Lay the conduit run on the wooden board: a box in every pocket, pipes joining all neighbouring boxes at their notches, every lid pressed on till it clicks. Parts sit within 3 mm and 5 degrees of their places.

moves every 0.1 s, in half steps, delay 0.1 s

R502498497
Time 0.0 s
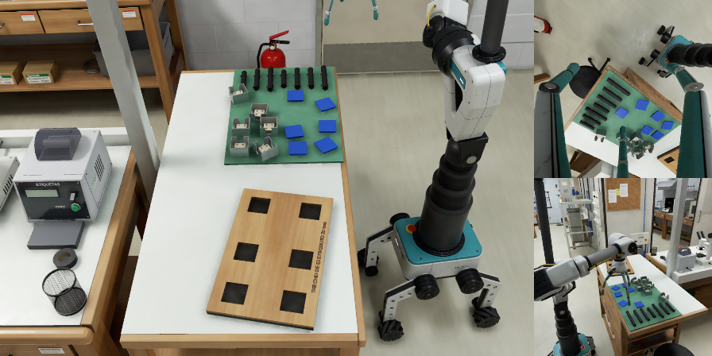C546 R557735670500600500511500401175t500404700i583548700m417548700e639678700

B502503504
B506512513
B512524526
B517535540
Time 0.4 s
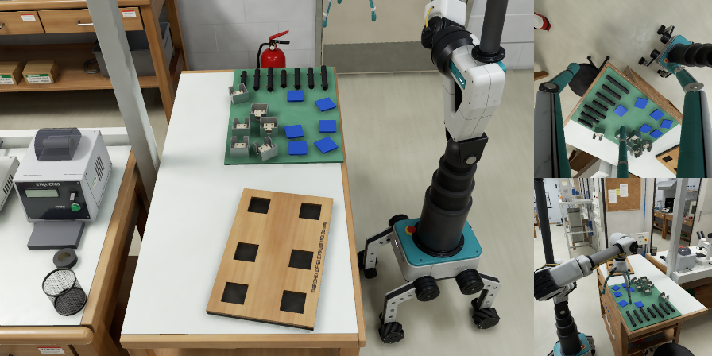C546 R553735666500600499513499401175t500404700i583548700m417548700e636678698

B522545551
B525553559
R503494492 B527558565
B527559568
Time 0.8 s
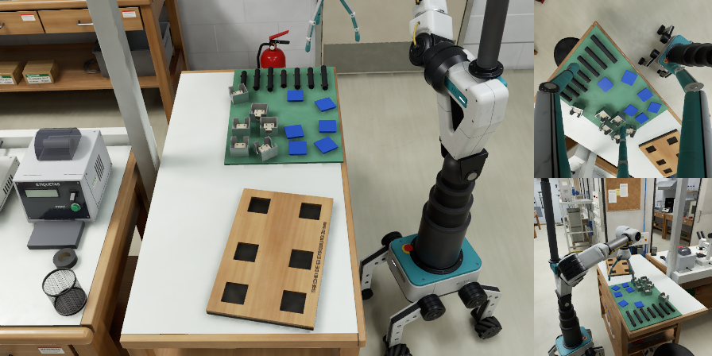C546 R533735629500600500528500404175t500404700i583548700m417548700e612677676

B527558567
B526554563
B524548556
B520540547
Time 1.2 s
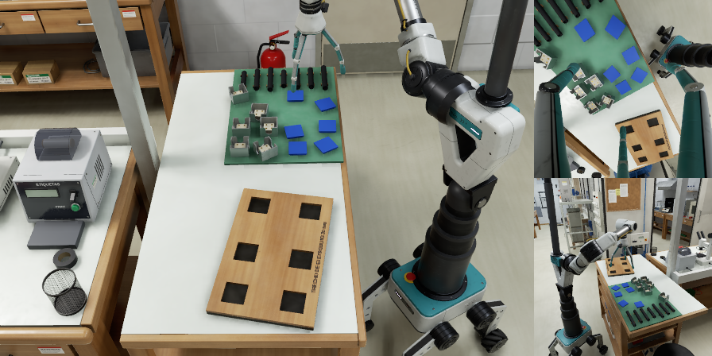C546 R517734580500600501546500411175t500404700i583548700m417548700e585677643

B515530536
B509519523
hold
hold
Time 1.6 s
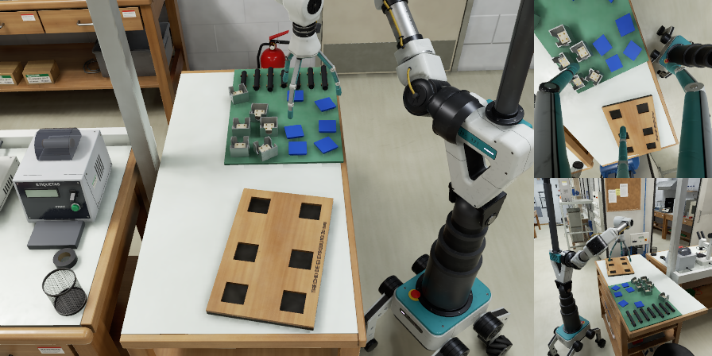C546 R513734557500600501554500416175t500404700i583548700m417548700e573679623

hold
hold
hold
hold
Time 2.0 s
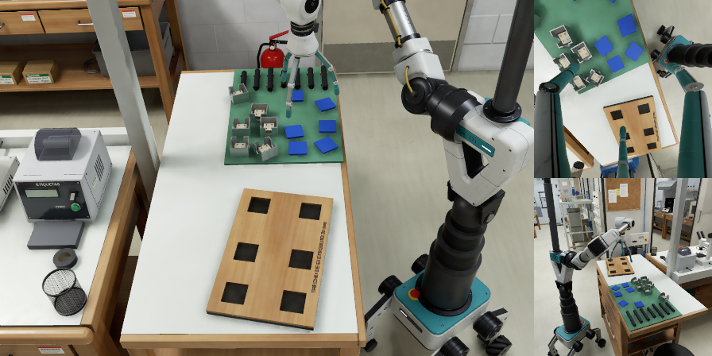C546 R512735559501600500554499416175t500404700i583548700m417548700e572679622

hold
hold
hold
hold
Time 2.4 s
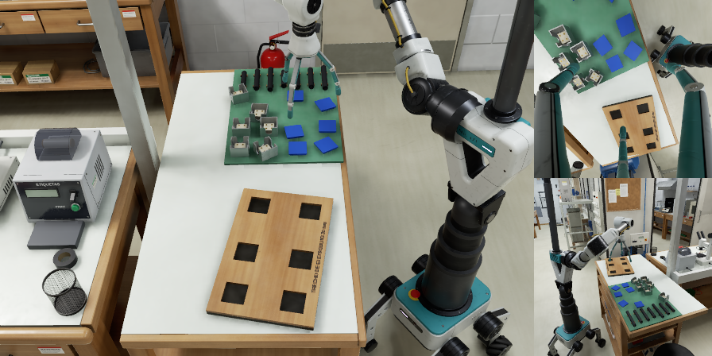C546 R512735558500600500554500416175t500404700i583548700m417548700e573678622

hold
R504492501e503496502
R504478501e510476499
R506460502e516452498
R507442500499500502500e518434495
R506432499e518426495
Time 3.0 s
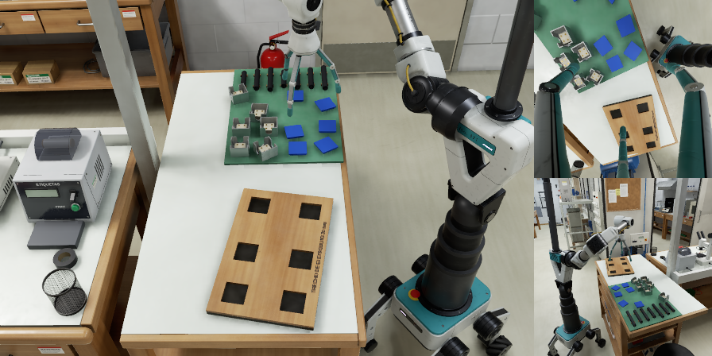C546 R512732558500600500554500416175t500404700i583548700m417548700e574674621

R504434498e513426494
R502438497e509430494
R501444498e507434497
R501446498e505434496
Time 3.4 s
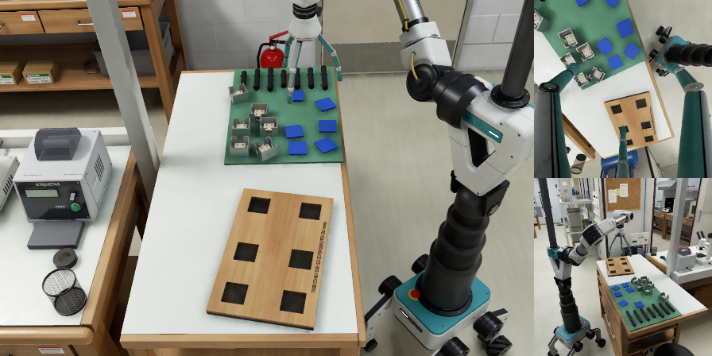C546 R513721558500600500554500416175t500404700i583548700m417548700e577661620

R501452498500500500500e504436498
R501466498e504446498
hold
hold
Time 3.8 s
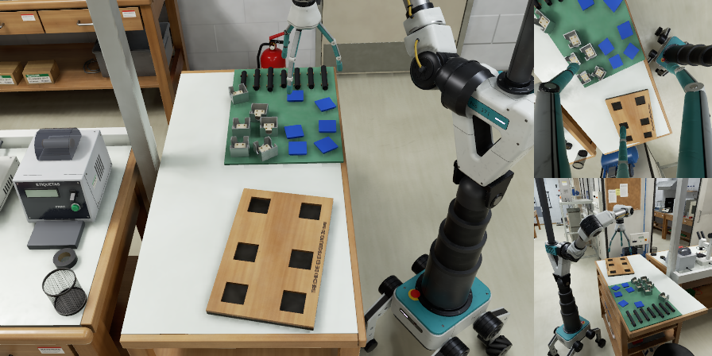C546 R512714558500600500554500416175t500404700i583548700m417548700e578649618

R503498499
hold
hold
hold
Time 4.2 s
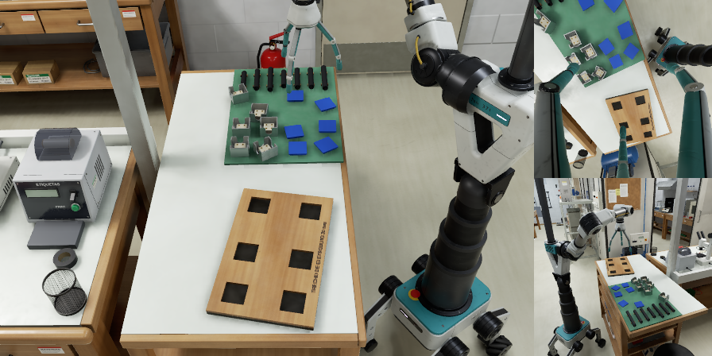C546 R512713558500600500554500416175t500404700i583548700m417548700e578648618

R503498499500498500500
R499498504500496500500
R494500513499490502500
R487502523496484502500e499526521
R481506533495478504500e500534526
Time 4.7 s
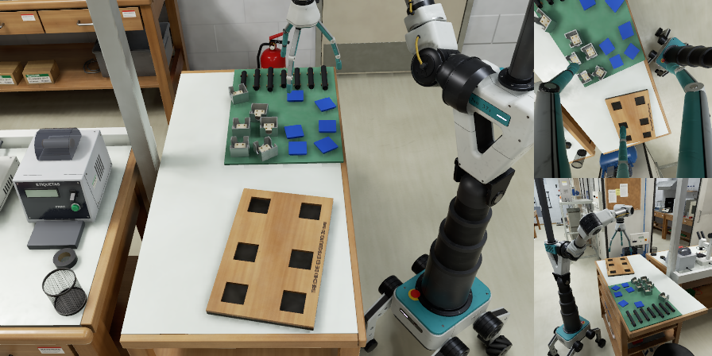C546 R512713559500600500556500417175t500404700i583548700m417548700e578648619

R475510541494470506500e498544532
R471516548494464506500e495554537
R465524554494458506500e493562541
R462530559493452507500
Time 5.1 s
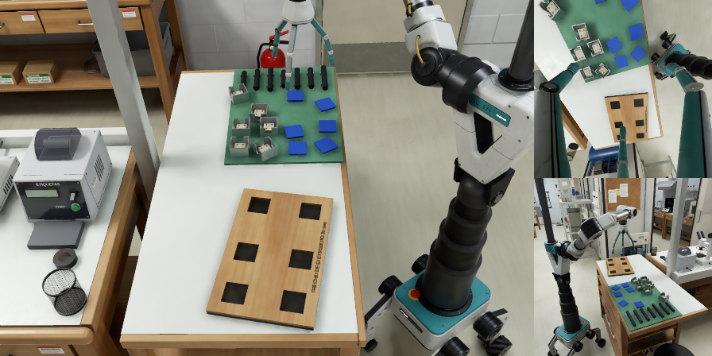C546 R507716566498600495570498429175t500404700i583548700m417548700e578657625

R459538559493446507500
R457544558495440508500
R454554556495434508500e474586536
R450562551496430509500e468592531
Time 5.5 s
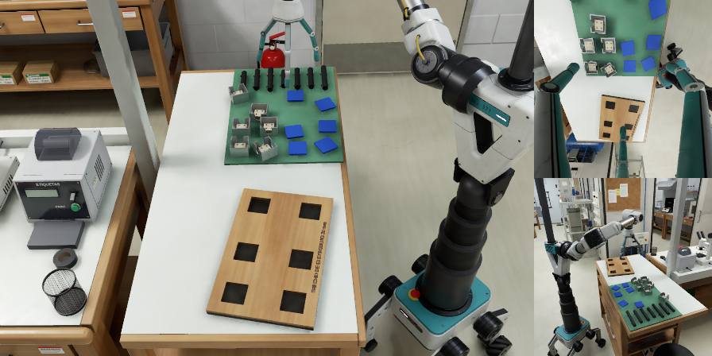C546 R500723576496599490589499454175t500404700i583548700m417548700e575670632

R449568545498424511500e460596524
R448574536499422509500e456594517
R446576527501418510500e451590509
R446578517503416509500e447584501
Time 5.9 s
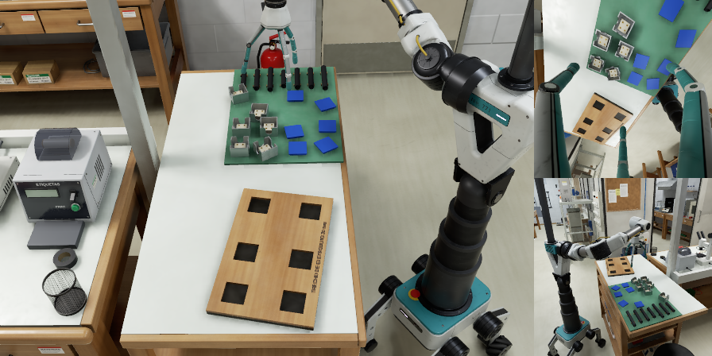C546 R492733583496599486599502490175t500404700i583548700m417548700e571682635

R445576507503412509500e442582493
R446574498505412510500e438576486
R446570488506412509500e435570479
R449564483508414510500e440556475
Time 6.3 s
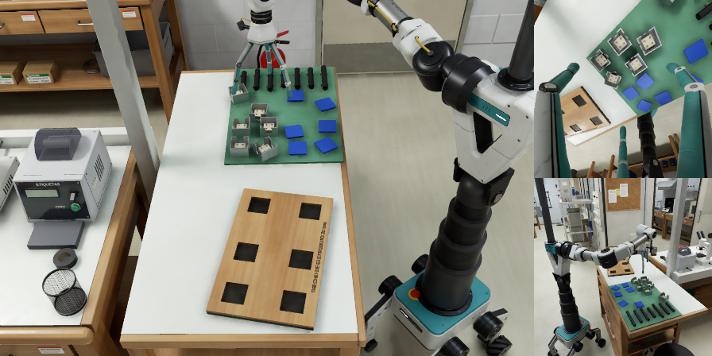C546 R482746585499599485592507538175t500404700i583548700m417548700e561695635

R449556479509416508500e438550471
R451548476509418508500e440540468
R454538472510422507500e442532465
R458532473510428507500
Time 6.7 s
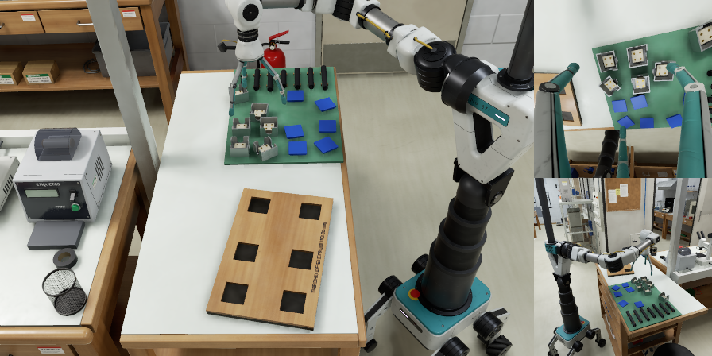C546 R472757582500599490558508581175t500404700i583548700m417548700e548706629

R463524473509436504500
R468518477509444504500
R471512479509450504500
R478508483508458503500
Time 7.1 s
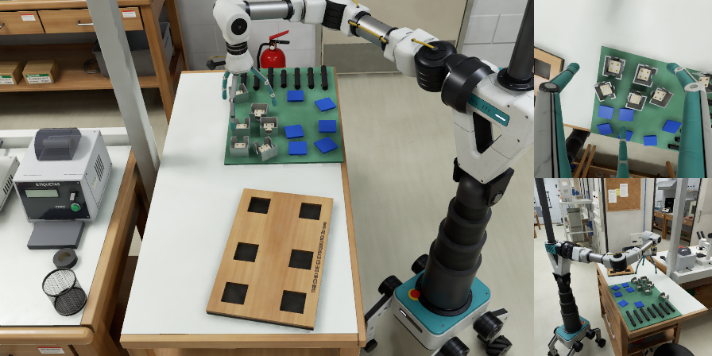C546 R466762579501600495528504596175t500404700i583548700m417548700e542708624

R483504486505468503500
R488500490503476502500
R494498494503486502500
hold
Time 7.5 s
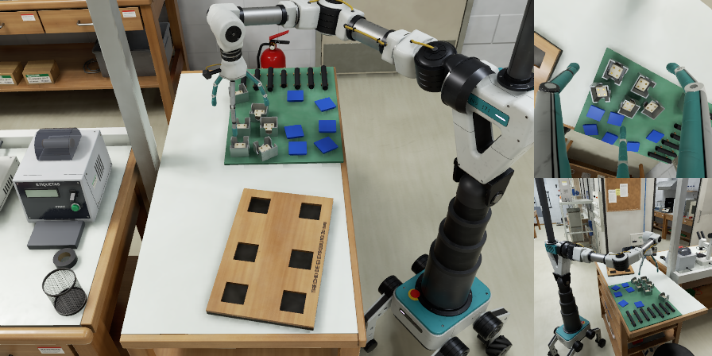C546 R462763577501600499507501600175t500404700i583548700m417548700e538710621

R502498497
hold
hold
hold
hold
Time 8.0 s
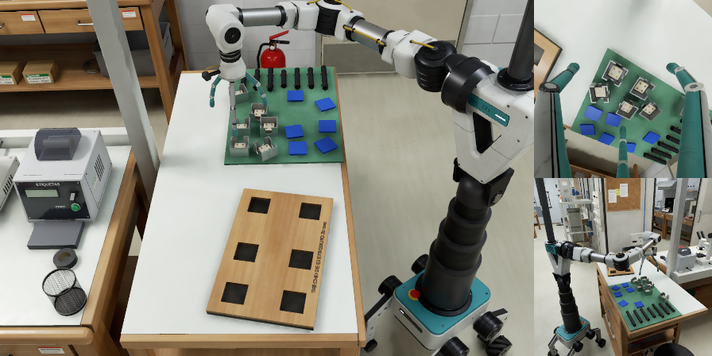C546 R462763577500600500504500600175t500404700i583548700m417548700e537710620

R506494499
R507494497
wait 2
Re502492504
R504496501
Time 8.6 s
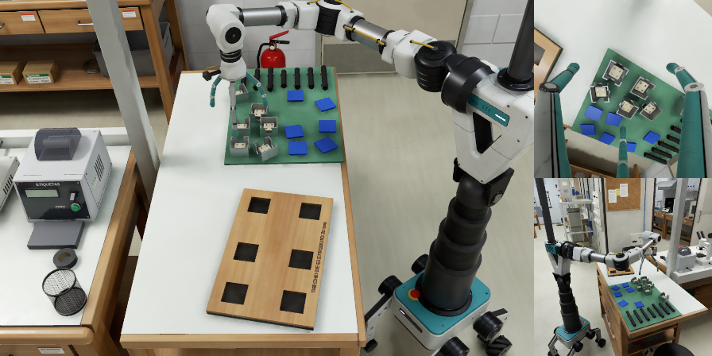C546 R462763577500600500504500600175t500404700i583548700m417548700e537710621

hold
hold
R502510497
R502526497
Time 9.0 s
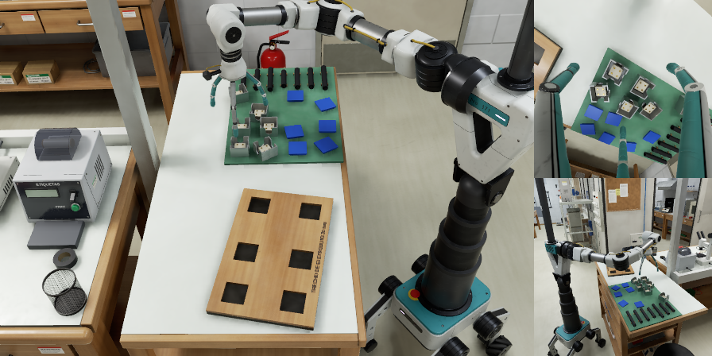C546 R462763577500600500504500600175t500404700i583548700m417548700e538710621

R501556496
R501578496
R501580496
R501564496499498502500
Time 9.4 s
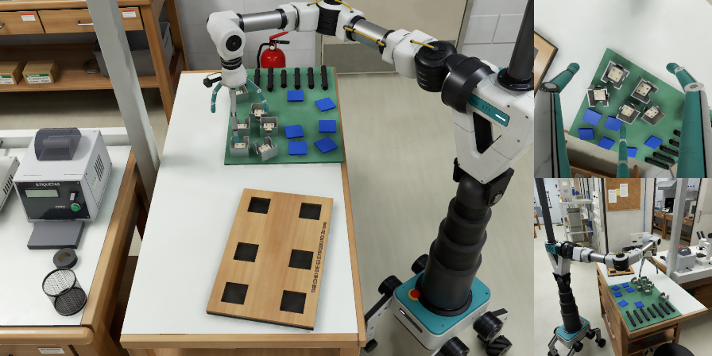C546 R462771576500600500504500600175t500404700i583548700m417548700e538710621

R502538497
hold
hold
hold
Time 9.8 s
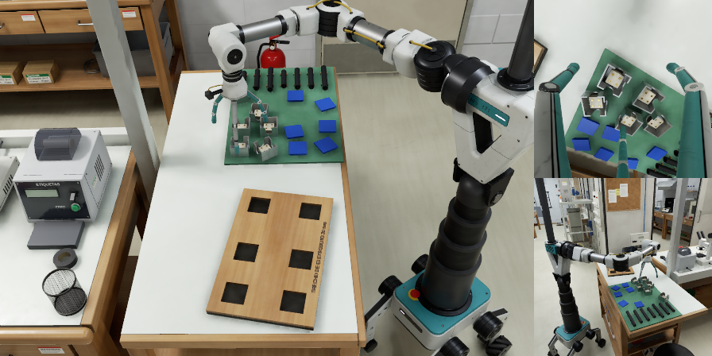C546 R461780576500600500504500600175t500404700i583548700m417548700e539711622

hold
Rt500504500i496498500m504498500
Rt500507501i483490505m517490505
Rt500508501i476486507m524486507
Rt500509500i476486505m524486505
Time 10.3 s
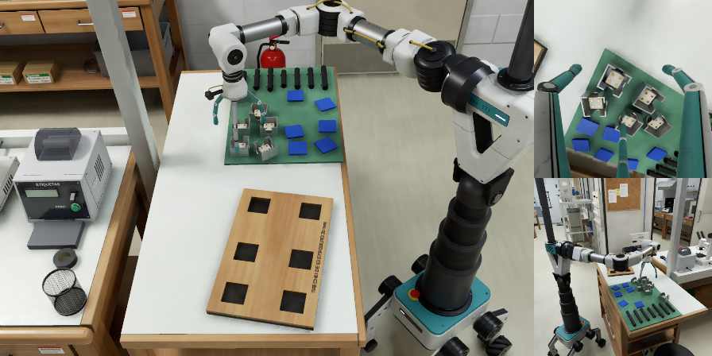C546 R461780576500600500504500600159t500409700i572542703m428542703e539711622

Rt500509500i483490502m518490502
Rt500510500i488493500m512493500
Rt500511500i490494499m510494499
Rt500511499i492495498m508495498
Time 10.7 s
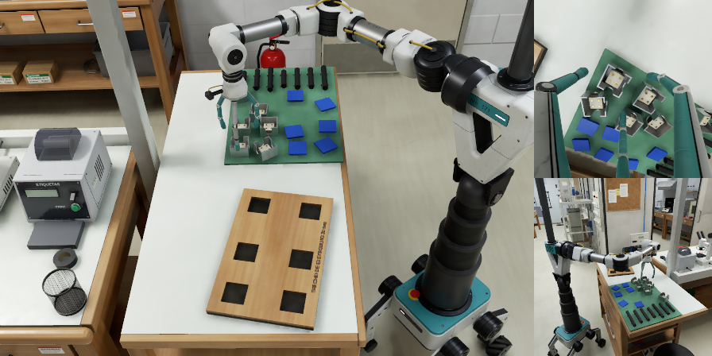C546 R461780576500600500504500600114t500422700i549528706m451528706e539711622

Rt500511499i493496498m507496498
Ri493496497m507496497
Rt500503500i493496497m507496497
Ri493496497m507496497
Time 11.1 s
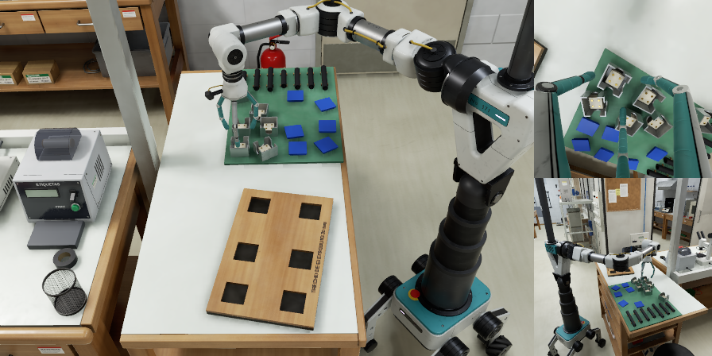C546 R461780576500600500504500600087t500435699i537521702m463521702e539711622

Ri494497497m506497497
hold
R503504499
R503518499
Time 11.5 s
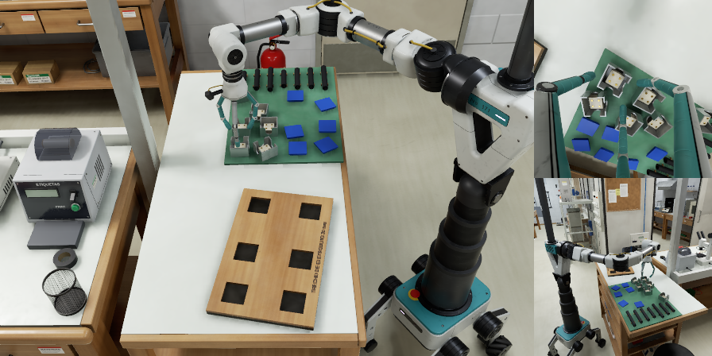C546 R461780576500600500504500600078t500435700i531518699m469518699e539711622

R504530498
R504538498
R504538498
R503534499
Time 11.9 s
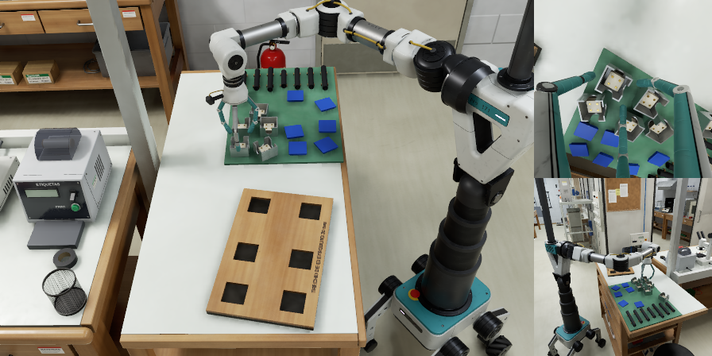C546 R461785576500600500504500600078t500435700i531518699m469518699e539712622

R503522499
R503512499
hold
hold
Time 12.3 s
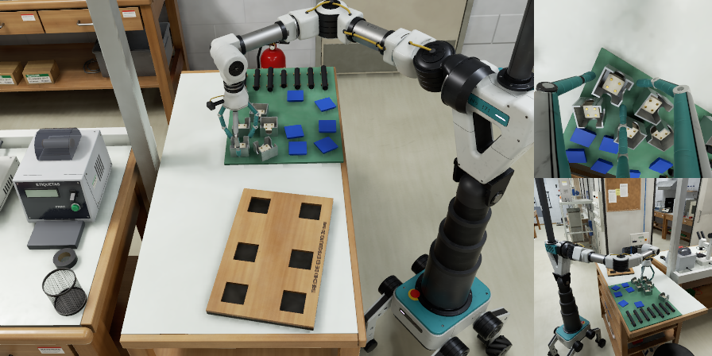C546 R461789576500600500504500600078t500435700i531518699m469518699e539712622

hold
Rt500514500i490494500m512493500
Ri486492500m513492500
Rt500510500
Rt500506500i493495500m507495500
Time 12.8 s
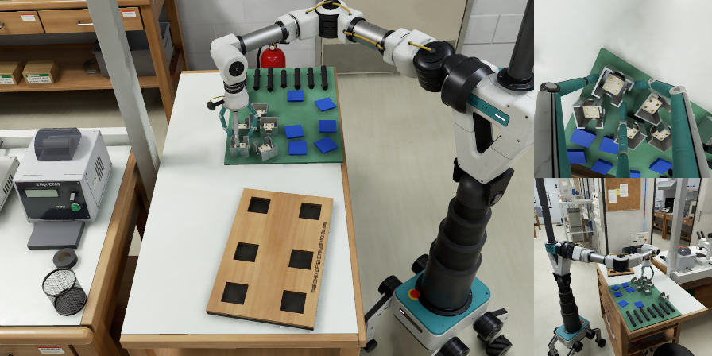C546 R461789576500600500504500600057t500445700i521513700m479513700e539712622

Rt500509500i492493500m508493500
Rt500512499i491491499m510491499
Rt500515499i491489498m509489498
Rt500518498i493487496m508488496
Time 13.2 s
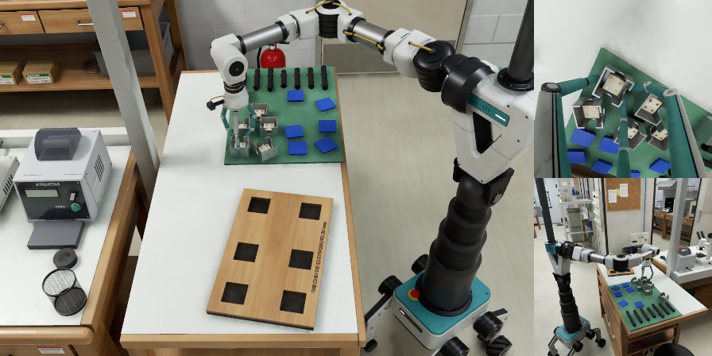C546 R461789576500600500504500600051t500445700i517512701m483512701e539712622

Rt500520498i494486495m505487495
hold
hold
hold
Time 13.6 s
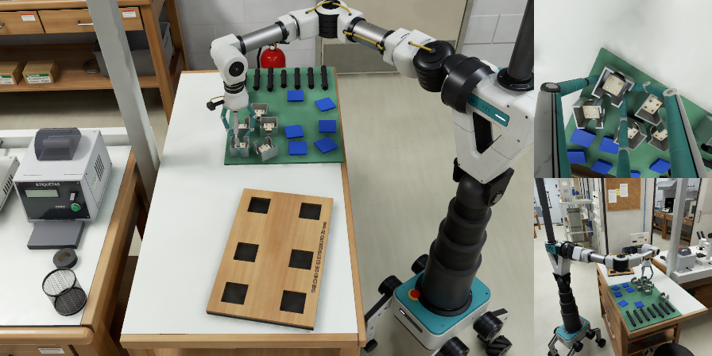C546 R461789576500600500504500600049t500446699i516511700m484511700e539712622

R503482499
R504466498500502500500
R504448486500506500500
R507438471500512500500
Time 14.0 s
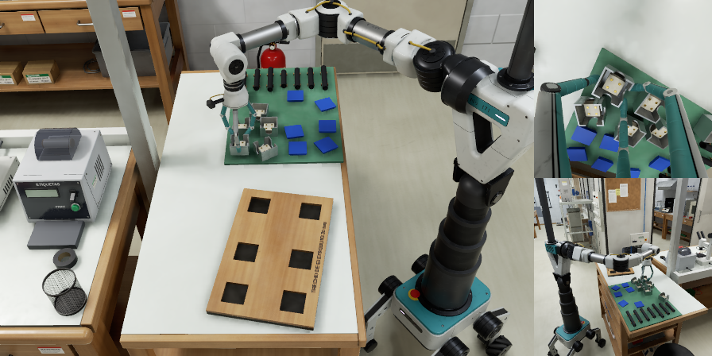C546 R461787576500600500504500600049t500446699i516511700m484511700e539712622

R509436446500520500500
R512442422500528500500
R514454394500540500500
R518466373500550500500
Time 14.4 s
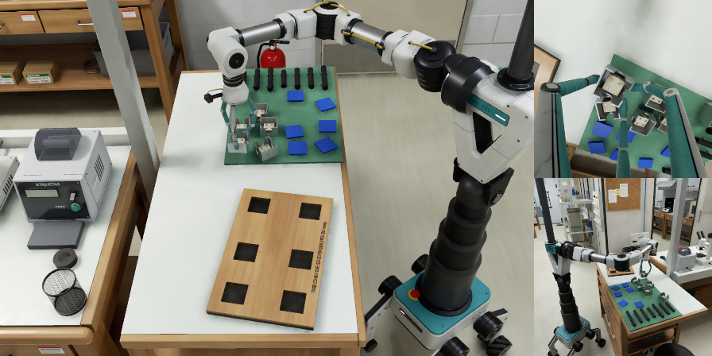C546 R462777567500600500516500599049t500446699i516511700m484511700e536712619

R520476356500562500500
R522484345500570500500e438518424
R521490339500578500500
R522494338500582500500
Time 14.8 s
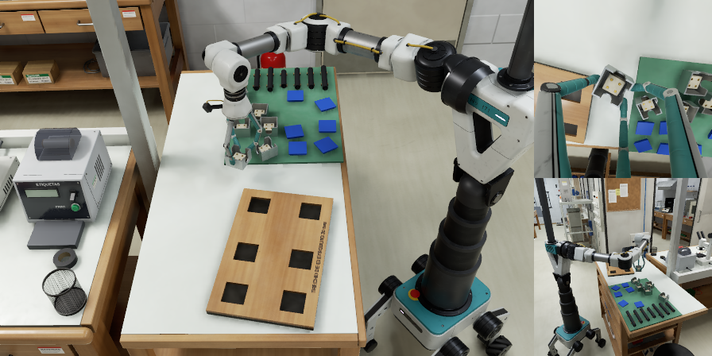C546 R465774540500600500554500584049t500446699i516511700m484511700e524716605

R523496336500586500500
R523498336500586500500
R523496336499586502500
R522496338499584502500
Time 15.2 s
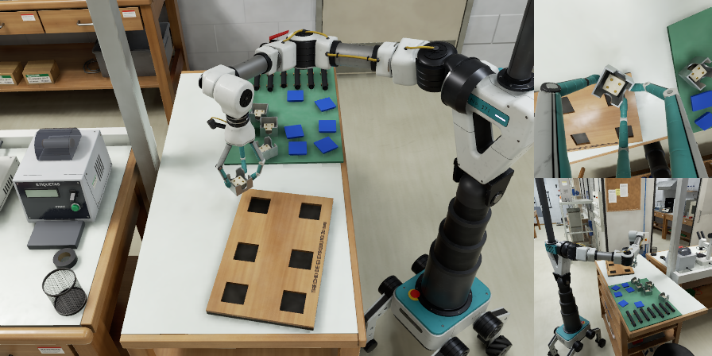C546 R467774516500600500584500554049t500446699i516511700m484511700e515719592

R522498338499582502500
R523502341499578502500
R522508345499568502500
R520514356499560502500
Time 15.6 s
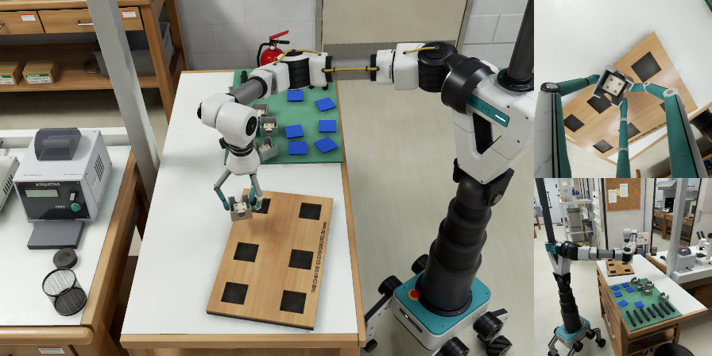C546 R470774489500600500599500511049t500446699i516511700m484511700e508721570

R518524378499546502500
R516534403499536502500
R513540437499524502500
R508538465499514502500
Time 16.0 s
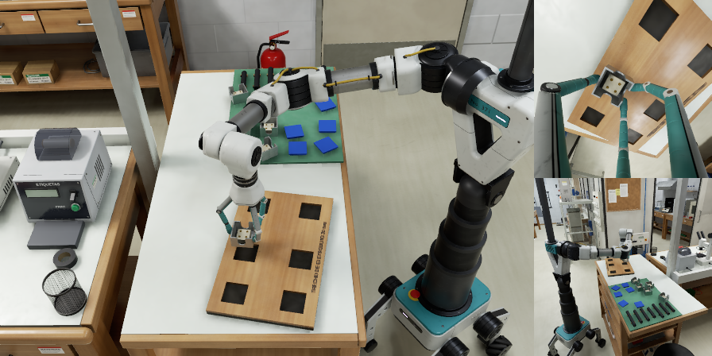C546 R472780468499600501598501482049t500446699i516511700m484511700e506724549

R504524486
R502510497
hold
hold
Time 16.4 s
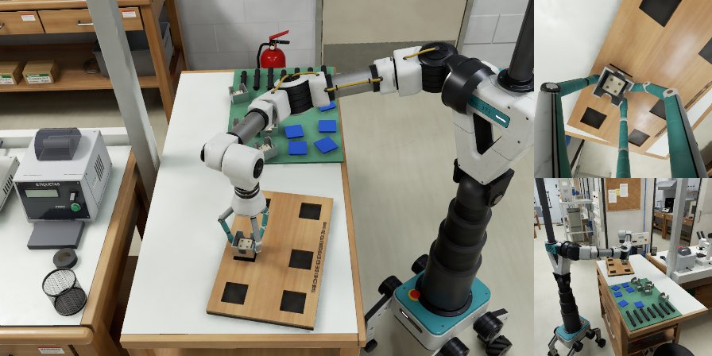C546 R472783466499600500598501480049t500446699i516511700m484511700e506726548

hold
R506506499502500501500
R507514497503502502500
R507522497
R504520498
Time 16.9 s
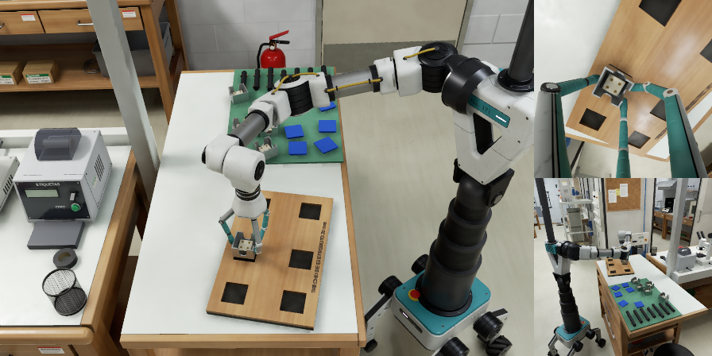C546 R473785466499600501598502479049t500446699i516511700m484511700e506726547

R504518498
R503512499
hold
R503502499
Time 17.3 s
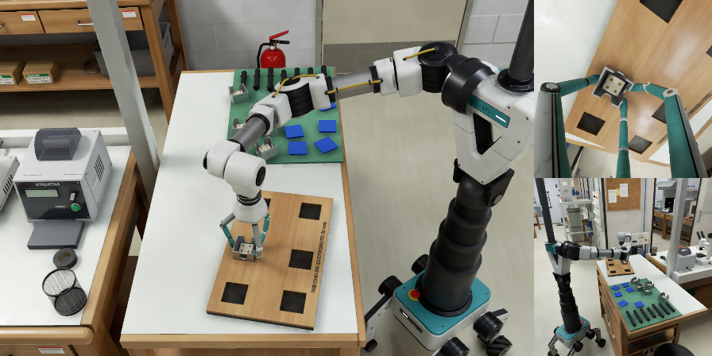C546 R473789466498600502598502479049t500446699i516511700m484511700e506728547

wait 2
Rt500482499i514508500m486508500
Rt500475498
Rt500473497i514508500m486508500
Rt500495500i509506500m491505500
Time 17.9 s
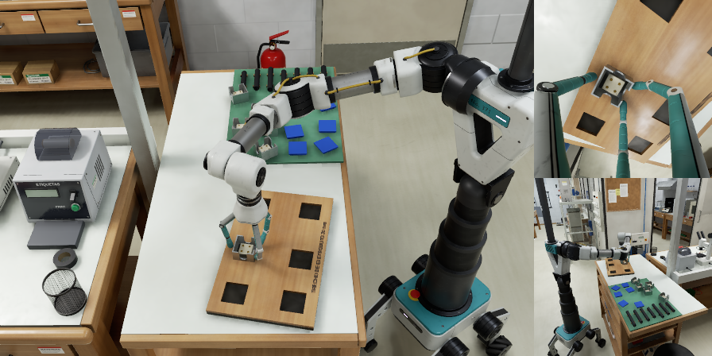C546 R473789466498600502598502479074t500431699i525516700m474516699e506728547

Rt500510502i503501500m497501500
Rt500514502i500499500m500499500
Rt500509501i498498500m502498500
Ri499498500
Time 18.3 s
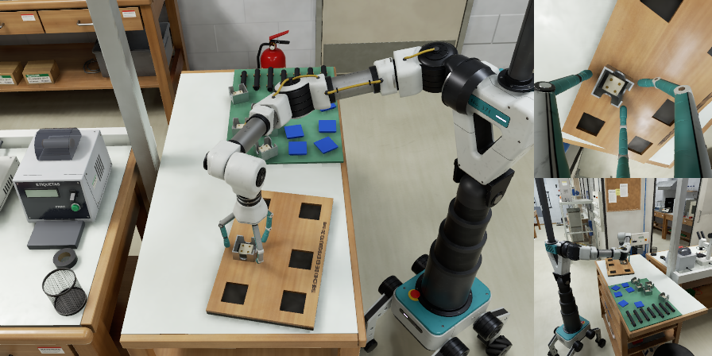C546 R473789466498600502598502479082t500433699i532519700m468519699e506728547

hold
hold
R506484499
R509470501501498498500
R509454515501492498500
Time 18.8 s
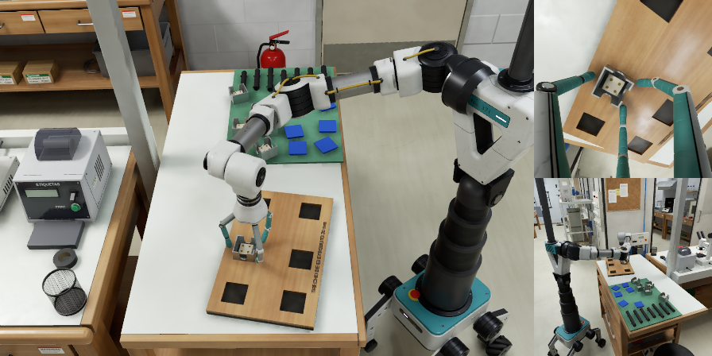C546 R473788466498600502598502479079t500435700i531518700m469518699e506728547

R507446533500482500500
R506446564500468500500
R507454593500454500500
R509464623500434500500
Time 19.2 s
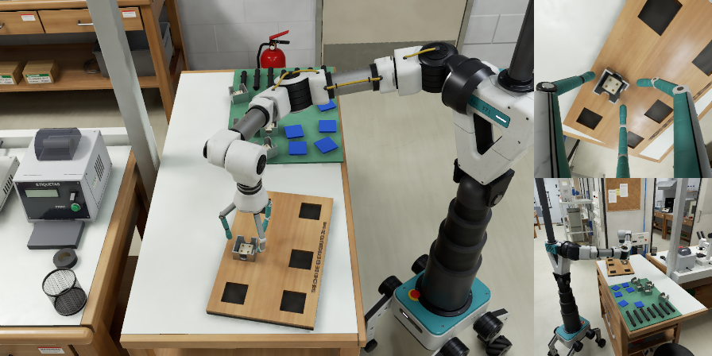C546 R474781470498600502599502488079t500435700i531518700m469518699e506725552

R509474644500418500500
R509484654501404498500
R510492657501396498500
R511496652502392497500
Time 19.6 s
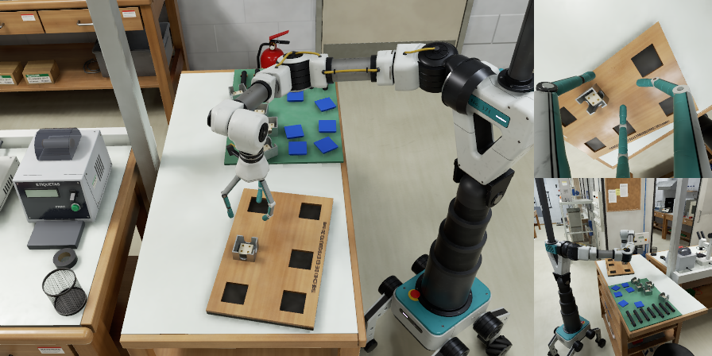C546 R475777492497600500595502530079t500435700i531518700m469518699e509722573

R510496650502390497500
R509496647501388498500
R509496647501388498500
R508496649501388498500
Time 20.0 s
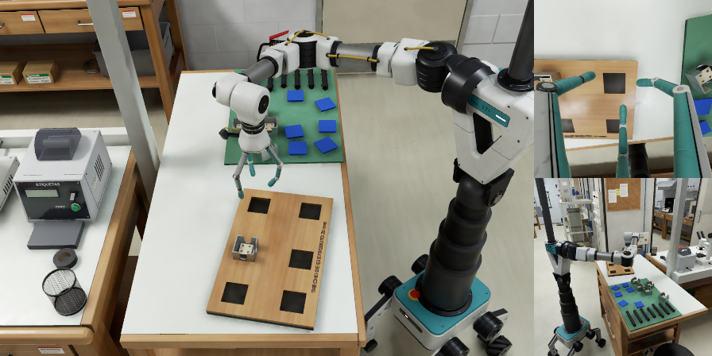C546 R476776521498600500553501585079t500435700i531518700m469518699e521719601

R509498654501388498500
R510498657501392498500
R510500661501398498500
R511502652501412498500
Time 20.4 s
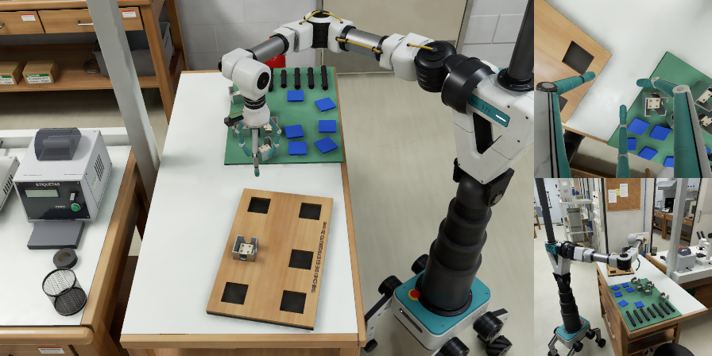C546 R478777543499600499500501600079t500435700i531518700m469518699e531714614

R509508637501430498500
R507512603502452501500
R505516565502472501500
R504512534
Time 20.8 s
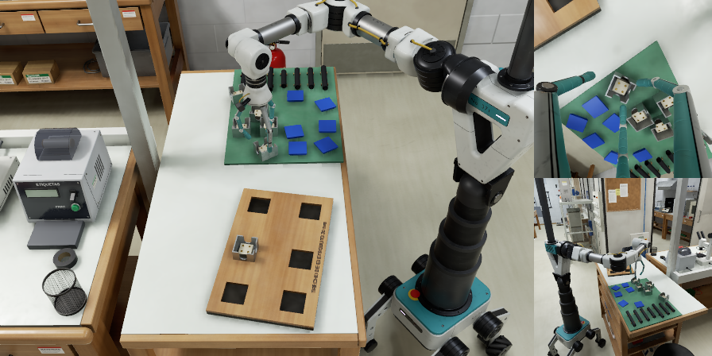C546 R479778568500600500456500590079t500435700i531518700m469518699e547707628

hold
R502500504500498500500
hold
hold
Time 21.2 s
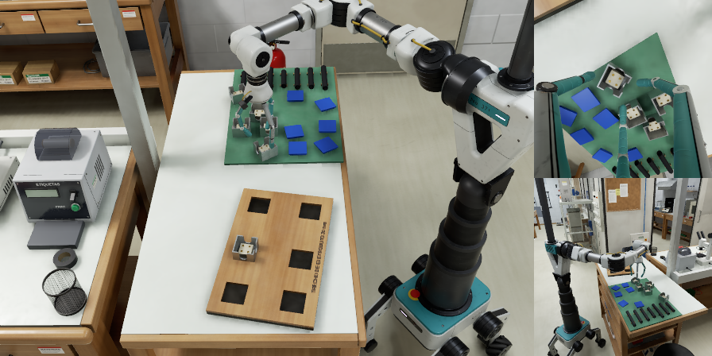C546 R479780571500600500453500588079t500435700i531518700m469518699e548707628

hold
R504510498
R504524498
R503536499
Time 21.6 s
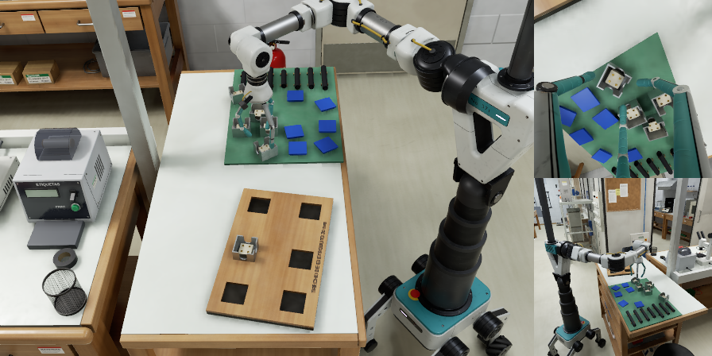C546 R479782571500600500453500588079t500435700i531518700m469518699e548707628

R501540498
R503536499
R503528499
R503516499
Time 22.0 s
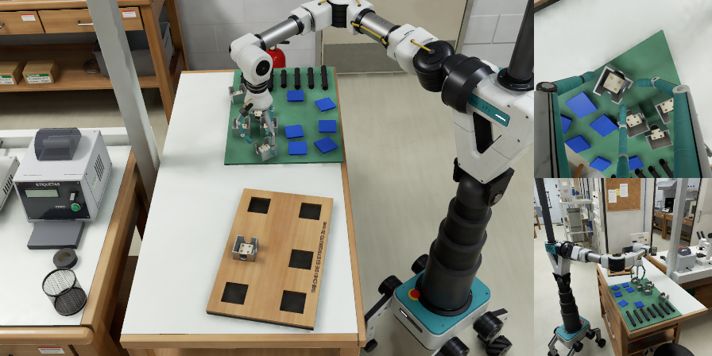C546 R479788571500600500453500588079t500435700i531518700m469518699e547707628

hold
hold
hold
hold
Rt500514500i486492500m514492500
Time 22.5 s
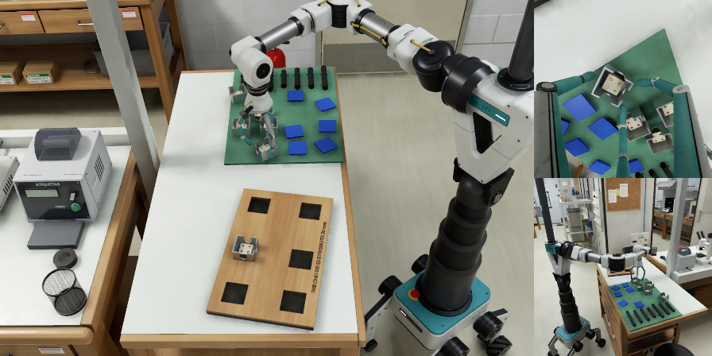C546 R479789571500600500452500588079t500435700i531518700m469518699e547707628

hold
hold
R503498499t500507500i494496500m505496500
Rt500511500i493494499m506494500
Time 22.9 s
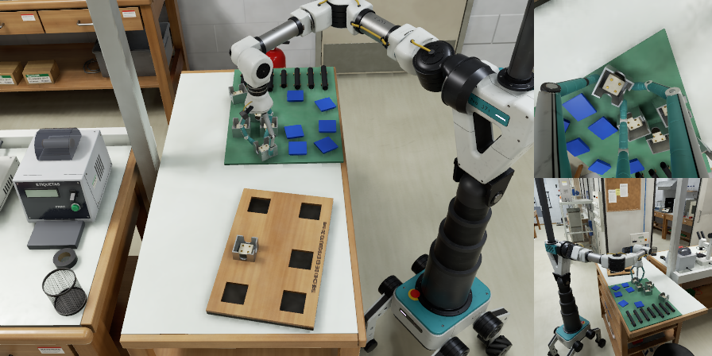C546 R479789571500600500452500588054t500445700i519512700m481512700e547707628

Rt500514499i492492498m507492499
Rt500517499i492491497m508490498
Rt500519498i493489496m507489496
Rt500522497i494488495m506488495
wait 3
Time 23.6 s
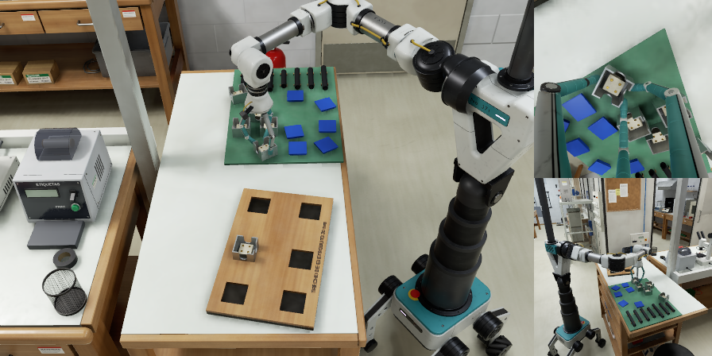C546 R479789571500600500453500588050t500447699i517512699m483512699e547707628

R504482498
R505466496
R507446485500498500500
R508438469500494500500
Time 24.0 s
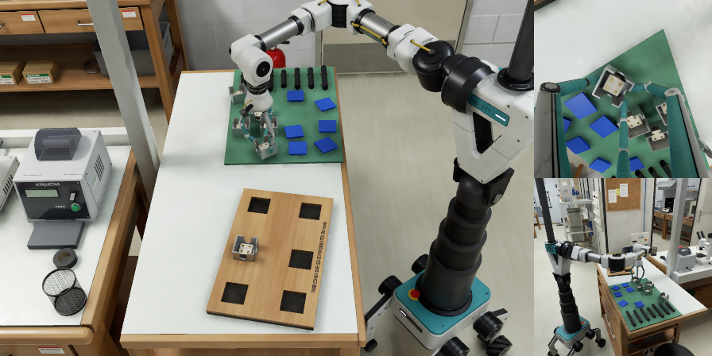C546 R479786570500600500452500588050t500447699i517512699m483512699e547707628

R513438444500490500500
R517442418500486500500
R523454391500480500500
R528466373500474500500
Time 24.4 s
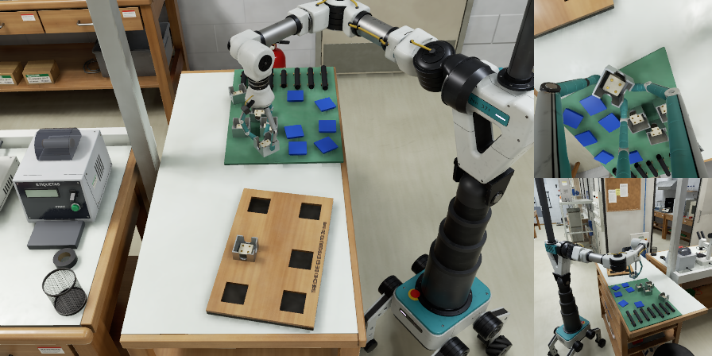C546 R481777561500600500447500585050t500447699i517512699m483512699e544708626

R531478353500468500500e423528431
R534486345500464500500e419530416
R534490338500462500500e416526405
R536494338498460499500e420534395
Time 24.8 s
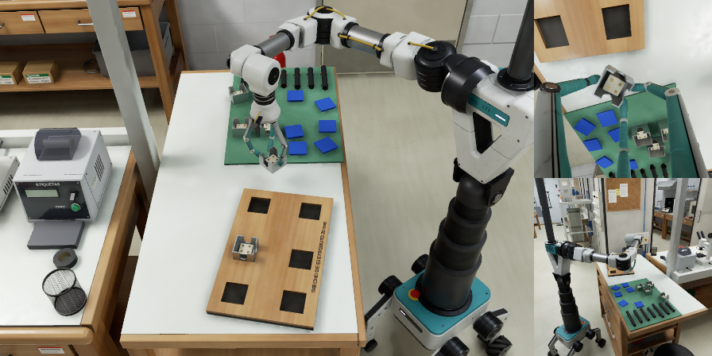C546 R485774534500600500431500572050t500447699i517512699m483512699e528715611

R536496338498458499500e424530386
R536496338498458499500e429528378
R535498337498458499500e435522372
R535498337499460502500
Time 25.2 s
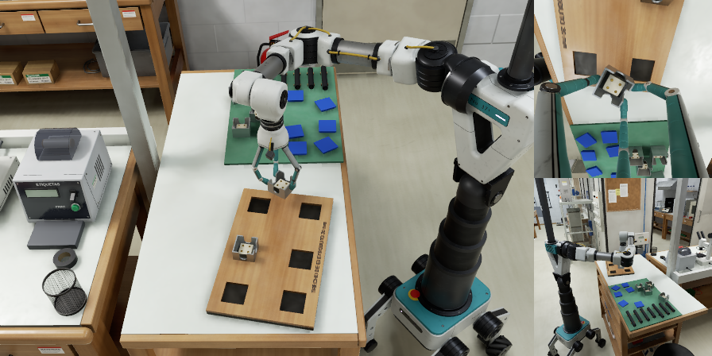C546 R490774510501600500417501556050t500447699i517512699m483512699e518719596

R534498338499460502500
R535500339499462502500
R535506344498466499500
R534514353498470499500
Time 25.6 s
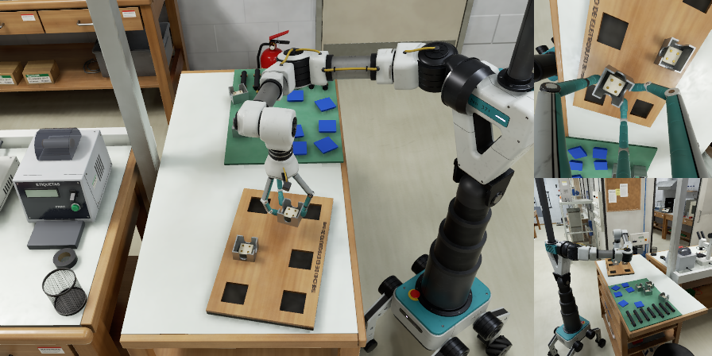C546 R495775480501600500406501534050t500447699i517512699m483512699e507722566

R529526375497476501500
R524534401499482502500
R515538436
R511536464499494502500
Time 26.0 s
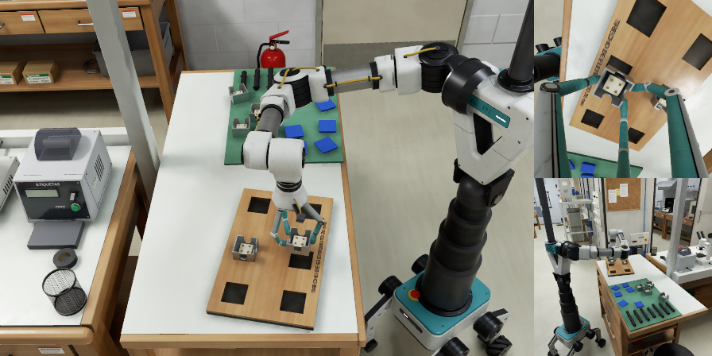C546 R499779463501600500403501523050t500447699i517512699m483512699e506723551

R505526484
hold
hold
hold
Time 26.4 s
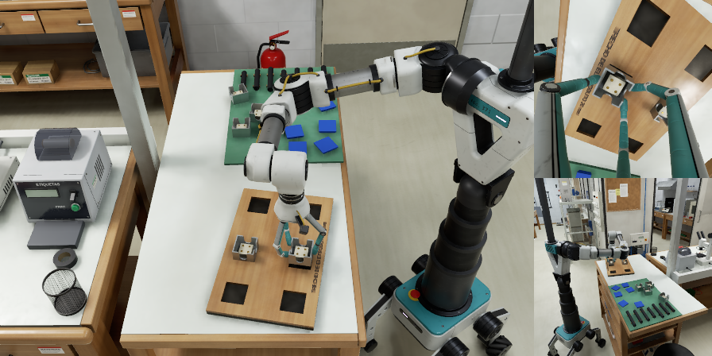C546 R499784460500600499402501521050t500447699i517512699m483512699e506726548

hold
R502506501
R502514501501500498500
R502520501
R503520499
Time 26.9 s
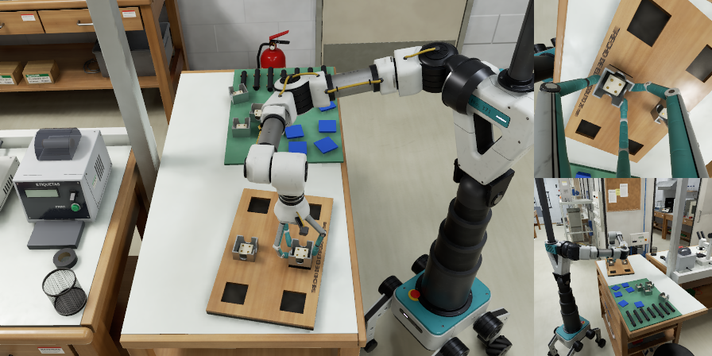C546 R499785460501600500402501521050t500447699i517512699m483512699e506726548

R503518499
R503514499
R503508499
hold
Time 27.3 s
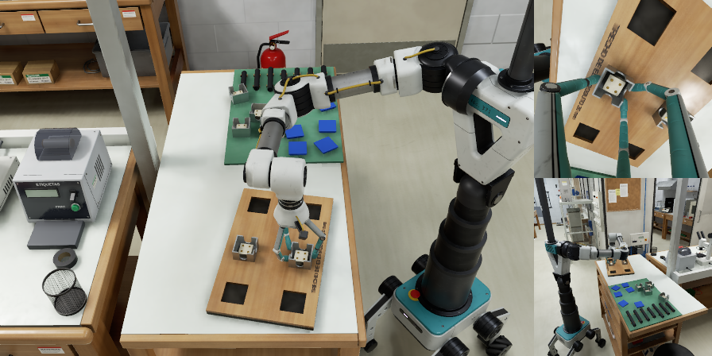C546 R499789460501600500402501521050t500447699i517512699m483512699e506728548

hold
Rt500489500i512507500m487507500
Rt500480500i514508500m486508500
Rt500477499i515508500m485509500
R503498499t500492500i510506500m490506500
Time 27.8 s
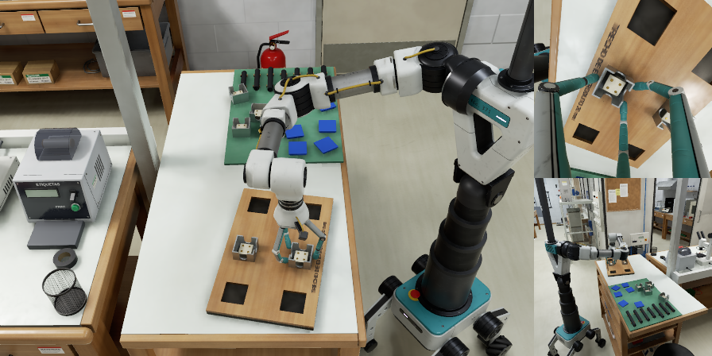C546 R499789460501600500402501521077t500431699i528518699m472518699e506728548

Rt500506500i503500500m498500500
Rt500509501i499498501m502497501
Rt500506501i497497501
Rm502498500
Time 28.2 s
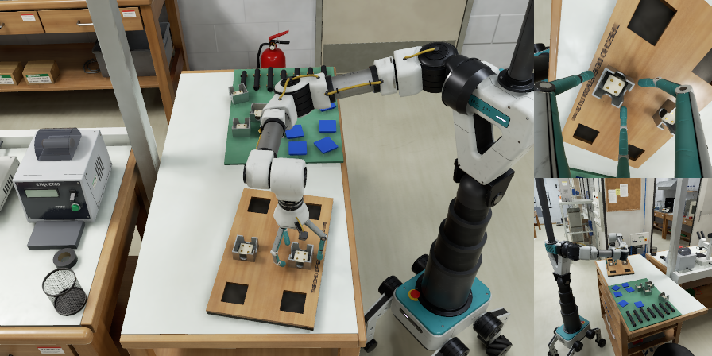C546 R499789460501600500402501521081t500434699i532519699m468519700e506728548

Rt500501500
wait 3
R500486500
R498470503
R496454517500504500500
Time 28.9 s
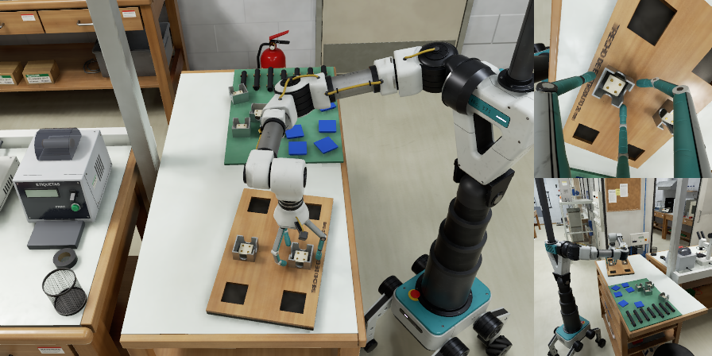C546 R499788460501600500402501521078t500435699i531518700m470518699e506727548

R494444534500510500500
R490446563500518500500
R486452591500526500500
R479466620500536500500
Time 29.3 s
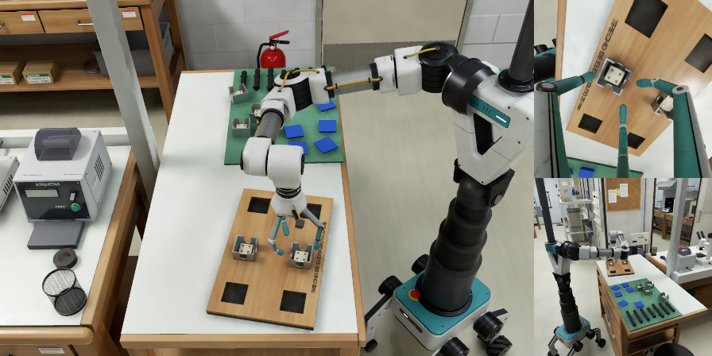C546 R497780467501600499404501527078t500435699i531518700m470518699e506724556

R476476644500546500500
R473486659503556499500
R471490665503562499500
R473496666503566499500
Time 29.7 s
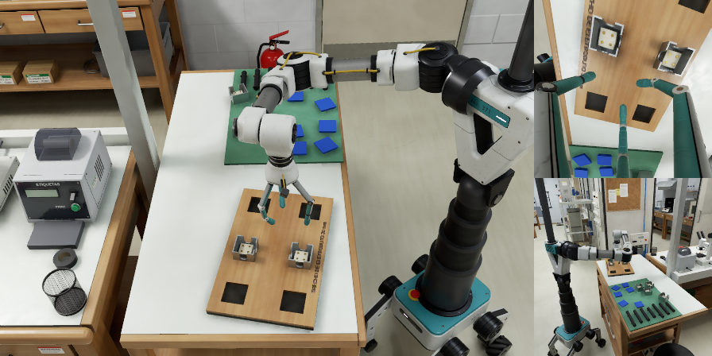C546 R493776487501600499412501548078t500435699i531518700m470518699e509723573

R473496666500570500500
R473498666500574500500
R473496666500576500500
R471496665503576499500
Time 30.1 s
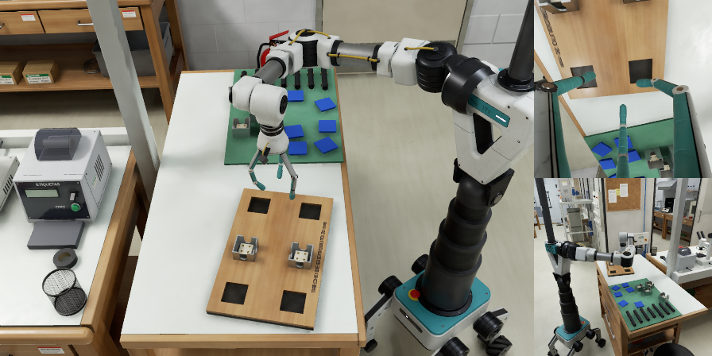C546 R488776515500600499438501578078t500435699i531518700m470518699e519720598

R472496663503578499500
R471496665503578499500
R471496665502578501500
R471496665502574501500
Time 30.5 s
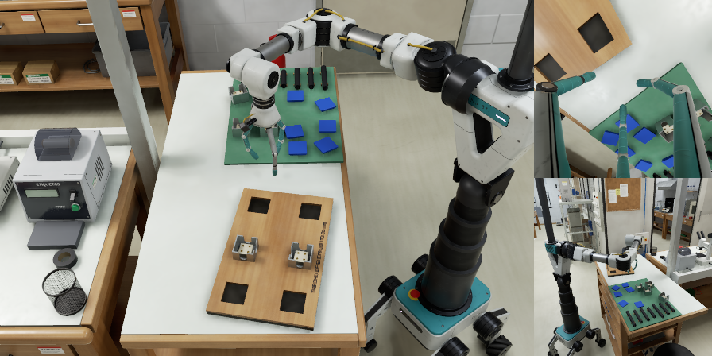C546 R483776546501600499484501599078t500435699i531518700m470518699e537712620

R471498665502572501500
R471498665502570501500
R473498666502566501500
R473498666500562500500e560476537
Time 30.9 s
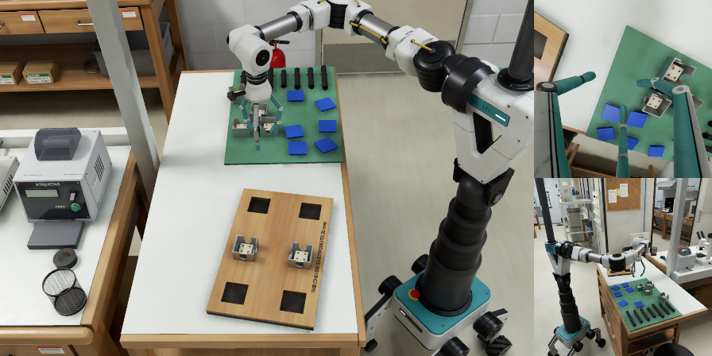C546 R479776570500600499520500598078t500435699i531518700m470518699e547707628

R471498665500556500500
R473502655502548501500
R476508640502540501500
R485514604502528501500
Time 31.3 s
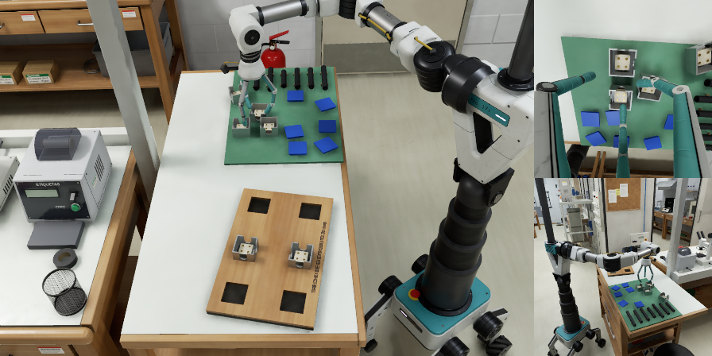C546 R474777598500600499552501586078t500435699i531518700m470518699e557703633

R491516568502516501500
R497512534
hold
hold
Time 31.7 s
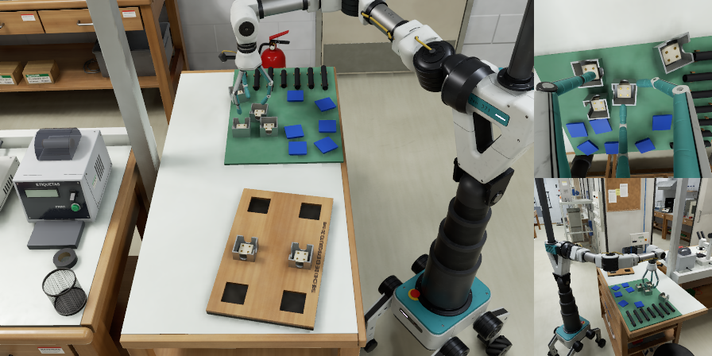C546 R472780612500600499562500579078t500435699i531518700m470518699e559701634

hold
hold
Rt500513500m488507500
Rt500525500m477513501
Rt500523500m477513500
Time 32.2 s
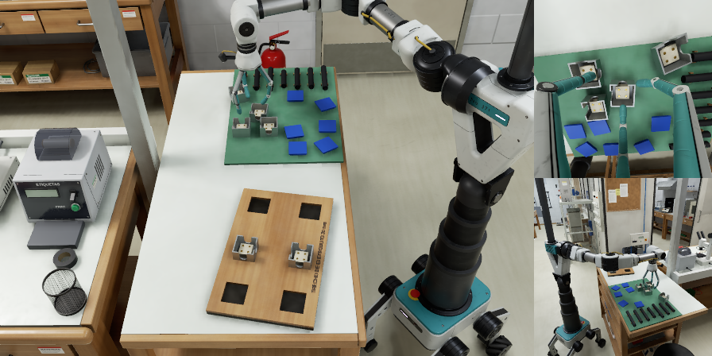C546 R471780613500600500562500579077t500439700i531518700m467519699e559701634

Rt500515500
hold
hold
hold
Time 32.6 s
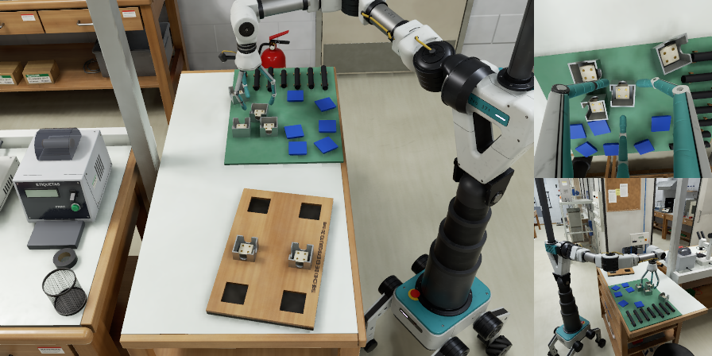C546 R471780613500600500562500579078t500464700i531518700m444532699e559701634

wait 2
R504510498
R504524498500502500500
R504536498
R503538499
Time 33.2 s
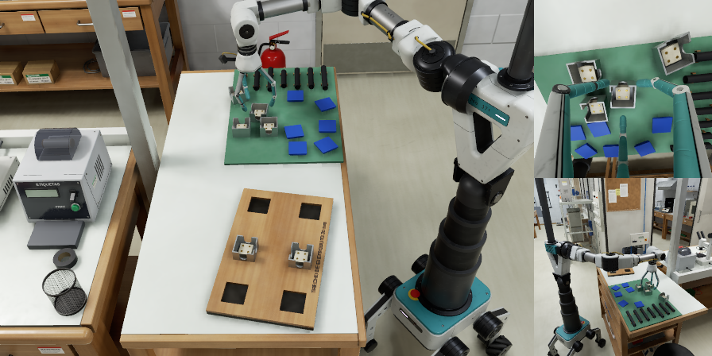C546 R471782613500600500562500578078t500464700i531518700m444532699e559701634

R503536499
R503528499
R504518498
hold
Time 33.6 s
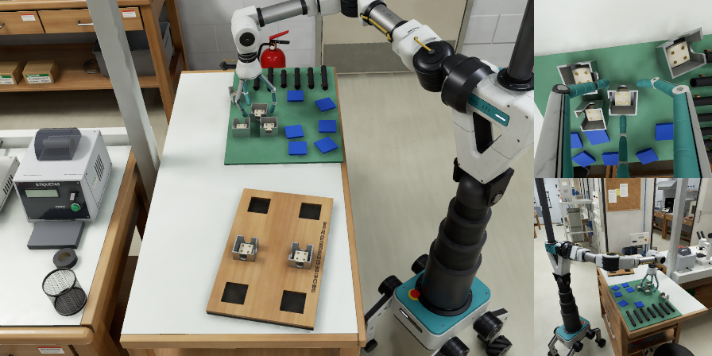C546 R471789613500600500563500578078t500464700i531518700m444532699e558702634

hold
hold
hold
R503496499t500516500i487492500m511493500
hold
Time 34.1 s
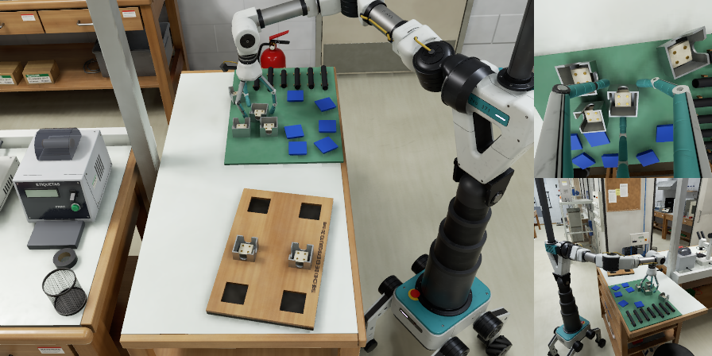C546 R471789612500600500563500578071t500469700i528516700m447531700e558702634

Rm509495500
Rt500505500i495497500m507496500
Rt500506499i493497499m511494500
Rt500508498i492497499m515492499
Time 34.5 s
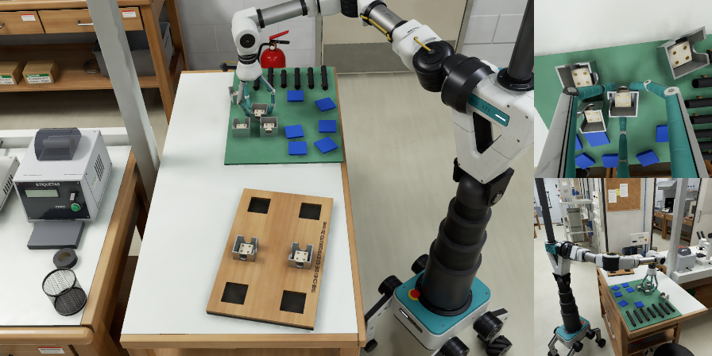C546 R471789612500600500563500578054t500478700i519510700m451528700e558702634

Rt500508497i491498498m519490499
Rt500509497i491500498m521488498
Rt500508497i492502497m522486498
hold
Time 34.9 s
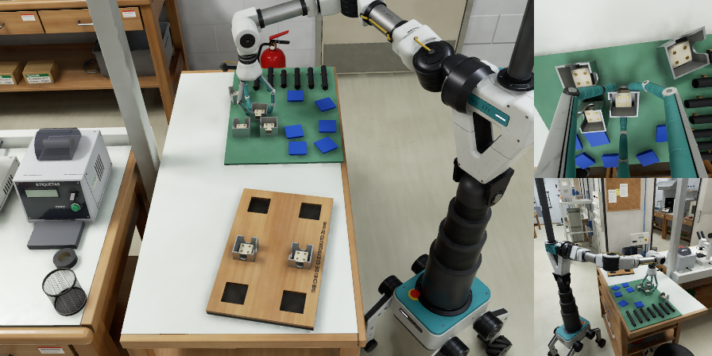C546 R471789612500600500563500578050t500481699i517508700m452529700e558702634

hold
hold
R503480499
R504462498
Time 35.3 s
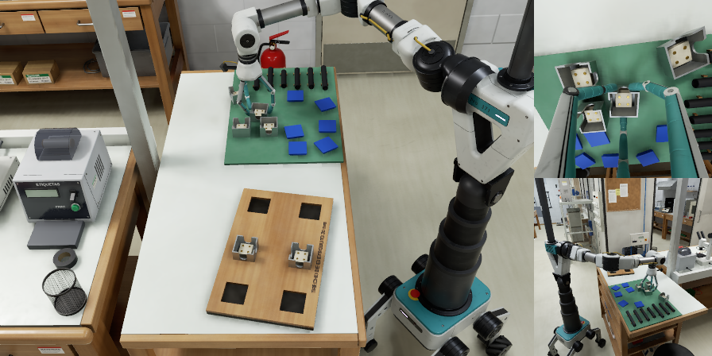C546 R471789613500600500563500578050t500481699i517509699m452529700e558702634

R505436492
R510420478
R519422453
R527438425e492508497
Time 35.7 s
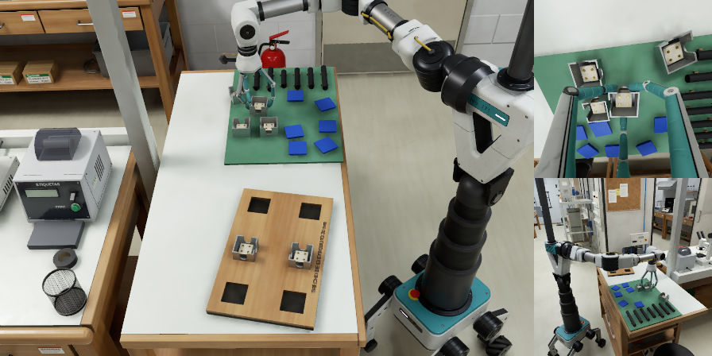C546 R472780611500600500563500578050t500481699i517509699m452529700e559701634

R538462394501502498500
R546480367
R552492350
R556494341499502497500
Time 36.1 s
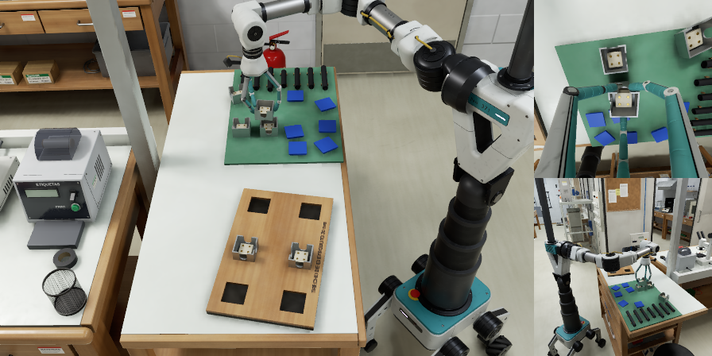C546 R478774590500600501563500577050t500481699i517509699m452529700e557702633

R558496337499504497500
R559496336
R559498336498504499500
R558496337
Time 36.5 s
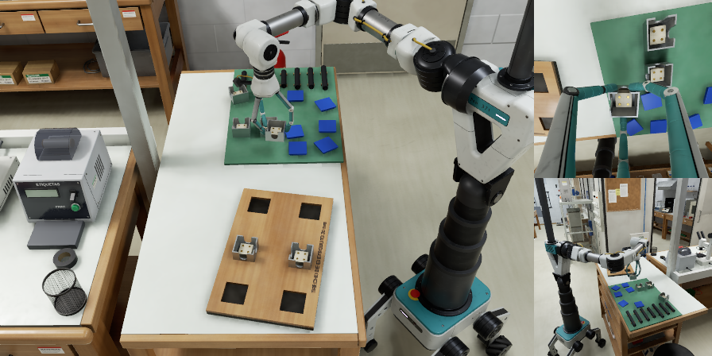C546 R486774566501600501565499576050t500481699i517509699m452529700e550705630

R558496337498504499500
R558496337
R559498336499504497500e410542411
R558500337
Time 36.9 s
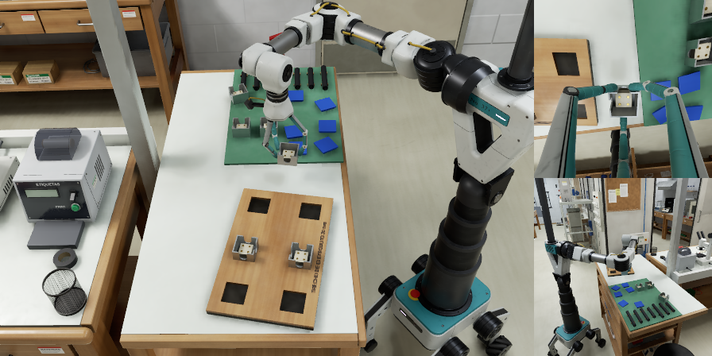C546 R495774539501600500566499575050t500481699i517509699m452529700e536713619

R558506342
R554512351499502497500
R548524371
R539534396
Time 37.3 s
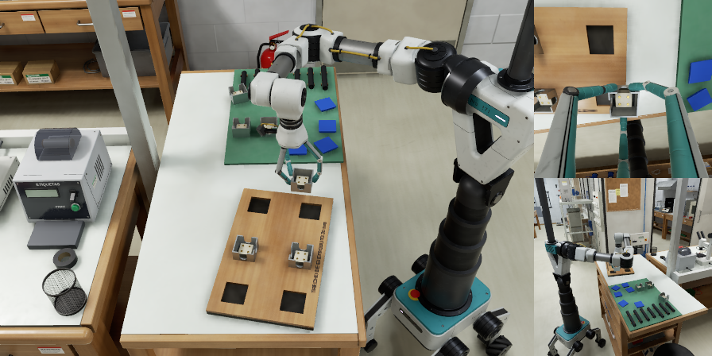C546 R504776510503600500567498574050t500481699i517509699m452529700e518721595

R528540432
R515540462
R508526484
hold
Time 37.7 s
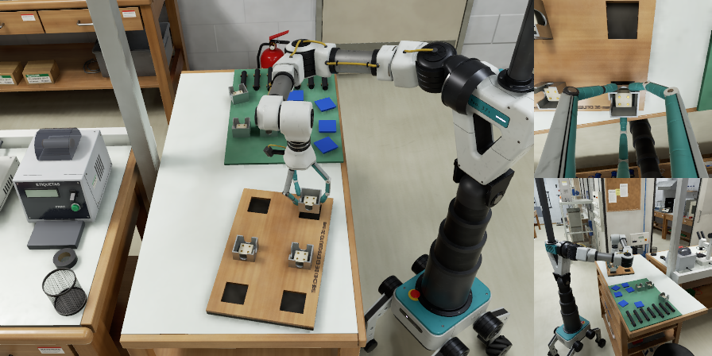C546 R507783501503600500567498574050t500481699i517509699m452529700e514725588

R504502498499500502500
hold
hold
hold
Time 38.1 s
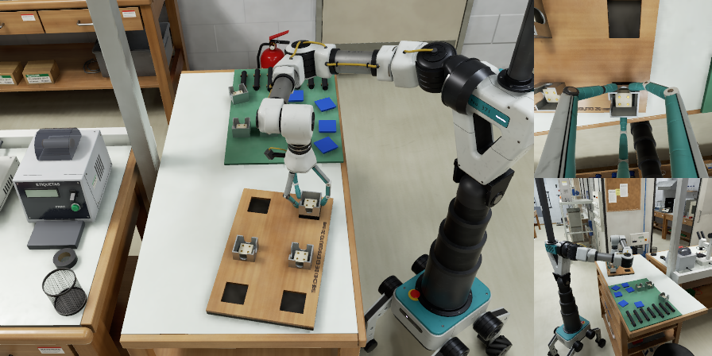C546 R507783501502600500567499574050t500481699i517509699m452529700e515725588

R503506499
R504514501503502499500
R504522501
R503522499
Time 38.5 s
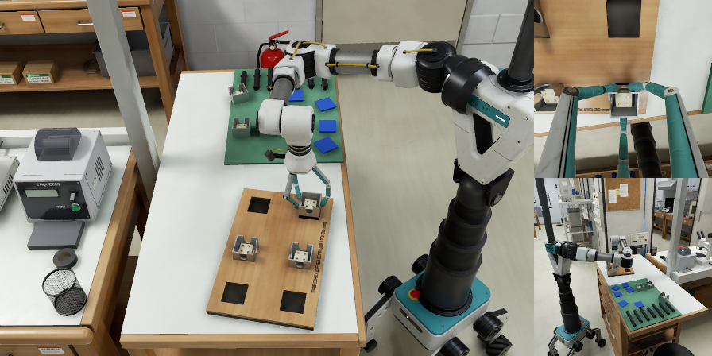C546 R507786501503600501568498573050t500481699i517509699m452529700e515726588

R503520499
R503514499
hold
R503502499
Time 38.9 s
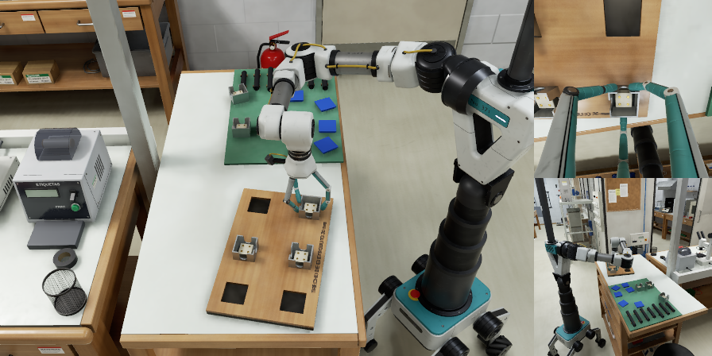C546 R507789501503600501568498573050t500481699i517509699m452529700e515727588

hold
hold
Rt500485500i514508500m490506500
Rt500486500m485509500
Rt500486499i514508499m482511498
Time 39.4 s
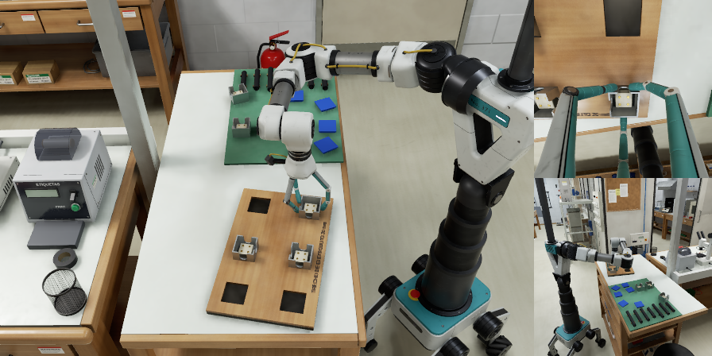C546 R507789502503600501568498573053t500479698i519510699m452530700e515727588

Rt500490500i509505500m494503499
Rt500496501i502502501m504496500
Rt500500501i499500501m507494501
Rm505496501
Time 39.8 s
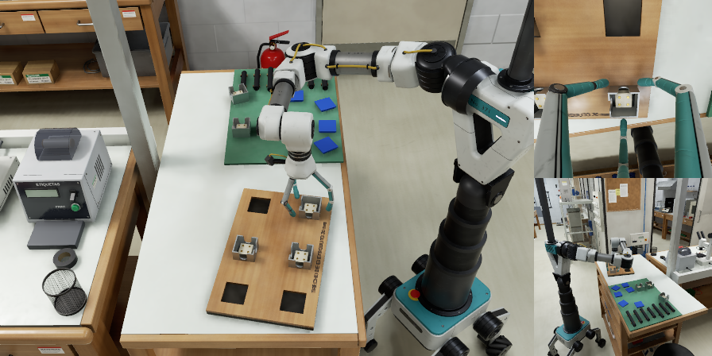C546 R507789502503600501568498573084t500462699i534519699m440535699e515727588

Ri498499500
Rm501499500
Rt500500501
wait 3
R501484498
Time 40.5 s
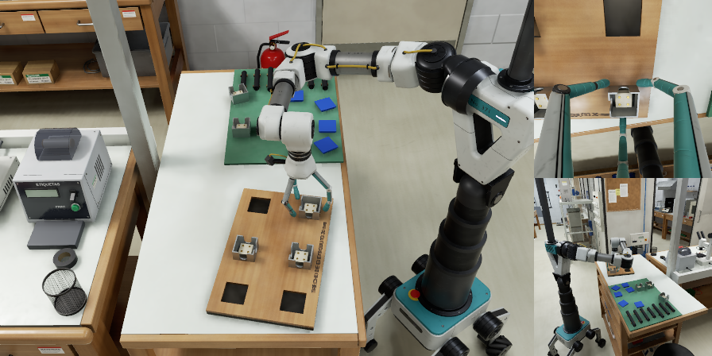C546 R507789501503600501568498573078t500464700i531518699m444532700e515727588

R499470502
R496452507
R494442520
R487444549500498500500
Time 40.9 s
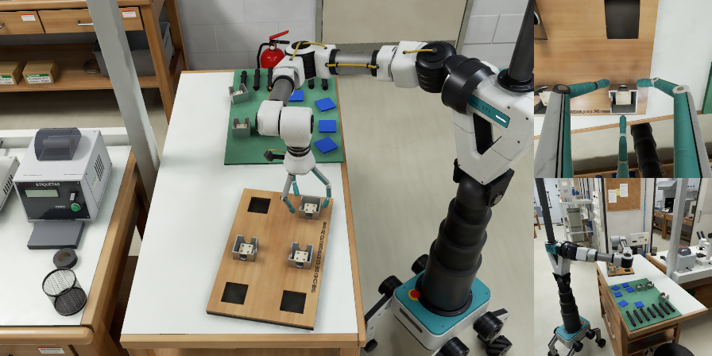C546 R506784502503600501568498573078t500464700i531518699m444532700e515726588

R479452580500496500500
R468468615499494502500
R460478639500492500500
R456488652499492502500
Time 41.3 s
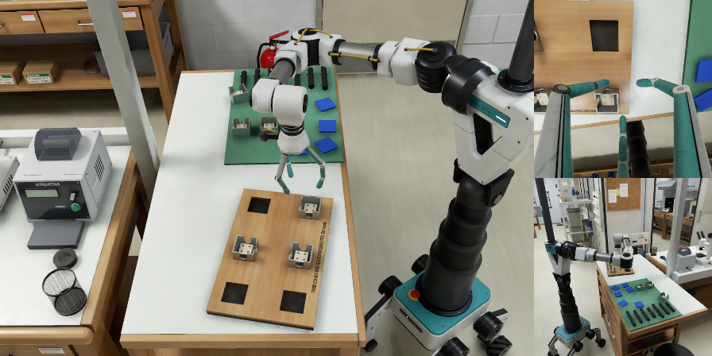C546 R502777516502600500566498575078t500464700i531518699m444532700e519721598

R454492659501490503500
R453496660501490503500
R453496660501488503500
R454496659502488501500
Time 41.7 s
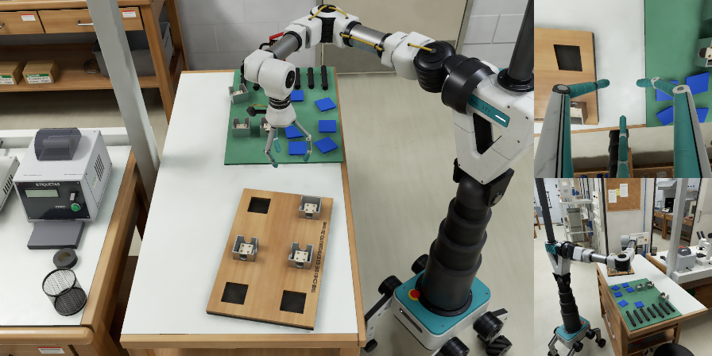C546 R494776542501600500562499578078t500464700i531518699m444532700e534714617

R453496660501488503500
R453498660501490503500
R454500659501490503500e573464545
R457504651
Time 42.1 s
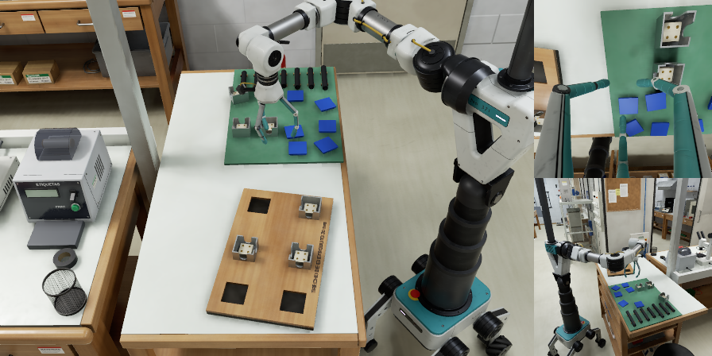C546 R485777572501600500556500583078t500464700i531518699m444532700e552704631

R462508635499494502500
R472514601500496500500
R484516566
R494512532502498501500
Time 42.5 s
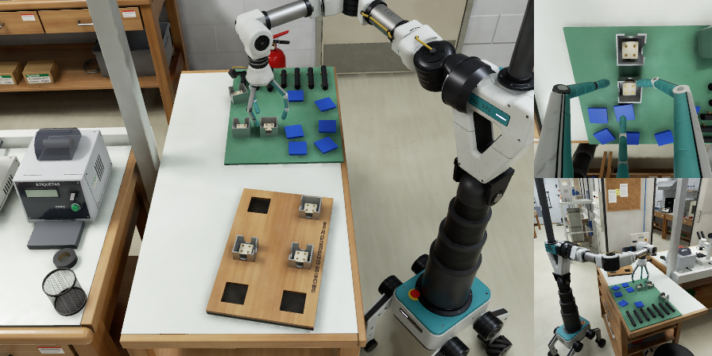C546 R480779592501600499554500584078t500464700i531518699m444532700e558701634

R498504511
hold
hold
hold
hold
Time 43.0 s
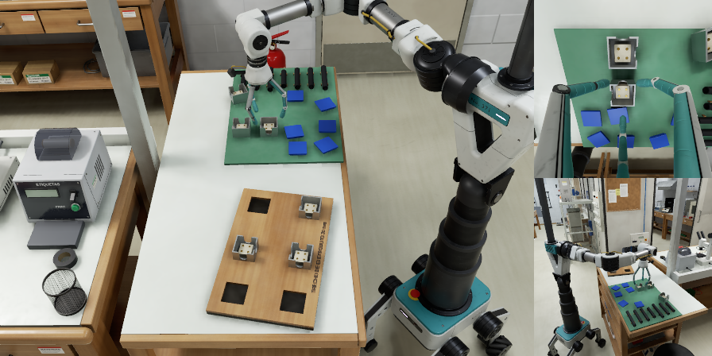C546 R479780593500600500553500585078t500464700i531518699m444532700e559701634

R504510498
R503524499
R503536499
R503540499
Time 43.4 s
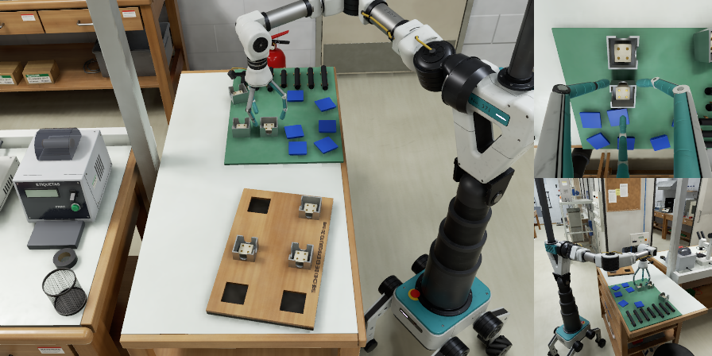C546 R479783593500600500553500585078t500464700i531518699m444532700e559701634

R504536498
R504528498
R503516499
R503506499
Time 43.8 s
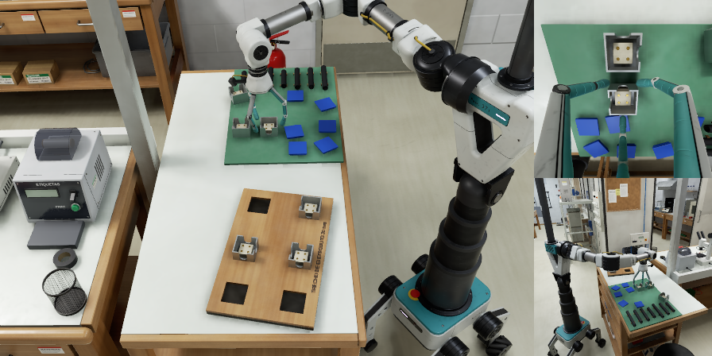C546 R479789593500600500553500585078t500464700i531518699m444532700e558701634

R503500499
hold
hold
Rt500516500i486492500m512493500
hold
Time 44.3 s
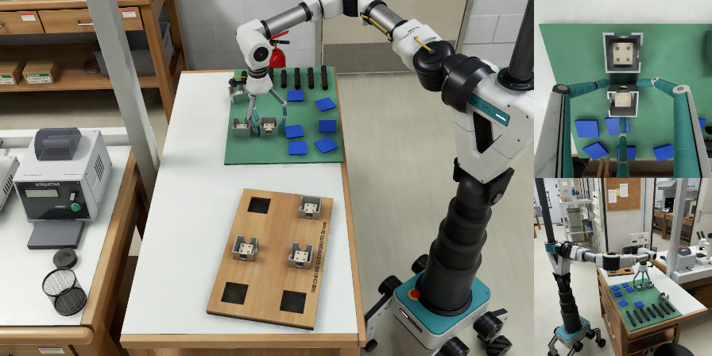C546 R479789593500600500553500585077t500465700i531518699m444532700e558701634

Rm509495500
Rt500505499i495497500m507496500
Rt500507498i494498500m511494499
Rt500509497i492498499m515492498
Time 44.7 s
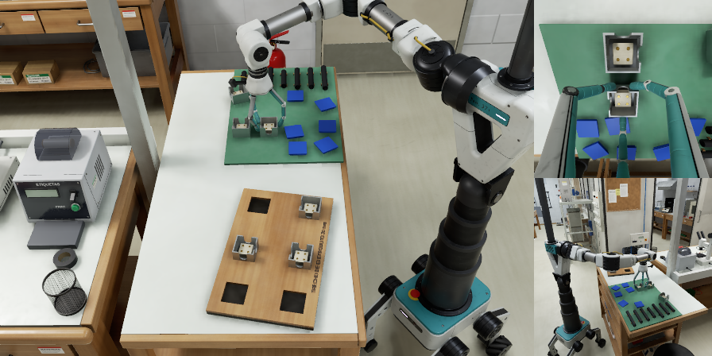C546 R479789593500600500553500585053t500479700i519510700m451528700e558701634

Rt500509497i491499498m518490498
Rt500509498m520487498
Ri491501497m521485498
hold
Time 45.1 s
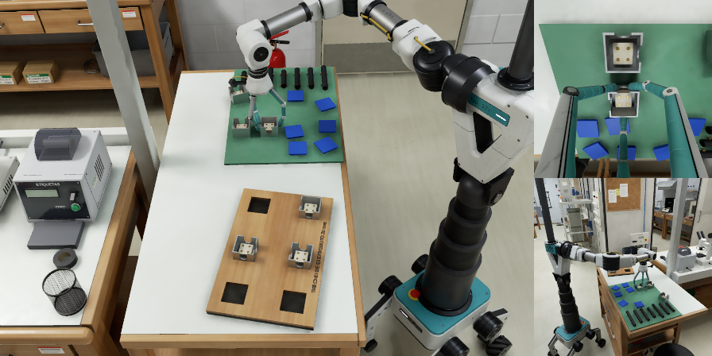C546 R479789593500600500553500585050t500481699i517509700m452529699e558701634

hold
R504480498
R503464495
R501446484500494500500
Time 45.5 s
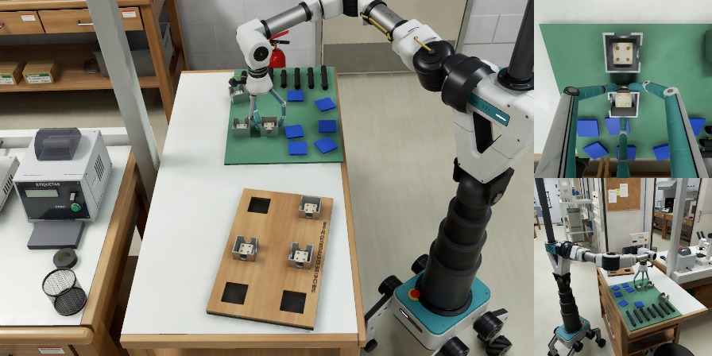C546 R479788593500600500553500585050t500481699i517509699m452528699e558701634

R502436468500486500500
R500436441500476500500
R501444415500468500500
R500456386500456500500
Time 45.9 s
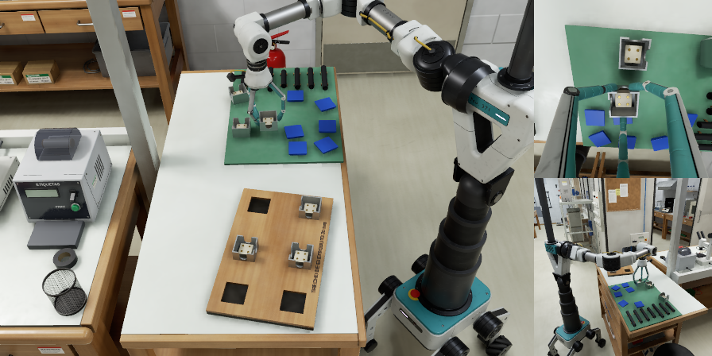C546 R479778585500600500544500590050t500481699i517509699m452528699e555702632

R498468363503444499500
R498478346503432499500
R498486334502424501500
R499492330500418500500
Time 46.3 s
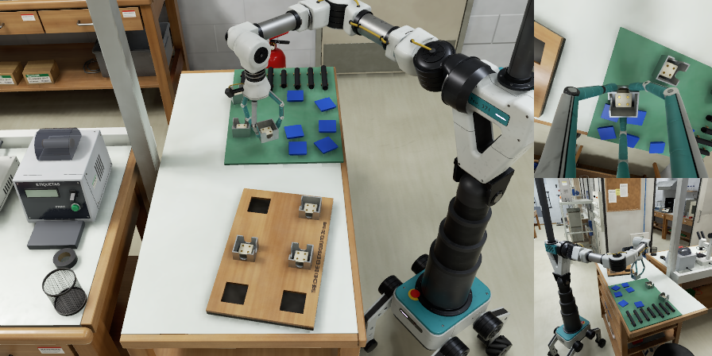C546 R478774565500600501515499599050t500481699i517509699m452528699e545707626

R498494327500414500500e403546403
R499498325500414500500
R498498327500416500500
R500504331500424500500
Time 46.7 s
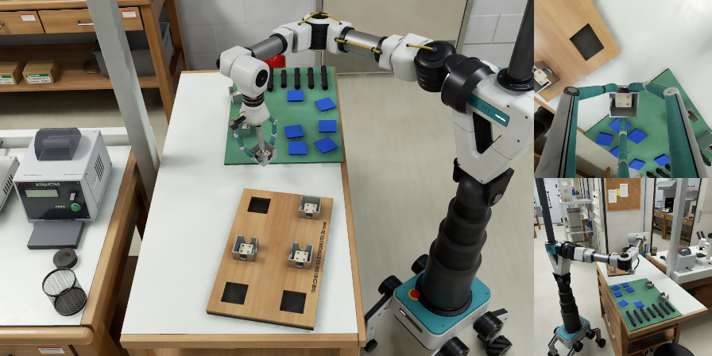C546 R477774536500600501467499594050t500481699i517509699m452528699e528716611

R500512338499432502500
R501526360499446502500
R502536387499458502500
R500540426499472502500
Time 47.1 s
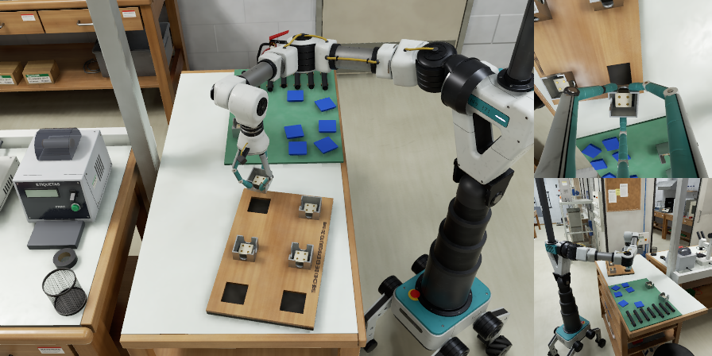C546 R476778508499600501432499573050t500481699i517509699m452528699e513722587

R503538459499484502500
R504526483
hold
hold
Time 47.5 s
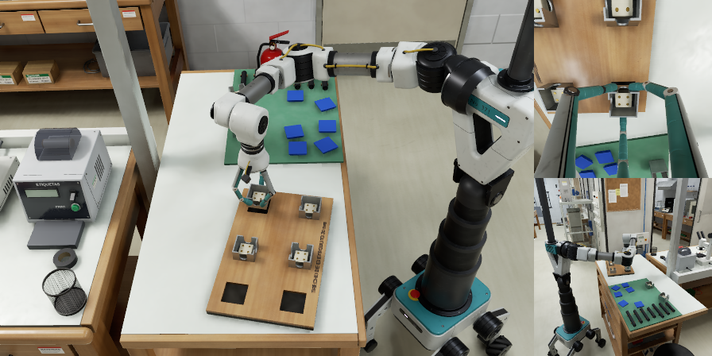C546 R475783503499600500427499568050t500481699i517509699m452528699e512725583

hold
R503496499
hold
R501502498500498500500
R501510498501496498500
R501518498502496497500
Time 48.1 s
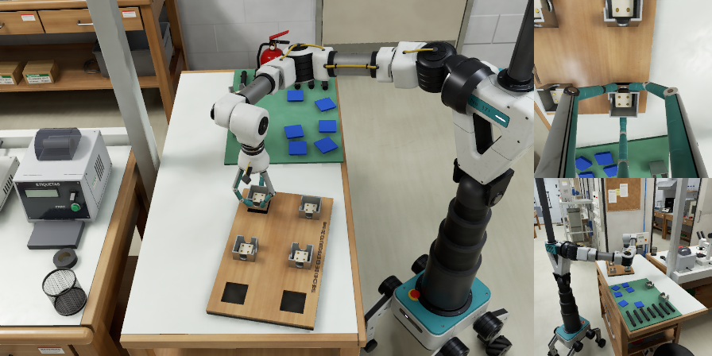C546 R475784503499600500427499568050t500481699i517509699m452528699e512725583

R501520498
R503518499
R503516499
R504512501
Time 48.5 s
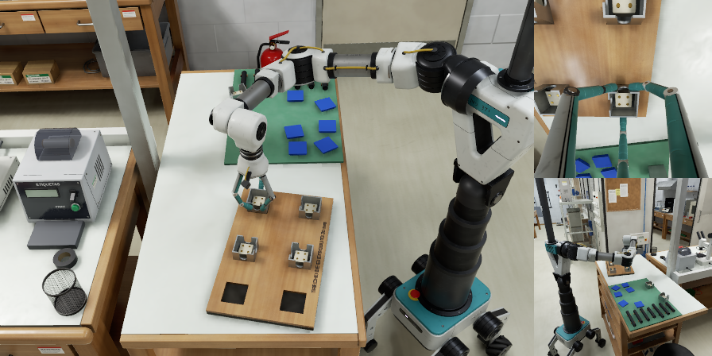C546 R475788503500600501426500567050t500481699i517509699m452528699e512726582

hold
R503500499
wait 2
Rt500485500i514508500m487508500
Rt500486500m481511499
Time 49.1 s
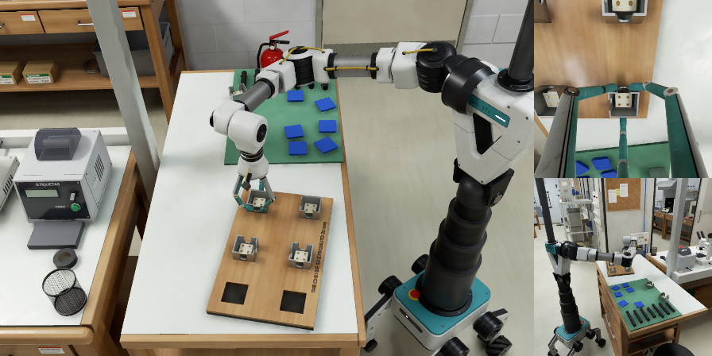C546 R475789503500600501426500567050t500481699i517509699m452528699e512726582

Rt500486499i514508499m478513497
Rt500490500i509505500m494503499
Rt500496500i502502500m507496501
Rt500500501i499500501m511493502
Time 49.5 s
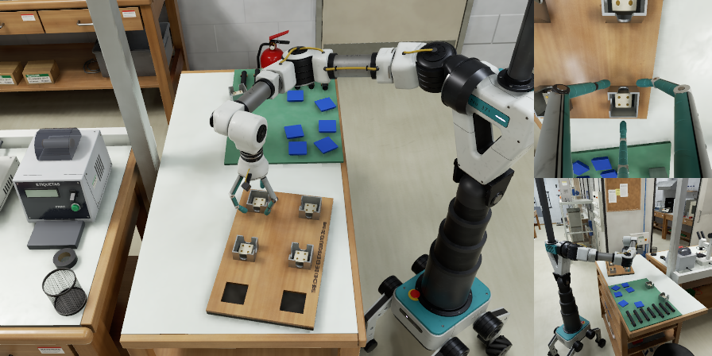C546 R475789503500600501426500567090t500462699i534519699m433539698e512727582

Rm508495501
Ri498499500
Rt500501500i499499500
hold
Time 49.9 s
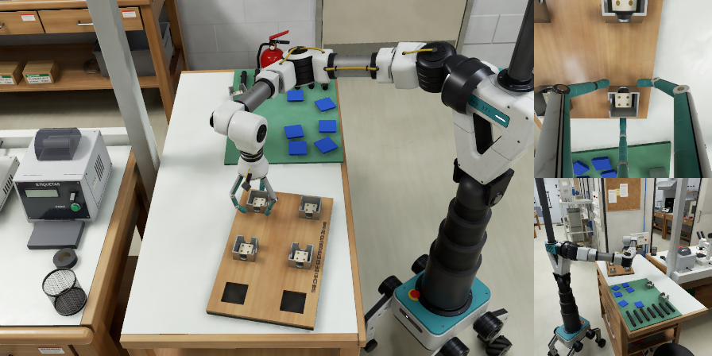C546 R475789503500600501426500567078t500464700i531518699m443533699e512727582

hold
R502484497
R501470498
R501454510500504500500
R498446532500508500500
R494446565500514500500
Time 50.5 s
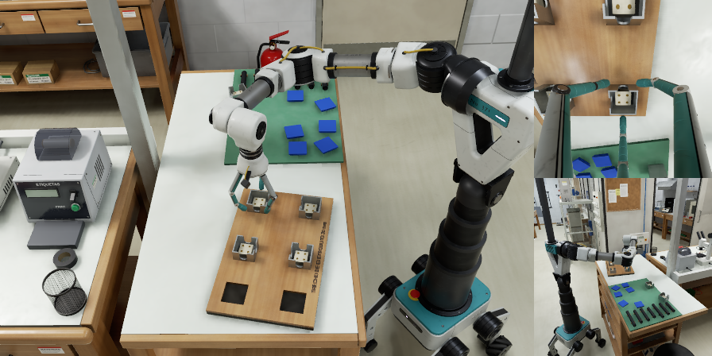C546 R475785503500600501426500568078t500464700i531518699m444533699e512724583

R490452596500520500500
R485466626500528500500
R482476646500536500500
R480486659500544500500
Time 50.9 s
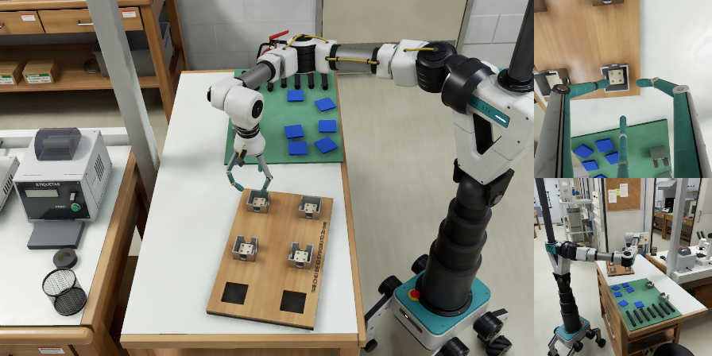C546 R473778520500600501435500576078t500464700i531518699m444533699e518720597

R480490663500548500500
R479494665500550500500
R479496665500550500500
R480498666500552500500
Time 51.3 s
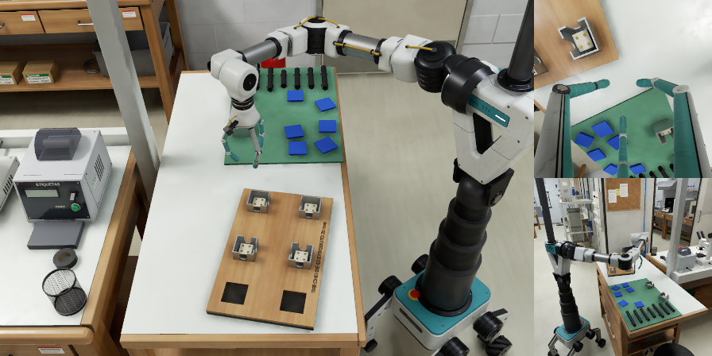C546 R469776543501600500455500589078t500464700i531518699m444533699e527717610

R480496666502550501500
R480498666501548503500
R479498665501544503500
R480502656502538501500
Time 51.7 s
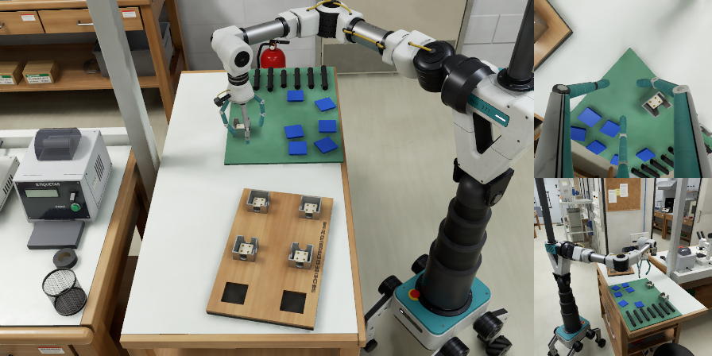C546 R465777575500600500486500599078t500464700i531518699m444533699e542710624

R482506641502530501500
R487512604502520501500
R494516568502512501500
R500512533
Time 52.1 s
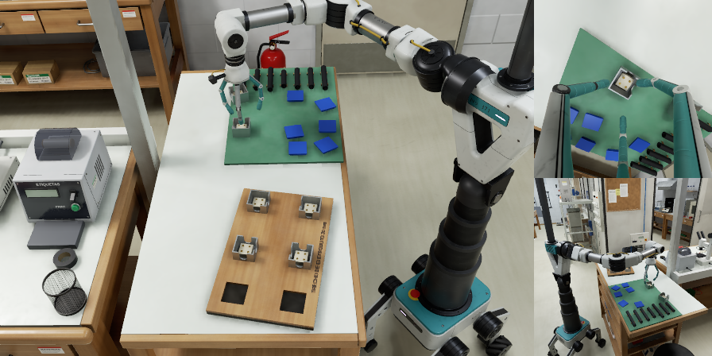C546 R462778597500600500502500600078t500464700i531518699m444533699e547707628

hold
hold
hold
hold
Rt500475501m522487500
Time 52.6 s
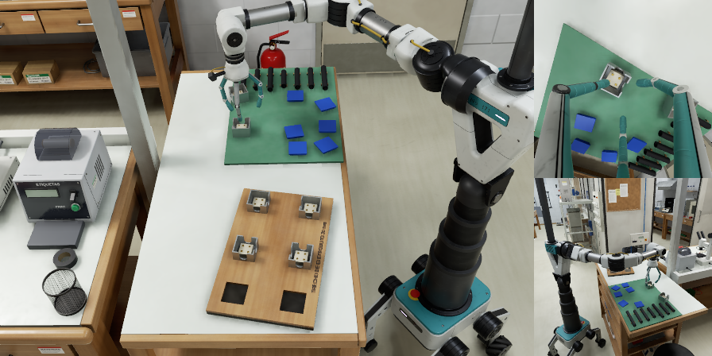C546 R462780600500600500504500600078t500464700i531518699m444533699e548706628

hold
Rt500477499m520488500
hold
Rt500496499
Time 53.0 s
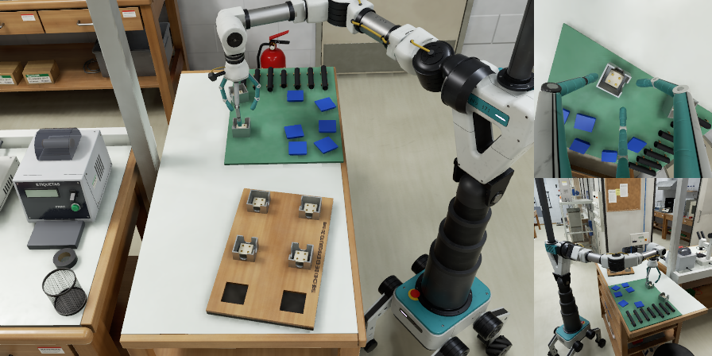C546 R462780600500600501504499600079t500439700i531518699m465520700e548706628

hold
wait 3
R504512498
R504526498
R503536499
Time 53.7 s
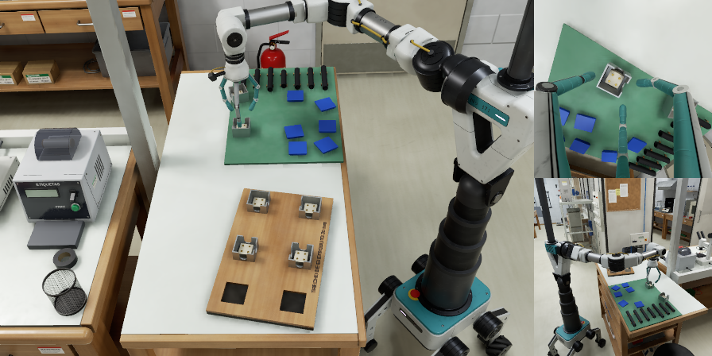C546 R462780600500600501504500600078t500435699i531518699m469518700e548706628

R503538499
R503534499
R503528499
R503518499
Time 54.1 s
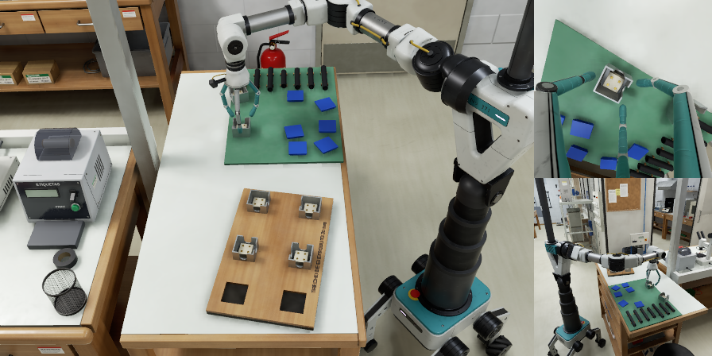C546 R462787599500600501504499600078t500435699i531518699m469518700e547707628

hold
hold
hold
hold
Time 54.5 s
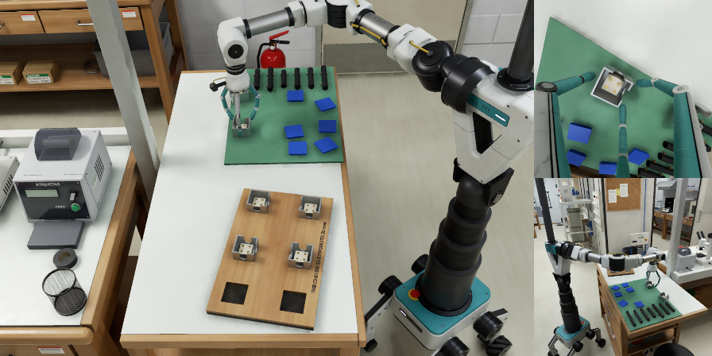C546 R462789600500600501504499600078t500435699i531518699m469518700e547707628

Rt500514500i486492500m514492500
hold
Rt500510500
Rt500508500i494496500m506496499
Rt500511500i494494499m507494498
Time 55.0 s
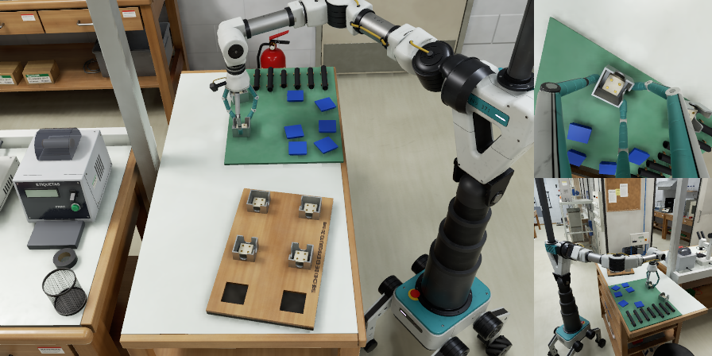C546 R462789600500600501504499600054t500445700i519512700m481512700e547707628

Rt500515499i493492498m508492497
Rt500517499i493490498m508490497
Rt500519498i493488496m508488496
Rt500521498i493487496m507487496
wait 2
R504482498
R505466496
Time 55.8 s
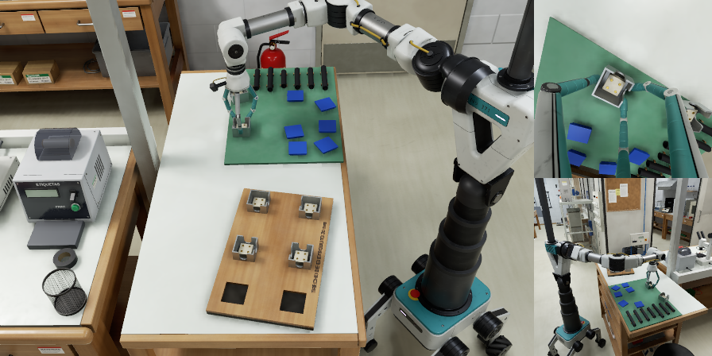C546 R462789600500600501504499600050t500446699i517512700m483512700e547707628

R504448486497504501500
R504438472499508502500
R505438448500514500500
R504444424500518500500
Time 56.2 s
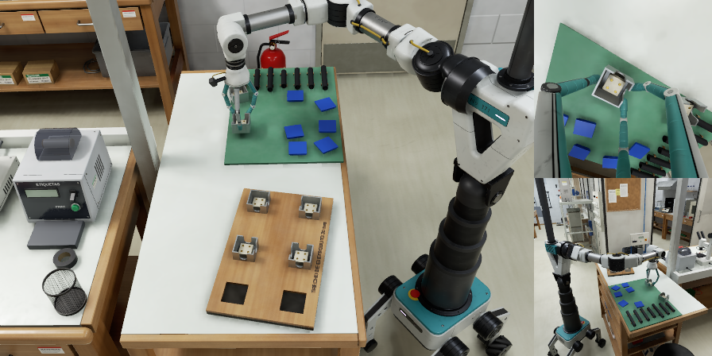C546 R462782597500600500506500600050t500446699i517512700m483512700e547707628

R506454396500522500500
R507464376500528500500
R507476357500536500500e440530454
R508484345500542500500e434530440
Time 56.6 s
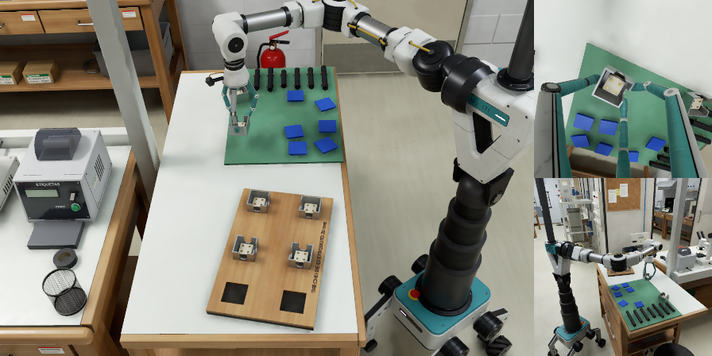C546 R462775583500600500517500598050t500446699i517512700m483512700e542709624

R508490338500546500500e427530429
R510494335500550500500e427530421
R510496335500552500500e429528415
R510496335498556499500
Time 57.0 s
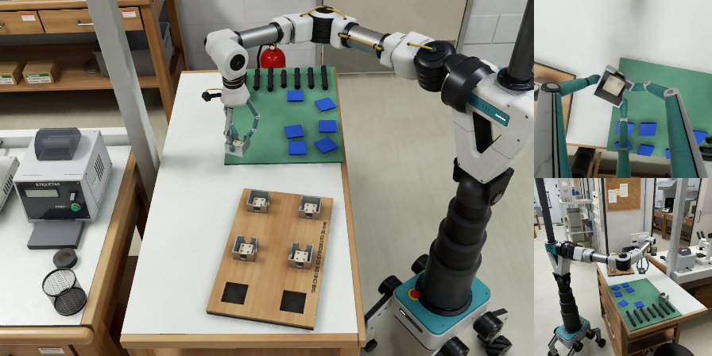C546 R463774554500600500545500589050t500446699i517512700m483512700e527716610

R510496335500556500500
R509496336500558500500
R509496336500560500500
R509496336499560502500
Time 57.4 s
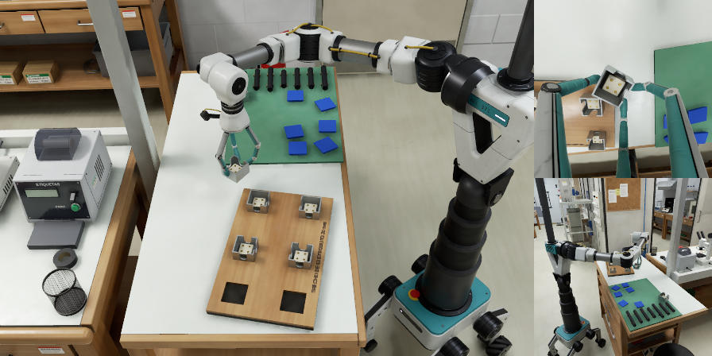C546 R463774530500600501568499573050t500446699i517512700m483512700e518719597

R511496336499560502500
R511496336499558502500
R509496336499558502500
R509496336499556502500
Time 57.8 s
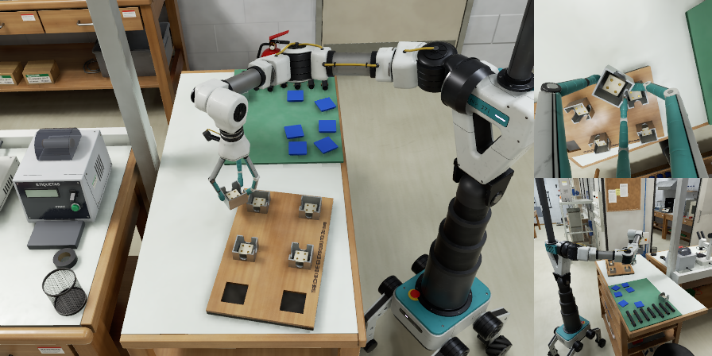C546 R464774502501600500589499546050t500446699i517512700m483512700e509722576

R509496336500556500500
R510496337500552500500
R510498337499550502500
R510500337499546502500
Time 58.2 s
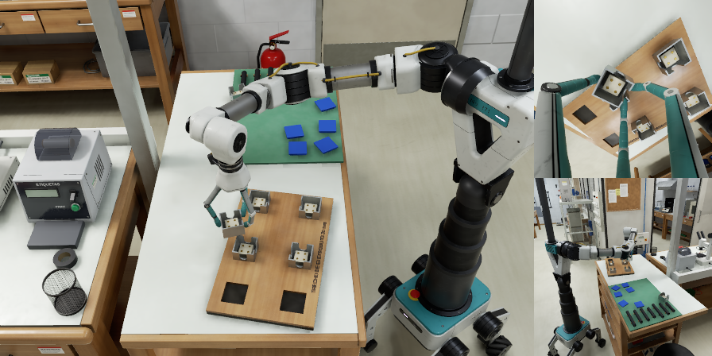C546 R464774475501600500599499515050t500446699i517512700m483512700e505722551

R510506342499542502500
R510514349499536502500
R509526372501530503500
R507534397499522504500
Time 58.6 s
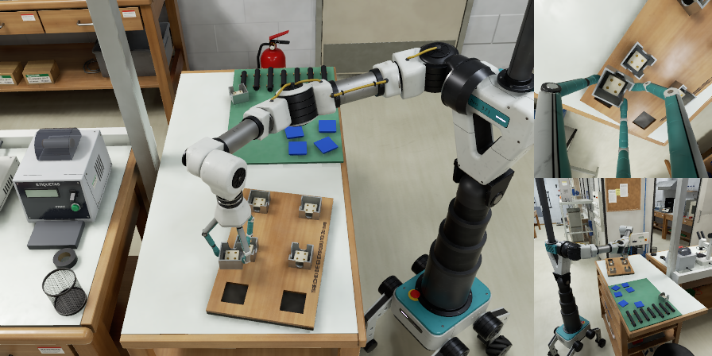C546 R465775449502600500600498490050t500446699i517512700m483512700e508719525

R505536434498516503500
R504536464
R503524488499504502500
hold
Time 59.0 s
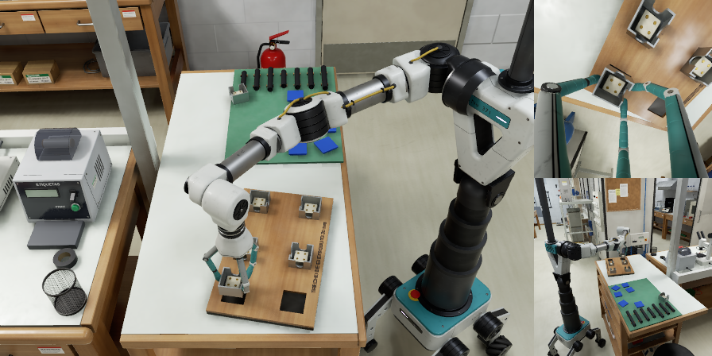C546 R465782434501600500598499479050t500446699i517512700m483512700e512719510

R503500499
hold
hold
R506506499
R506514499502502501500
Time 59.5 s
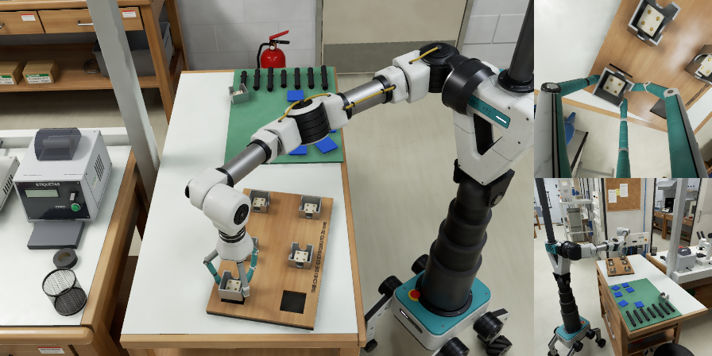C546 R465783434501600500598499479050t500446699i517512700m483512700e513719510

R506520499
R506522499
R504518501
R504514501
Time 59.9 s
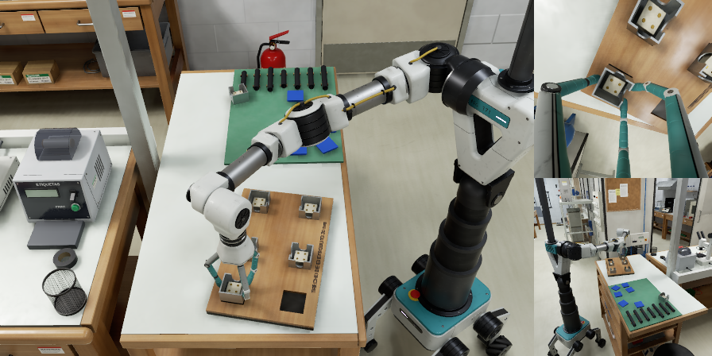C546 R466787434500600501598500478050t500446699i517512700m483512700e513720510

R504508501
hold
hold
Rt500487500i513507500m488507500
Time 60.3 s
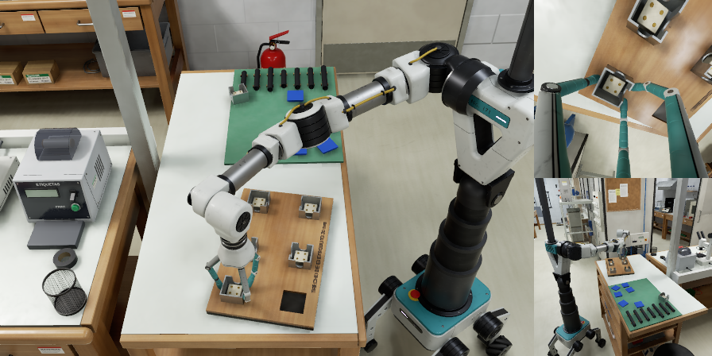C546 R466789434500600501598500478050t500446699i517512700m483512700e513722510

Rt500477499i515508500m486508500
Rt500473497i515509500m485509500
Rt500491499i509505500m490505500
Rt500508501i501500500m498500500
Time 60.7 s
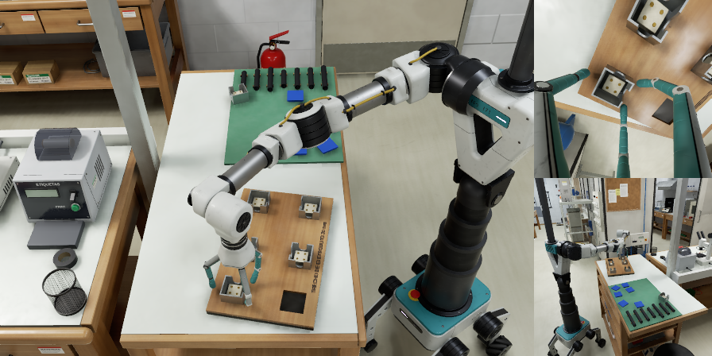C546 R466789434500600501598500478089t500421698i532520700m469520699e513722510

Rt500513502i498498500m501498500
hold
Rt500504500
Ri499499500m501499500
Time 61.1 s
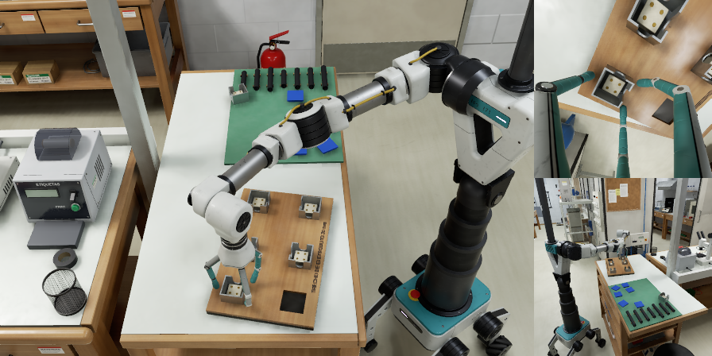C546 R466789434500600501598500478078t500435699i531518700m469518699e513722510

Rt500501500
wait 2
R504484501
R508470503500498500500
R506454516500496500500
R505446537500492500500
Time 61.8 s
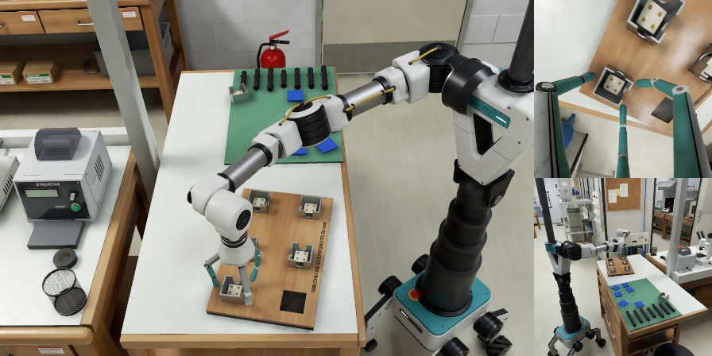C546 R466786434500600501598500479078t500435699i531518700m469518699e513721510

R501446565500486500500
R498454594500482500500
R495466625500474500500
R494476649500468500500
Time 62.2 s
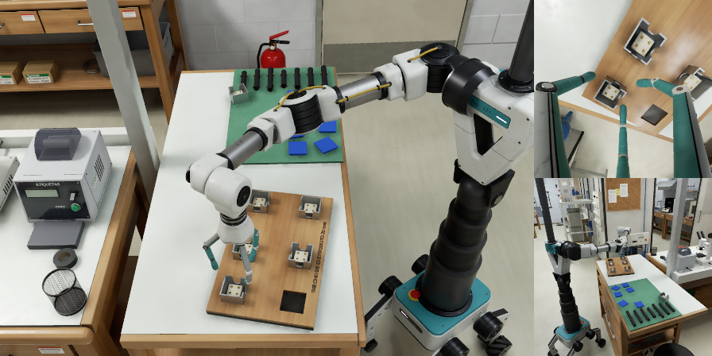C546 R466778448500600500599501489078t500435699i531518700m469518699e507720526

R494486663501462498500
R495490669501458498500
R495494669501454498500
R495496669501452498500
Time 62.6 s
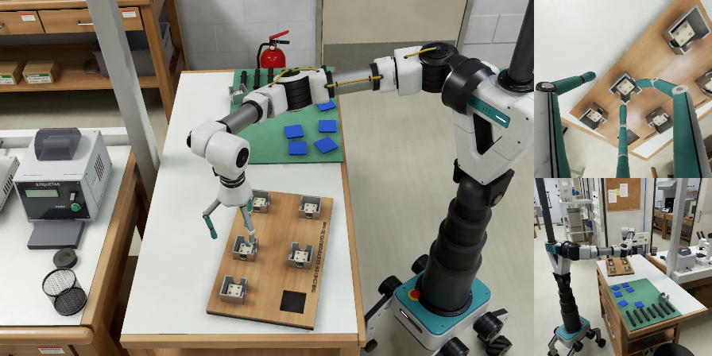C546 R464776472499600500600501508078t500435699i531518700m469518699e505722547

R494496668501450498500
R494498668501448498500
R494498668501446498500
R495498669501444498500
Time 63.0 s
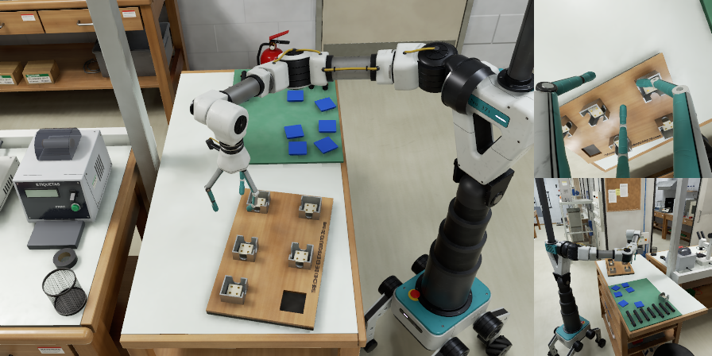C546 R463776500499600500593501537078t500435699i531518700m469518699e508722572

R495496669501442498500
R494496668500440500500
R494496668500440500500
R492496669500440500500
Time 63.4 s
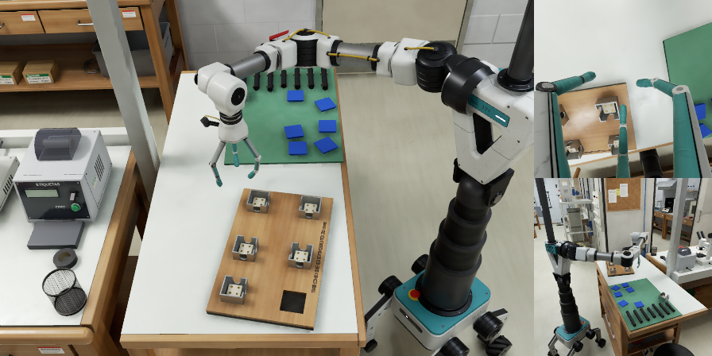C546 R462776532500600500573501569078t500435699i531518700m469518699e520719599

R494496670502440501500
R492496669502440501500
R494496668500442500500
R494496668501442498500
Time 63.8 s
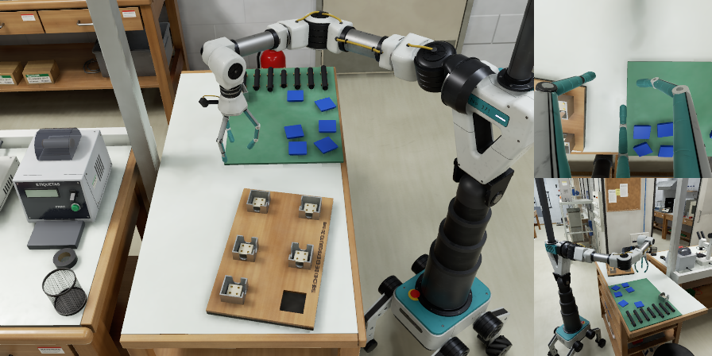C546 R461776557499600500549500587078t500435699i531518700m469518699e529716611

R494496668500444500500
R494496668502444501500
R492496669502446501500
R494496670502448501500
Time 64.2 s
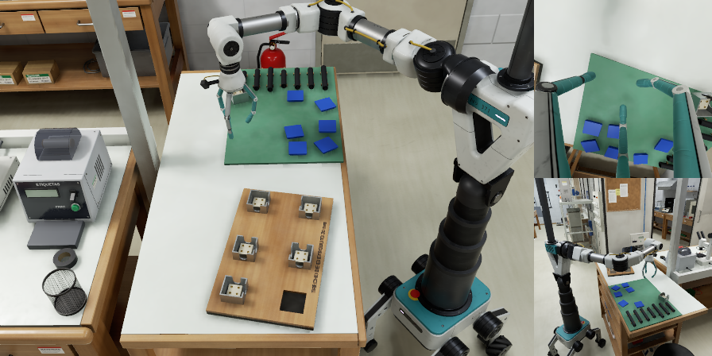C546 R459776589500600500515500599078t500435699i531518700m469518699e542710624

R492498669500452500500
R494498670500454500500
R495498669500456500500
R495500666502460501500
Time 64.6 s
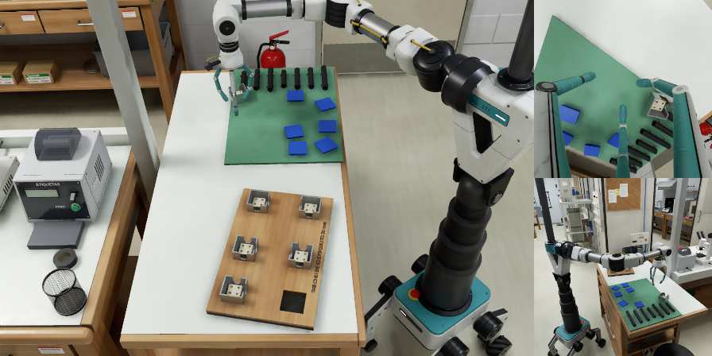C546 R458777617501600499488501599078t500435699i531518700m469518699e547706628

R496502657502466501500
R497506641502472501500
R498512606502480501500
R499516568
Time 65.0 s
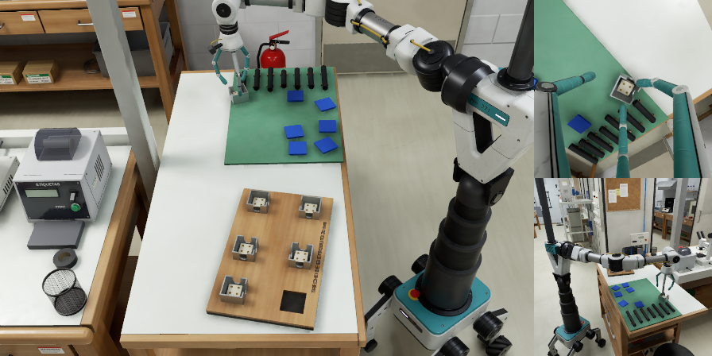C546 R457778641500600499471501596078t500435699i531518700m469518699e546707627

R503512533
R504506512502498501500
hold
hold
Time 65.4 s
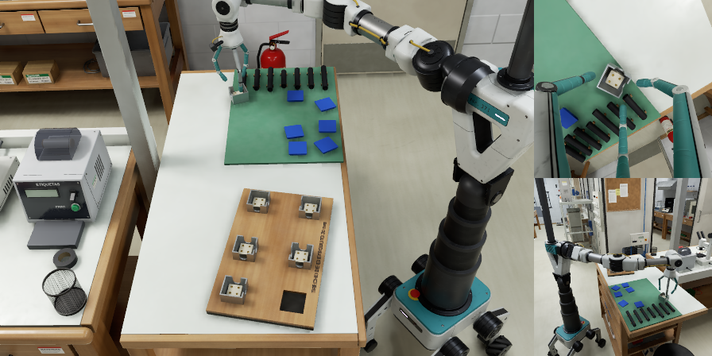C546 R457780646500600499469501595078t500435699i531518700m469518699e545708627

hold
R504510498502500501500
R504524498
R504536498
R504538498
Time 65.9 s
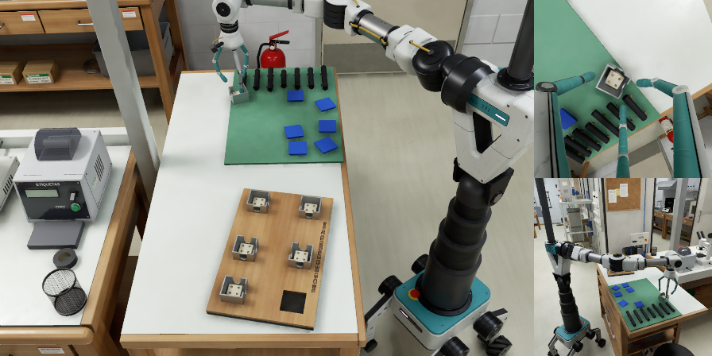C546 R457783646500600500469500595078t500435699i531518700m469518699e546708627

R504534498
R506528499
hold
R504506498
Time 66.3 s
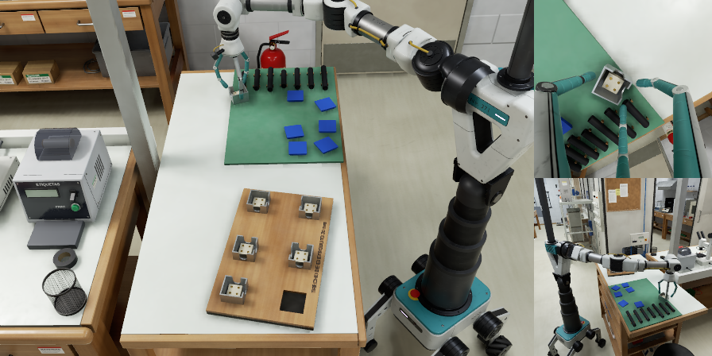C546 R457788646500600500469500595078t500435699i531518700m469518699e545708627

hold
hold
hold
Rt500513500i490494500m510494500
Ri487492500m514492500
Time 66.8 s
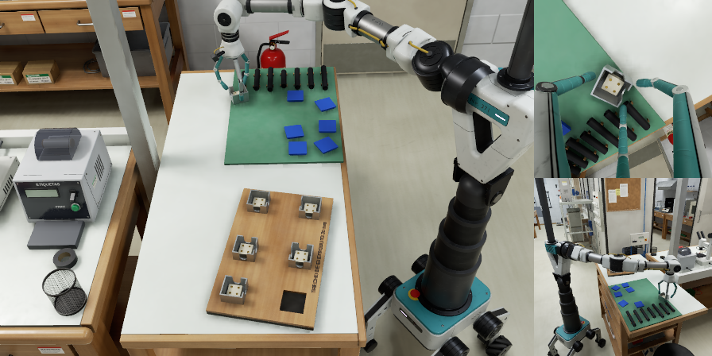C546 R456789646500600500469500595077t500436699i530518700m469518699e545709627

hold
Rt500507500i493495499m507495500
Rt500510500i492493498m507493499
Rt500513500i490491497m509491498
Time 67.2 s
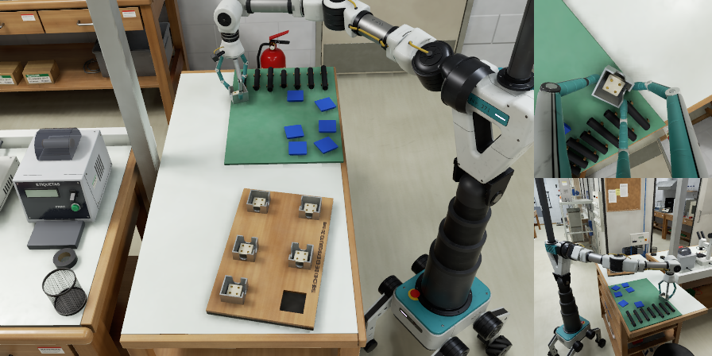C546 R456789646500600500469500595054t500445699i519513700m481513700e545709627

Rt500516499i489489496m509489497
Rt500518499i490487495m509487496
Rt500520499i492485495m507486495
Rt500523499i494484496m507485495
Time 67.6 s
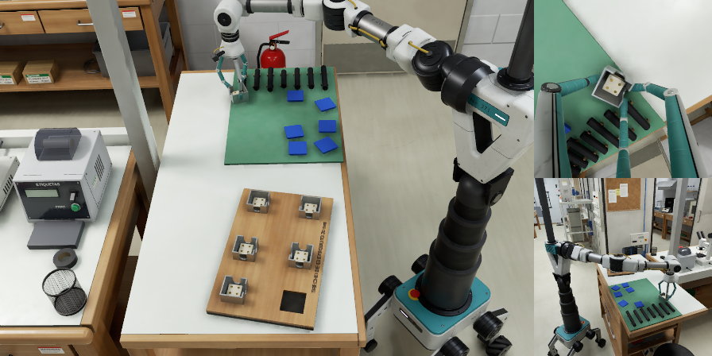C546 R456789646500600500469500595049t500446700i516511699m484511700e545709627

hold
hold
R506482499
R505466496
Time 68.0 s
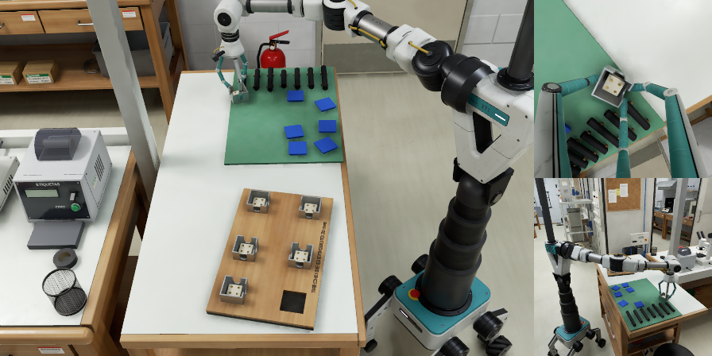C546 R456789646500600500469500595049t500446700i516511699m484511700e545709627

R508446484
R511436469500502500500
R517436444500504500500
R521442420
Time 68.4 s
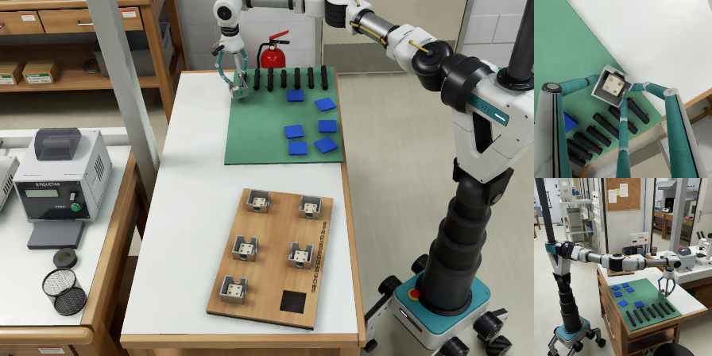C546 R457780642500600500470500595049t500446700i516511699m484511699e548706628

R526454390500506500500
R531464368500508500500e512500510
R534478348498510499500e507506504
R536486338498510499500
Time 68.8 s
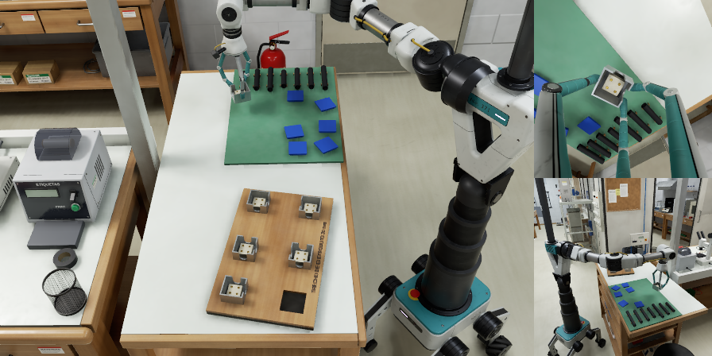C546 R461775625500600501473499596049t500445700i516511699m484511699e551704630

R538492331498510499500
R541496331498510499500
R540496333498512499500
R540496333498512499500
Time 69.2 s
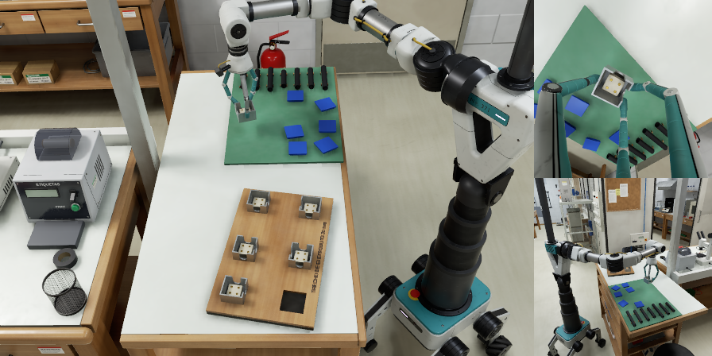C546 R467774594500600501480499598049t500445700i516510699m484511699e549706629

R538496331498514499500
R538498331498514499500
R540496333498514499500
R539496334498514499500
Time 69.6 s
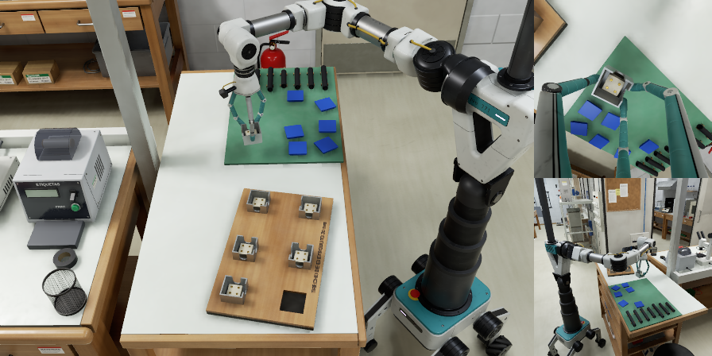C546 R471774569500600501486499599049t500445700i516510699m484511699e543709625

R539496334498514499500
R538496331497514501500
R538496331497514501500e429532415
R538496331497514501500
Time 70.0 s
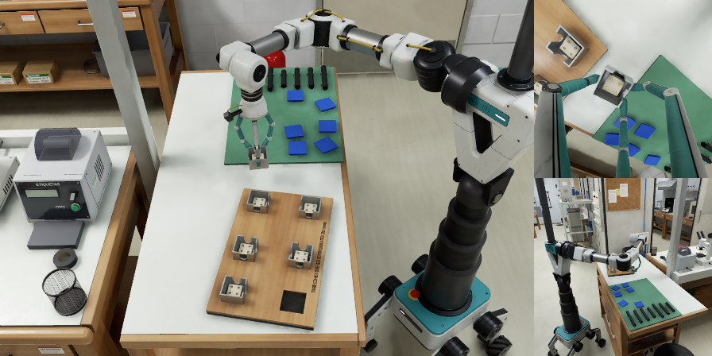C546 R477774538500600500495500600049t500445700i516510699m484511699e528717610

R539496334498514499500
R540496333498514499500
R540496333498514499500
R540496333499514502500
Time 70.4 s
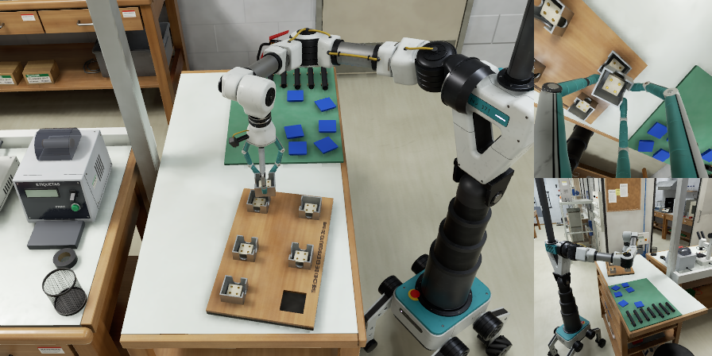C546 R482774514501600499503501600049t500445700i516510699m484511699e518720596

R539496334499514502500e451508366
R540496333499512502500e458492363
R537496333499512502500e466486361
R538496331497512501500
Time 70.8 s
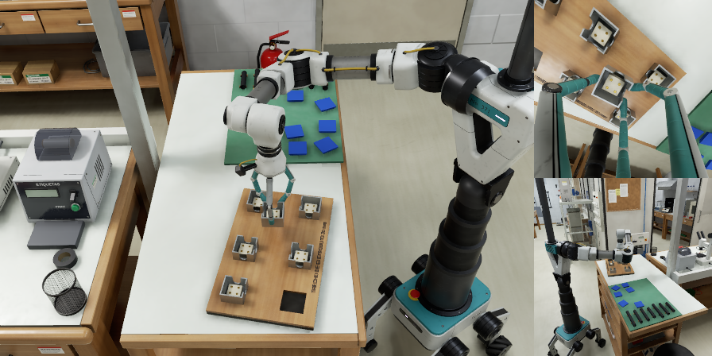C546 R488774482500600499511501599049t500445700i516510699m484511699e507722567

R539498334497512501500
R539500334497510501500
R538506339499508502500
R537514345499508502500
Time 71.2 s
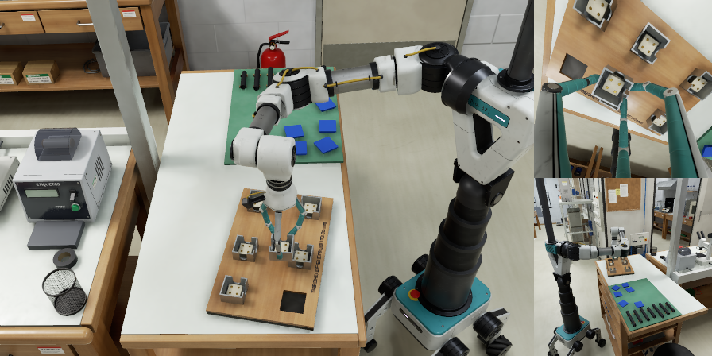C546 R494774455500600499517501598049t500445700i516510699m484511699e505721541

R533524364499506502500
R526532390499506502500
R518538428
R512540460
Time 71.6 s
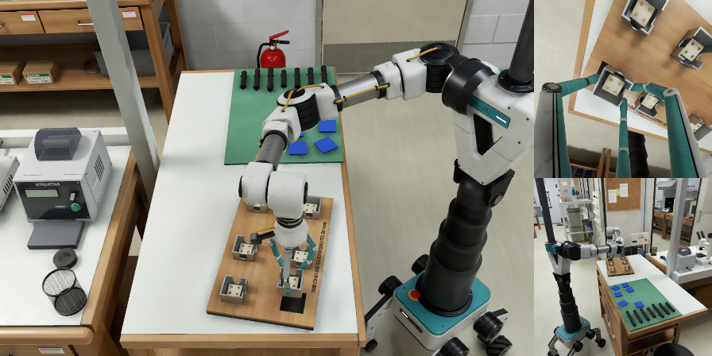C546 R498780435500600500521500598049t500445700i516510699m484511699e509722522

R505528484
hold
hold
hold
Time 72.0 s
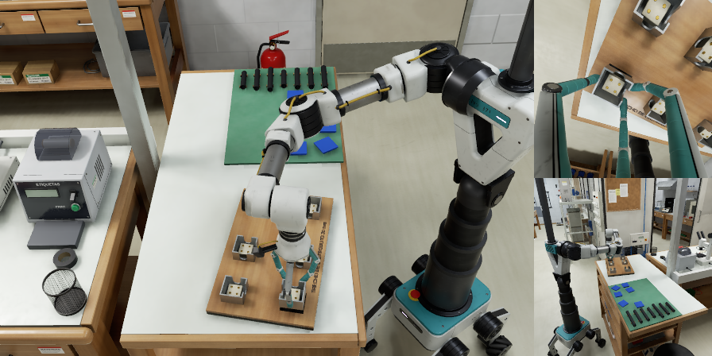C546 R498783433500600499521501598049t500445700i516510699m484511699e509724521

hold
R504506501499502502500
R504514501498502503500
R504522501
R504522501
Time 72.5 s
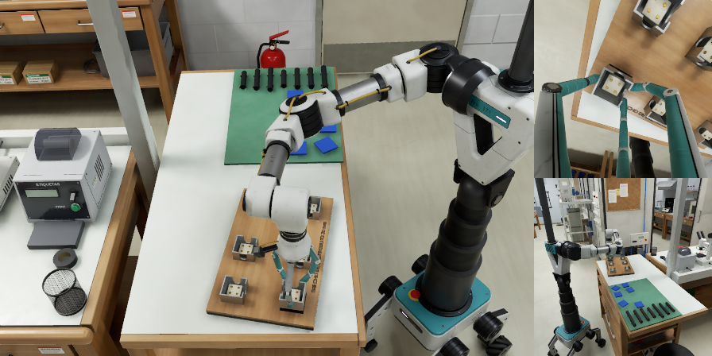C546 R498785433499600498522502598049t500445700i516510699m484511699e509724522

R503518499
R503514499
hold
hold
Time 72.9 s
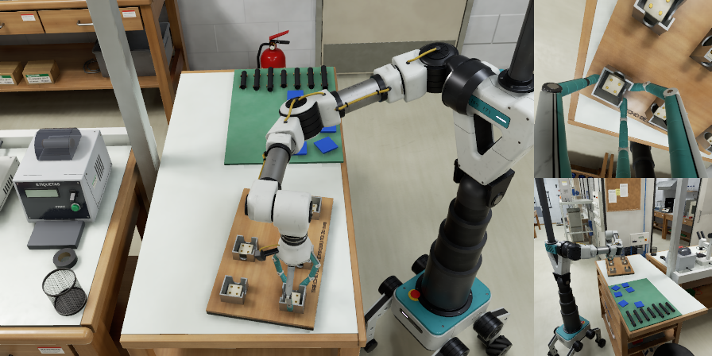C546 R498789433498600498522502598049t500445700i516510699m484511699e509726522

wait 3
R503500499
hold
hold
Rt500488500i514508500m486508500
Rt500482500
Rt500478499i514508500m486508500
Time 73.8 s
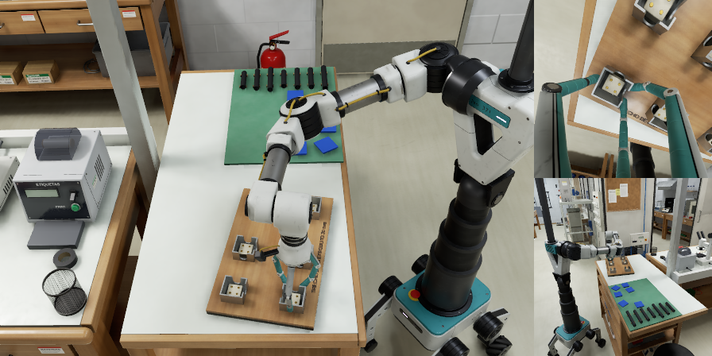C546 R498789433498600498522502598060t500441700i522513699m478513699e509727522

Rt500494499i510506499m489506499
R504498501t500506500i503501500m497501500
Rt500509500i500499500m500499500
Rt500506500i497498501m503498501
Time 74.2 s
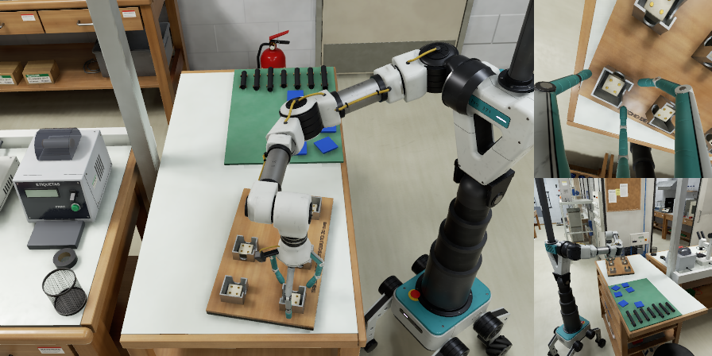C546 R498789433498600498522502598087t500430700i534520699m466520699e509727522

Rt500502500
hold
hold
R503484502m500499500
R503470507
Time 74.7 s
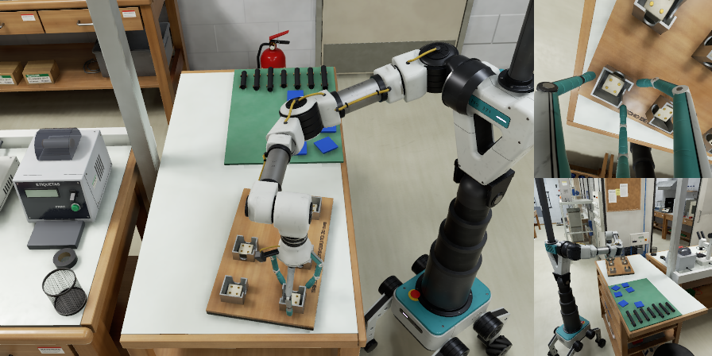C546 R498789433499600498522502598078t500435700i531518700m469518700e509727523

R502454523500502500500
R502448544500506500500
R499452583500510500500
R497464618500514500500
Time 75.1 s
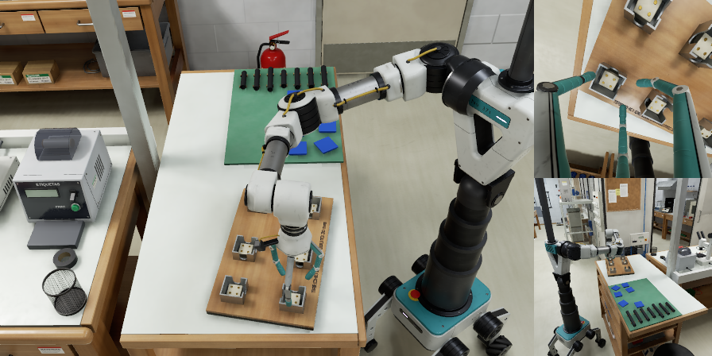C546 R498783437498600498524503597078t500435700i531518700m469518700e508724525

R495480647500518500500
R494490663501522498500
R495496669501524498500
R494498670503526499500
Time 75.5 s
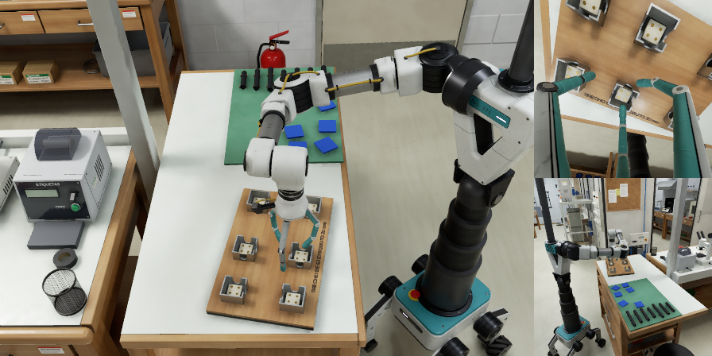C546 R497779461498600497534503594078t500435700i531518700m469518700e506724547

R495498669503528499500
R495496669504528498500
R495498669502530497500
R495498669502532497500
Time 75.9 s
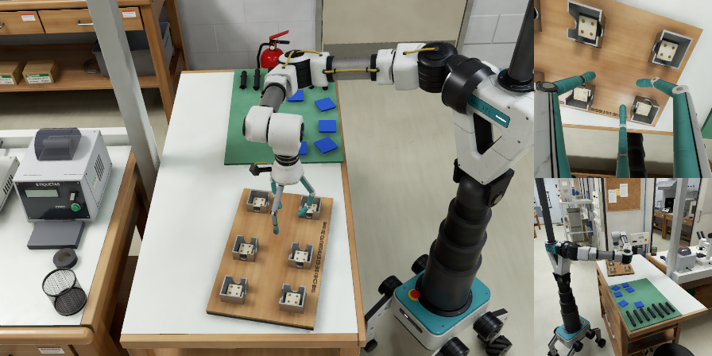C546 R496779493498600498550503587078t500435700i531518700m469518700e511724581

R494498670501534498500
R496496671503534499500
R495496669503536499500
R495496669501536498500
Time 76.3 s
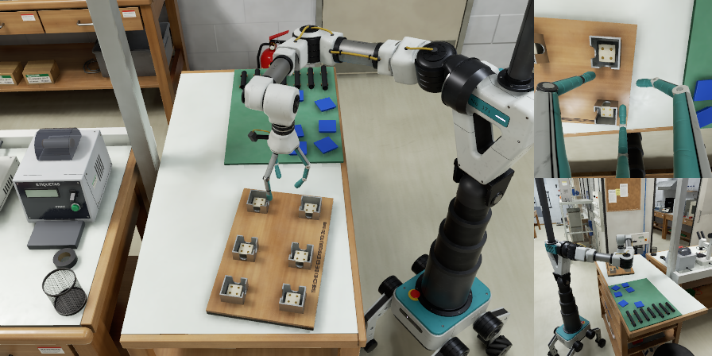C546 R495779522498600499566502575078t500435700i531518700m469518700e524719606

R494496668501536498500
R494496670501536498500
R494496670501536498500
R494496670503536499500
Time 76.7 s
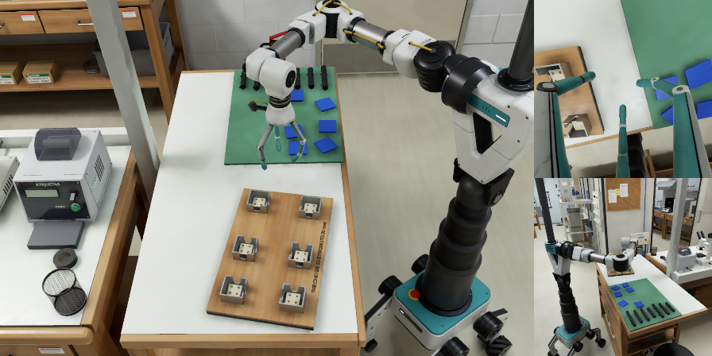C546 R494779547499600499579501562078t500435700i531518700m469518700e538712621

R495496669500536500500e618442572
R495496669500536500500e610448558
R494498670500536500500
R494498670501536498500
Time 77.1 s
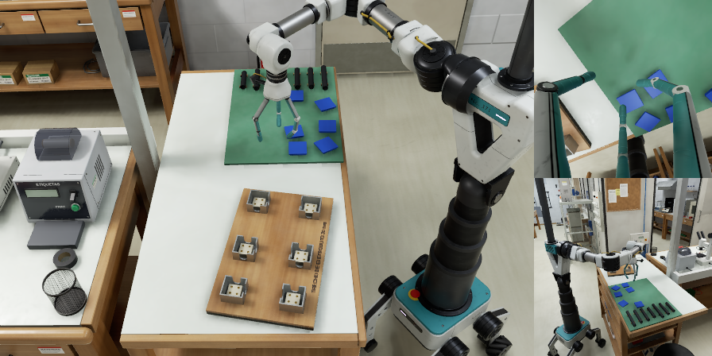C546 R493779579499600499591501542078t500435700i531518700m469518700e562700636

R494498670503534499500
R494496670502532501500
R496496671502532501500e561480516
R496496671500530500500e547490512
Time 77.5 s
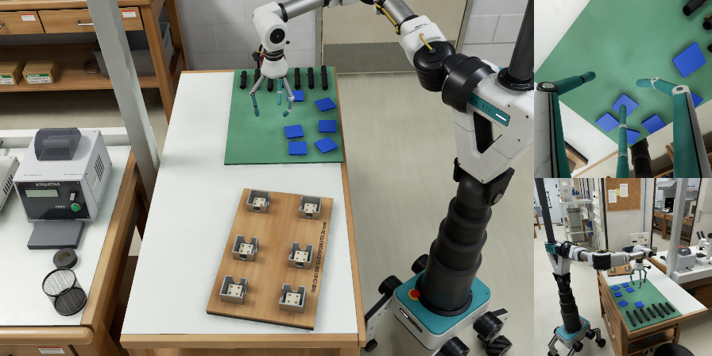C546 R492779604500600500597500526078t500435700i531518700m469518700e572695639

R495498669500528500500e531498508
R494498670502526501500e518500505
R494500670502526501500e503504502
R495502669502524501500e493510500
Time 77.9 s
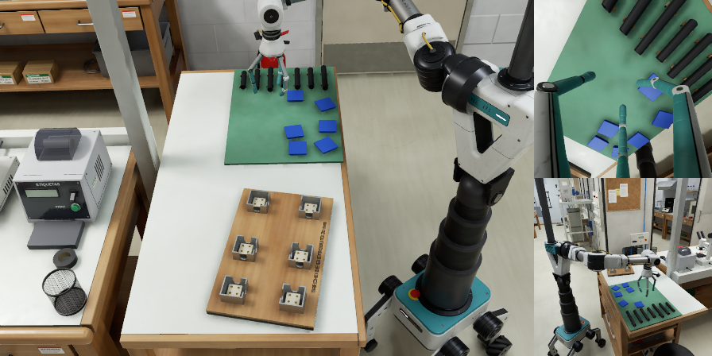C546 R491779632500600499600500510078t500435700i531518700m469518700e580693640

R494508656502520501500e479520499
R495514640503516499500
R497520600503512499500
R499522564
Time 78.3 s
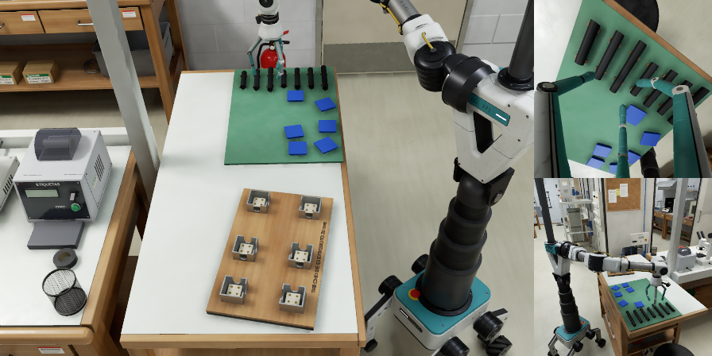C546 R490782660500600499600500497078t500435700i531518700m469518700e577695640

R501518527
hold
R502500501
hold
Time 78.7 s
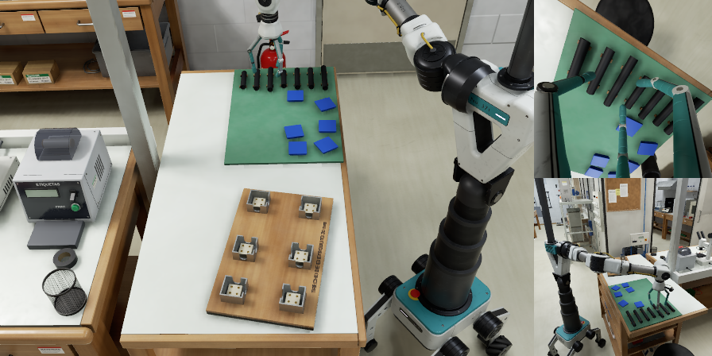C546 R490784664500600500600500496078t500435700i531518700m469518700e576696640

hold
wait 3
R502496494
hold
hold
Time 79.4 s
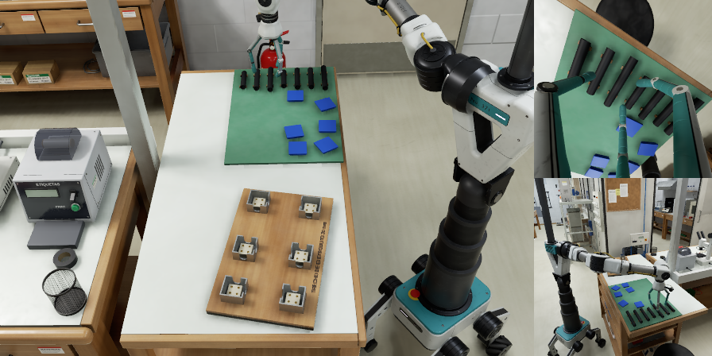C546 R490784664500600500600500496078t500435700i531518700m469518700e576696640

hold
hold
Rt500526500i488493500m512493500
hold
Rt500524500
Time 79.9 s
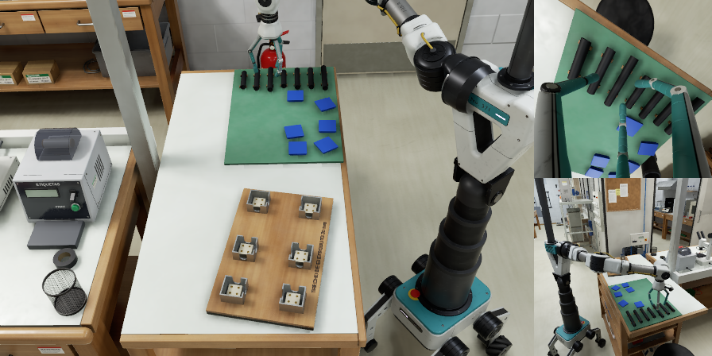C546 R490784664500600500600500496058t500451700i524514700m475514700e576696640

Rt500510500
Rm501500500
hold
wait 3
R503510499
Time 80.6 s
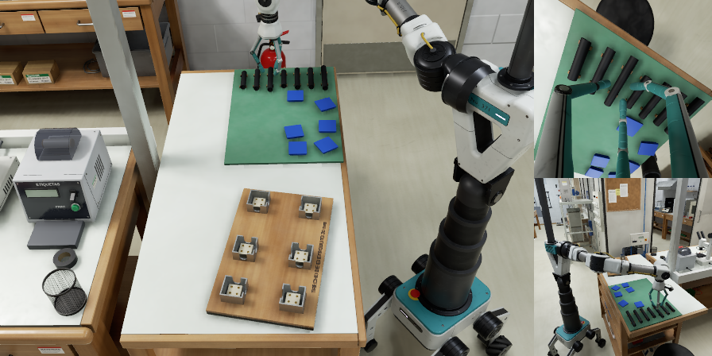C546 R490784664500600500600500496039t500466700i519511700m481511700e576696640

R503524499
R504536498
R502538497
R502536497
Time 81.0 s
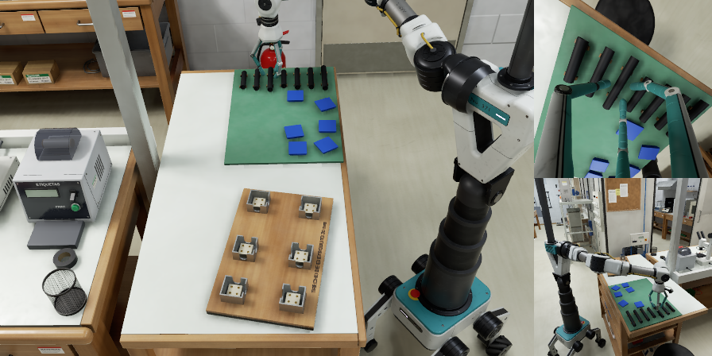C546 R490789664500600500600500496039t500466700i519511700m481511700e576697640

R502530497
R501518498
hold
hold
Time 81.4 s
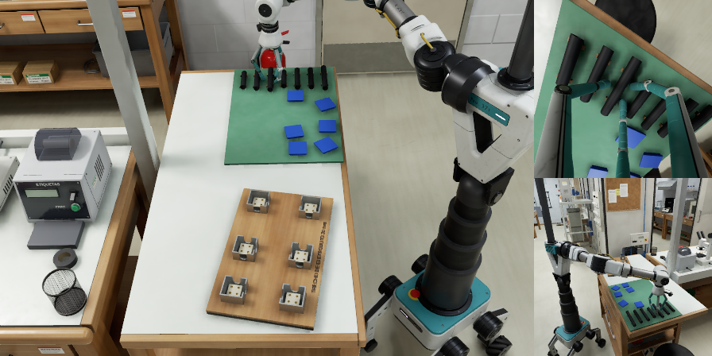C546 R490794664500600500600500496039t500466700i519511700m481511700e575698640

hold
Rt500507500i495497501m504497501
hold
Rt500507500i495497500m505497500
Rt500507500i494496499m507497499
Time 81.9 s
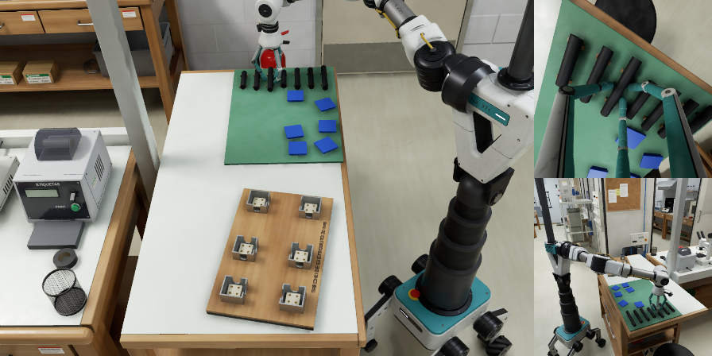C546 R490794664500600500600500496028t500473700i515509701m484509700e575698640

Rt500507500m506497499
Rt500507499
Rt500509498i498498499
Rt500511498i497497499m502498500
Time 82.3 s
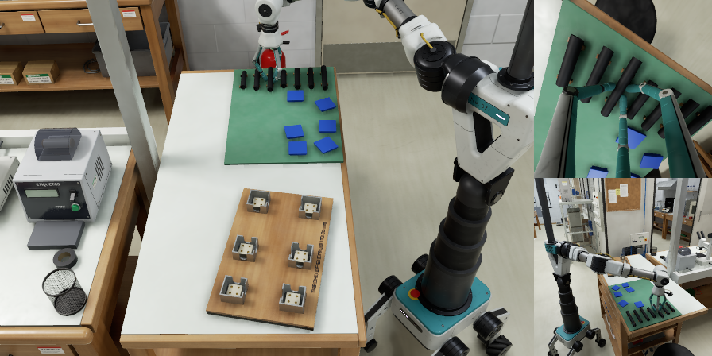C546 R490794664500600500600500496019t500477701i511507700m490507700e575698640

Rt500511497i496496498m503496499
Ri495495498m503495499
Rt500511497i494494497m504494498
Ri494493497m504493497
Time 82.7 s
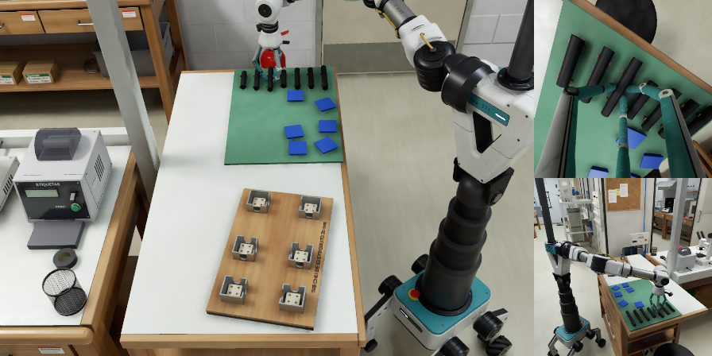C546 R489794664500600500600500496017t500479700i510507700m490507700e575698640

hold
hold
R504482498
R503466495
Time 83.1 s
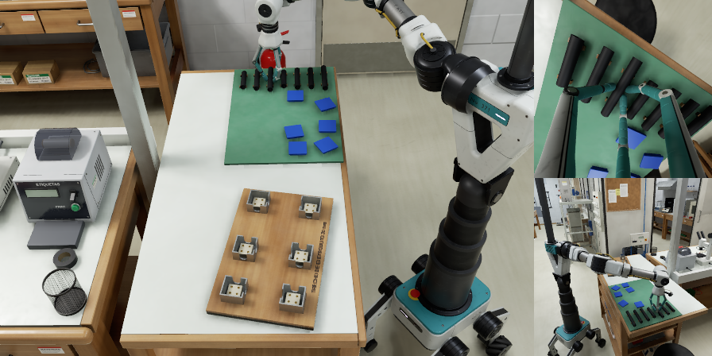C546 R490794664500600500600500496016t500478700i509506699m491506699e575698640

R504446483
R502436468e503492499
R497436446500502500500e506490499
R497442424e503494499
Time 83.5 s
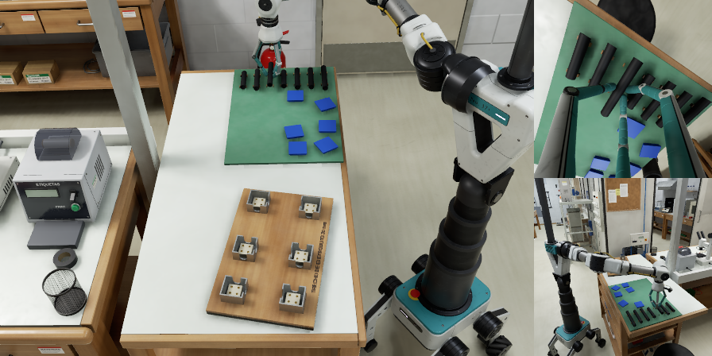C546 R489784660500600500600500496016t500479700i509507699m491506699e577695640

R493454397
R491464375500502500500
R491476353498504499500
R489486340
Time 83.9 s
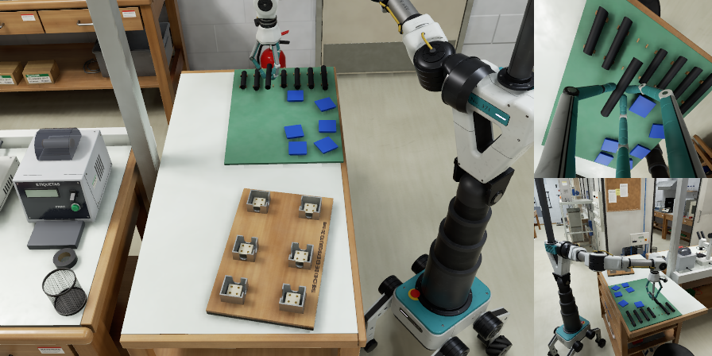C546 R488778641500600501600500494016t500479700i509507699m491506699e578693640

R490492331498506499500e459512490
R489496330
R489496330499506502500
R489496330499506502500
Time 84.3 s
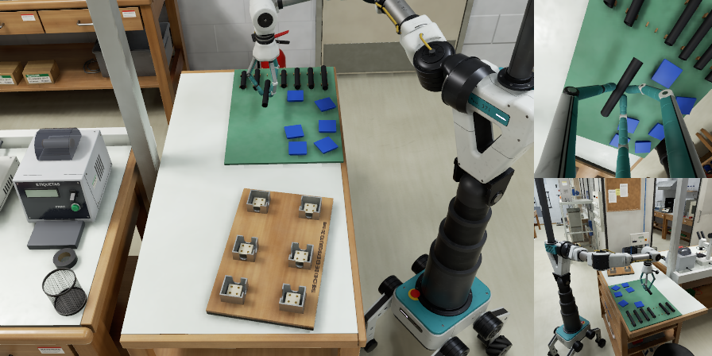C546 R485777617500600500600500492016t500479700i509507699m491506699e573694639

R490498329
R490498329498506499500
R490498329
R489496330498506499500
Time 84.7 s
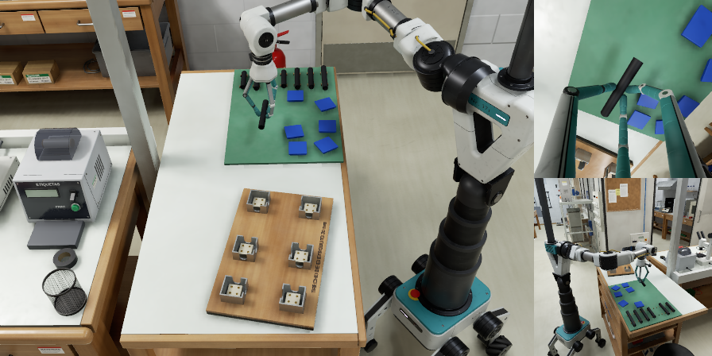C546 R482777586500600500599500488016t500479700i509507699m491506699e558700634

R490496331498506499500
R490498331497506501500
R490498331499506502500
R491496330499506502500e396560406
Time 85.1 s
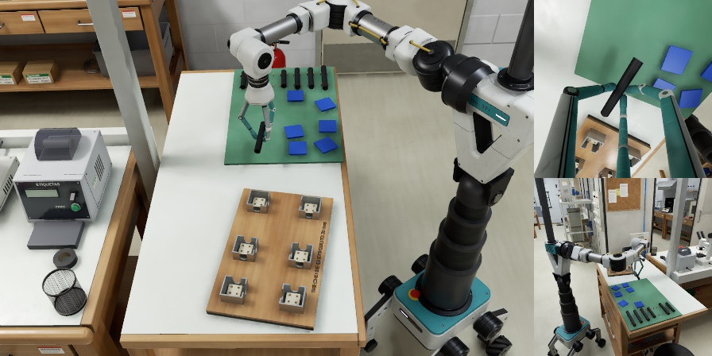C546 R480777561500600499599500485016t500479700i509507699m491506699e545708626

R491496330e400552397
R491496330500504500500
R490496331500504500500
R490496331500506500500
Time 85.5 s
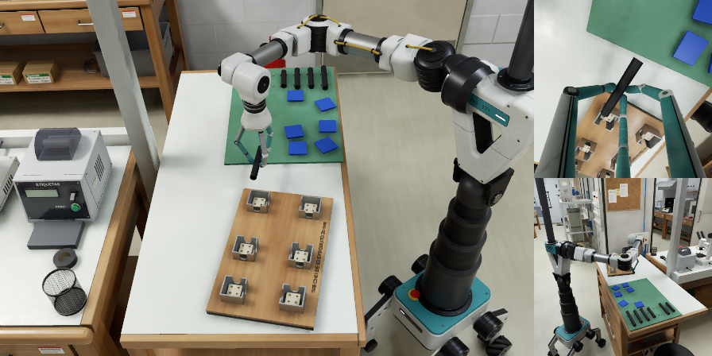C546 R477777530500600499598500482016t500479700i509507699m491506699e523719604

R490498331
R492500333499504502500
R493504343
R493508357499502502500
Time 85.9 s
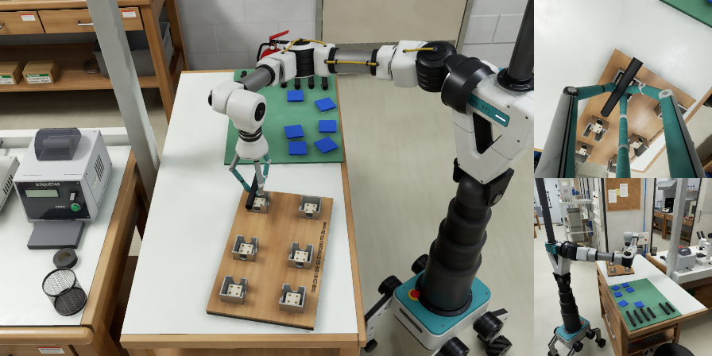C546 R475778502501600499598499480016t500479700i509507699m491506699e511724581

R495512394
R499516432501502503500
R500512467
hold
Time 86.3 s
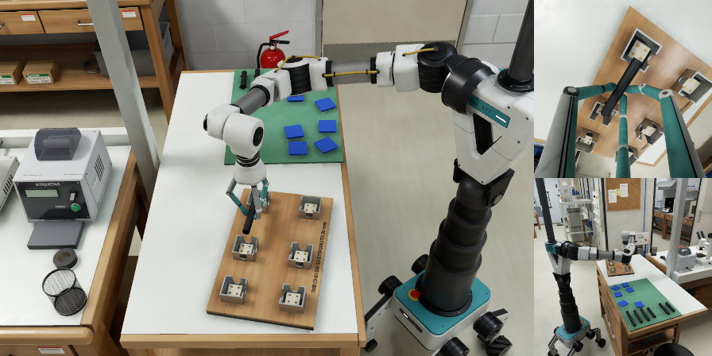C546 R474780488500600500598500479016t500479700i509507699m491506699e508726569

hold
hold
hold
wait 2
R504496501
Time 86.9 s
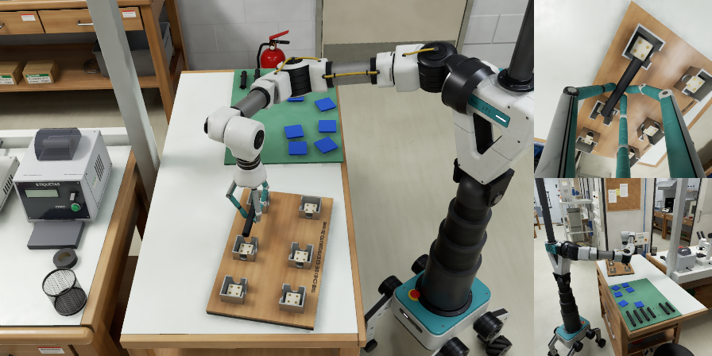C546 R473781487500600500598500479016t500479700i509507699m491506699e508726568

R506496502
hold
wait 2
R503502499
R503508499500498500500
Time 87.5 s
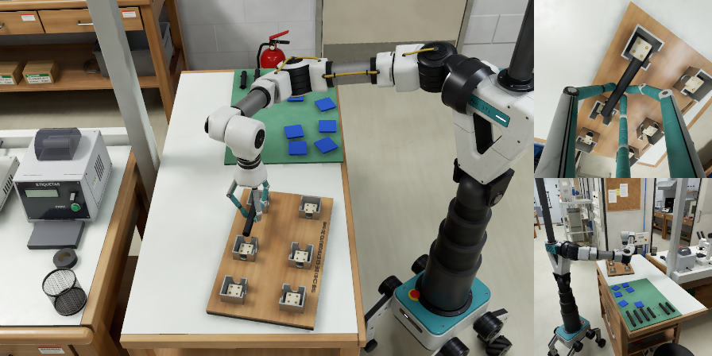C546 R474781487500600500598500479016t500479700i509507699m491506699e508726568

R503518499
R503526499
R503532499
R503534499
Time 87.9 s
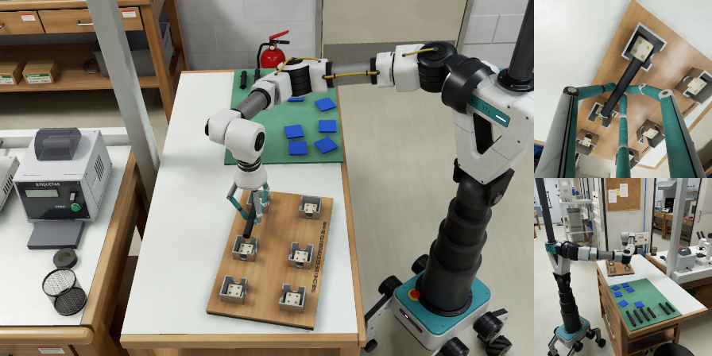C546 R474784487500600500598500480016t500479700i509507699m491506699e508728568

R503530499
R503524499
R504516501
hold
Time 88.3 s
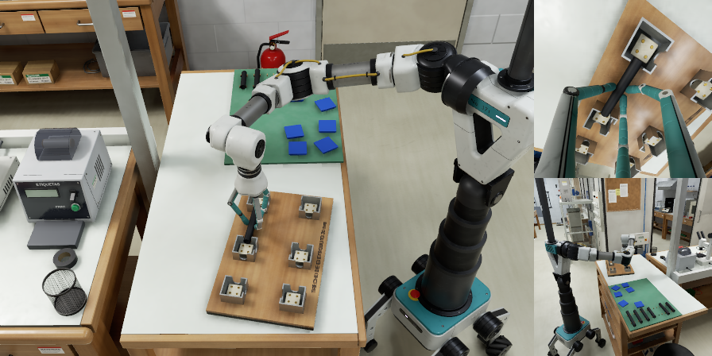C546 R474790487500600500598500480016t500479700i509507699m491506699e509730569

hold
R503498499
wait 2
Rt500495499i504502499m496502499
Rt500496499
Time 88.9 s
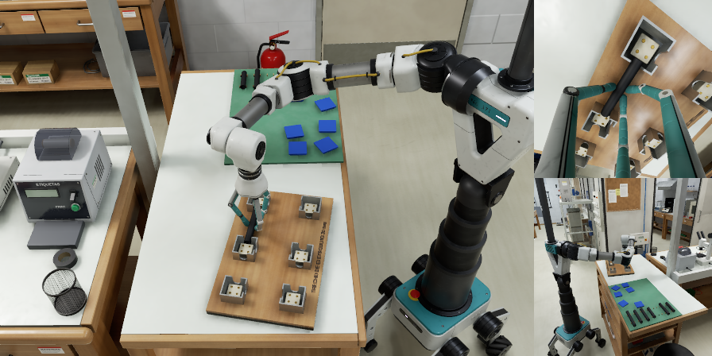C546 R474790487500600500598500480016t500479700i509507699m491506699e509730569

Rt500496499i504502499m496502499
Rt500493500i506503500m494504500
Rt500492500i507503501m494503501
hold
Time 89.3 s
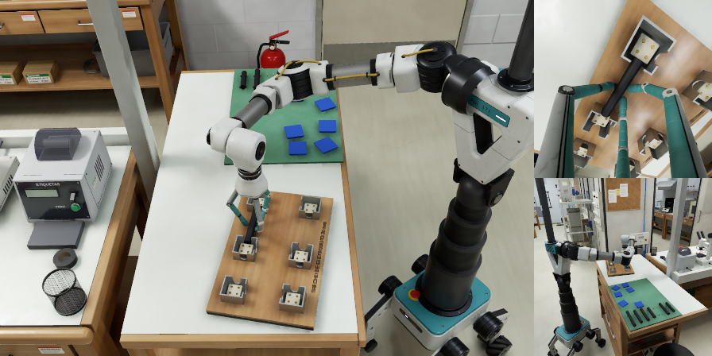C546 R474790487500600500598500480031t500471699i515510698m484510698e509730569

Ri503501501
hold
hold
R506486499
R508472503
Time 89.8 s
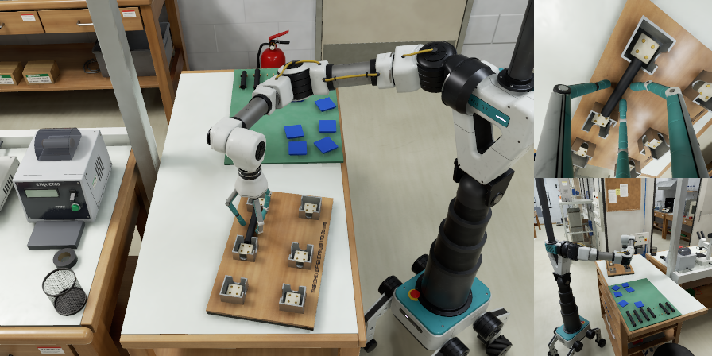C546 R474790487500600500598500480039t500467699i519511699m481511699e509730569

R511458517
R514450538
R519452570501498498500
R524458599
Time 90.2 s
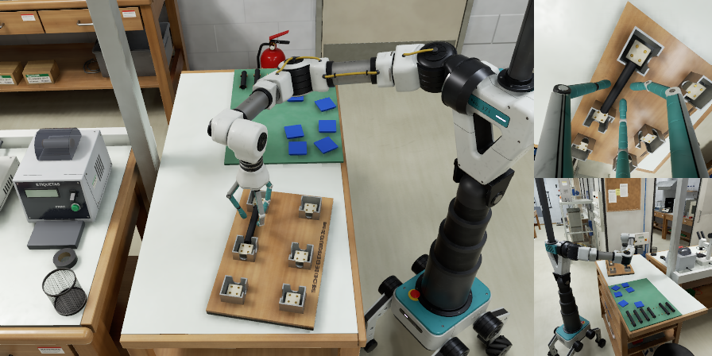C546 R475783493500600500598500480039t500467699i519511699m481511699e510727574

R531470628
R535480647500496500500
R538488658
R538494661500496500500
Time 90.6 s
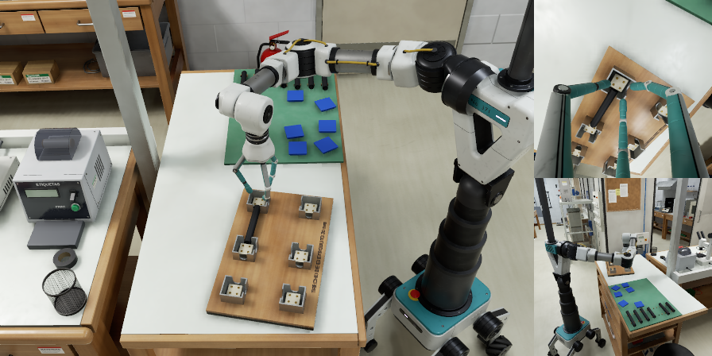C546 R480780512499600500598500481039t500467699i519511699m481511699e515724589

R538496661501496498500
R538496661501496498500
R538496661501494498500
R539496659
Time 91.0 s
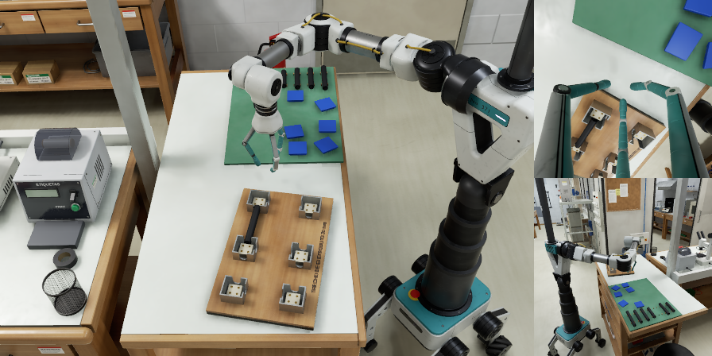C546 R486780539499600499599500484039t500467699i519511699m481511699e530717612

R539496659501494498500
R539496659e630420587
R538496661501494498500e631426573
R538496661500494500500
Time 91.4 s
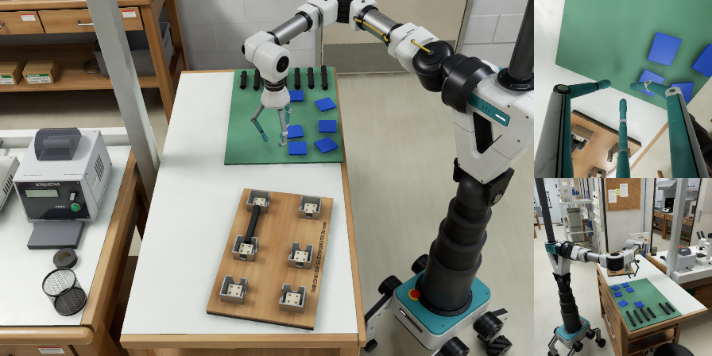C546 R492779566500600500599500487039t500467699i519511699m481511699e550704630

R538498661
R538496661500496500500
R538496661500496500500
R538496661500494500500e606466521
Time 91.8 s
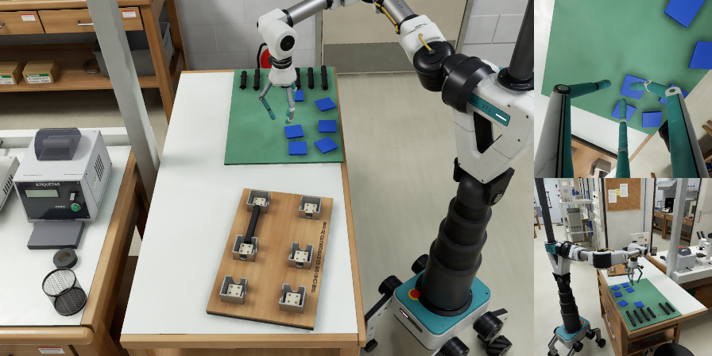C546 R499779593500600500599500490039t500467699i519511699m481511699e572693638

R538498661e594480516
R538498661502496501500e583490511
R537498663502496501500e571494508
R538498661e561500506
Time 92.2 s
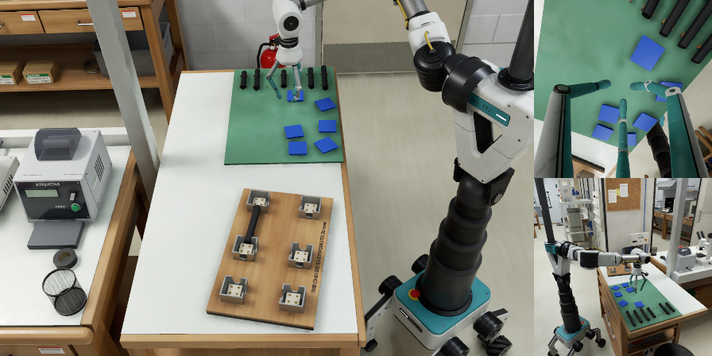C546 R505779620500600499600500492039t500467699i519511699m481511699e589688641

R538498661500496500500e549506506
R538502658e537512505
R534508649502496501500e521516504
R531514632e511520505
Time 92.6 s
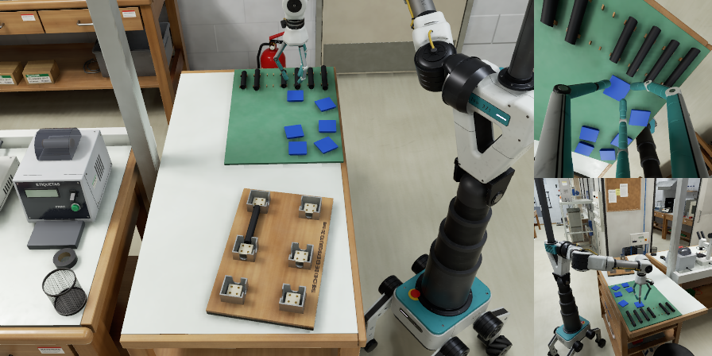C546 R512780649500600499600500495039t500467699i519511699m481511699e600688642

R523520596503498499500
R514522559
R507518526
hold
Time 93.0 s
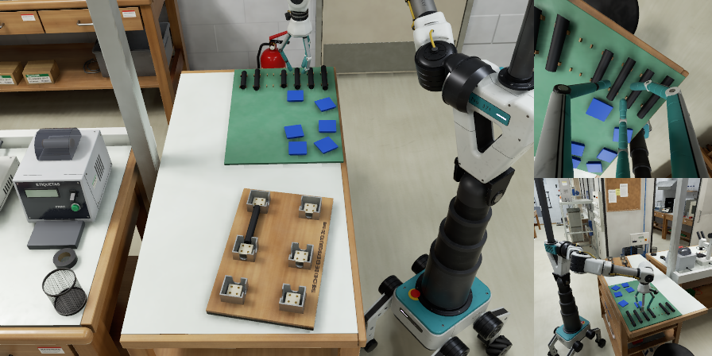C546 R515783662500600499600500495039t500467699i519511699m481511699e601690642

hold
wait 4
R501496496
R499496494
hold
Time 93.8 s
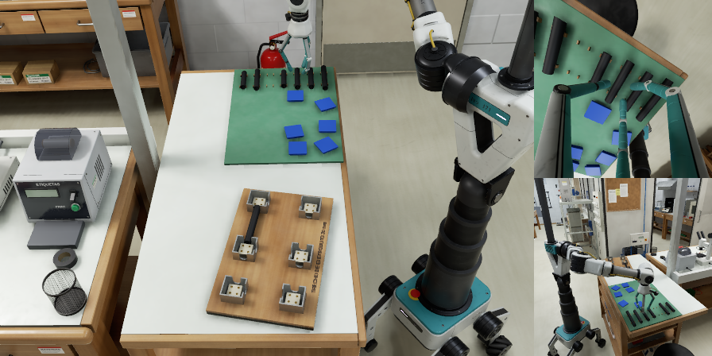C546 R515784663500600500600500495039t500467699i519511699m481511699e601691642

hold
R499498497
hold
hold
R501512498
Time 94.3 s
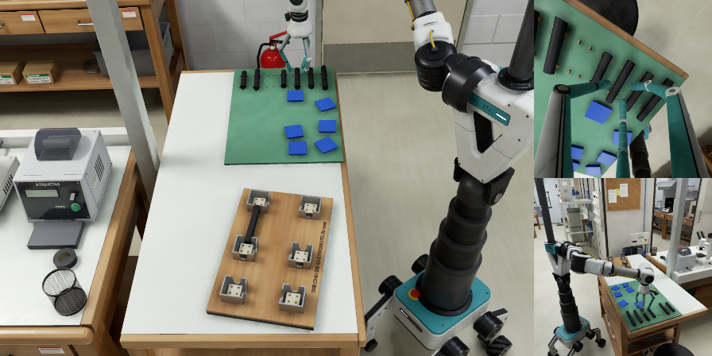C546 R515784663500600500600500495039t500467699i519511699m481511699e601691642

R501524498500498500500
R502536497
R499538497
R501536496
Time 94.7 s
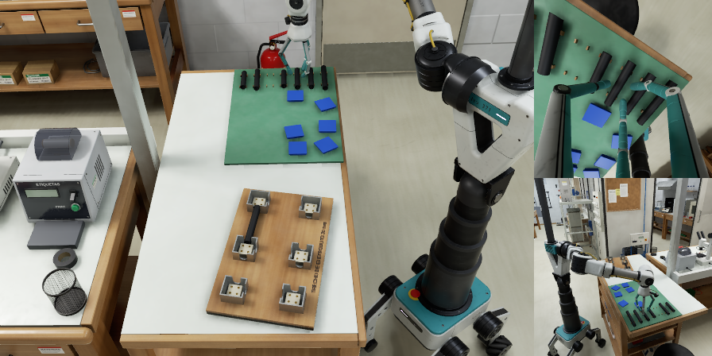C546 R515789663500600500600500496039t500467699i519511699m481511699e600692643

R499530497
R501520498
hold
R502502497
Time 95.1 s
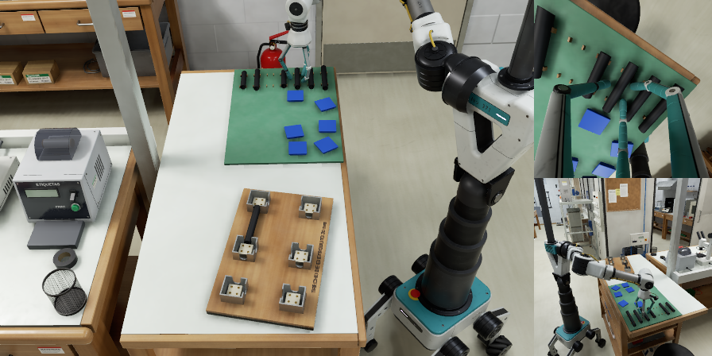C546 R515794663500600500600500496039t500467699i519511699m481511699e599693643

hold
hold
hold
Rt500505501i496497501m504498501
hold
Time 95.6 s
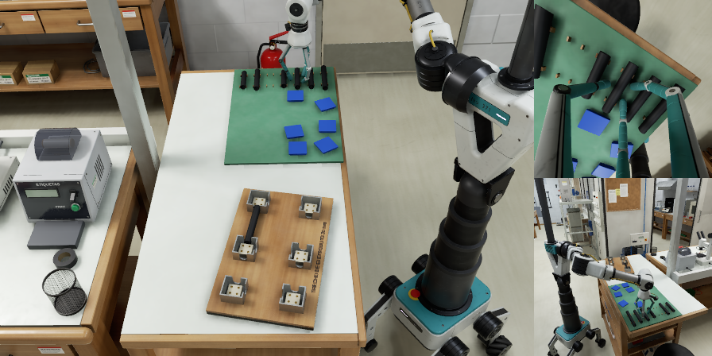C546 R515794663500600500600500496039t500467699i519511699m481511699e599693643

Rt500505501i495497501m504497501
Rt500507500i494497500m506496500
Rt500507499i494497499m506496499
Rt500507499
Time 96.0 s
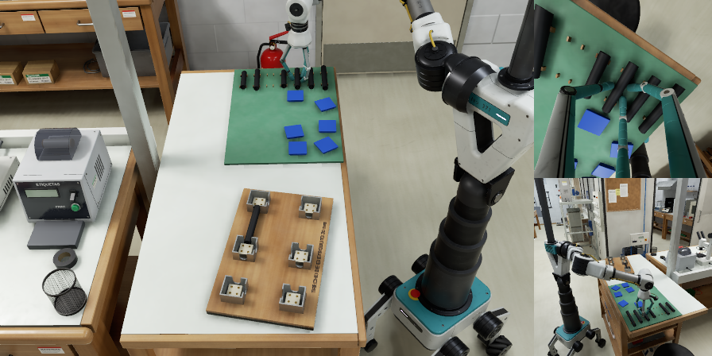C546 R515794663500600500600500496023t500475700i512507700m488507700e599693643

Rt500508499
hold
Rt500508499i499498500m502498500
Rt500510498i498497500m503497500
Rt500511497i498496499m503496499
Ri498495498m503495498
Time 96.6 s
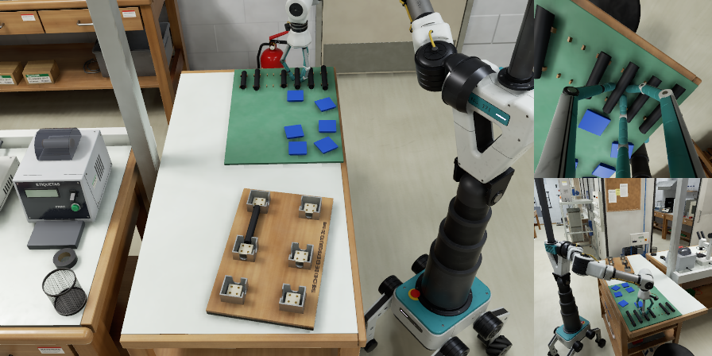C546 R515794663500600500600500496018t500478701i510507700m490506700e599693643

Ri498494498
hold
R504490498
R504476498e497506501
R501458491
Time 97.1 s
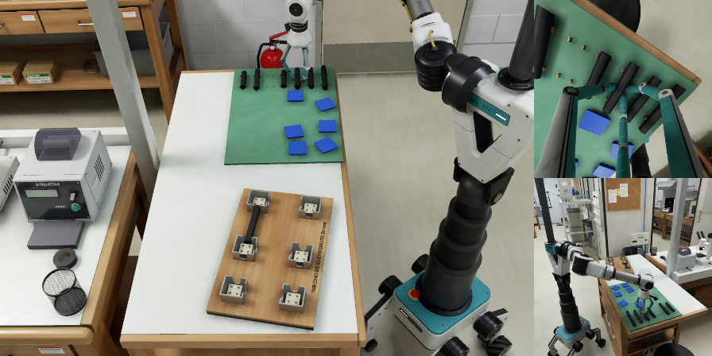C546 R515794663500600500600500496017t500478700i510506700m491506700e599693643

R500442478500496500500
R496436462500492500500
R496438440500486500500
R491448415500482500500
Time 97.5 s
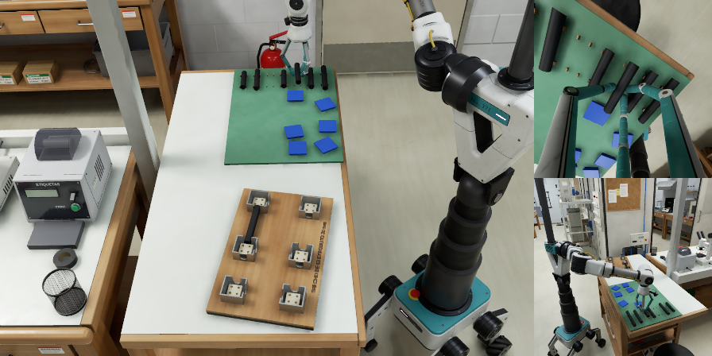C546 R515786660500600500600500498017t500479700i510506700m491507700e601691643

R489458388500478500500e492488497
R485470366500472500500e484496499
R484480349500466500500e469502499
R482488340500462500500e458504499
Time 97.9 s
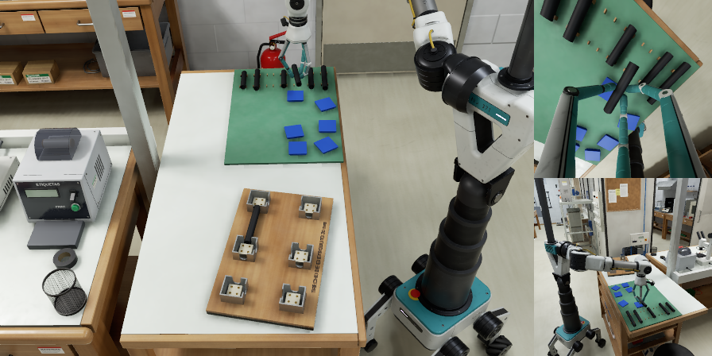C546 R512778641500600500599500512017t500479700i510506700m491507700e600687642

R483494336498458499500e446508498
R484496334498456499500e435512498
R484498334498454499500e424518496
R484498334500452500500e413524494
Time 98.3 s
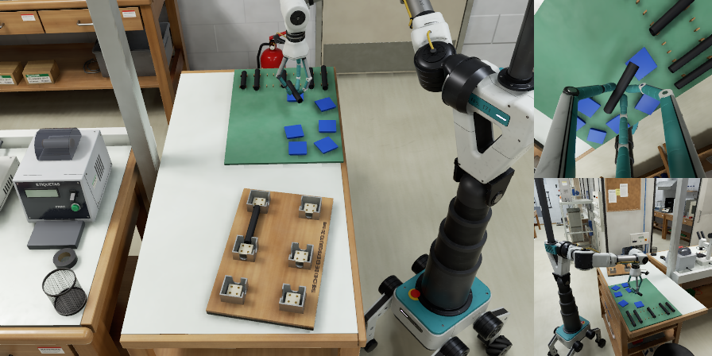C546 R509777615500600500593500536017t500479700i510506700m491507700e591688641

R484498334498450499500e402532489
R484498334498450499500
R484498334498450499500
R483498336499450502500
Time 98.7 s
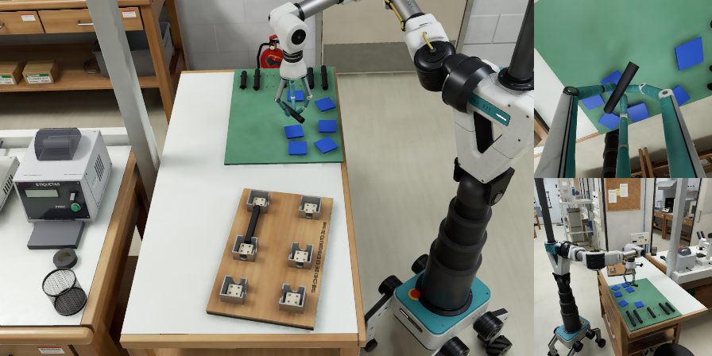C546 R506777591500600500582500558017t500479700i510506700m491507700e579692640

R484496334499450502500
R485496335499450502500
R485498335497452501500
R485498335498454499500
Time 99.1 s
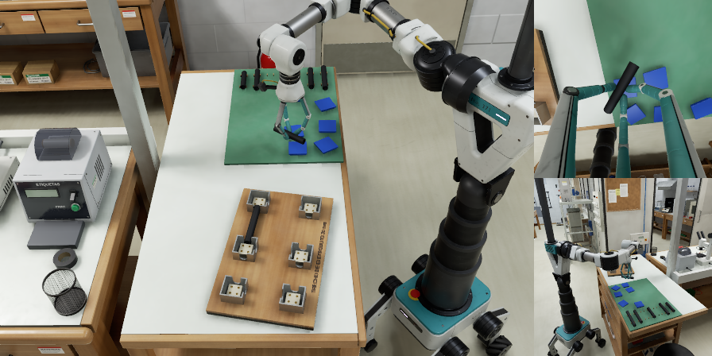C546 R502777560500600500559500581017t500479700i510506700m491507700e551704630

R485498335500458500500
R484498334500460500500
R485498335499464502500e386562371
R485502343499468502500e402550372
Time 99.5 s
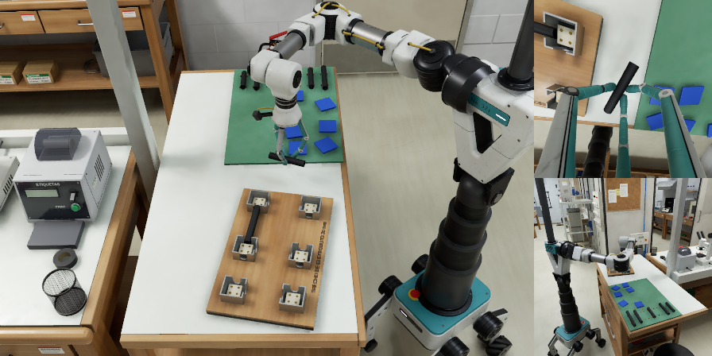C546 R499778537500600500540500592017t500479700i510506700m491507700e534714617

R490504355499472502500
R491510382499480502500
R496514419499486502500
R499514454
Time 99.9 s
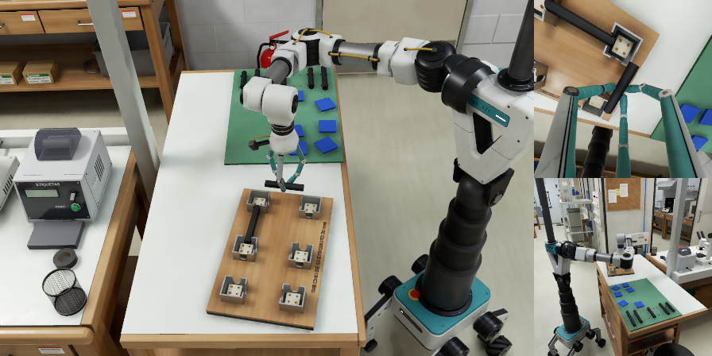C546 R496779512500600500524500597017t500479700i510506700m491507700e518722596

R501508479
hold
hold
R503498499
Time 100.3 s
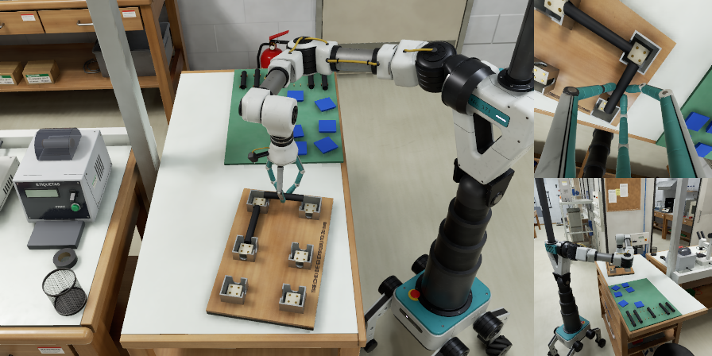C546 R495781506500600499521501598017t500479700i510506700m491507700e516724591

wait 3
R504498501
R506498502
hold
hold
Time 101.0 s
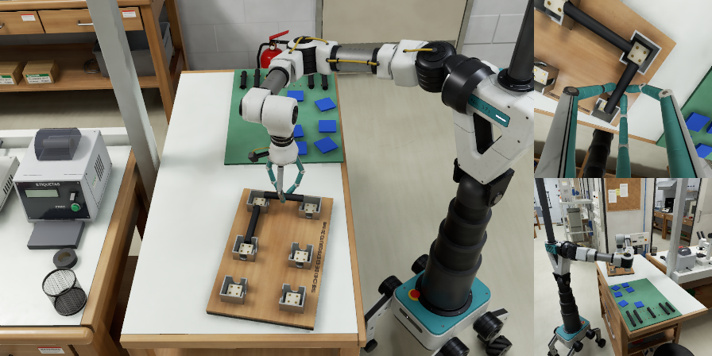C546 R495781506500600499521501598017t500479700i510506700m491507700e516724592

hold
R503502499502504501500
R503508499503506499500
R504518498
R504526498500504500500
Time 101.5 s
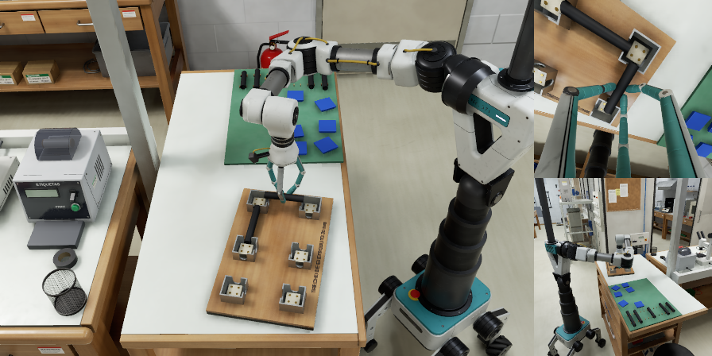C546 R495782507500600500523500597017t500479700i510506700m491507700e516724591

R503532499
R504534501
R503530499
R503524499
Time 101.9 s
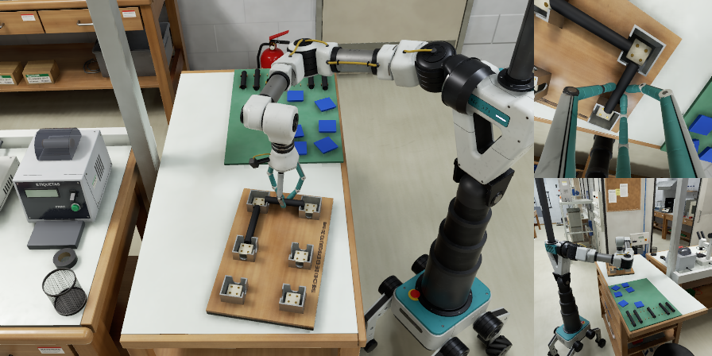C546 R495788506500600500524500597017t500479700i510506700m491507700e516726592

R503514499
hold
hold
hold
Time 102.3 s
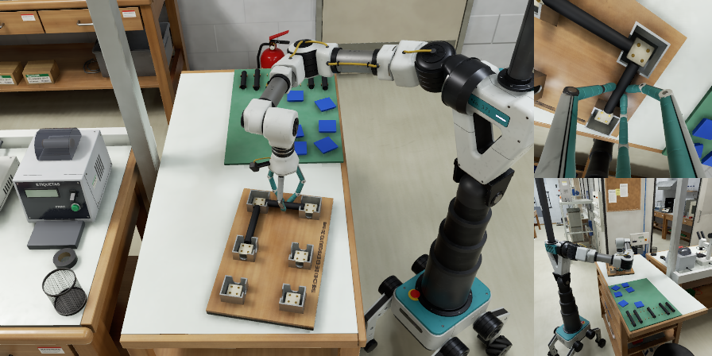C546 R495790506500600500524500597017t500479700i510506700m491507700e517727592

Rt500495500i505503500m495503500
Rt500496499i504502499m496502499
Ri504502499m496502499
Rt500495500i503501500m497501500
Rt500493500
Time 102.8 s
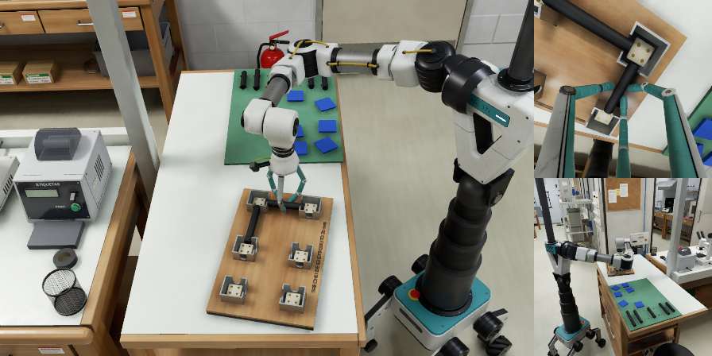C546 R495790506500600500524500597026t500475699i514509699m487509699e517727592

Rt500493501i501500501
Rt500496500m499499500
hold
hold
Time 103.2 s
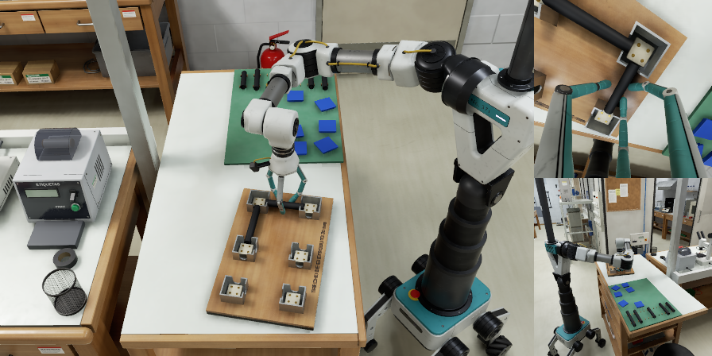C546 R495790506500600500524500597033t500467700i516509700m485509699e517727592

hold
R503486502
R503472507
R501456520500502500500
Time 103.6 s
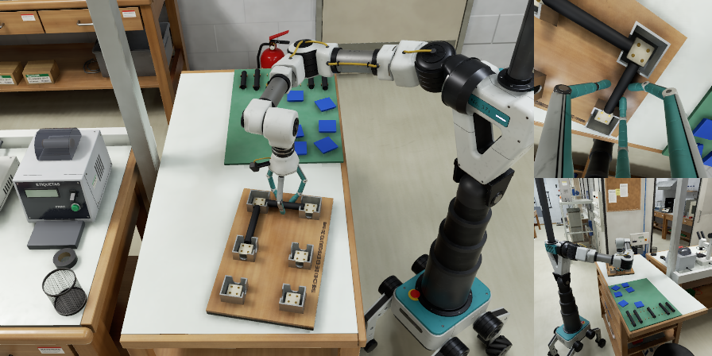C546 R495790507500600500524500597033t500467700i516509700m485509699e517727592

R498448539500506500500
R494450572500512500500
R489458605500520500500
R485470636500526500500
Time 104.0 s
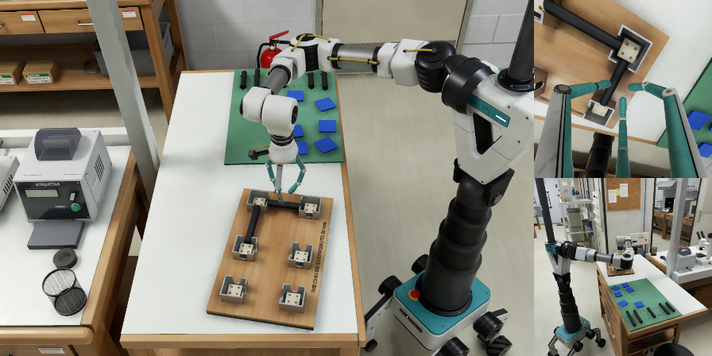C546 R495783512500600500527500596033t500467700i516509700m485508699e519724597

R485480655500532500500
R483488665501538498500
R482492670501542498500
R481494669500546500500
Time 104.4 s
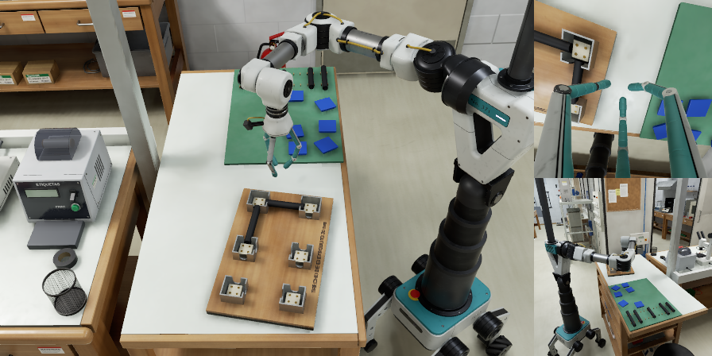C546 R492779536500600500543500590033t500467700i516509700m485508699e532716615

R481496672502548501500
R482496670502550501500e605440570
R482496670502550501500
R481496669500552500500
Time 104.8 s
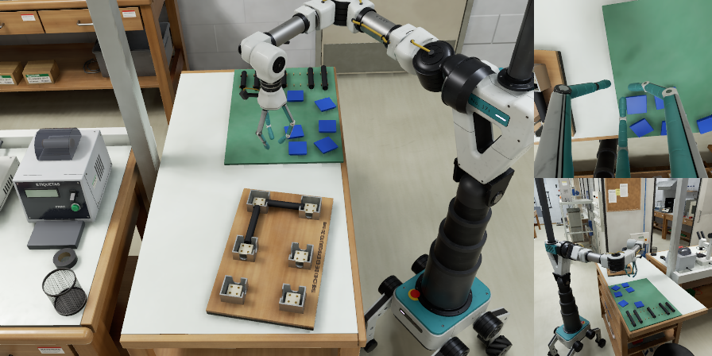C546 R489779565500600500565500576033t500467700i516509700m485508699e550705630

R481498672500552500500
R481498672502552501500
R481498672502552501500
R482496670502550501500e539486513
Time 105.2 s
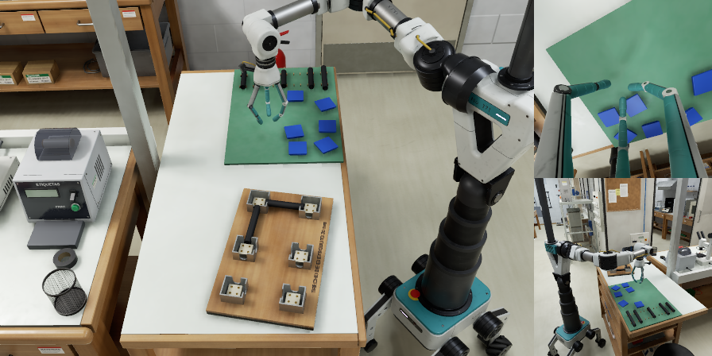C546 R486779593500600499585500553033t500467700i516509700m485508699e564697636

R481496672502550501500
R482496670502546501500
R481498672502544501500
R482500670502542501500
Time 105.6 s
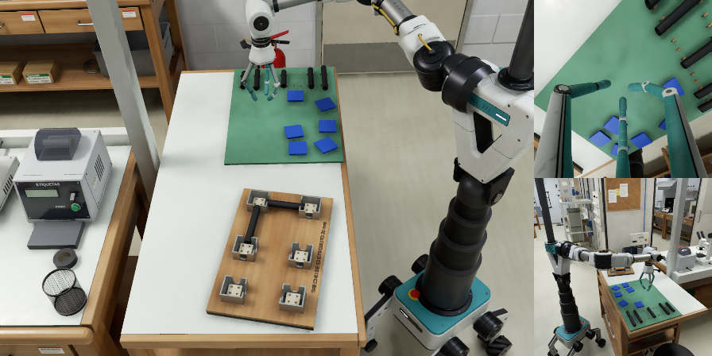C546 R482779622500600499596500527033t500467700i516509700m485508699e570695638

R482502667502538501500
R484508657502532501500e463530490
R485514641502526501500
R488520602502518501500
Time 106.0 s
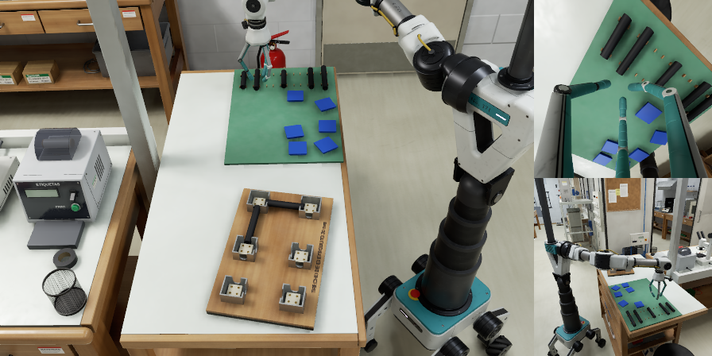C546 R479780653500600499600500502033t500467700i516509700m485508699e567697637

R495522563
R499518528
hold
hold
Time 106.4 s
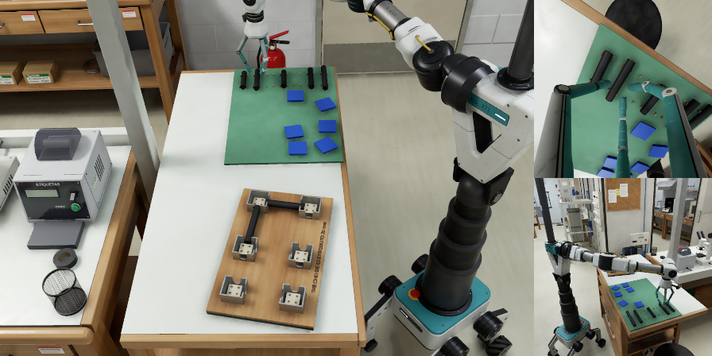C546 R478784664500600499600500496033t500467700i516509700m485508699e563699636

hold
hold
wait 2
R503496495
hold
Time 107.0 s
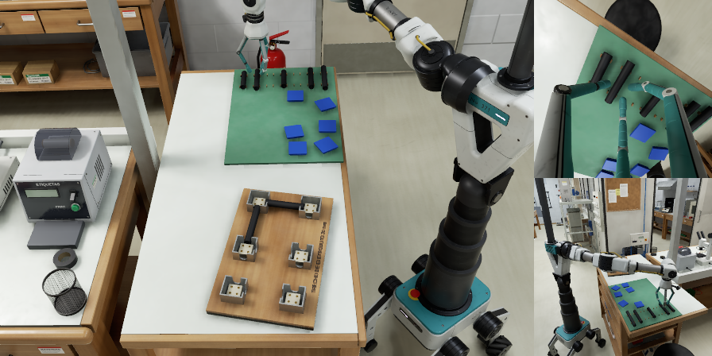C546 R478784665500600500600500496033t500467700i516509700m485508699e564699636

hold
hold
hold
R502510497
R502524497
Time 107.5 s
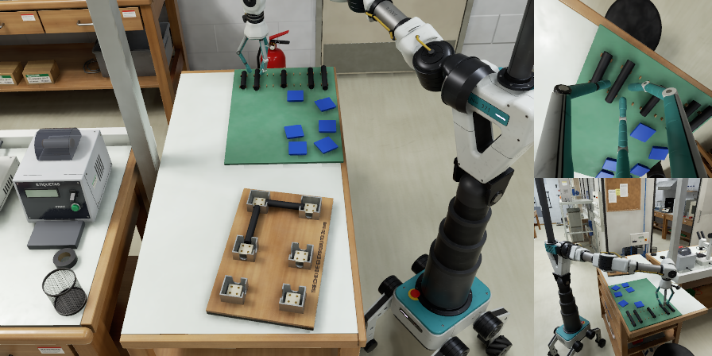C546 R478784664500600500600500497033t500467700i516509700m485508699e564699636

R502536497
R501538498
R503536499
R504530498
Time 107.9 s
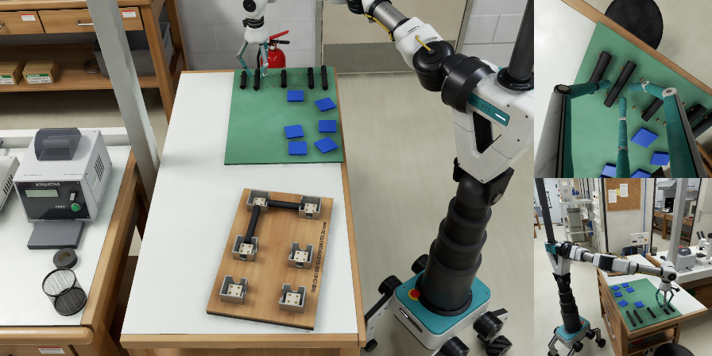C546 R477789664500600500600500497033t500467700i516509700m485508699e563700636

R504518498502502501500
hold
hold
R504498498500500500500
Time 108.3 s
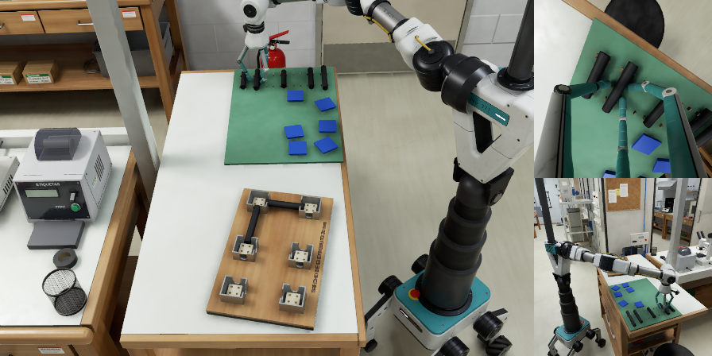C546 R477794664500600500600500496033t500467700i516509700m485508699e562701636

hold
hold
Rt500505501i495497500m505498501
hold
Rt500506500i495497500m505497500
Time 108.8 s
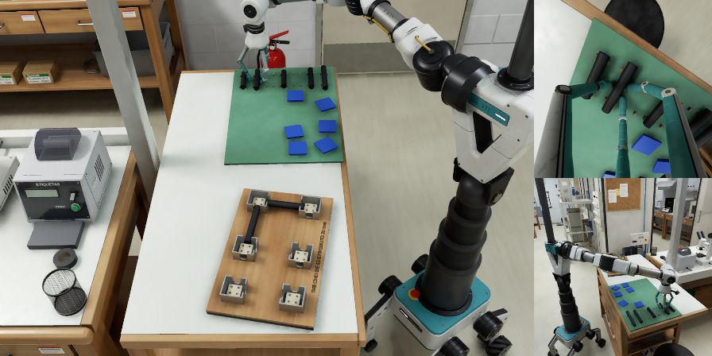C546 R478794664500600500600500496027t500470700i513507700m487508700e562701636

Rt500507500
Rt500507500
Rt500507500
Rt500509498
R504496498t500511497i499499499
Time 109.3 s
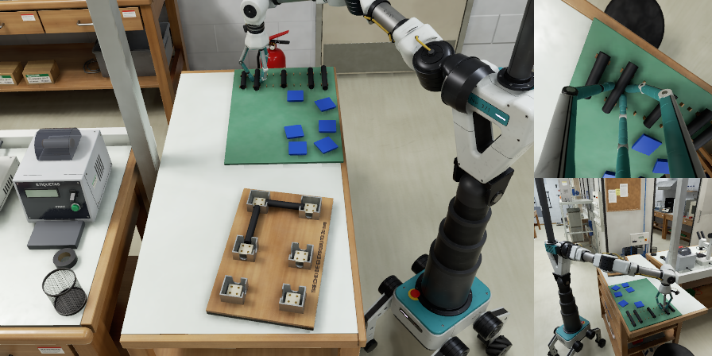C546 R477794664500600500600500496018t500476701i510506700m490506700e562701636

hold
Rt500511497m501498499
Ri499497499m501496499
Ri498495499m501495499
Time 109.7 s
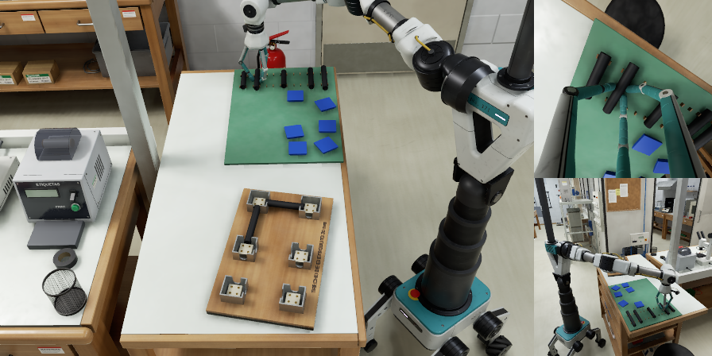C546 R477794664500600500600500496017t500478700i510507700m490507700e562701636

Ri498494499m501494499
hold
R507490497
R507476497
R505456492
R504440479500496500500
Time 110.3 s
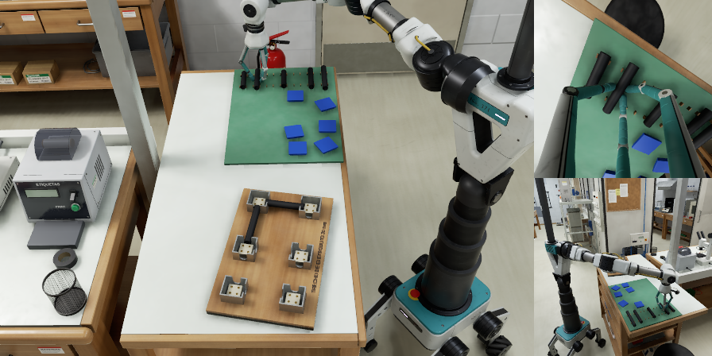C546 R477793664500600500600500496017t500478700i509506700m490506700e562701636

R504434457500494500500t500507499i500498500m500499500
R504438436500492500500t500508499m501498500
R504448410500488500500i500496499m501497499e509494504
R506458385500486500500t500510497i500494498m501494498
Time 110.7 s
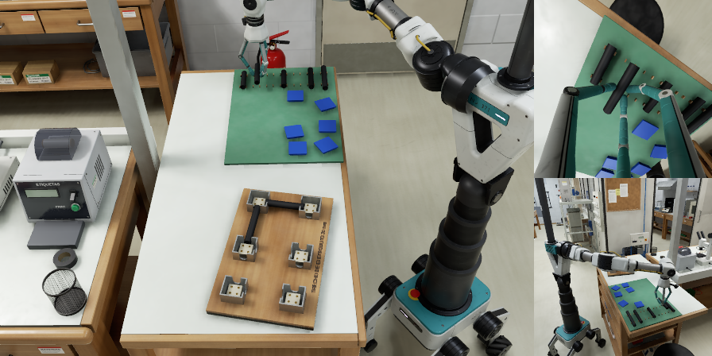C546 R478783659500600500600500499018t500479700i510508700m490508700e565697637

R504470362500482500500t500511497i500492498m501492498
R505480346498478499500i499491498m501491498
R507488335498476499500
R505494331498474499500
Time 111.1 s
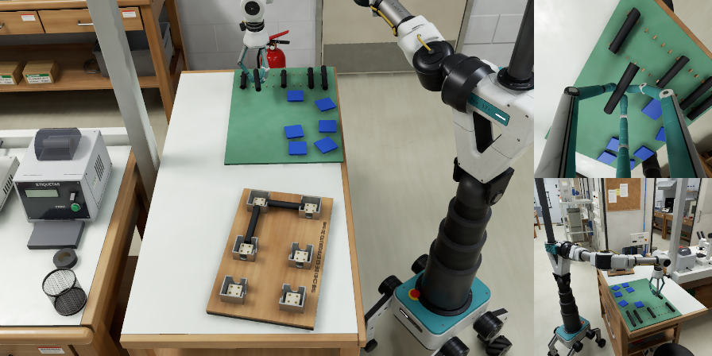C546 R478778635500600501599500510017t500479700i510507699m491507699e568695637

R506496330498472499500e463522488
R505498331498470499500
R505498331498470499500
R506496332500468500500
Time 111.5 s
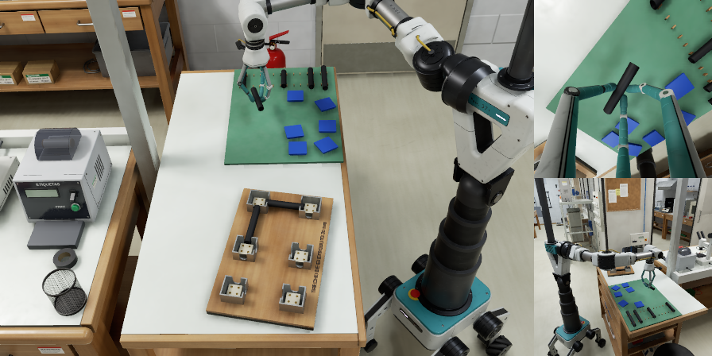C546 R478778607500600501597500526017t500479700i510507699m491507699e561698635

R508496331498468499500
R508496331497466501500
R506498332498466499500
R506498332498466499500
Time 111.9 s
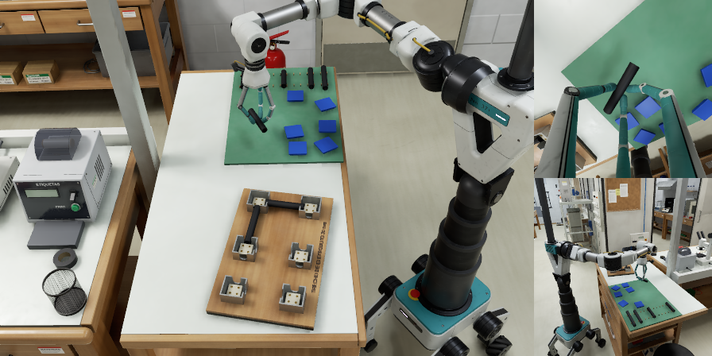C546 R478777583500600500591500541017t500479700i510507699m491507699e553703631

R506498332500466500500
R506496332499464502500
R506496332499464502500e409552409
R509496332499464502500e413548403
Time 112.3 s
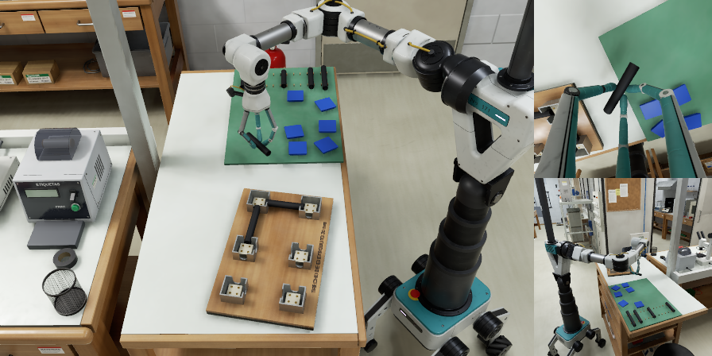C546 R478778555500600500581500559017t500479700i510507699m491507699e537713620

R508496331500464500500e413544388
R508496331500466500500e418540380
R506496332500466500500e426534375
R506498332499466502500
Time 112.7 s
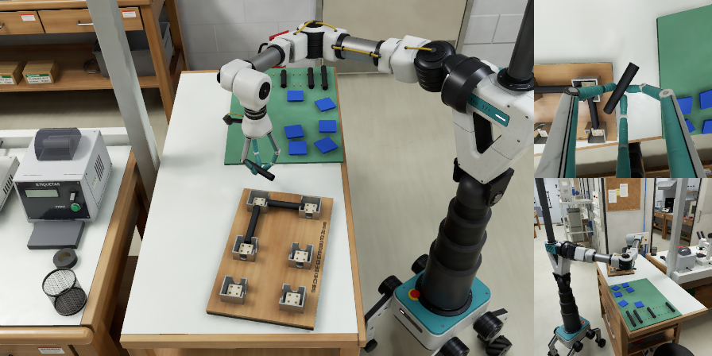C546 R478778527500600500567500574017t500479700i510507699m491507699e522720602

R508496333499466502500
R508496333499468502500
R508498333499470502500
R506496332499470502500
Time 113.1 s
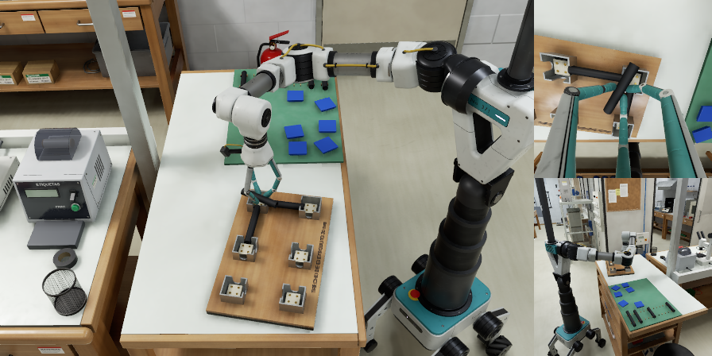C546 R478778496500600500550500587017t500479700i510507699m491507699e509725573

R506498332499472502500
R508496331499474502500
R508498333499476502500
R508498333499476502500
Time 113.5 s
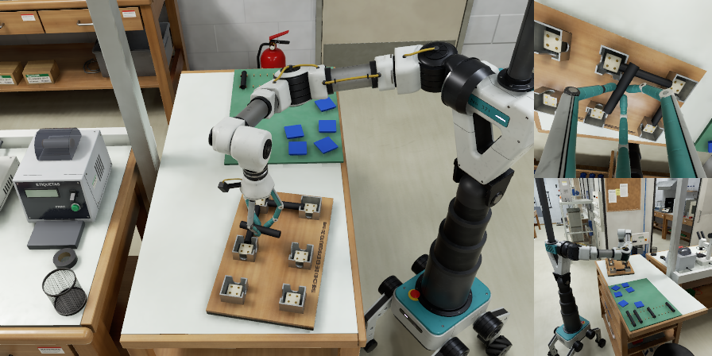C546 R478778471501600500537500593017t500479700i510507699m491507699e506725553

R507502340499478502500
R507506350499482502500
R508510378498486503500
R505514415
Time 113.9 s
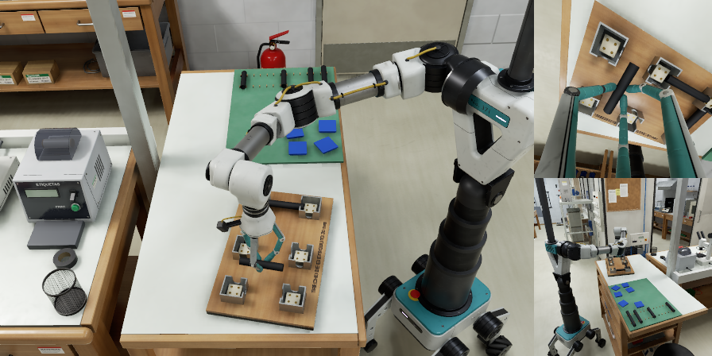C546 R479778444501600501525499597017t500479700i510507699m491507699e508722527

R504514453
hold
hold
hold
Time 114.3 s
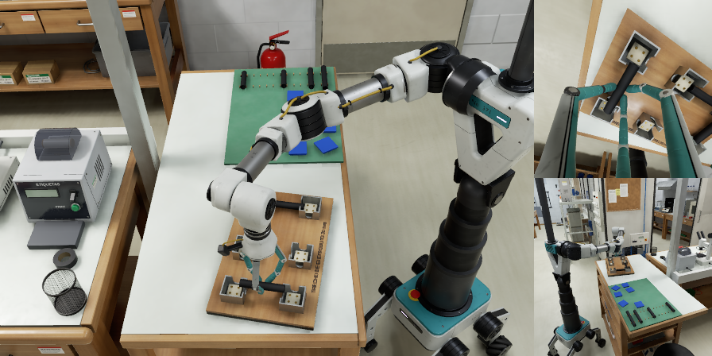C546 R479781433500600500521500598017t500479700i510507699m491507699e511721516

hold
hold
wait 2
R503498502
hold
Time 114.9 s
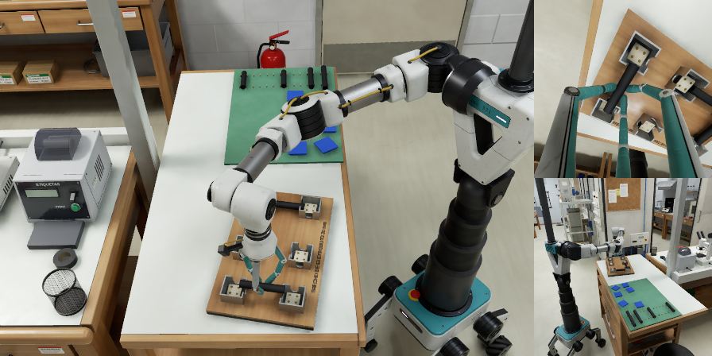C546 R479781433500600499521501598017t500479700i510507699m491507699e510721516

hold
hold
hold
R504502498
R504508498501502498500
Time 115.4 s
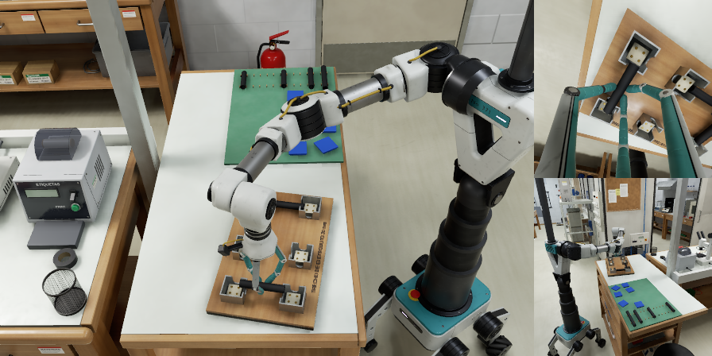C546 R479781433500600499521501598017t500479700i510507699m491507699e510721517

R504518498
R504526498
R503532499
R503532499
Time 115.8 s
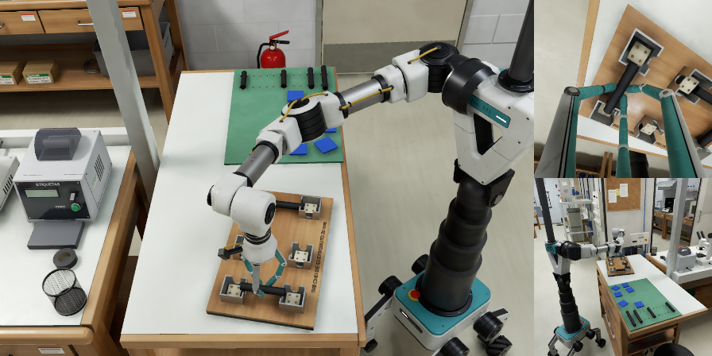C546 R479785433501600500522500597017t500479700i510507699m491507699e511722516

R504530501
R504524501
R503514499
hold
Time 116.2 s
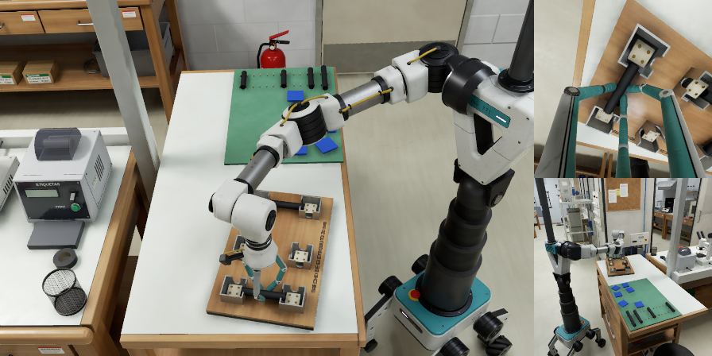C546 R479790433501600500522500597017t500479700i510507699m491507699e511725516

R503500499
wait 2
Rt500495500i505503500m495503500
Rt500497498i504502499m496502499
Rt500497498i504502499m496502499
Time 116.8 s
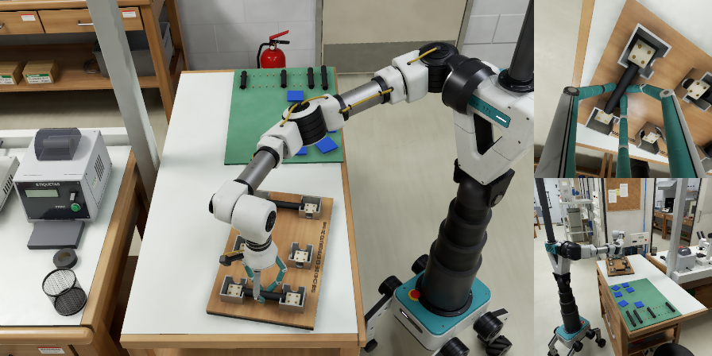C546 R479790433500600500522500597021t500477700i512508699m489508699e511725516

Rt500494500i503502500m497502500
Rt500491501i501501501m499500501
Rt500491501i500500501
Rm500499500
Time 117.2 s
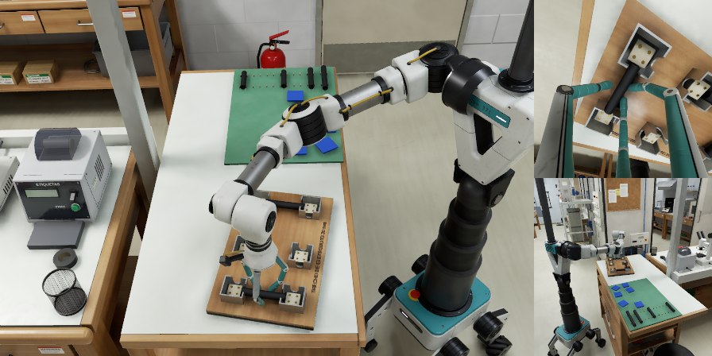C546 R479790433500600500522500597032t500469700i515510699m485510699e511726516

Ri500499500m500499500
hold
hold
hold
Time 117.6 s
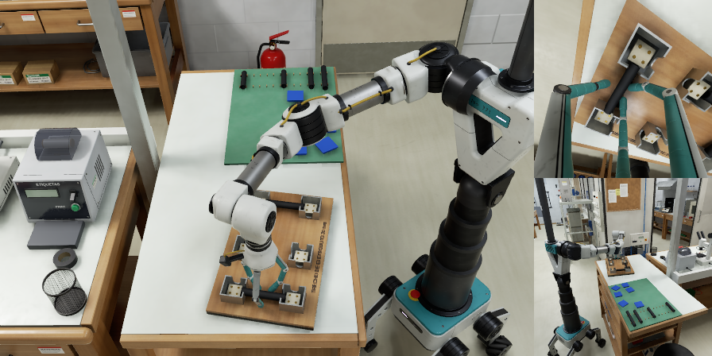C546 R479790433500600500522500597033t500466700i515509699m485509699e511726516

R503486502
R505472508
R509458520500502500500
R512450536500504500500t500501500
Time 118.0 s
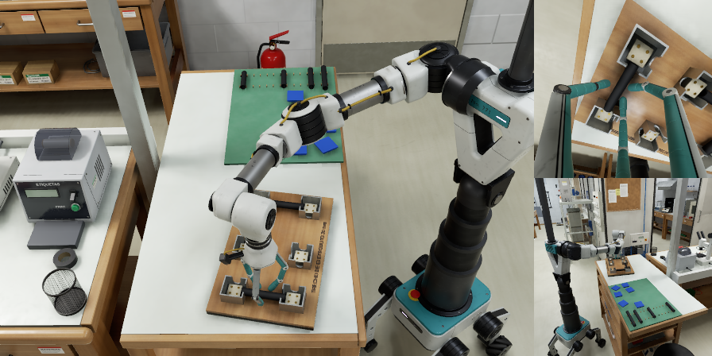C546 R479788434500600500522500597033t500466700i515509699m485509699e511725517

R517452566500508500500m499500500
R519460596502512501500
R525470626500516500500
R531480647500518500500
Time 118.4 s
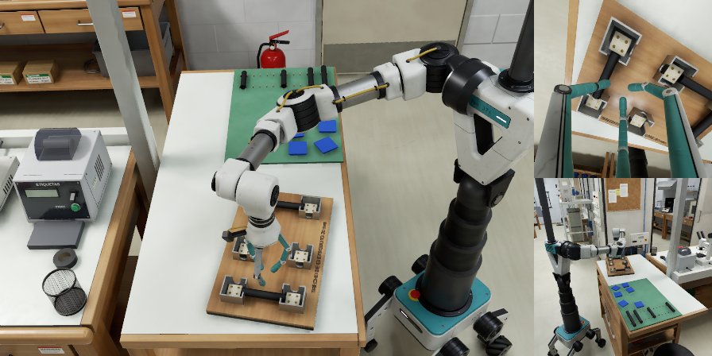C546 R482781447499600500528501596033t500467700i515509699m485509699e507724532

R533486658501520498500e489502660
R536492662501522498500e500496662
R536496662502526497500e511496662
R537498663502528497500e522496660
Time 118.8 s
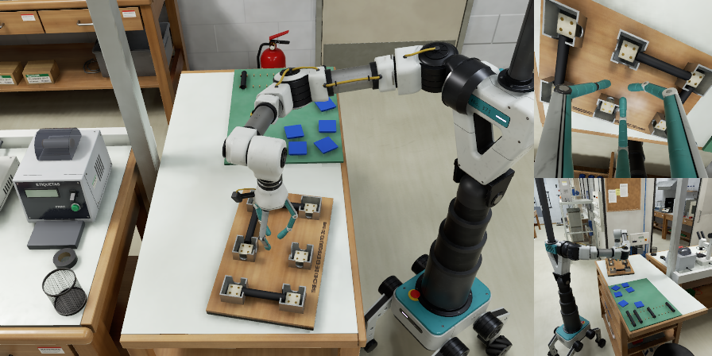C546 R487779474499600499540501592033t500467700i515509699m485509699e506724560

R537498663502530497500
R536498662501530498500
R536498662501530498500
R536498662503532499500
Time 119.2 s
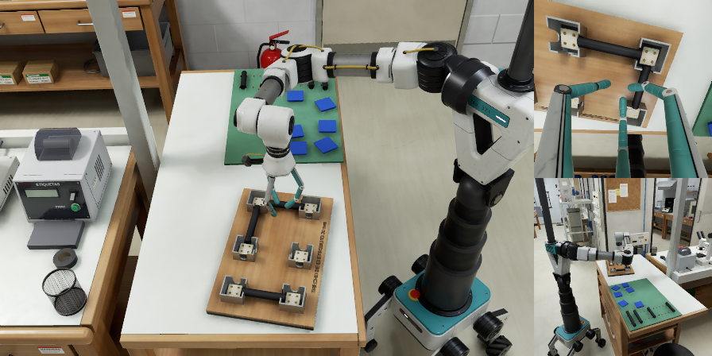C546 R493779498499600499553501585033t500467700i515509699m485509699e511724580

R536498662501532498500
R536496662501534498500
R536498662501534498500
R536496662501534498500
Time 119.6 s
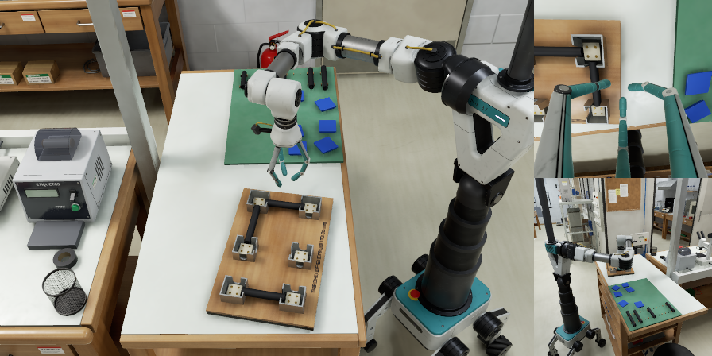C546 R499779528499600499570501571033t500467700i515509699m485509699e529717612

R534496660501534498500
R536496662501534498500
R537496660501534498500
R537496660501534498500
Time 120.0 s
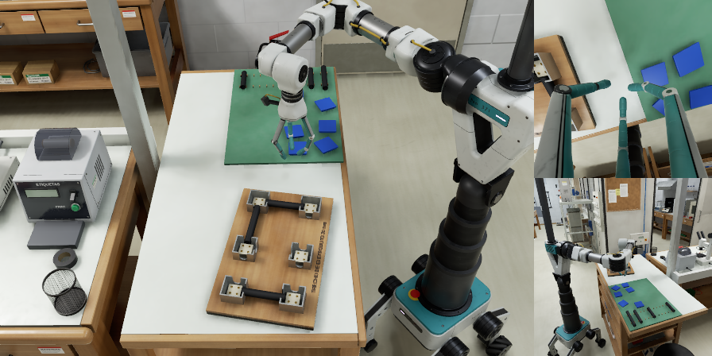C546 R505779555500600499583500556033t500467700i515509699m485509699e552704631

R534496660501534498500
R534496660500534500500
R536498662500534500500e645440534
R536498662502534501500e637454525
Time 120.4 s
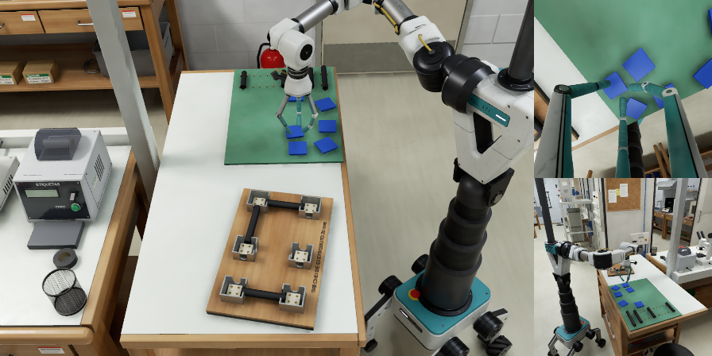C546 R510779582500600499592500539033t500467700i515509699m485509699e577691639

R536498662502532501500e622468515
R536498662501530498500e613472509
R536496662501530498500e599482505
R535496663500528500500
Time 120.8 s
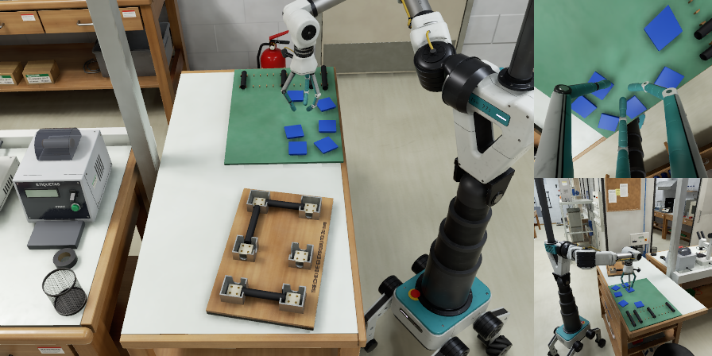C546 R516779606500600500597500524033t500467700i515509699m485509699e593687641

R533498662502528501500
R533500662502526501500
R534500660503524499500e546510499
R533502658503520499500
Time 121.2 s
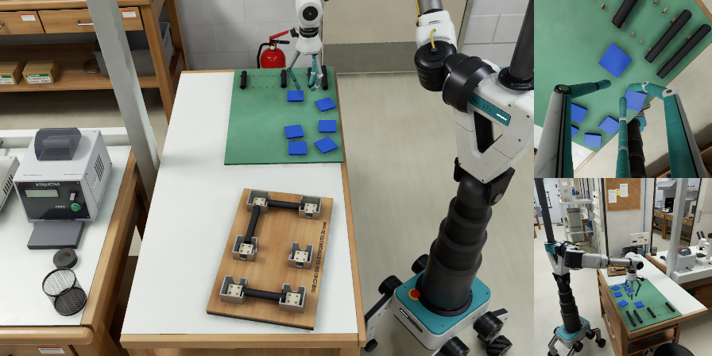C546 R521779633500600499600500508033t500467700i515509699m485509699e607685641

R533508648503518499500
R529514631502516501500
R520520594
R511522560502506501500
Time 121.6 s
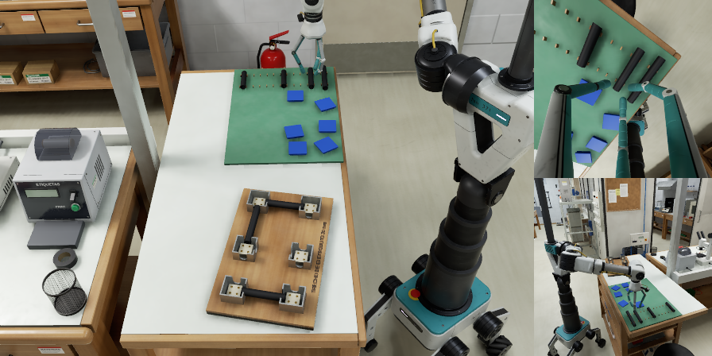C546 R527782659500600499600500497033t500467700i515509699m485509699e613687641

R504518527
R502508508
hold
hold
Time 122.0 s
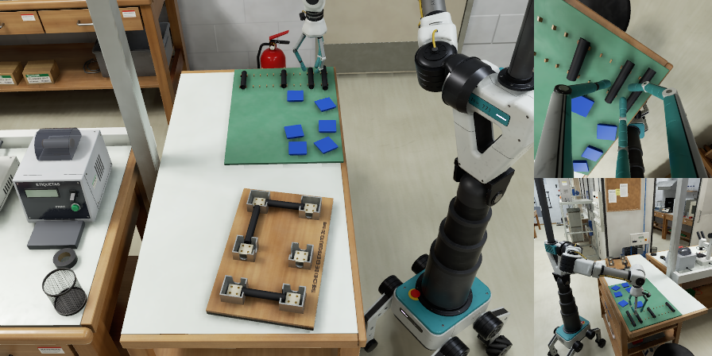C546 R528784663500600500600500496033t500467700i515509699m485509699e613689641

hold
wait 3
R496498495
hold
hold
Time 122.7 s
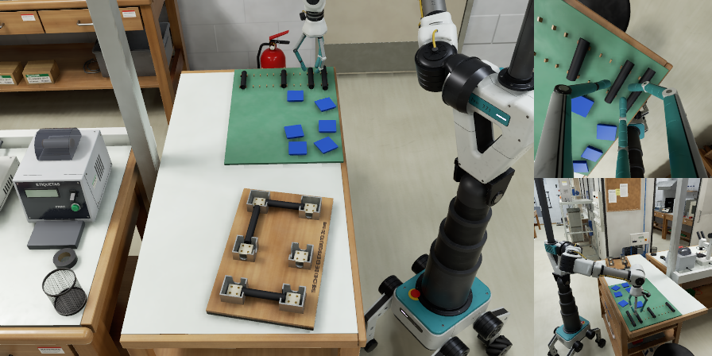C546 R528784663500600500600500496033t500467700i515509699m485509699e613688641

hold
R501496496
hold
hold
R499510497
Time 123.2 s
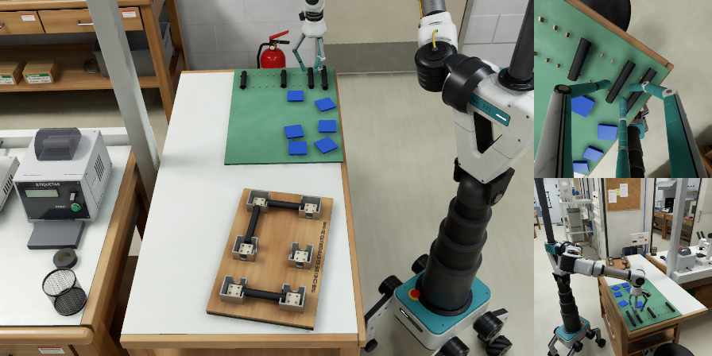C546 R527784662500600500600500496033t500467700i515509699m485509699e613688641

R499524497
R499536497
R502540497e483528508
R502536497e486528507
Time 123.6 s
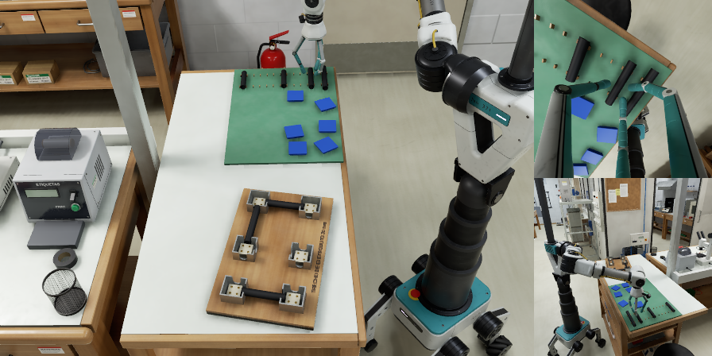C546 R527788662500600500600500496033t500467700i515509699m485509699e612690642

R502530497
R499520497
hold
hold
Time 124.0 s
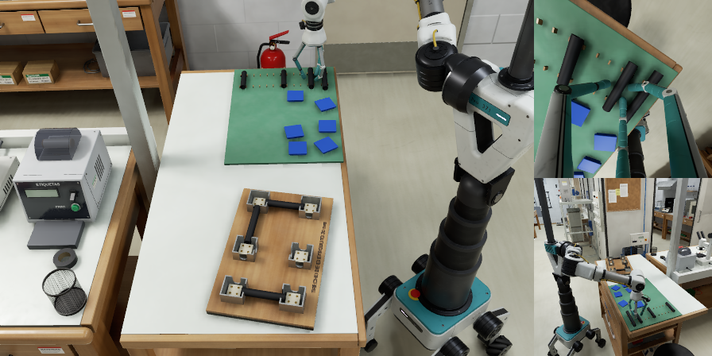C546 R527793662500600500600500496033t500467700i515509699m485509699e611692642

hold
hold
Rt500506500i495497500m505497500
hold
Rt500506500i495497500m505497500
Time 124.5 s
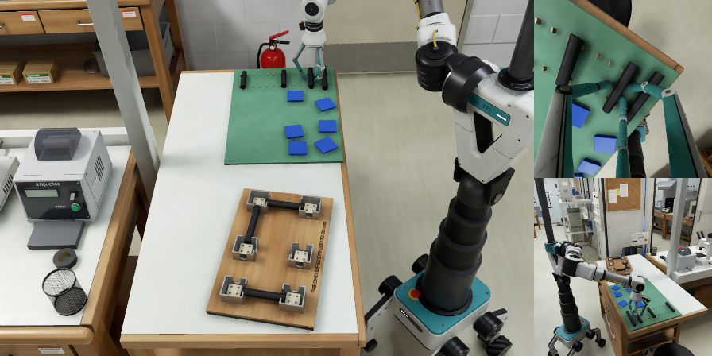C546 R527794662500600500600500496024t500471700i511507699m488507699e611693642

Rt500506500
Rt500506500
Rt500506500
Rt500507500
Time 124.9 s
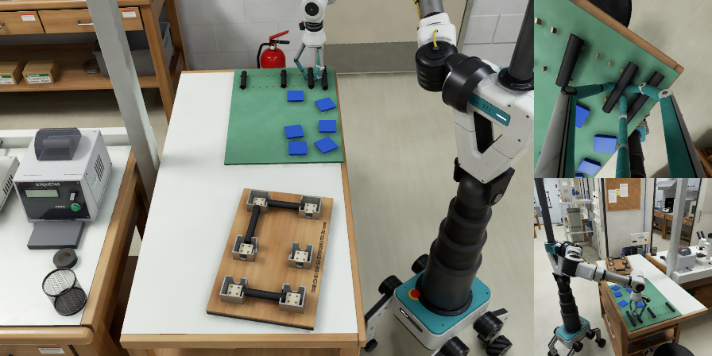C546 R527794662500600500600500496019t500476700i509506700m490506700e611693642

Rt500508499i500498500m501498500
Rt500510498i500497500m501497500
R502498497t500511497i500496499m502496499
Ri499495499m502495499
Ri499494498m502494498
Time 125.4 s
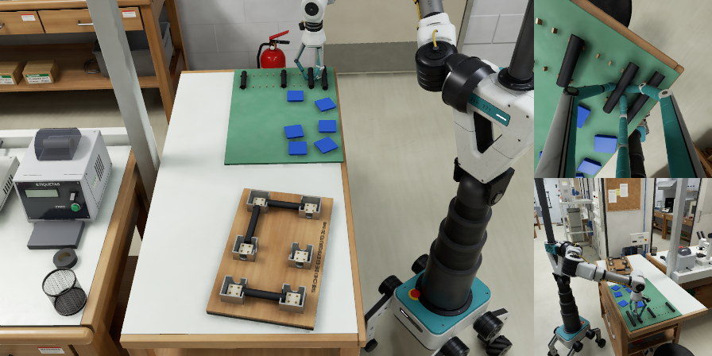C546 R527794662500600500600500496017t500478701i510506700m491506700e611693642

hold
hold
R502482497
R502466494
R498446484500498500500
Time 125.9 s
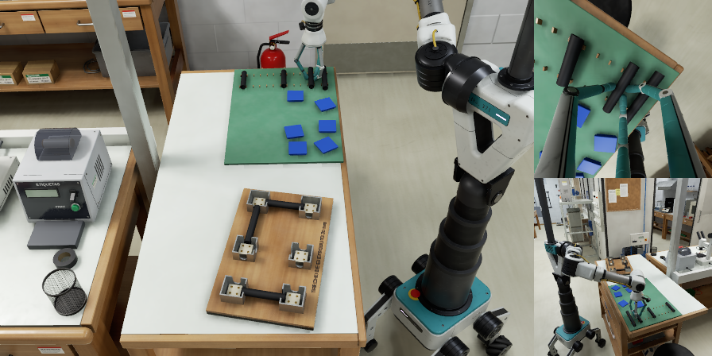C546 R527793662500600500600500496017t500478701i510506699m491506699e611692642

R494434470500494500500
R490434446500492500500
R486440422500488500500e491480496
R481454397498484499500e482484498
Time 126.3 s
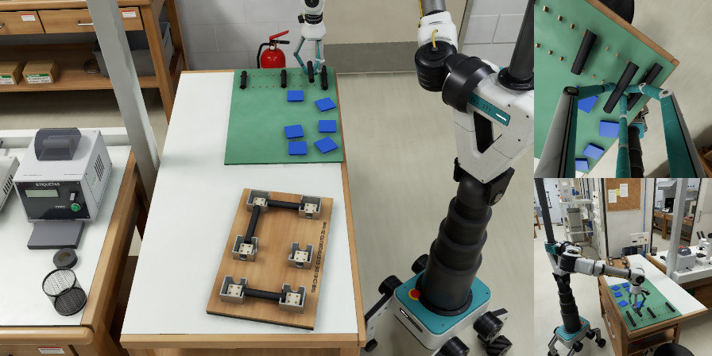C546 R526782655500600500600500500017t500478701i510506699m491506699e613687641

R475464377498480499500e476492501
R471478357498478499500e463494502
R470486344500474500500e450500503
R470492337500470500500e438502503
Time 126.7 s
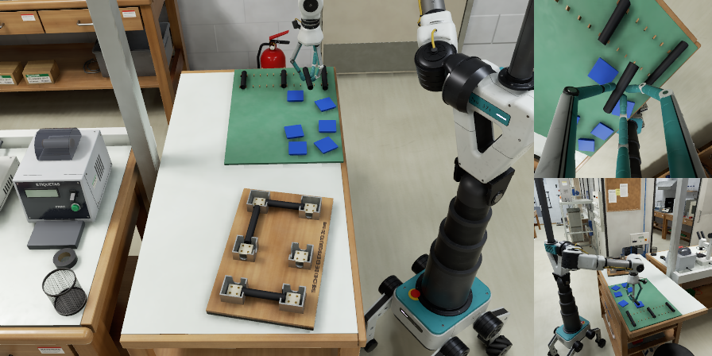C546 R522778637500600500599500511017t500478701i510506699m491506699e611685641

R469496334500468500500e424508503
R469498334498466499500e412514503
R469498334498464499500e402520501
R471498336500464500500e391526496
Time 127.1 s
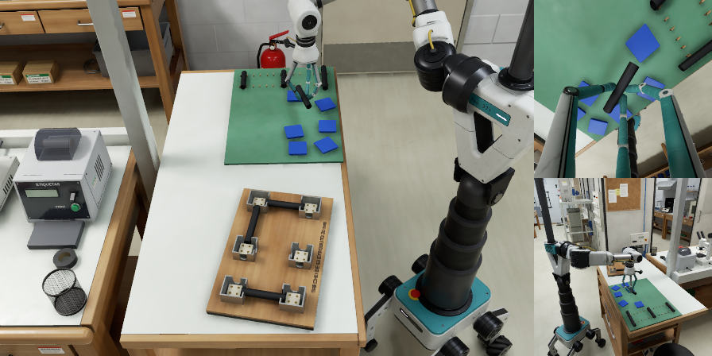C546 R516777607500600500595499531017t500478701i510506699m491506699e596685641

R469498334500462500500e380536491
R469498334499462502500
R469498334497460501500
R471498336497460501500
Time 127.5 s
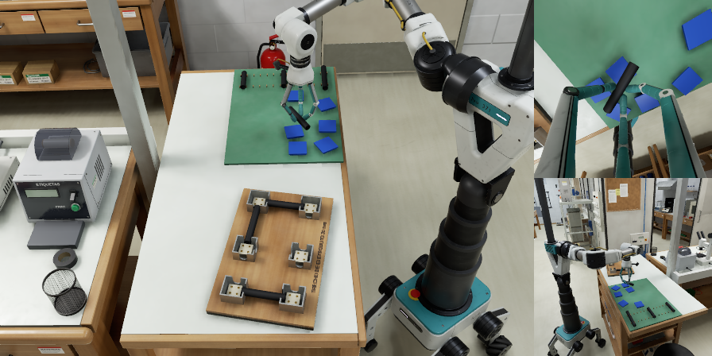C546 R511777583500600501587500549017t500478701i510506699m491506699e580690640

R471498336498460499500
R471498336500460500500
R471496336500460500500
R471496336499460502500
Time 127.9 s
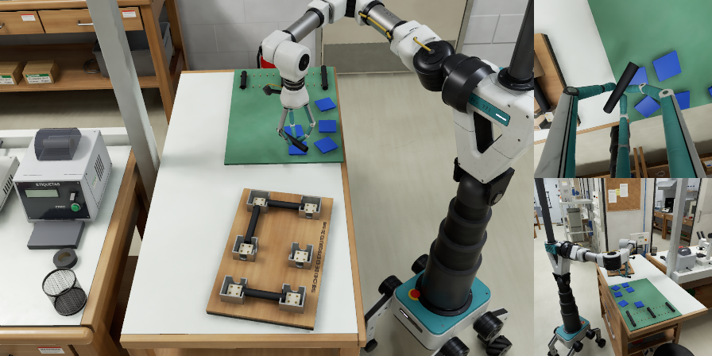C546 R504777553501600500572499570017t500478701i510506699m491506699e549705629

R472496334499462502500
R474498335499462502500
R474498335499464502500e388564360
R474496335499464502500
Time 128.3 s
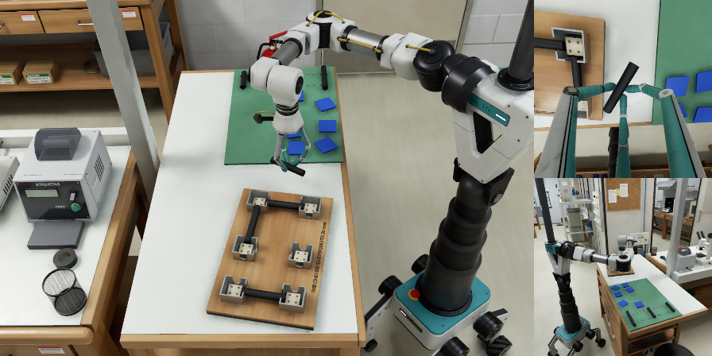C546 R498777526500600500555500584017t500478701i510506699m491506699e526720608

R473496337501466503500
R473496337501468503500
R473498337499470502500
R474498338499472502500e450496350
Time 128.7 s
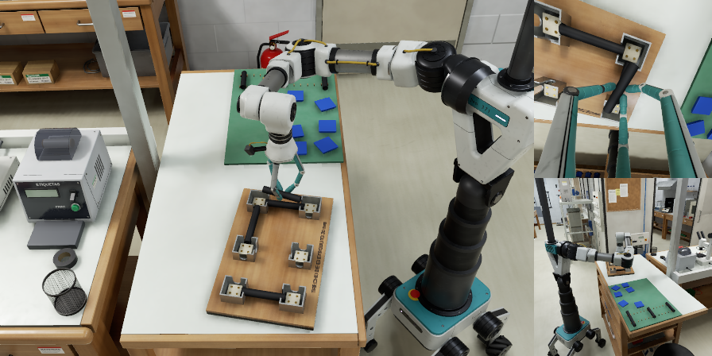C546 R493777499500600500538500593017t500478701i510506699m491506699e512726582

R473500339499474502500e460486352
R475502348499476502500e471482362
R479508364499482502500
R483514401498488503500
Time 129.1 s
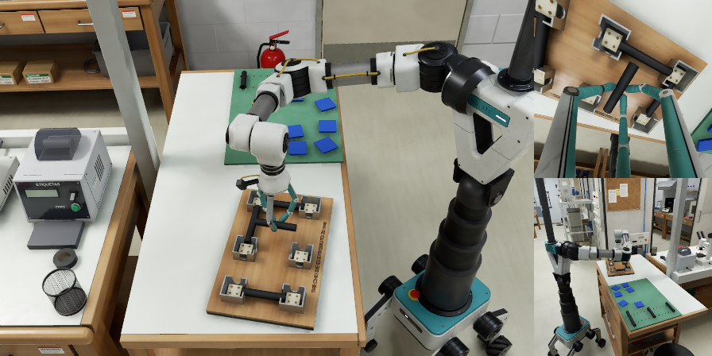C546 R488778473501600501524499597017t500478701i510506699m491506699e506723557

R491516437498492503500
R496512469
hold
hold
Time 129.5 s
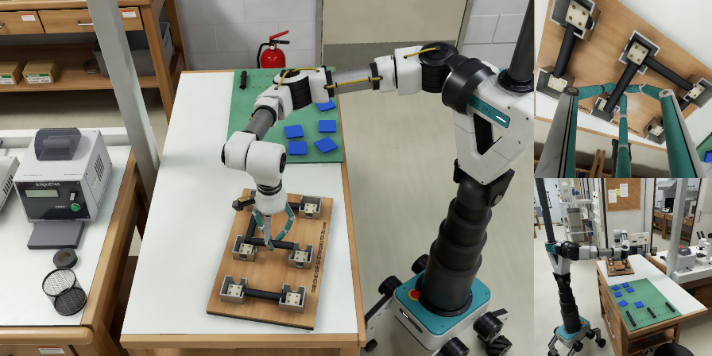C546 R486781465500600500521500598017t500478701i510506699m491506699e506724550

hold
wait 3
R504498501
R506498502
hold
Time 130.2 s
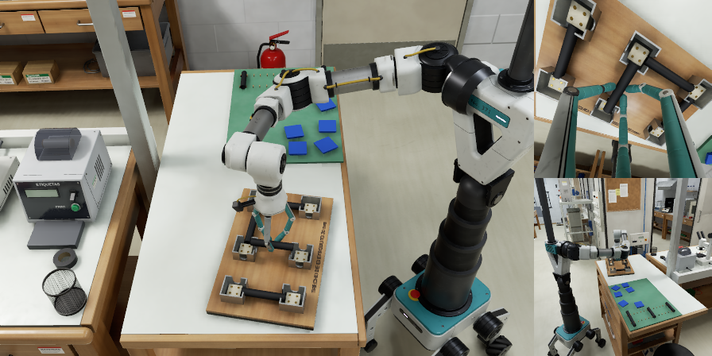C546 R486781465499600500521500598017t500478701i510506699m491506699e506724550

hold
R504496501
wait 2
R503502499501502498500
R501508498501504496500
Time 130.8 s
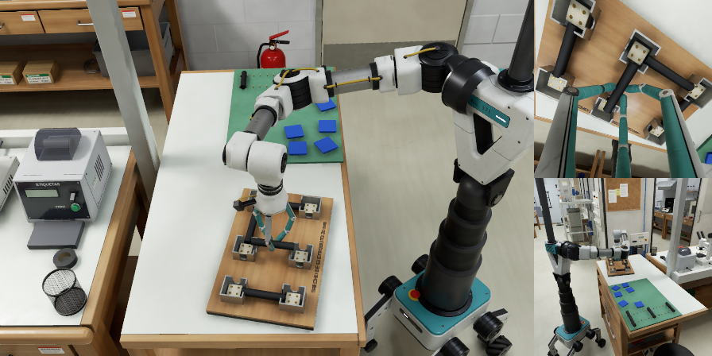C546 R486781465500600500521500598017t500478701i510506699m491506699e506724551

R503520499
R503528499
R503532499
R503532499
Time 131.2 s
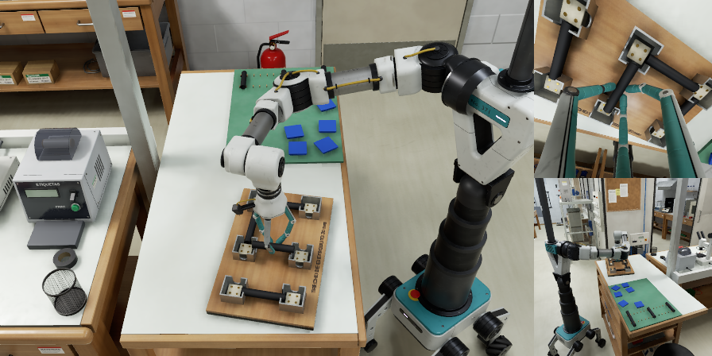C546 R486784465502600500523500597017t500478701i510506699m491506699e506726550

R503530499
R503524499
R503514499
hold
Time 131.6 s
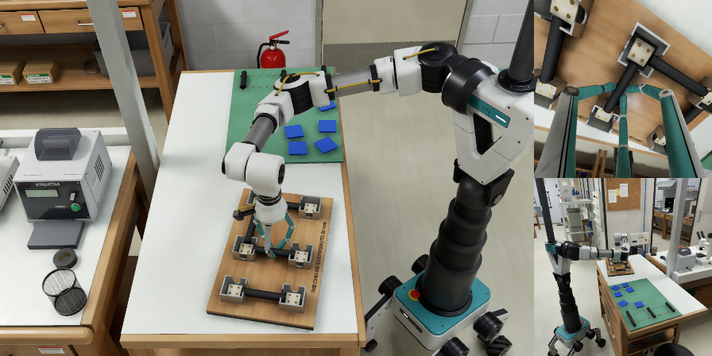C546 R486790465502600500523500597017t500478701i510506699m491506699e506728551

hold
hold
Rt500495499i504503499m496503499
Rt500496499i504502499m496502499
Rt500496499i504502499m496502499
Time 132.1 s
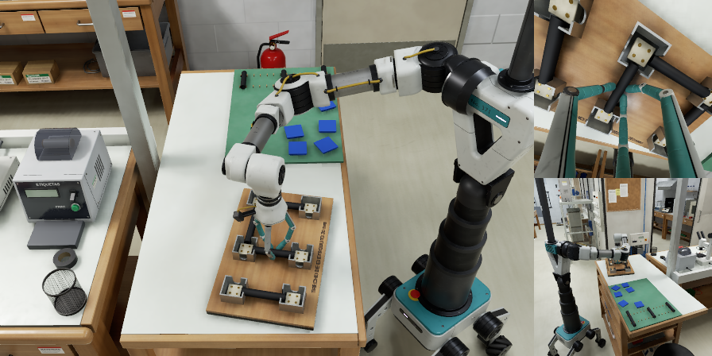C546 R486790465501600500523500597018t500477700i510507699m490507699e506728551

Rt500493500i505503501m495503501
Rt500493500i504502501m496502501
Rt500494500m497501501
hold
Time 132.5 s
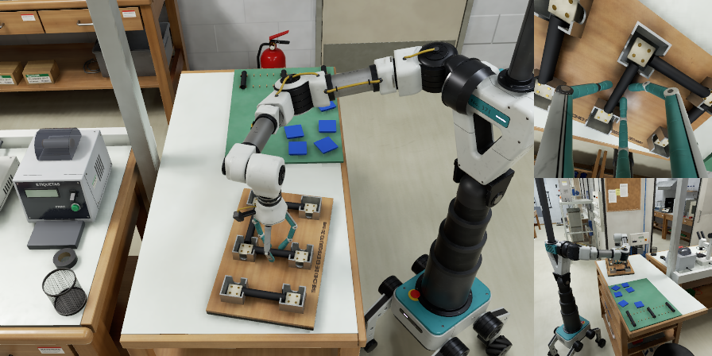C546 R486790465502600500523500597034t500468699i517510699m484510699e506728551

hold
hold
R503486502
R505472508t500501500
R504456524499504502500
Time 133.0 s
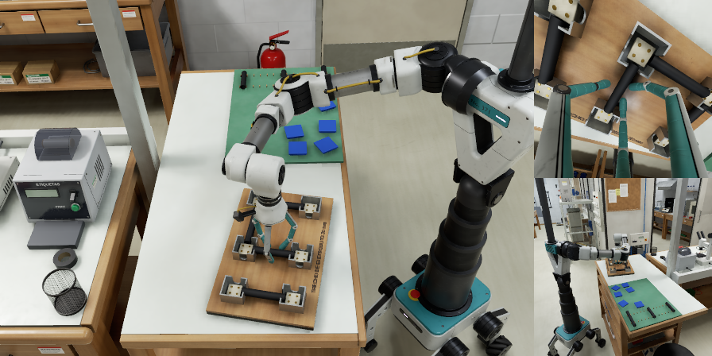C546 R486790465502600500523500597036t500466699i517510699m483510699e506728551

R507450545500506500500
R508452579500512500500
R511460612500516500500
R512472639500520500500
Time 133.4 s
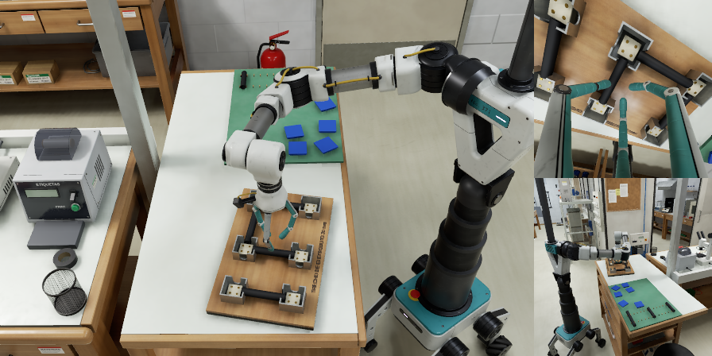C546 R487782474501600500527500596035t500467699i517510699m483510699e507725562

R515482657500524500500
R515490665501528498500
R513494666501530498500
R516496666503532499500
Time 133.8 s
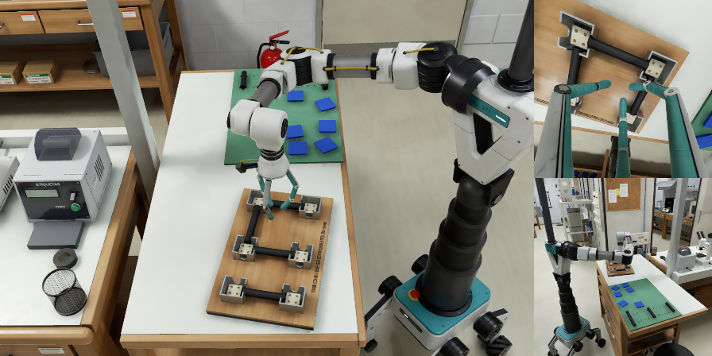C546 R489779496500600499538501592035t500467699i517510699m483510699e511724581

R516496666503534499500
R516496666503536499500
R515496667501538498500
R515496667501540498500
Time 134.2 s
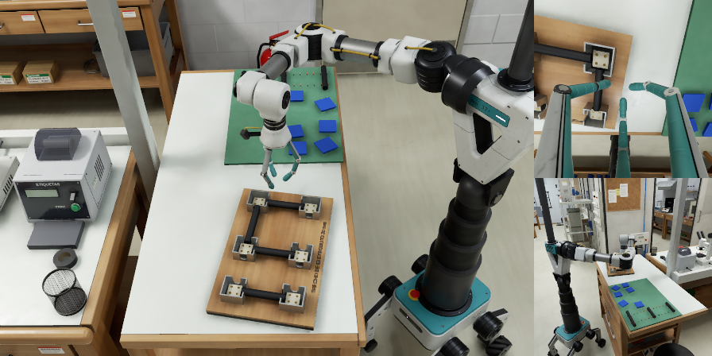C546 R491779527500600499557500582035t500467699i517510699m483510699e529717611

R515496667501540498500
R513498666500540500500
R513498666502542501500
R513496666502542501500e626436575
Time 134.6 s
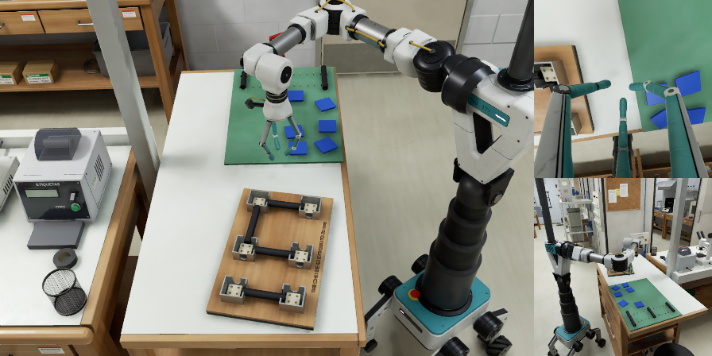C546 R494779555501600499575500567035t500467699i517510699m483510699e549706629

R515496667503542499500
R515496667500540500500
R515498667500540500500
R515496667500540500500
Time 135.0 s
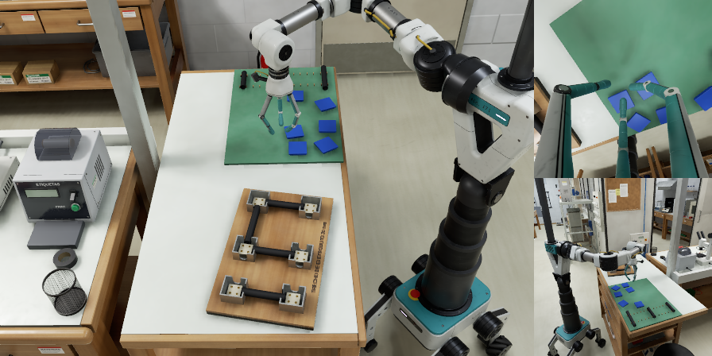C546 R496779583500600499588500547035t500467699i517510699m483510699e569696638

R513496666502540501500e587468521
R513496666502538501500e576478516
R515498667502536501500e562488512
R515498667502534501500e549492508
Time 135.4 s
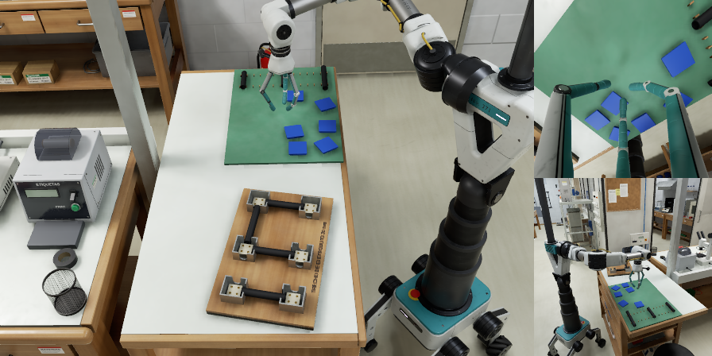C546 R498779611500600499597500526035t500467699i517510699m483510699e583691641

R515498667500532500500e539496506
R513500666503530499500e524500504
R515502665503528499500e512508503
R514508655503524499500
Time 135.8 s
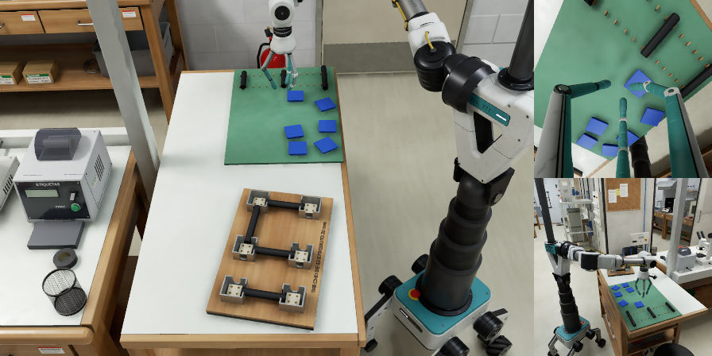C546 R500779639501600499600500508035t500467699i517510699m483510699e589690642

R512514639502518501500
R508520601502512501500
R506522564502508501500
R503516528
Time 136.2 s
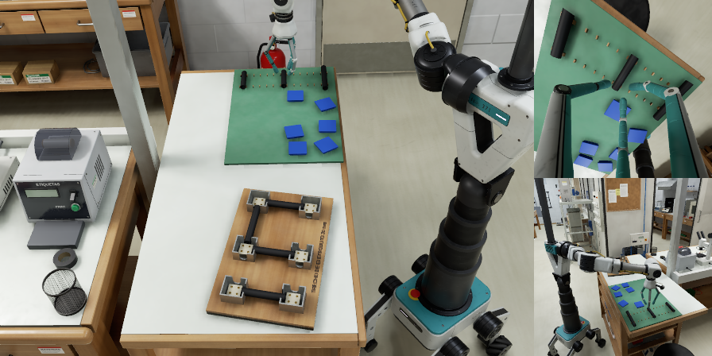C546 R502782660501600499600499498035t500467699i517510699m483510699e589692642

hold
hold
hold
hold
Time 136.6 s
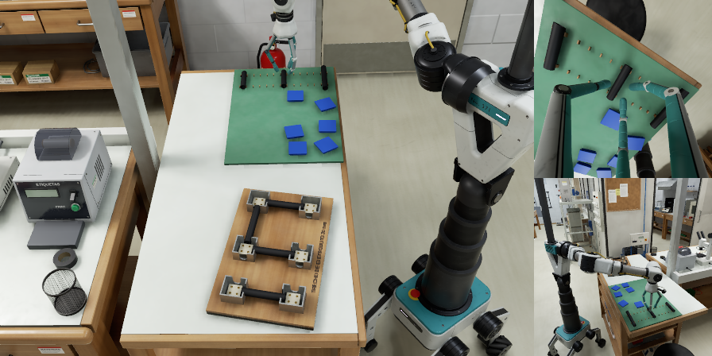C546 R503784664500600500600500496035t500467699i517510699m483510699e589693642

hold
hold
R499498494
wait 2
R501496496
hold
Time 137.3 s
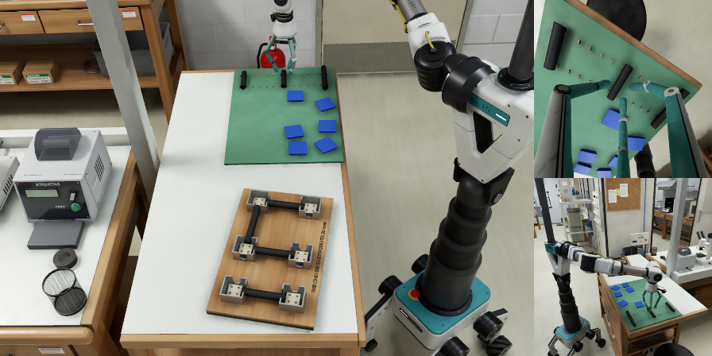C546 R502784663500600500600500496035t500467699i517510699m483510699e589693642

hold
hold
R501510498
R501524498
R501536498
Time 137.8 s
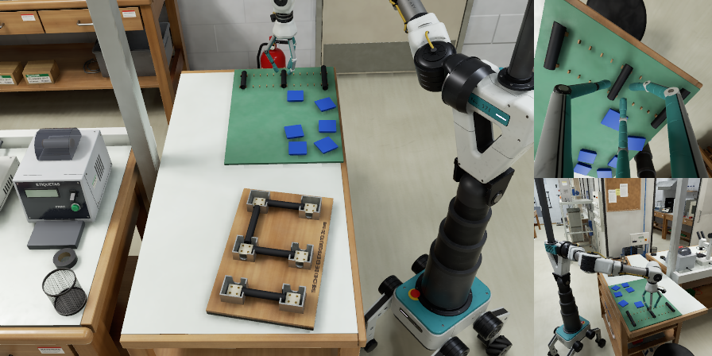C546 R502785663500600500600500496035t500467699i517510699m483510699e589693642

R501540498
R501536498
R502530497
R502518497
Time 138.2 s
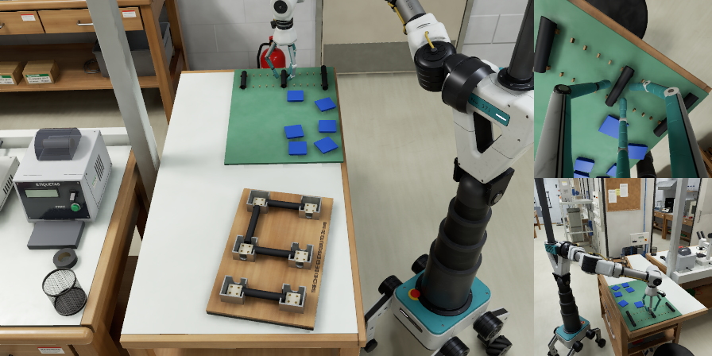C546 R502792663500600500600500496035t500467699i517510699m483510699e587694642

R502508497
hold
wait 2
Rt500505501i496498501m504497501
hold
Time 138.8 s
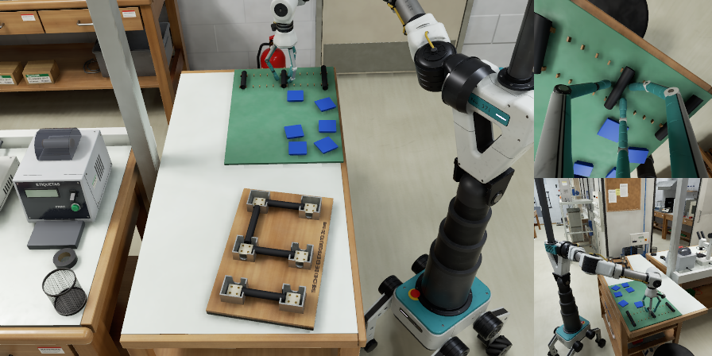C546 R502794663500600500600500496035t500467699i517510699m483510699e587695642

Rt500506500i495497500m505497500
Rt500507499i495497499m504498499
Rt500507500
Rt500506500m502499500
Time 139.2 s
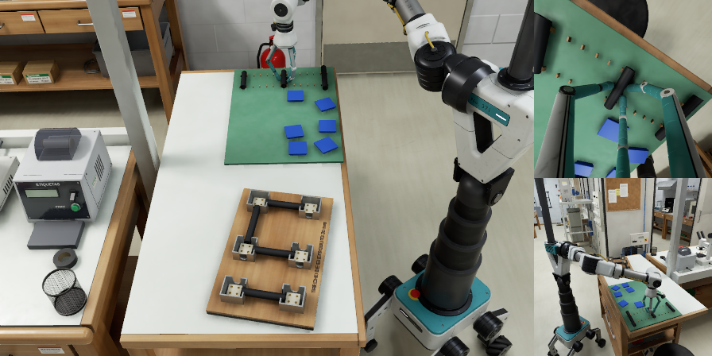C546 R502794663500600500600500496021t500475700i511506699m489506700e587695642

Rt500506500i499499500
Rt500508499
Rt500510498i499499501m501498500
Rt500511497i498498501m502498499
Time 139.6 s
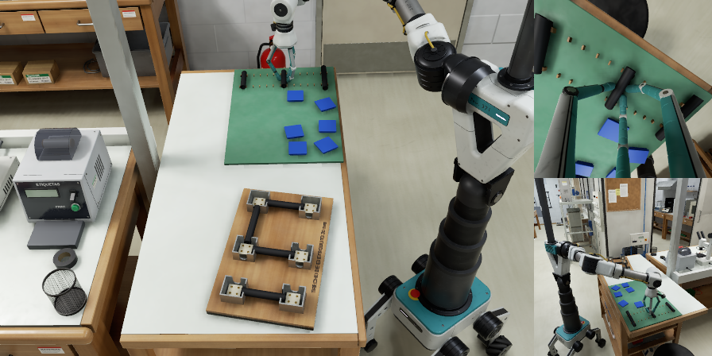C546 R502794663500600500600500496018t500477701i510506699m490506700e587695642

Ri498497500m502497498
Rt500511497i497496499m503496498
Ri497495498m502495498
Ri498495498m502494498
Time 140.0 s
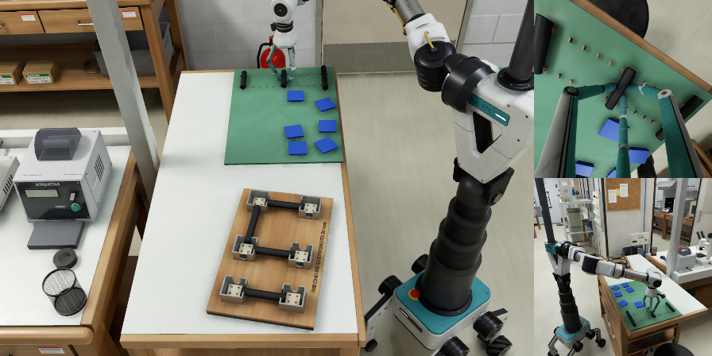C546 R502794663500600500600500496017t500478700i509506701m491506699e587695642

R504490498i500495498m502493499
R504476498e493506500
R504458491e500500500
R500440478e498492499
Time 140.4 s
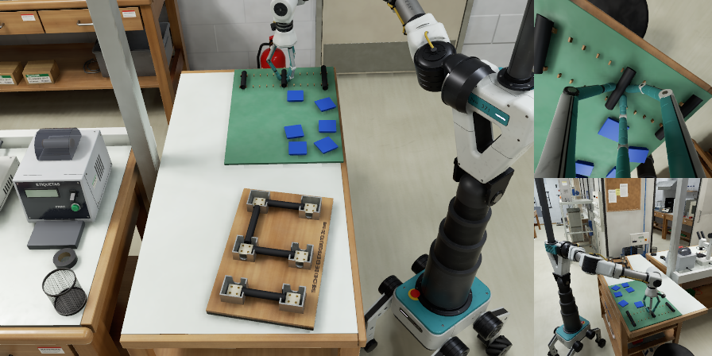C546 R502792663500600500600500496017t500478700i510506700m490506700e588695642

R496434459t500507498i499498500m500499499e499486497
R490436434t500510497m500498499e495486497
R485446409500502500500t500511497i498496500
R483458386i497493499m501494499
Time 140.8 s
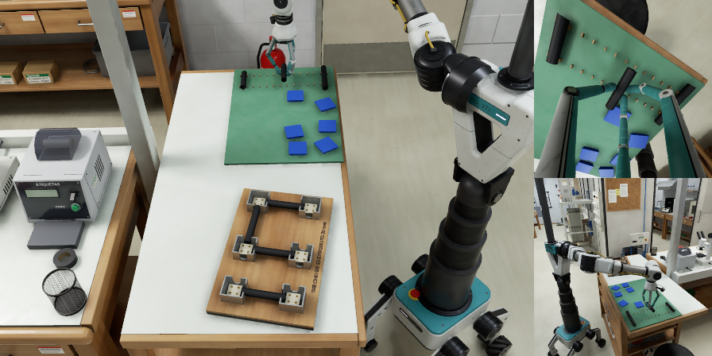C546 R501782656500600500600500496018t500480700i510508700m490508700e589691642

R480472365i497490498m502491499
R478482350500502500500i497489497m503490499
R476490339500504500500e452506493
R475494336e443516492
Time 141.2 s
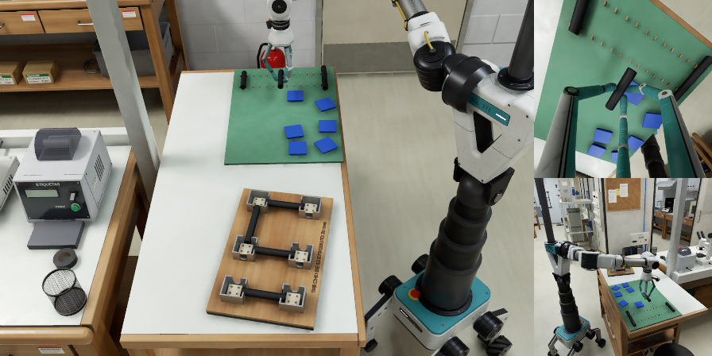C546 R498778638500600500600500495017t500479700i509507700m490507700e587689641

R475496333498504499500
R477498334498504499500
R478498333498504499500
R478498333498504499500
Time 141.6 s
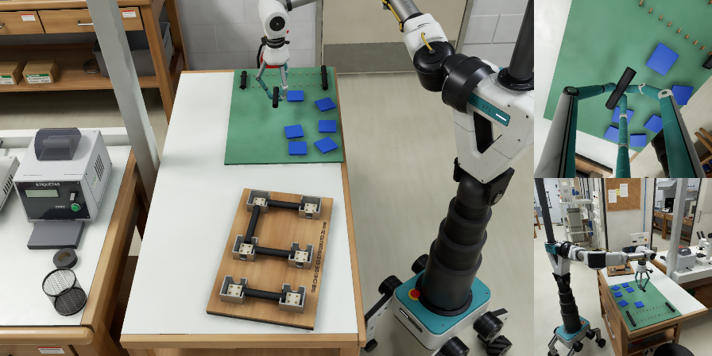C546 R493777608500600500600500492016t500479700i509506700m490506700e574692639

R477498334498504499500
R477498334498504499500
R477498334500504500500
R478496333499504502500
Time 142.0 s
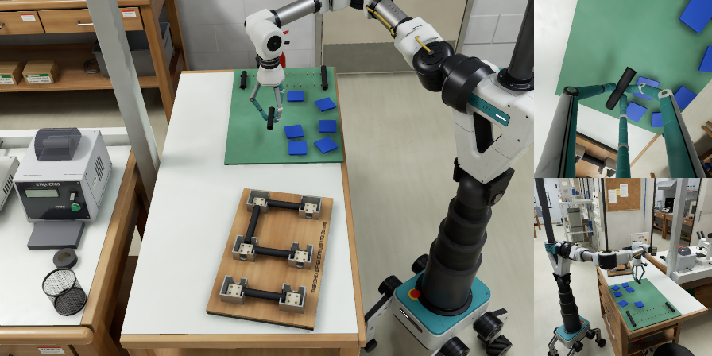C546 R488777580501600500599499490016t500479700i509506700m490506700e556700633

R478496333499504502500
R477496334499504502500
R478496335500504500500e386570400
R477496334500506500500
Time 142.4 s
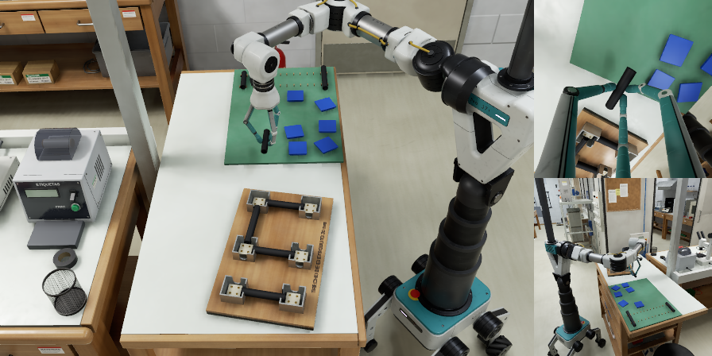C546 R483777553500600500599499488016t500479700i509506700m490506700e536713619

R478496335
R478496335501504503500
R478498335501504503500
R478498335
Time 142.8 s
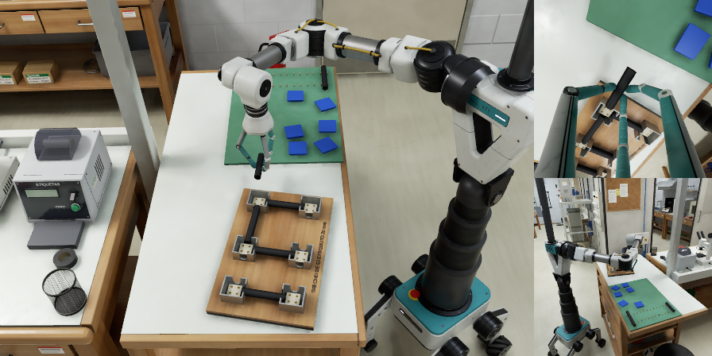C546 R478777526501600500599499485016t500479700i509506700m490506700e519722598

R478496335500504500500
R478496335499504502500
R478496335499504502500
R479498334
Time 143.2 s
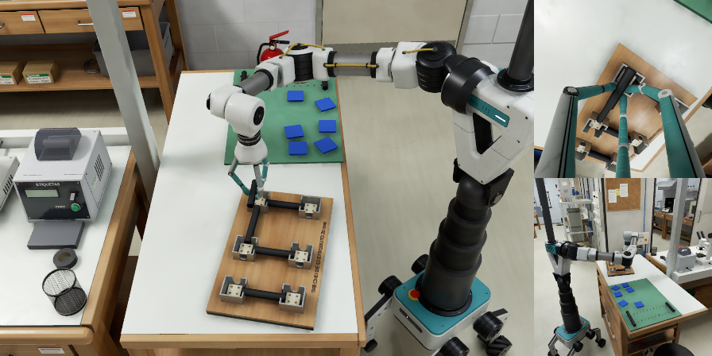C546 R474777498501600500599499483016t500479700i509506700m490506700e509725573

R478498335501504503500
R478498335
R479500341
R482506352499502502500
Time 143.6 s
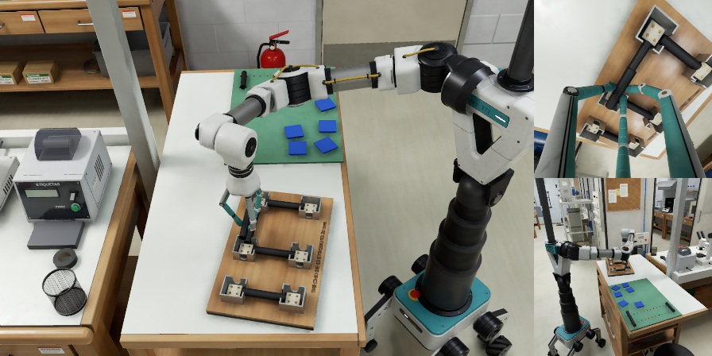C546 R469777474501600501598499481016t500479700i509506700m490506700e506724552

R485510380
R490516417
R496516455
hold
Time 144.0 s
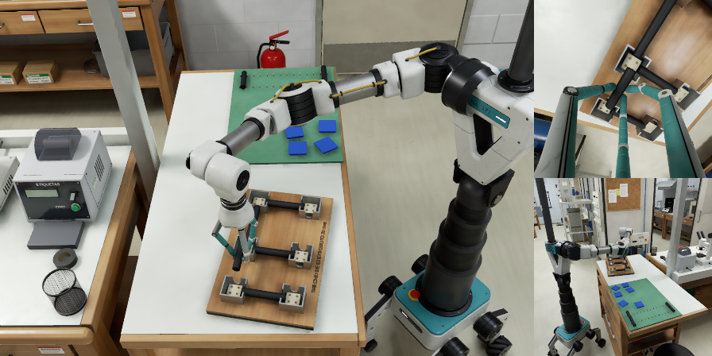C546 R466779453501600501598499480016t500479700i509506700m490506700e507722530

R501502496
hold
hold
hold
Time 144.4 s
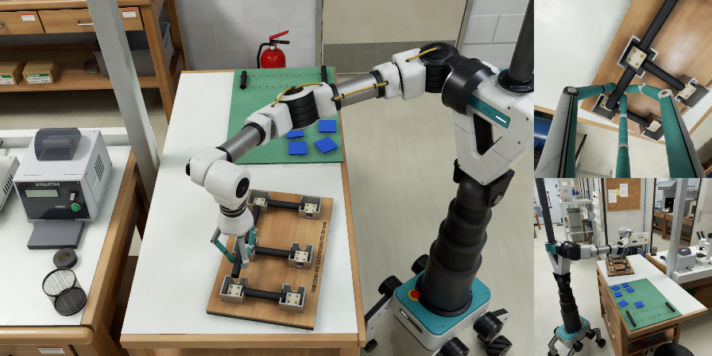C546 R465781450500600500598500480016t500479700i509506700m490506700e507722528

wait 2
R504496501
R506496502
hold
R504498501
hold
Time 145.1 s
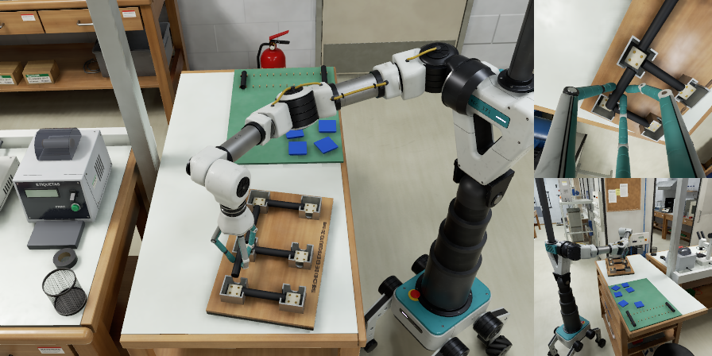C546 R466781451500600500598500480016t500479700i509506700m490506700e507722529

hold
R504502501497502501500
R504508501494502501500
R503518502
R503526502
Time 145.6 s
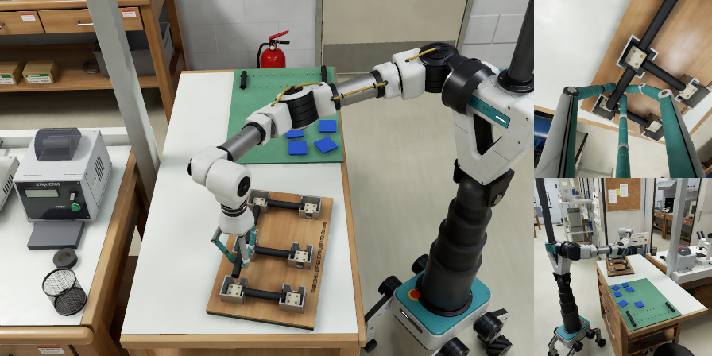C546 R466782451500600498598500479016t500479700i509506700m490506700e507724530

R502532501
R503534499
R503530499
R503524499
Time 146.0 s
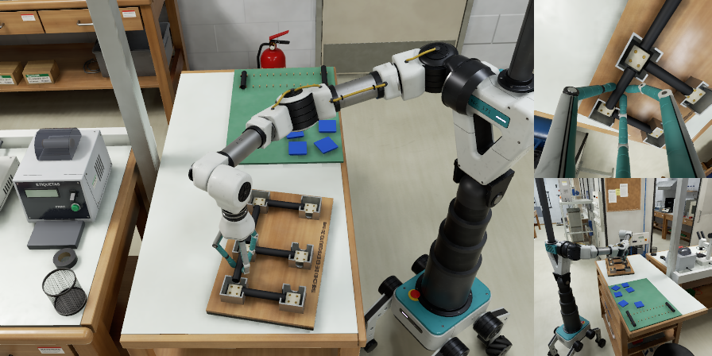C546 R466787451500600498598500479016t500479700i509506700m490506700e507726531

R503514499
hold
hold
hold
Rt500495499i504502500m496502500
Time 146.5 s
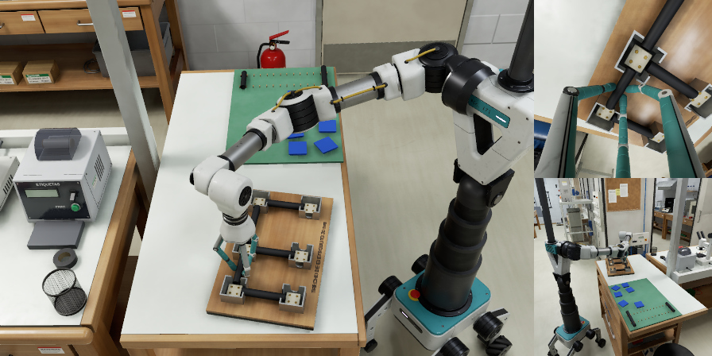C546 R466790451500600498598500479016t500479700i509506700m491506700e508727531

Rt500496499i505503500m495503500
Rt500496499i505503500m495503500
Rt500493500i502501500m498501500
Rt500492501i501500501m501499500
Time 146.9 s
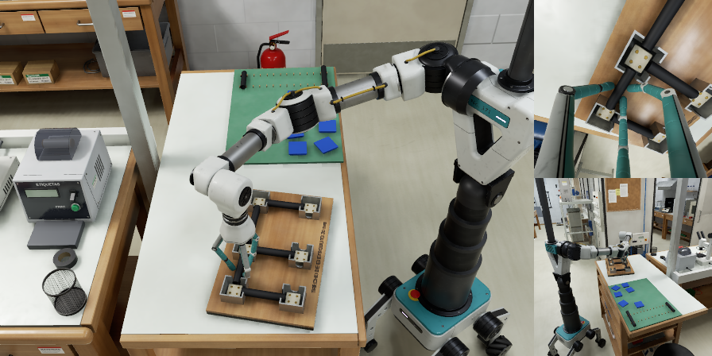C546 R466790451500600498598500479026t500474699i513508700m486509700e508727531

Rt500493501i499499501m504498500
Ri497497501m503498500
Ri496497500m501499500
Ri499499500
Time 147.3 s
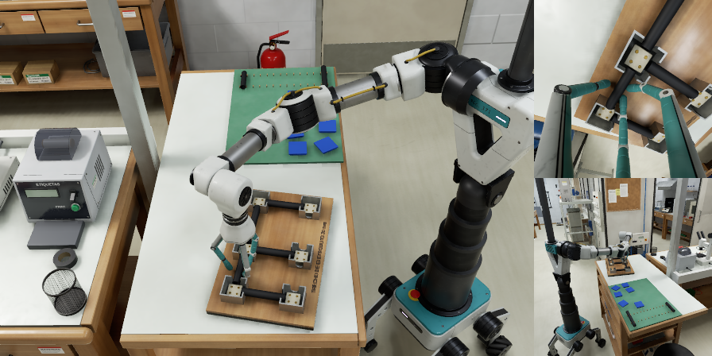C546 R466790451500600498598500479028t500466700i511507701m489507700e508727531

Ri500500499
Ri502501499
Ri504502499
Ri502501499
Ri499500500
Ri498499501
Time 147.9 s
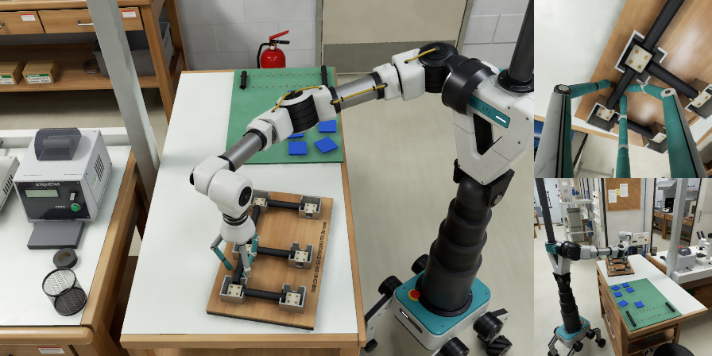C546 R466790451500600498598500479029t500466700i513508699m489507700e508727531

R506488499
R507474500
R507456512
R505442529i501500500m499500500
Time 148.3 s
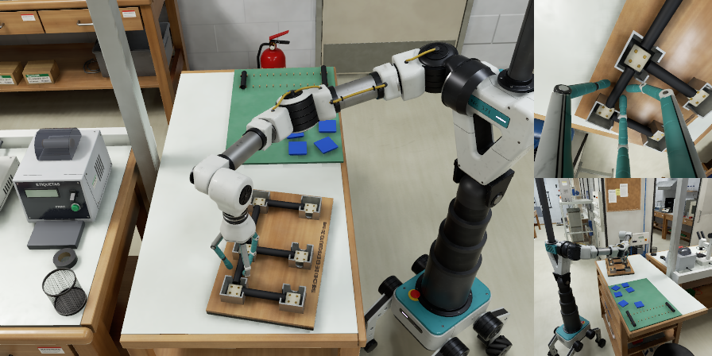C546 R466788451500600498598500479028t500466700i511507700m489507700e507727531

R505444563t500501500i502501500
R503454598500498500500i502501499m499501499
R500472631m499501499
R499486655500496500500
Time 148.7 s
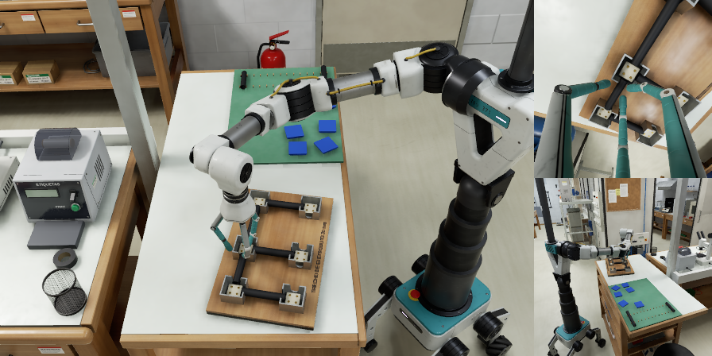C546 R466780462499600498598500480029t500466700i513508700m488507700e506724540

R500494665
R501496670501496498500
R501496670
R501496670503496499500
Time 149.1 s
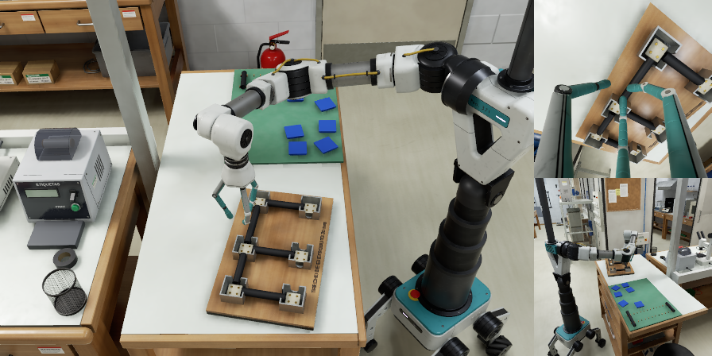C546 R466779492499600497598500482030t500466700i513508699m487508699e509725571

R501496668503496499500
R502496669503496499500
R500496669501496498500
R500498669501496498500
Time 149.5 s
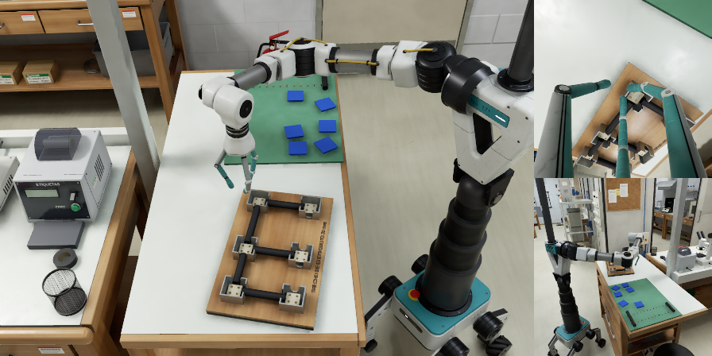C546 R466779517499600498599500484030t500466700i513508699m487508699e514724588

R500496669501496498500
R501498670503494499500
R500496669
R500496669502496501500
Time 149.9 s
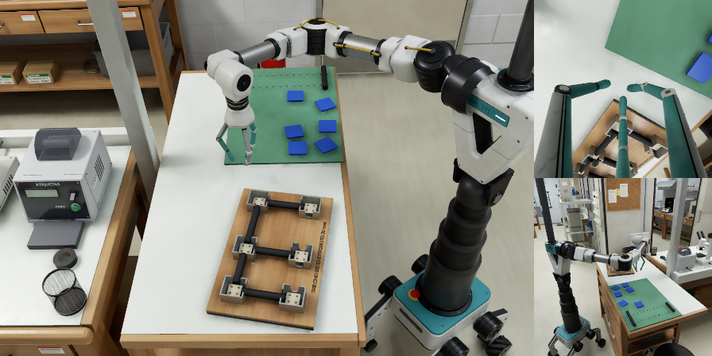C546 R466779549500600499599500487030t500466700i513508699m487508699e530717612

R500496669500496500500
R499496671501494498500
R500496672
R500496669502496501500
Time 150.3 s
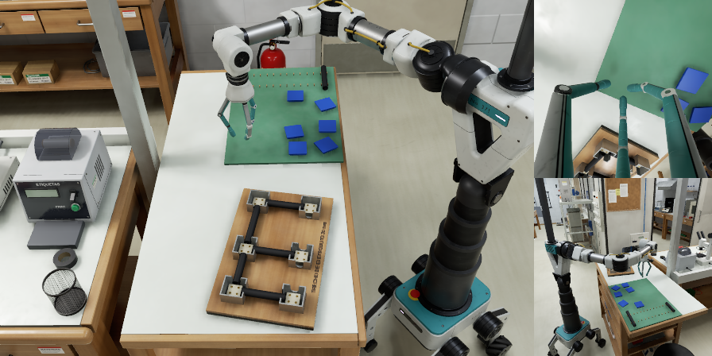C546 R466779578501600499599499490030t500466700i513508699m487508699e542710625

R501496670502496501500
R501496670502496501500
R501496670502496501500
R500496669502496501500e531484518
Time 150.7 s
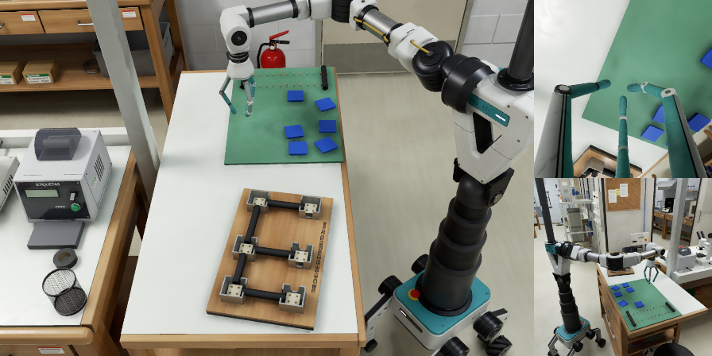C546 R466779603500600499600499492030t500466700i513508699m487508699e550704630

R501496670502496501500e523494513
R500496669502496501500
R500498669
R500502669502496501500
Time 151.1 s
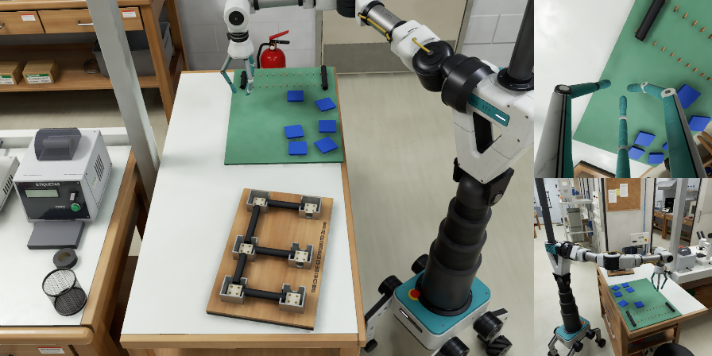C546 R465779631500600499600500494030t500466700i513508699m487508699e556701633

R501508660
R501512649
R502518614
R504524574
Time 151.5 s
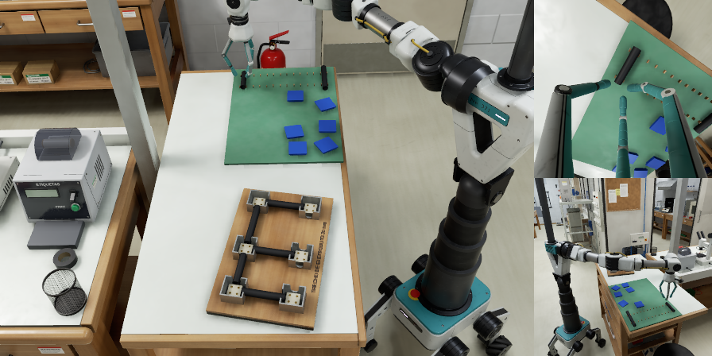C546 R465781658500600499600500495030t500466700i513508699m487508699e552703631

R506520535
R506510513
hold
hold
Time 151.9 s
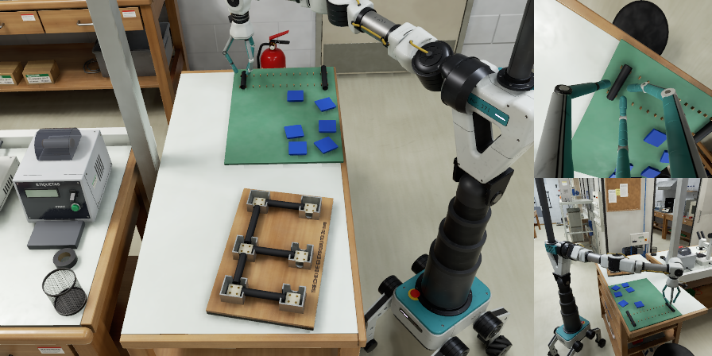C546 R465784665500600499600500495030t500466700i513508699m487508699e549706629

hold
hold
R505510496
R505524496502498501500
R505534496
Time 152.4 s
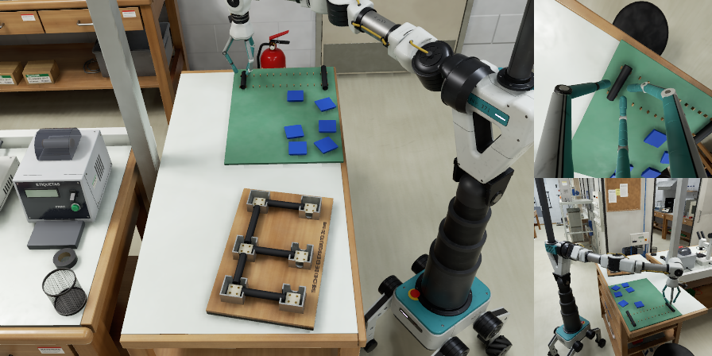C546 R465785665500600500600500495030t500466700i513508699m487508699e549706629

R507538497
R507534497500500500500
R504530498
R504518498
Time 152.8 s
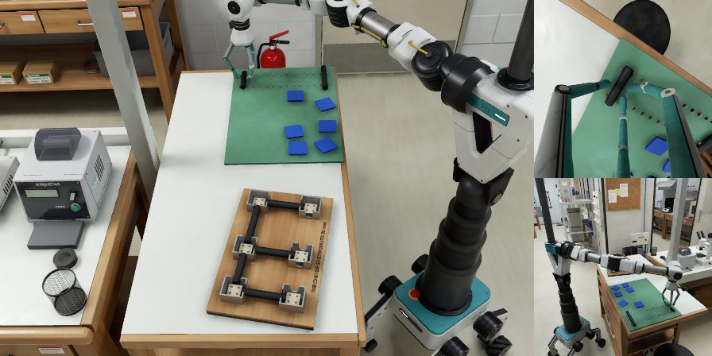C546 R465792665500600500600500496030t500466700i513508699m487508699e548707629

hold
hold
hold
Rt500507500i496498500m504498500
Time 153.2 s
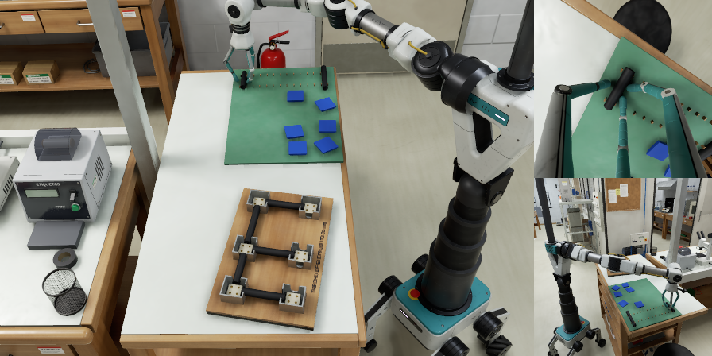C546 R465794665500600500600500496030t500466700i513508699m487508699e548708628

hold
Rt500507500i497498500m503498500
Rt500507500
Rt500507499
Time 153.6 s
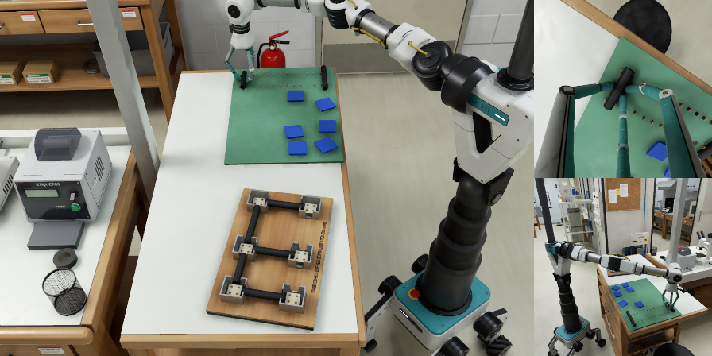C546 R465794665500600500600500496020t500474700i509506699m491506699e548708628

Rt500508499
Rt500509498
Rm500499500
Rt500510498i500498500m500498500
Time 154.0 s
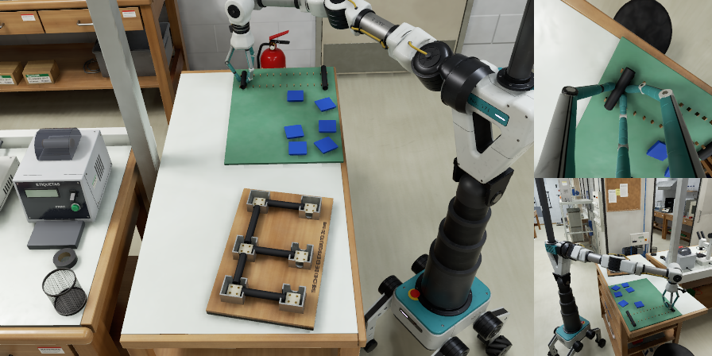C546 R465794665500600500600500496017t500477700i509506699m491506699e548708628

Rm500497500
Rt500511497i501496500
Rm500496500
Ri500495500m500495500
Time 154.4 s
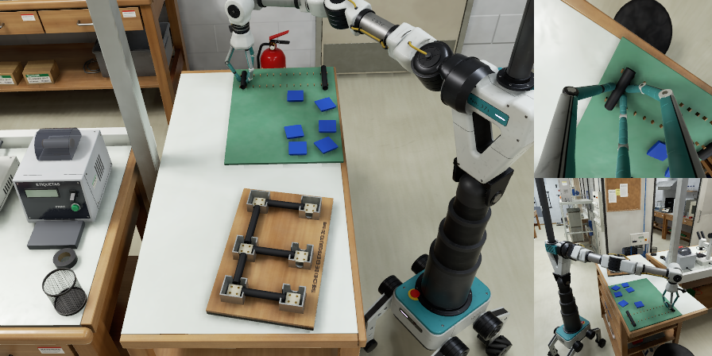C546 R465794665500600500600500496017t500478700i510506700m491506700e548708628

Ri500494500
R508490498
R509474497
R509456489
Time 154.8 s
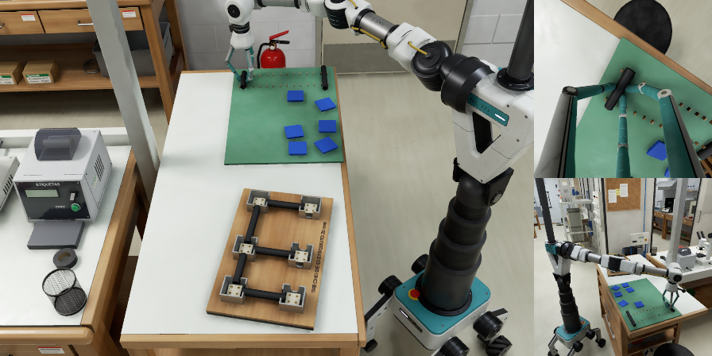C546 R465793665500600500600500496017t500478700i510506701m490506700e548708629

R511438476
R512432455
R516436432
R520446403500502500500e534476517
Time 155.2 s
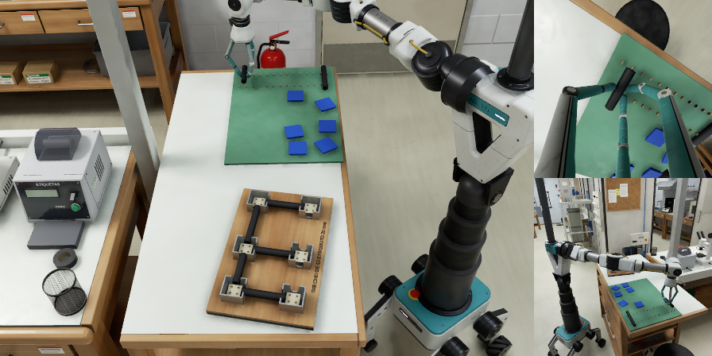C546 R466783659500600500600500496017t500478700i510506701m491506701e553703631

R525458380e534478517
R528470358e533482515
R532482344498504499500e522486510
R534490334498504499500e513496506
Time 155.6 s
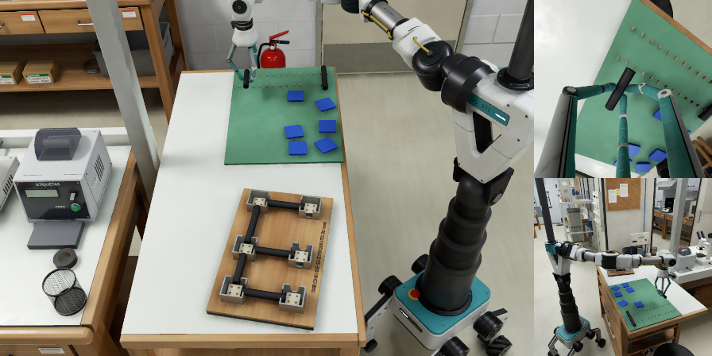C546 R470778638500600501600500495017t500478700i510506701m491506701e560698635

R535494329498504499500
R535496329498504499500
R535498329498504499500
R535498329498504499500
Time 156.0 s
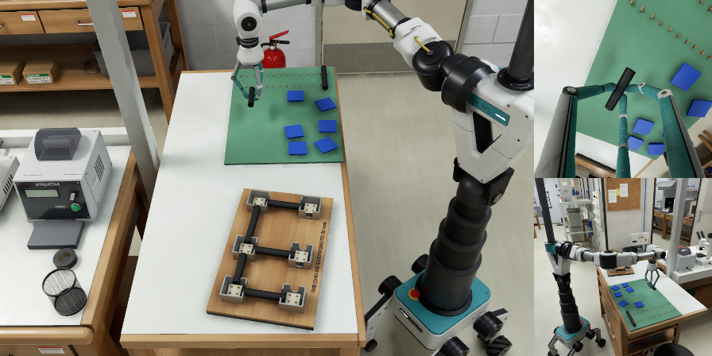C546 R475777610500600501600500492017t500478700i510506701m491506701e561697635

R533498328498504499500
R535498329498504499500
R535498329498504499500
R535498329500504500500
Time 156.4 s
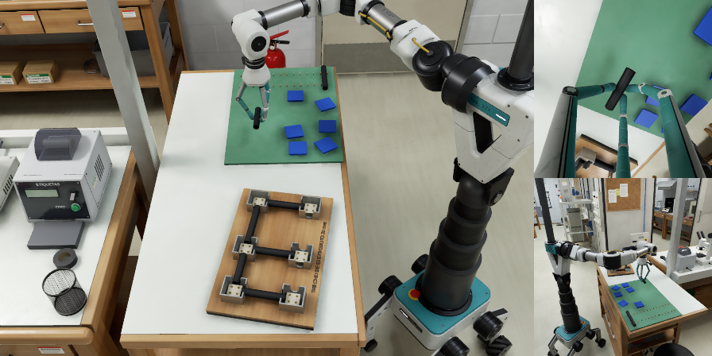C546 R479777581500600501600500490017t500478700i510506701m491506701e553702631

R535496329500506500500
R535496329
R535496329498506499500
R535496329e410560415
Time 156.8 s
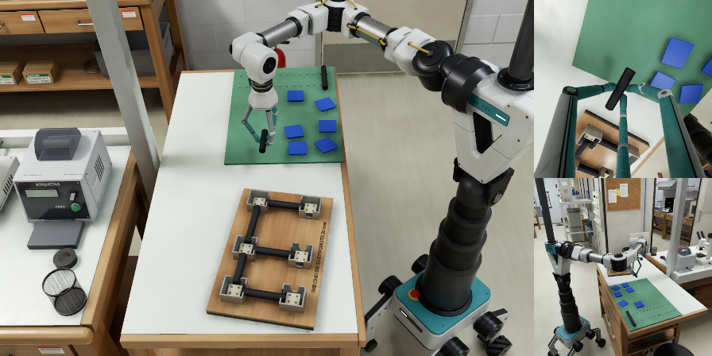C546 R483777557500600501599500487017t500478700i510506701m491506701e543709625

R534498331498504499500
R534496331500504500500
R534496331500506500500
R535496329
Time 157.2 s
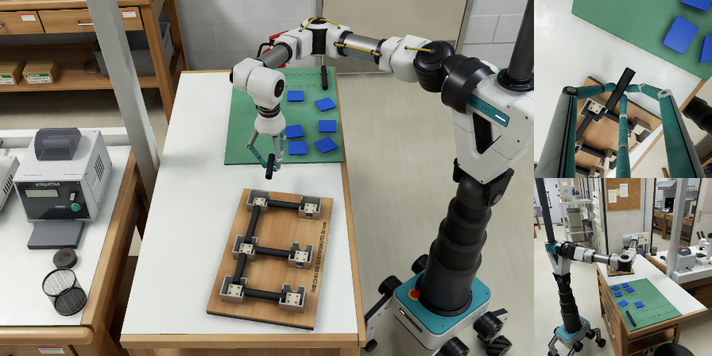C546 R488777528501600501599500485017t500478700i510506701m491506701e527719609

R535498329500504500500
R535498329499504502500e438518357
R536498330499504502500e446490360
R535496332499504502500e454478358
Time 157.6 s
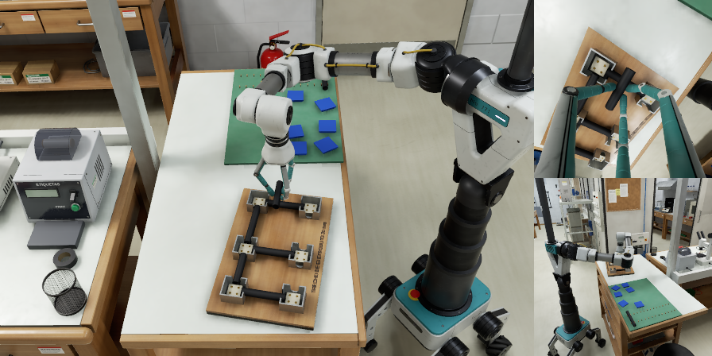C546 R493777500501600501598499482017t500478700i510506701m491506701e514726586

R535496332e463476352
R534498331499504502500e472474348
R534498331e483478346
R533500335499504502500
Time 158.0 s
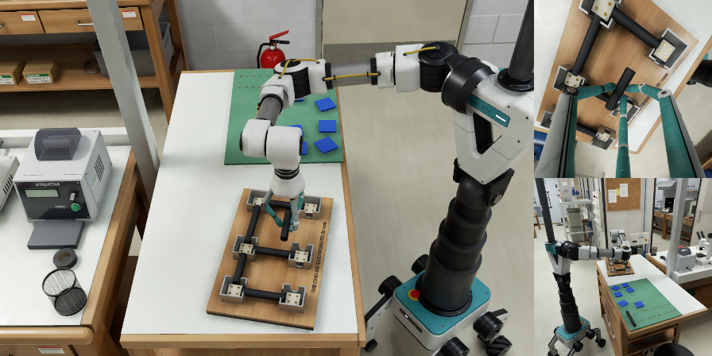C546 R498777472501600502598500480017t500478700i510506701m491506701e506722560

R531504346
R527510374
R522516412
R514516449
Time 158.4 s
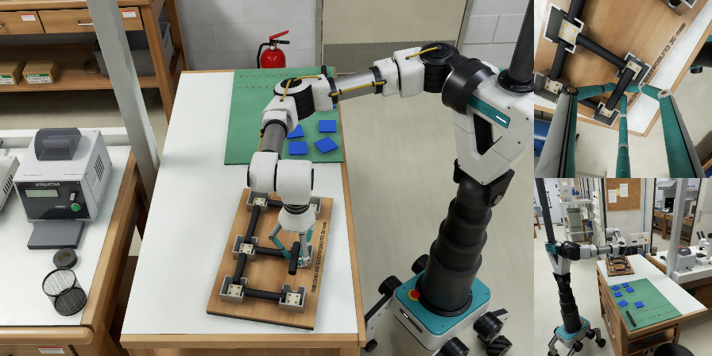C546 R502779447501600502598500479017t500478700i510506701m491506701e506721535

hold
hold
hold
hold
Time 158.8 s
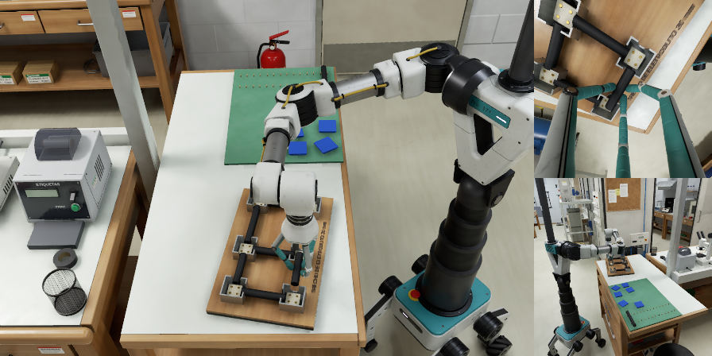C546 R503781443500600501598500479017t500478700i510506701m491506701e507721530

R503502499500504500500
R503510499500506500500
R503520499
R503528499
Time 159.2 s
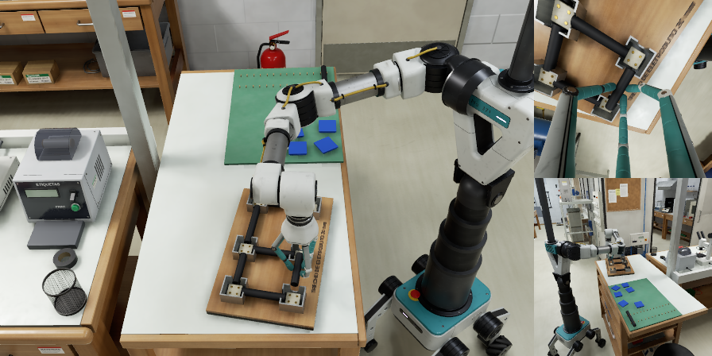C546 R503782443500600501597500477017t500478700i510506701m491506701e507722530

R503532499
R503532499
R503530499
R503524499
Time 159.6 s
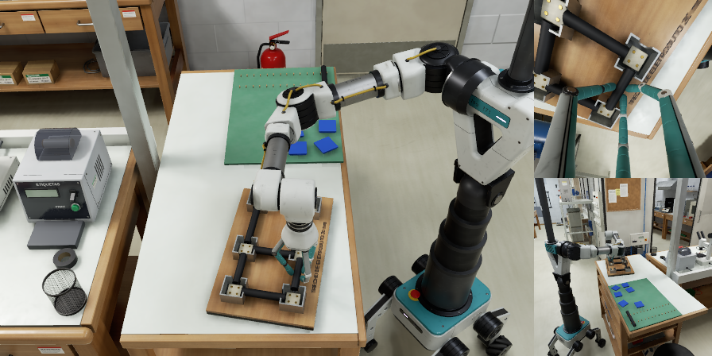C546 R503788443500600501597500476017t500478700i510506701m491506701e507725530

R503514499
hold
hold
hold
Rt500495499i504502499m496502500
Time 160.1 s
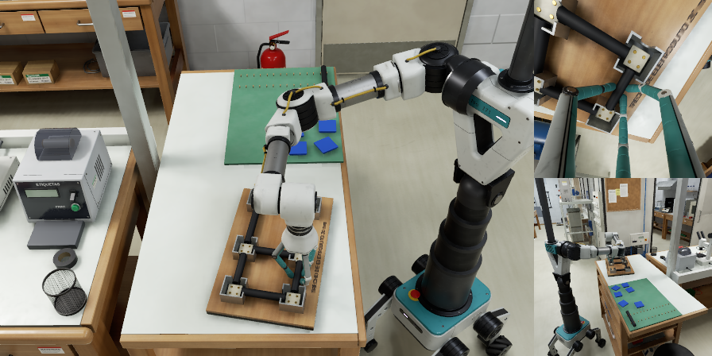C546 R503790443500600501597500476017t500478700i510506701m491506701e507726530

Rt500496499m495503500
Rt500496499i504502499m495503500
Rt500493500m498501500
Rt500492501m500499500
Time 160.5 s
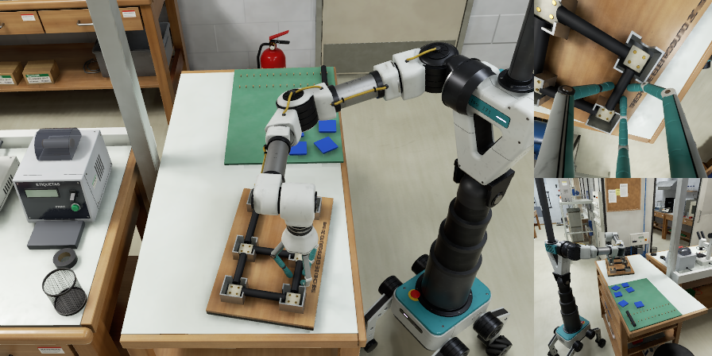C546 R503790443500600501597500476026t500474699i514508699m487509700e507726530

Rt500493501i499500500m502498500
Rm503497500
Rm502499500
R503498499m500501500
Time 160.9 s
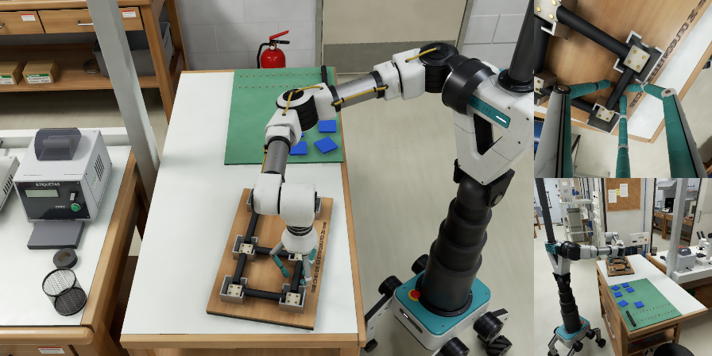C546 R503790443500600501597500476029t500465700i513508699m489507700e507726530

Rm499501500
hold
Rt500501500m499500500
Rm499500499
Rm499500499
R504492498
R506480499m499500500
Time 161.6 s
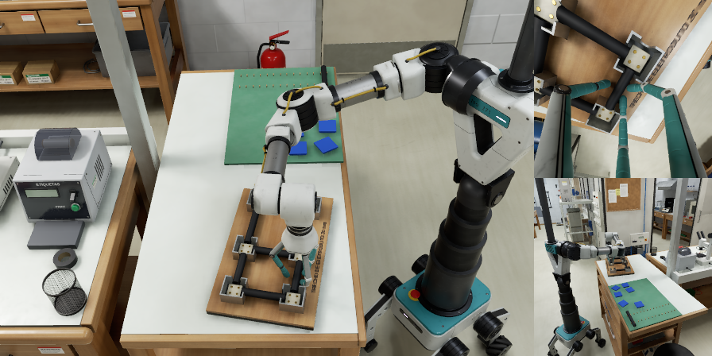C546 R503790443500600501597500476029t500466700i513508699m488508699e507726530

R508462505
R510446521
R512442551
R516452585500498500500
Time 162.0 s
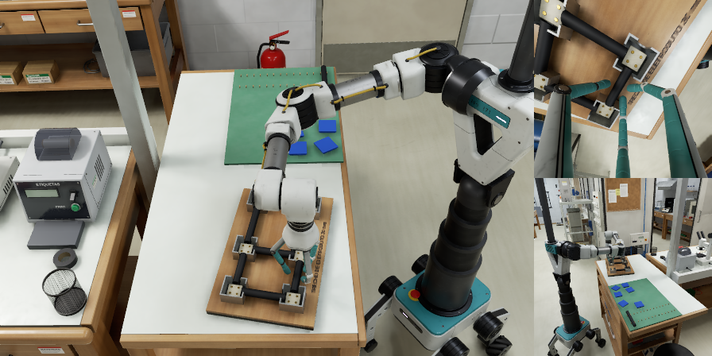C546 R503784444500600501597500476030t500466700i513508699m487508699e506723533

R521468618
R524482642
R527490656501498498500
R530496663501496498500
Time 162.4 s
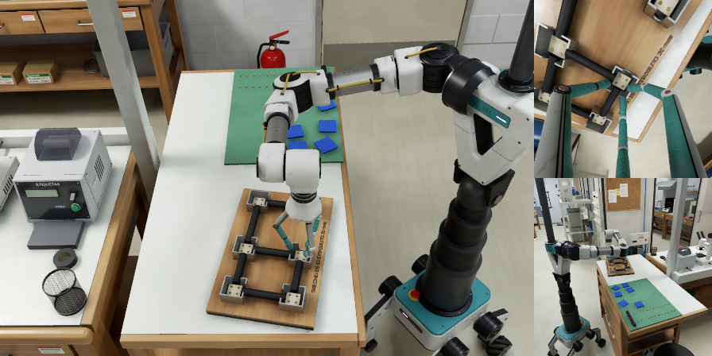C546 R506779460500600500597500477030t500466700i513508699m487508699e505722548

R529498664
R529498664503494499500
R529498664
R530498663503494499500
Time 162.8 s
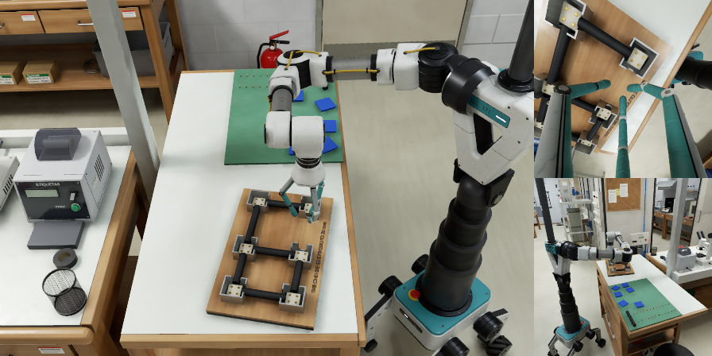C546 R511779491499600500598501480030t500466700i513508699m487508699e511722582

R529498664
R529496664501496498500
R529496664501496498500
R530496663501494498500
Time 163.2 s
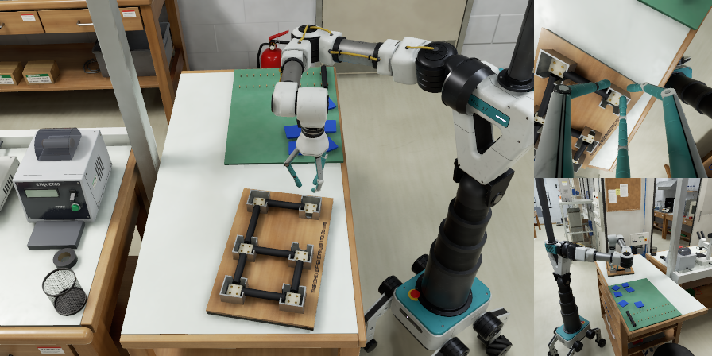C546 R515779515499600500598501482030t500466700i513508699m487508699e522718602

R530498663501494498500
R530498663501494498500
R530496663500494500500e685428616
R530496663e692428594
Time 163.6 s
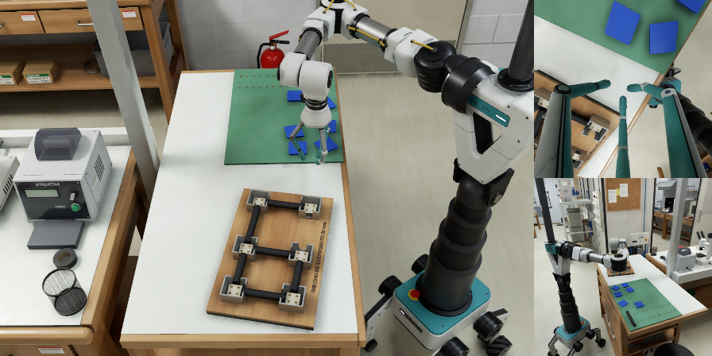C546 R520779543500600500599500485030t500466700i513508699m487508699e546708627

R528496662500496500500e693436573
R530498663500494500500e694446554
R529498664
R529498664502494501500
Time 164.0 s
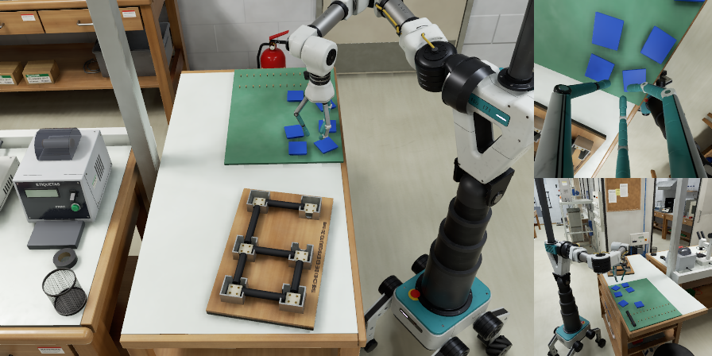C546 R525779570500600500599500488030t500466700i513508699m487508699e577697641

R529496664e656474506
R527496663502494501500e640486498
R527498663e621496493
R527498663500494500500e602500490
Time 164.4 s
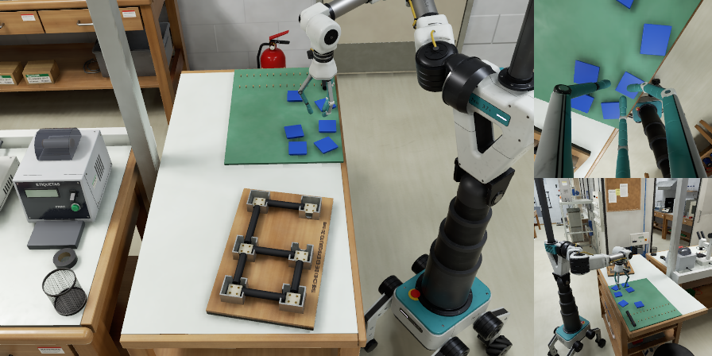C546 R529779597500600500600500491030t500466700i513508699m487508699e605692643

R527498663e581504489
R527498663501496498500e566508490
R527500663503496499500e549512491
R527502663e535516494
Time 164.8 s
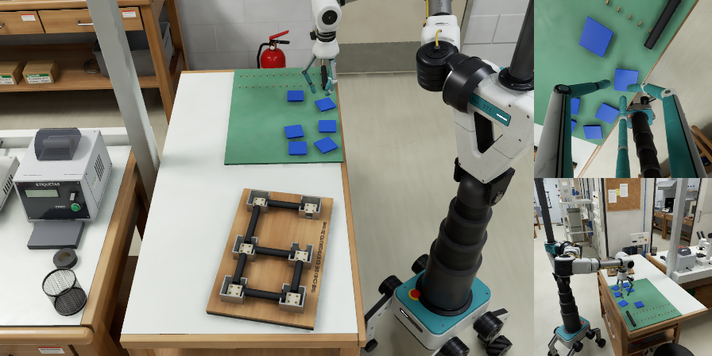C546 R535779628500600499600500494030t500466700i513508699m487508699e624692640

R527506656503496499500e523520498
R523512644e508522503
R518518615e497520505
R512524577
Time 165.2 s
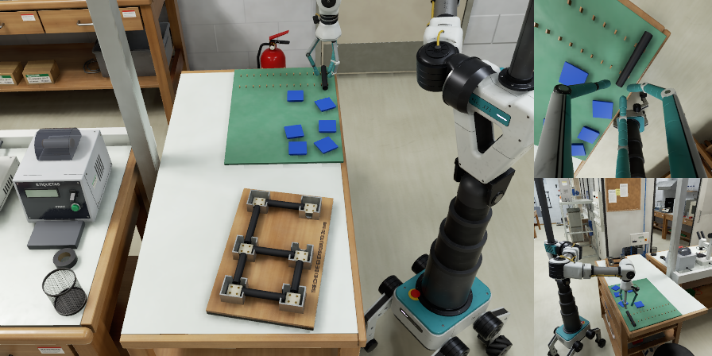C546 R539781654500600499600500496030t500466700i513508699m487508699e627695640

R507520540
R502512516
hold
hold
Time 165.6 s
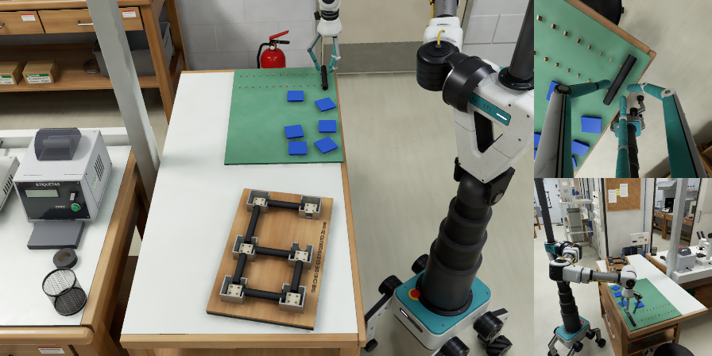C546 R541784662500600500600500496030t500466700i513508699m487508699e627697640

hold
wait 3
R497498493
hold
hold
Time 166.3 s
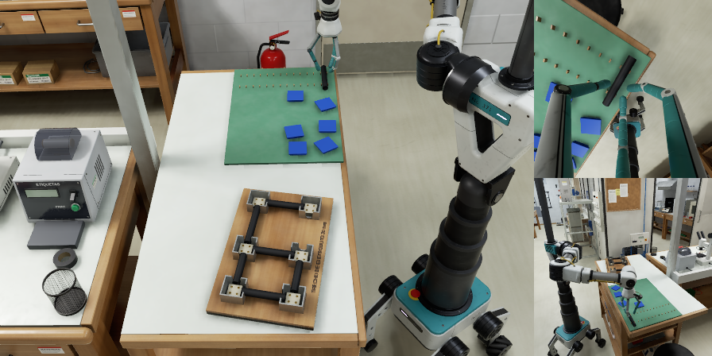C546 R541784662500600500600500496030t500466700i513508699m487508699e627696640

R498496496
hold
hold
hold
R499512497
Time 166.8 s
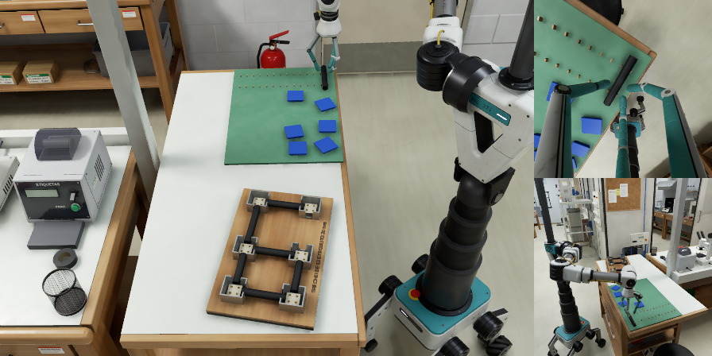C546 R540784662500600500600500496030t500466700i513508699m487508699e627696640

R499524497
R499536497
R499538497
R499536497
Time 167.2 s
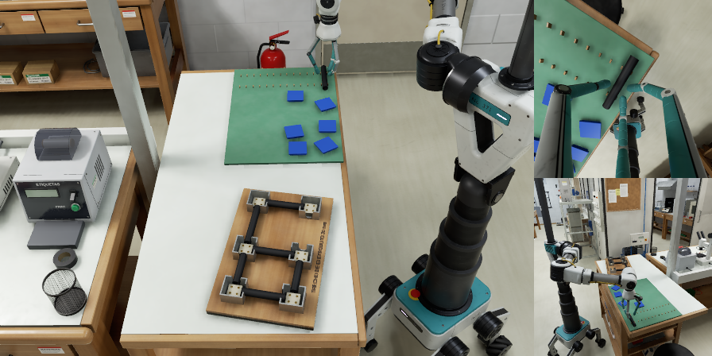C546 R540788662500600500600500496030t500466700i513508699m487508699e626698640

R499530497
R499520497
hold
hold
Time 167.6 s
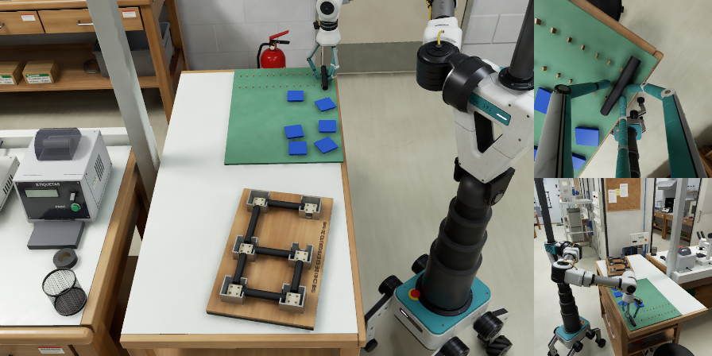C546 R540794662500600500600500496030t500466700i513508699m487508699e625700641

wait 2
Rt500506500i497498500m504498500
hold
Rt500506500i497498500m503498500
Rt500506500
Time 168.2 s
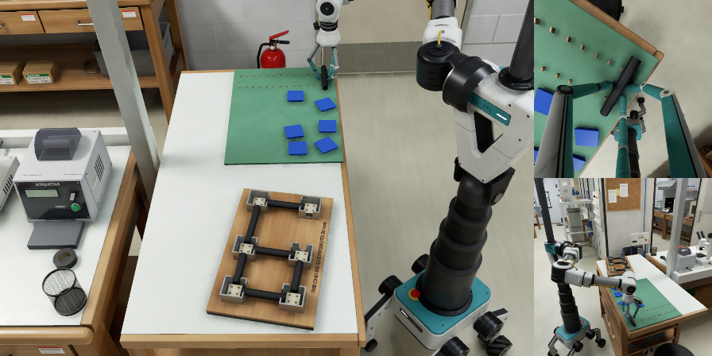C546 R540794662500600500600500496023t500471700i511506699m490506699e625700641

Rt500506500
Rt500506500
Rt500506500
Rt500507499
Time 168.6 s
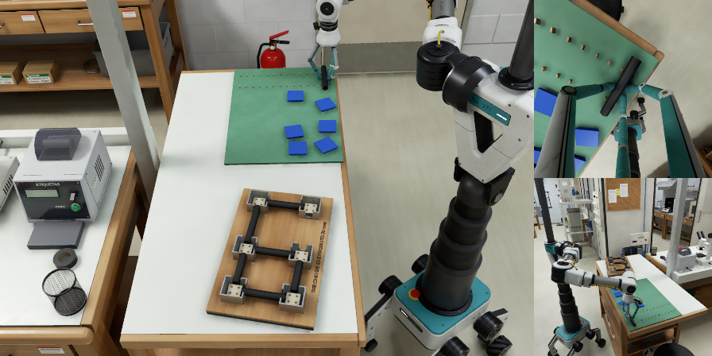C546 R540794662500600500600500496018t500475700i509506699m491506699e625700641

Rt500509498
Rt500511497
Ri500498500m499498500
R502498497500498500500t500511497
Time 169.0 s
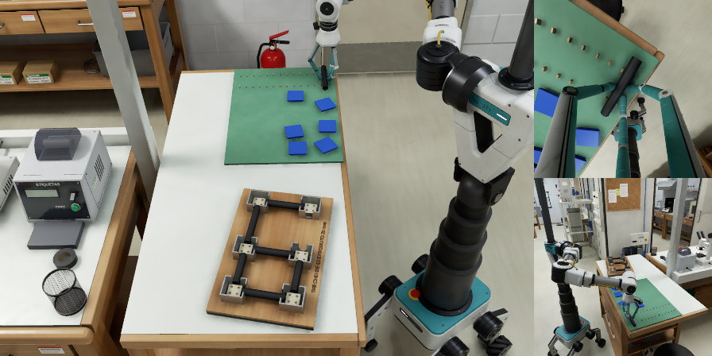C546 R540794662500600500600500496017t500477700i509506699m491506700e625700641

Ri500497500m499496499
Ri500496500
Ri500495500m500495500
R505490496
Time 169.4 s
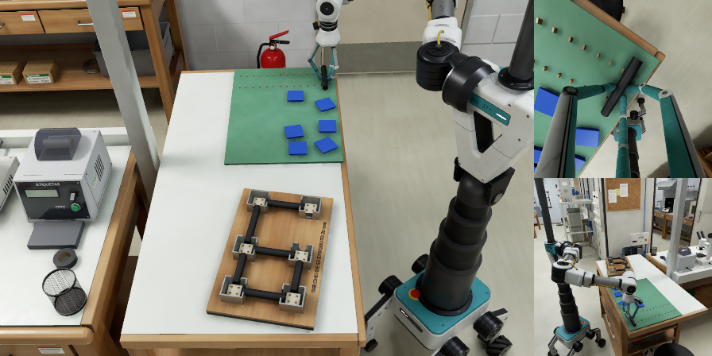C546 R539794662500600500600500497017t500478700i510506700m490506699e625700641

R505476496e497504501
R502458489500502500500
R499442480
R495436461
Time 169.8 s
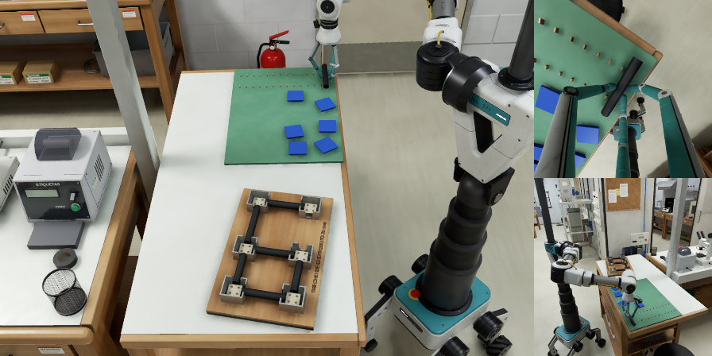C546 R540790661500600500600500496017t500479700i510507701m490506700e627698640

R491438437
R487448413500502500500
R483458391e487486501
R480470370498504499500
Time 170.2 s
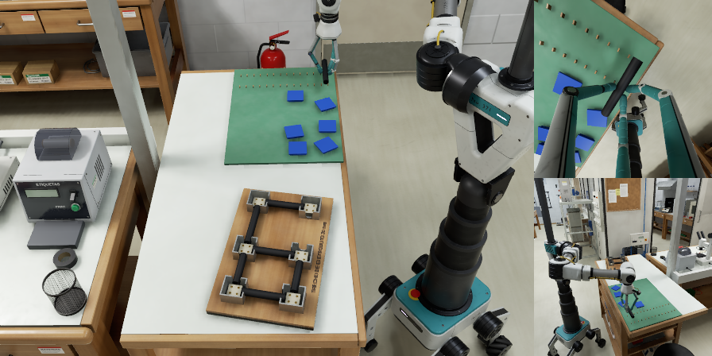C546 R538780651499600501600501495017t500479700i510507701m490507700e627693639

R477480352
R477488342498504499500
R475494336500504500500e440494511
R477496334500504500500e425500513
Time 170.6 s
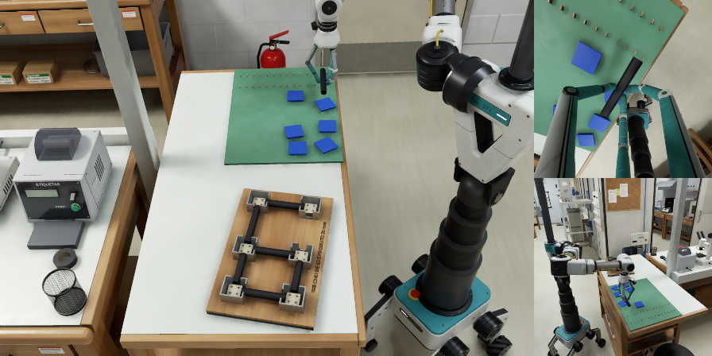C546 R535777631500600500600500494017t500479700i510507701m490507700e623691640

R477498334498504499500e412502514
R477498334498506499500e394506512
R477498334e377512509
R477498334500506500500e364520504
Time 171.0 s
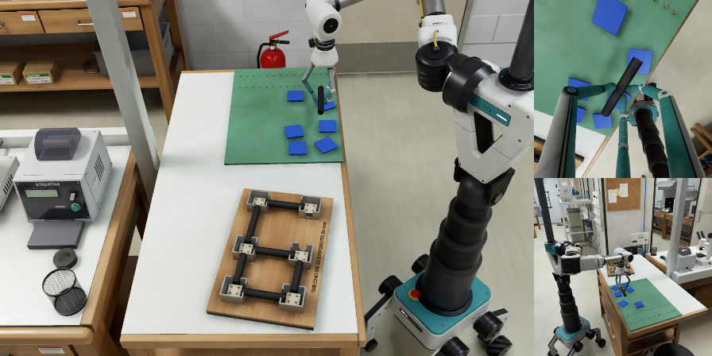C546 R530777601500600501600500491017t500479700i510507701m490507700e605691642

R477498334
R477498334499506502500
R478500335498506499500
R479498334497506501500
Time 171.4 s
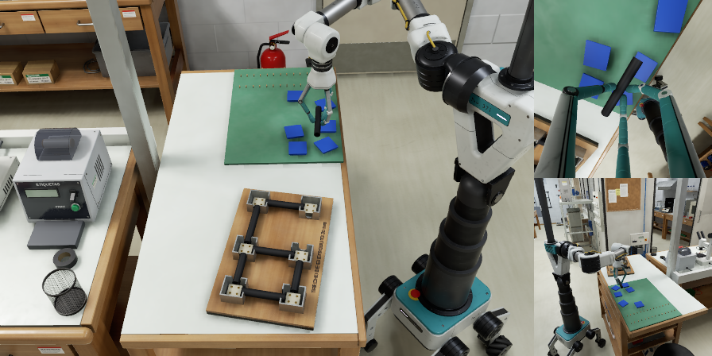C546 R525777574500600501599501488017t500479700i510507701m490507700e577695640

R479498334498506499500
R479498334
R478498335499506502500
R479498334
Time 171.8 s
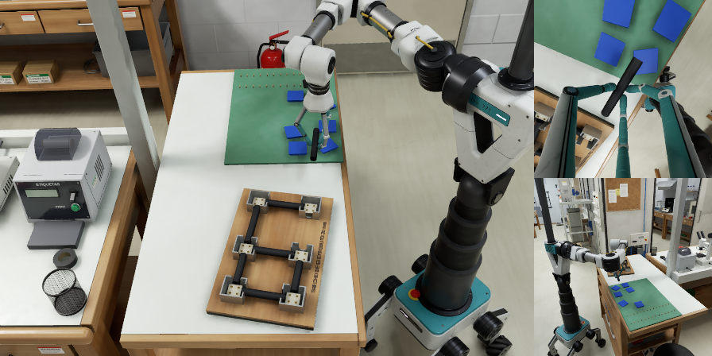C546 R521777550500600501599500485017t500479700i510507701m490507700e553704632

R479498334499506502500e355570360
R481496335e374560353
R480496337500504500500e391548345
R482496338499504502500e409538343
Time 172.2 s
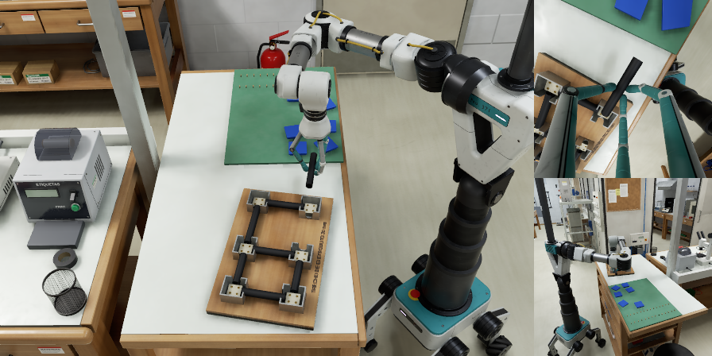C546 R516777519500600501598500482017t500479700i510507701m490507700e522719602

R482500338499504502500e424530346
R481502342499504502500
R483506353
R486512381
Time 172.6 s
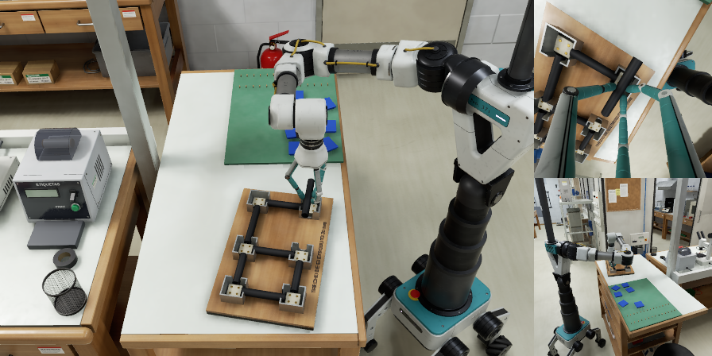C546 R513778496500600501598500480017t500479700i510507701m490507700e511723582

R493516419
R496514455
hold
hold
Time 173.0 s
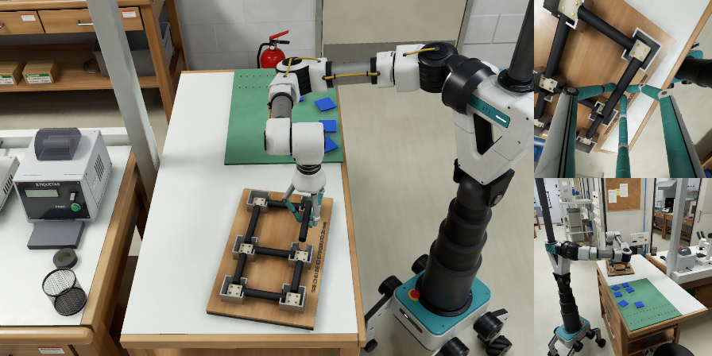C546 R510780479500600501598500479017t500479700i510507701m490507700e507725565

hold
R503498499
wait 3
R504498501
R506498502
R508498503
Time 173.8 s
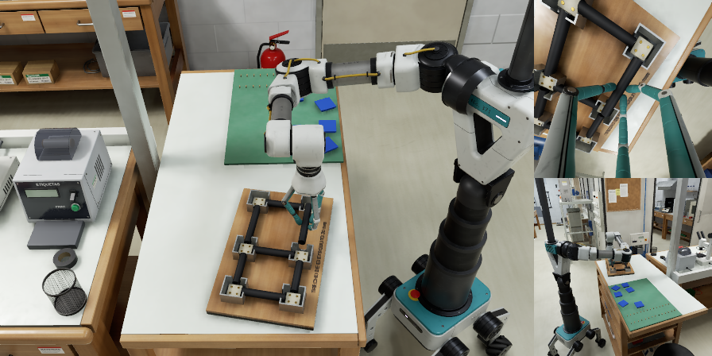C546 R510781479500600500598500479017t500479700i510507701m490507700e507725566

hold
hold
hold
R501502498
R501508498
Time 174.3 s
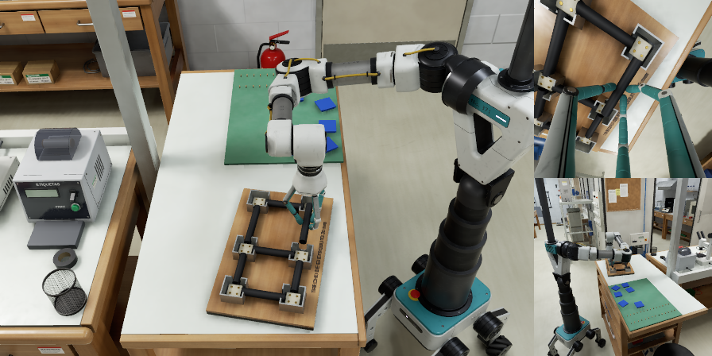C546 R511781479500600500598500479017t500479700i510507701m490507700e507725566

R501520498
R503528499
R503532499
R504532501
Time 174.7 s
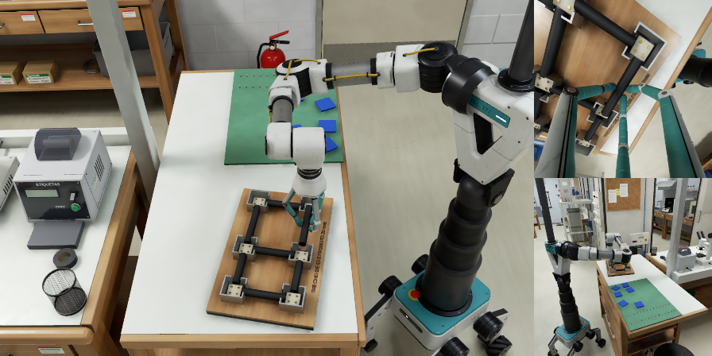C546 R510784479500600500598500479017t500479700i510507701m490507700e508727566

R503528499
R503524499
R503516499
hold
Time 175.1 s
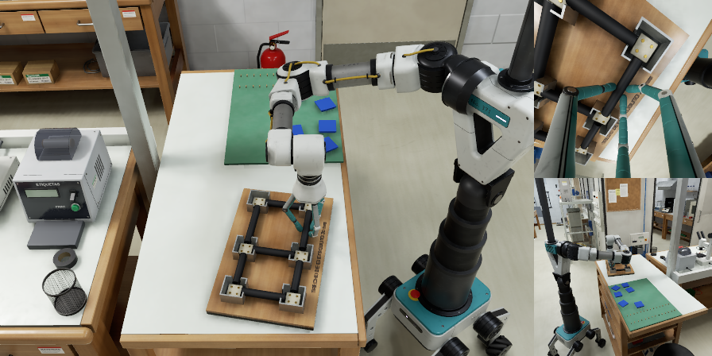C546 R510789479500600500598500479017t500479700i510507701m490507700e508729567

hold
Rt500506499i500498498m501498498
Ri501498498
Rt500506500i501497498m500496498
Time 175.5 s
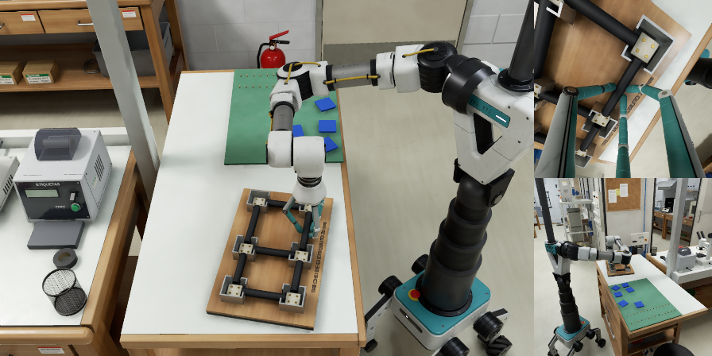C546 R510790479500600500598500479017t500479700i510507700m490507700e508729567

Rt500495499i506501499m495501499
Rt500497498i507501500m494501499
R503498499t500497499i509503502m493502501
Rt500494500i506504502m493504502
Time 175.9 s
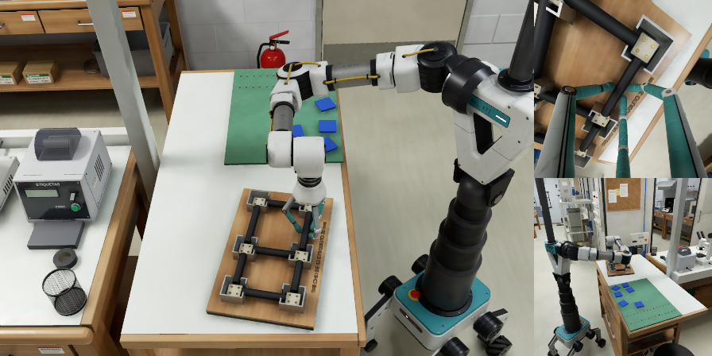C546 R510790479500600500598500479025t500475699i514508698m487508698e508729567

Rt500492501i502503501m496503502
Rt500493500m498502500
hold
Rt500499500
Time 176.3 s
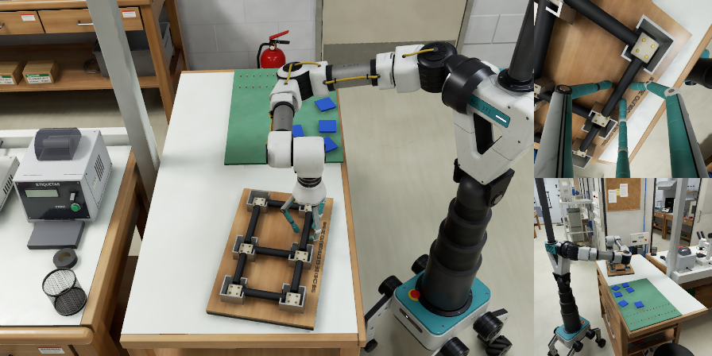C546 R510790479500600500598500479038t500468699i519512700m481511700e508729567

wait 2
R506484499
R508470503
R507454522
R506450547
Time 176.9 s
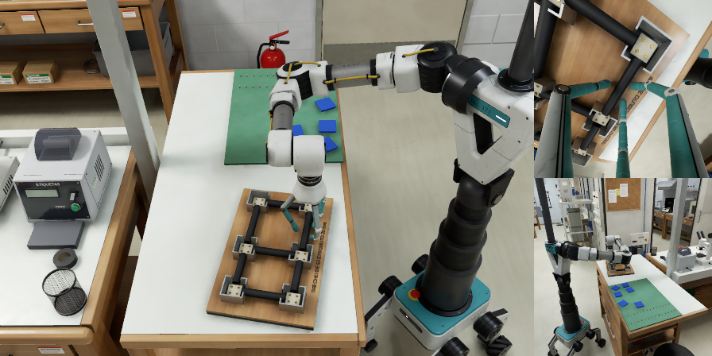C546 R511788479500600500598500479039t500467699i519512700m481511699e508729567

R504452586500498500500i500499499
R505460620500494500500
R506472649500492500500
R505482665500490500500
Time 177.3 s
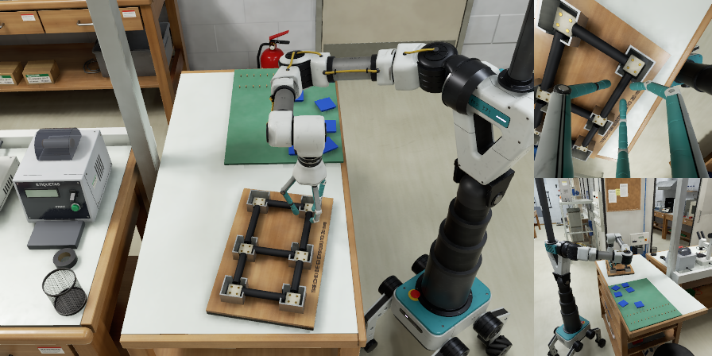C546 R511780494499600500598501481039t500467699i519511699m481511699e513724585

R505492672501488498500
R505496675501488498500
R506496674501488498500
R506496674503488499500
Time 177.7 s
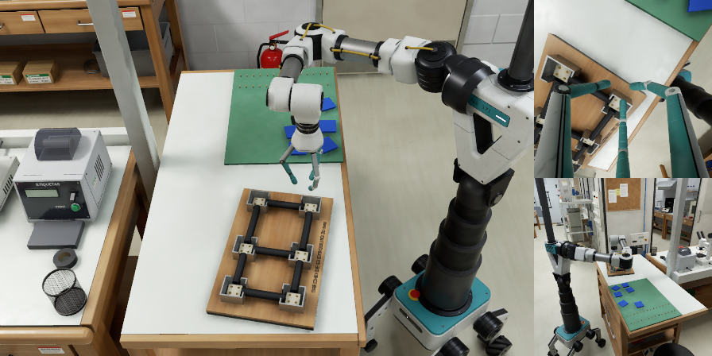C546 R512779519500600499599500487039t500467699i519511699m481511699e525719606

R507500672503490499500
R507506669502490501500e660420614
R506514656500492500500e652426589
R504520636500494500500e633444567
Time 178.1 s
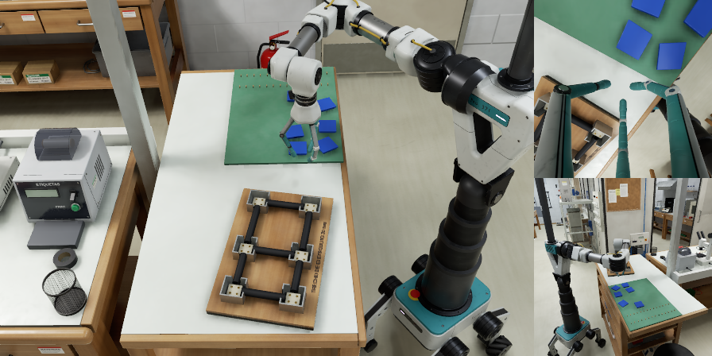C546 R513780551500600500600500494039t500467699i519511699m481511699e555703633

R503528598500496500500e589462536
R502530559
R503522525
hold
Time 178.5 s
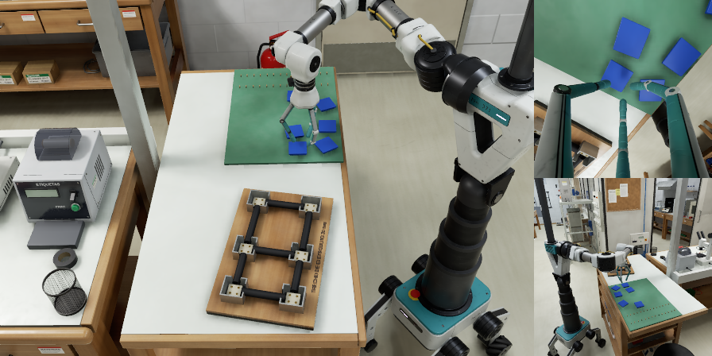C546 R513784567500600500600500496039t500467699i519511699m481511699e566699637

hold
hold
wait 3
R502498497
hold
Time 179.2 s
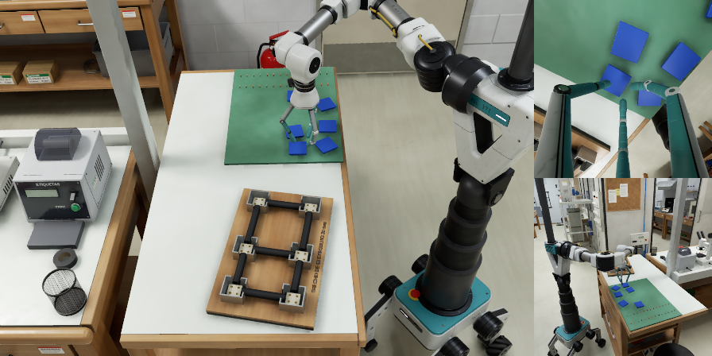C546 R513786568500600500600500496039t500467699i519511699m481511699e567698637

hold
hold
Rt500490501i506504500m494503500
Rt500489501
Rt500489501i506504500m494503500
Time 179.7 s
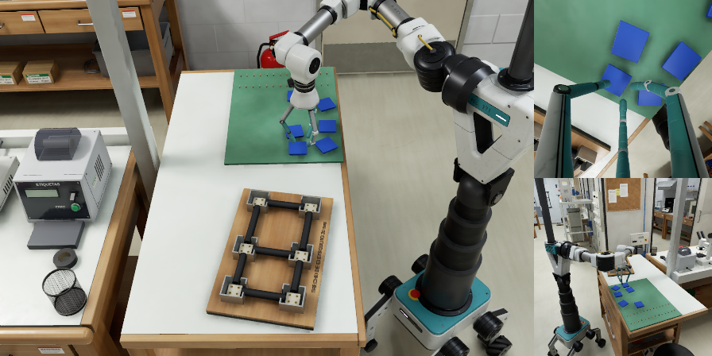C546 R513786568500600500600500496043t500464700i520512699m480512699e567698637

Rt500489500i507504500m494504500
Rt500489500m494503500
Rt500489500
Rt500490499m498501500
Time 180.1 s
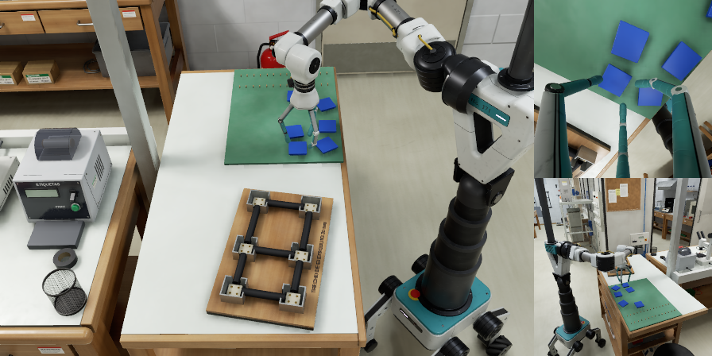C546 R513786568500600500600500496069t500446700i530517699m470517700e567698637

Rt500491499
hold
hold
hold
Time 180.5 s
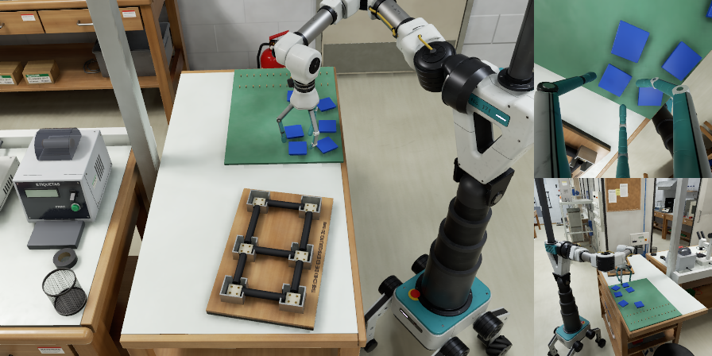C546 R513786568500600500600500496077t500436700i530518699m469518700e567698637

R503510499
R503522499
R503532499
R504532498
R504530498
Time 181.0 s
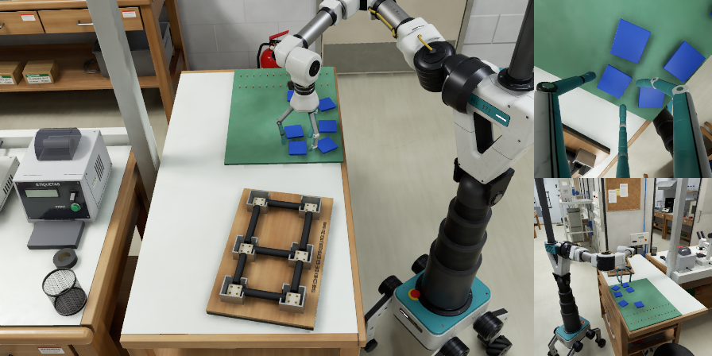C546 R513789568500600500600500496077t500436700i530518699m469518700e566698637

R504524498
R503516499
hold
hold
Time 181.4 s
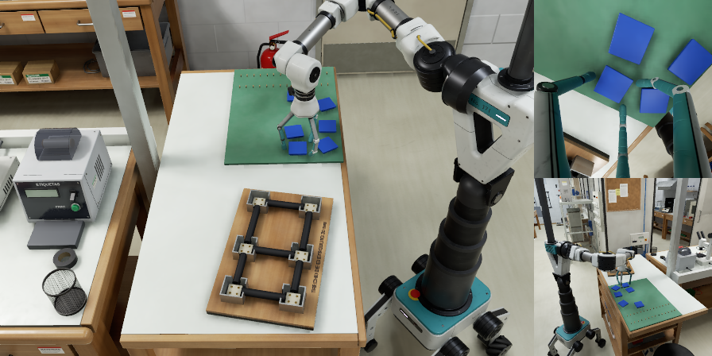C546 R513794568500600500600500496077t500436700i530518699m469518700e565699637

hold
hold
Rt500515500i487492500m514492500
hold
hold
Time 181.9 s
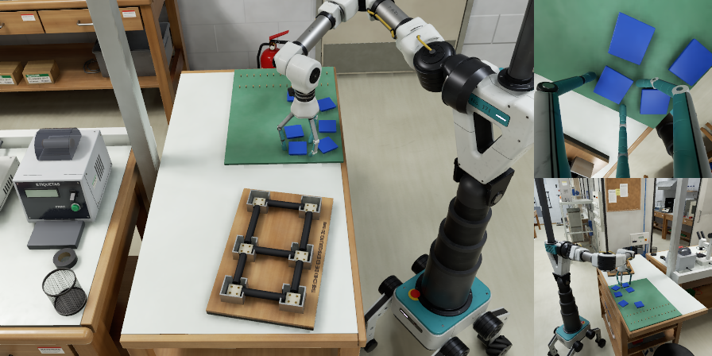C546 R513794568500600500600500496061t500444700i524514700m476514700e565699637

Rt500509499i493495499m507495499
Rt500514499i490493499m509493498
Rt500519499i488490498m511490497
Rt500522499i487488497m512487496
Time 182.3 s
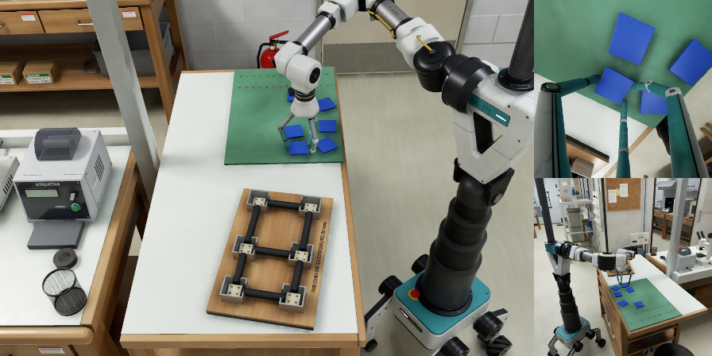C546 R513794568500600500600500496053t500447699i518513701m481513700e565699637

Rt500524498i488485494m512485494
Rt500525497i489483493m513482493
hold
hold
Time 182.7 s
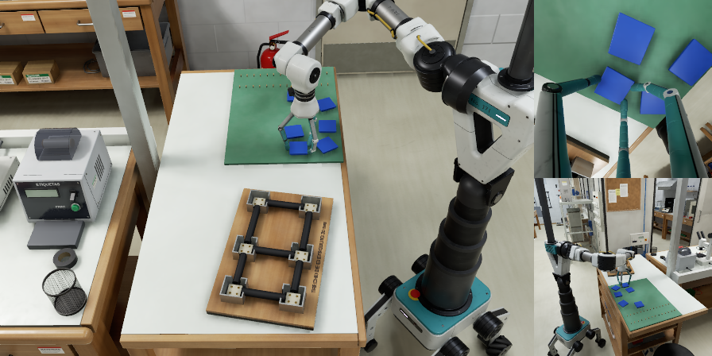C546 R513794568500600500600500496050t500447700i517512700m483512700e565699637

hold
R503482499
R502466497
R499448490
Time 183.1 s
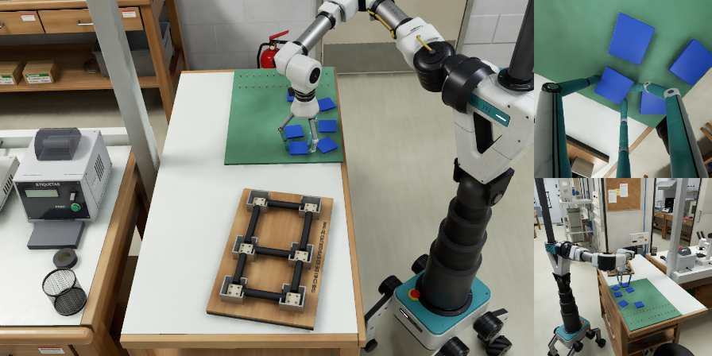C546 R513793568500600500600500496050t500447700i517512700m483512700e566698637

R495438478
R488436459
R481440438501502498500
R473448413
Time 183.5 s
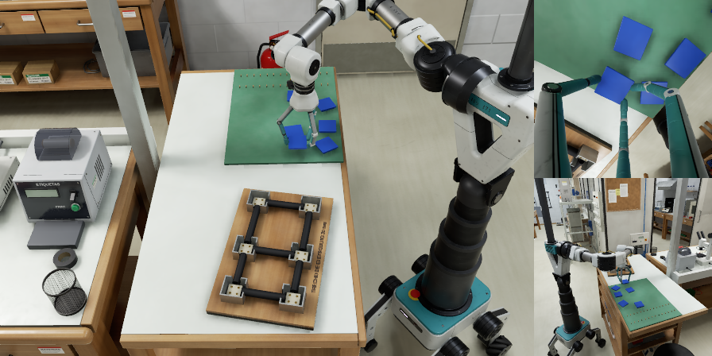C546 R512785565500600500600500496050t500447700i517512700m483512700e564699636

R466458392501504498500
R458470370500504500500
R453482355502506501500
R452490347502506501500e368562383
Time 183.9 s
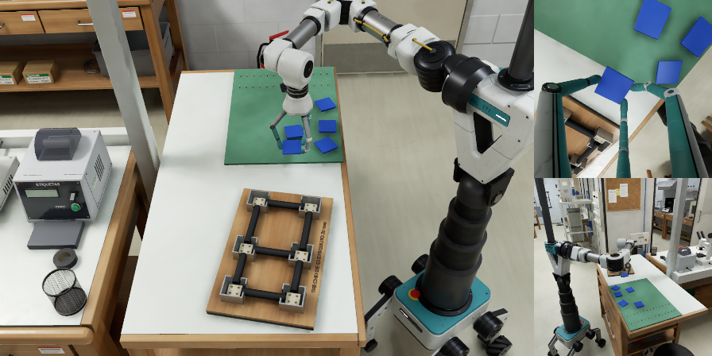C546 R506778549501600500600499494050t500447700i517512700m483512700e547707628

R451494344502506501500
R451494344499506502500
R451496344499506502500
R452498342499508502500
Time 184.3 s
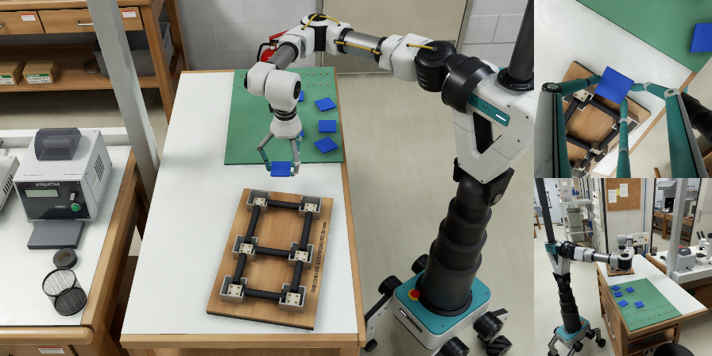C546 R496777521501600501600499490050t500447700i517512700m483512700e521719600

R451498344
R451498344501508503500
R451496344501508503500
R451496344
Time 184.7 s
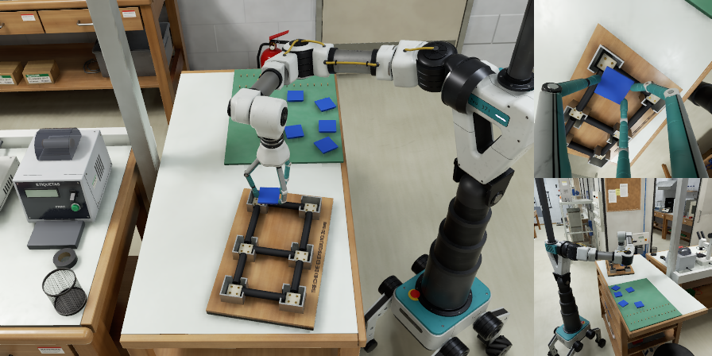C546 R487777495501600501599499486050t500447700i517512700m483512700e509723574

R451496344499506502500
R451498344499506502500
R451496344499506502500
R451500344499506502500
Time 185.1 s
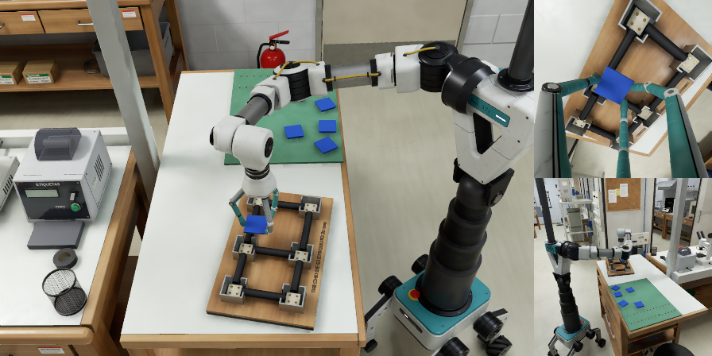C546 R478777469502600501598499482050t500447700i517512700m483512700e505722547

R452500347
R453504355499504504500
R457508372499504504500
R470512407
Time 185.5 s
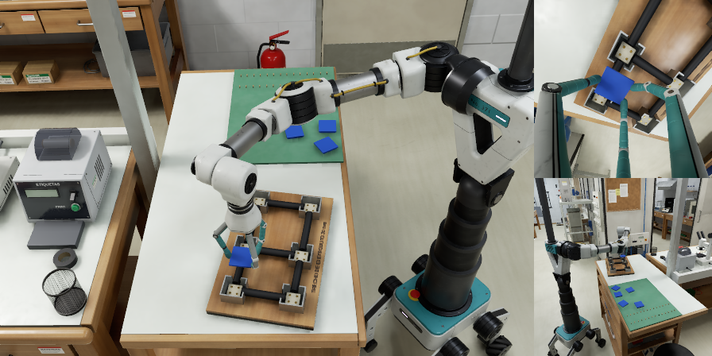C546 R470777447502600502598498480050t500447700i517512700m483512700e508718525

R480516442
R491512473
R497506491
hold
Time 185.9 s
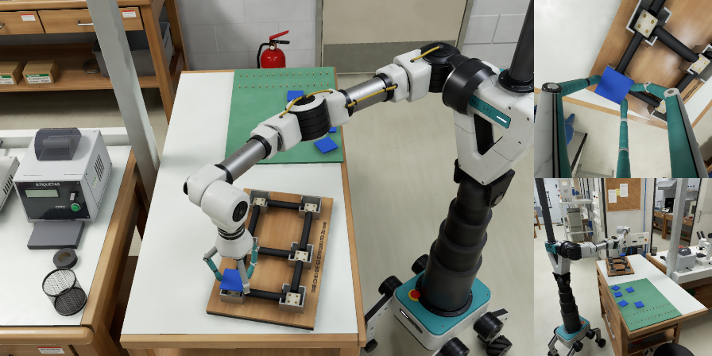C546 R465780434501600502598499479050t500447700i517512700m483512700e513715508

hold
R503498499499500502500
hold
R504502501
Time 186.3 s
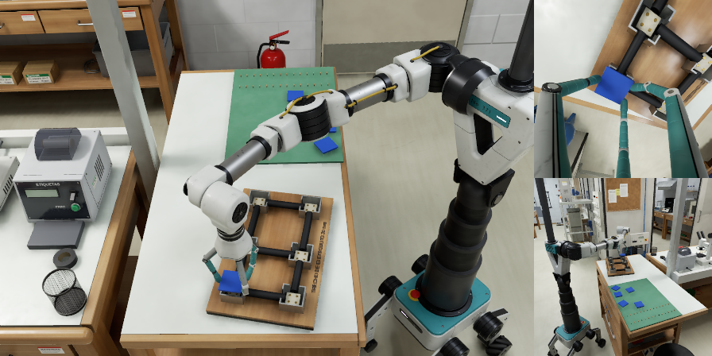C546 R465780434501600501598500479050t500447700i517512700m483512700e513715508

R506508499502500501500
R506514499
R506518499
R504516501
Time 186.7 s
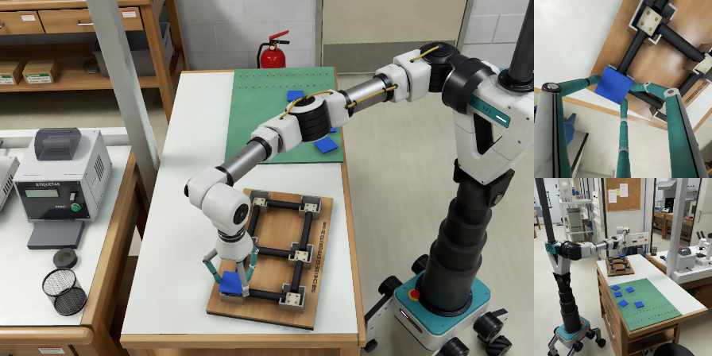C546 R465782434500600502598500479050t500447700i517512700m483512700e513715508

R504514501
R503510499
hold
hold
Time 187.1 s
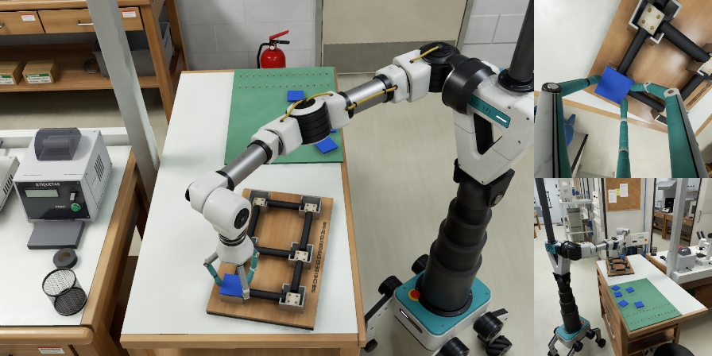C546 R465785434500600502598500479050t500447700i517512700m483512700e513717508

hold
Rt500482500i515508500m485508500
Rt500475498i514508500m486508500
Rt500473498i514509500m485509500
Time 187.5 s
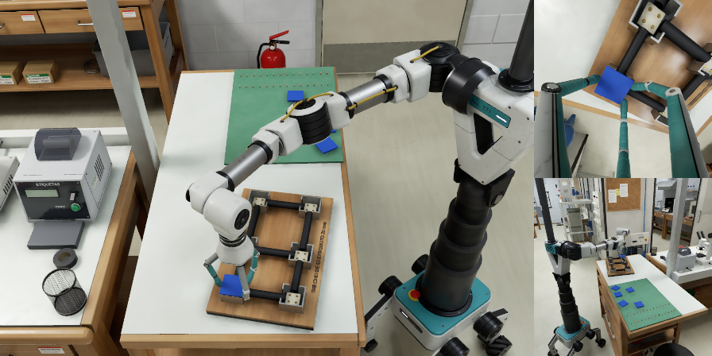C546 R465785433500600502598500479074t500433700i527517700m474517699e514717508

Rt500493499i509506500m491506500
Rt500508501i502500500m498500500
Rt500513501i498497500m502497500
Rt500509501
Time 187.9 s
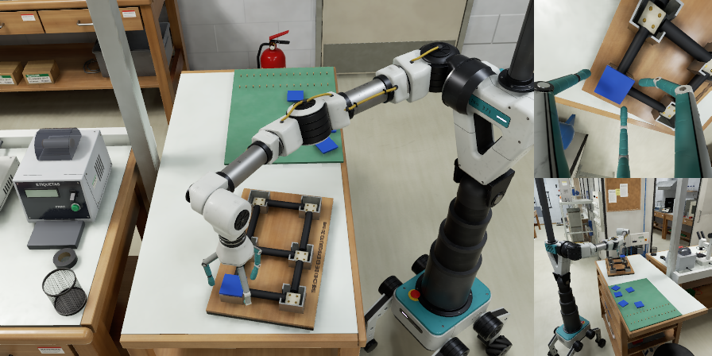C546 R465785433500600502598500479084t500431699i533520700m467520699e514717508

hold
hold
Rm500499500
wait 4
R505496503
hold
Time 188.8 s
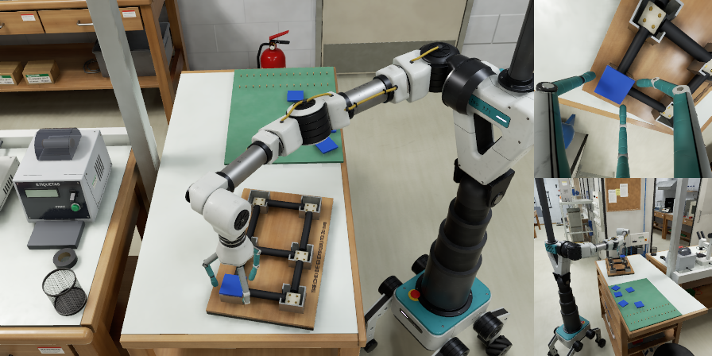C546 R465785433500600502598500479079t500435700i531518700m469518699e513717508

hold
hold
R504498501
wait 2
R507486500
R509476504
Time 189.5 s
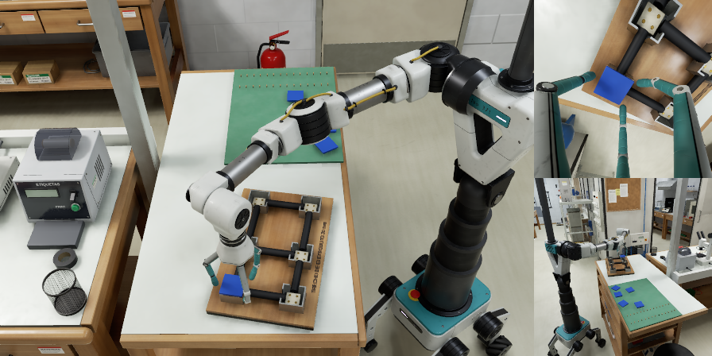C546 R466785434500600502598500479079t500435700i531518700m469518699e513717509

R515464521
R519462548
R525466586500498500500
R535474618500496500500
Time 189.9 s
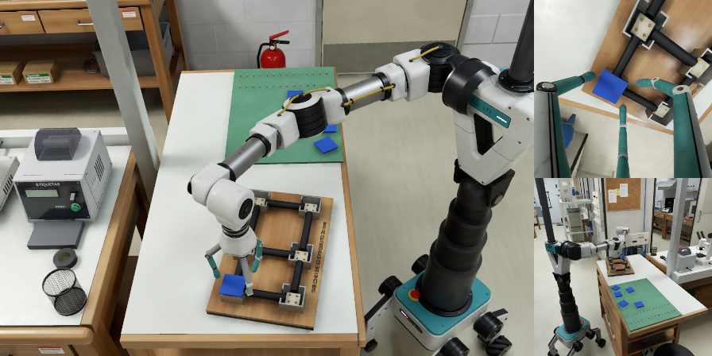C546 R467780438500600502598501479079t500435700i531518700m469518699e511716513

R542484642501492498500
R546490654501492498500
R548494658501490498500
R549496659501490498500
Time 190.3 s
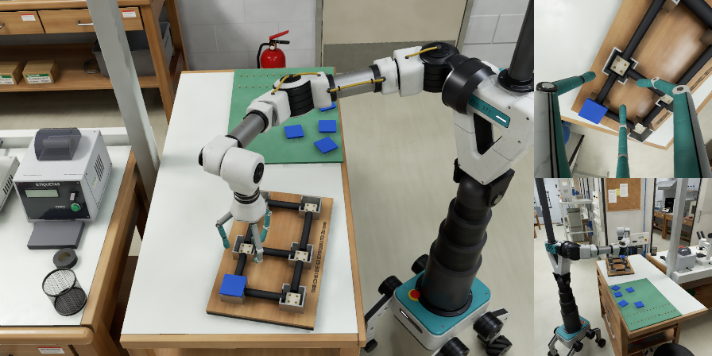C546 R474777461499600501598501483079t500435700i531518700m469518699e505720539

R549496659499490497500
R548498658499490497500
R547498655499488497500
R549498656502488497500
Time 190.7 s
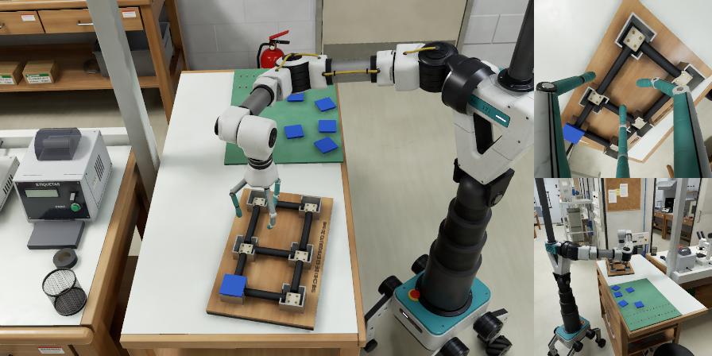C546 R482777490499600500599501489079t500435700i531518700m469518699e509722573

R547498655502488497500
R548496658501488498500
R546498656501486498500
R546496656501486498500
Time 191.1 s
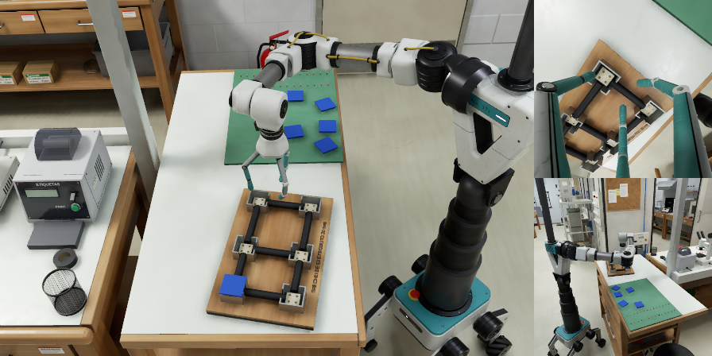C546 R489778513499600500600501495079t500435700i531518700m469518699e516721592

R547498655501488498500
R547498655501488498500
R547496655501488498500
R549496656501490498500
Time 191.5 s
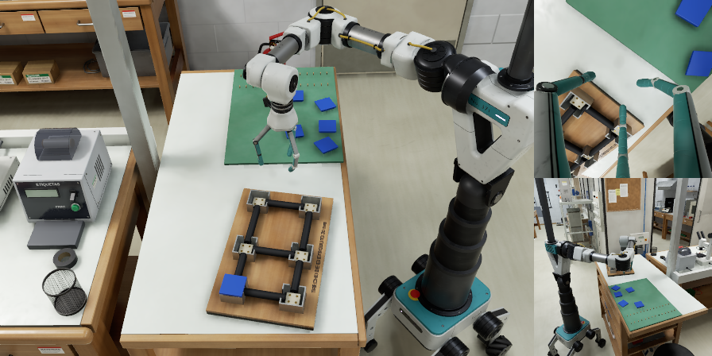C546 R498778542499600500600501504079t500435700i531518700m469518699e538711621

R546498656501490498500e647428600
R546498656500490500500e654432586
R547504652498492499500e652440568
R544510645498492499500e646446554
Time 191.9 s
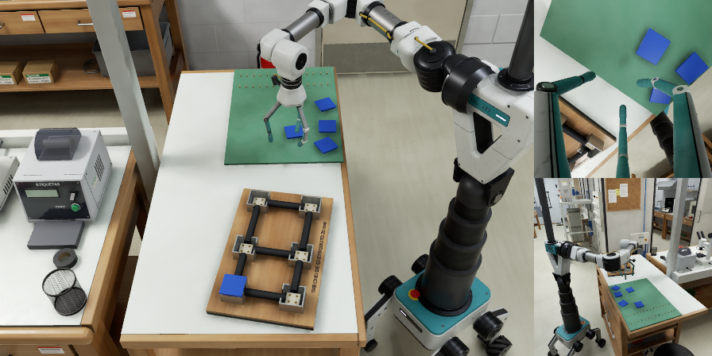C546 R505778568500600500600500510079t500435700i531518700m469518699e563700636

R540522629e624456537
R532530604500494500500e596468524
R522536572
R513534542
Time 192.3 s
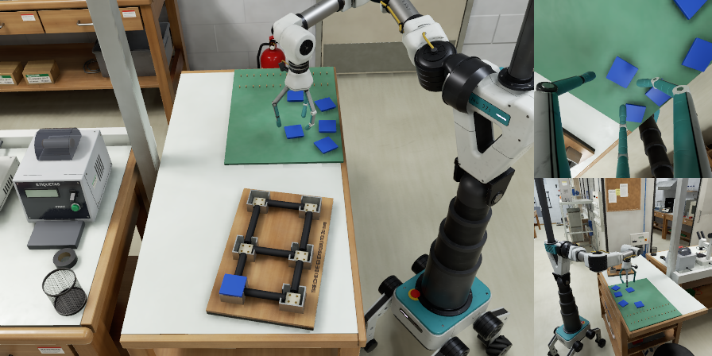C546 R511782586500600499599500513079t500435700i531518700m469518699e578694640

R507524519
hold
hold
hold
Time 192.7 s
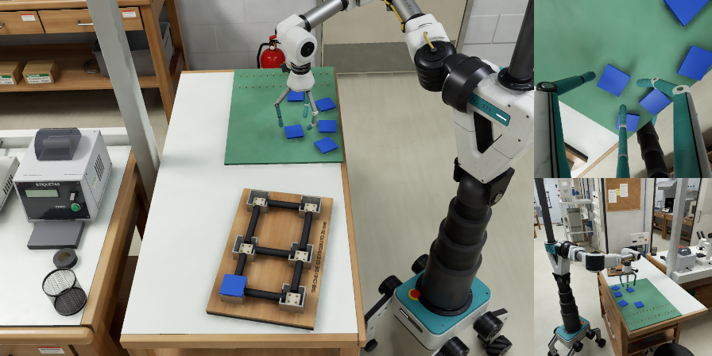C546 R512786590500600500599500513079t500435700i531518700m469518699e582693641

hold
hold
hold
R501498496
R499498494
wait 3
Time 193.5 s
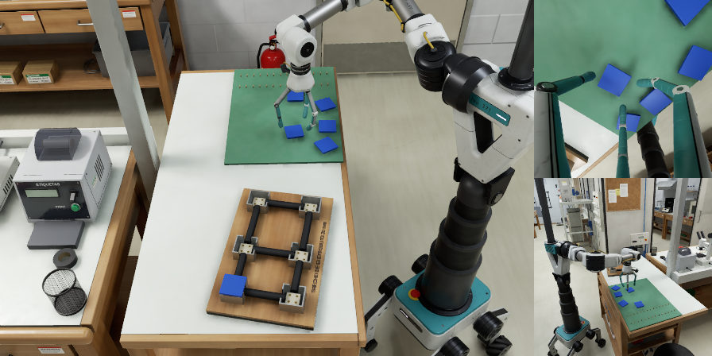C546 R511786589500600500599500513079t500435700i531518700m469518699e582693641

hold
R503510499
R503522499
R503532499
R501532498
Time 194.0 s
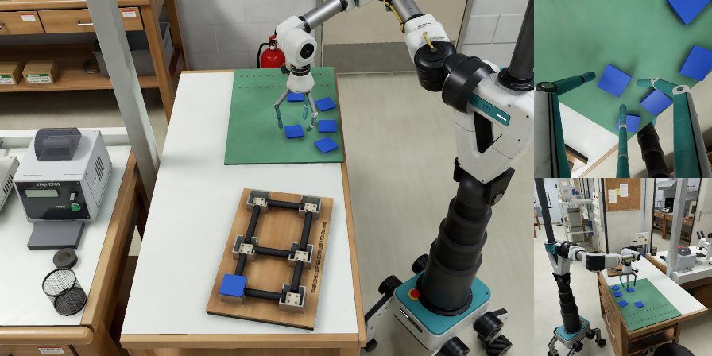C546 R511787590500600500599500513079t500435700i531518700m469518699e581693641

R501530498
R502524497
R504516498
hold
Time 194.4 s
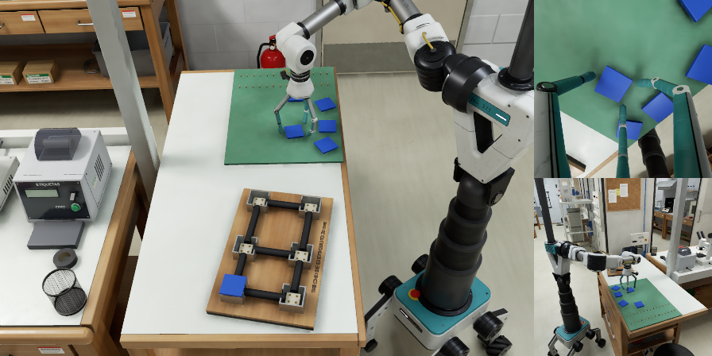C546 R511793590500600500599500513079t500435700i531518700m469518699e580694641

R501500498
hold
hold
Rt500516500i486492500m514492500
hold
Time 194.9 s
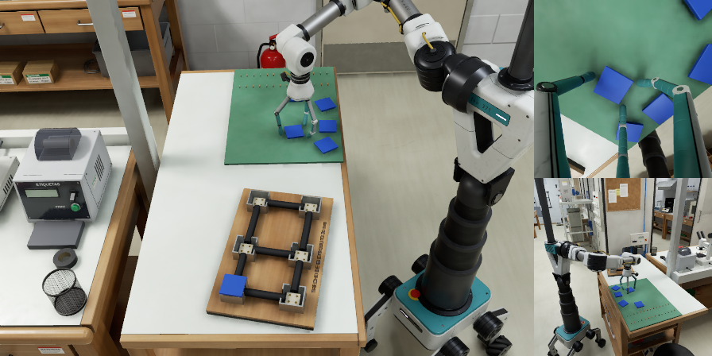C546 R511794589500600500599500513079t500435700i531518700m469518699e579694641

hold
Rt500509499i493495499m508494499
Rt500513499i491492498m510491498
Rt500517499i490489497m513488497
Rt500521499i489487496m514486496
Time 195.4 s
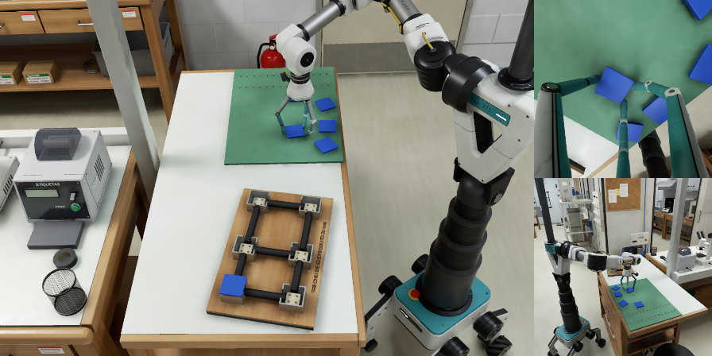C546 R511794589500600500599500513052t500447699i518512700m482513701e579694641

Rt500523498i488485494m515483494
Rt500524498i487483493m514481493
hold
hold
R501484498
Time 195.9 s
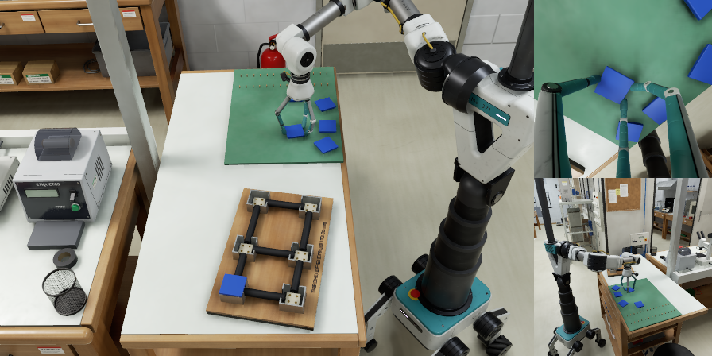C546 R511794589500600500599500513051t500447700i517512700m483512701e579694641

R502468497
R499446487500502500500e504502501
R495434475500504500500e496508499
R488432456500506500500
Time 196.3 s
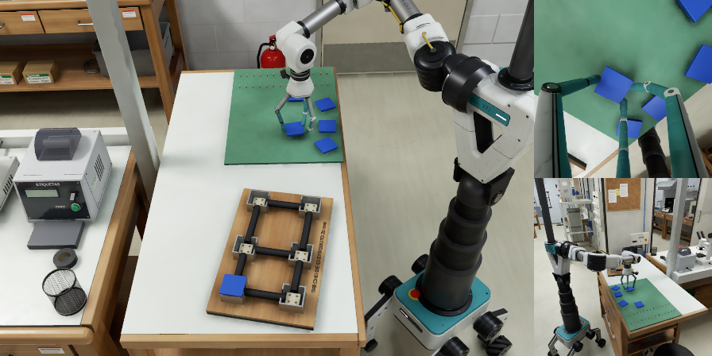C546 R511790589500600500599500513051t500447700i517511700m483512700e580693641

R479438436500506500500
R472450415501510498500
R465460396501512498500
R458472375500516500500
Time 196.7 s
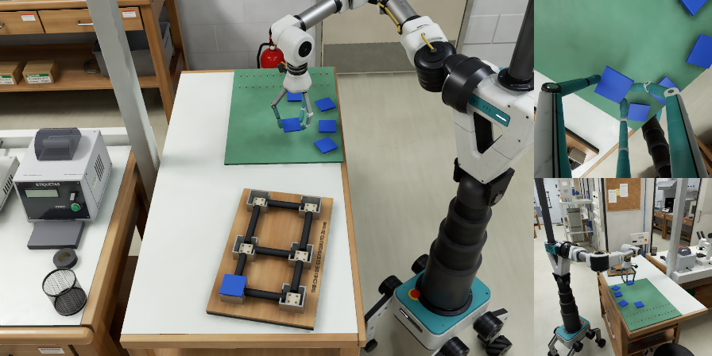C546 R508780580500600500600500509050t500447700i517511699m483512700e574696639

R453482360500518500500
R452490347500520500500
R449494343500522500500
R451496341500522500500
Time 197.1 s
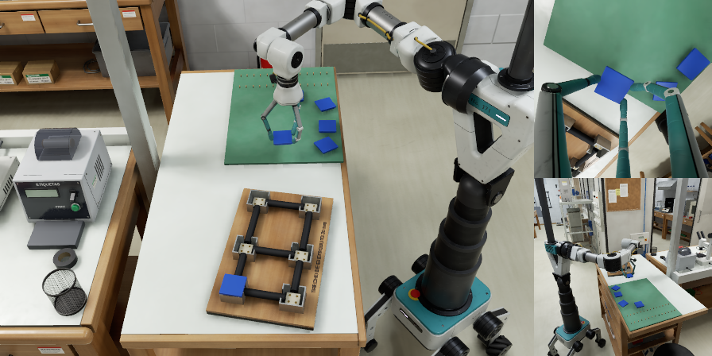C546 R499777556501600500600499498050t500447700i517511699m483512700e545708627

R449496343499522502500e376558386
R451498344499520502500
R450500346499520502500
R455504353500516500500
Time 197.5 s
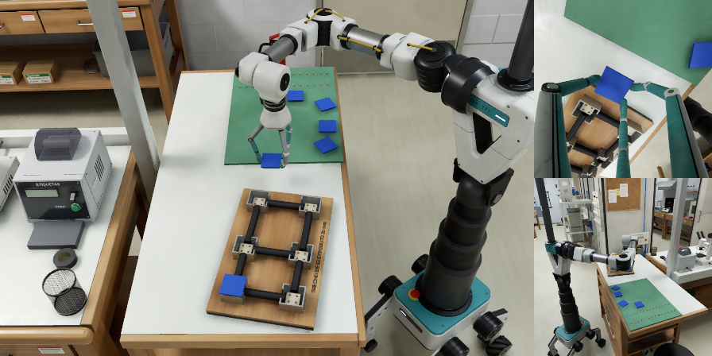C546 R489777530501600500599499485050t500447700i517511699m483512700e524717606

R458508370500514500500
R472512403
R483516439
R494512470
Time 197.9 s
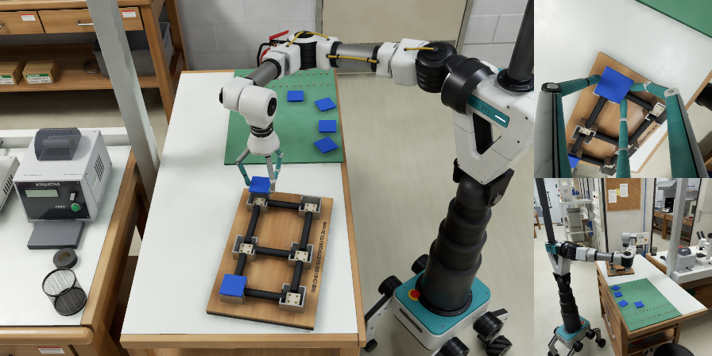C546 R483778511502600500598498478050t500447700i517511699m483512700e516721591

hold
hold
R503498499499500502500
hold
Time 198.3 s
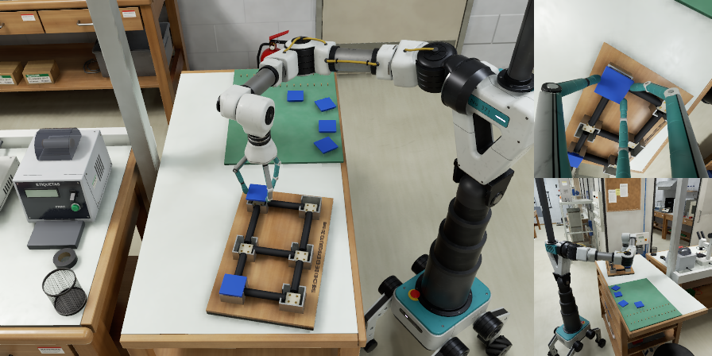C546 R481780507501600500598499478050t500447700i517511699m483512700e514722588

hold
R504504501499500502500
R504512501498498503500
R504518501
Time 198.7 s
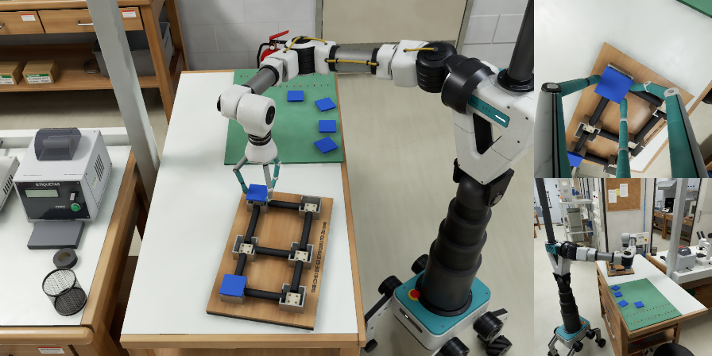C546 R481781507500600499598499478050t500447700i517511699m483512700e515722589

R504518501
R503516499
R503512499
R503508499
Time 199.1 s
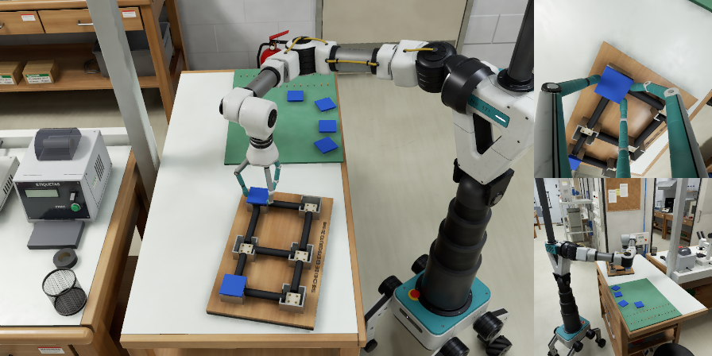C546 R481784507500600498598500479050t500447700i517511699m483512700e515723590

hold
hold
Rt500487500i512507500m487507500
Rt500477499i514508500m485508500
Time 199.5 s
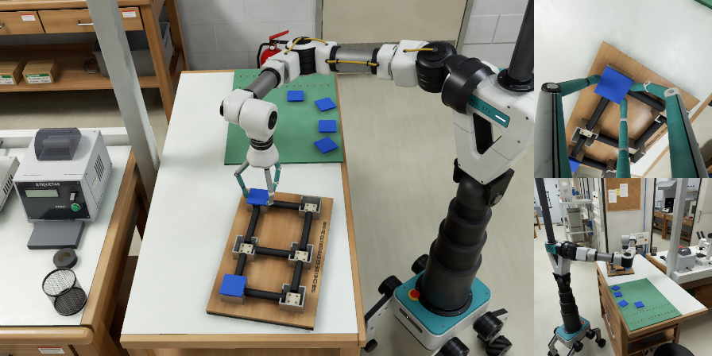C546 R481785507499600498598500479051t500446700i517511699m483512700e515724590

Rt500473497i515509500m485509500
Rt500491499i511506500m490506500
Rt500507501i502501500m498501500
Rt500512502i498498501m502498500
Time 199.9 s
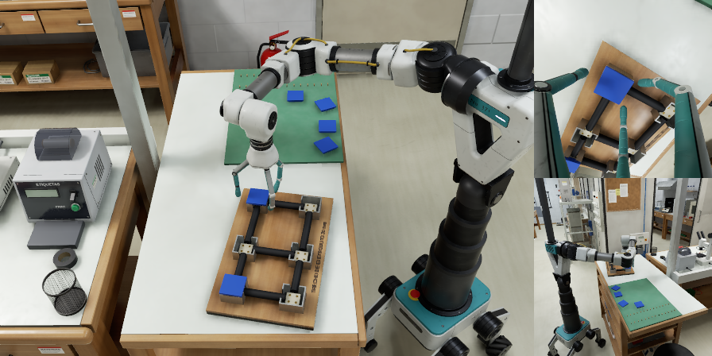C546 R481785507499600498598500479090t500426699i534521699m466521700e515724590

Rt500509501
Ri498498500m502498499
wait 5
R504496501
hold
hold
hold
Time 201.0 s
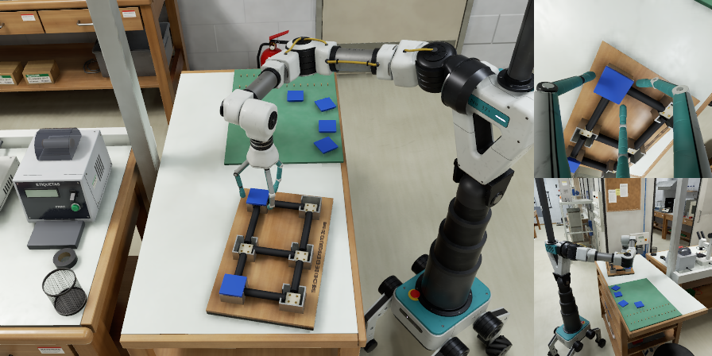C546 R481785507499600498598500479078t500435700i530518700m469518699e515724590

R506486499
R509474504
R524466522
R538464548
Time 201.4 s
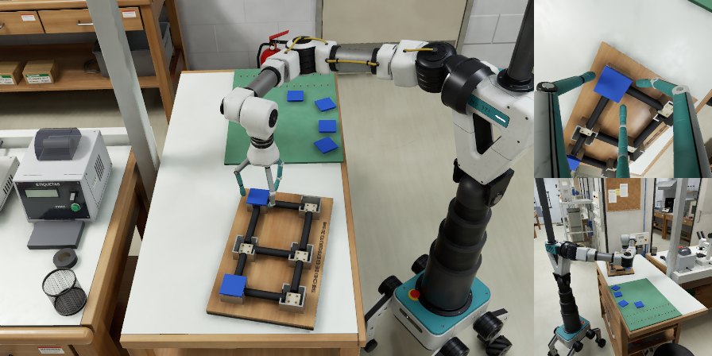C546 R482783508499600498598500479078t500435700i530518700m469518699e515723590

R559470586502498501500
R577476617500496500500
R588484636501494498500
R595490643501494498500
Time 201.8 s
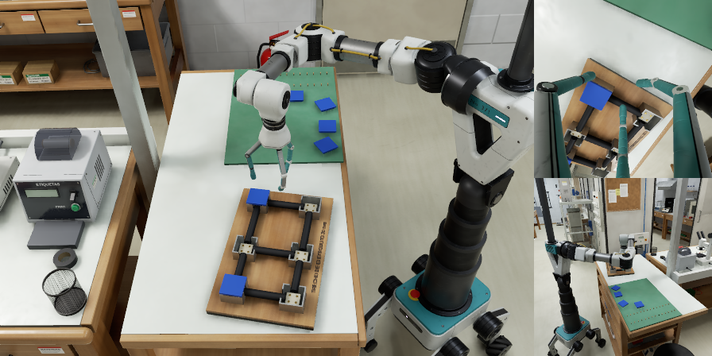C546 R493778525499600498598501480078t500435700i530518700m469518699e526718608

R595494643501492498500
R598496643501492498500
R598496643502492497500
R598496643502492497500e675414597
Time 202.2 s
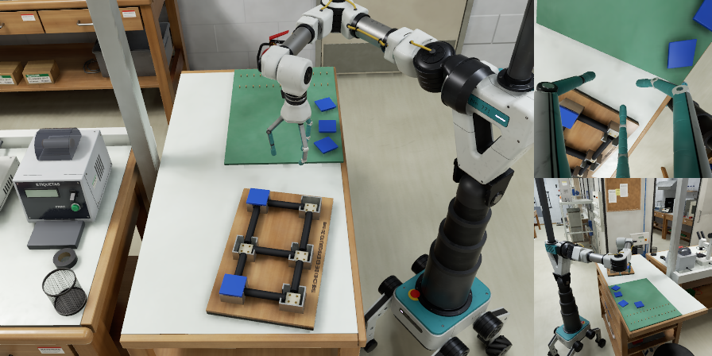C546 R507778546499600499599501484078t500435700i530518700m469518699e543709625

R598498643501492498500e690418578
R599498641501492498500e703426565
R599504641501492498500e709432545
R597508637501494498500e708444525
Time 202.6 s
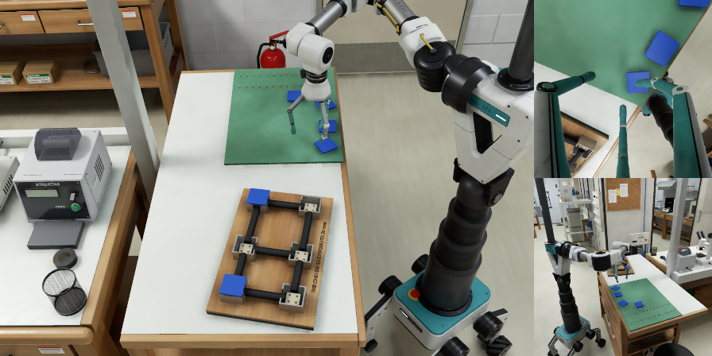C546 R525778573499600499599501490078t500435700i530518700m469518699e582693641

R587520623501494498500e683460509
R572526602e649478499
R551534569
R529534540
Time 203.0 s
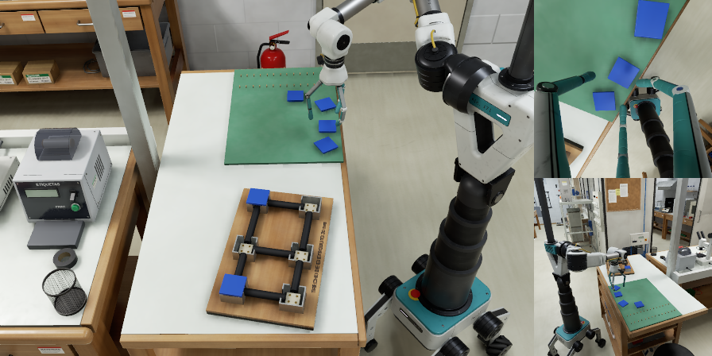C546 R538782591500600499600500492078t500435700i530518700m469518699e609687641

R512526518
hold
hold
hold
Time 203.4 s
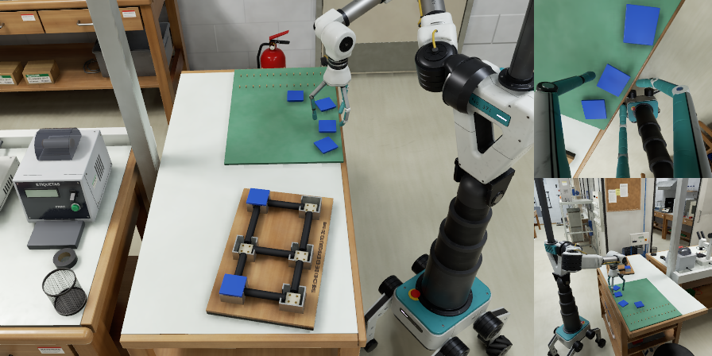C546 R540786594500600500600500492078t500435700i530518700m469518699e611687641

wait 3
R498498496
hold
R498498496
hold
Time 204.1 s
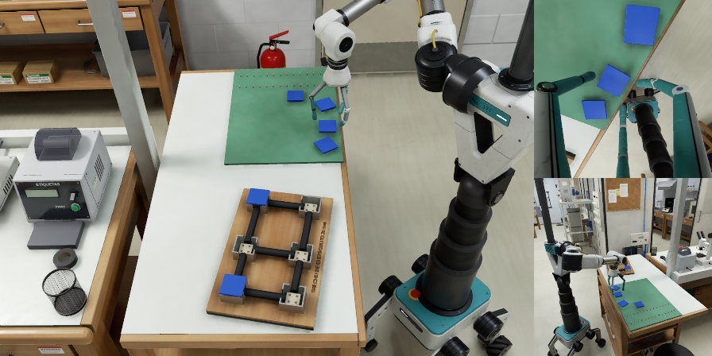C546 R540786593500600500600500492078t500435700i530518700m469518699e611687641

hold
R501510496
R501522496
R501532496500498500500
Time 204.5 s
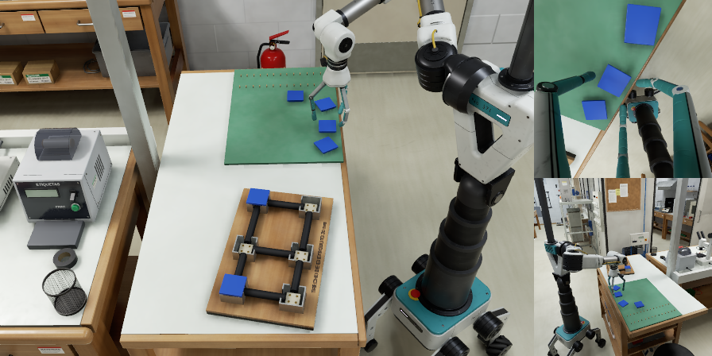C546 R540787593500600500600500492078t500435700i530518700m469518699e610687641

R499534497
R501532498
R501526498
hold
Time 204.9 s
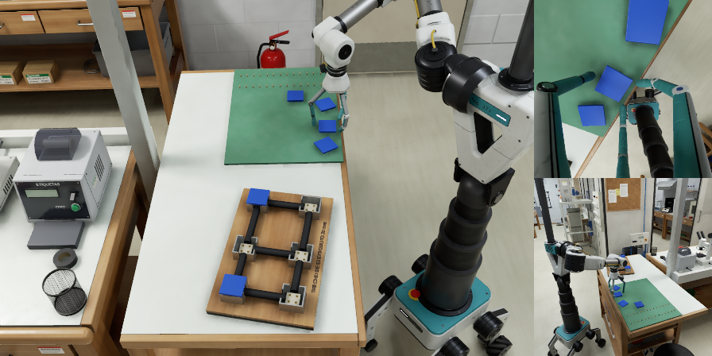C546 R539792593500600500600500493078t500435700i530518700m469518699e608688642

R501506498
hold
hold
hold
Rt500516500i487492500m514492500
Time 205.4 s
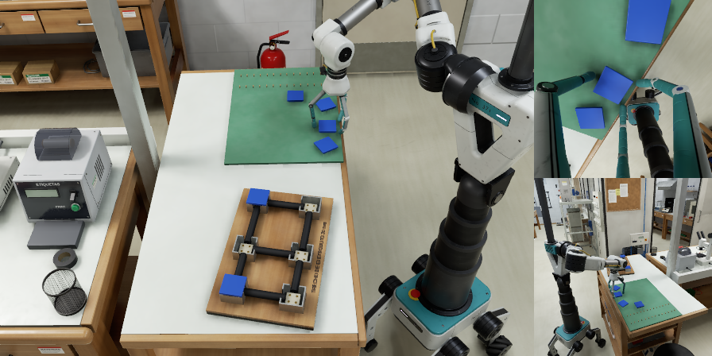C546 R540794593500600500600500493078t500435700i530518700m469518699e607688642

hold
hold
Rt500509499i493495499m507495499
Rt500514499i490492498m509492499
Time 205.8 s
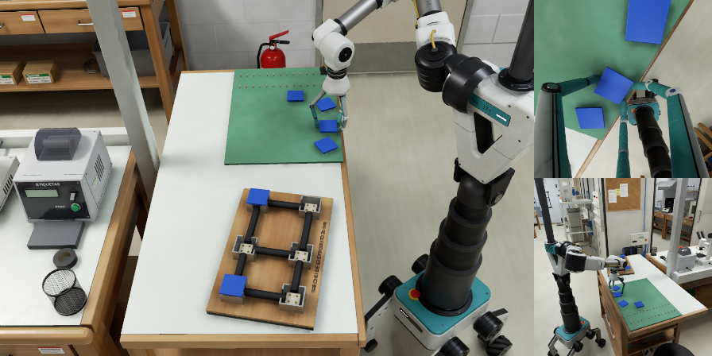C546 R540794593500600500600500493056t500446700i521513700m480513700e607688642

Rt500518498i488490497m511489498
Rt500521498i487487496m512486497
Rt500524498i486484495m513484495
Rt500525497i486482493m513482493
hold
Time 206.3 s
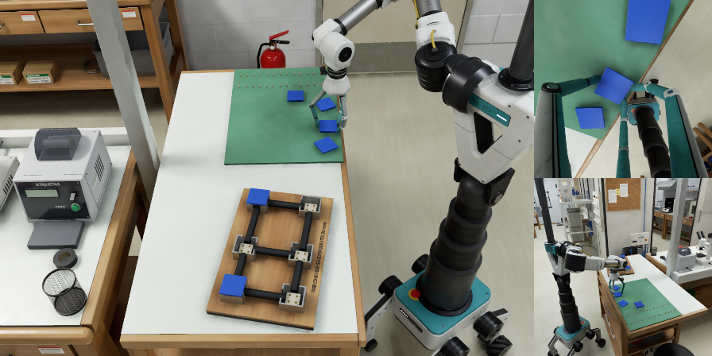C546 R540794593500600500600500493051t500447699i517513701m482512701e607688642

hold
R501482496e506506502
R499466494
R493444486
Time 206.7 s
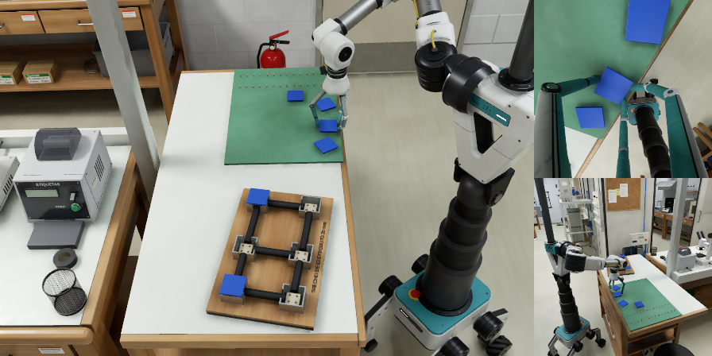C546 R539792593500600500600500493050t500447699i517512700m482512700e608689642

R485432471502502501500
R472430451
R460438429500504500500e422510502
R450452405e383524500
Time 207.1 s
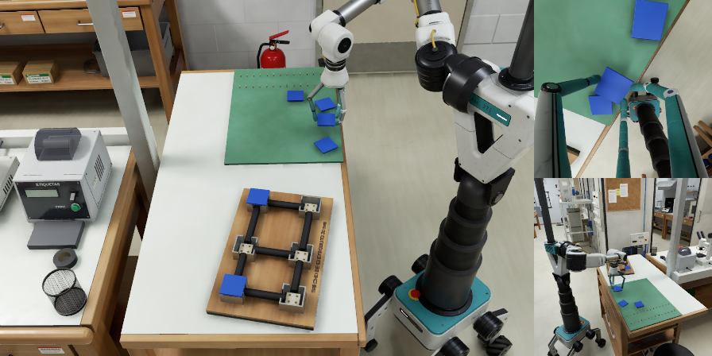C546 R537782588499600500600501492050t500447699i517512700m482512700e606687642

R442464384499504497500
R439476363501506498500
R439484344501508498500
R446492334500508500500
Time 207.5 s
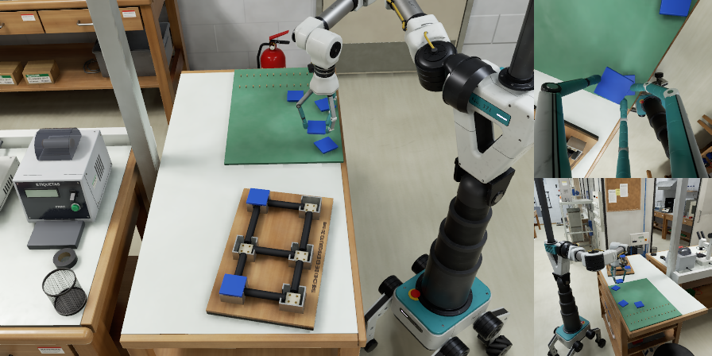C546 R527777570501600500599499489050t500447699i517512700m482512700e582692641

R453496326500508500500
R466498325498508499500
R475498322498508499500
R485498321500508500500e343588353
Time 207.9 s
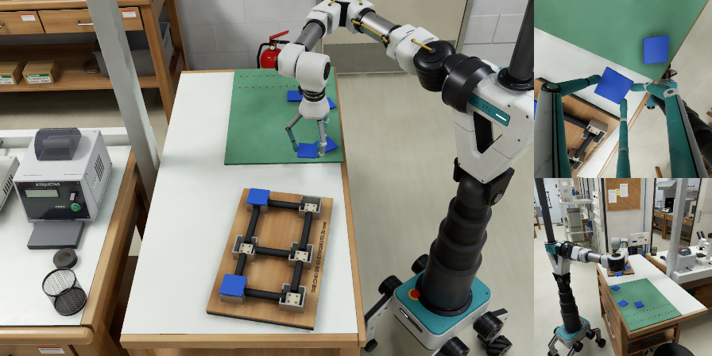C546 R518776542502600500599498484050t500447699i517512700m482512700e547706628

R495500320500506500500
R505502327500506500500
R513506344
R514514383
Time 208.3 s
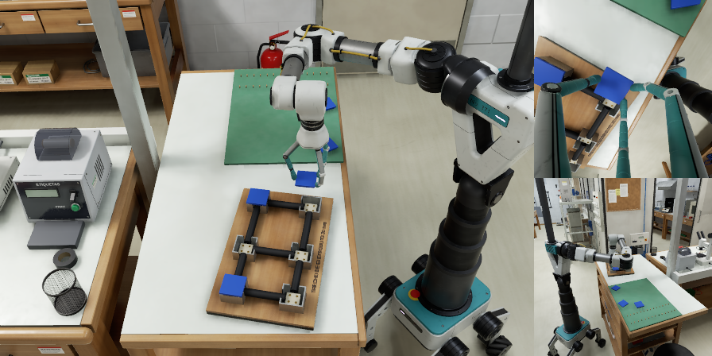C546 R516777513503600501598497481050t500447699i517512700m482512700e522720602

R512516422499502502500
R508514462
R507506485
hold
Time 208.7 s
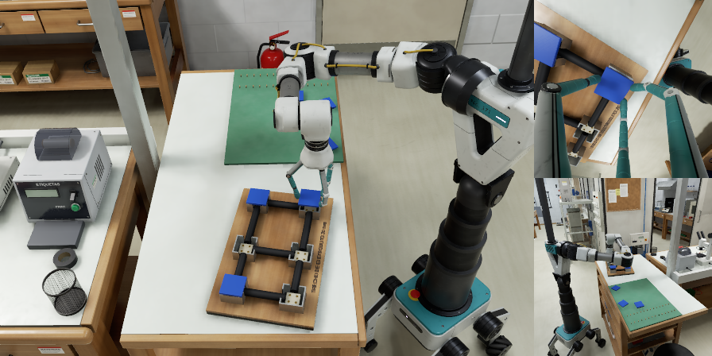C546 R518780500502600501598498479050t500447699i517512700m482512700e513726585

hold
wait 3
R504498501
R506498502
hold
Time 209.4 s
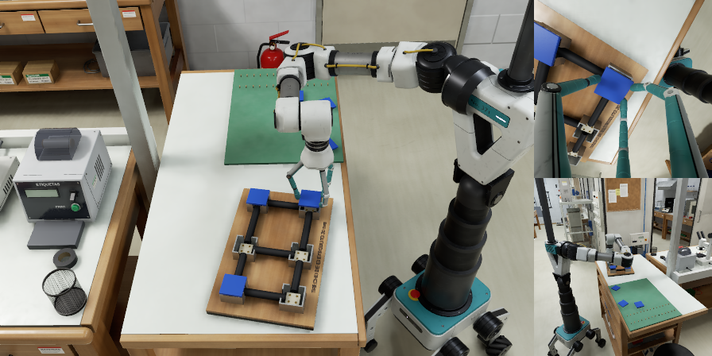C546 R518780500502600500598498479050t500447699i517512700m482512700e514726586

hold
hold
R503504499499500502500
R503512499
R503518499
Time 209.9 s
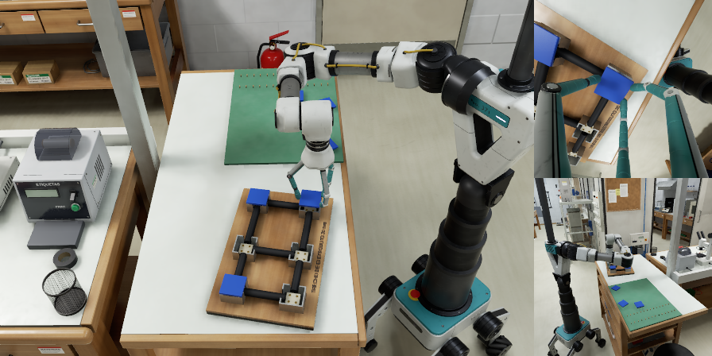C546 R518781500502600500598498479050t500447699i517512700m482512700e514726586

R503518499499500502500
R503516499
R506512499
R504508501
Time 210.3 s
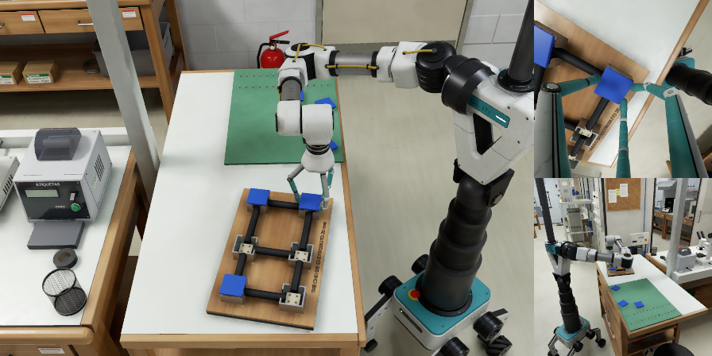C546 R518784500501600499598499479050t500447699i517512700m482512700e514727587

hold
R503500499
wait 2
Rt500482500i515509500m485509500
Rt500475498i514508500m486508500
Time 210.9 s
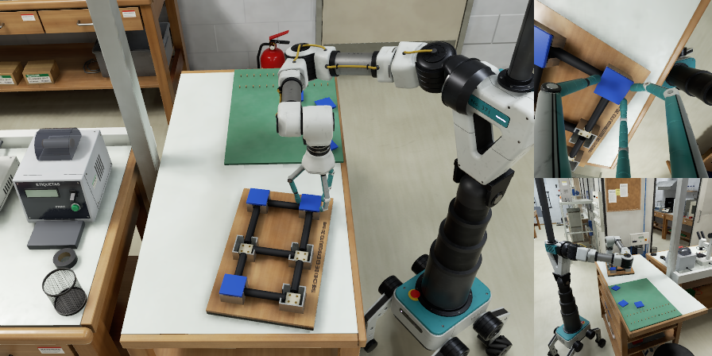C546 R518785500501600499598499479051t500447699i517512700m482512700e514727587

Rt500473497i515509500m485509500
Rt500493499i509505500m491505500
Rt500509502i502500500m499500500
Rt500513502i499497500m502498500
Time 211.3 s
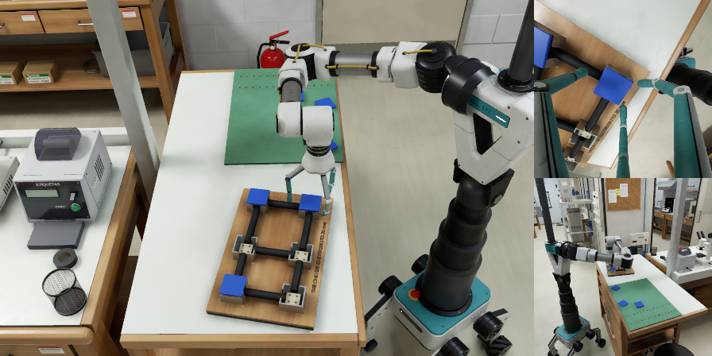C546 R518785500501600499598499479092t500423698i533521700m466521700e514727587

Rt500509501
Rm502498499
hold
hold
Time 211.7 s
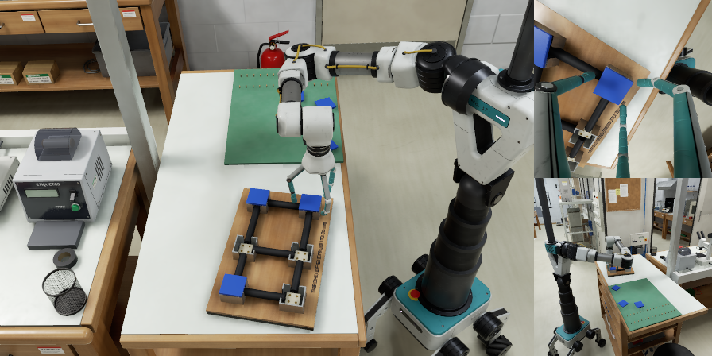C546 R518785500501600499598499479079t500435699i532518700m469518699e514727587

R506486499
R507474504500498500500
R510464528500496500500
R512462558500490500500
R517468602500480500500
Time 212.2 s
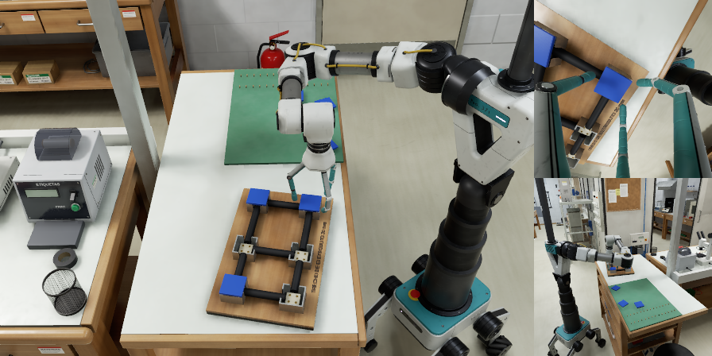C546 R519782501501600499598499480079t500435699i532518700m469518699e515726588

R523476637502468501500
R527484661502458501500
R533490669502452501500
R537494670500448500500
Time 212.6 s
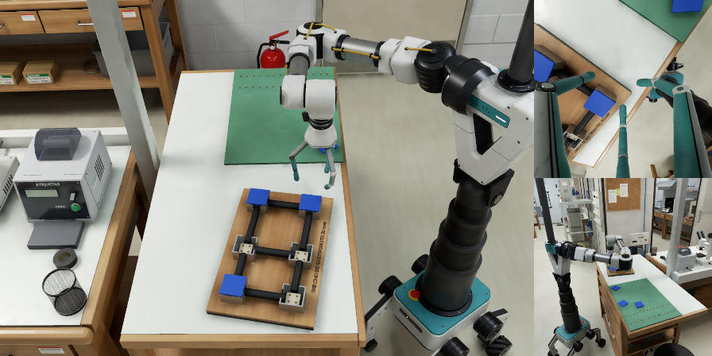C546 R522778524500600499600500499079t500435699i532518700m469518699e532716615

R541498668502446501500
R547502666502448501500e714384622
R548508660502452501500e719394592
R546518642500460500500e703416565
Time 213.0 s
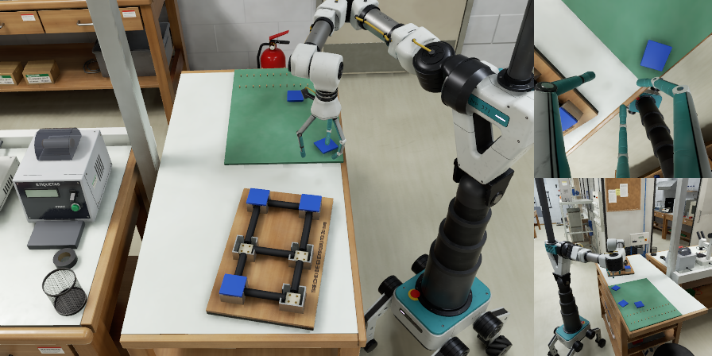C546 R529778553500600500596500529079t500435699i532518700m469518699e565697637

R542528618500470500500e669440538
R529536581500480500500i499500500
R517538547500488500500
R507528522
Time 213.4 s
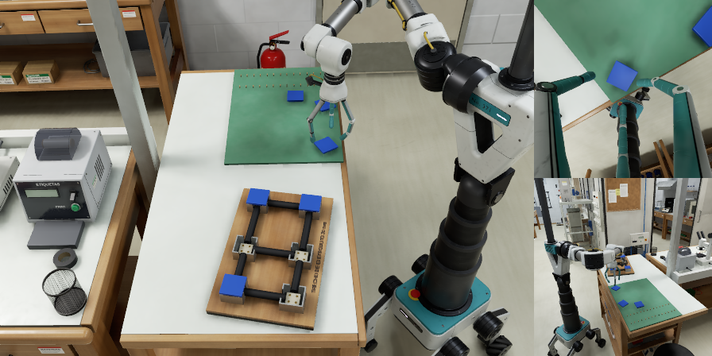C546 R535782570500600500590500544079t500435699i531518700m469518699e585690641

hold
hold
hold
hold
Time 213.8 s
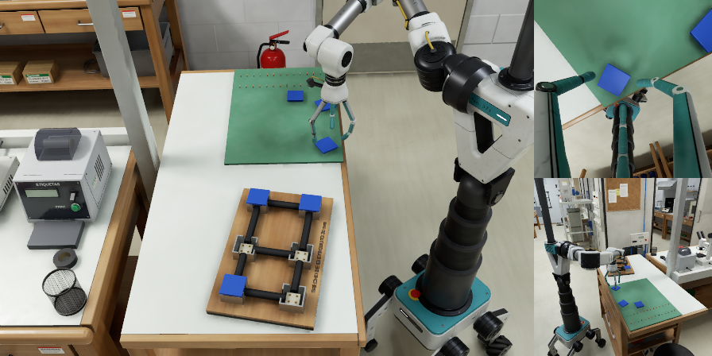C546 R536786573500600500589500546078t500435699i531518700m469518699e588689641

hold
hold
hold
R499498497
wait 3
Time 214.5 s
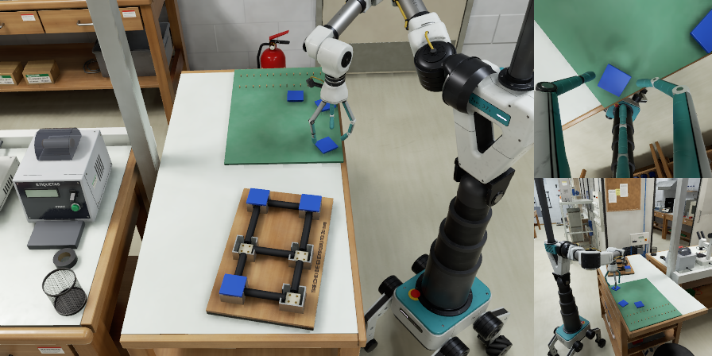C546 R535786573500600500589500546078t500435699i531518700m469518699e588689641

hold
R502510497
R502522497
R502532497
R501534498
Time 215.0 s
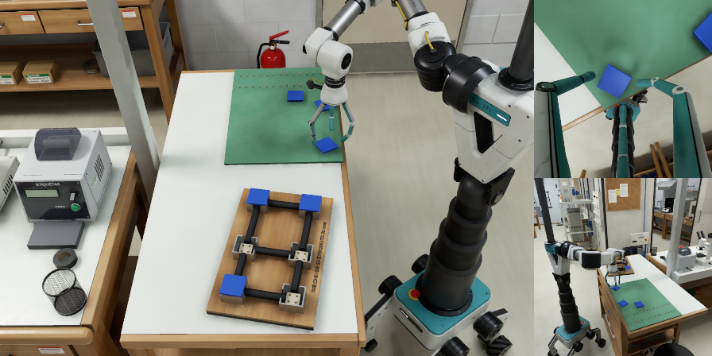C546 R535788573500600500589500546078t500435699i531518700m469518699e587689641

R501532498
R502526497
R502516497
hold
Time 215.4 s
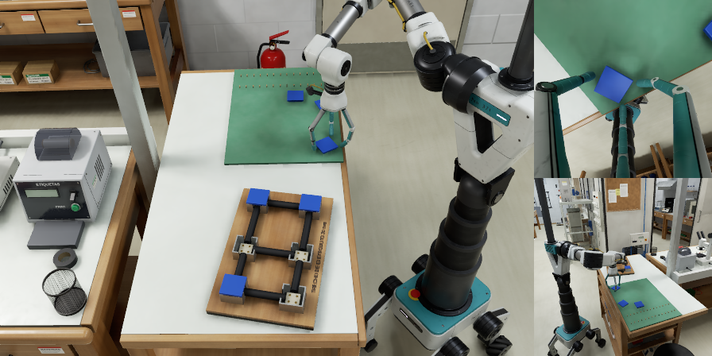C546 R535793573500600500589500546078t500435699i531518700m469518699e584690641

hold
hold
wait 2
Rt500516500i486492500m513492500
hold
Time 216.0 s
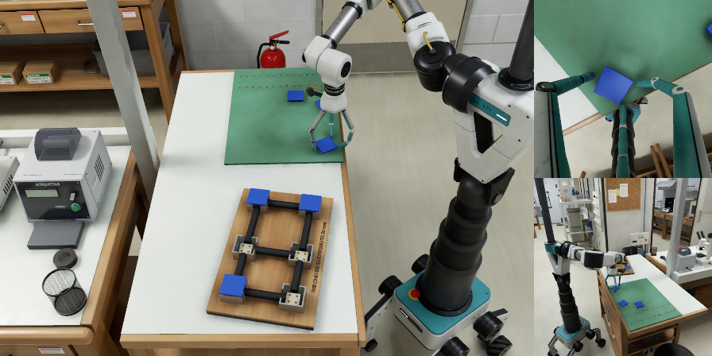C546 R535794573500600500589500546071t500439699i528516700m472516699e584690641

hold
Rt500509500i494495499m508495500
Rt500514500i492492498m511492499
Rt500518500i490490497m513490498
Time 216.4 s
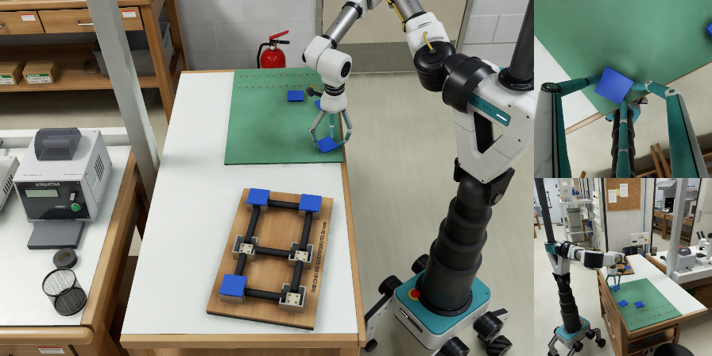C546 R535794573500600500589500546053t500446700i519513700m482513701e584690641

Rt500522499i489487496m513487496
Rt500525497i488485494m512485494
Rt500526497i487483493m508484494
hold
hold
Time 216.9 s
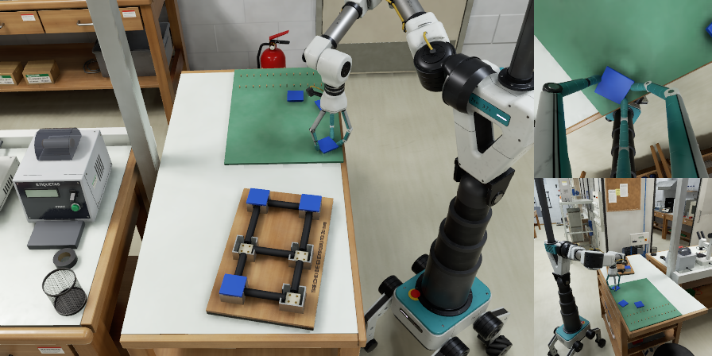C546 R535794573500600500589500546050t500447700i518512700m484513701e584690641

hold
R501484498
R501466496
R496446488500496500500
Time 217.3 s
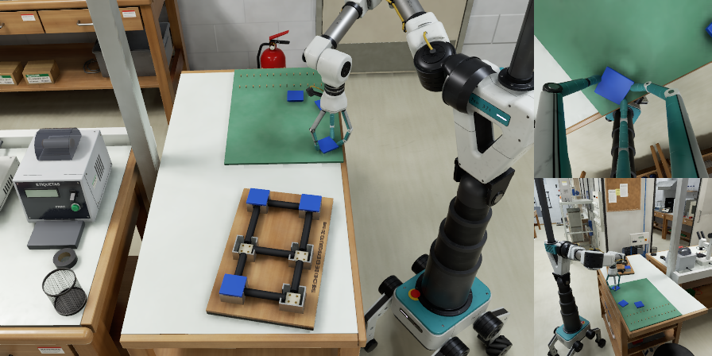C546 R535794573500600500589500546051t500447700i517512700m482512700e584690641

R488434478500494500500e496510499
R477434459500490500500
R463440440500486500500
R446450415500482500500
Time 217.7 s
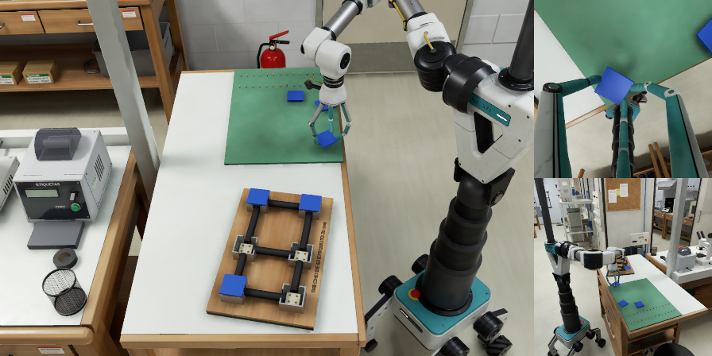C546 R533783569500600500587501549050t500447700i517512699m482512700e580692640

R433460394500476500500
R422474375500472500500
R415484363500466500500
R412492357502462501500
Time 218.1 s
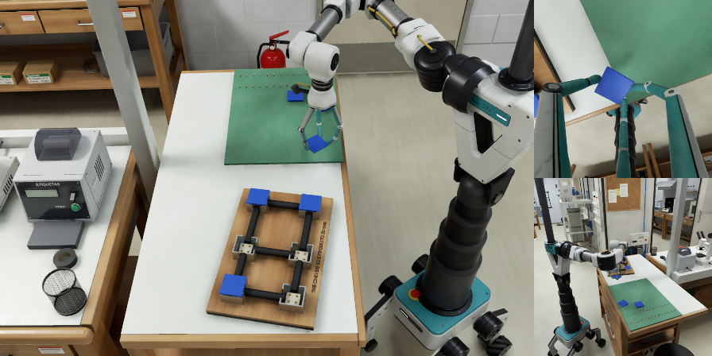C546 R521777552500600499579500561050t500447700i517512699m482512700e553703631

R411496354501460503500
R412496352499458502500e366576372
R414496353499458502500e383560364
R413496355499458502500e400546364
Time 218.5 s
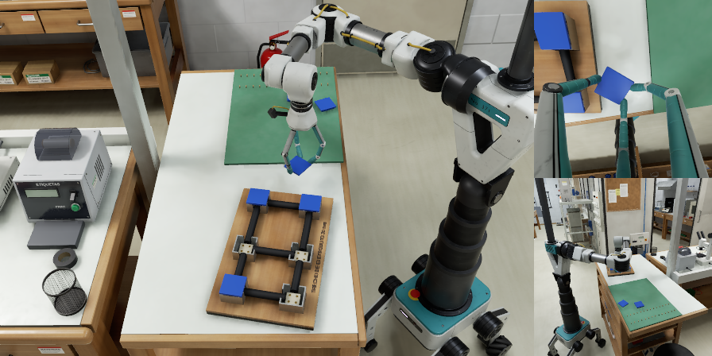C546 R505777528501600500563500577050t500447700i517512699m482512700e527718610

R413496355501458503500e412536360
R412496357501460503500
R412498357498462503500
R412500357498464503500
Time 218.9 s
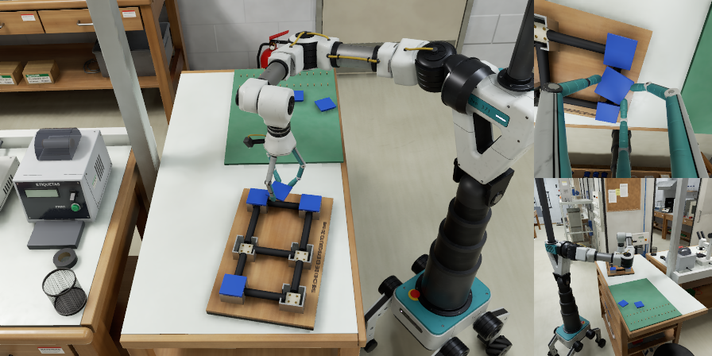C546 R490777505501600500543499590050t500447700i517512699m482512700e513723584

R412500360498466503500
R418504366498472503500
R425508380498478503500
R445514409498484503500
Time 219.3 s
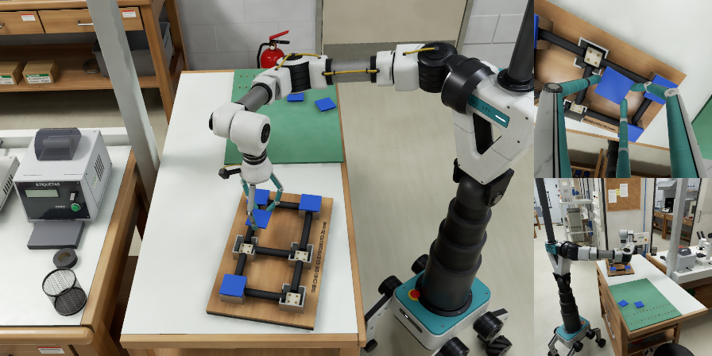C546 R475777482501600500526500597050t500447700i517512699m482512700e506723560

R463516443
R482512472
hold
hold
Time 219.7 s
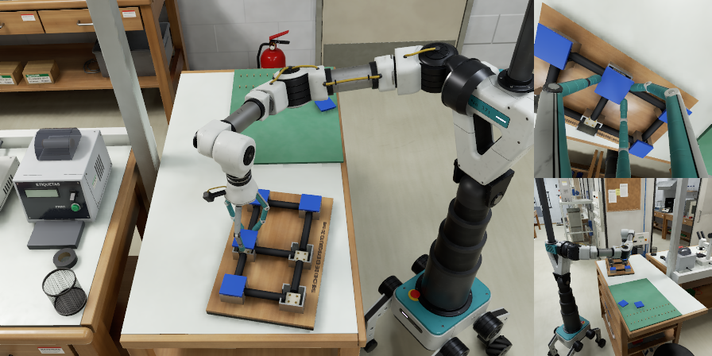C546 R468780472501600499521500598050t500447700i517512699m482512700e505723552

hold
hold
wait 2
R506498502
hold
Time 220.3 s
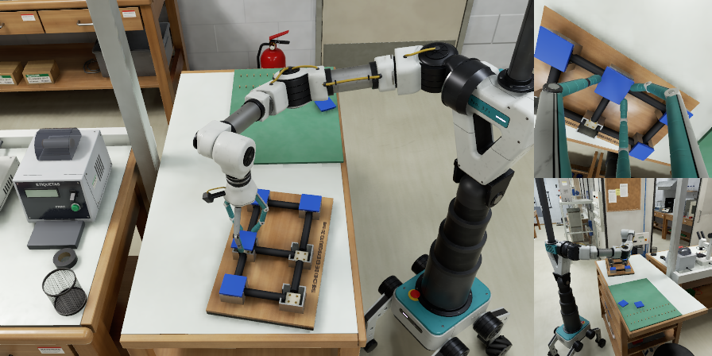C546 R468780472500600499521501598050t500447700i517512699m482512700e505723552

hold
hold
R503496499
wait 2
R504504501500498500500
R504512501
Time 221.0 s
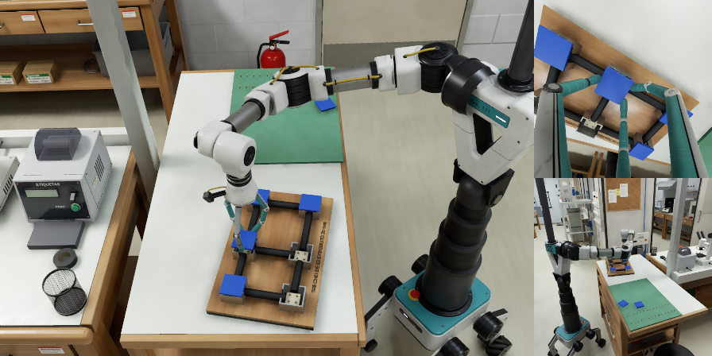C546 R468780472500600499521501598050t500447700i517512699m482512700e505723553

R503518502499498502500
R502518501
R503516499
R503512499
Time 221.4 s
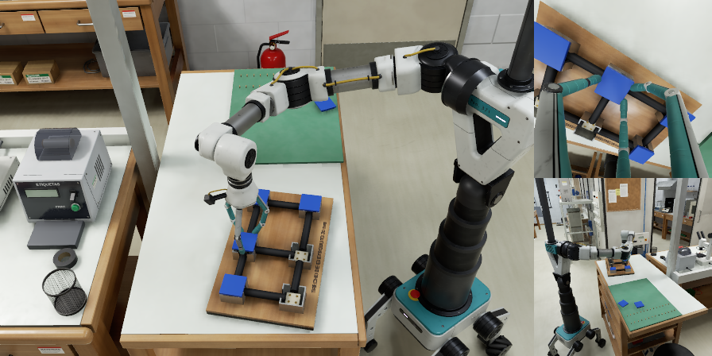C546 R468783472499600498520502598050t500447700i517512699m482512700e506725554

R503508499
hold
hold
Rt500485500i513507500m487507500
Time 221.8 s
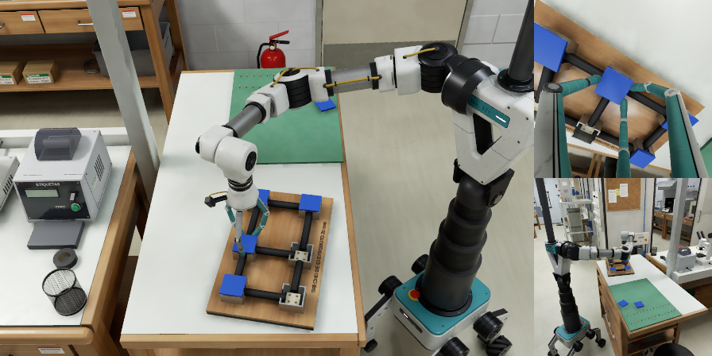C546 R468785472499600498520502598050t500447700i517512699m483512700e506725554

Rt500475498i514508500m486508500
Rt500473497i515509500m485509500
Rt500490499i510506500m490506500
Rt500507501i502500500m498500500
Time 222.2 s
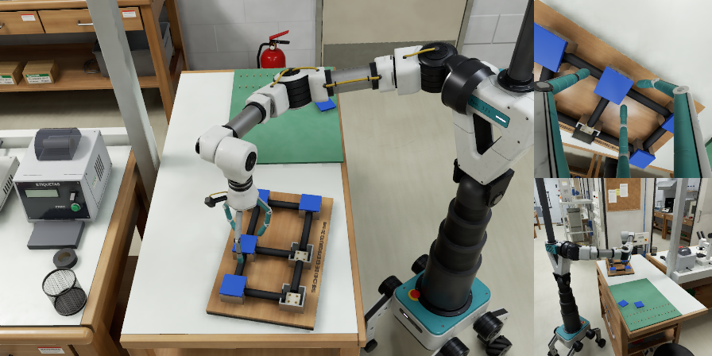C546 R468785472499600498520502598090t500422698i531521699m468520700e506725554

Rt500512502i499497501m502497500
Rt500509501i497497500m504497500
Rt500505500i498498500
hold
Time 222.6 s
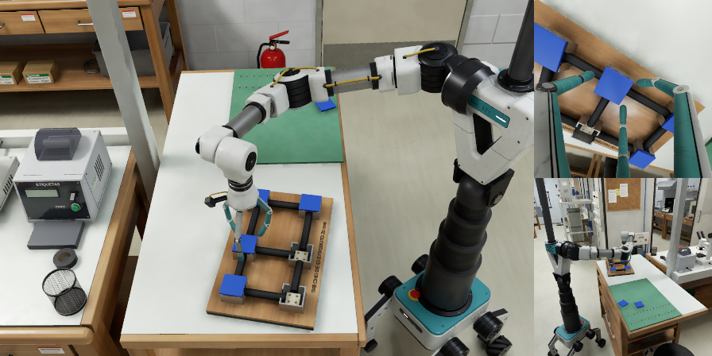C546 R468785472499600498520502598080t500433700i531519700m468519700e506725554

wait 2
R503486502
R506474509
R511462531
R517460559
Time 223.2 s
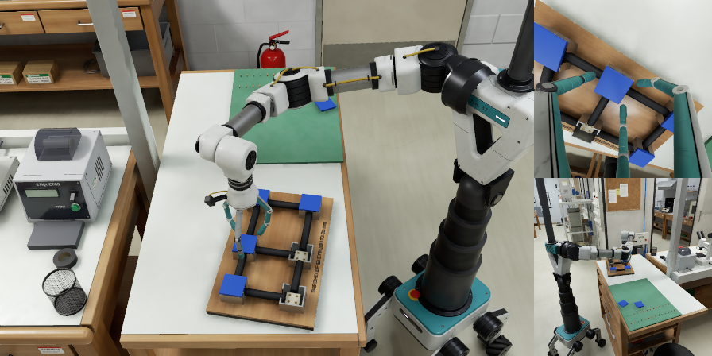C546 R469783473499600498520502598078t500435699i531518699m469518700e506724555

R526466600500498500500
R533476633
R537486655501496498500
R541490665
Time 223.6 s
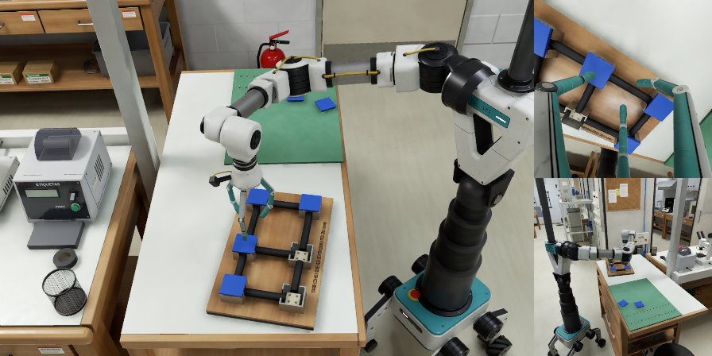C546 R472778490499600498519502598078t500435699i531518699m469518700e509723575

R541494668503496499500
R543496669503496499500
R541496668501496498500
R541496668502496497500
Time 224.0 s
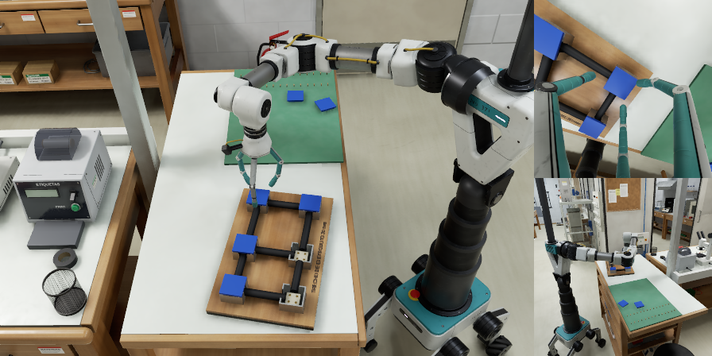C546 R478777514498600498517502599078t500435699i531518699m469518700e517721594

R541496668501494498500
R542496666
R542496666501494498500
R542496666
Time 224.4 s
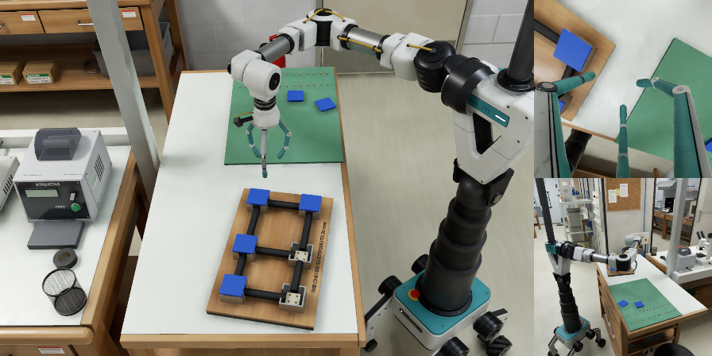C546 R486777546499600499514502599078t500435699i531518699m469518700e539711622

R541496668501494498500
R541496668e636434577
R541496668503494499500e632440562
R541496668
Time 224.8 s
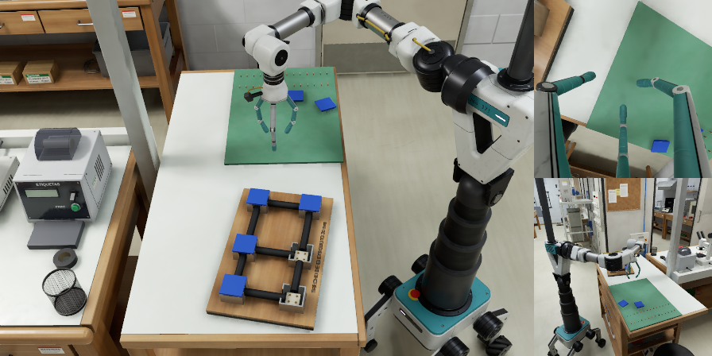C546 R492777570500600499511501599078t500435699i531518699m469518700e556702633

R541498668501496498500
R541498668500496500500
R541498668500496500500e606470521
R541498668502496501500e593482515
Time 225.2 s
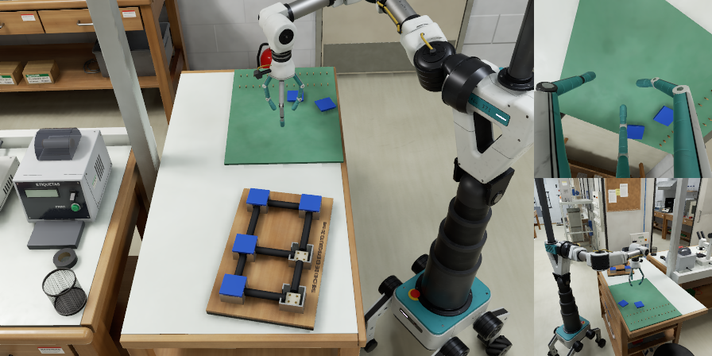C546 R498777598500600499508501600078t500435699i531518699m469518700e577693640

R541504665503496499500e581494512
R541510660
R536520643
R530528619502498501500
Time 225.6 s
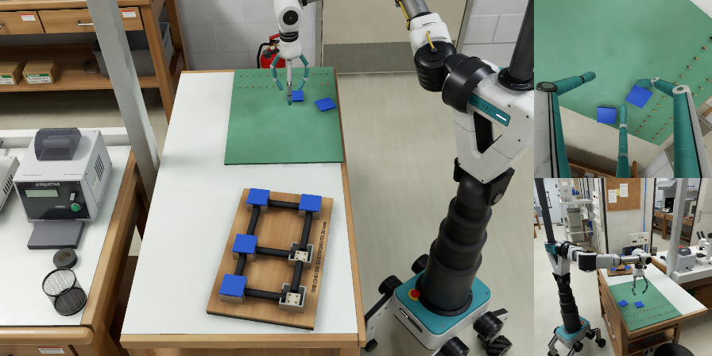C546 R506779629500600500506500600078t500435699i531518699m469518700e595690642

R521534581
R513536546
R507526519
hold
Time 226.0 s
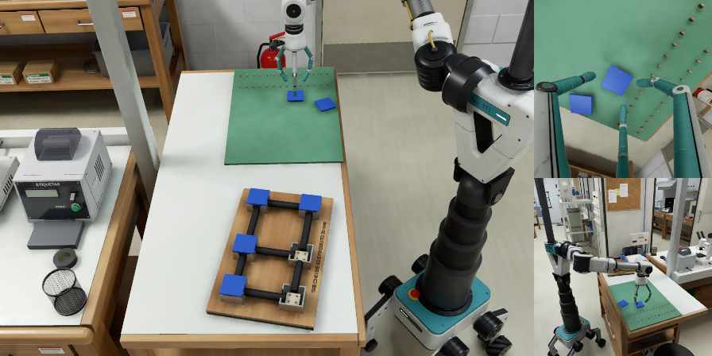C546 R509784642500600500505500600078t500435699i531518699m469518700e598691642

hold
R501498498
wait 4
R499498494
hold
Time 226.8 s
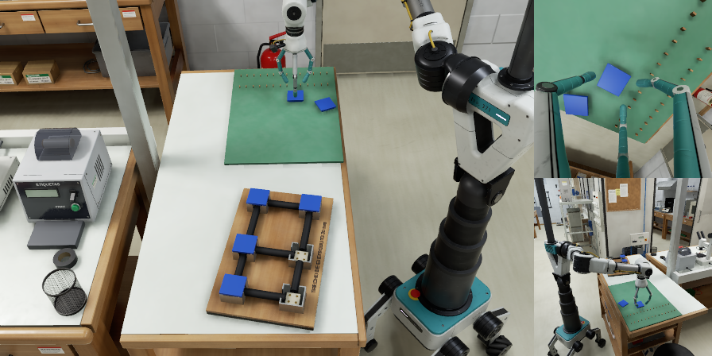C546 R510786643500600500505500600078t500435699i531518699m469518700e598691643

hold
hold
R501496498
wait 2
R501510498
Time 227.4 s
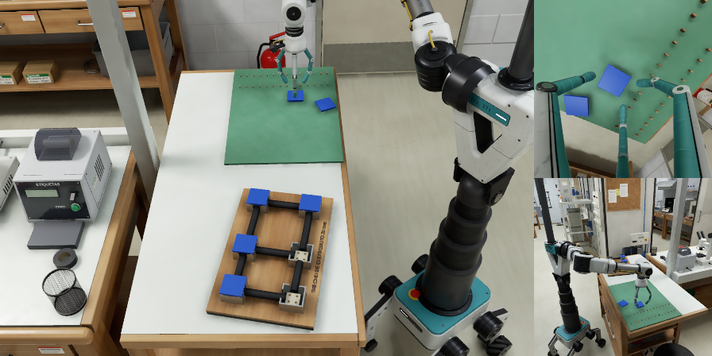C546 R509786643500600500505500600078t500435699i531518699m469518700e598691643

R501522498
R501532498
R501534498
R502530497e486522503
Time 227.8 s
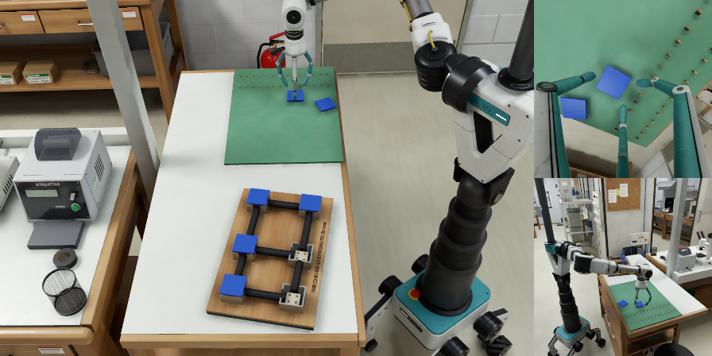C546 R509789643500600500505500600078t500435699i531518699m469518700e597692643

R502526497
R501516496500500500500
hold
hold
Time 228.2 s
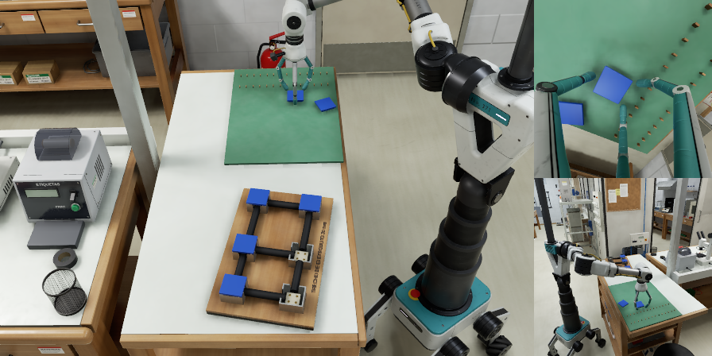C546 R509794643500600500505500600078t500435699i531518699m469518700e596694643

hold
Rt500513500i490494500m510494500
Rt500516500i487492500m514492500
Rt500512500i489493500
Rt500509500i492495500m508494499
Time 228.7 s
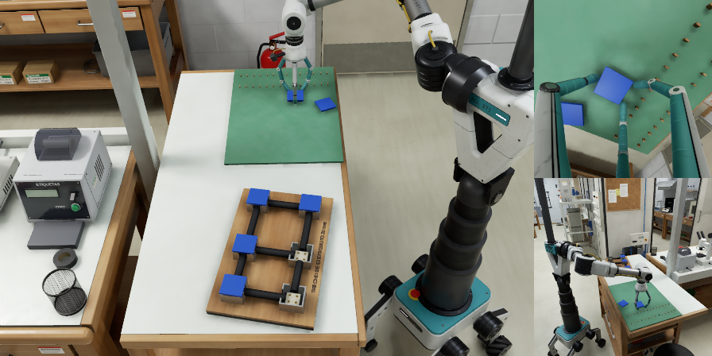C546 R509794643500600500505500600059t500446699i523514700m477514700e596694643

Rt500513500i490492499m509492498
Rt500517499i487489497m511489496
Rt500520498i486486495m513486495
Rt500523498i486484493m514484494
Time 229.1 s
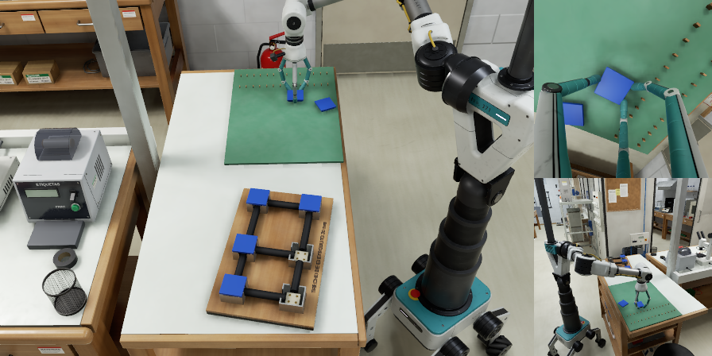C546 R509794643500600500505500600052t500447700i518513701m481513700e596694643

Rt500526497i488483493m515482493
hold
hold
R501482498
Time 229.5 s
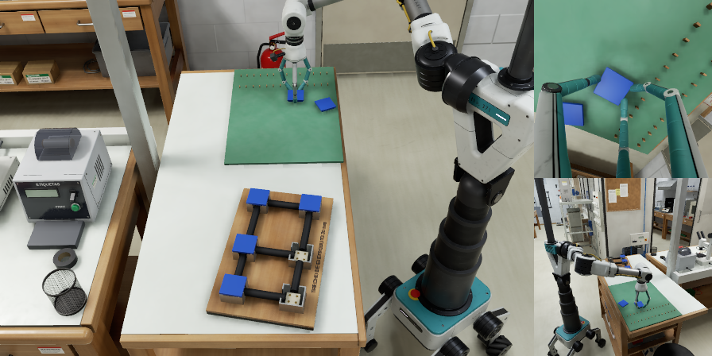C546 R509794643500600500505500600048t500447700i516512700m485511699e596694643

R501464496
R502444487
R500434471
R501432448
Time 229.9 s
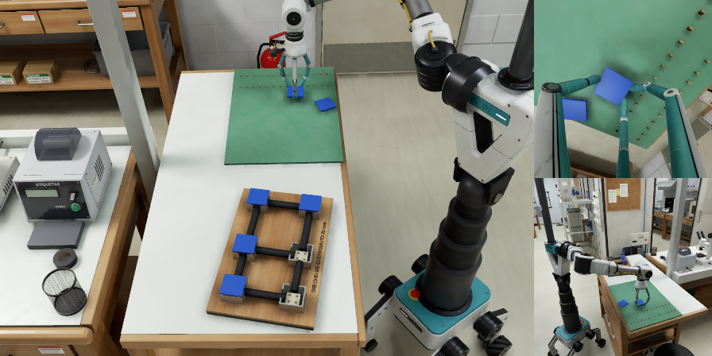C546 R509787641500600500505500600048t500447700i516512700m485511699e597692643

R497438424
R497450395500502500500e481494497
R496462371e471498498
R496474349e454504497
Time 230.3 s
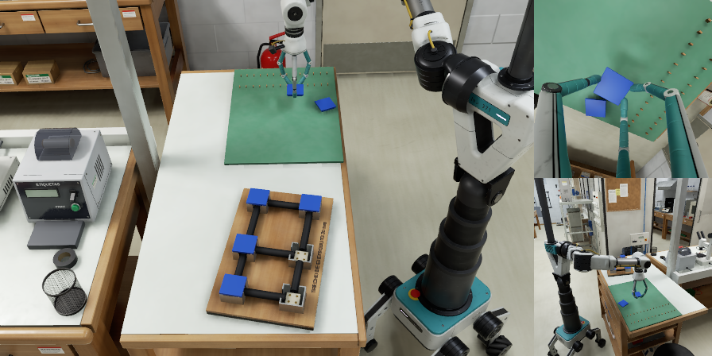C546 R508778626499600501506499600048t500447700i516512700m485511699e596689642

R494484336498502499500e437508495
R494492329498504499500e422514492
R494496326e408522488
R495498325500504500500
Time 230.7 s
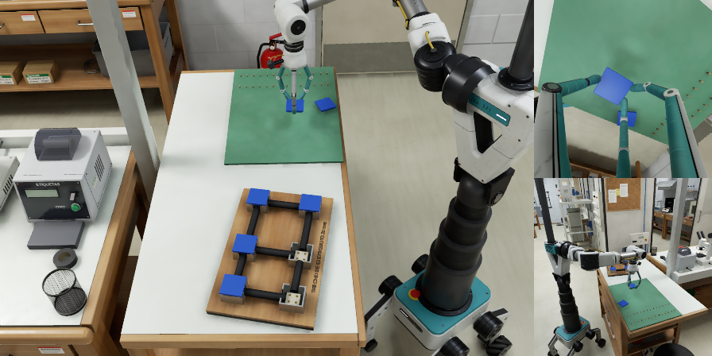C546 R507777603500600501507500600048t500447700i516512700m485511699e589690641

R496498323
R495498325499504502500
R495496325
R495498325497504501500
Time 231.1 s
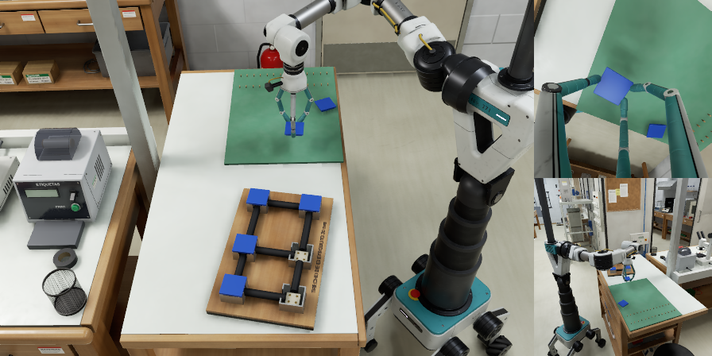C546 R505777570499600501510499600048t500447700i516512700m485511699e564697636

R495498325
R495498325498504499500
R497496324500504500500
R497496324e366578372
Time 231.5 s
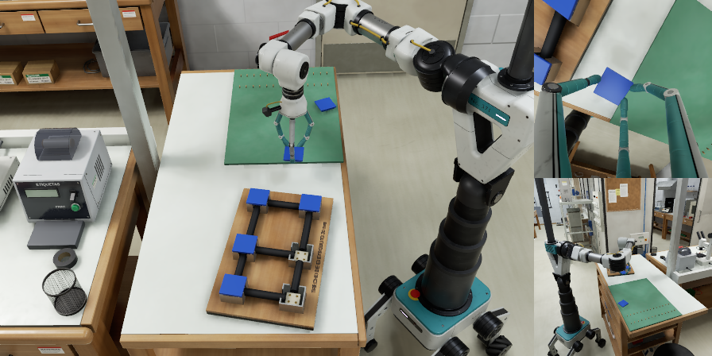C546 R503777541500600500512500599048t500447700i516512700m485511699e539711622

R497496324501504503500
R496496326
R496496326499504502500
R496498326499504502500
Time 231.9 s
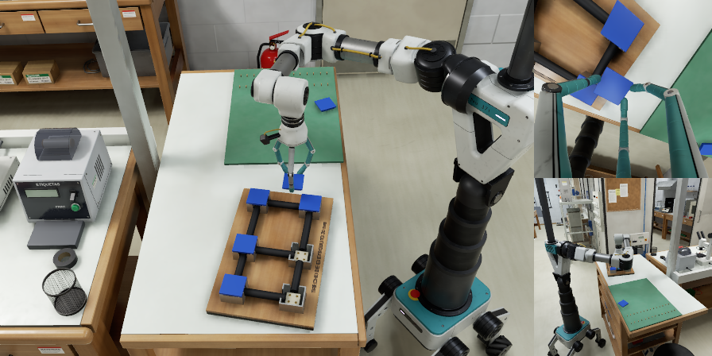C546 R502776512499600501514500599048t500447700i516512700m485511699e519722597

R496498326e433514339
R498498327499504502500e446498338
R498496327e457484338
R498496327e468472343
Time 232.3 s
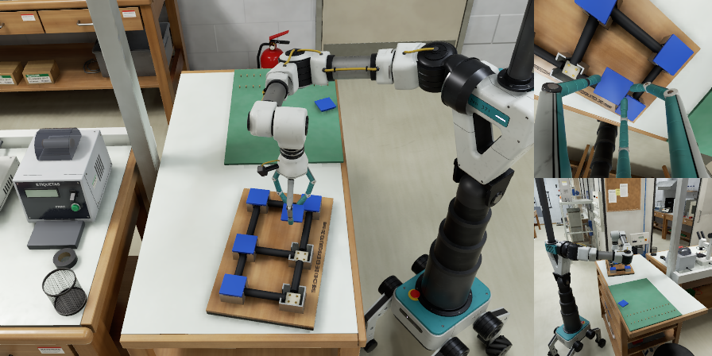C546 R500777487499600501516499599048t500447700i516512700m485511699e510724576

R496496326499502502500e480472344
R495498328498502503500
R497500329498504503500
R498504339
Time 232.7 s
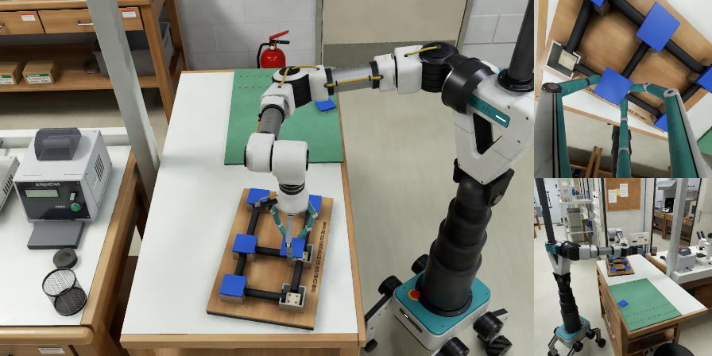C546 R498777455499600501517499599048t500447700i516512700m485511699e505720541

R498508353
R498512389
R499516428
R501514465
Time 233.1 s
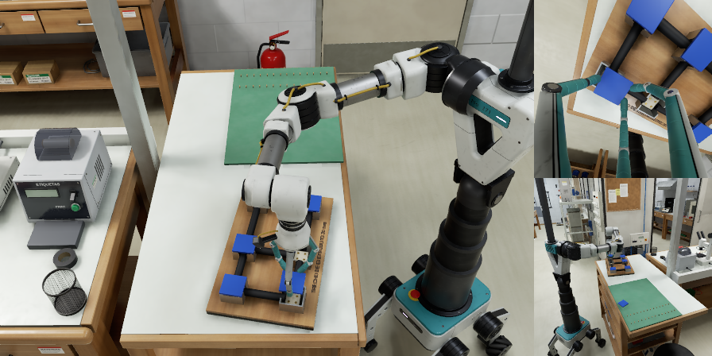C546 R498779434499600501518499598048t500447700i516512700m485511699e509719521

hold
hold
hold
hold
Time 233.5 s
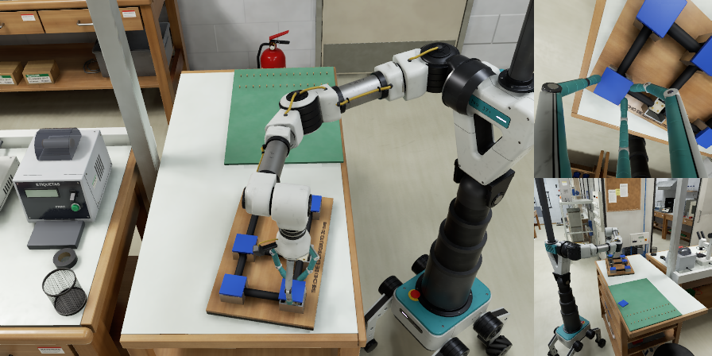C546 R497780432498600500518500598048t500447700i516512700m485511699e509719520

hold
hold
R505496503
hold
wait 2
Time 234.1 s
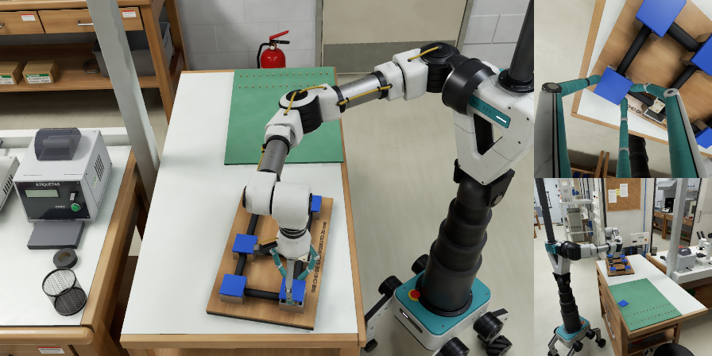C546 R497780433498600500518500598048t500447700i516512700m485511699e509719520

hold
R504506498502500501500
R504514498501500503500
R504520498
R503520499
R502516501
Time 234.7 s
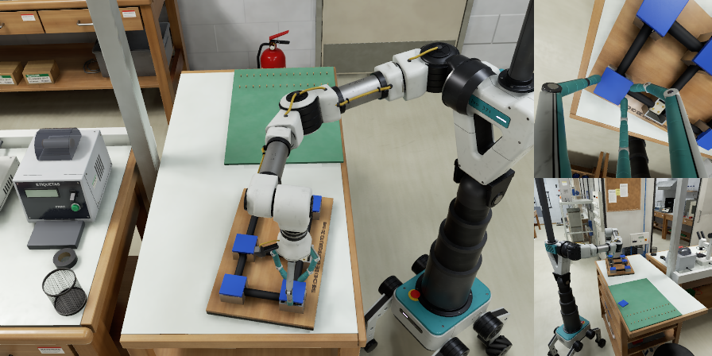C546 R498782432497600500518500598048t500447700i516512700m485511699e509720520

R503514499
hold
hold
hold
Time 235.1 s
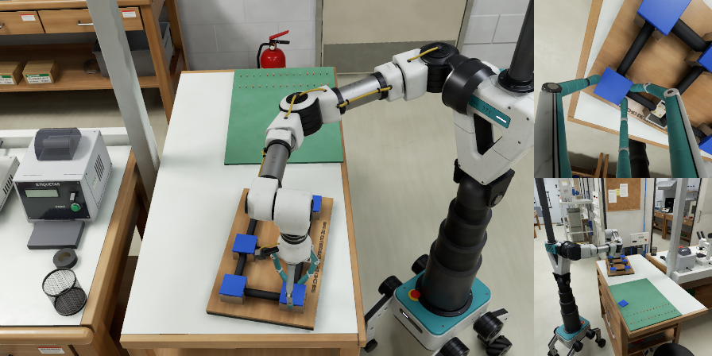C546 R498785432497600500518500598048t500447700i516512700m485511699e509721520

Rt500487500i512507500m488507500
Rt500477499i514508500m486508500
Rt500473498i514508500m486508500
Rt500489499i512506500m488507500
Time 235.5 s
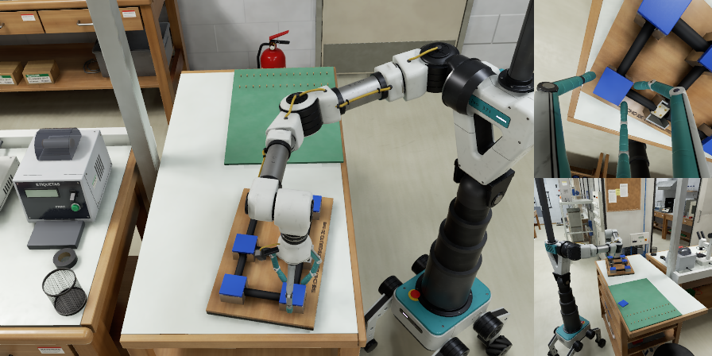C546 R498785432497600500518500598076t500429699i527518700m474517699e509721521

Rt500507501i504501500m495501501
Rt500512501i500498500m499498500
Rt500509500i497497500m502497500
Rt500504500
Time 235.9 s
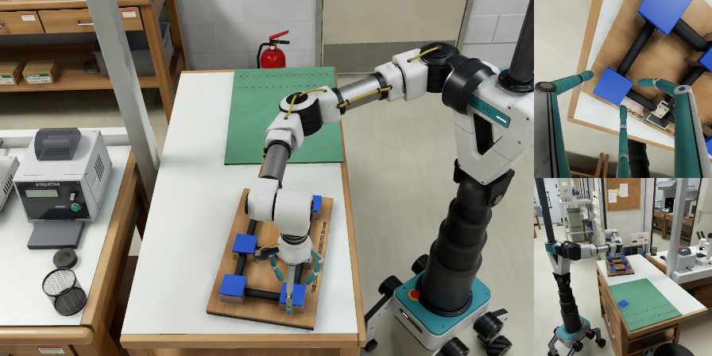C546 R498785432497600500518500598081t500433699i532519700m468519699e509721520

hold
Ri500499500
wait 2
R503486502
R505474510
R508464532
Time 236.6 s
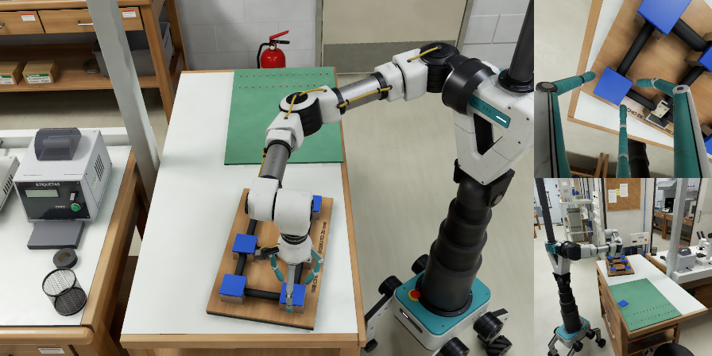C546 R498784433497600500518500598079t500435699i531518700m469518699e509721521

R512462558500498500500
R518466597500496500500
R523474630500492500500
R528484652501492498500
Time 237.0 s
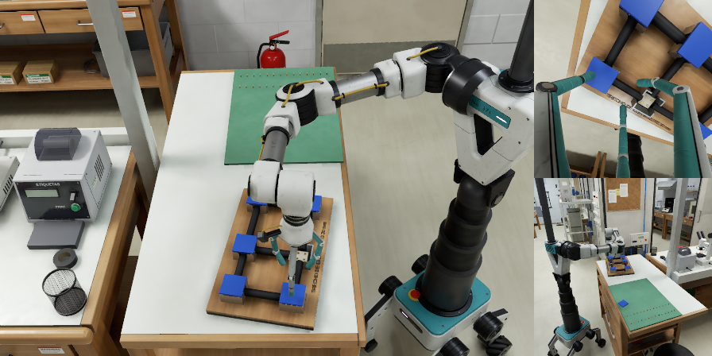C546 R500778446496600500516501599079t500435699i531518700m469518699e506720535

R530490663501490498500
R532496667502488497500
R532498667502488497500
R532498667502486497500
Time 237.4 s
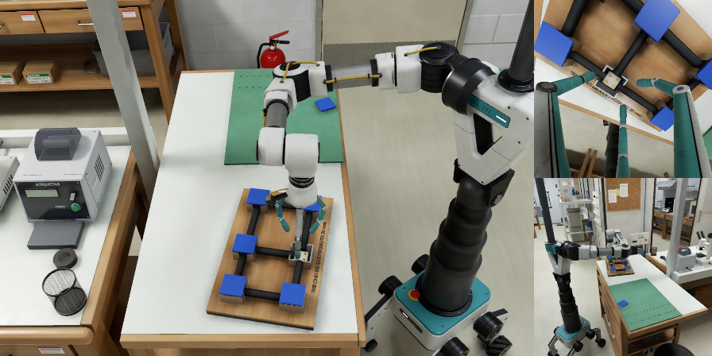C546 R504777470497600499511501599079t500435699i531518700m469518699e505720554

R532498667503486499500
R532498667503486499500
R531496666501486498500
R532498664502484497500
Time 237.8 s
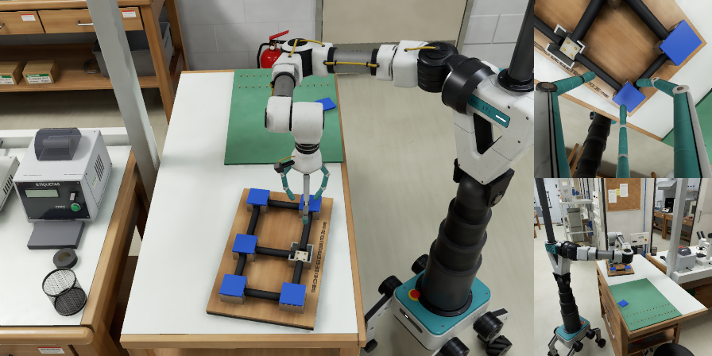C546 R509777498497600499503501600079t500435699i531518700m469518699e511720582

R532496664502484497500
R533498665504484498500
R531498666501484498500
R531498666501484498500
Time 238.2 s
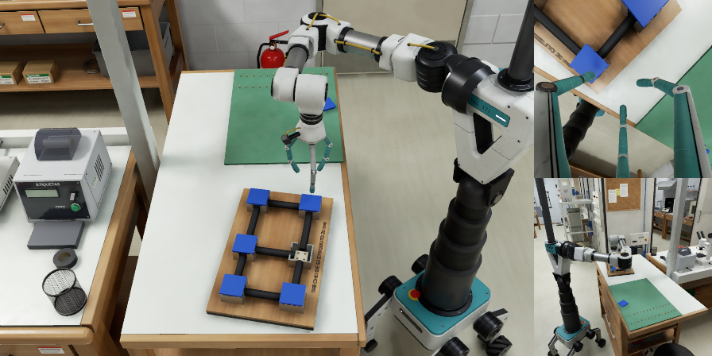C546 R515777529498600499492501600079t500435699i531518700m469518699e532713616

R531496666501484498500
R532496664501484498500e682434613
R532496664501484498500e689440594
R532496664501484498500
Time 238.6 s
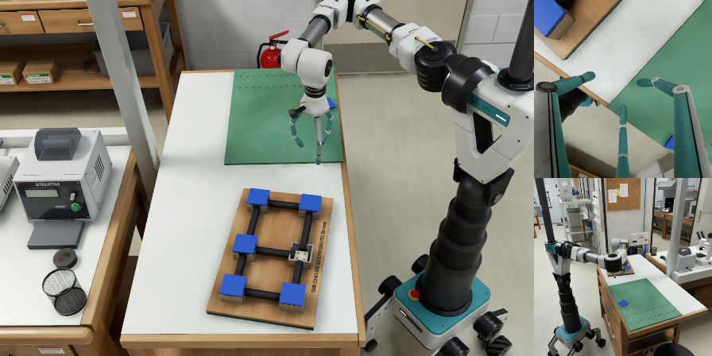C546 R519777553499600499484501599079t500435699i531518700m469518699e554705632

R532496664501486498500
R531498666503486499500
R529498664503486499500e669468522
R531498666503486499500e654482509
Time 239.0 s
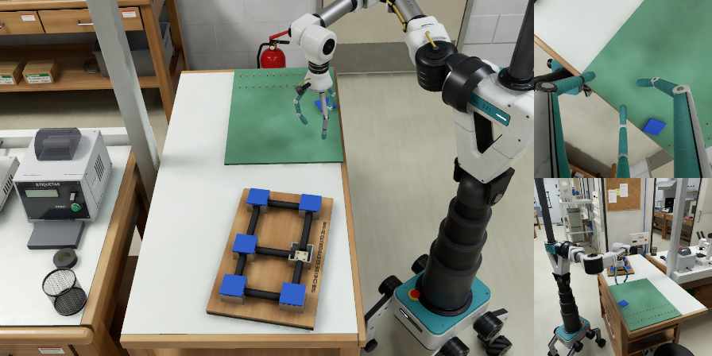C546 R525777584499600500475500597079t500435699i531518700m469518699e592695643

R529500664501488498500e635494502
R530504663501488498500e619498496
R529512657501490498500e600500493
R527522639502492501500e575506491
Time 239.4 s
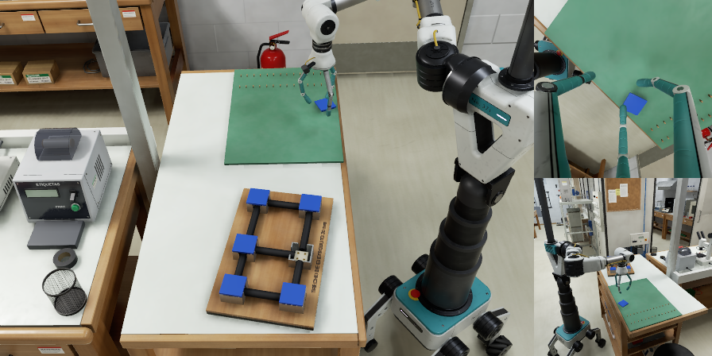C546 R529778608500600499469501595079t500435699i531518700m469518699e609694643

R522530617502494501500e549512494
R515536579e525516497
R508536546503496499500e506516502
R504526519
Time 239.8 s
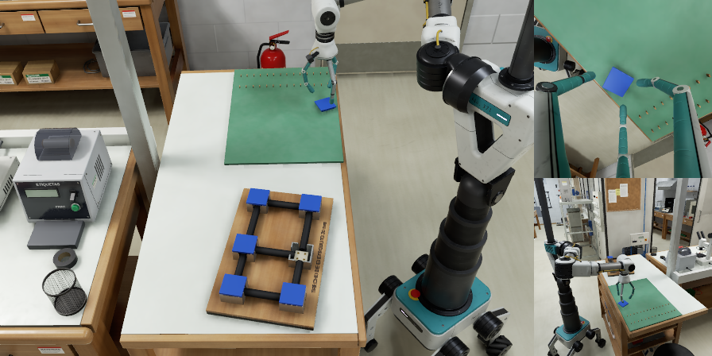C546 R533783627500600499466501594079t500435699i531518700m469518699e620695641

hold
hold
hold
hold
hold
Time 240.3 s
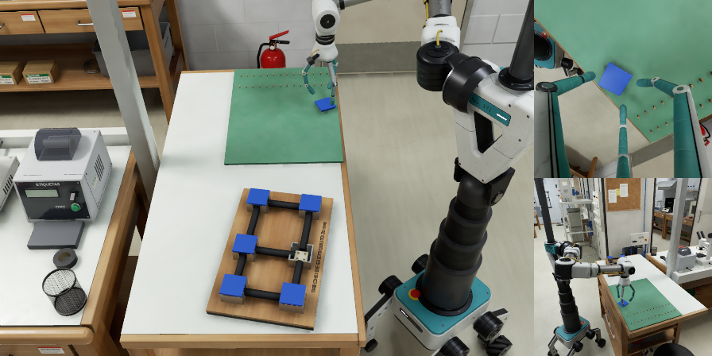C546 R533786629500600500465500594079t500435699i531518700m469518699e621696641

hold
R496498495
hold
R496498495
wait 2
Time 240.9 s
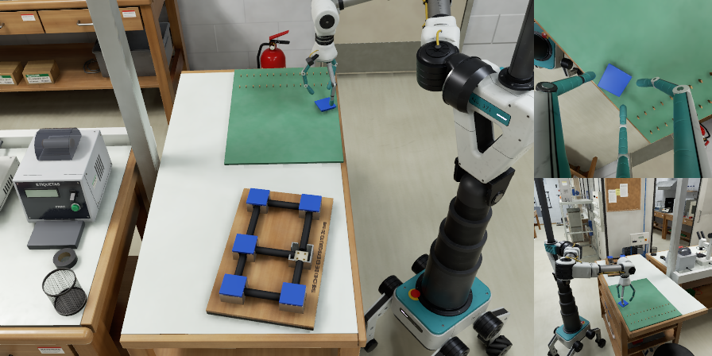C546 R533786628500600500465500594079t500435699i531518700m469518699e620696641

R501510496
R499522497500502500500
R499532497
R498532499
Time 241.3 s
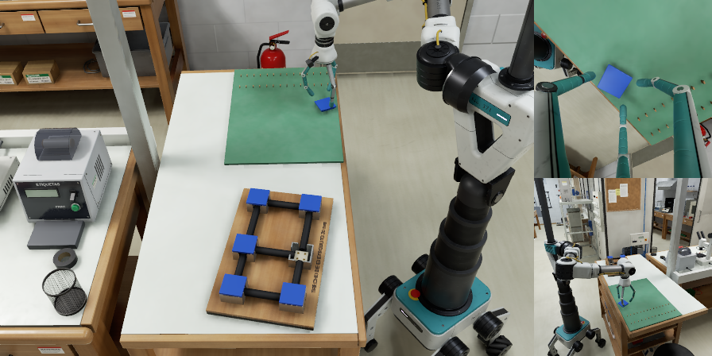C546 R533788628500600500465500594079t500435699i531518700m469518699e620696642

R499530497
R499524497
R501516496
hold
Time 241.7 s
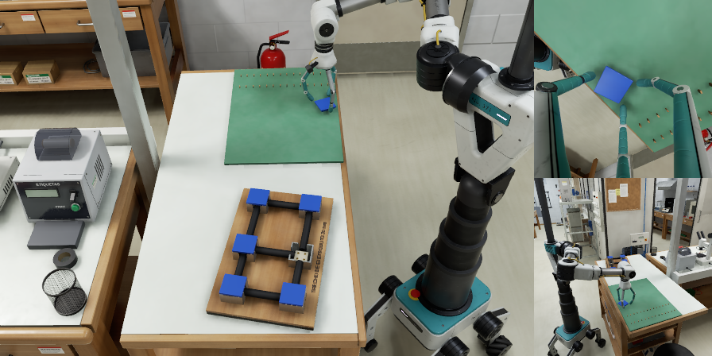C546 R533793628500600500466500594079t500435699i531518700m469518699e619697642

hold
R501498498
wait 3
Rt500514500i490494500m510494500
Rt500516500i486492500m514492500
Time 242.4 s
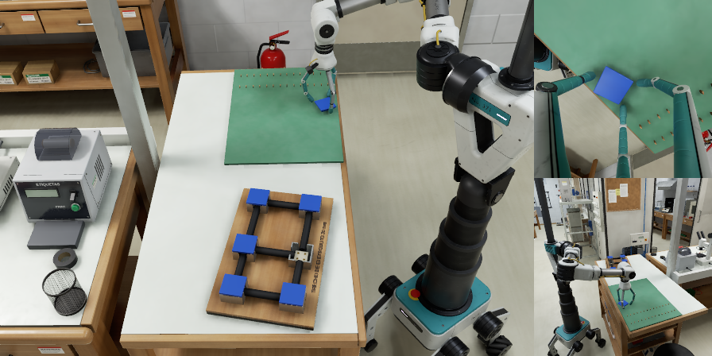C546 R533794628500600500466500594079t500435699i531518700m469518699e618698642

hold
Rt500507500i492495500m508494500
Rt500511500i490492498m510491499
Rt500516499i487489497m512489498
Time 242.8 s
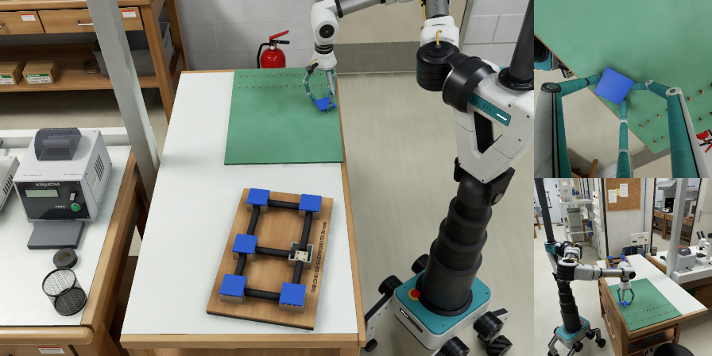C546 R533794628500600500466500594055t500446700i520513701m480513700e618698642

Rt500520499i487487496m513486496
Rt500524498i487486494m513484494
Rt500526497i488484493m511483493
hold
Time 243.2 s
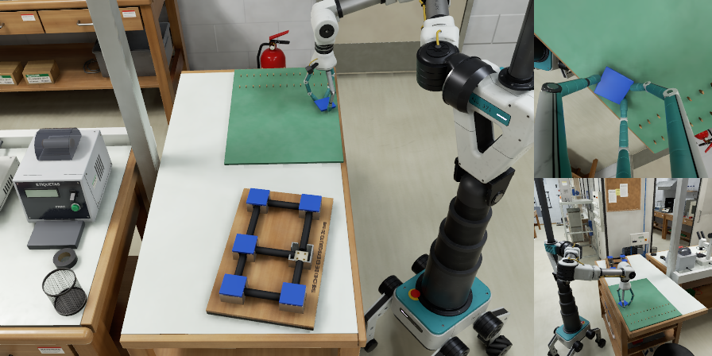C546 R533794628500600500466500594051t500447700i517512701m483512701e618697642

hold
hold
R499482497
R499466494e500500500
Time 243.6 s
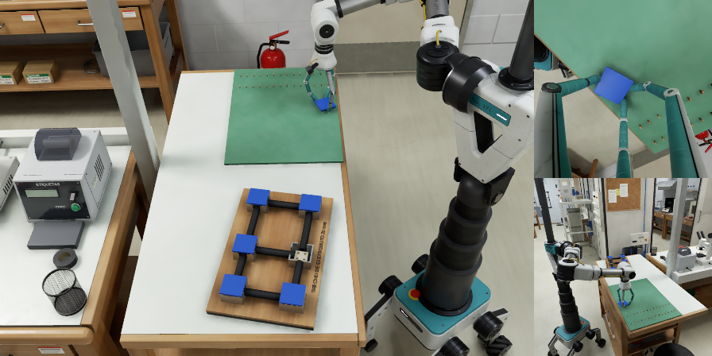C546 R533794628500600500466500594050t500447700i516512700m483512700e618698642

R498446484e503496499
R497434472500502500500
R493432448500504500500
R489438426500506500500
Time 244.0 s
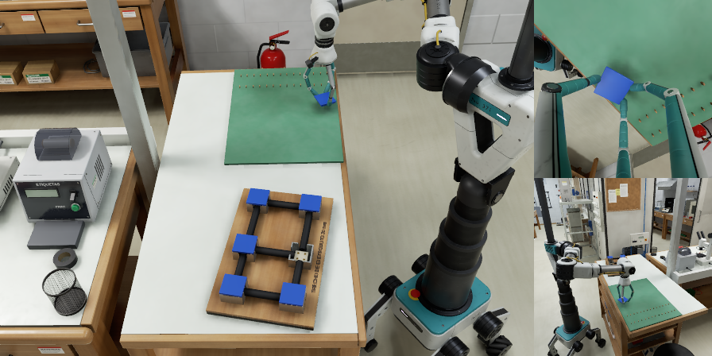C546 R532786626500600500466500594050t500447700i516512700m483512700e619696642

R484450396500508500500
R480460373500510500500e429494506
R477474352500512500500e405504507
R476484339498514499500
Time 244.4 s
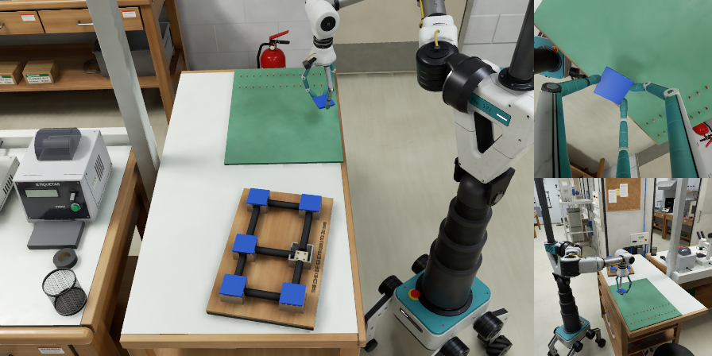C546 R529777606499600501472499596050t500447700i516512700m483512700e610693643

R474492331498516499500
R476496327498518499500
R475498326500520500500e333530482
R475498326500520500500e320540464
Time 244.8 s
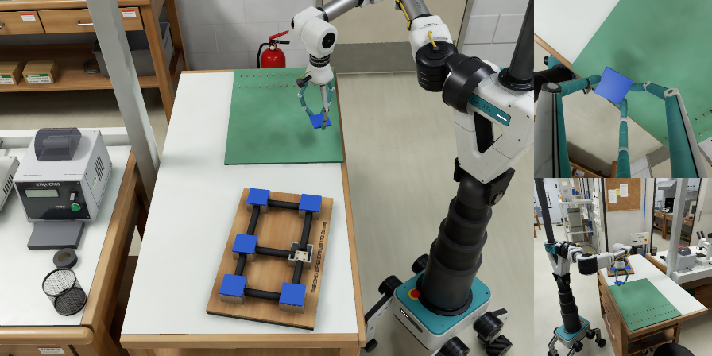C546 R525776582500600500480499598050t500447700i516512700m483512700e592694643

R475498326499520502500e315554447
R478498326499520502500
R476498327499520502500
R476498327499520502500
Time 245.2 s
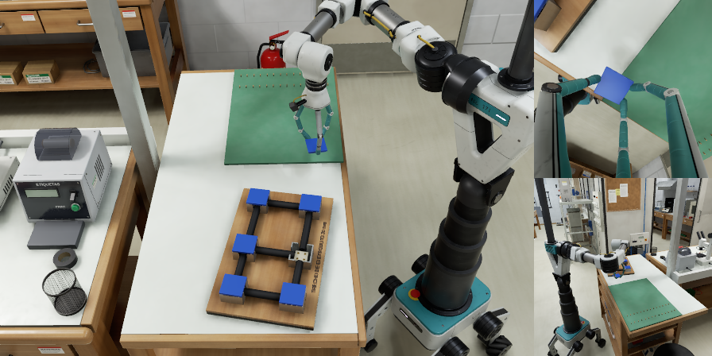C546 R520777553499600501491499600050t500447700i516512700m483512700e560702635

R478498328497520501500
R479498327499520502500
R479496327499520502500e372550345
R479496327499520502500e389540340
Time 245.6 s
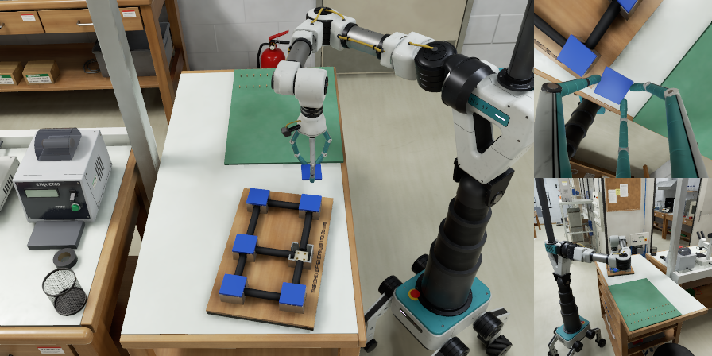C546 R514777521500600500504500600050t500447700i516512700m483512700e525716607

R478496328499518502500e408530340
R480496329499516502500e425524337
R479498331499516502500
R479500331499514502500
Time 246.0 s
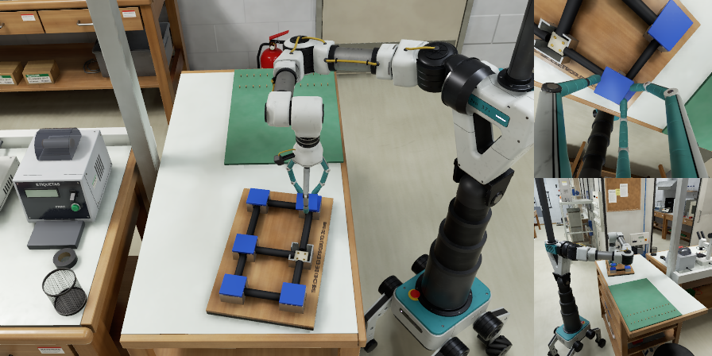C546 R510776496500600501513499599050t500447700i516512699m483512700e513720586

R479504341499512502500
R482508355499510502500
R487514391
R494518429499504502500
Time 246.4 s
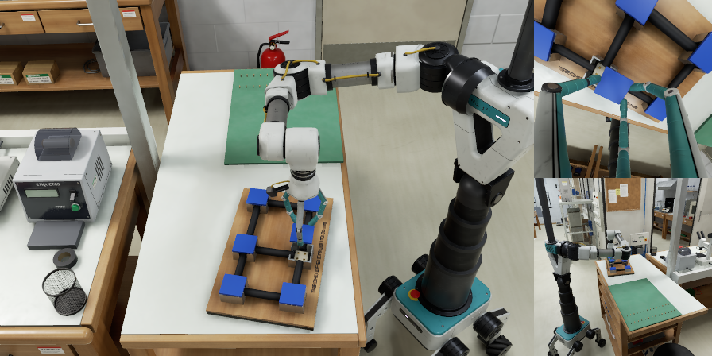C546 R506778471500600501520499598050t500447700i516512699m483512700e506722559

R497512465
hold
hold
hold
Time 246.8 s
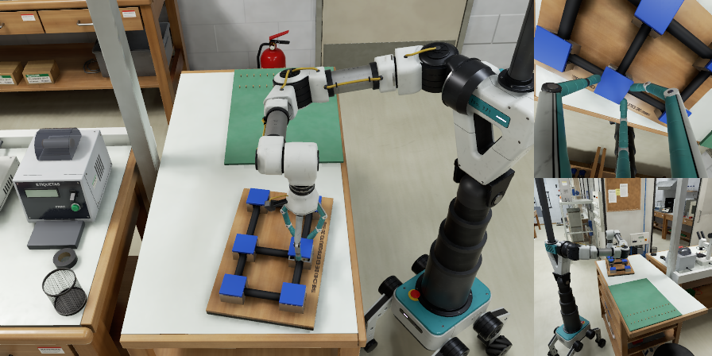C546 R505780464499600501521499598050t500447700i516512699m483512700e505723550

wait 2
R504498501
R506498502
hold
R506498502
hold
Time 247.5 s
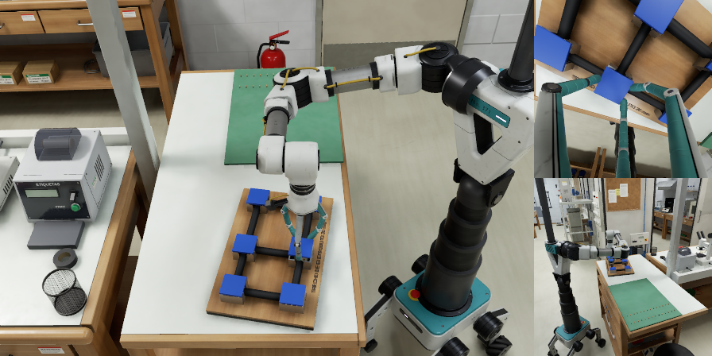C546 R505780464499600501521500598050t500447700i516512699m483512700e505724551

hold
hold
R503504499499500502500
R503512499
R503518499501500503500
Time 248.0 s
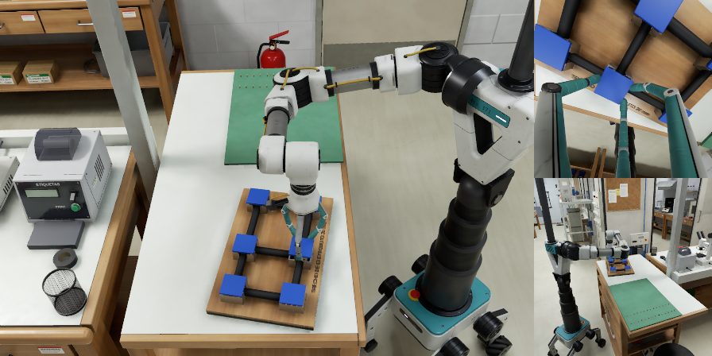C546 R505781464499600500521500598050t500447700i516512699m483512700e506724551

R503518499
R503516499
R503512499
R503508499
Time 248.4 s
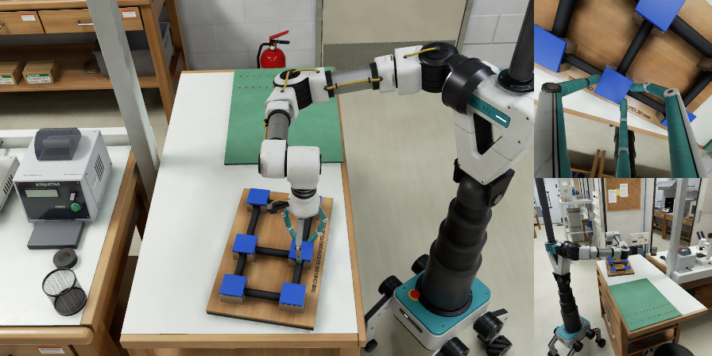C546 R505784464498600501521500598050t500447700i516512699m483512700e506725551

hold
hold
hold
Rt500482500i514508500m485508500
Rt500475498m486508500
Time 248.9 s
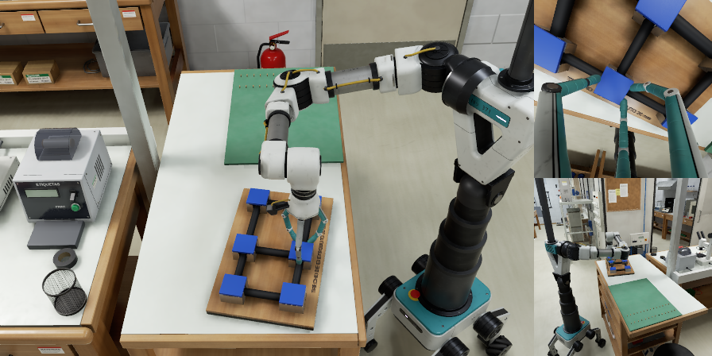C546 R505785464498600501521500598050t500447700i516512700m483512700e506725551

Rt500473497i514508499m485509500
Rt500493499i510506500m492505500
Rt500509501i503501500m498500500
Rt500513502i499498501m502498500
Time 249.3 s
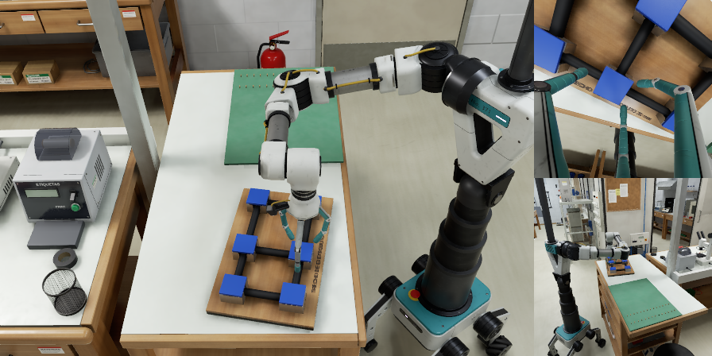C546 R505785464498600501521500598091t500423698i533521699m466521700e506726551

Rt500509501
Rm502498500
Rm501499500
Rt500501500
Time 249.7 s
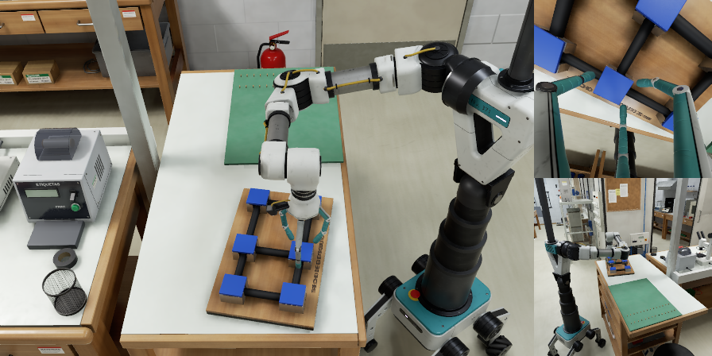C546 R505785464498600501521500598078t500435699i531518700m469518700e506726551

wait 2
R503486502
R503476502
R502464494498500499500
R499462483
R495470471499500497500
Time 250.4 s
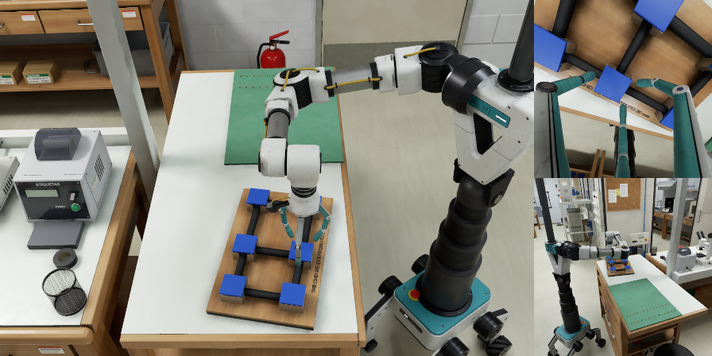C546 R505781464498600500521500598078t500435699i531518700m469518700e506724551

R496484466499500497500
R497492472
hold
hold
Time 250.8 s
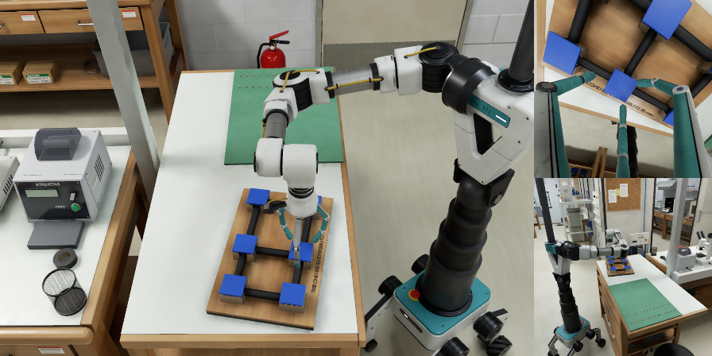C546 R504779459500600500521500598078t500435699i531518700m469518700e505723546

hold
hold
Rt500525500i486491500m514492500
Rt500523501
Rt500521501i487493500m513493500
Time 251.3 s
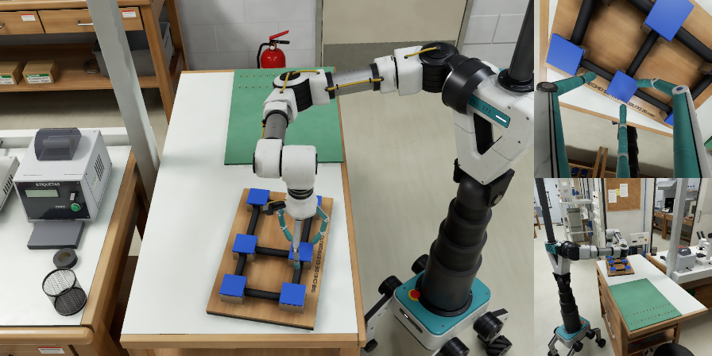C546 R504779459500600500521500598069t500442700i528516700m472516700e505723546

Rt500517501m505497500
Rt500517500i498499500
Rt500518499
hold
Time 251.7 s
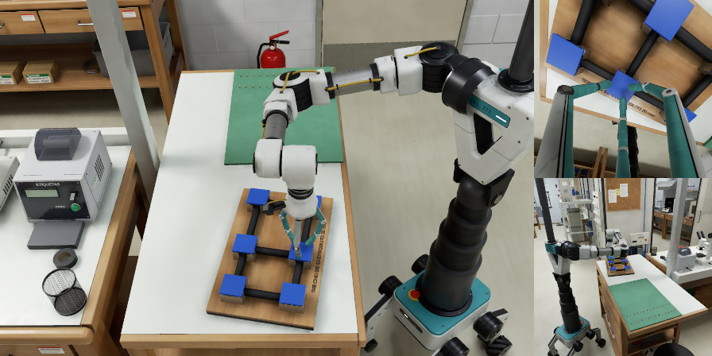C546 R504779459500600500521500598028t500474701i515509700m485509700e505723546

hold
hold
hold
R503508499
R503516499
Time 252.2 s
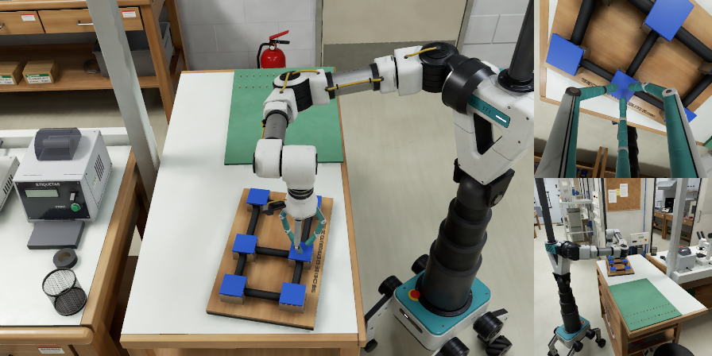C546 R504779459500600500521500598023t500482700i515509700m485509700e505723546

R503522499
R503518499
R503516499
R504516501
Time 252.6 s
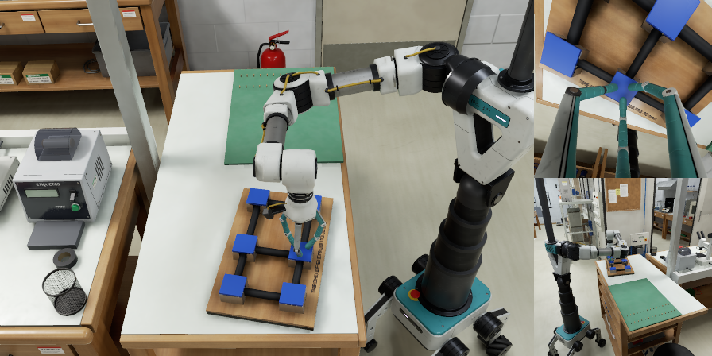C546 R504782459500600500521500598023t500482700i515509700m485509700e506724547

R504520501
R503524499t500500499m500499500
R503524499t500499499
Ri499499501
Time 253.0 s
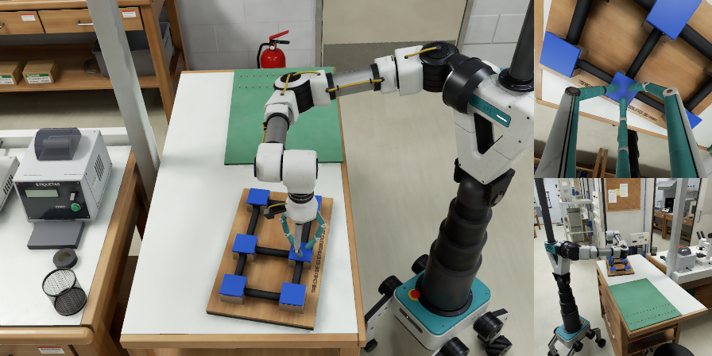C546 R504783459499600499521501598023t500482699i516509699m485509699e506725547

Rt500499501m500498502
Rt500499502i499499502m500498503
hold
Rt500500501i499500501m500500501
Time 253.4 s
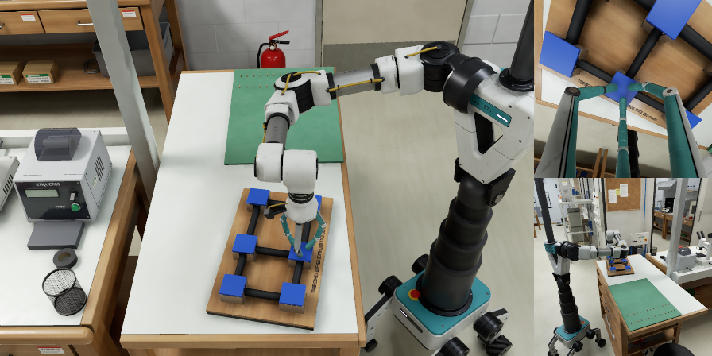C546 R504782459500600500521501598023t500482700i516509699m485509699e506725546

R503516499
R503500499t500500499i499501500m499500500
R501484491
R497468475i499500500
R492462440
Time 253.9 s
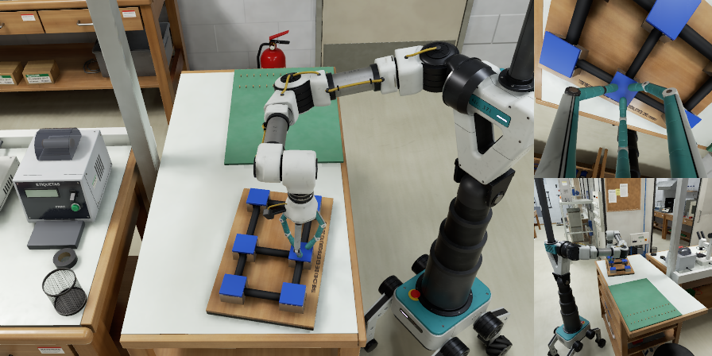C546 R504782459500600500521500598023t500482699i515509700m484509699e506725546

R484468396i500499500
R477484366t500500501m501500500
R475498352
R479510374
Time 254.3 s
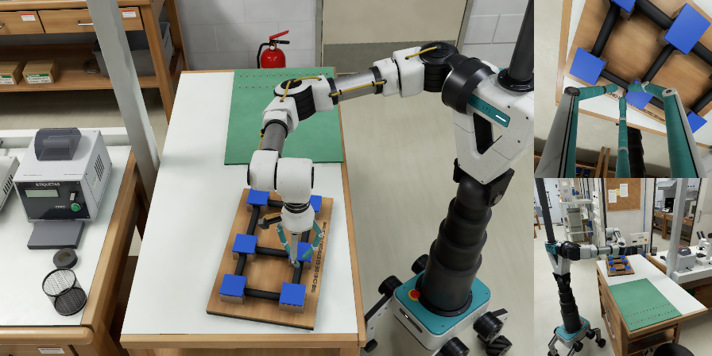C546 R500777442501600500521500598022t500482700i515509699m485509699e508720526

R487520413
R493524452
R498522482
R501520496
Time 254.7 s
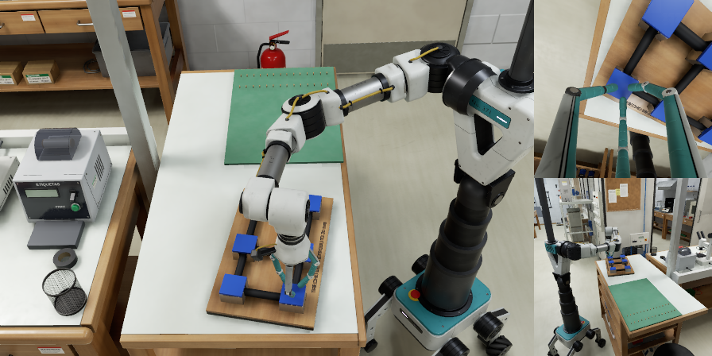C546 R497780428501600501521499598022t500482700i515509699m485509699e511720515

R500516500
R502516501i501500500
R502522501m499500500
R502526501t500499499
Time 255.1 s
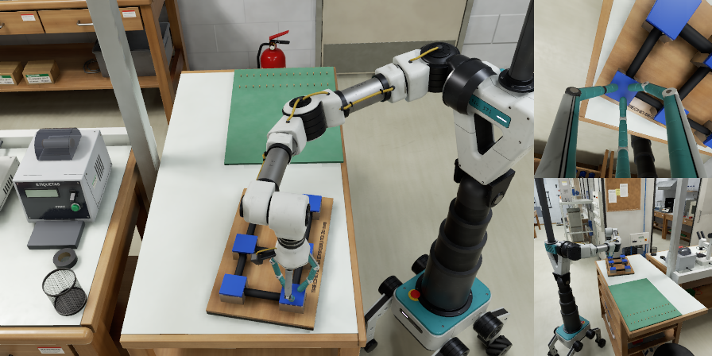C546 R497782427500600499521501598022t500483700i515509699m485509699e511721515

Ri502500501
Rt500498500m498499502
Rt500499501i503500503m498500503
Rt500499502i503501504m497500504
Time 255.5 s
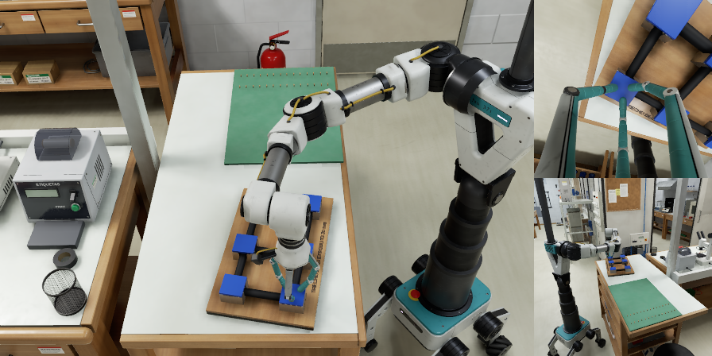C546 R497783427500600499521501598022t500482699i515508698m485508698e511721515

hold
R501522498
R501512498
R500498500
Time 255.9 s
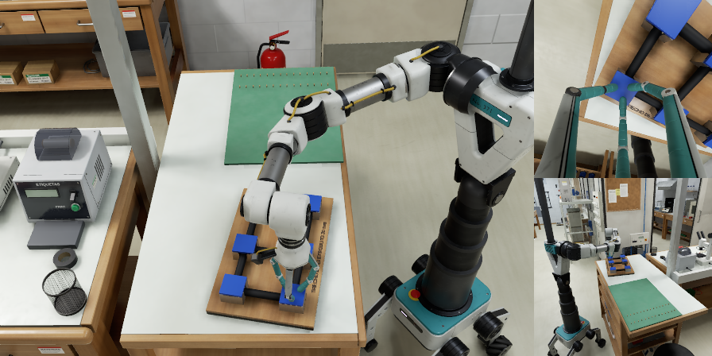C546 R497782427500600500521500598022t500482700i515508700m485508700e511721514

R492482502t500501499i501501499m499501499
R478470505t500501499i502501498m499501498
R445464512i501501497m500501496
R413470520i500500499m500500499
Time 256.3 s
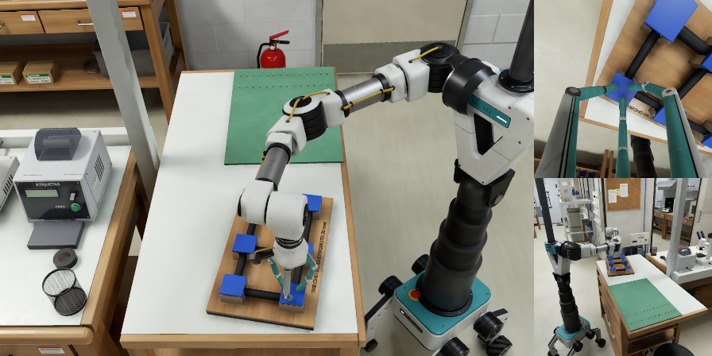C546 R496781427500600500521500598023t500483699i516509699m484509699e511720515

R380484527i499500501m500500501
R363494530
R366502530
R383508526
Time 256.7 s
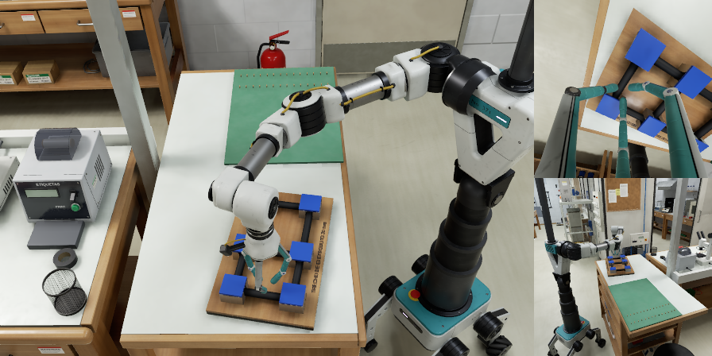C546 R478777431501600500521500598023t500483699i515509699m484509699e511715514

R417516518
R452522512
R481522504
R496520502
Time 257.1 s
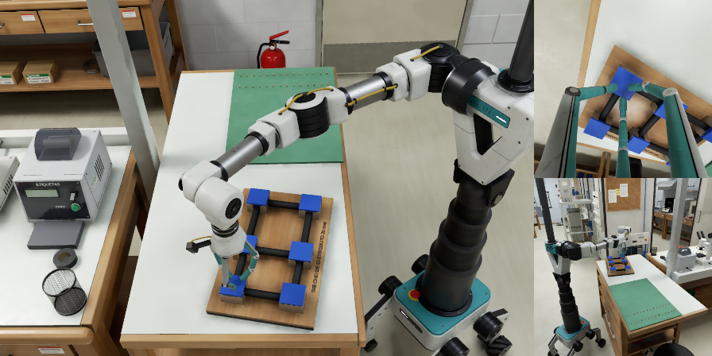C546 R461780435501600500521500598023t500482699i515509699m484509699e513713508

R503516499
R504516501
R503520499i500499500m500499500
R503524499m501499501
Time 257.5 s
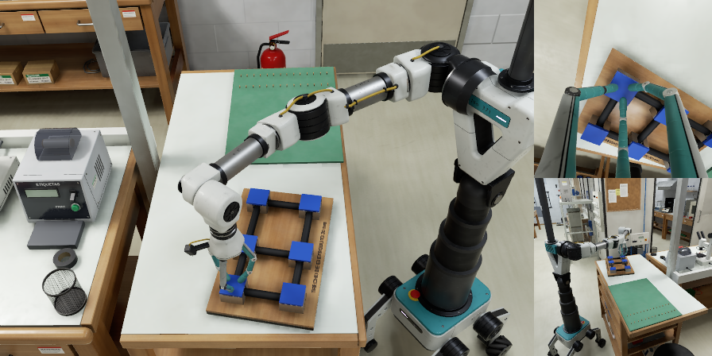C546 R460782435500600500521500598023t500483699i515509699m484509699e513714508

R503524499t500499501i501499501
Ri501498502m501498502
hold
Ri501498502m501498502
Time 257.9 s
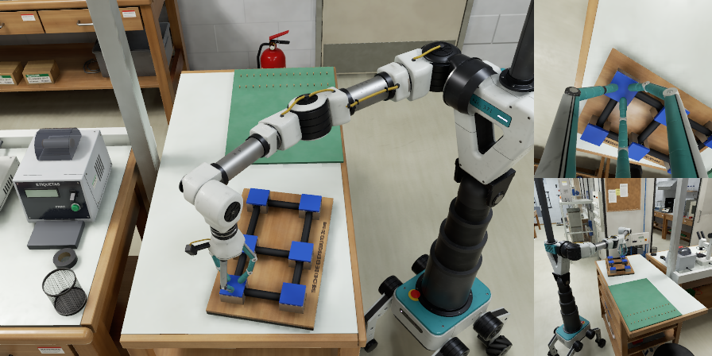C546 R460782435500600499521501598023t500482699i515509699m485509699e513714508

hold
hold
R501508498
R502492501
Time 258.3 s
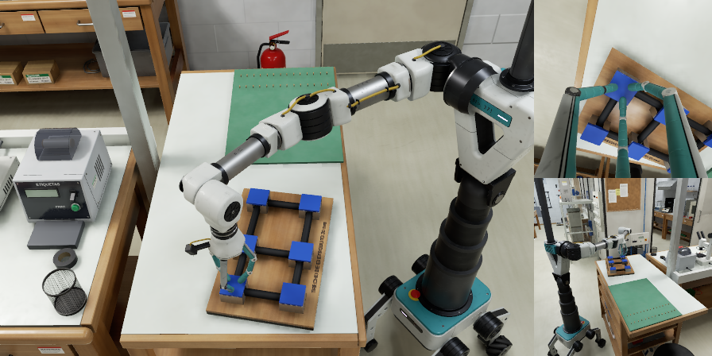C546 R461782436500600500521500598022t500482700i515508700m485508700e514714507

R505478515t500501499i500501499m500501499
R511466538i500502498m499502498
R520464582m499502498
R530472622i500501500m499500500
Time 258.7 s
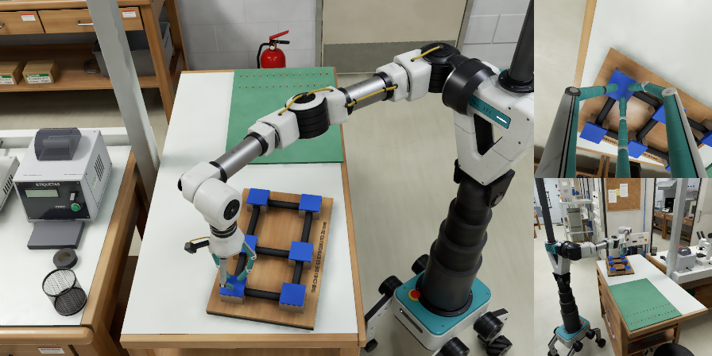C546 R461780437500600500521500598022t500483699i515509699m485509699e512713511

R532490645i500499501
R533502643
R527516608
R520524568
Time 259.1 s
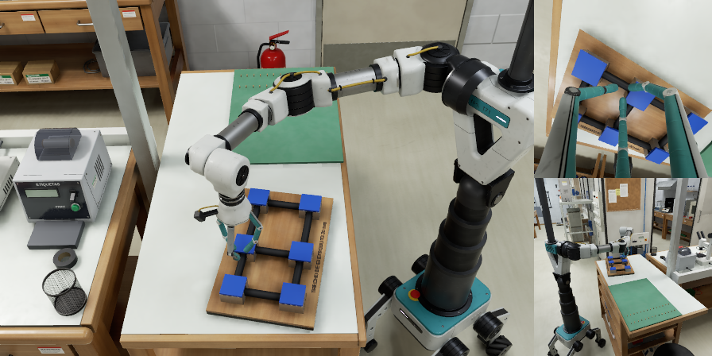C546 R465778461499600499521501598022t500483699i515509700m484509699e505717544

R512524529
R508520510
R503516502
R504516501
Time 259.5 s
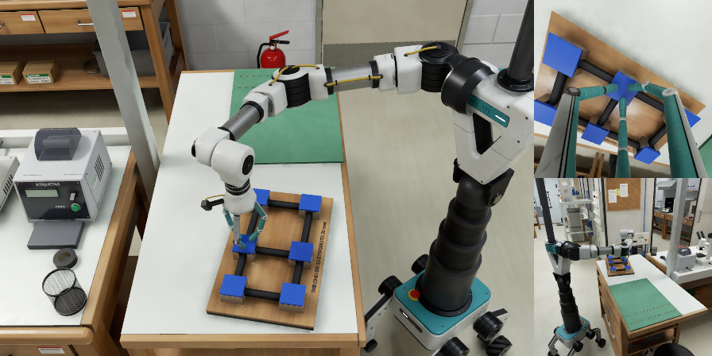C546 R467782467500600500521500598022t500483699i515509700m484509699e505719548

R503520499
R503524499t500499501i501501501m501500501
Rm501500502
Rt500498502i501501502
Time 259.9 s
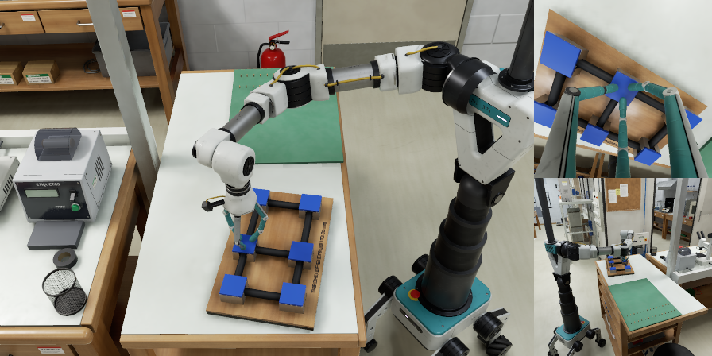C546 R467782467499600499521501598022t500483699i515509699m485509699e505720548

Rt500497502m501500503
Rt500496502i500501502
hold
hold
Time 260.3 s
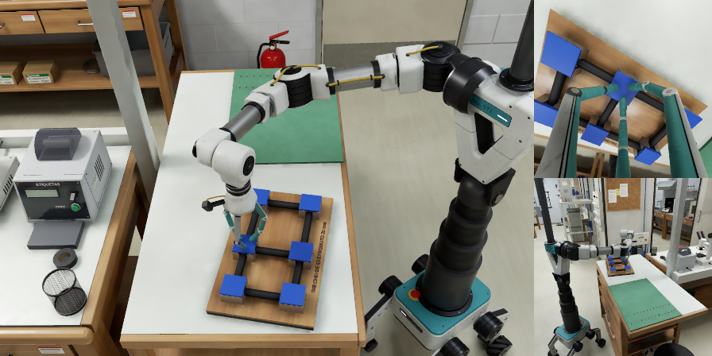C546 R468782467500600499521501598022t500483700i516509700m485509700e505720547

R500510500
R501496503
R503480514t500500499i499501499m499500499
R507468533t500501497i499501498m498501497
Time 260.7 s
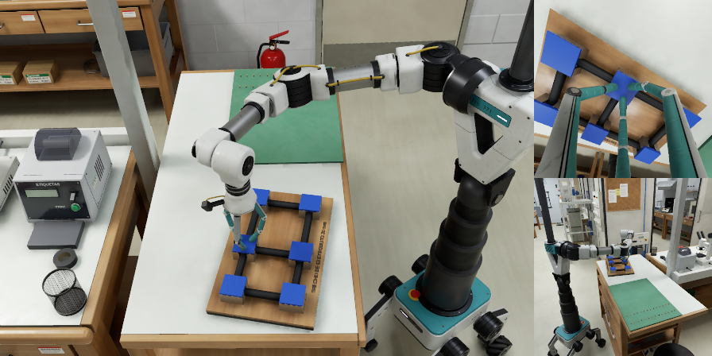C546 R467782467500600500521500598023t500481701i515509701m485508701e505719548

R518464571
R527470608t500500499m499501500
R531484639t500500501i501500501m500500501
R534494653
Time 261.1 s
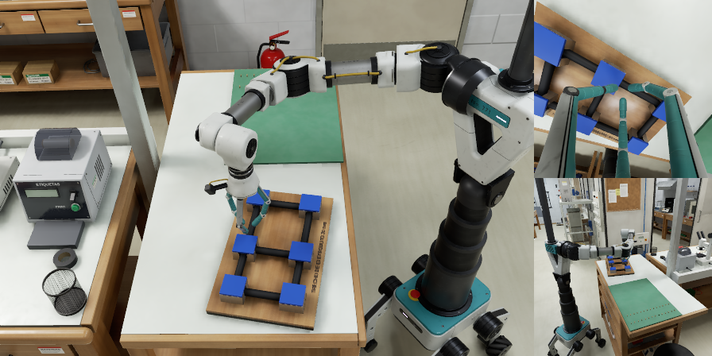C546 R470777482499600500521501598023t500482699i515509699m484509699e506718564

R534502649t500500501
R531508635
R525516597
R517522559
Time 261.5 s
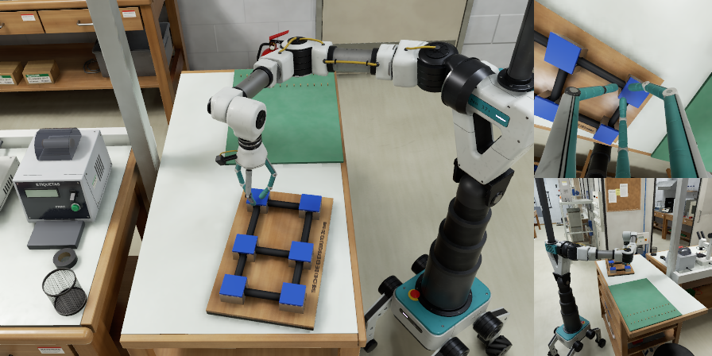C546 R475778504499600499521501598023t500482699i516509700m484509699e511718582

R510522525
R505520508
R503518502
R503516499
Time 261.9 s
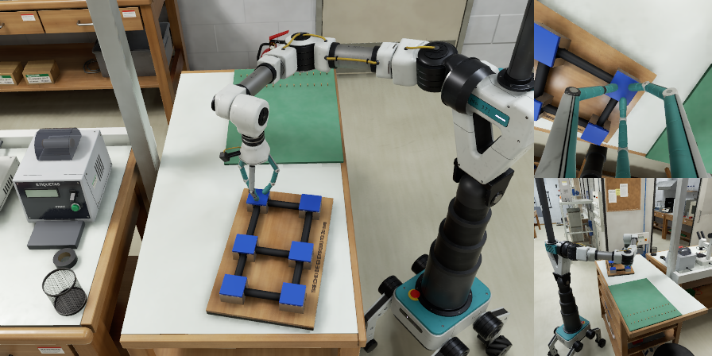C546 R476782509500600500521500598023t500482699i516509700m484509699e514719589

R503520499i500499500
R503524499i499499500m501499501
R502524501
Ri499497501m502498502
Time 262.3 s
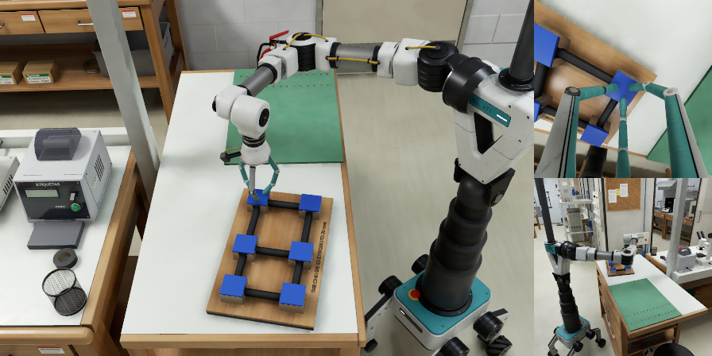C546 R476782509499600499521501598023t500483699i516510699m484509699e514720589

Rt500499501i498497502m502498503
hold
hold
Rt500501499i499501499m500501499
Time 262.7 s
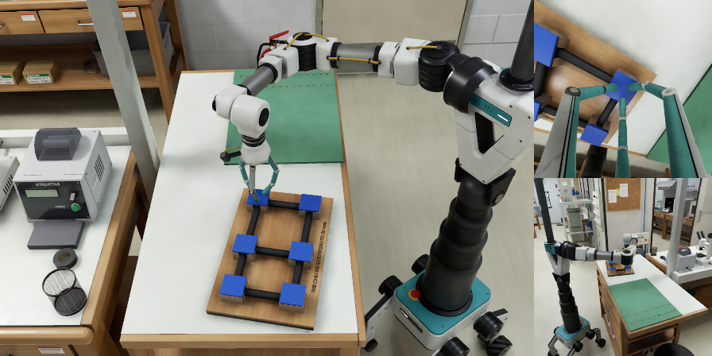C546 R476782509500600500521500598023t500482700i516508700m485508700e514720589

R501518498t500502499m500502499
R501504498t500503498i499502498m500502498
R507488500t500502500i498501500m500502500
R517470499t500501501i498499501m501500501
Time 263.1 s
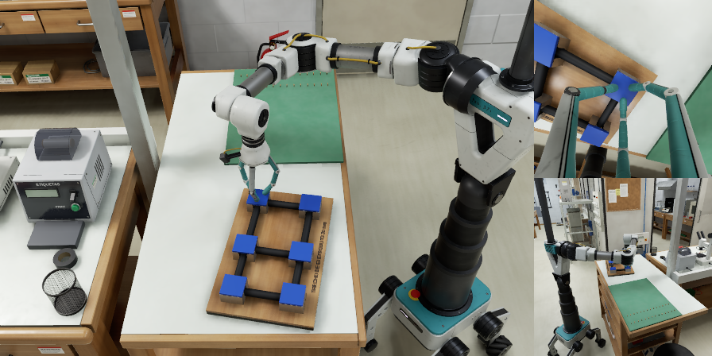C546 R476783509500600500521500598022t500484698i515510698m484510698e514720589

R545462493t500499502i499498502m501499502
R582464484t500498501i500499501
R616478475i501500500m500499500
R638488471
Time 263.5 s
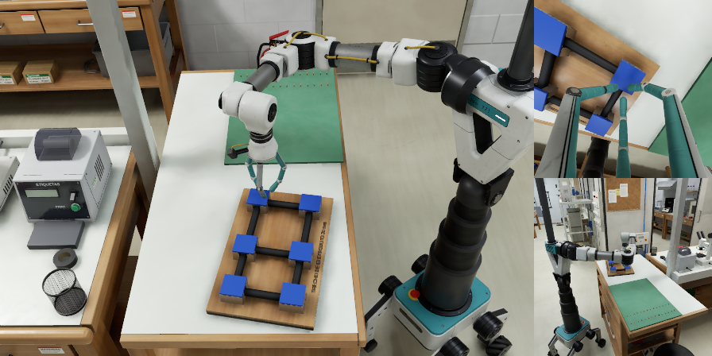C546 R484778507500600500521500598022t500483700i514509700m485509700e514719590

R644496470i501500500
R636504471
R610514478
R574522486
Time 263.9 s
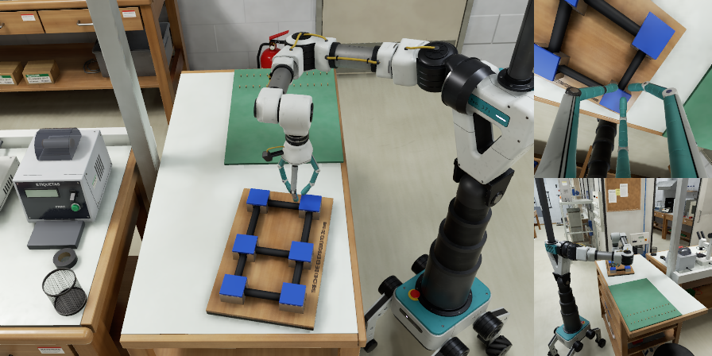C546 R508778502499600500521500598023t500482700i515509700m485509699e514720589

R540524493
R517520496
R506518499
R503516499
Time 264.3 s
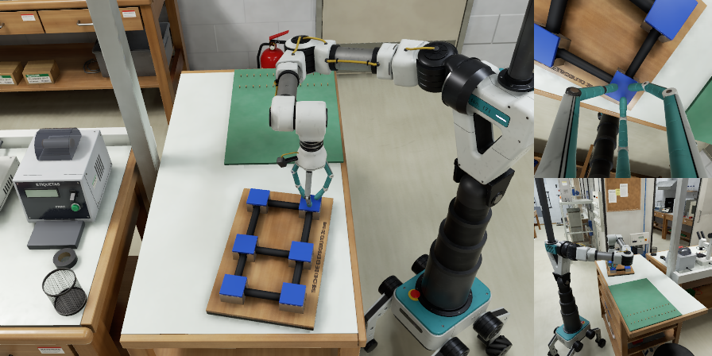C546 R513782501500600500521500598022t500482700i515509700m485509699e514722588

R503518499
R503522499t500500499
R503524499i500499500m499499501
Rt500499500m499498502
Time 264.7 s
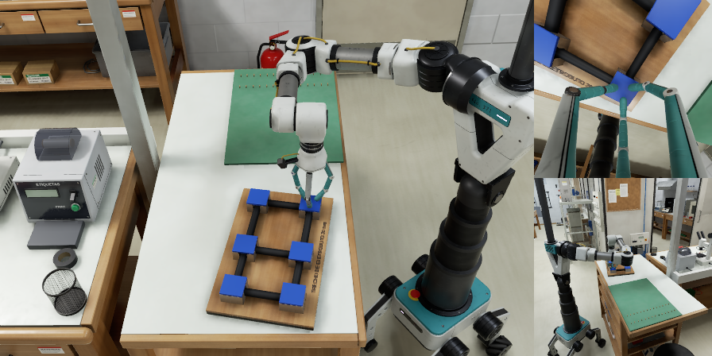C546 R513783501499600499521501598023t500482699i515509699m485509698e514722588

Rt500499501i500498502
Rt500499502i500498503m498498504
Ri499499504
hold
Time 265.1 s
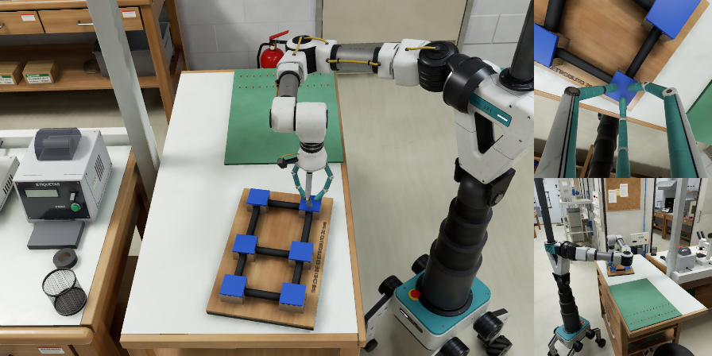C546 R513782501500600500521500598022t500482700i515508700m485508700e514722588

R501522498t500501500i500501500m500501500
R501512498t500500499i500500499m500500499
R503492499
R506458502t500498500i501500500m499500500
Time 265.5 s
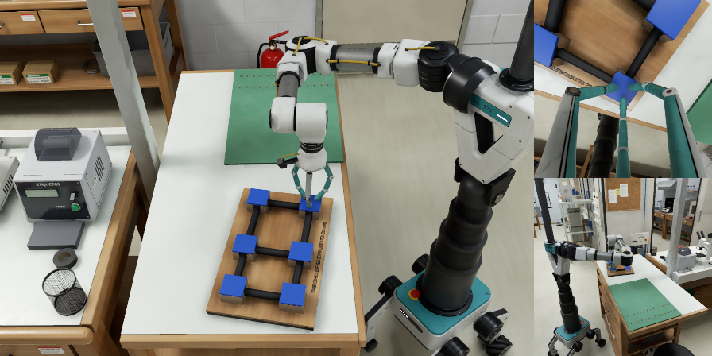C546 R513782501500600500521500598022t500482699i515509699m485509699e514722588

R513420502t500497501i502501501m498501501
R532390502t500494500i506503500m494504500e494458494
R556384503t500489500i510506500m490506500
R576390504t500486500i513508500m487508500e493446493
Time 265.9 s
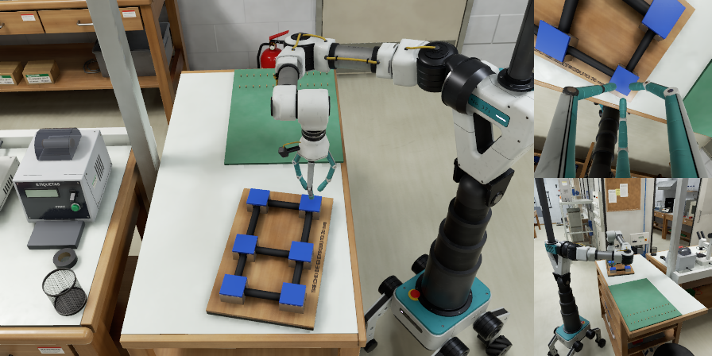C546 R516770501500600500521500598032t500477700i519511700m481511699e513719587

R584404507t500484500i514509500m485508500e495442490
R574426508t500488500i511507500m489506500e498444499
R556448505m493504500e502452501
R534472503e504468505
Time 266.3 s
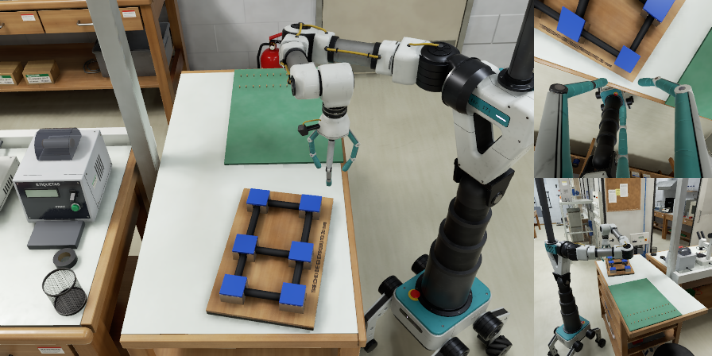C546 R529754502499600500521501598070t500458700i536521700m464521699e512707585

hold
hold
hold
hold
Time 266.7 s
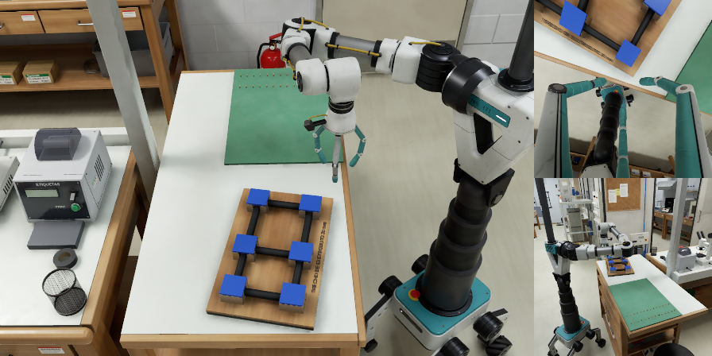C546 R530753502500600500521500598072t500458700i536521700m463521699e512705585

hold
hold
hold
hold
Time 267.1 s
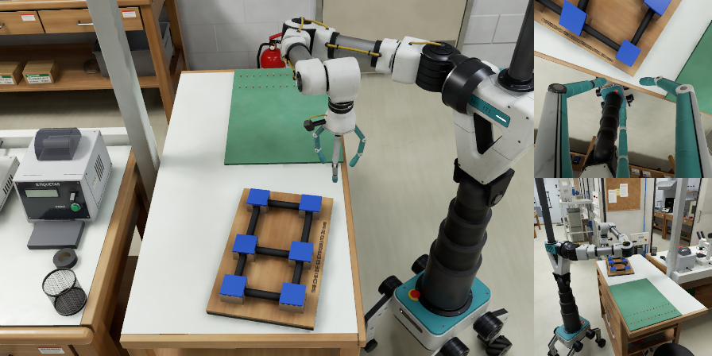C546 R530753502500600500521500598072t500458700i536521700m463521699e512705585

hold
hold
hold
hold
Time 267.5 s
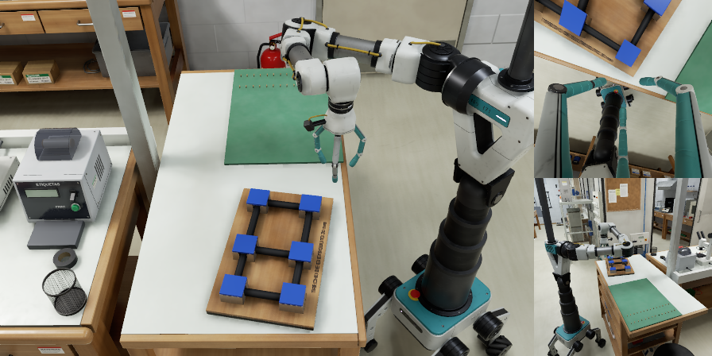C546 R530753502500600500521500598072t500458700i536521700m463521699e512705585

done
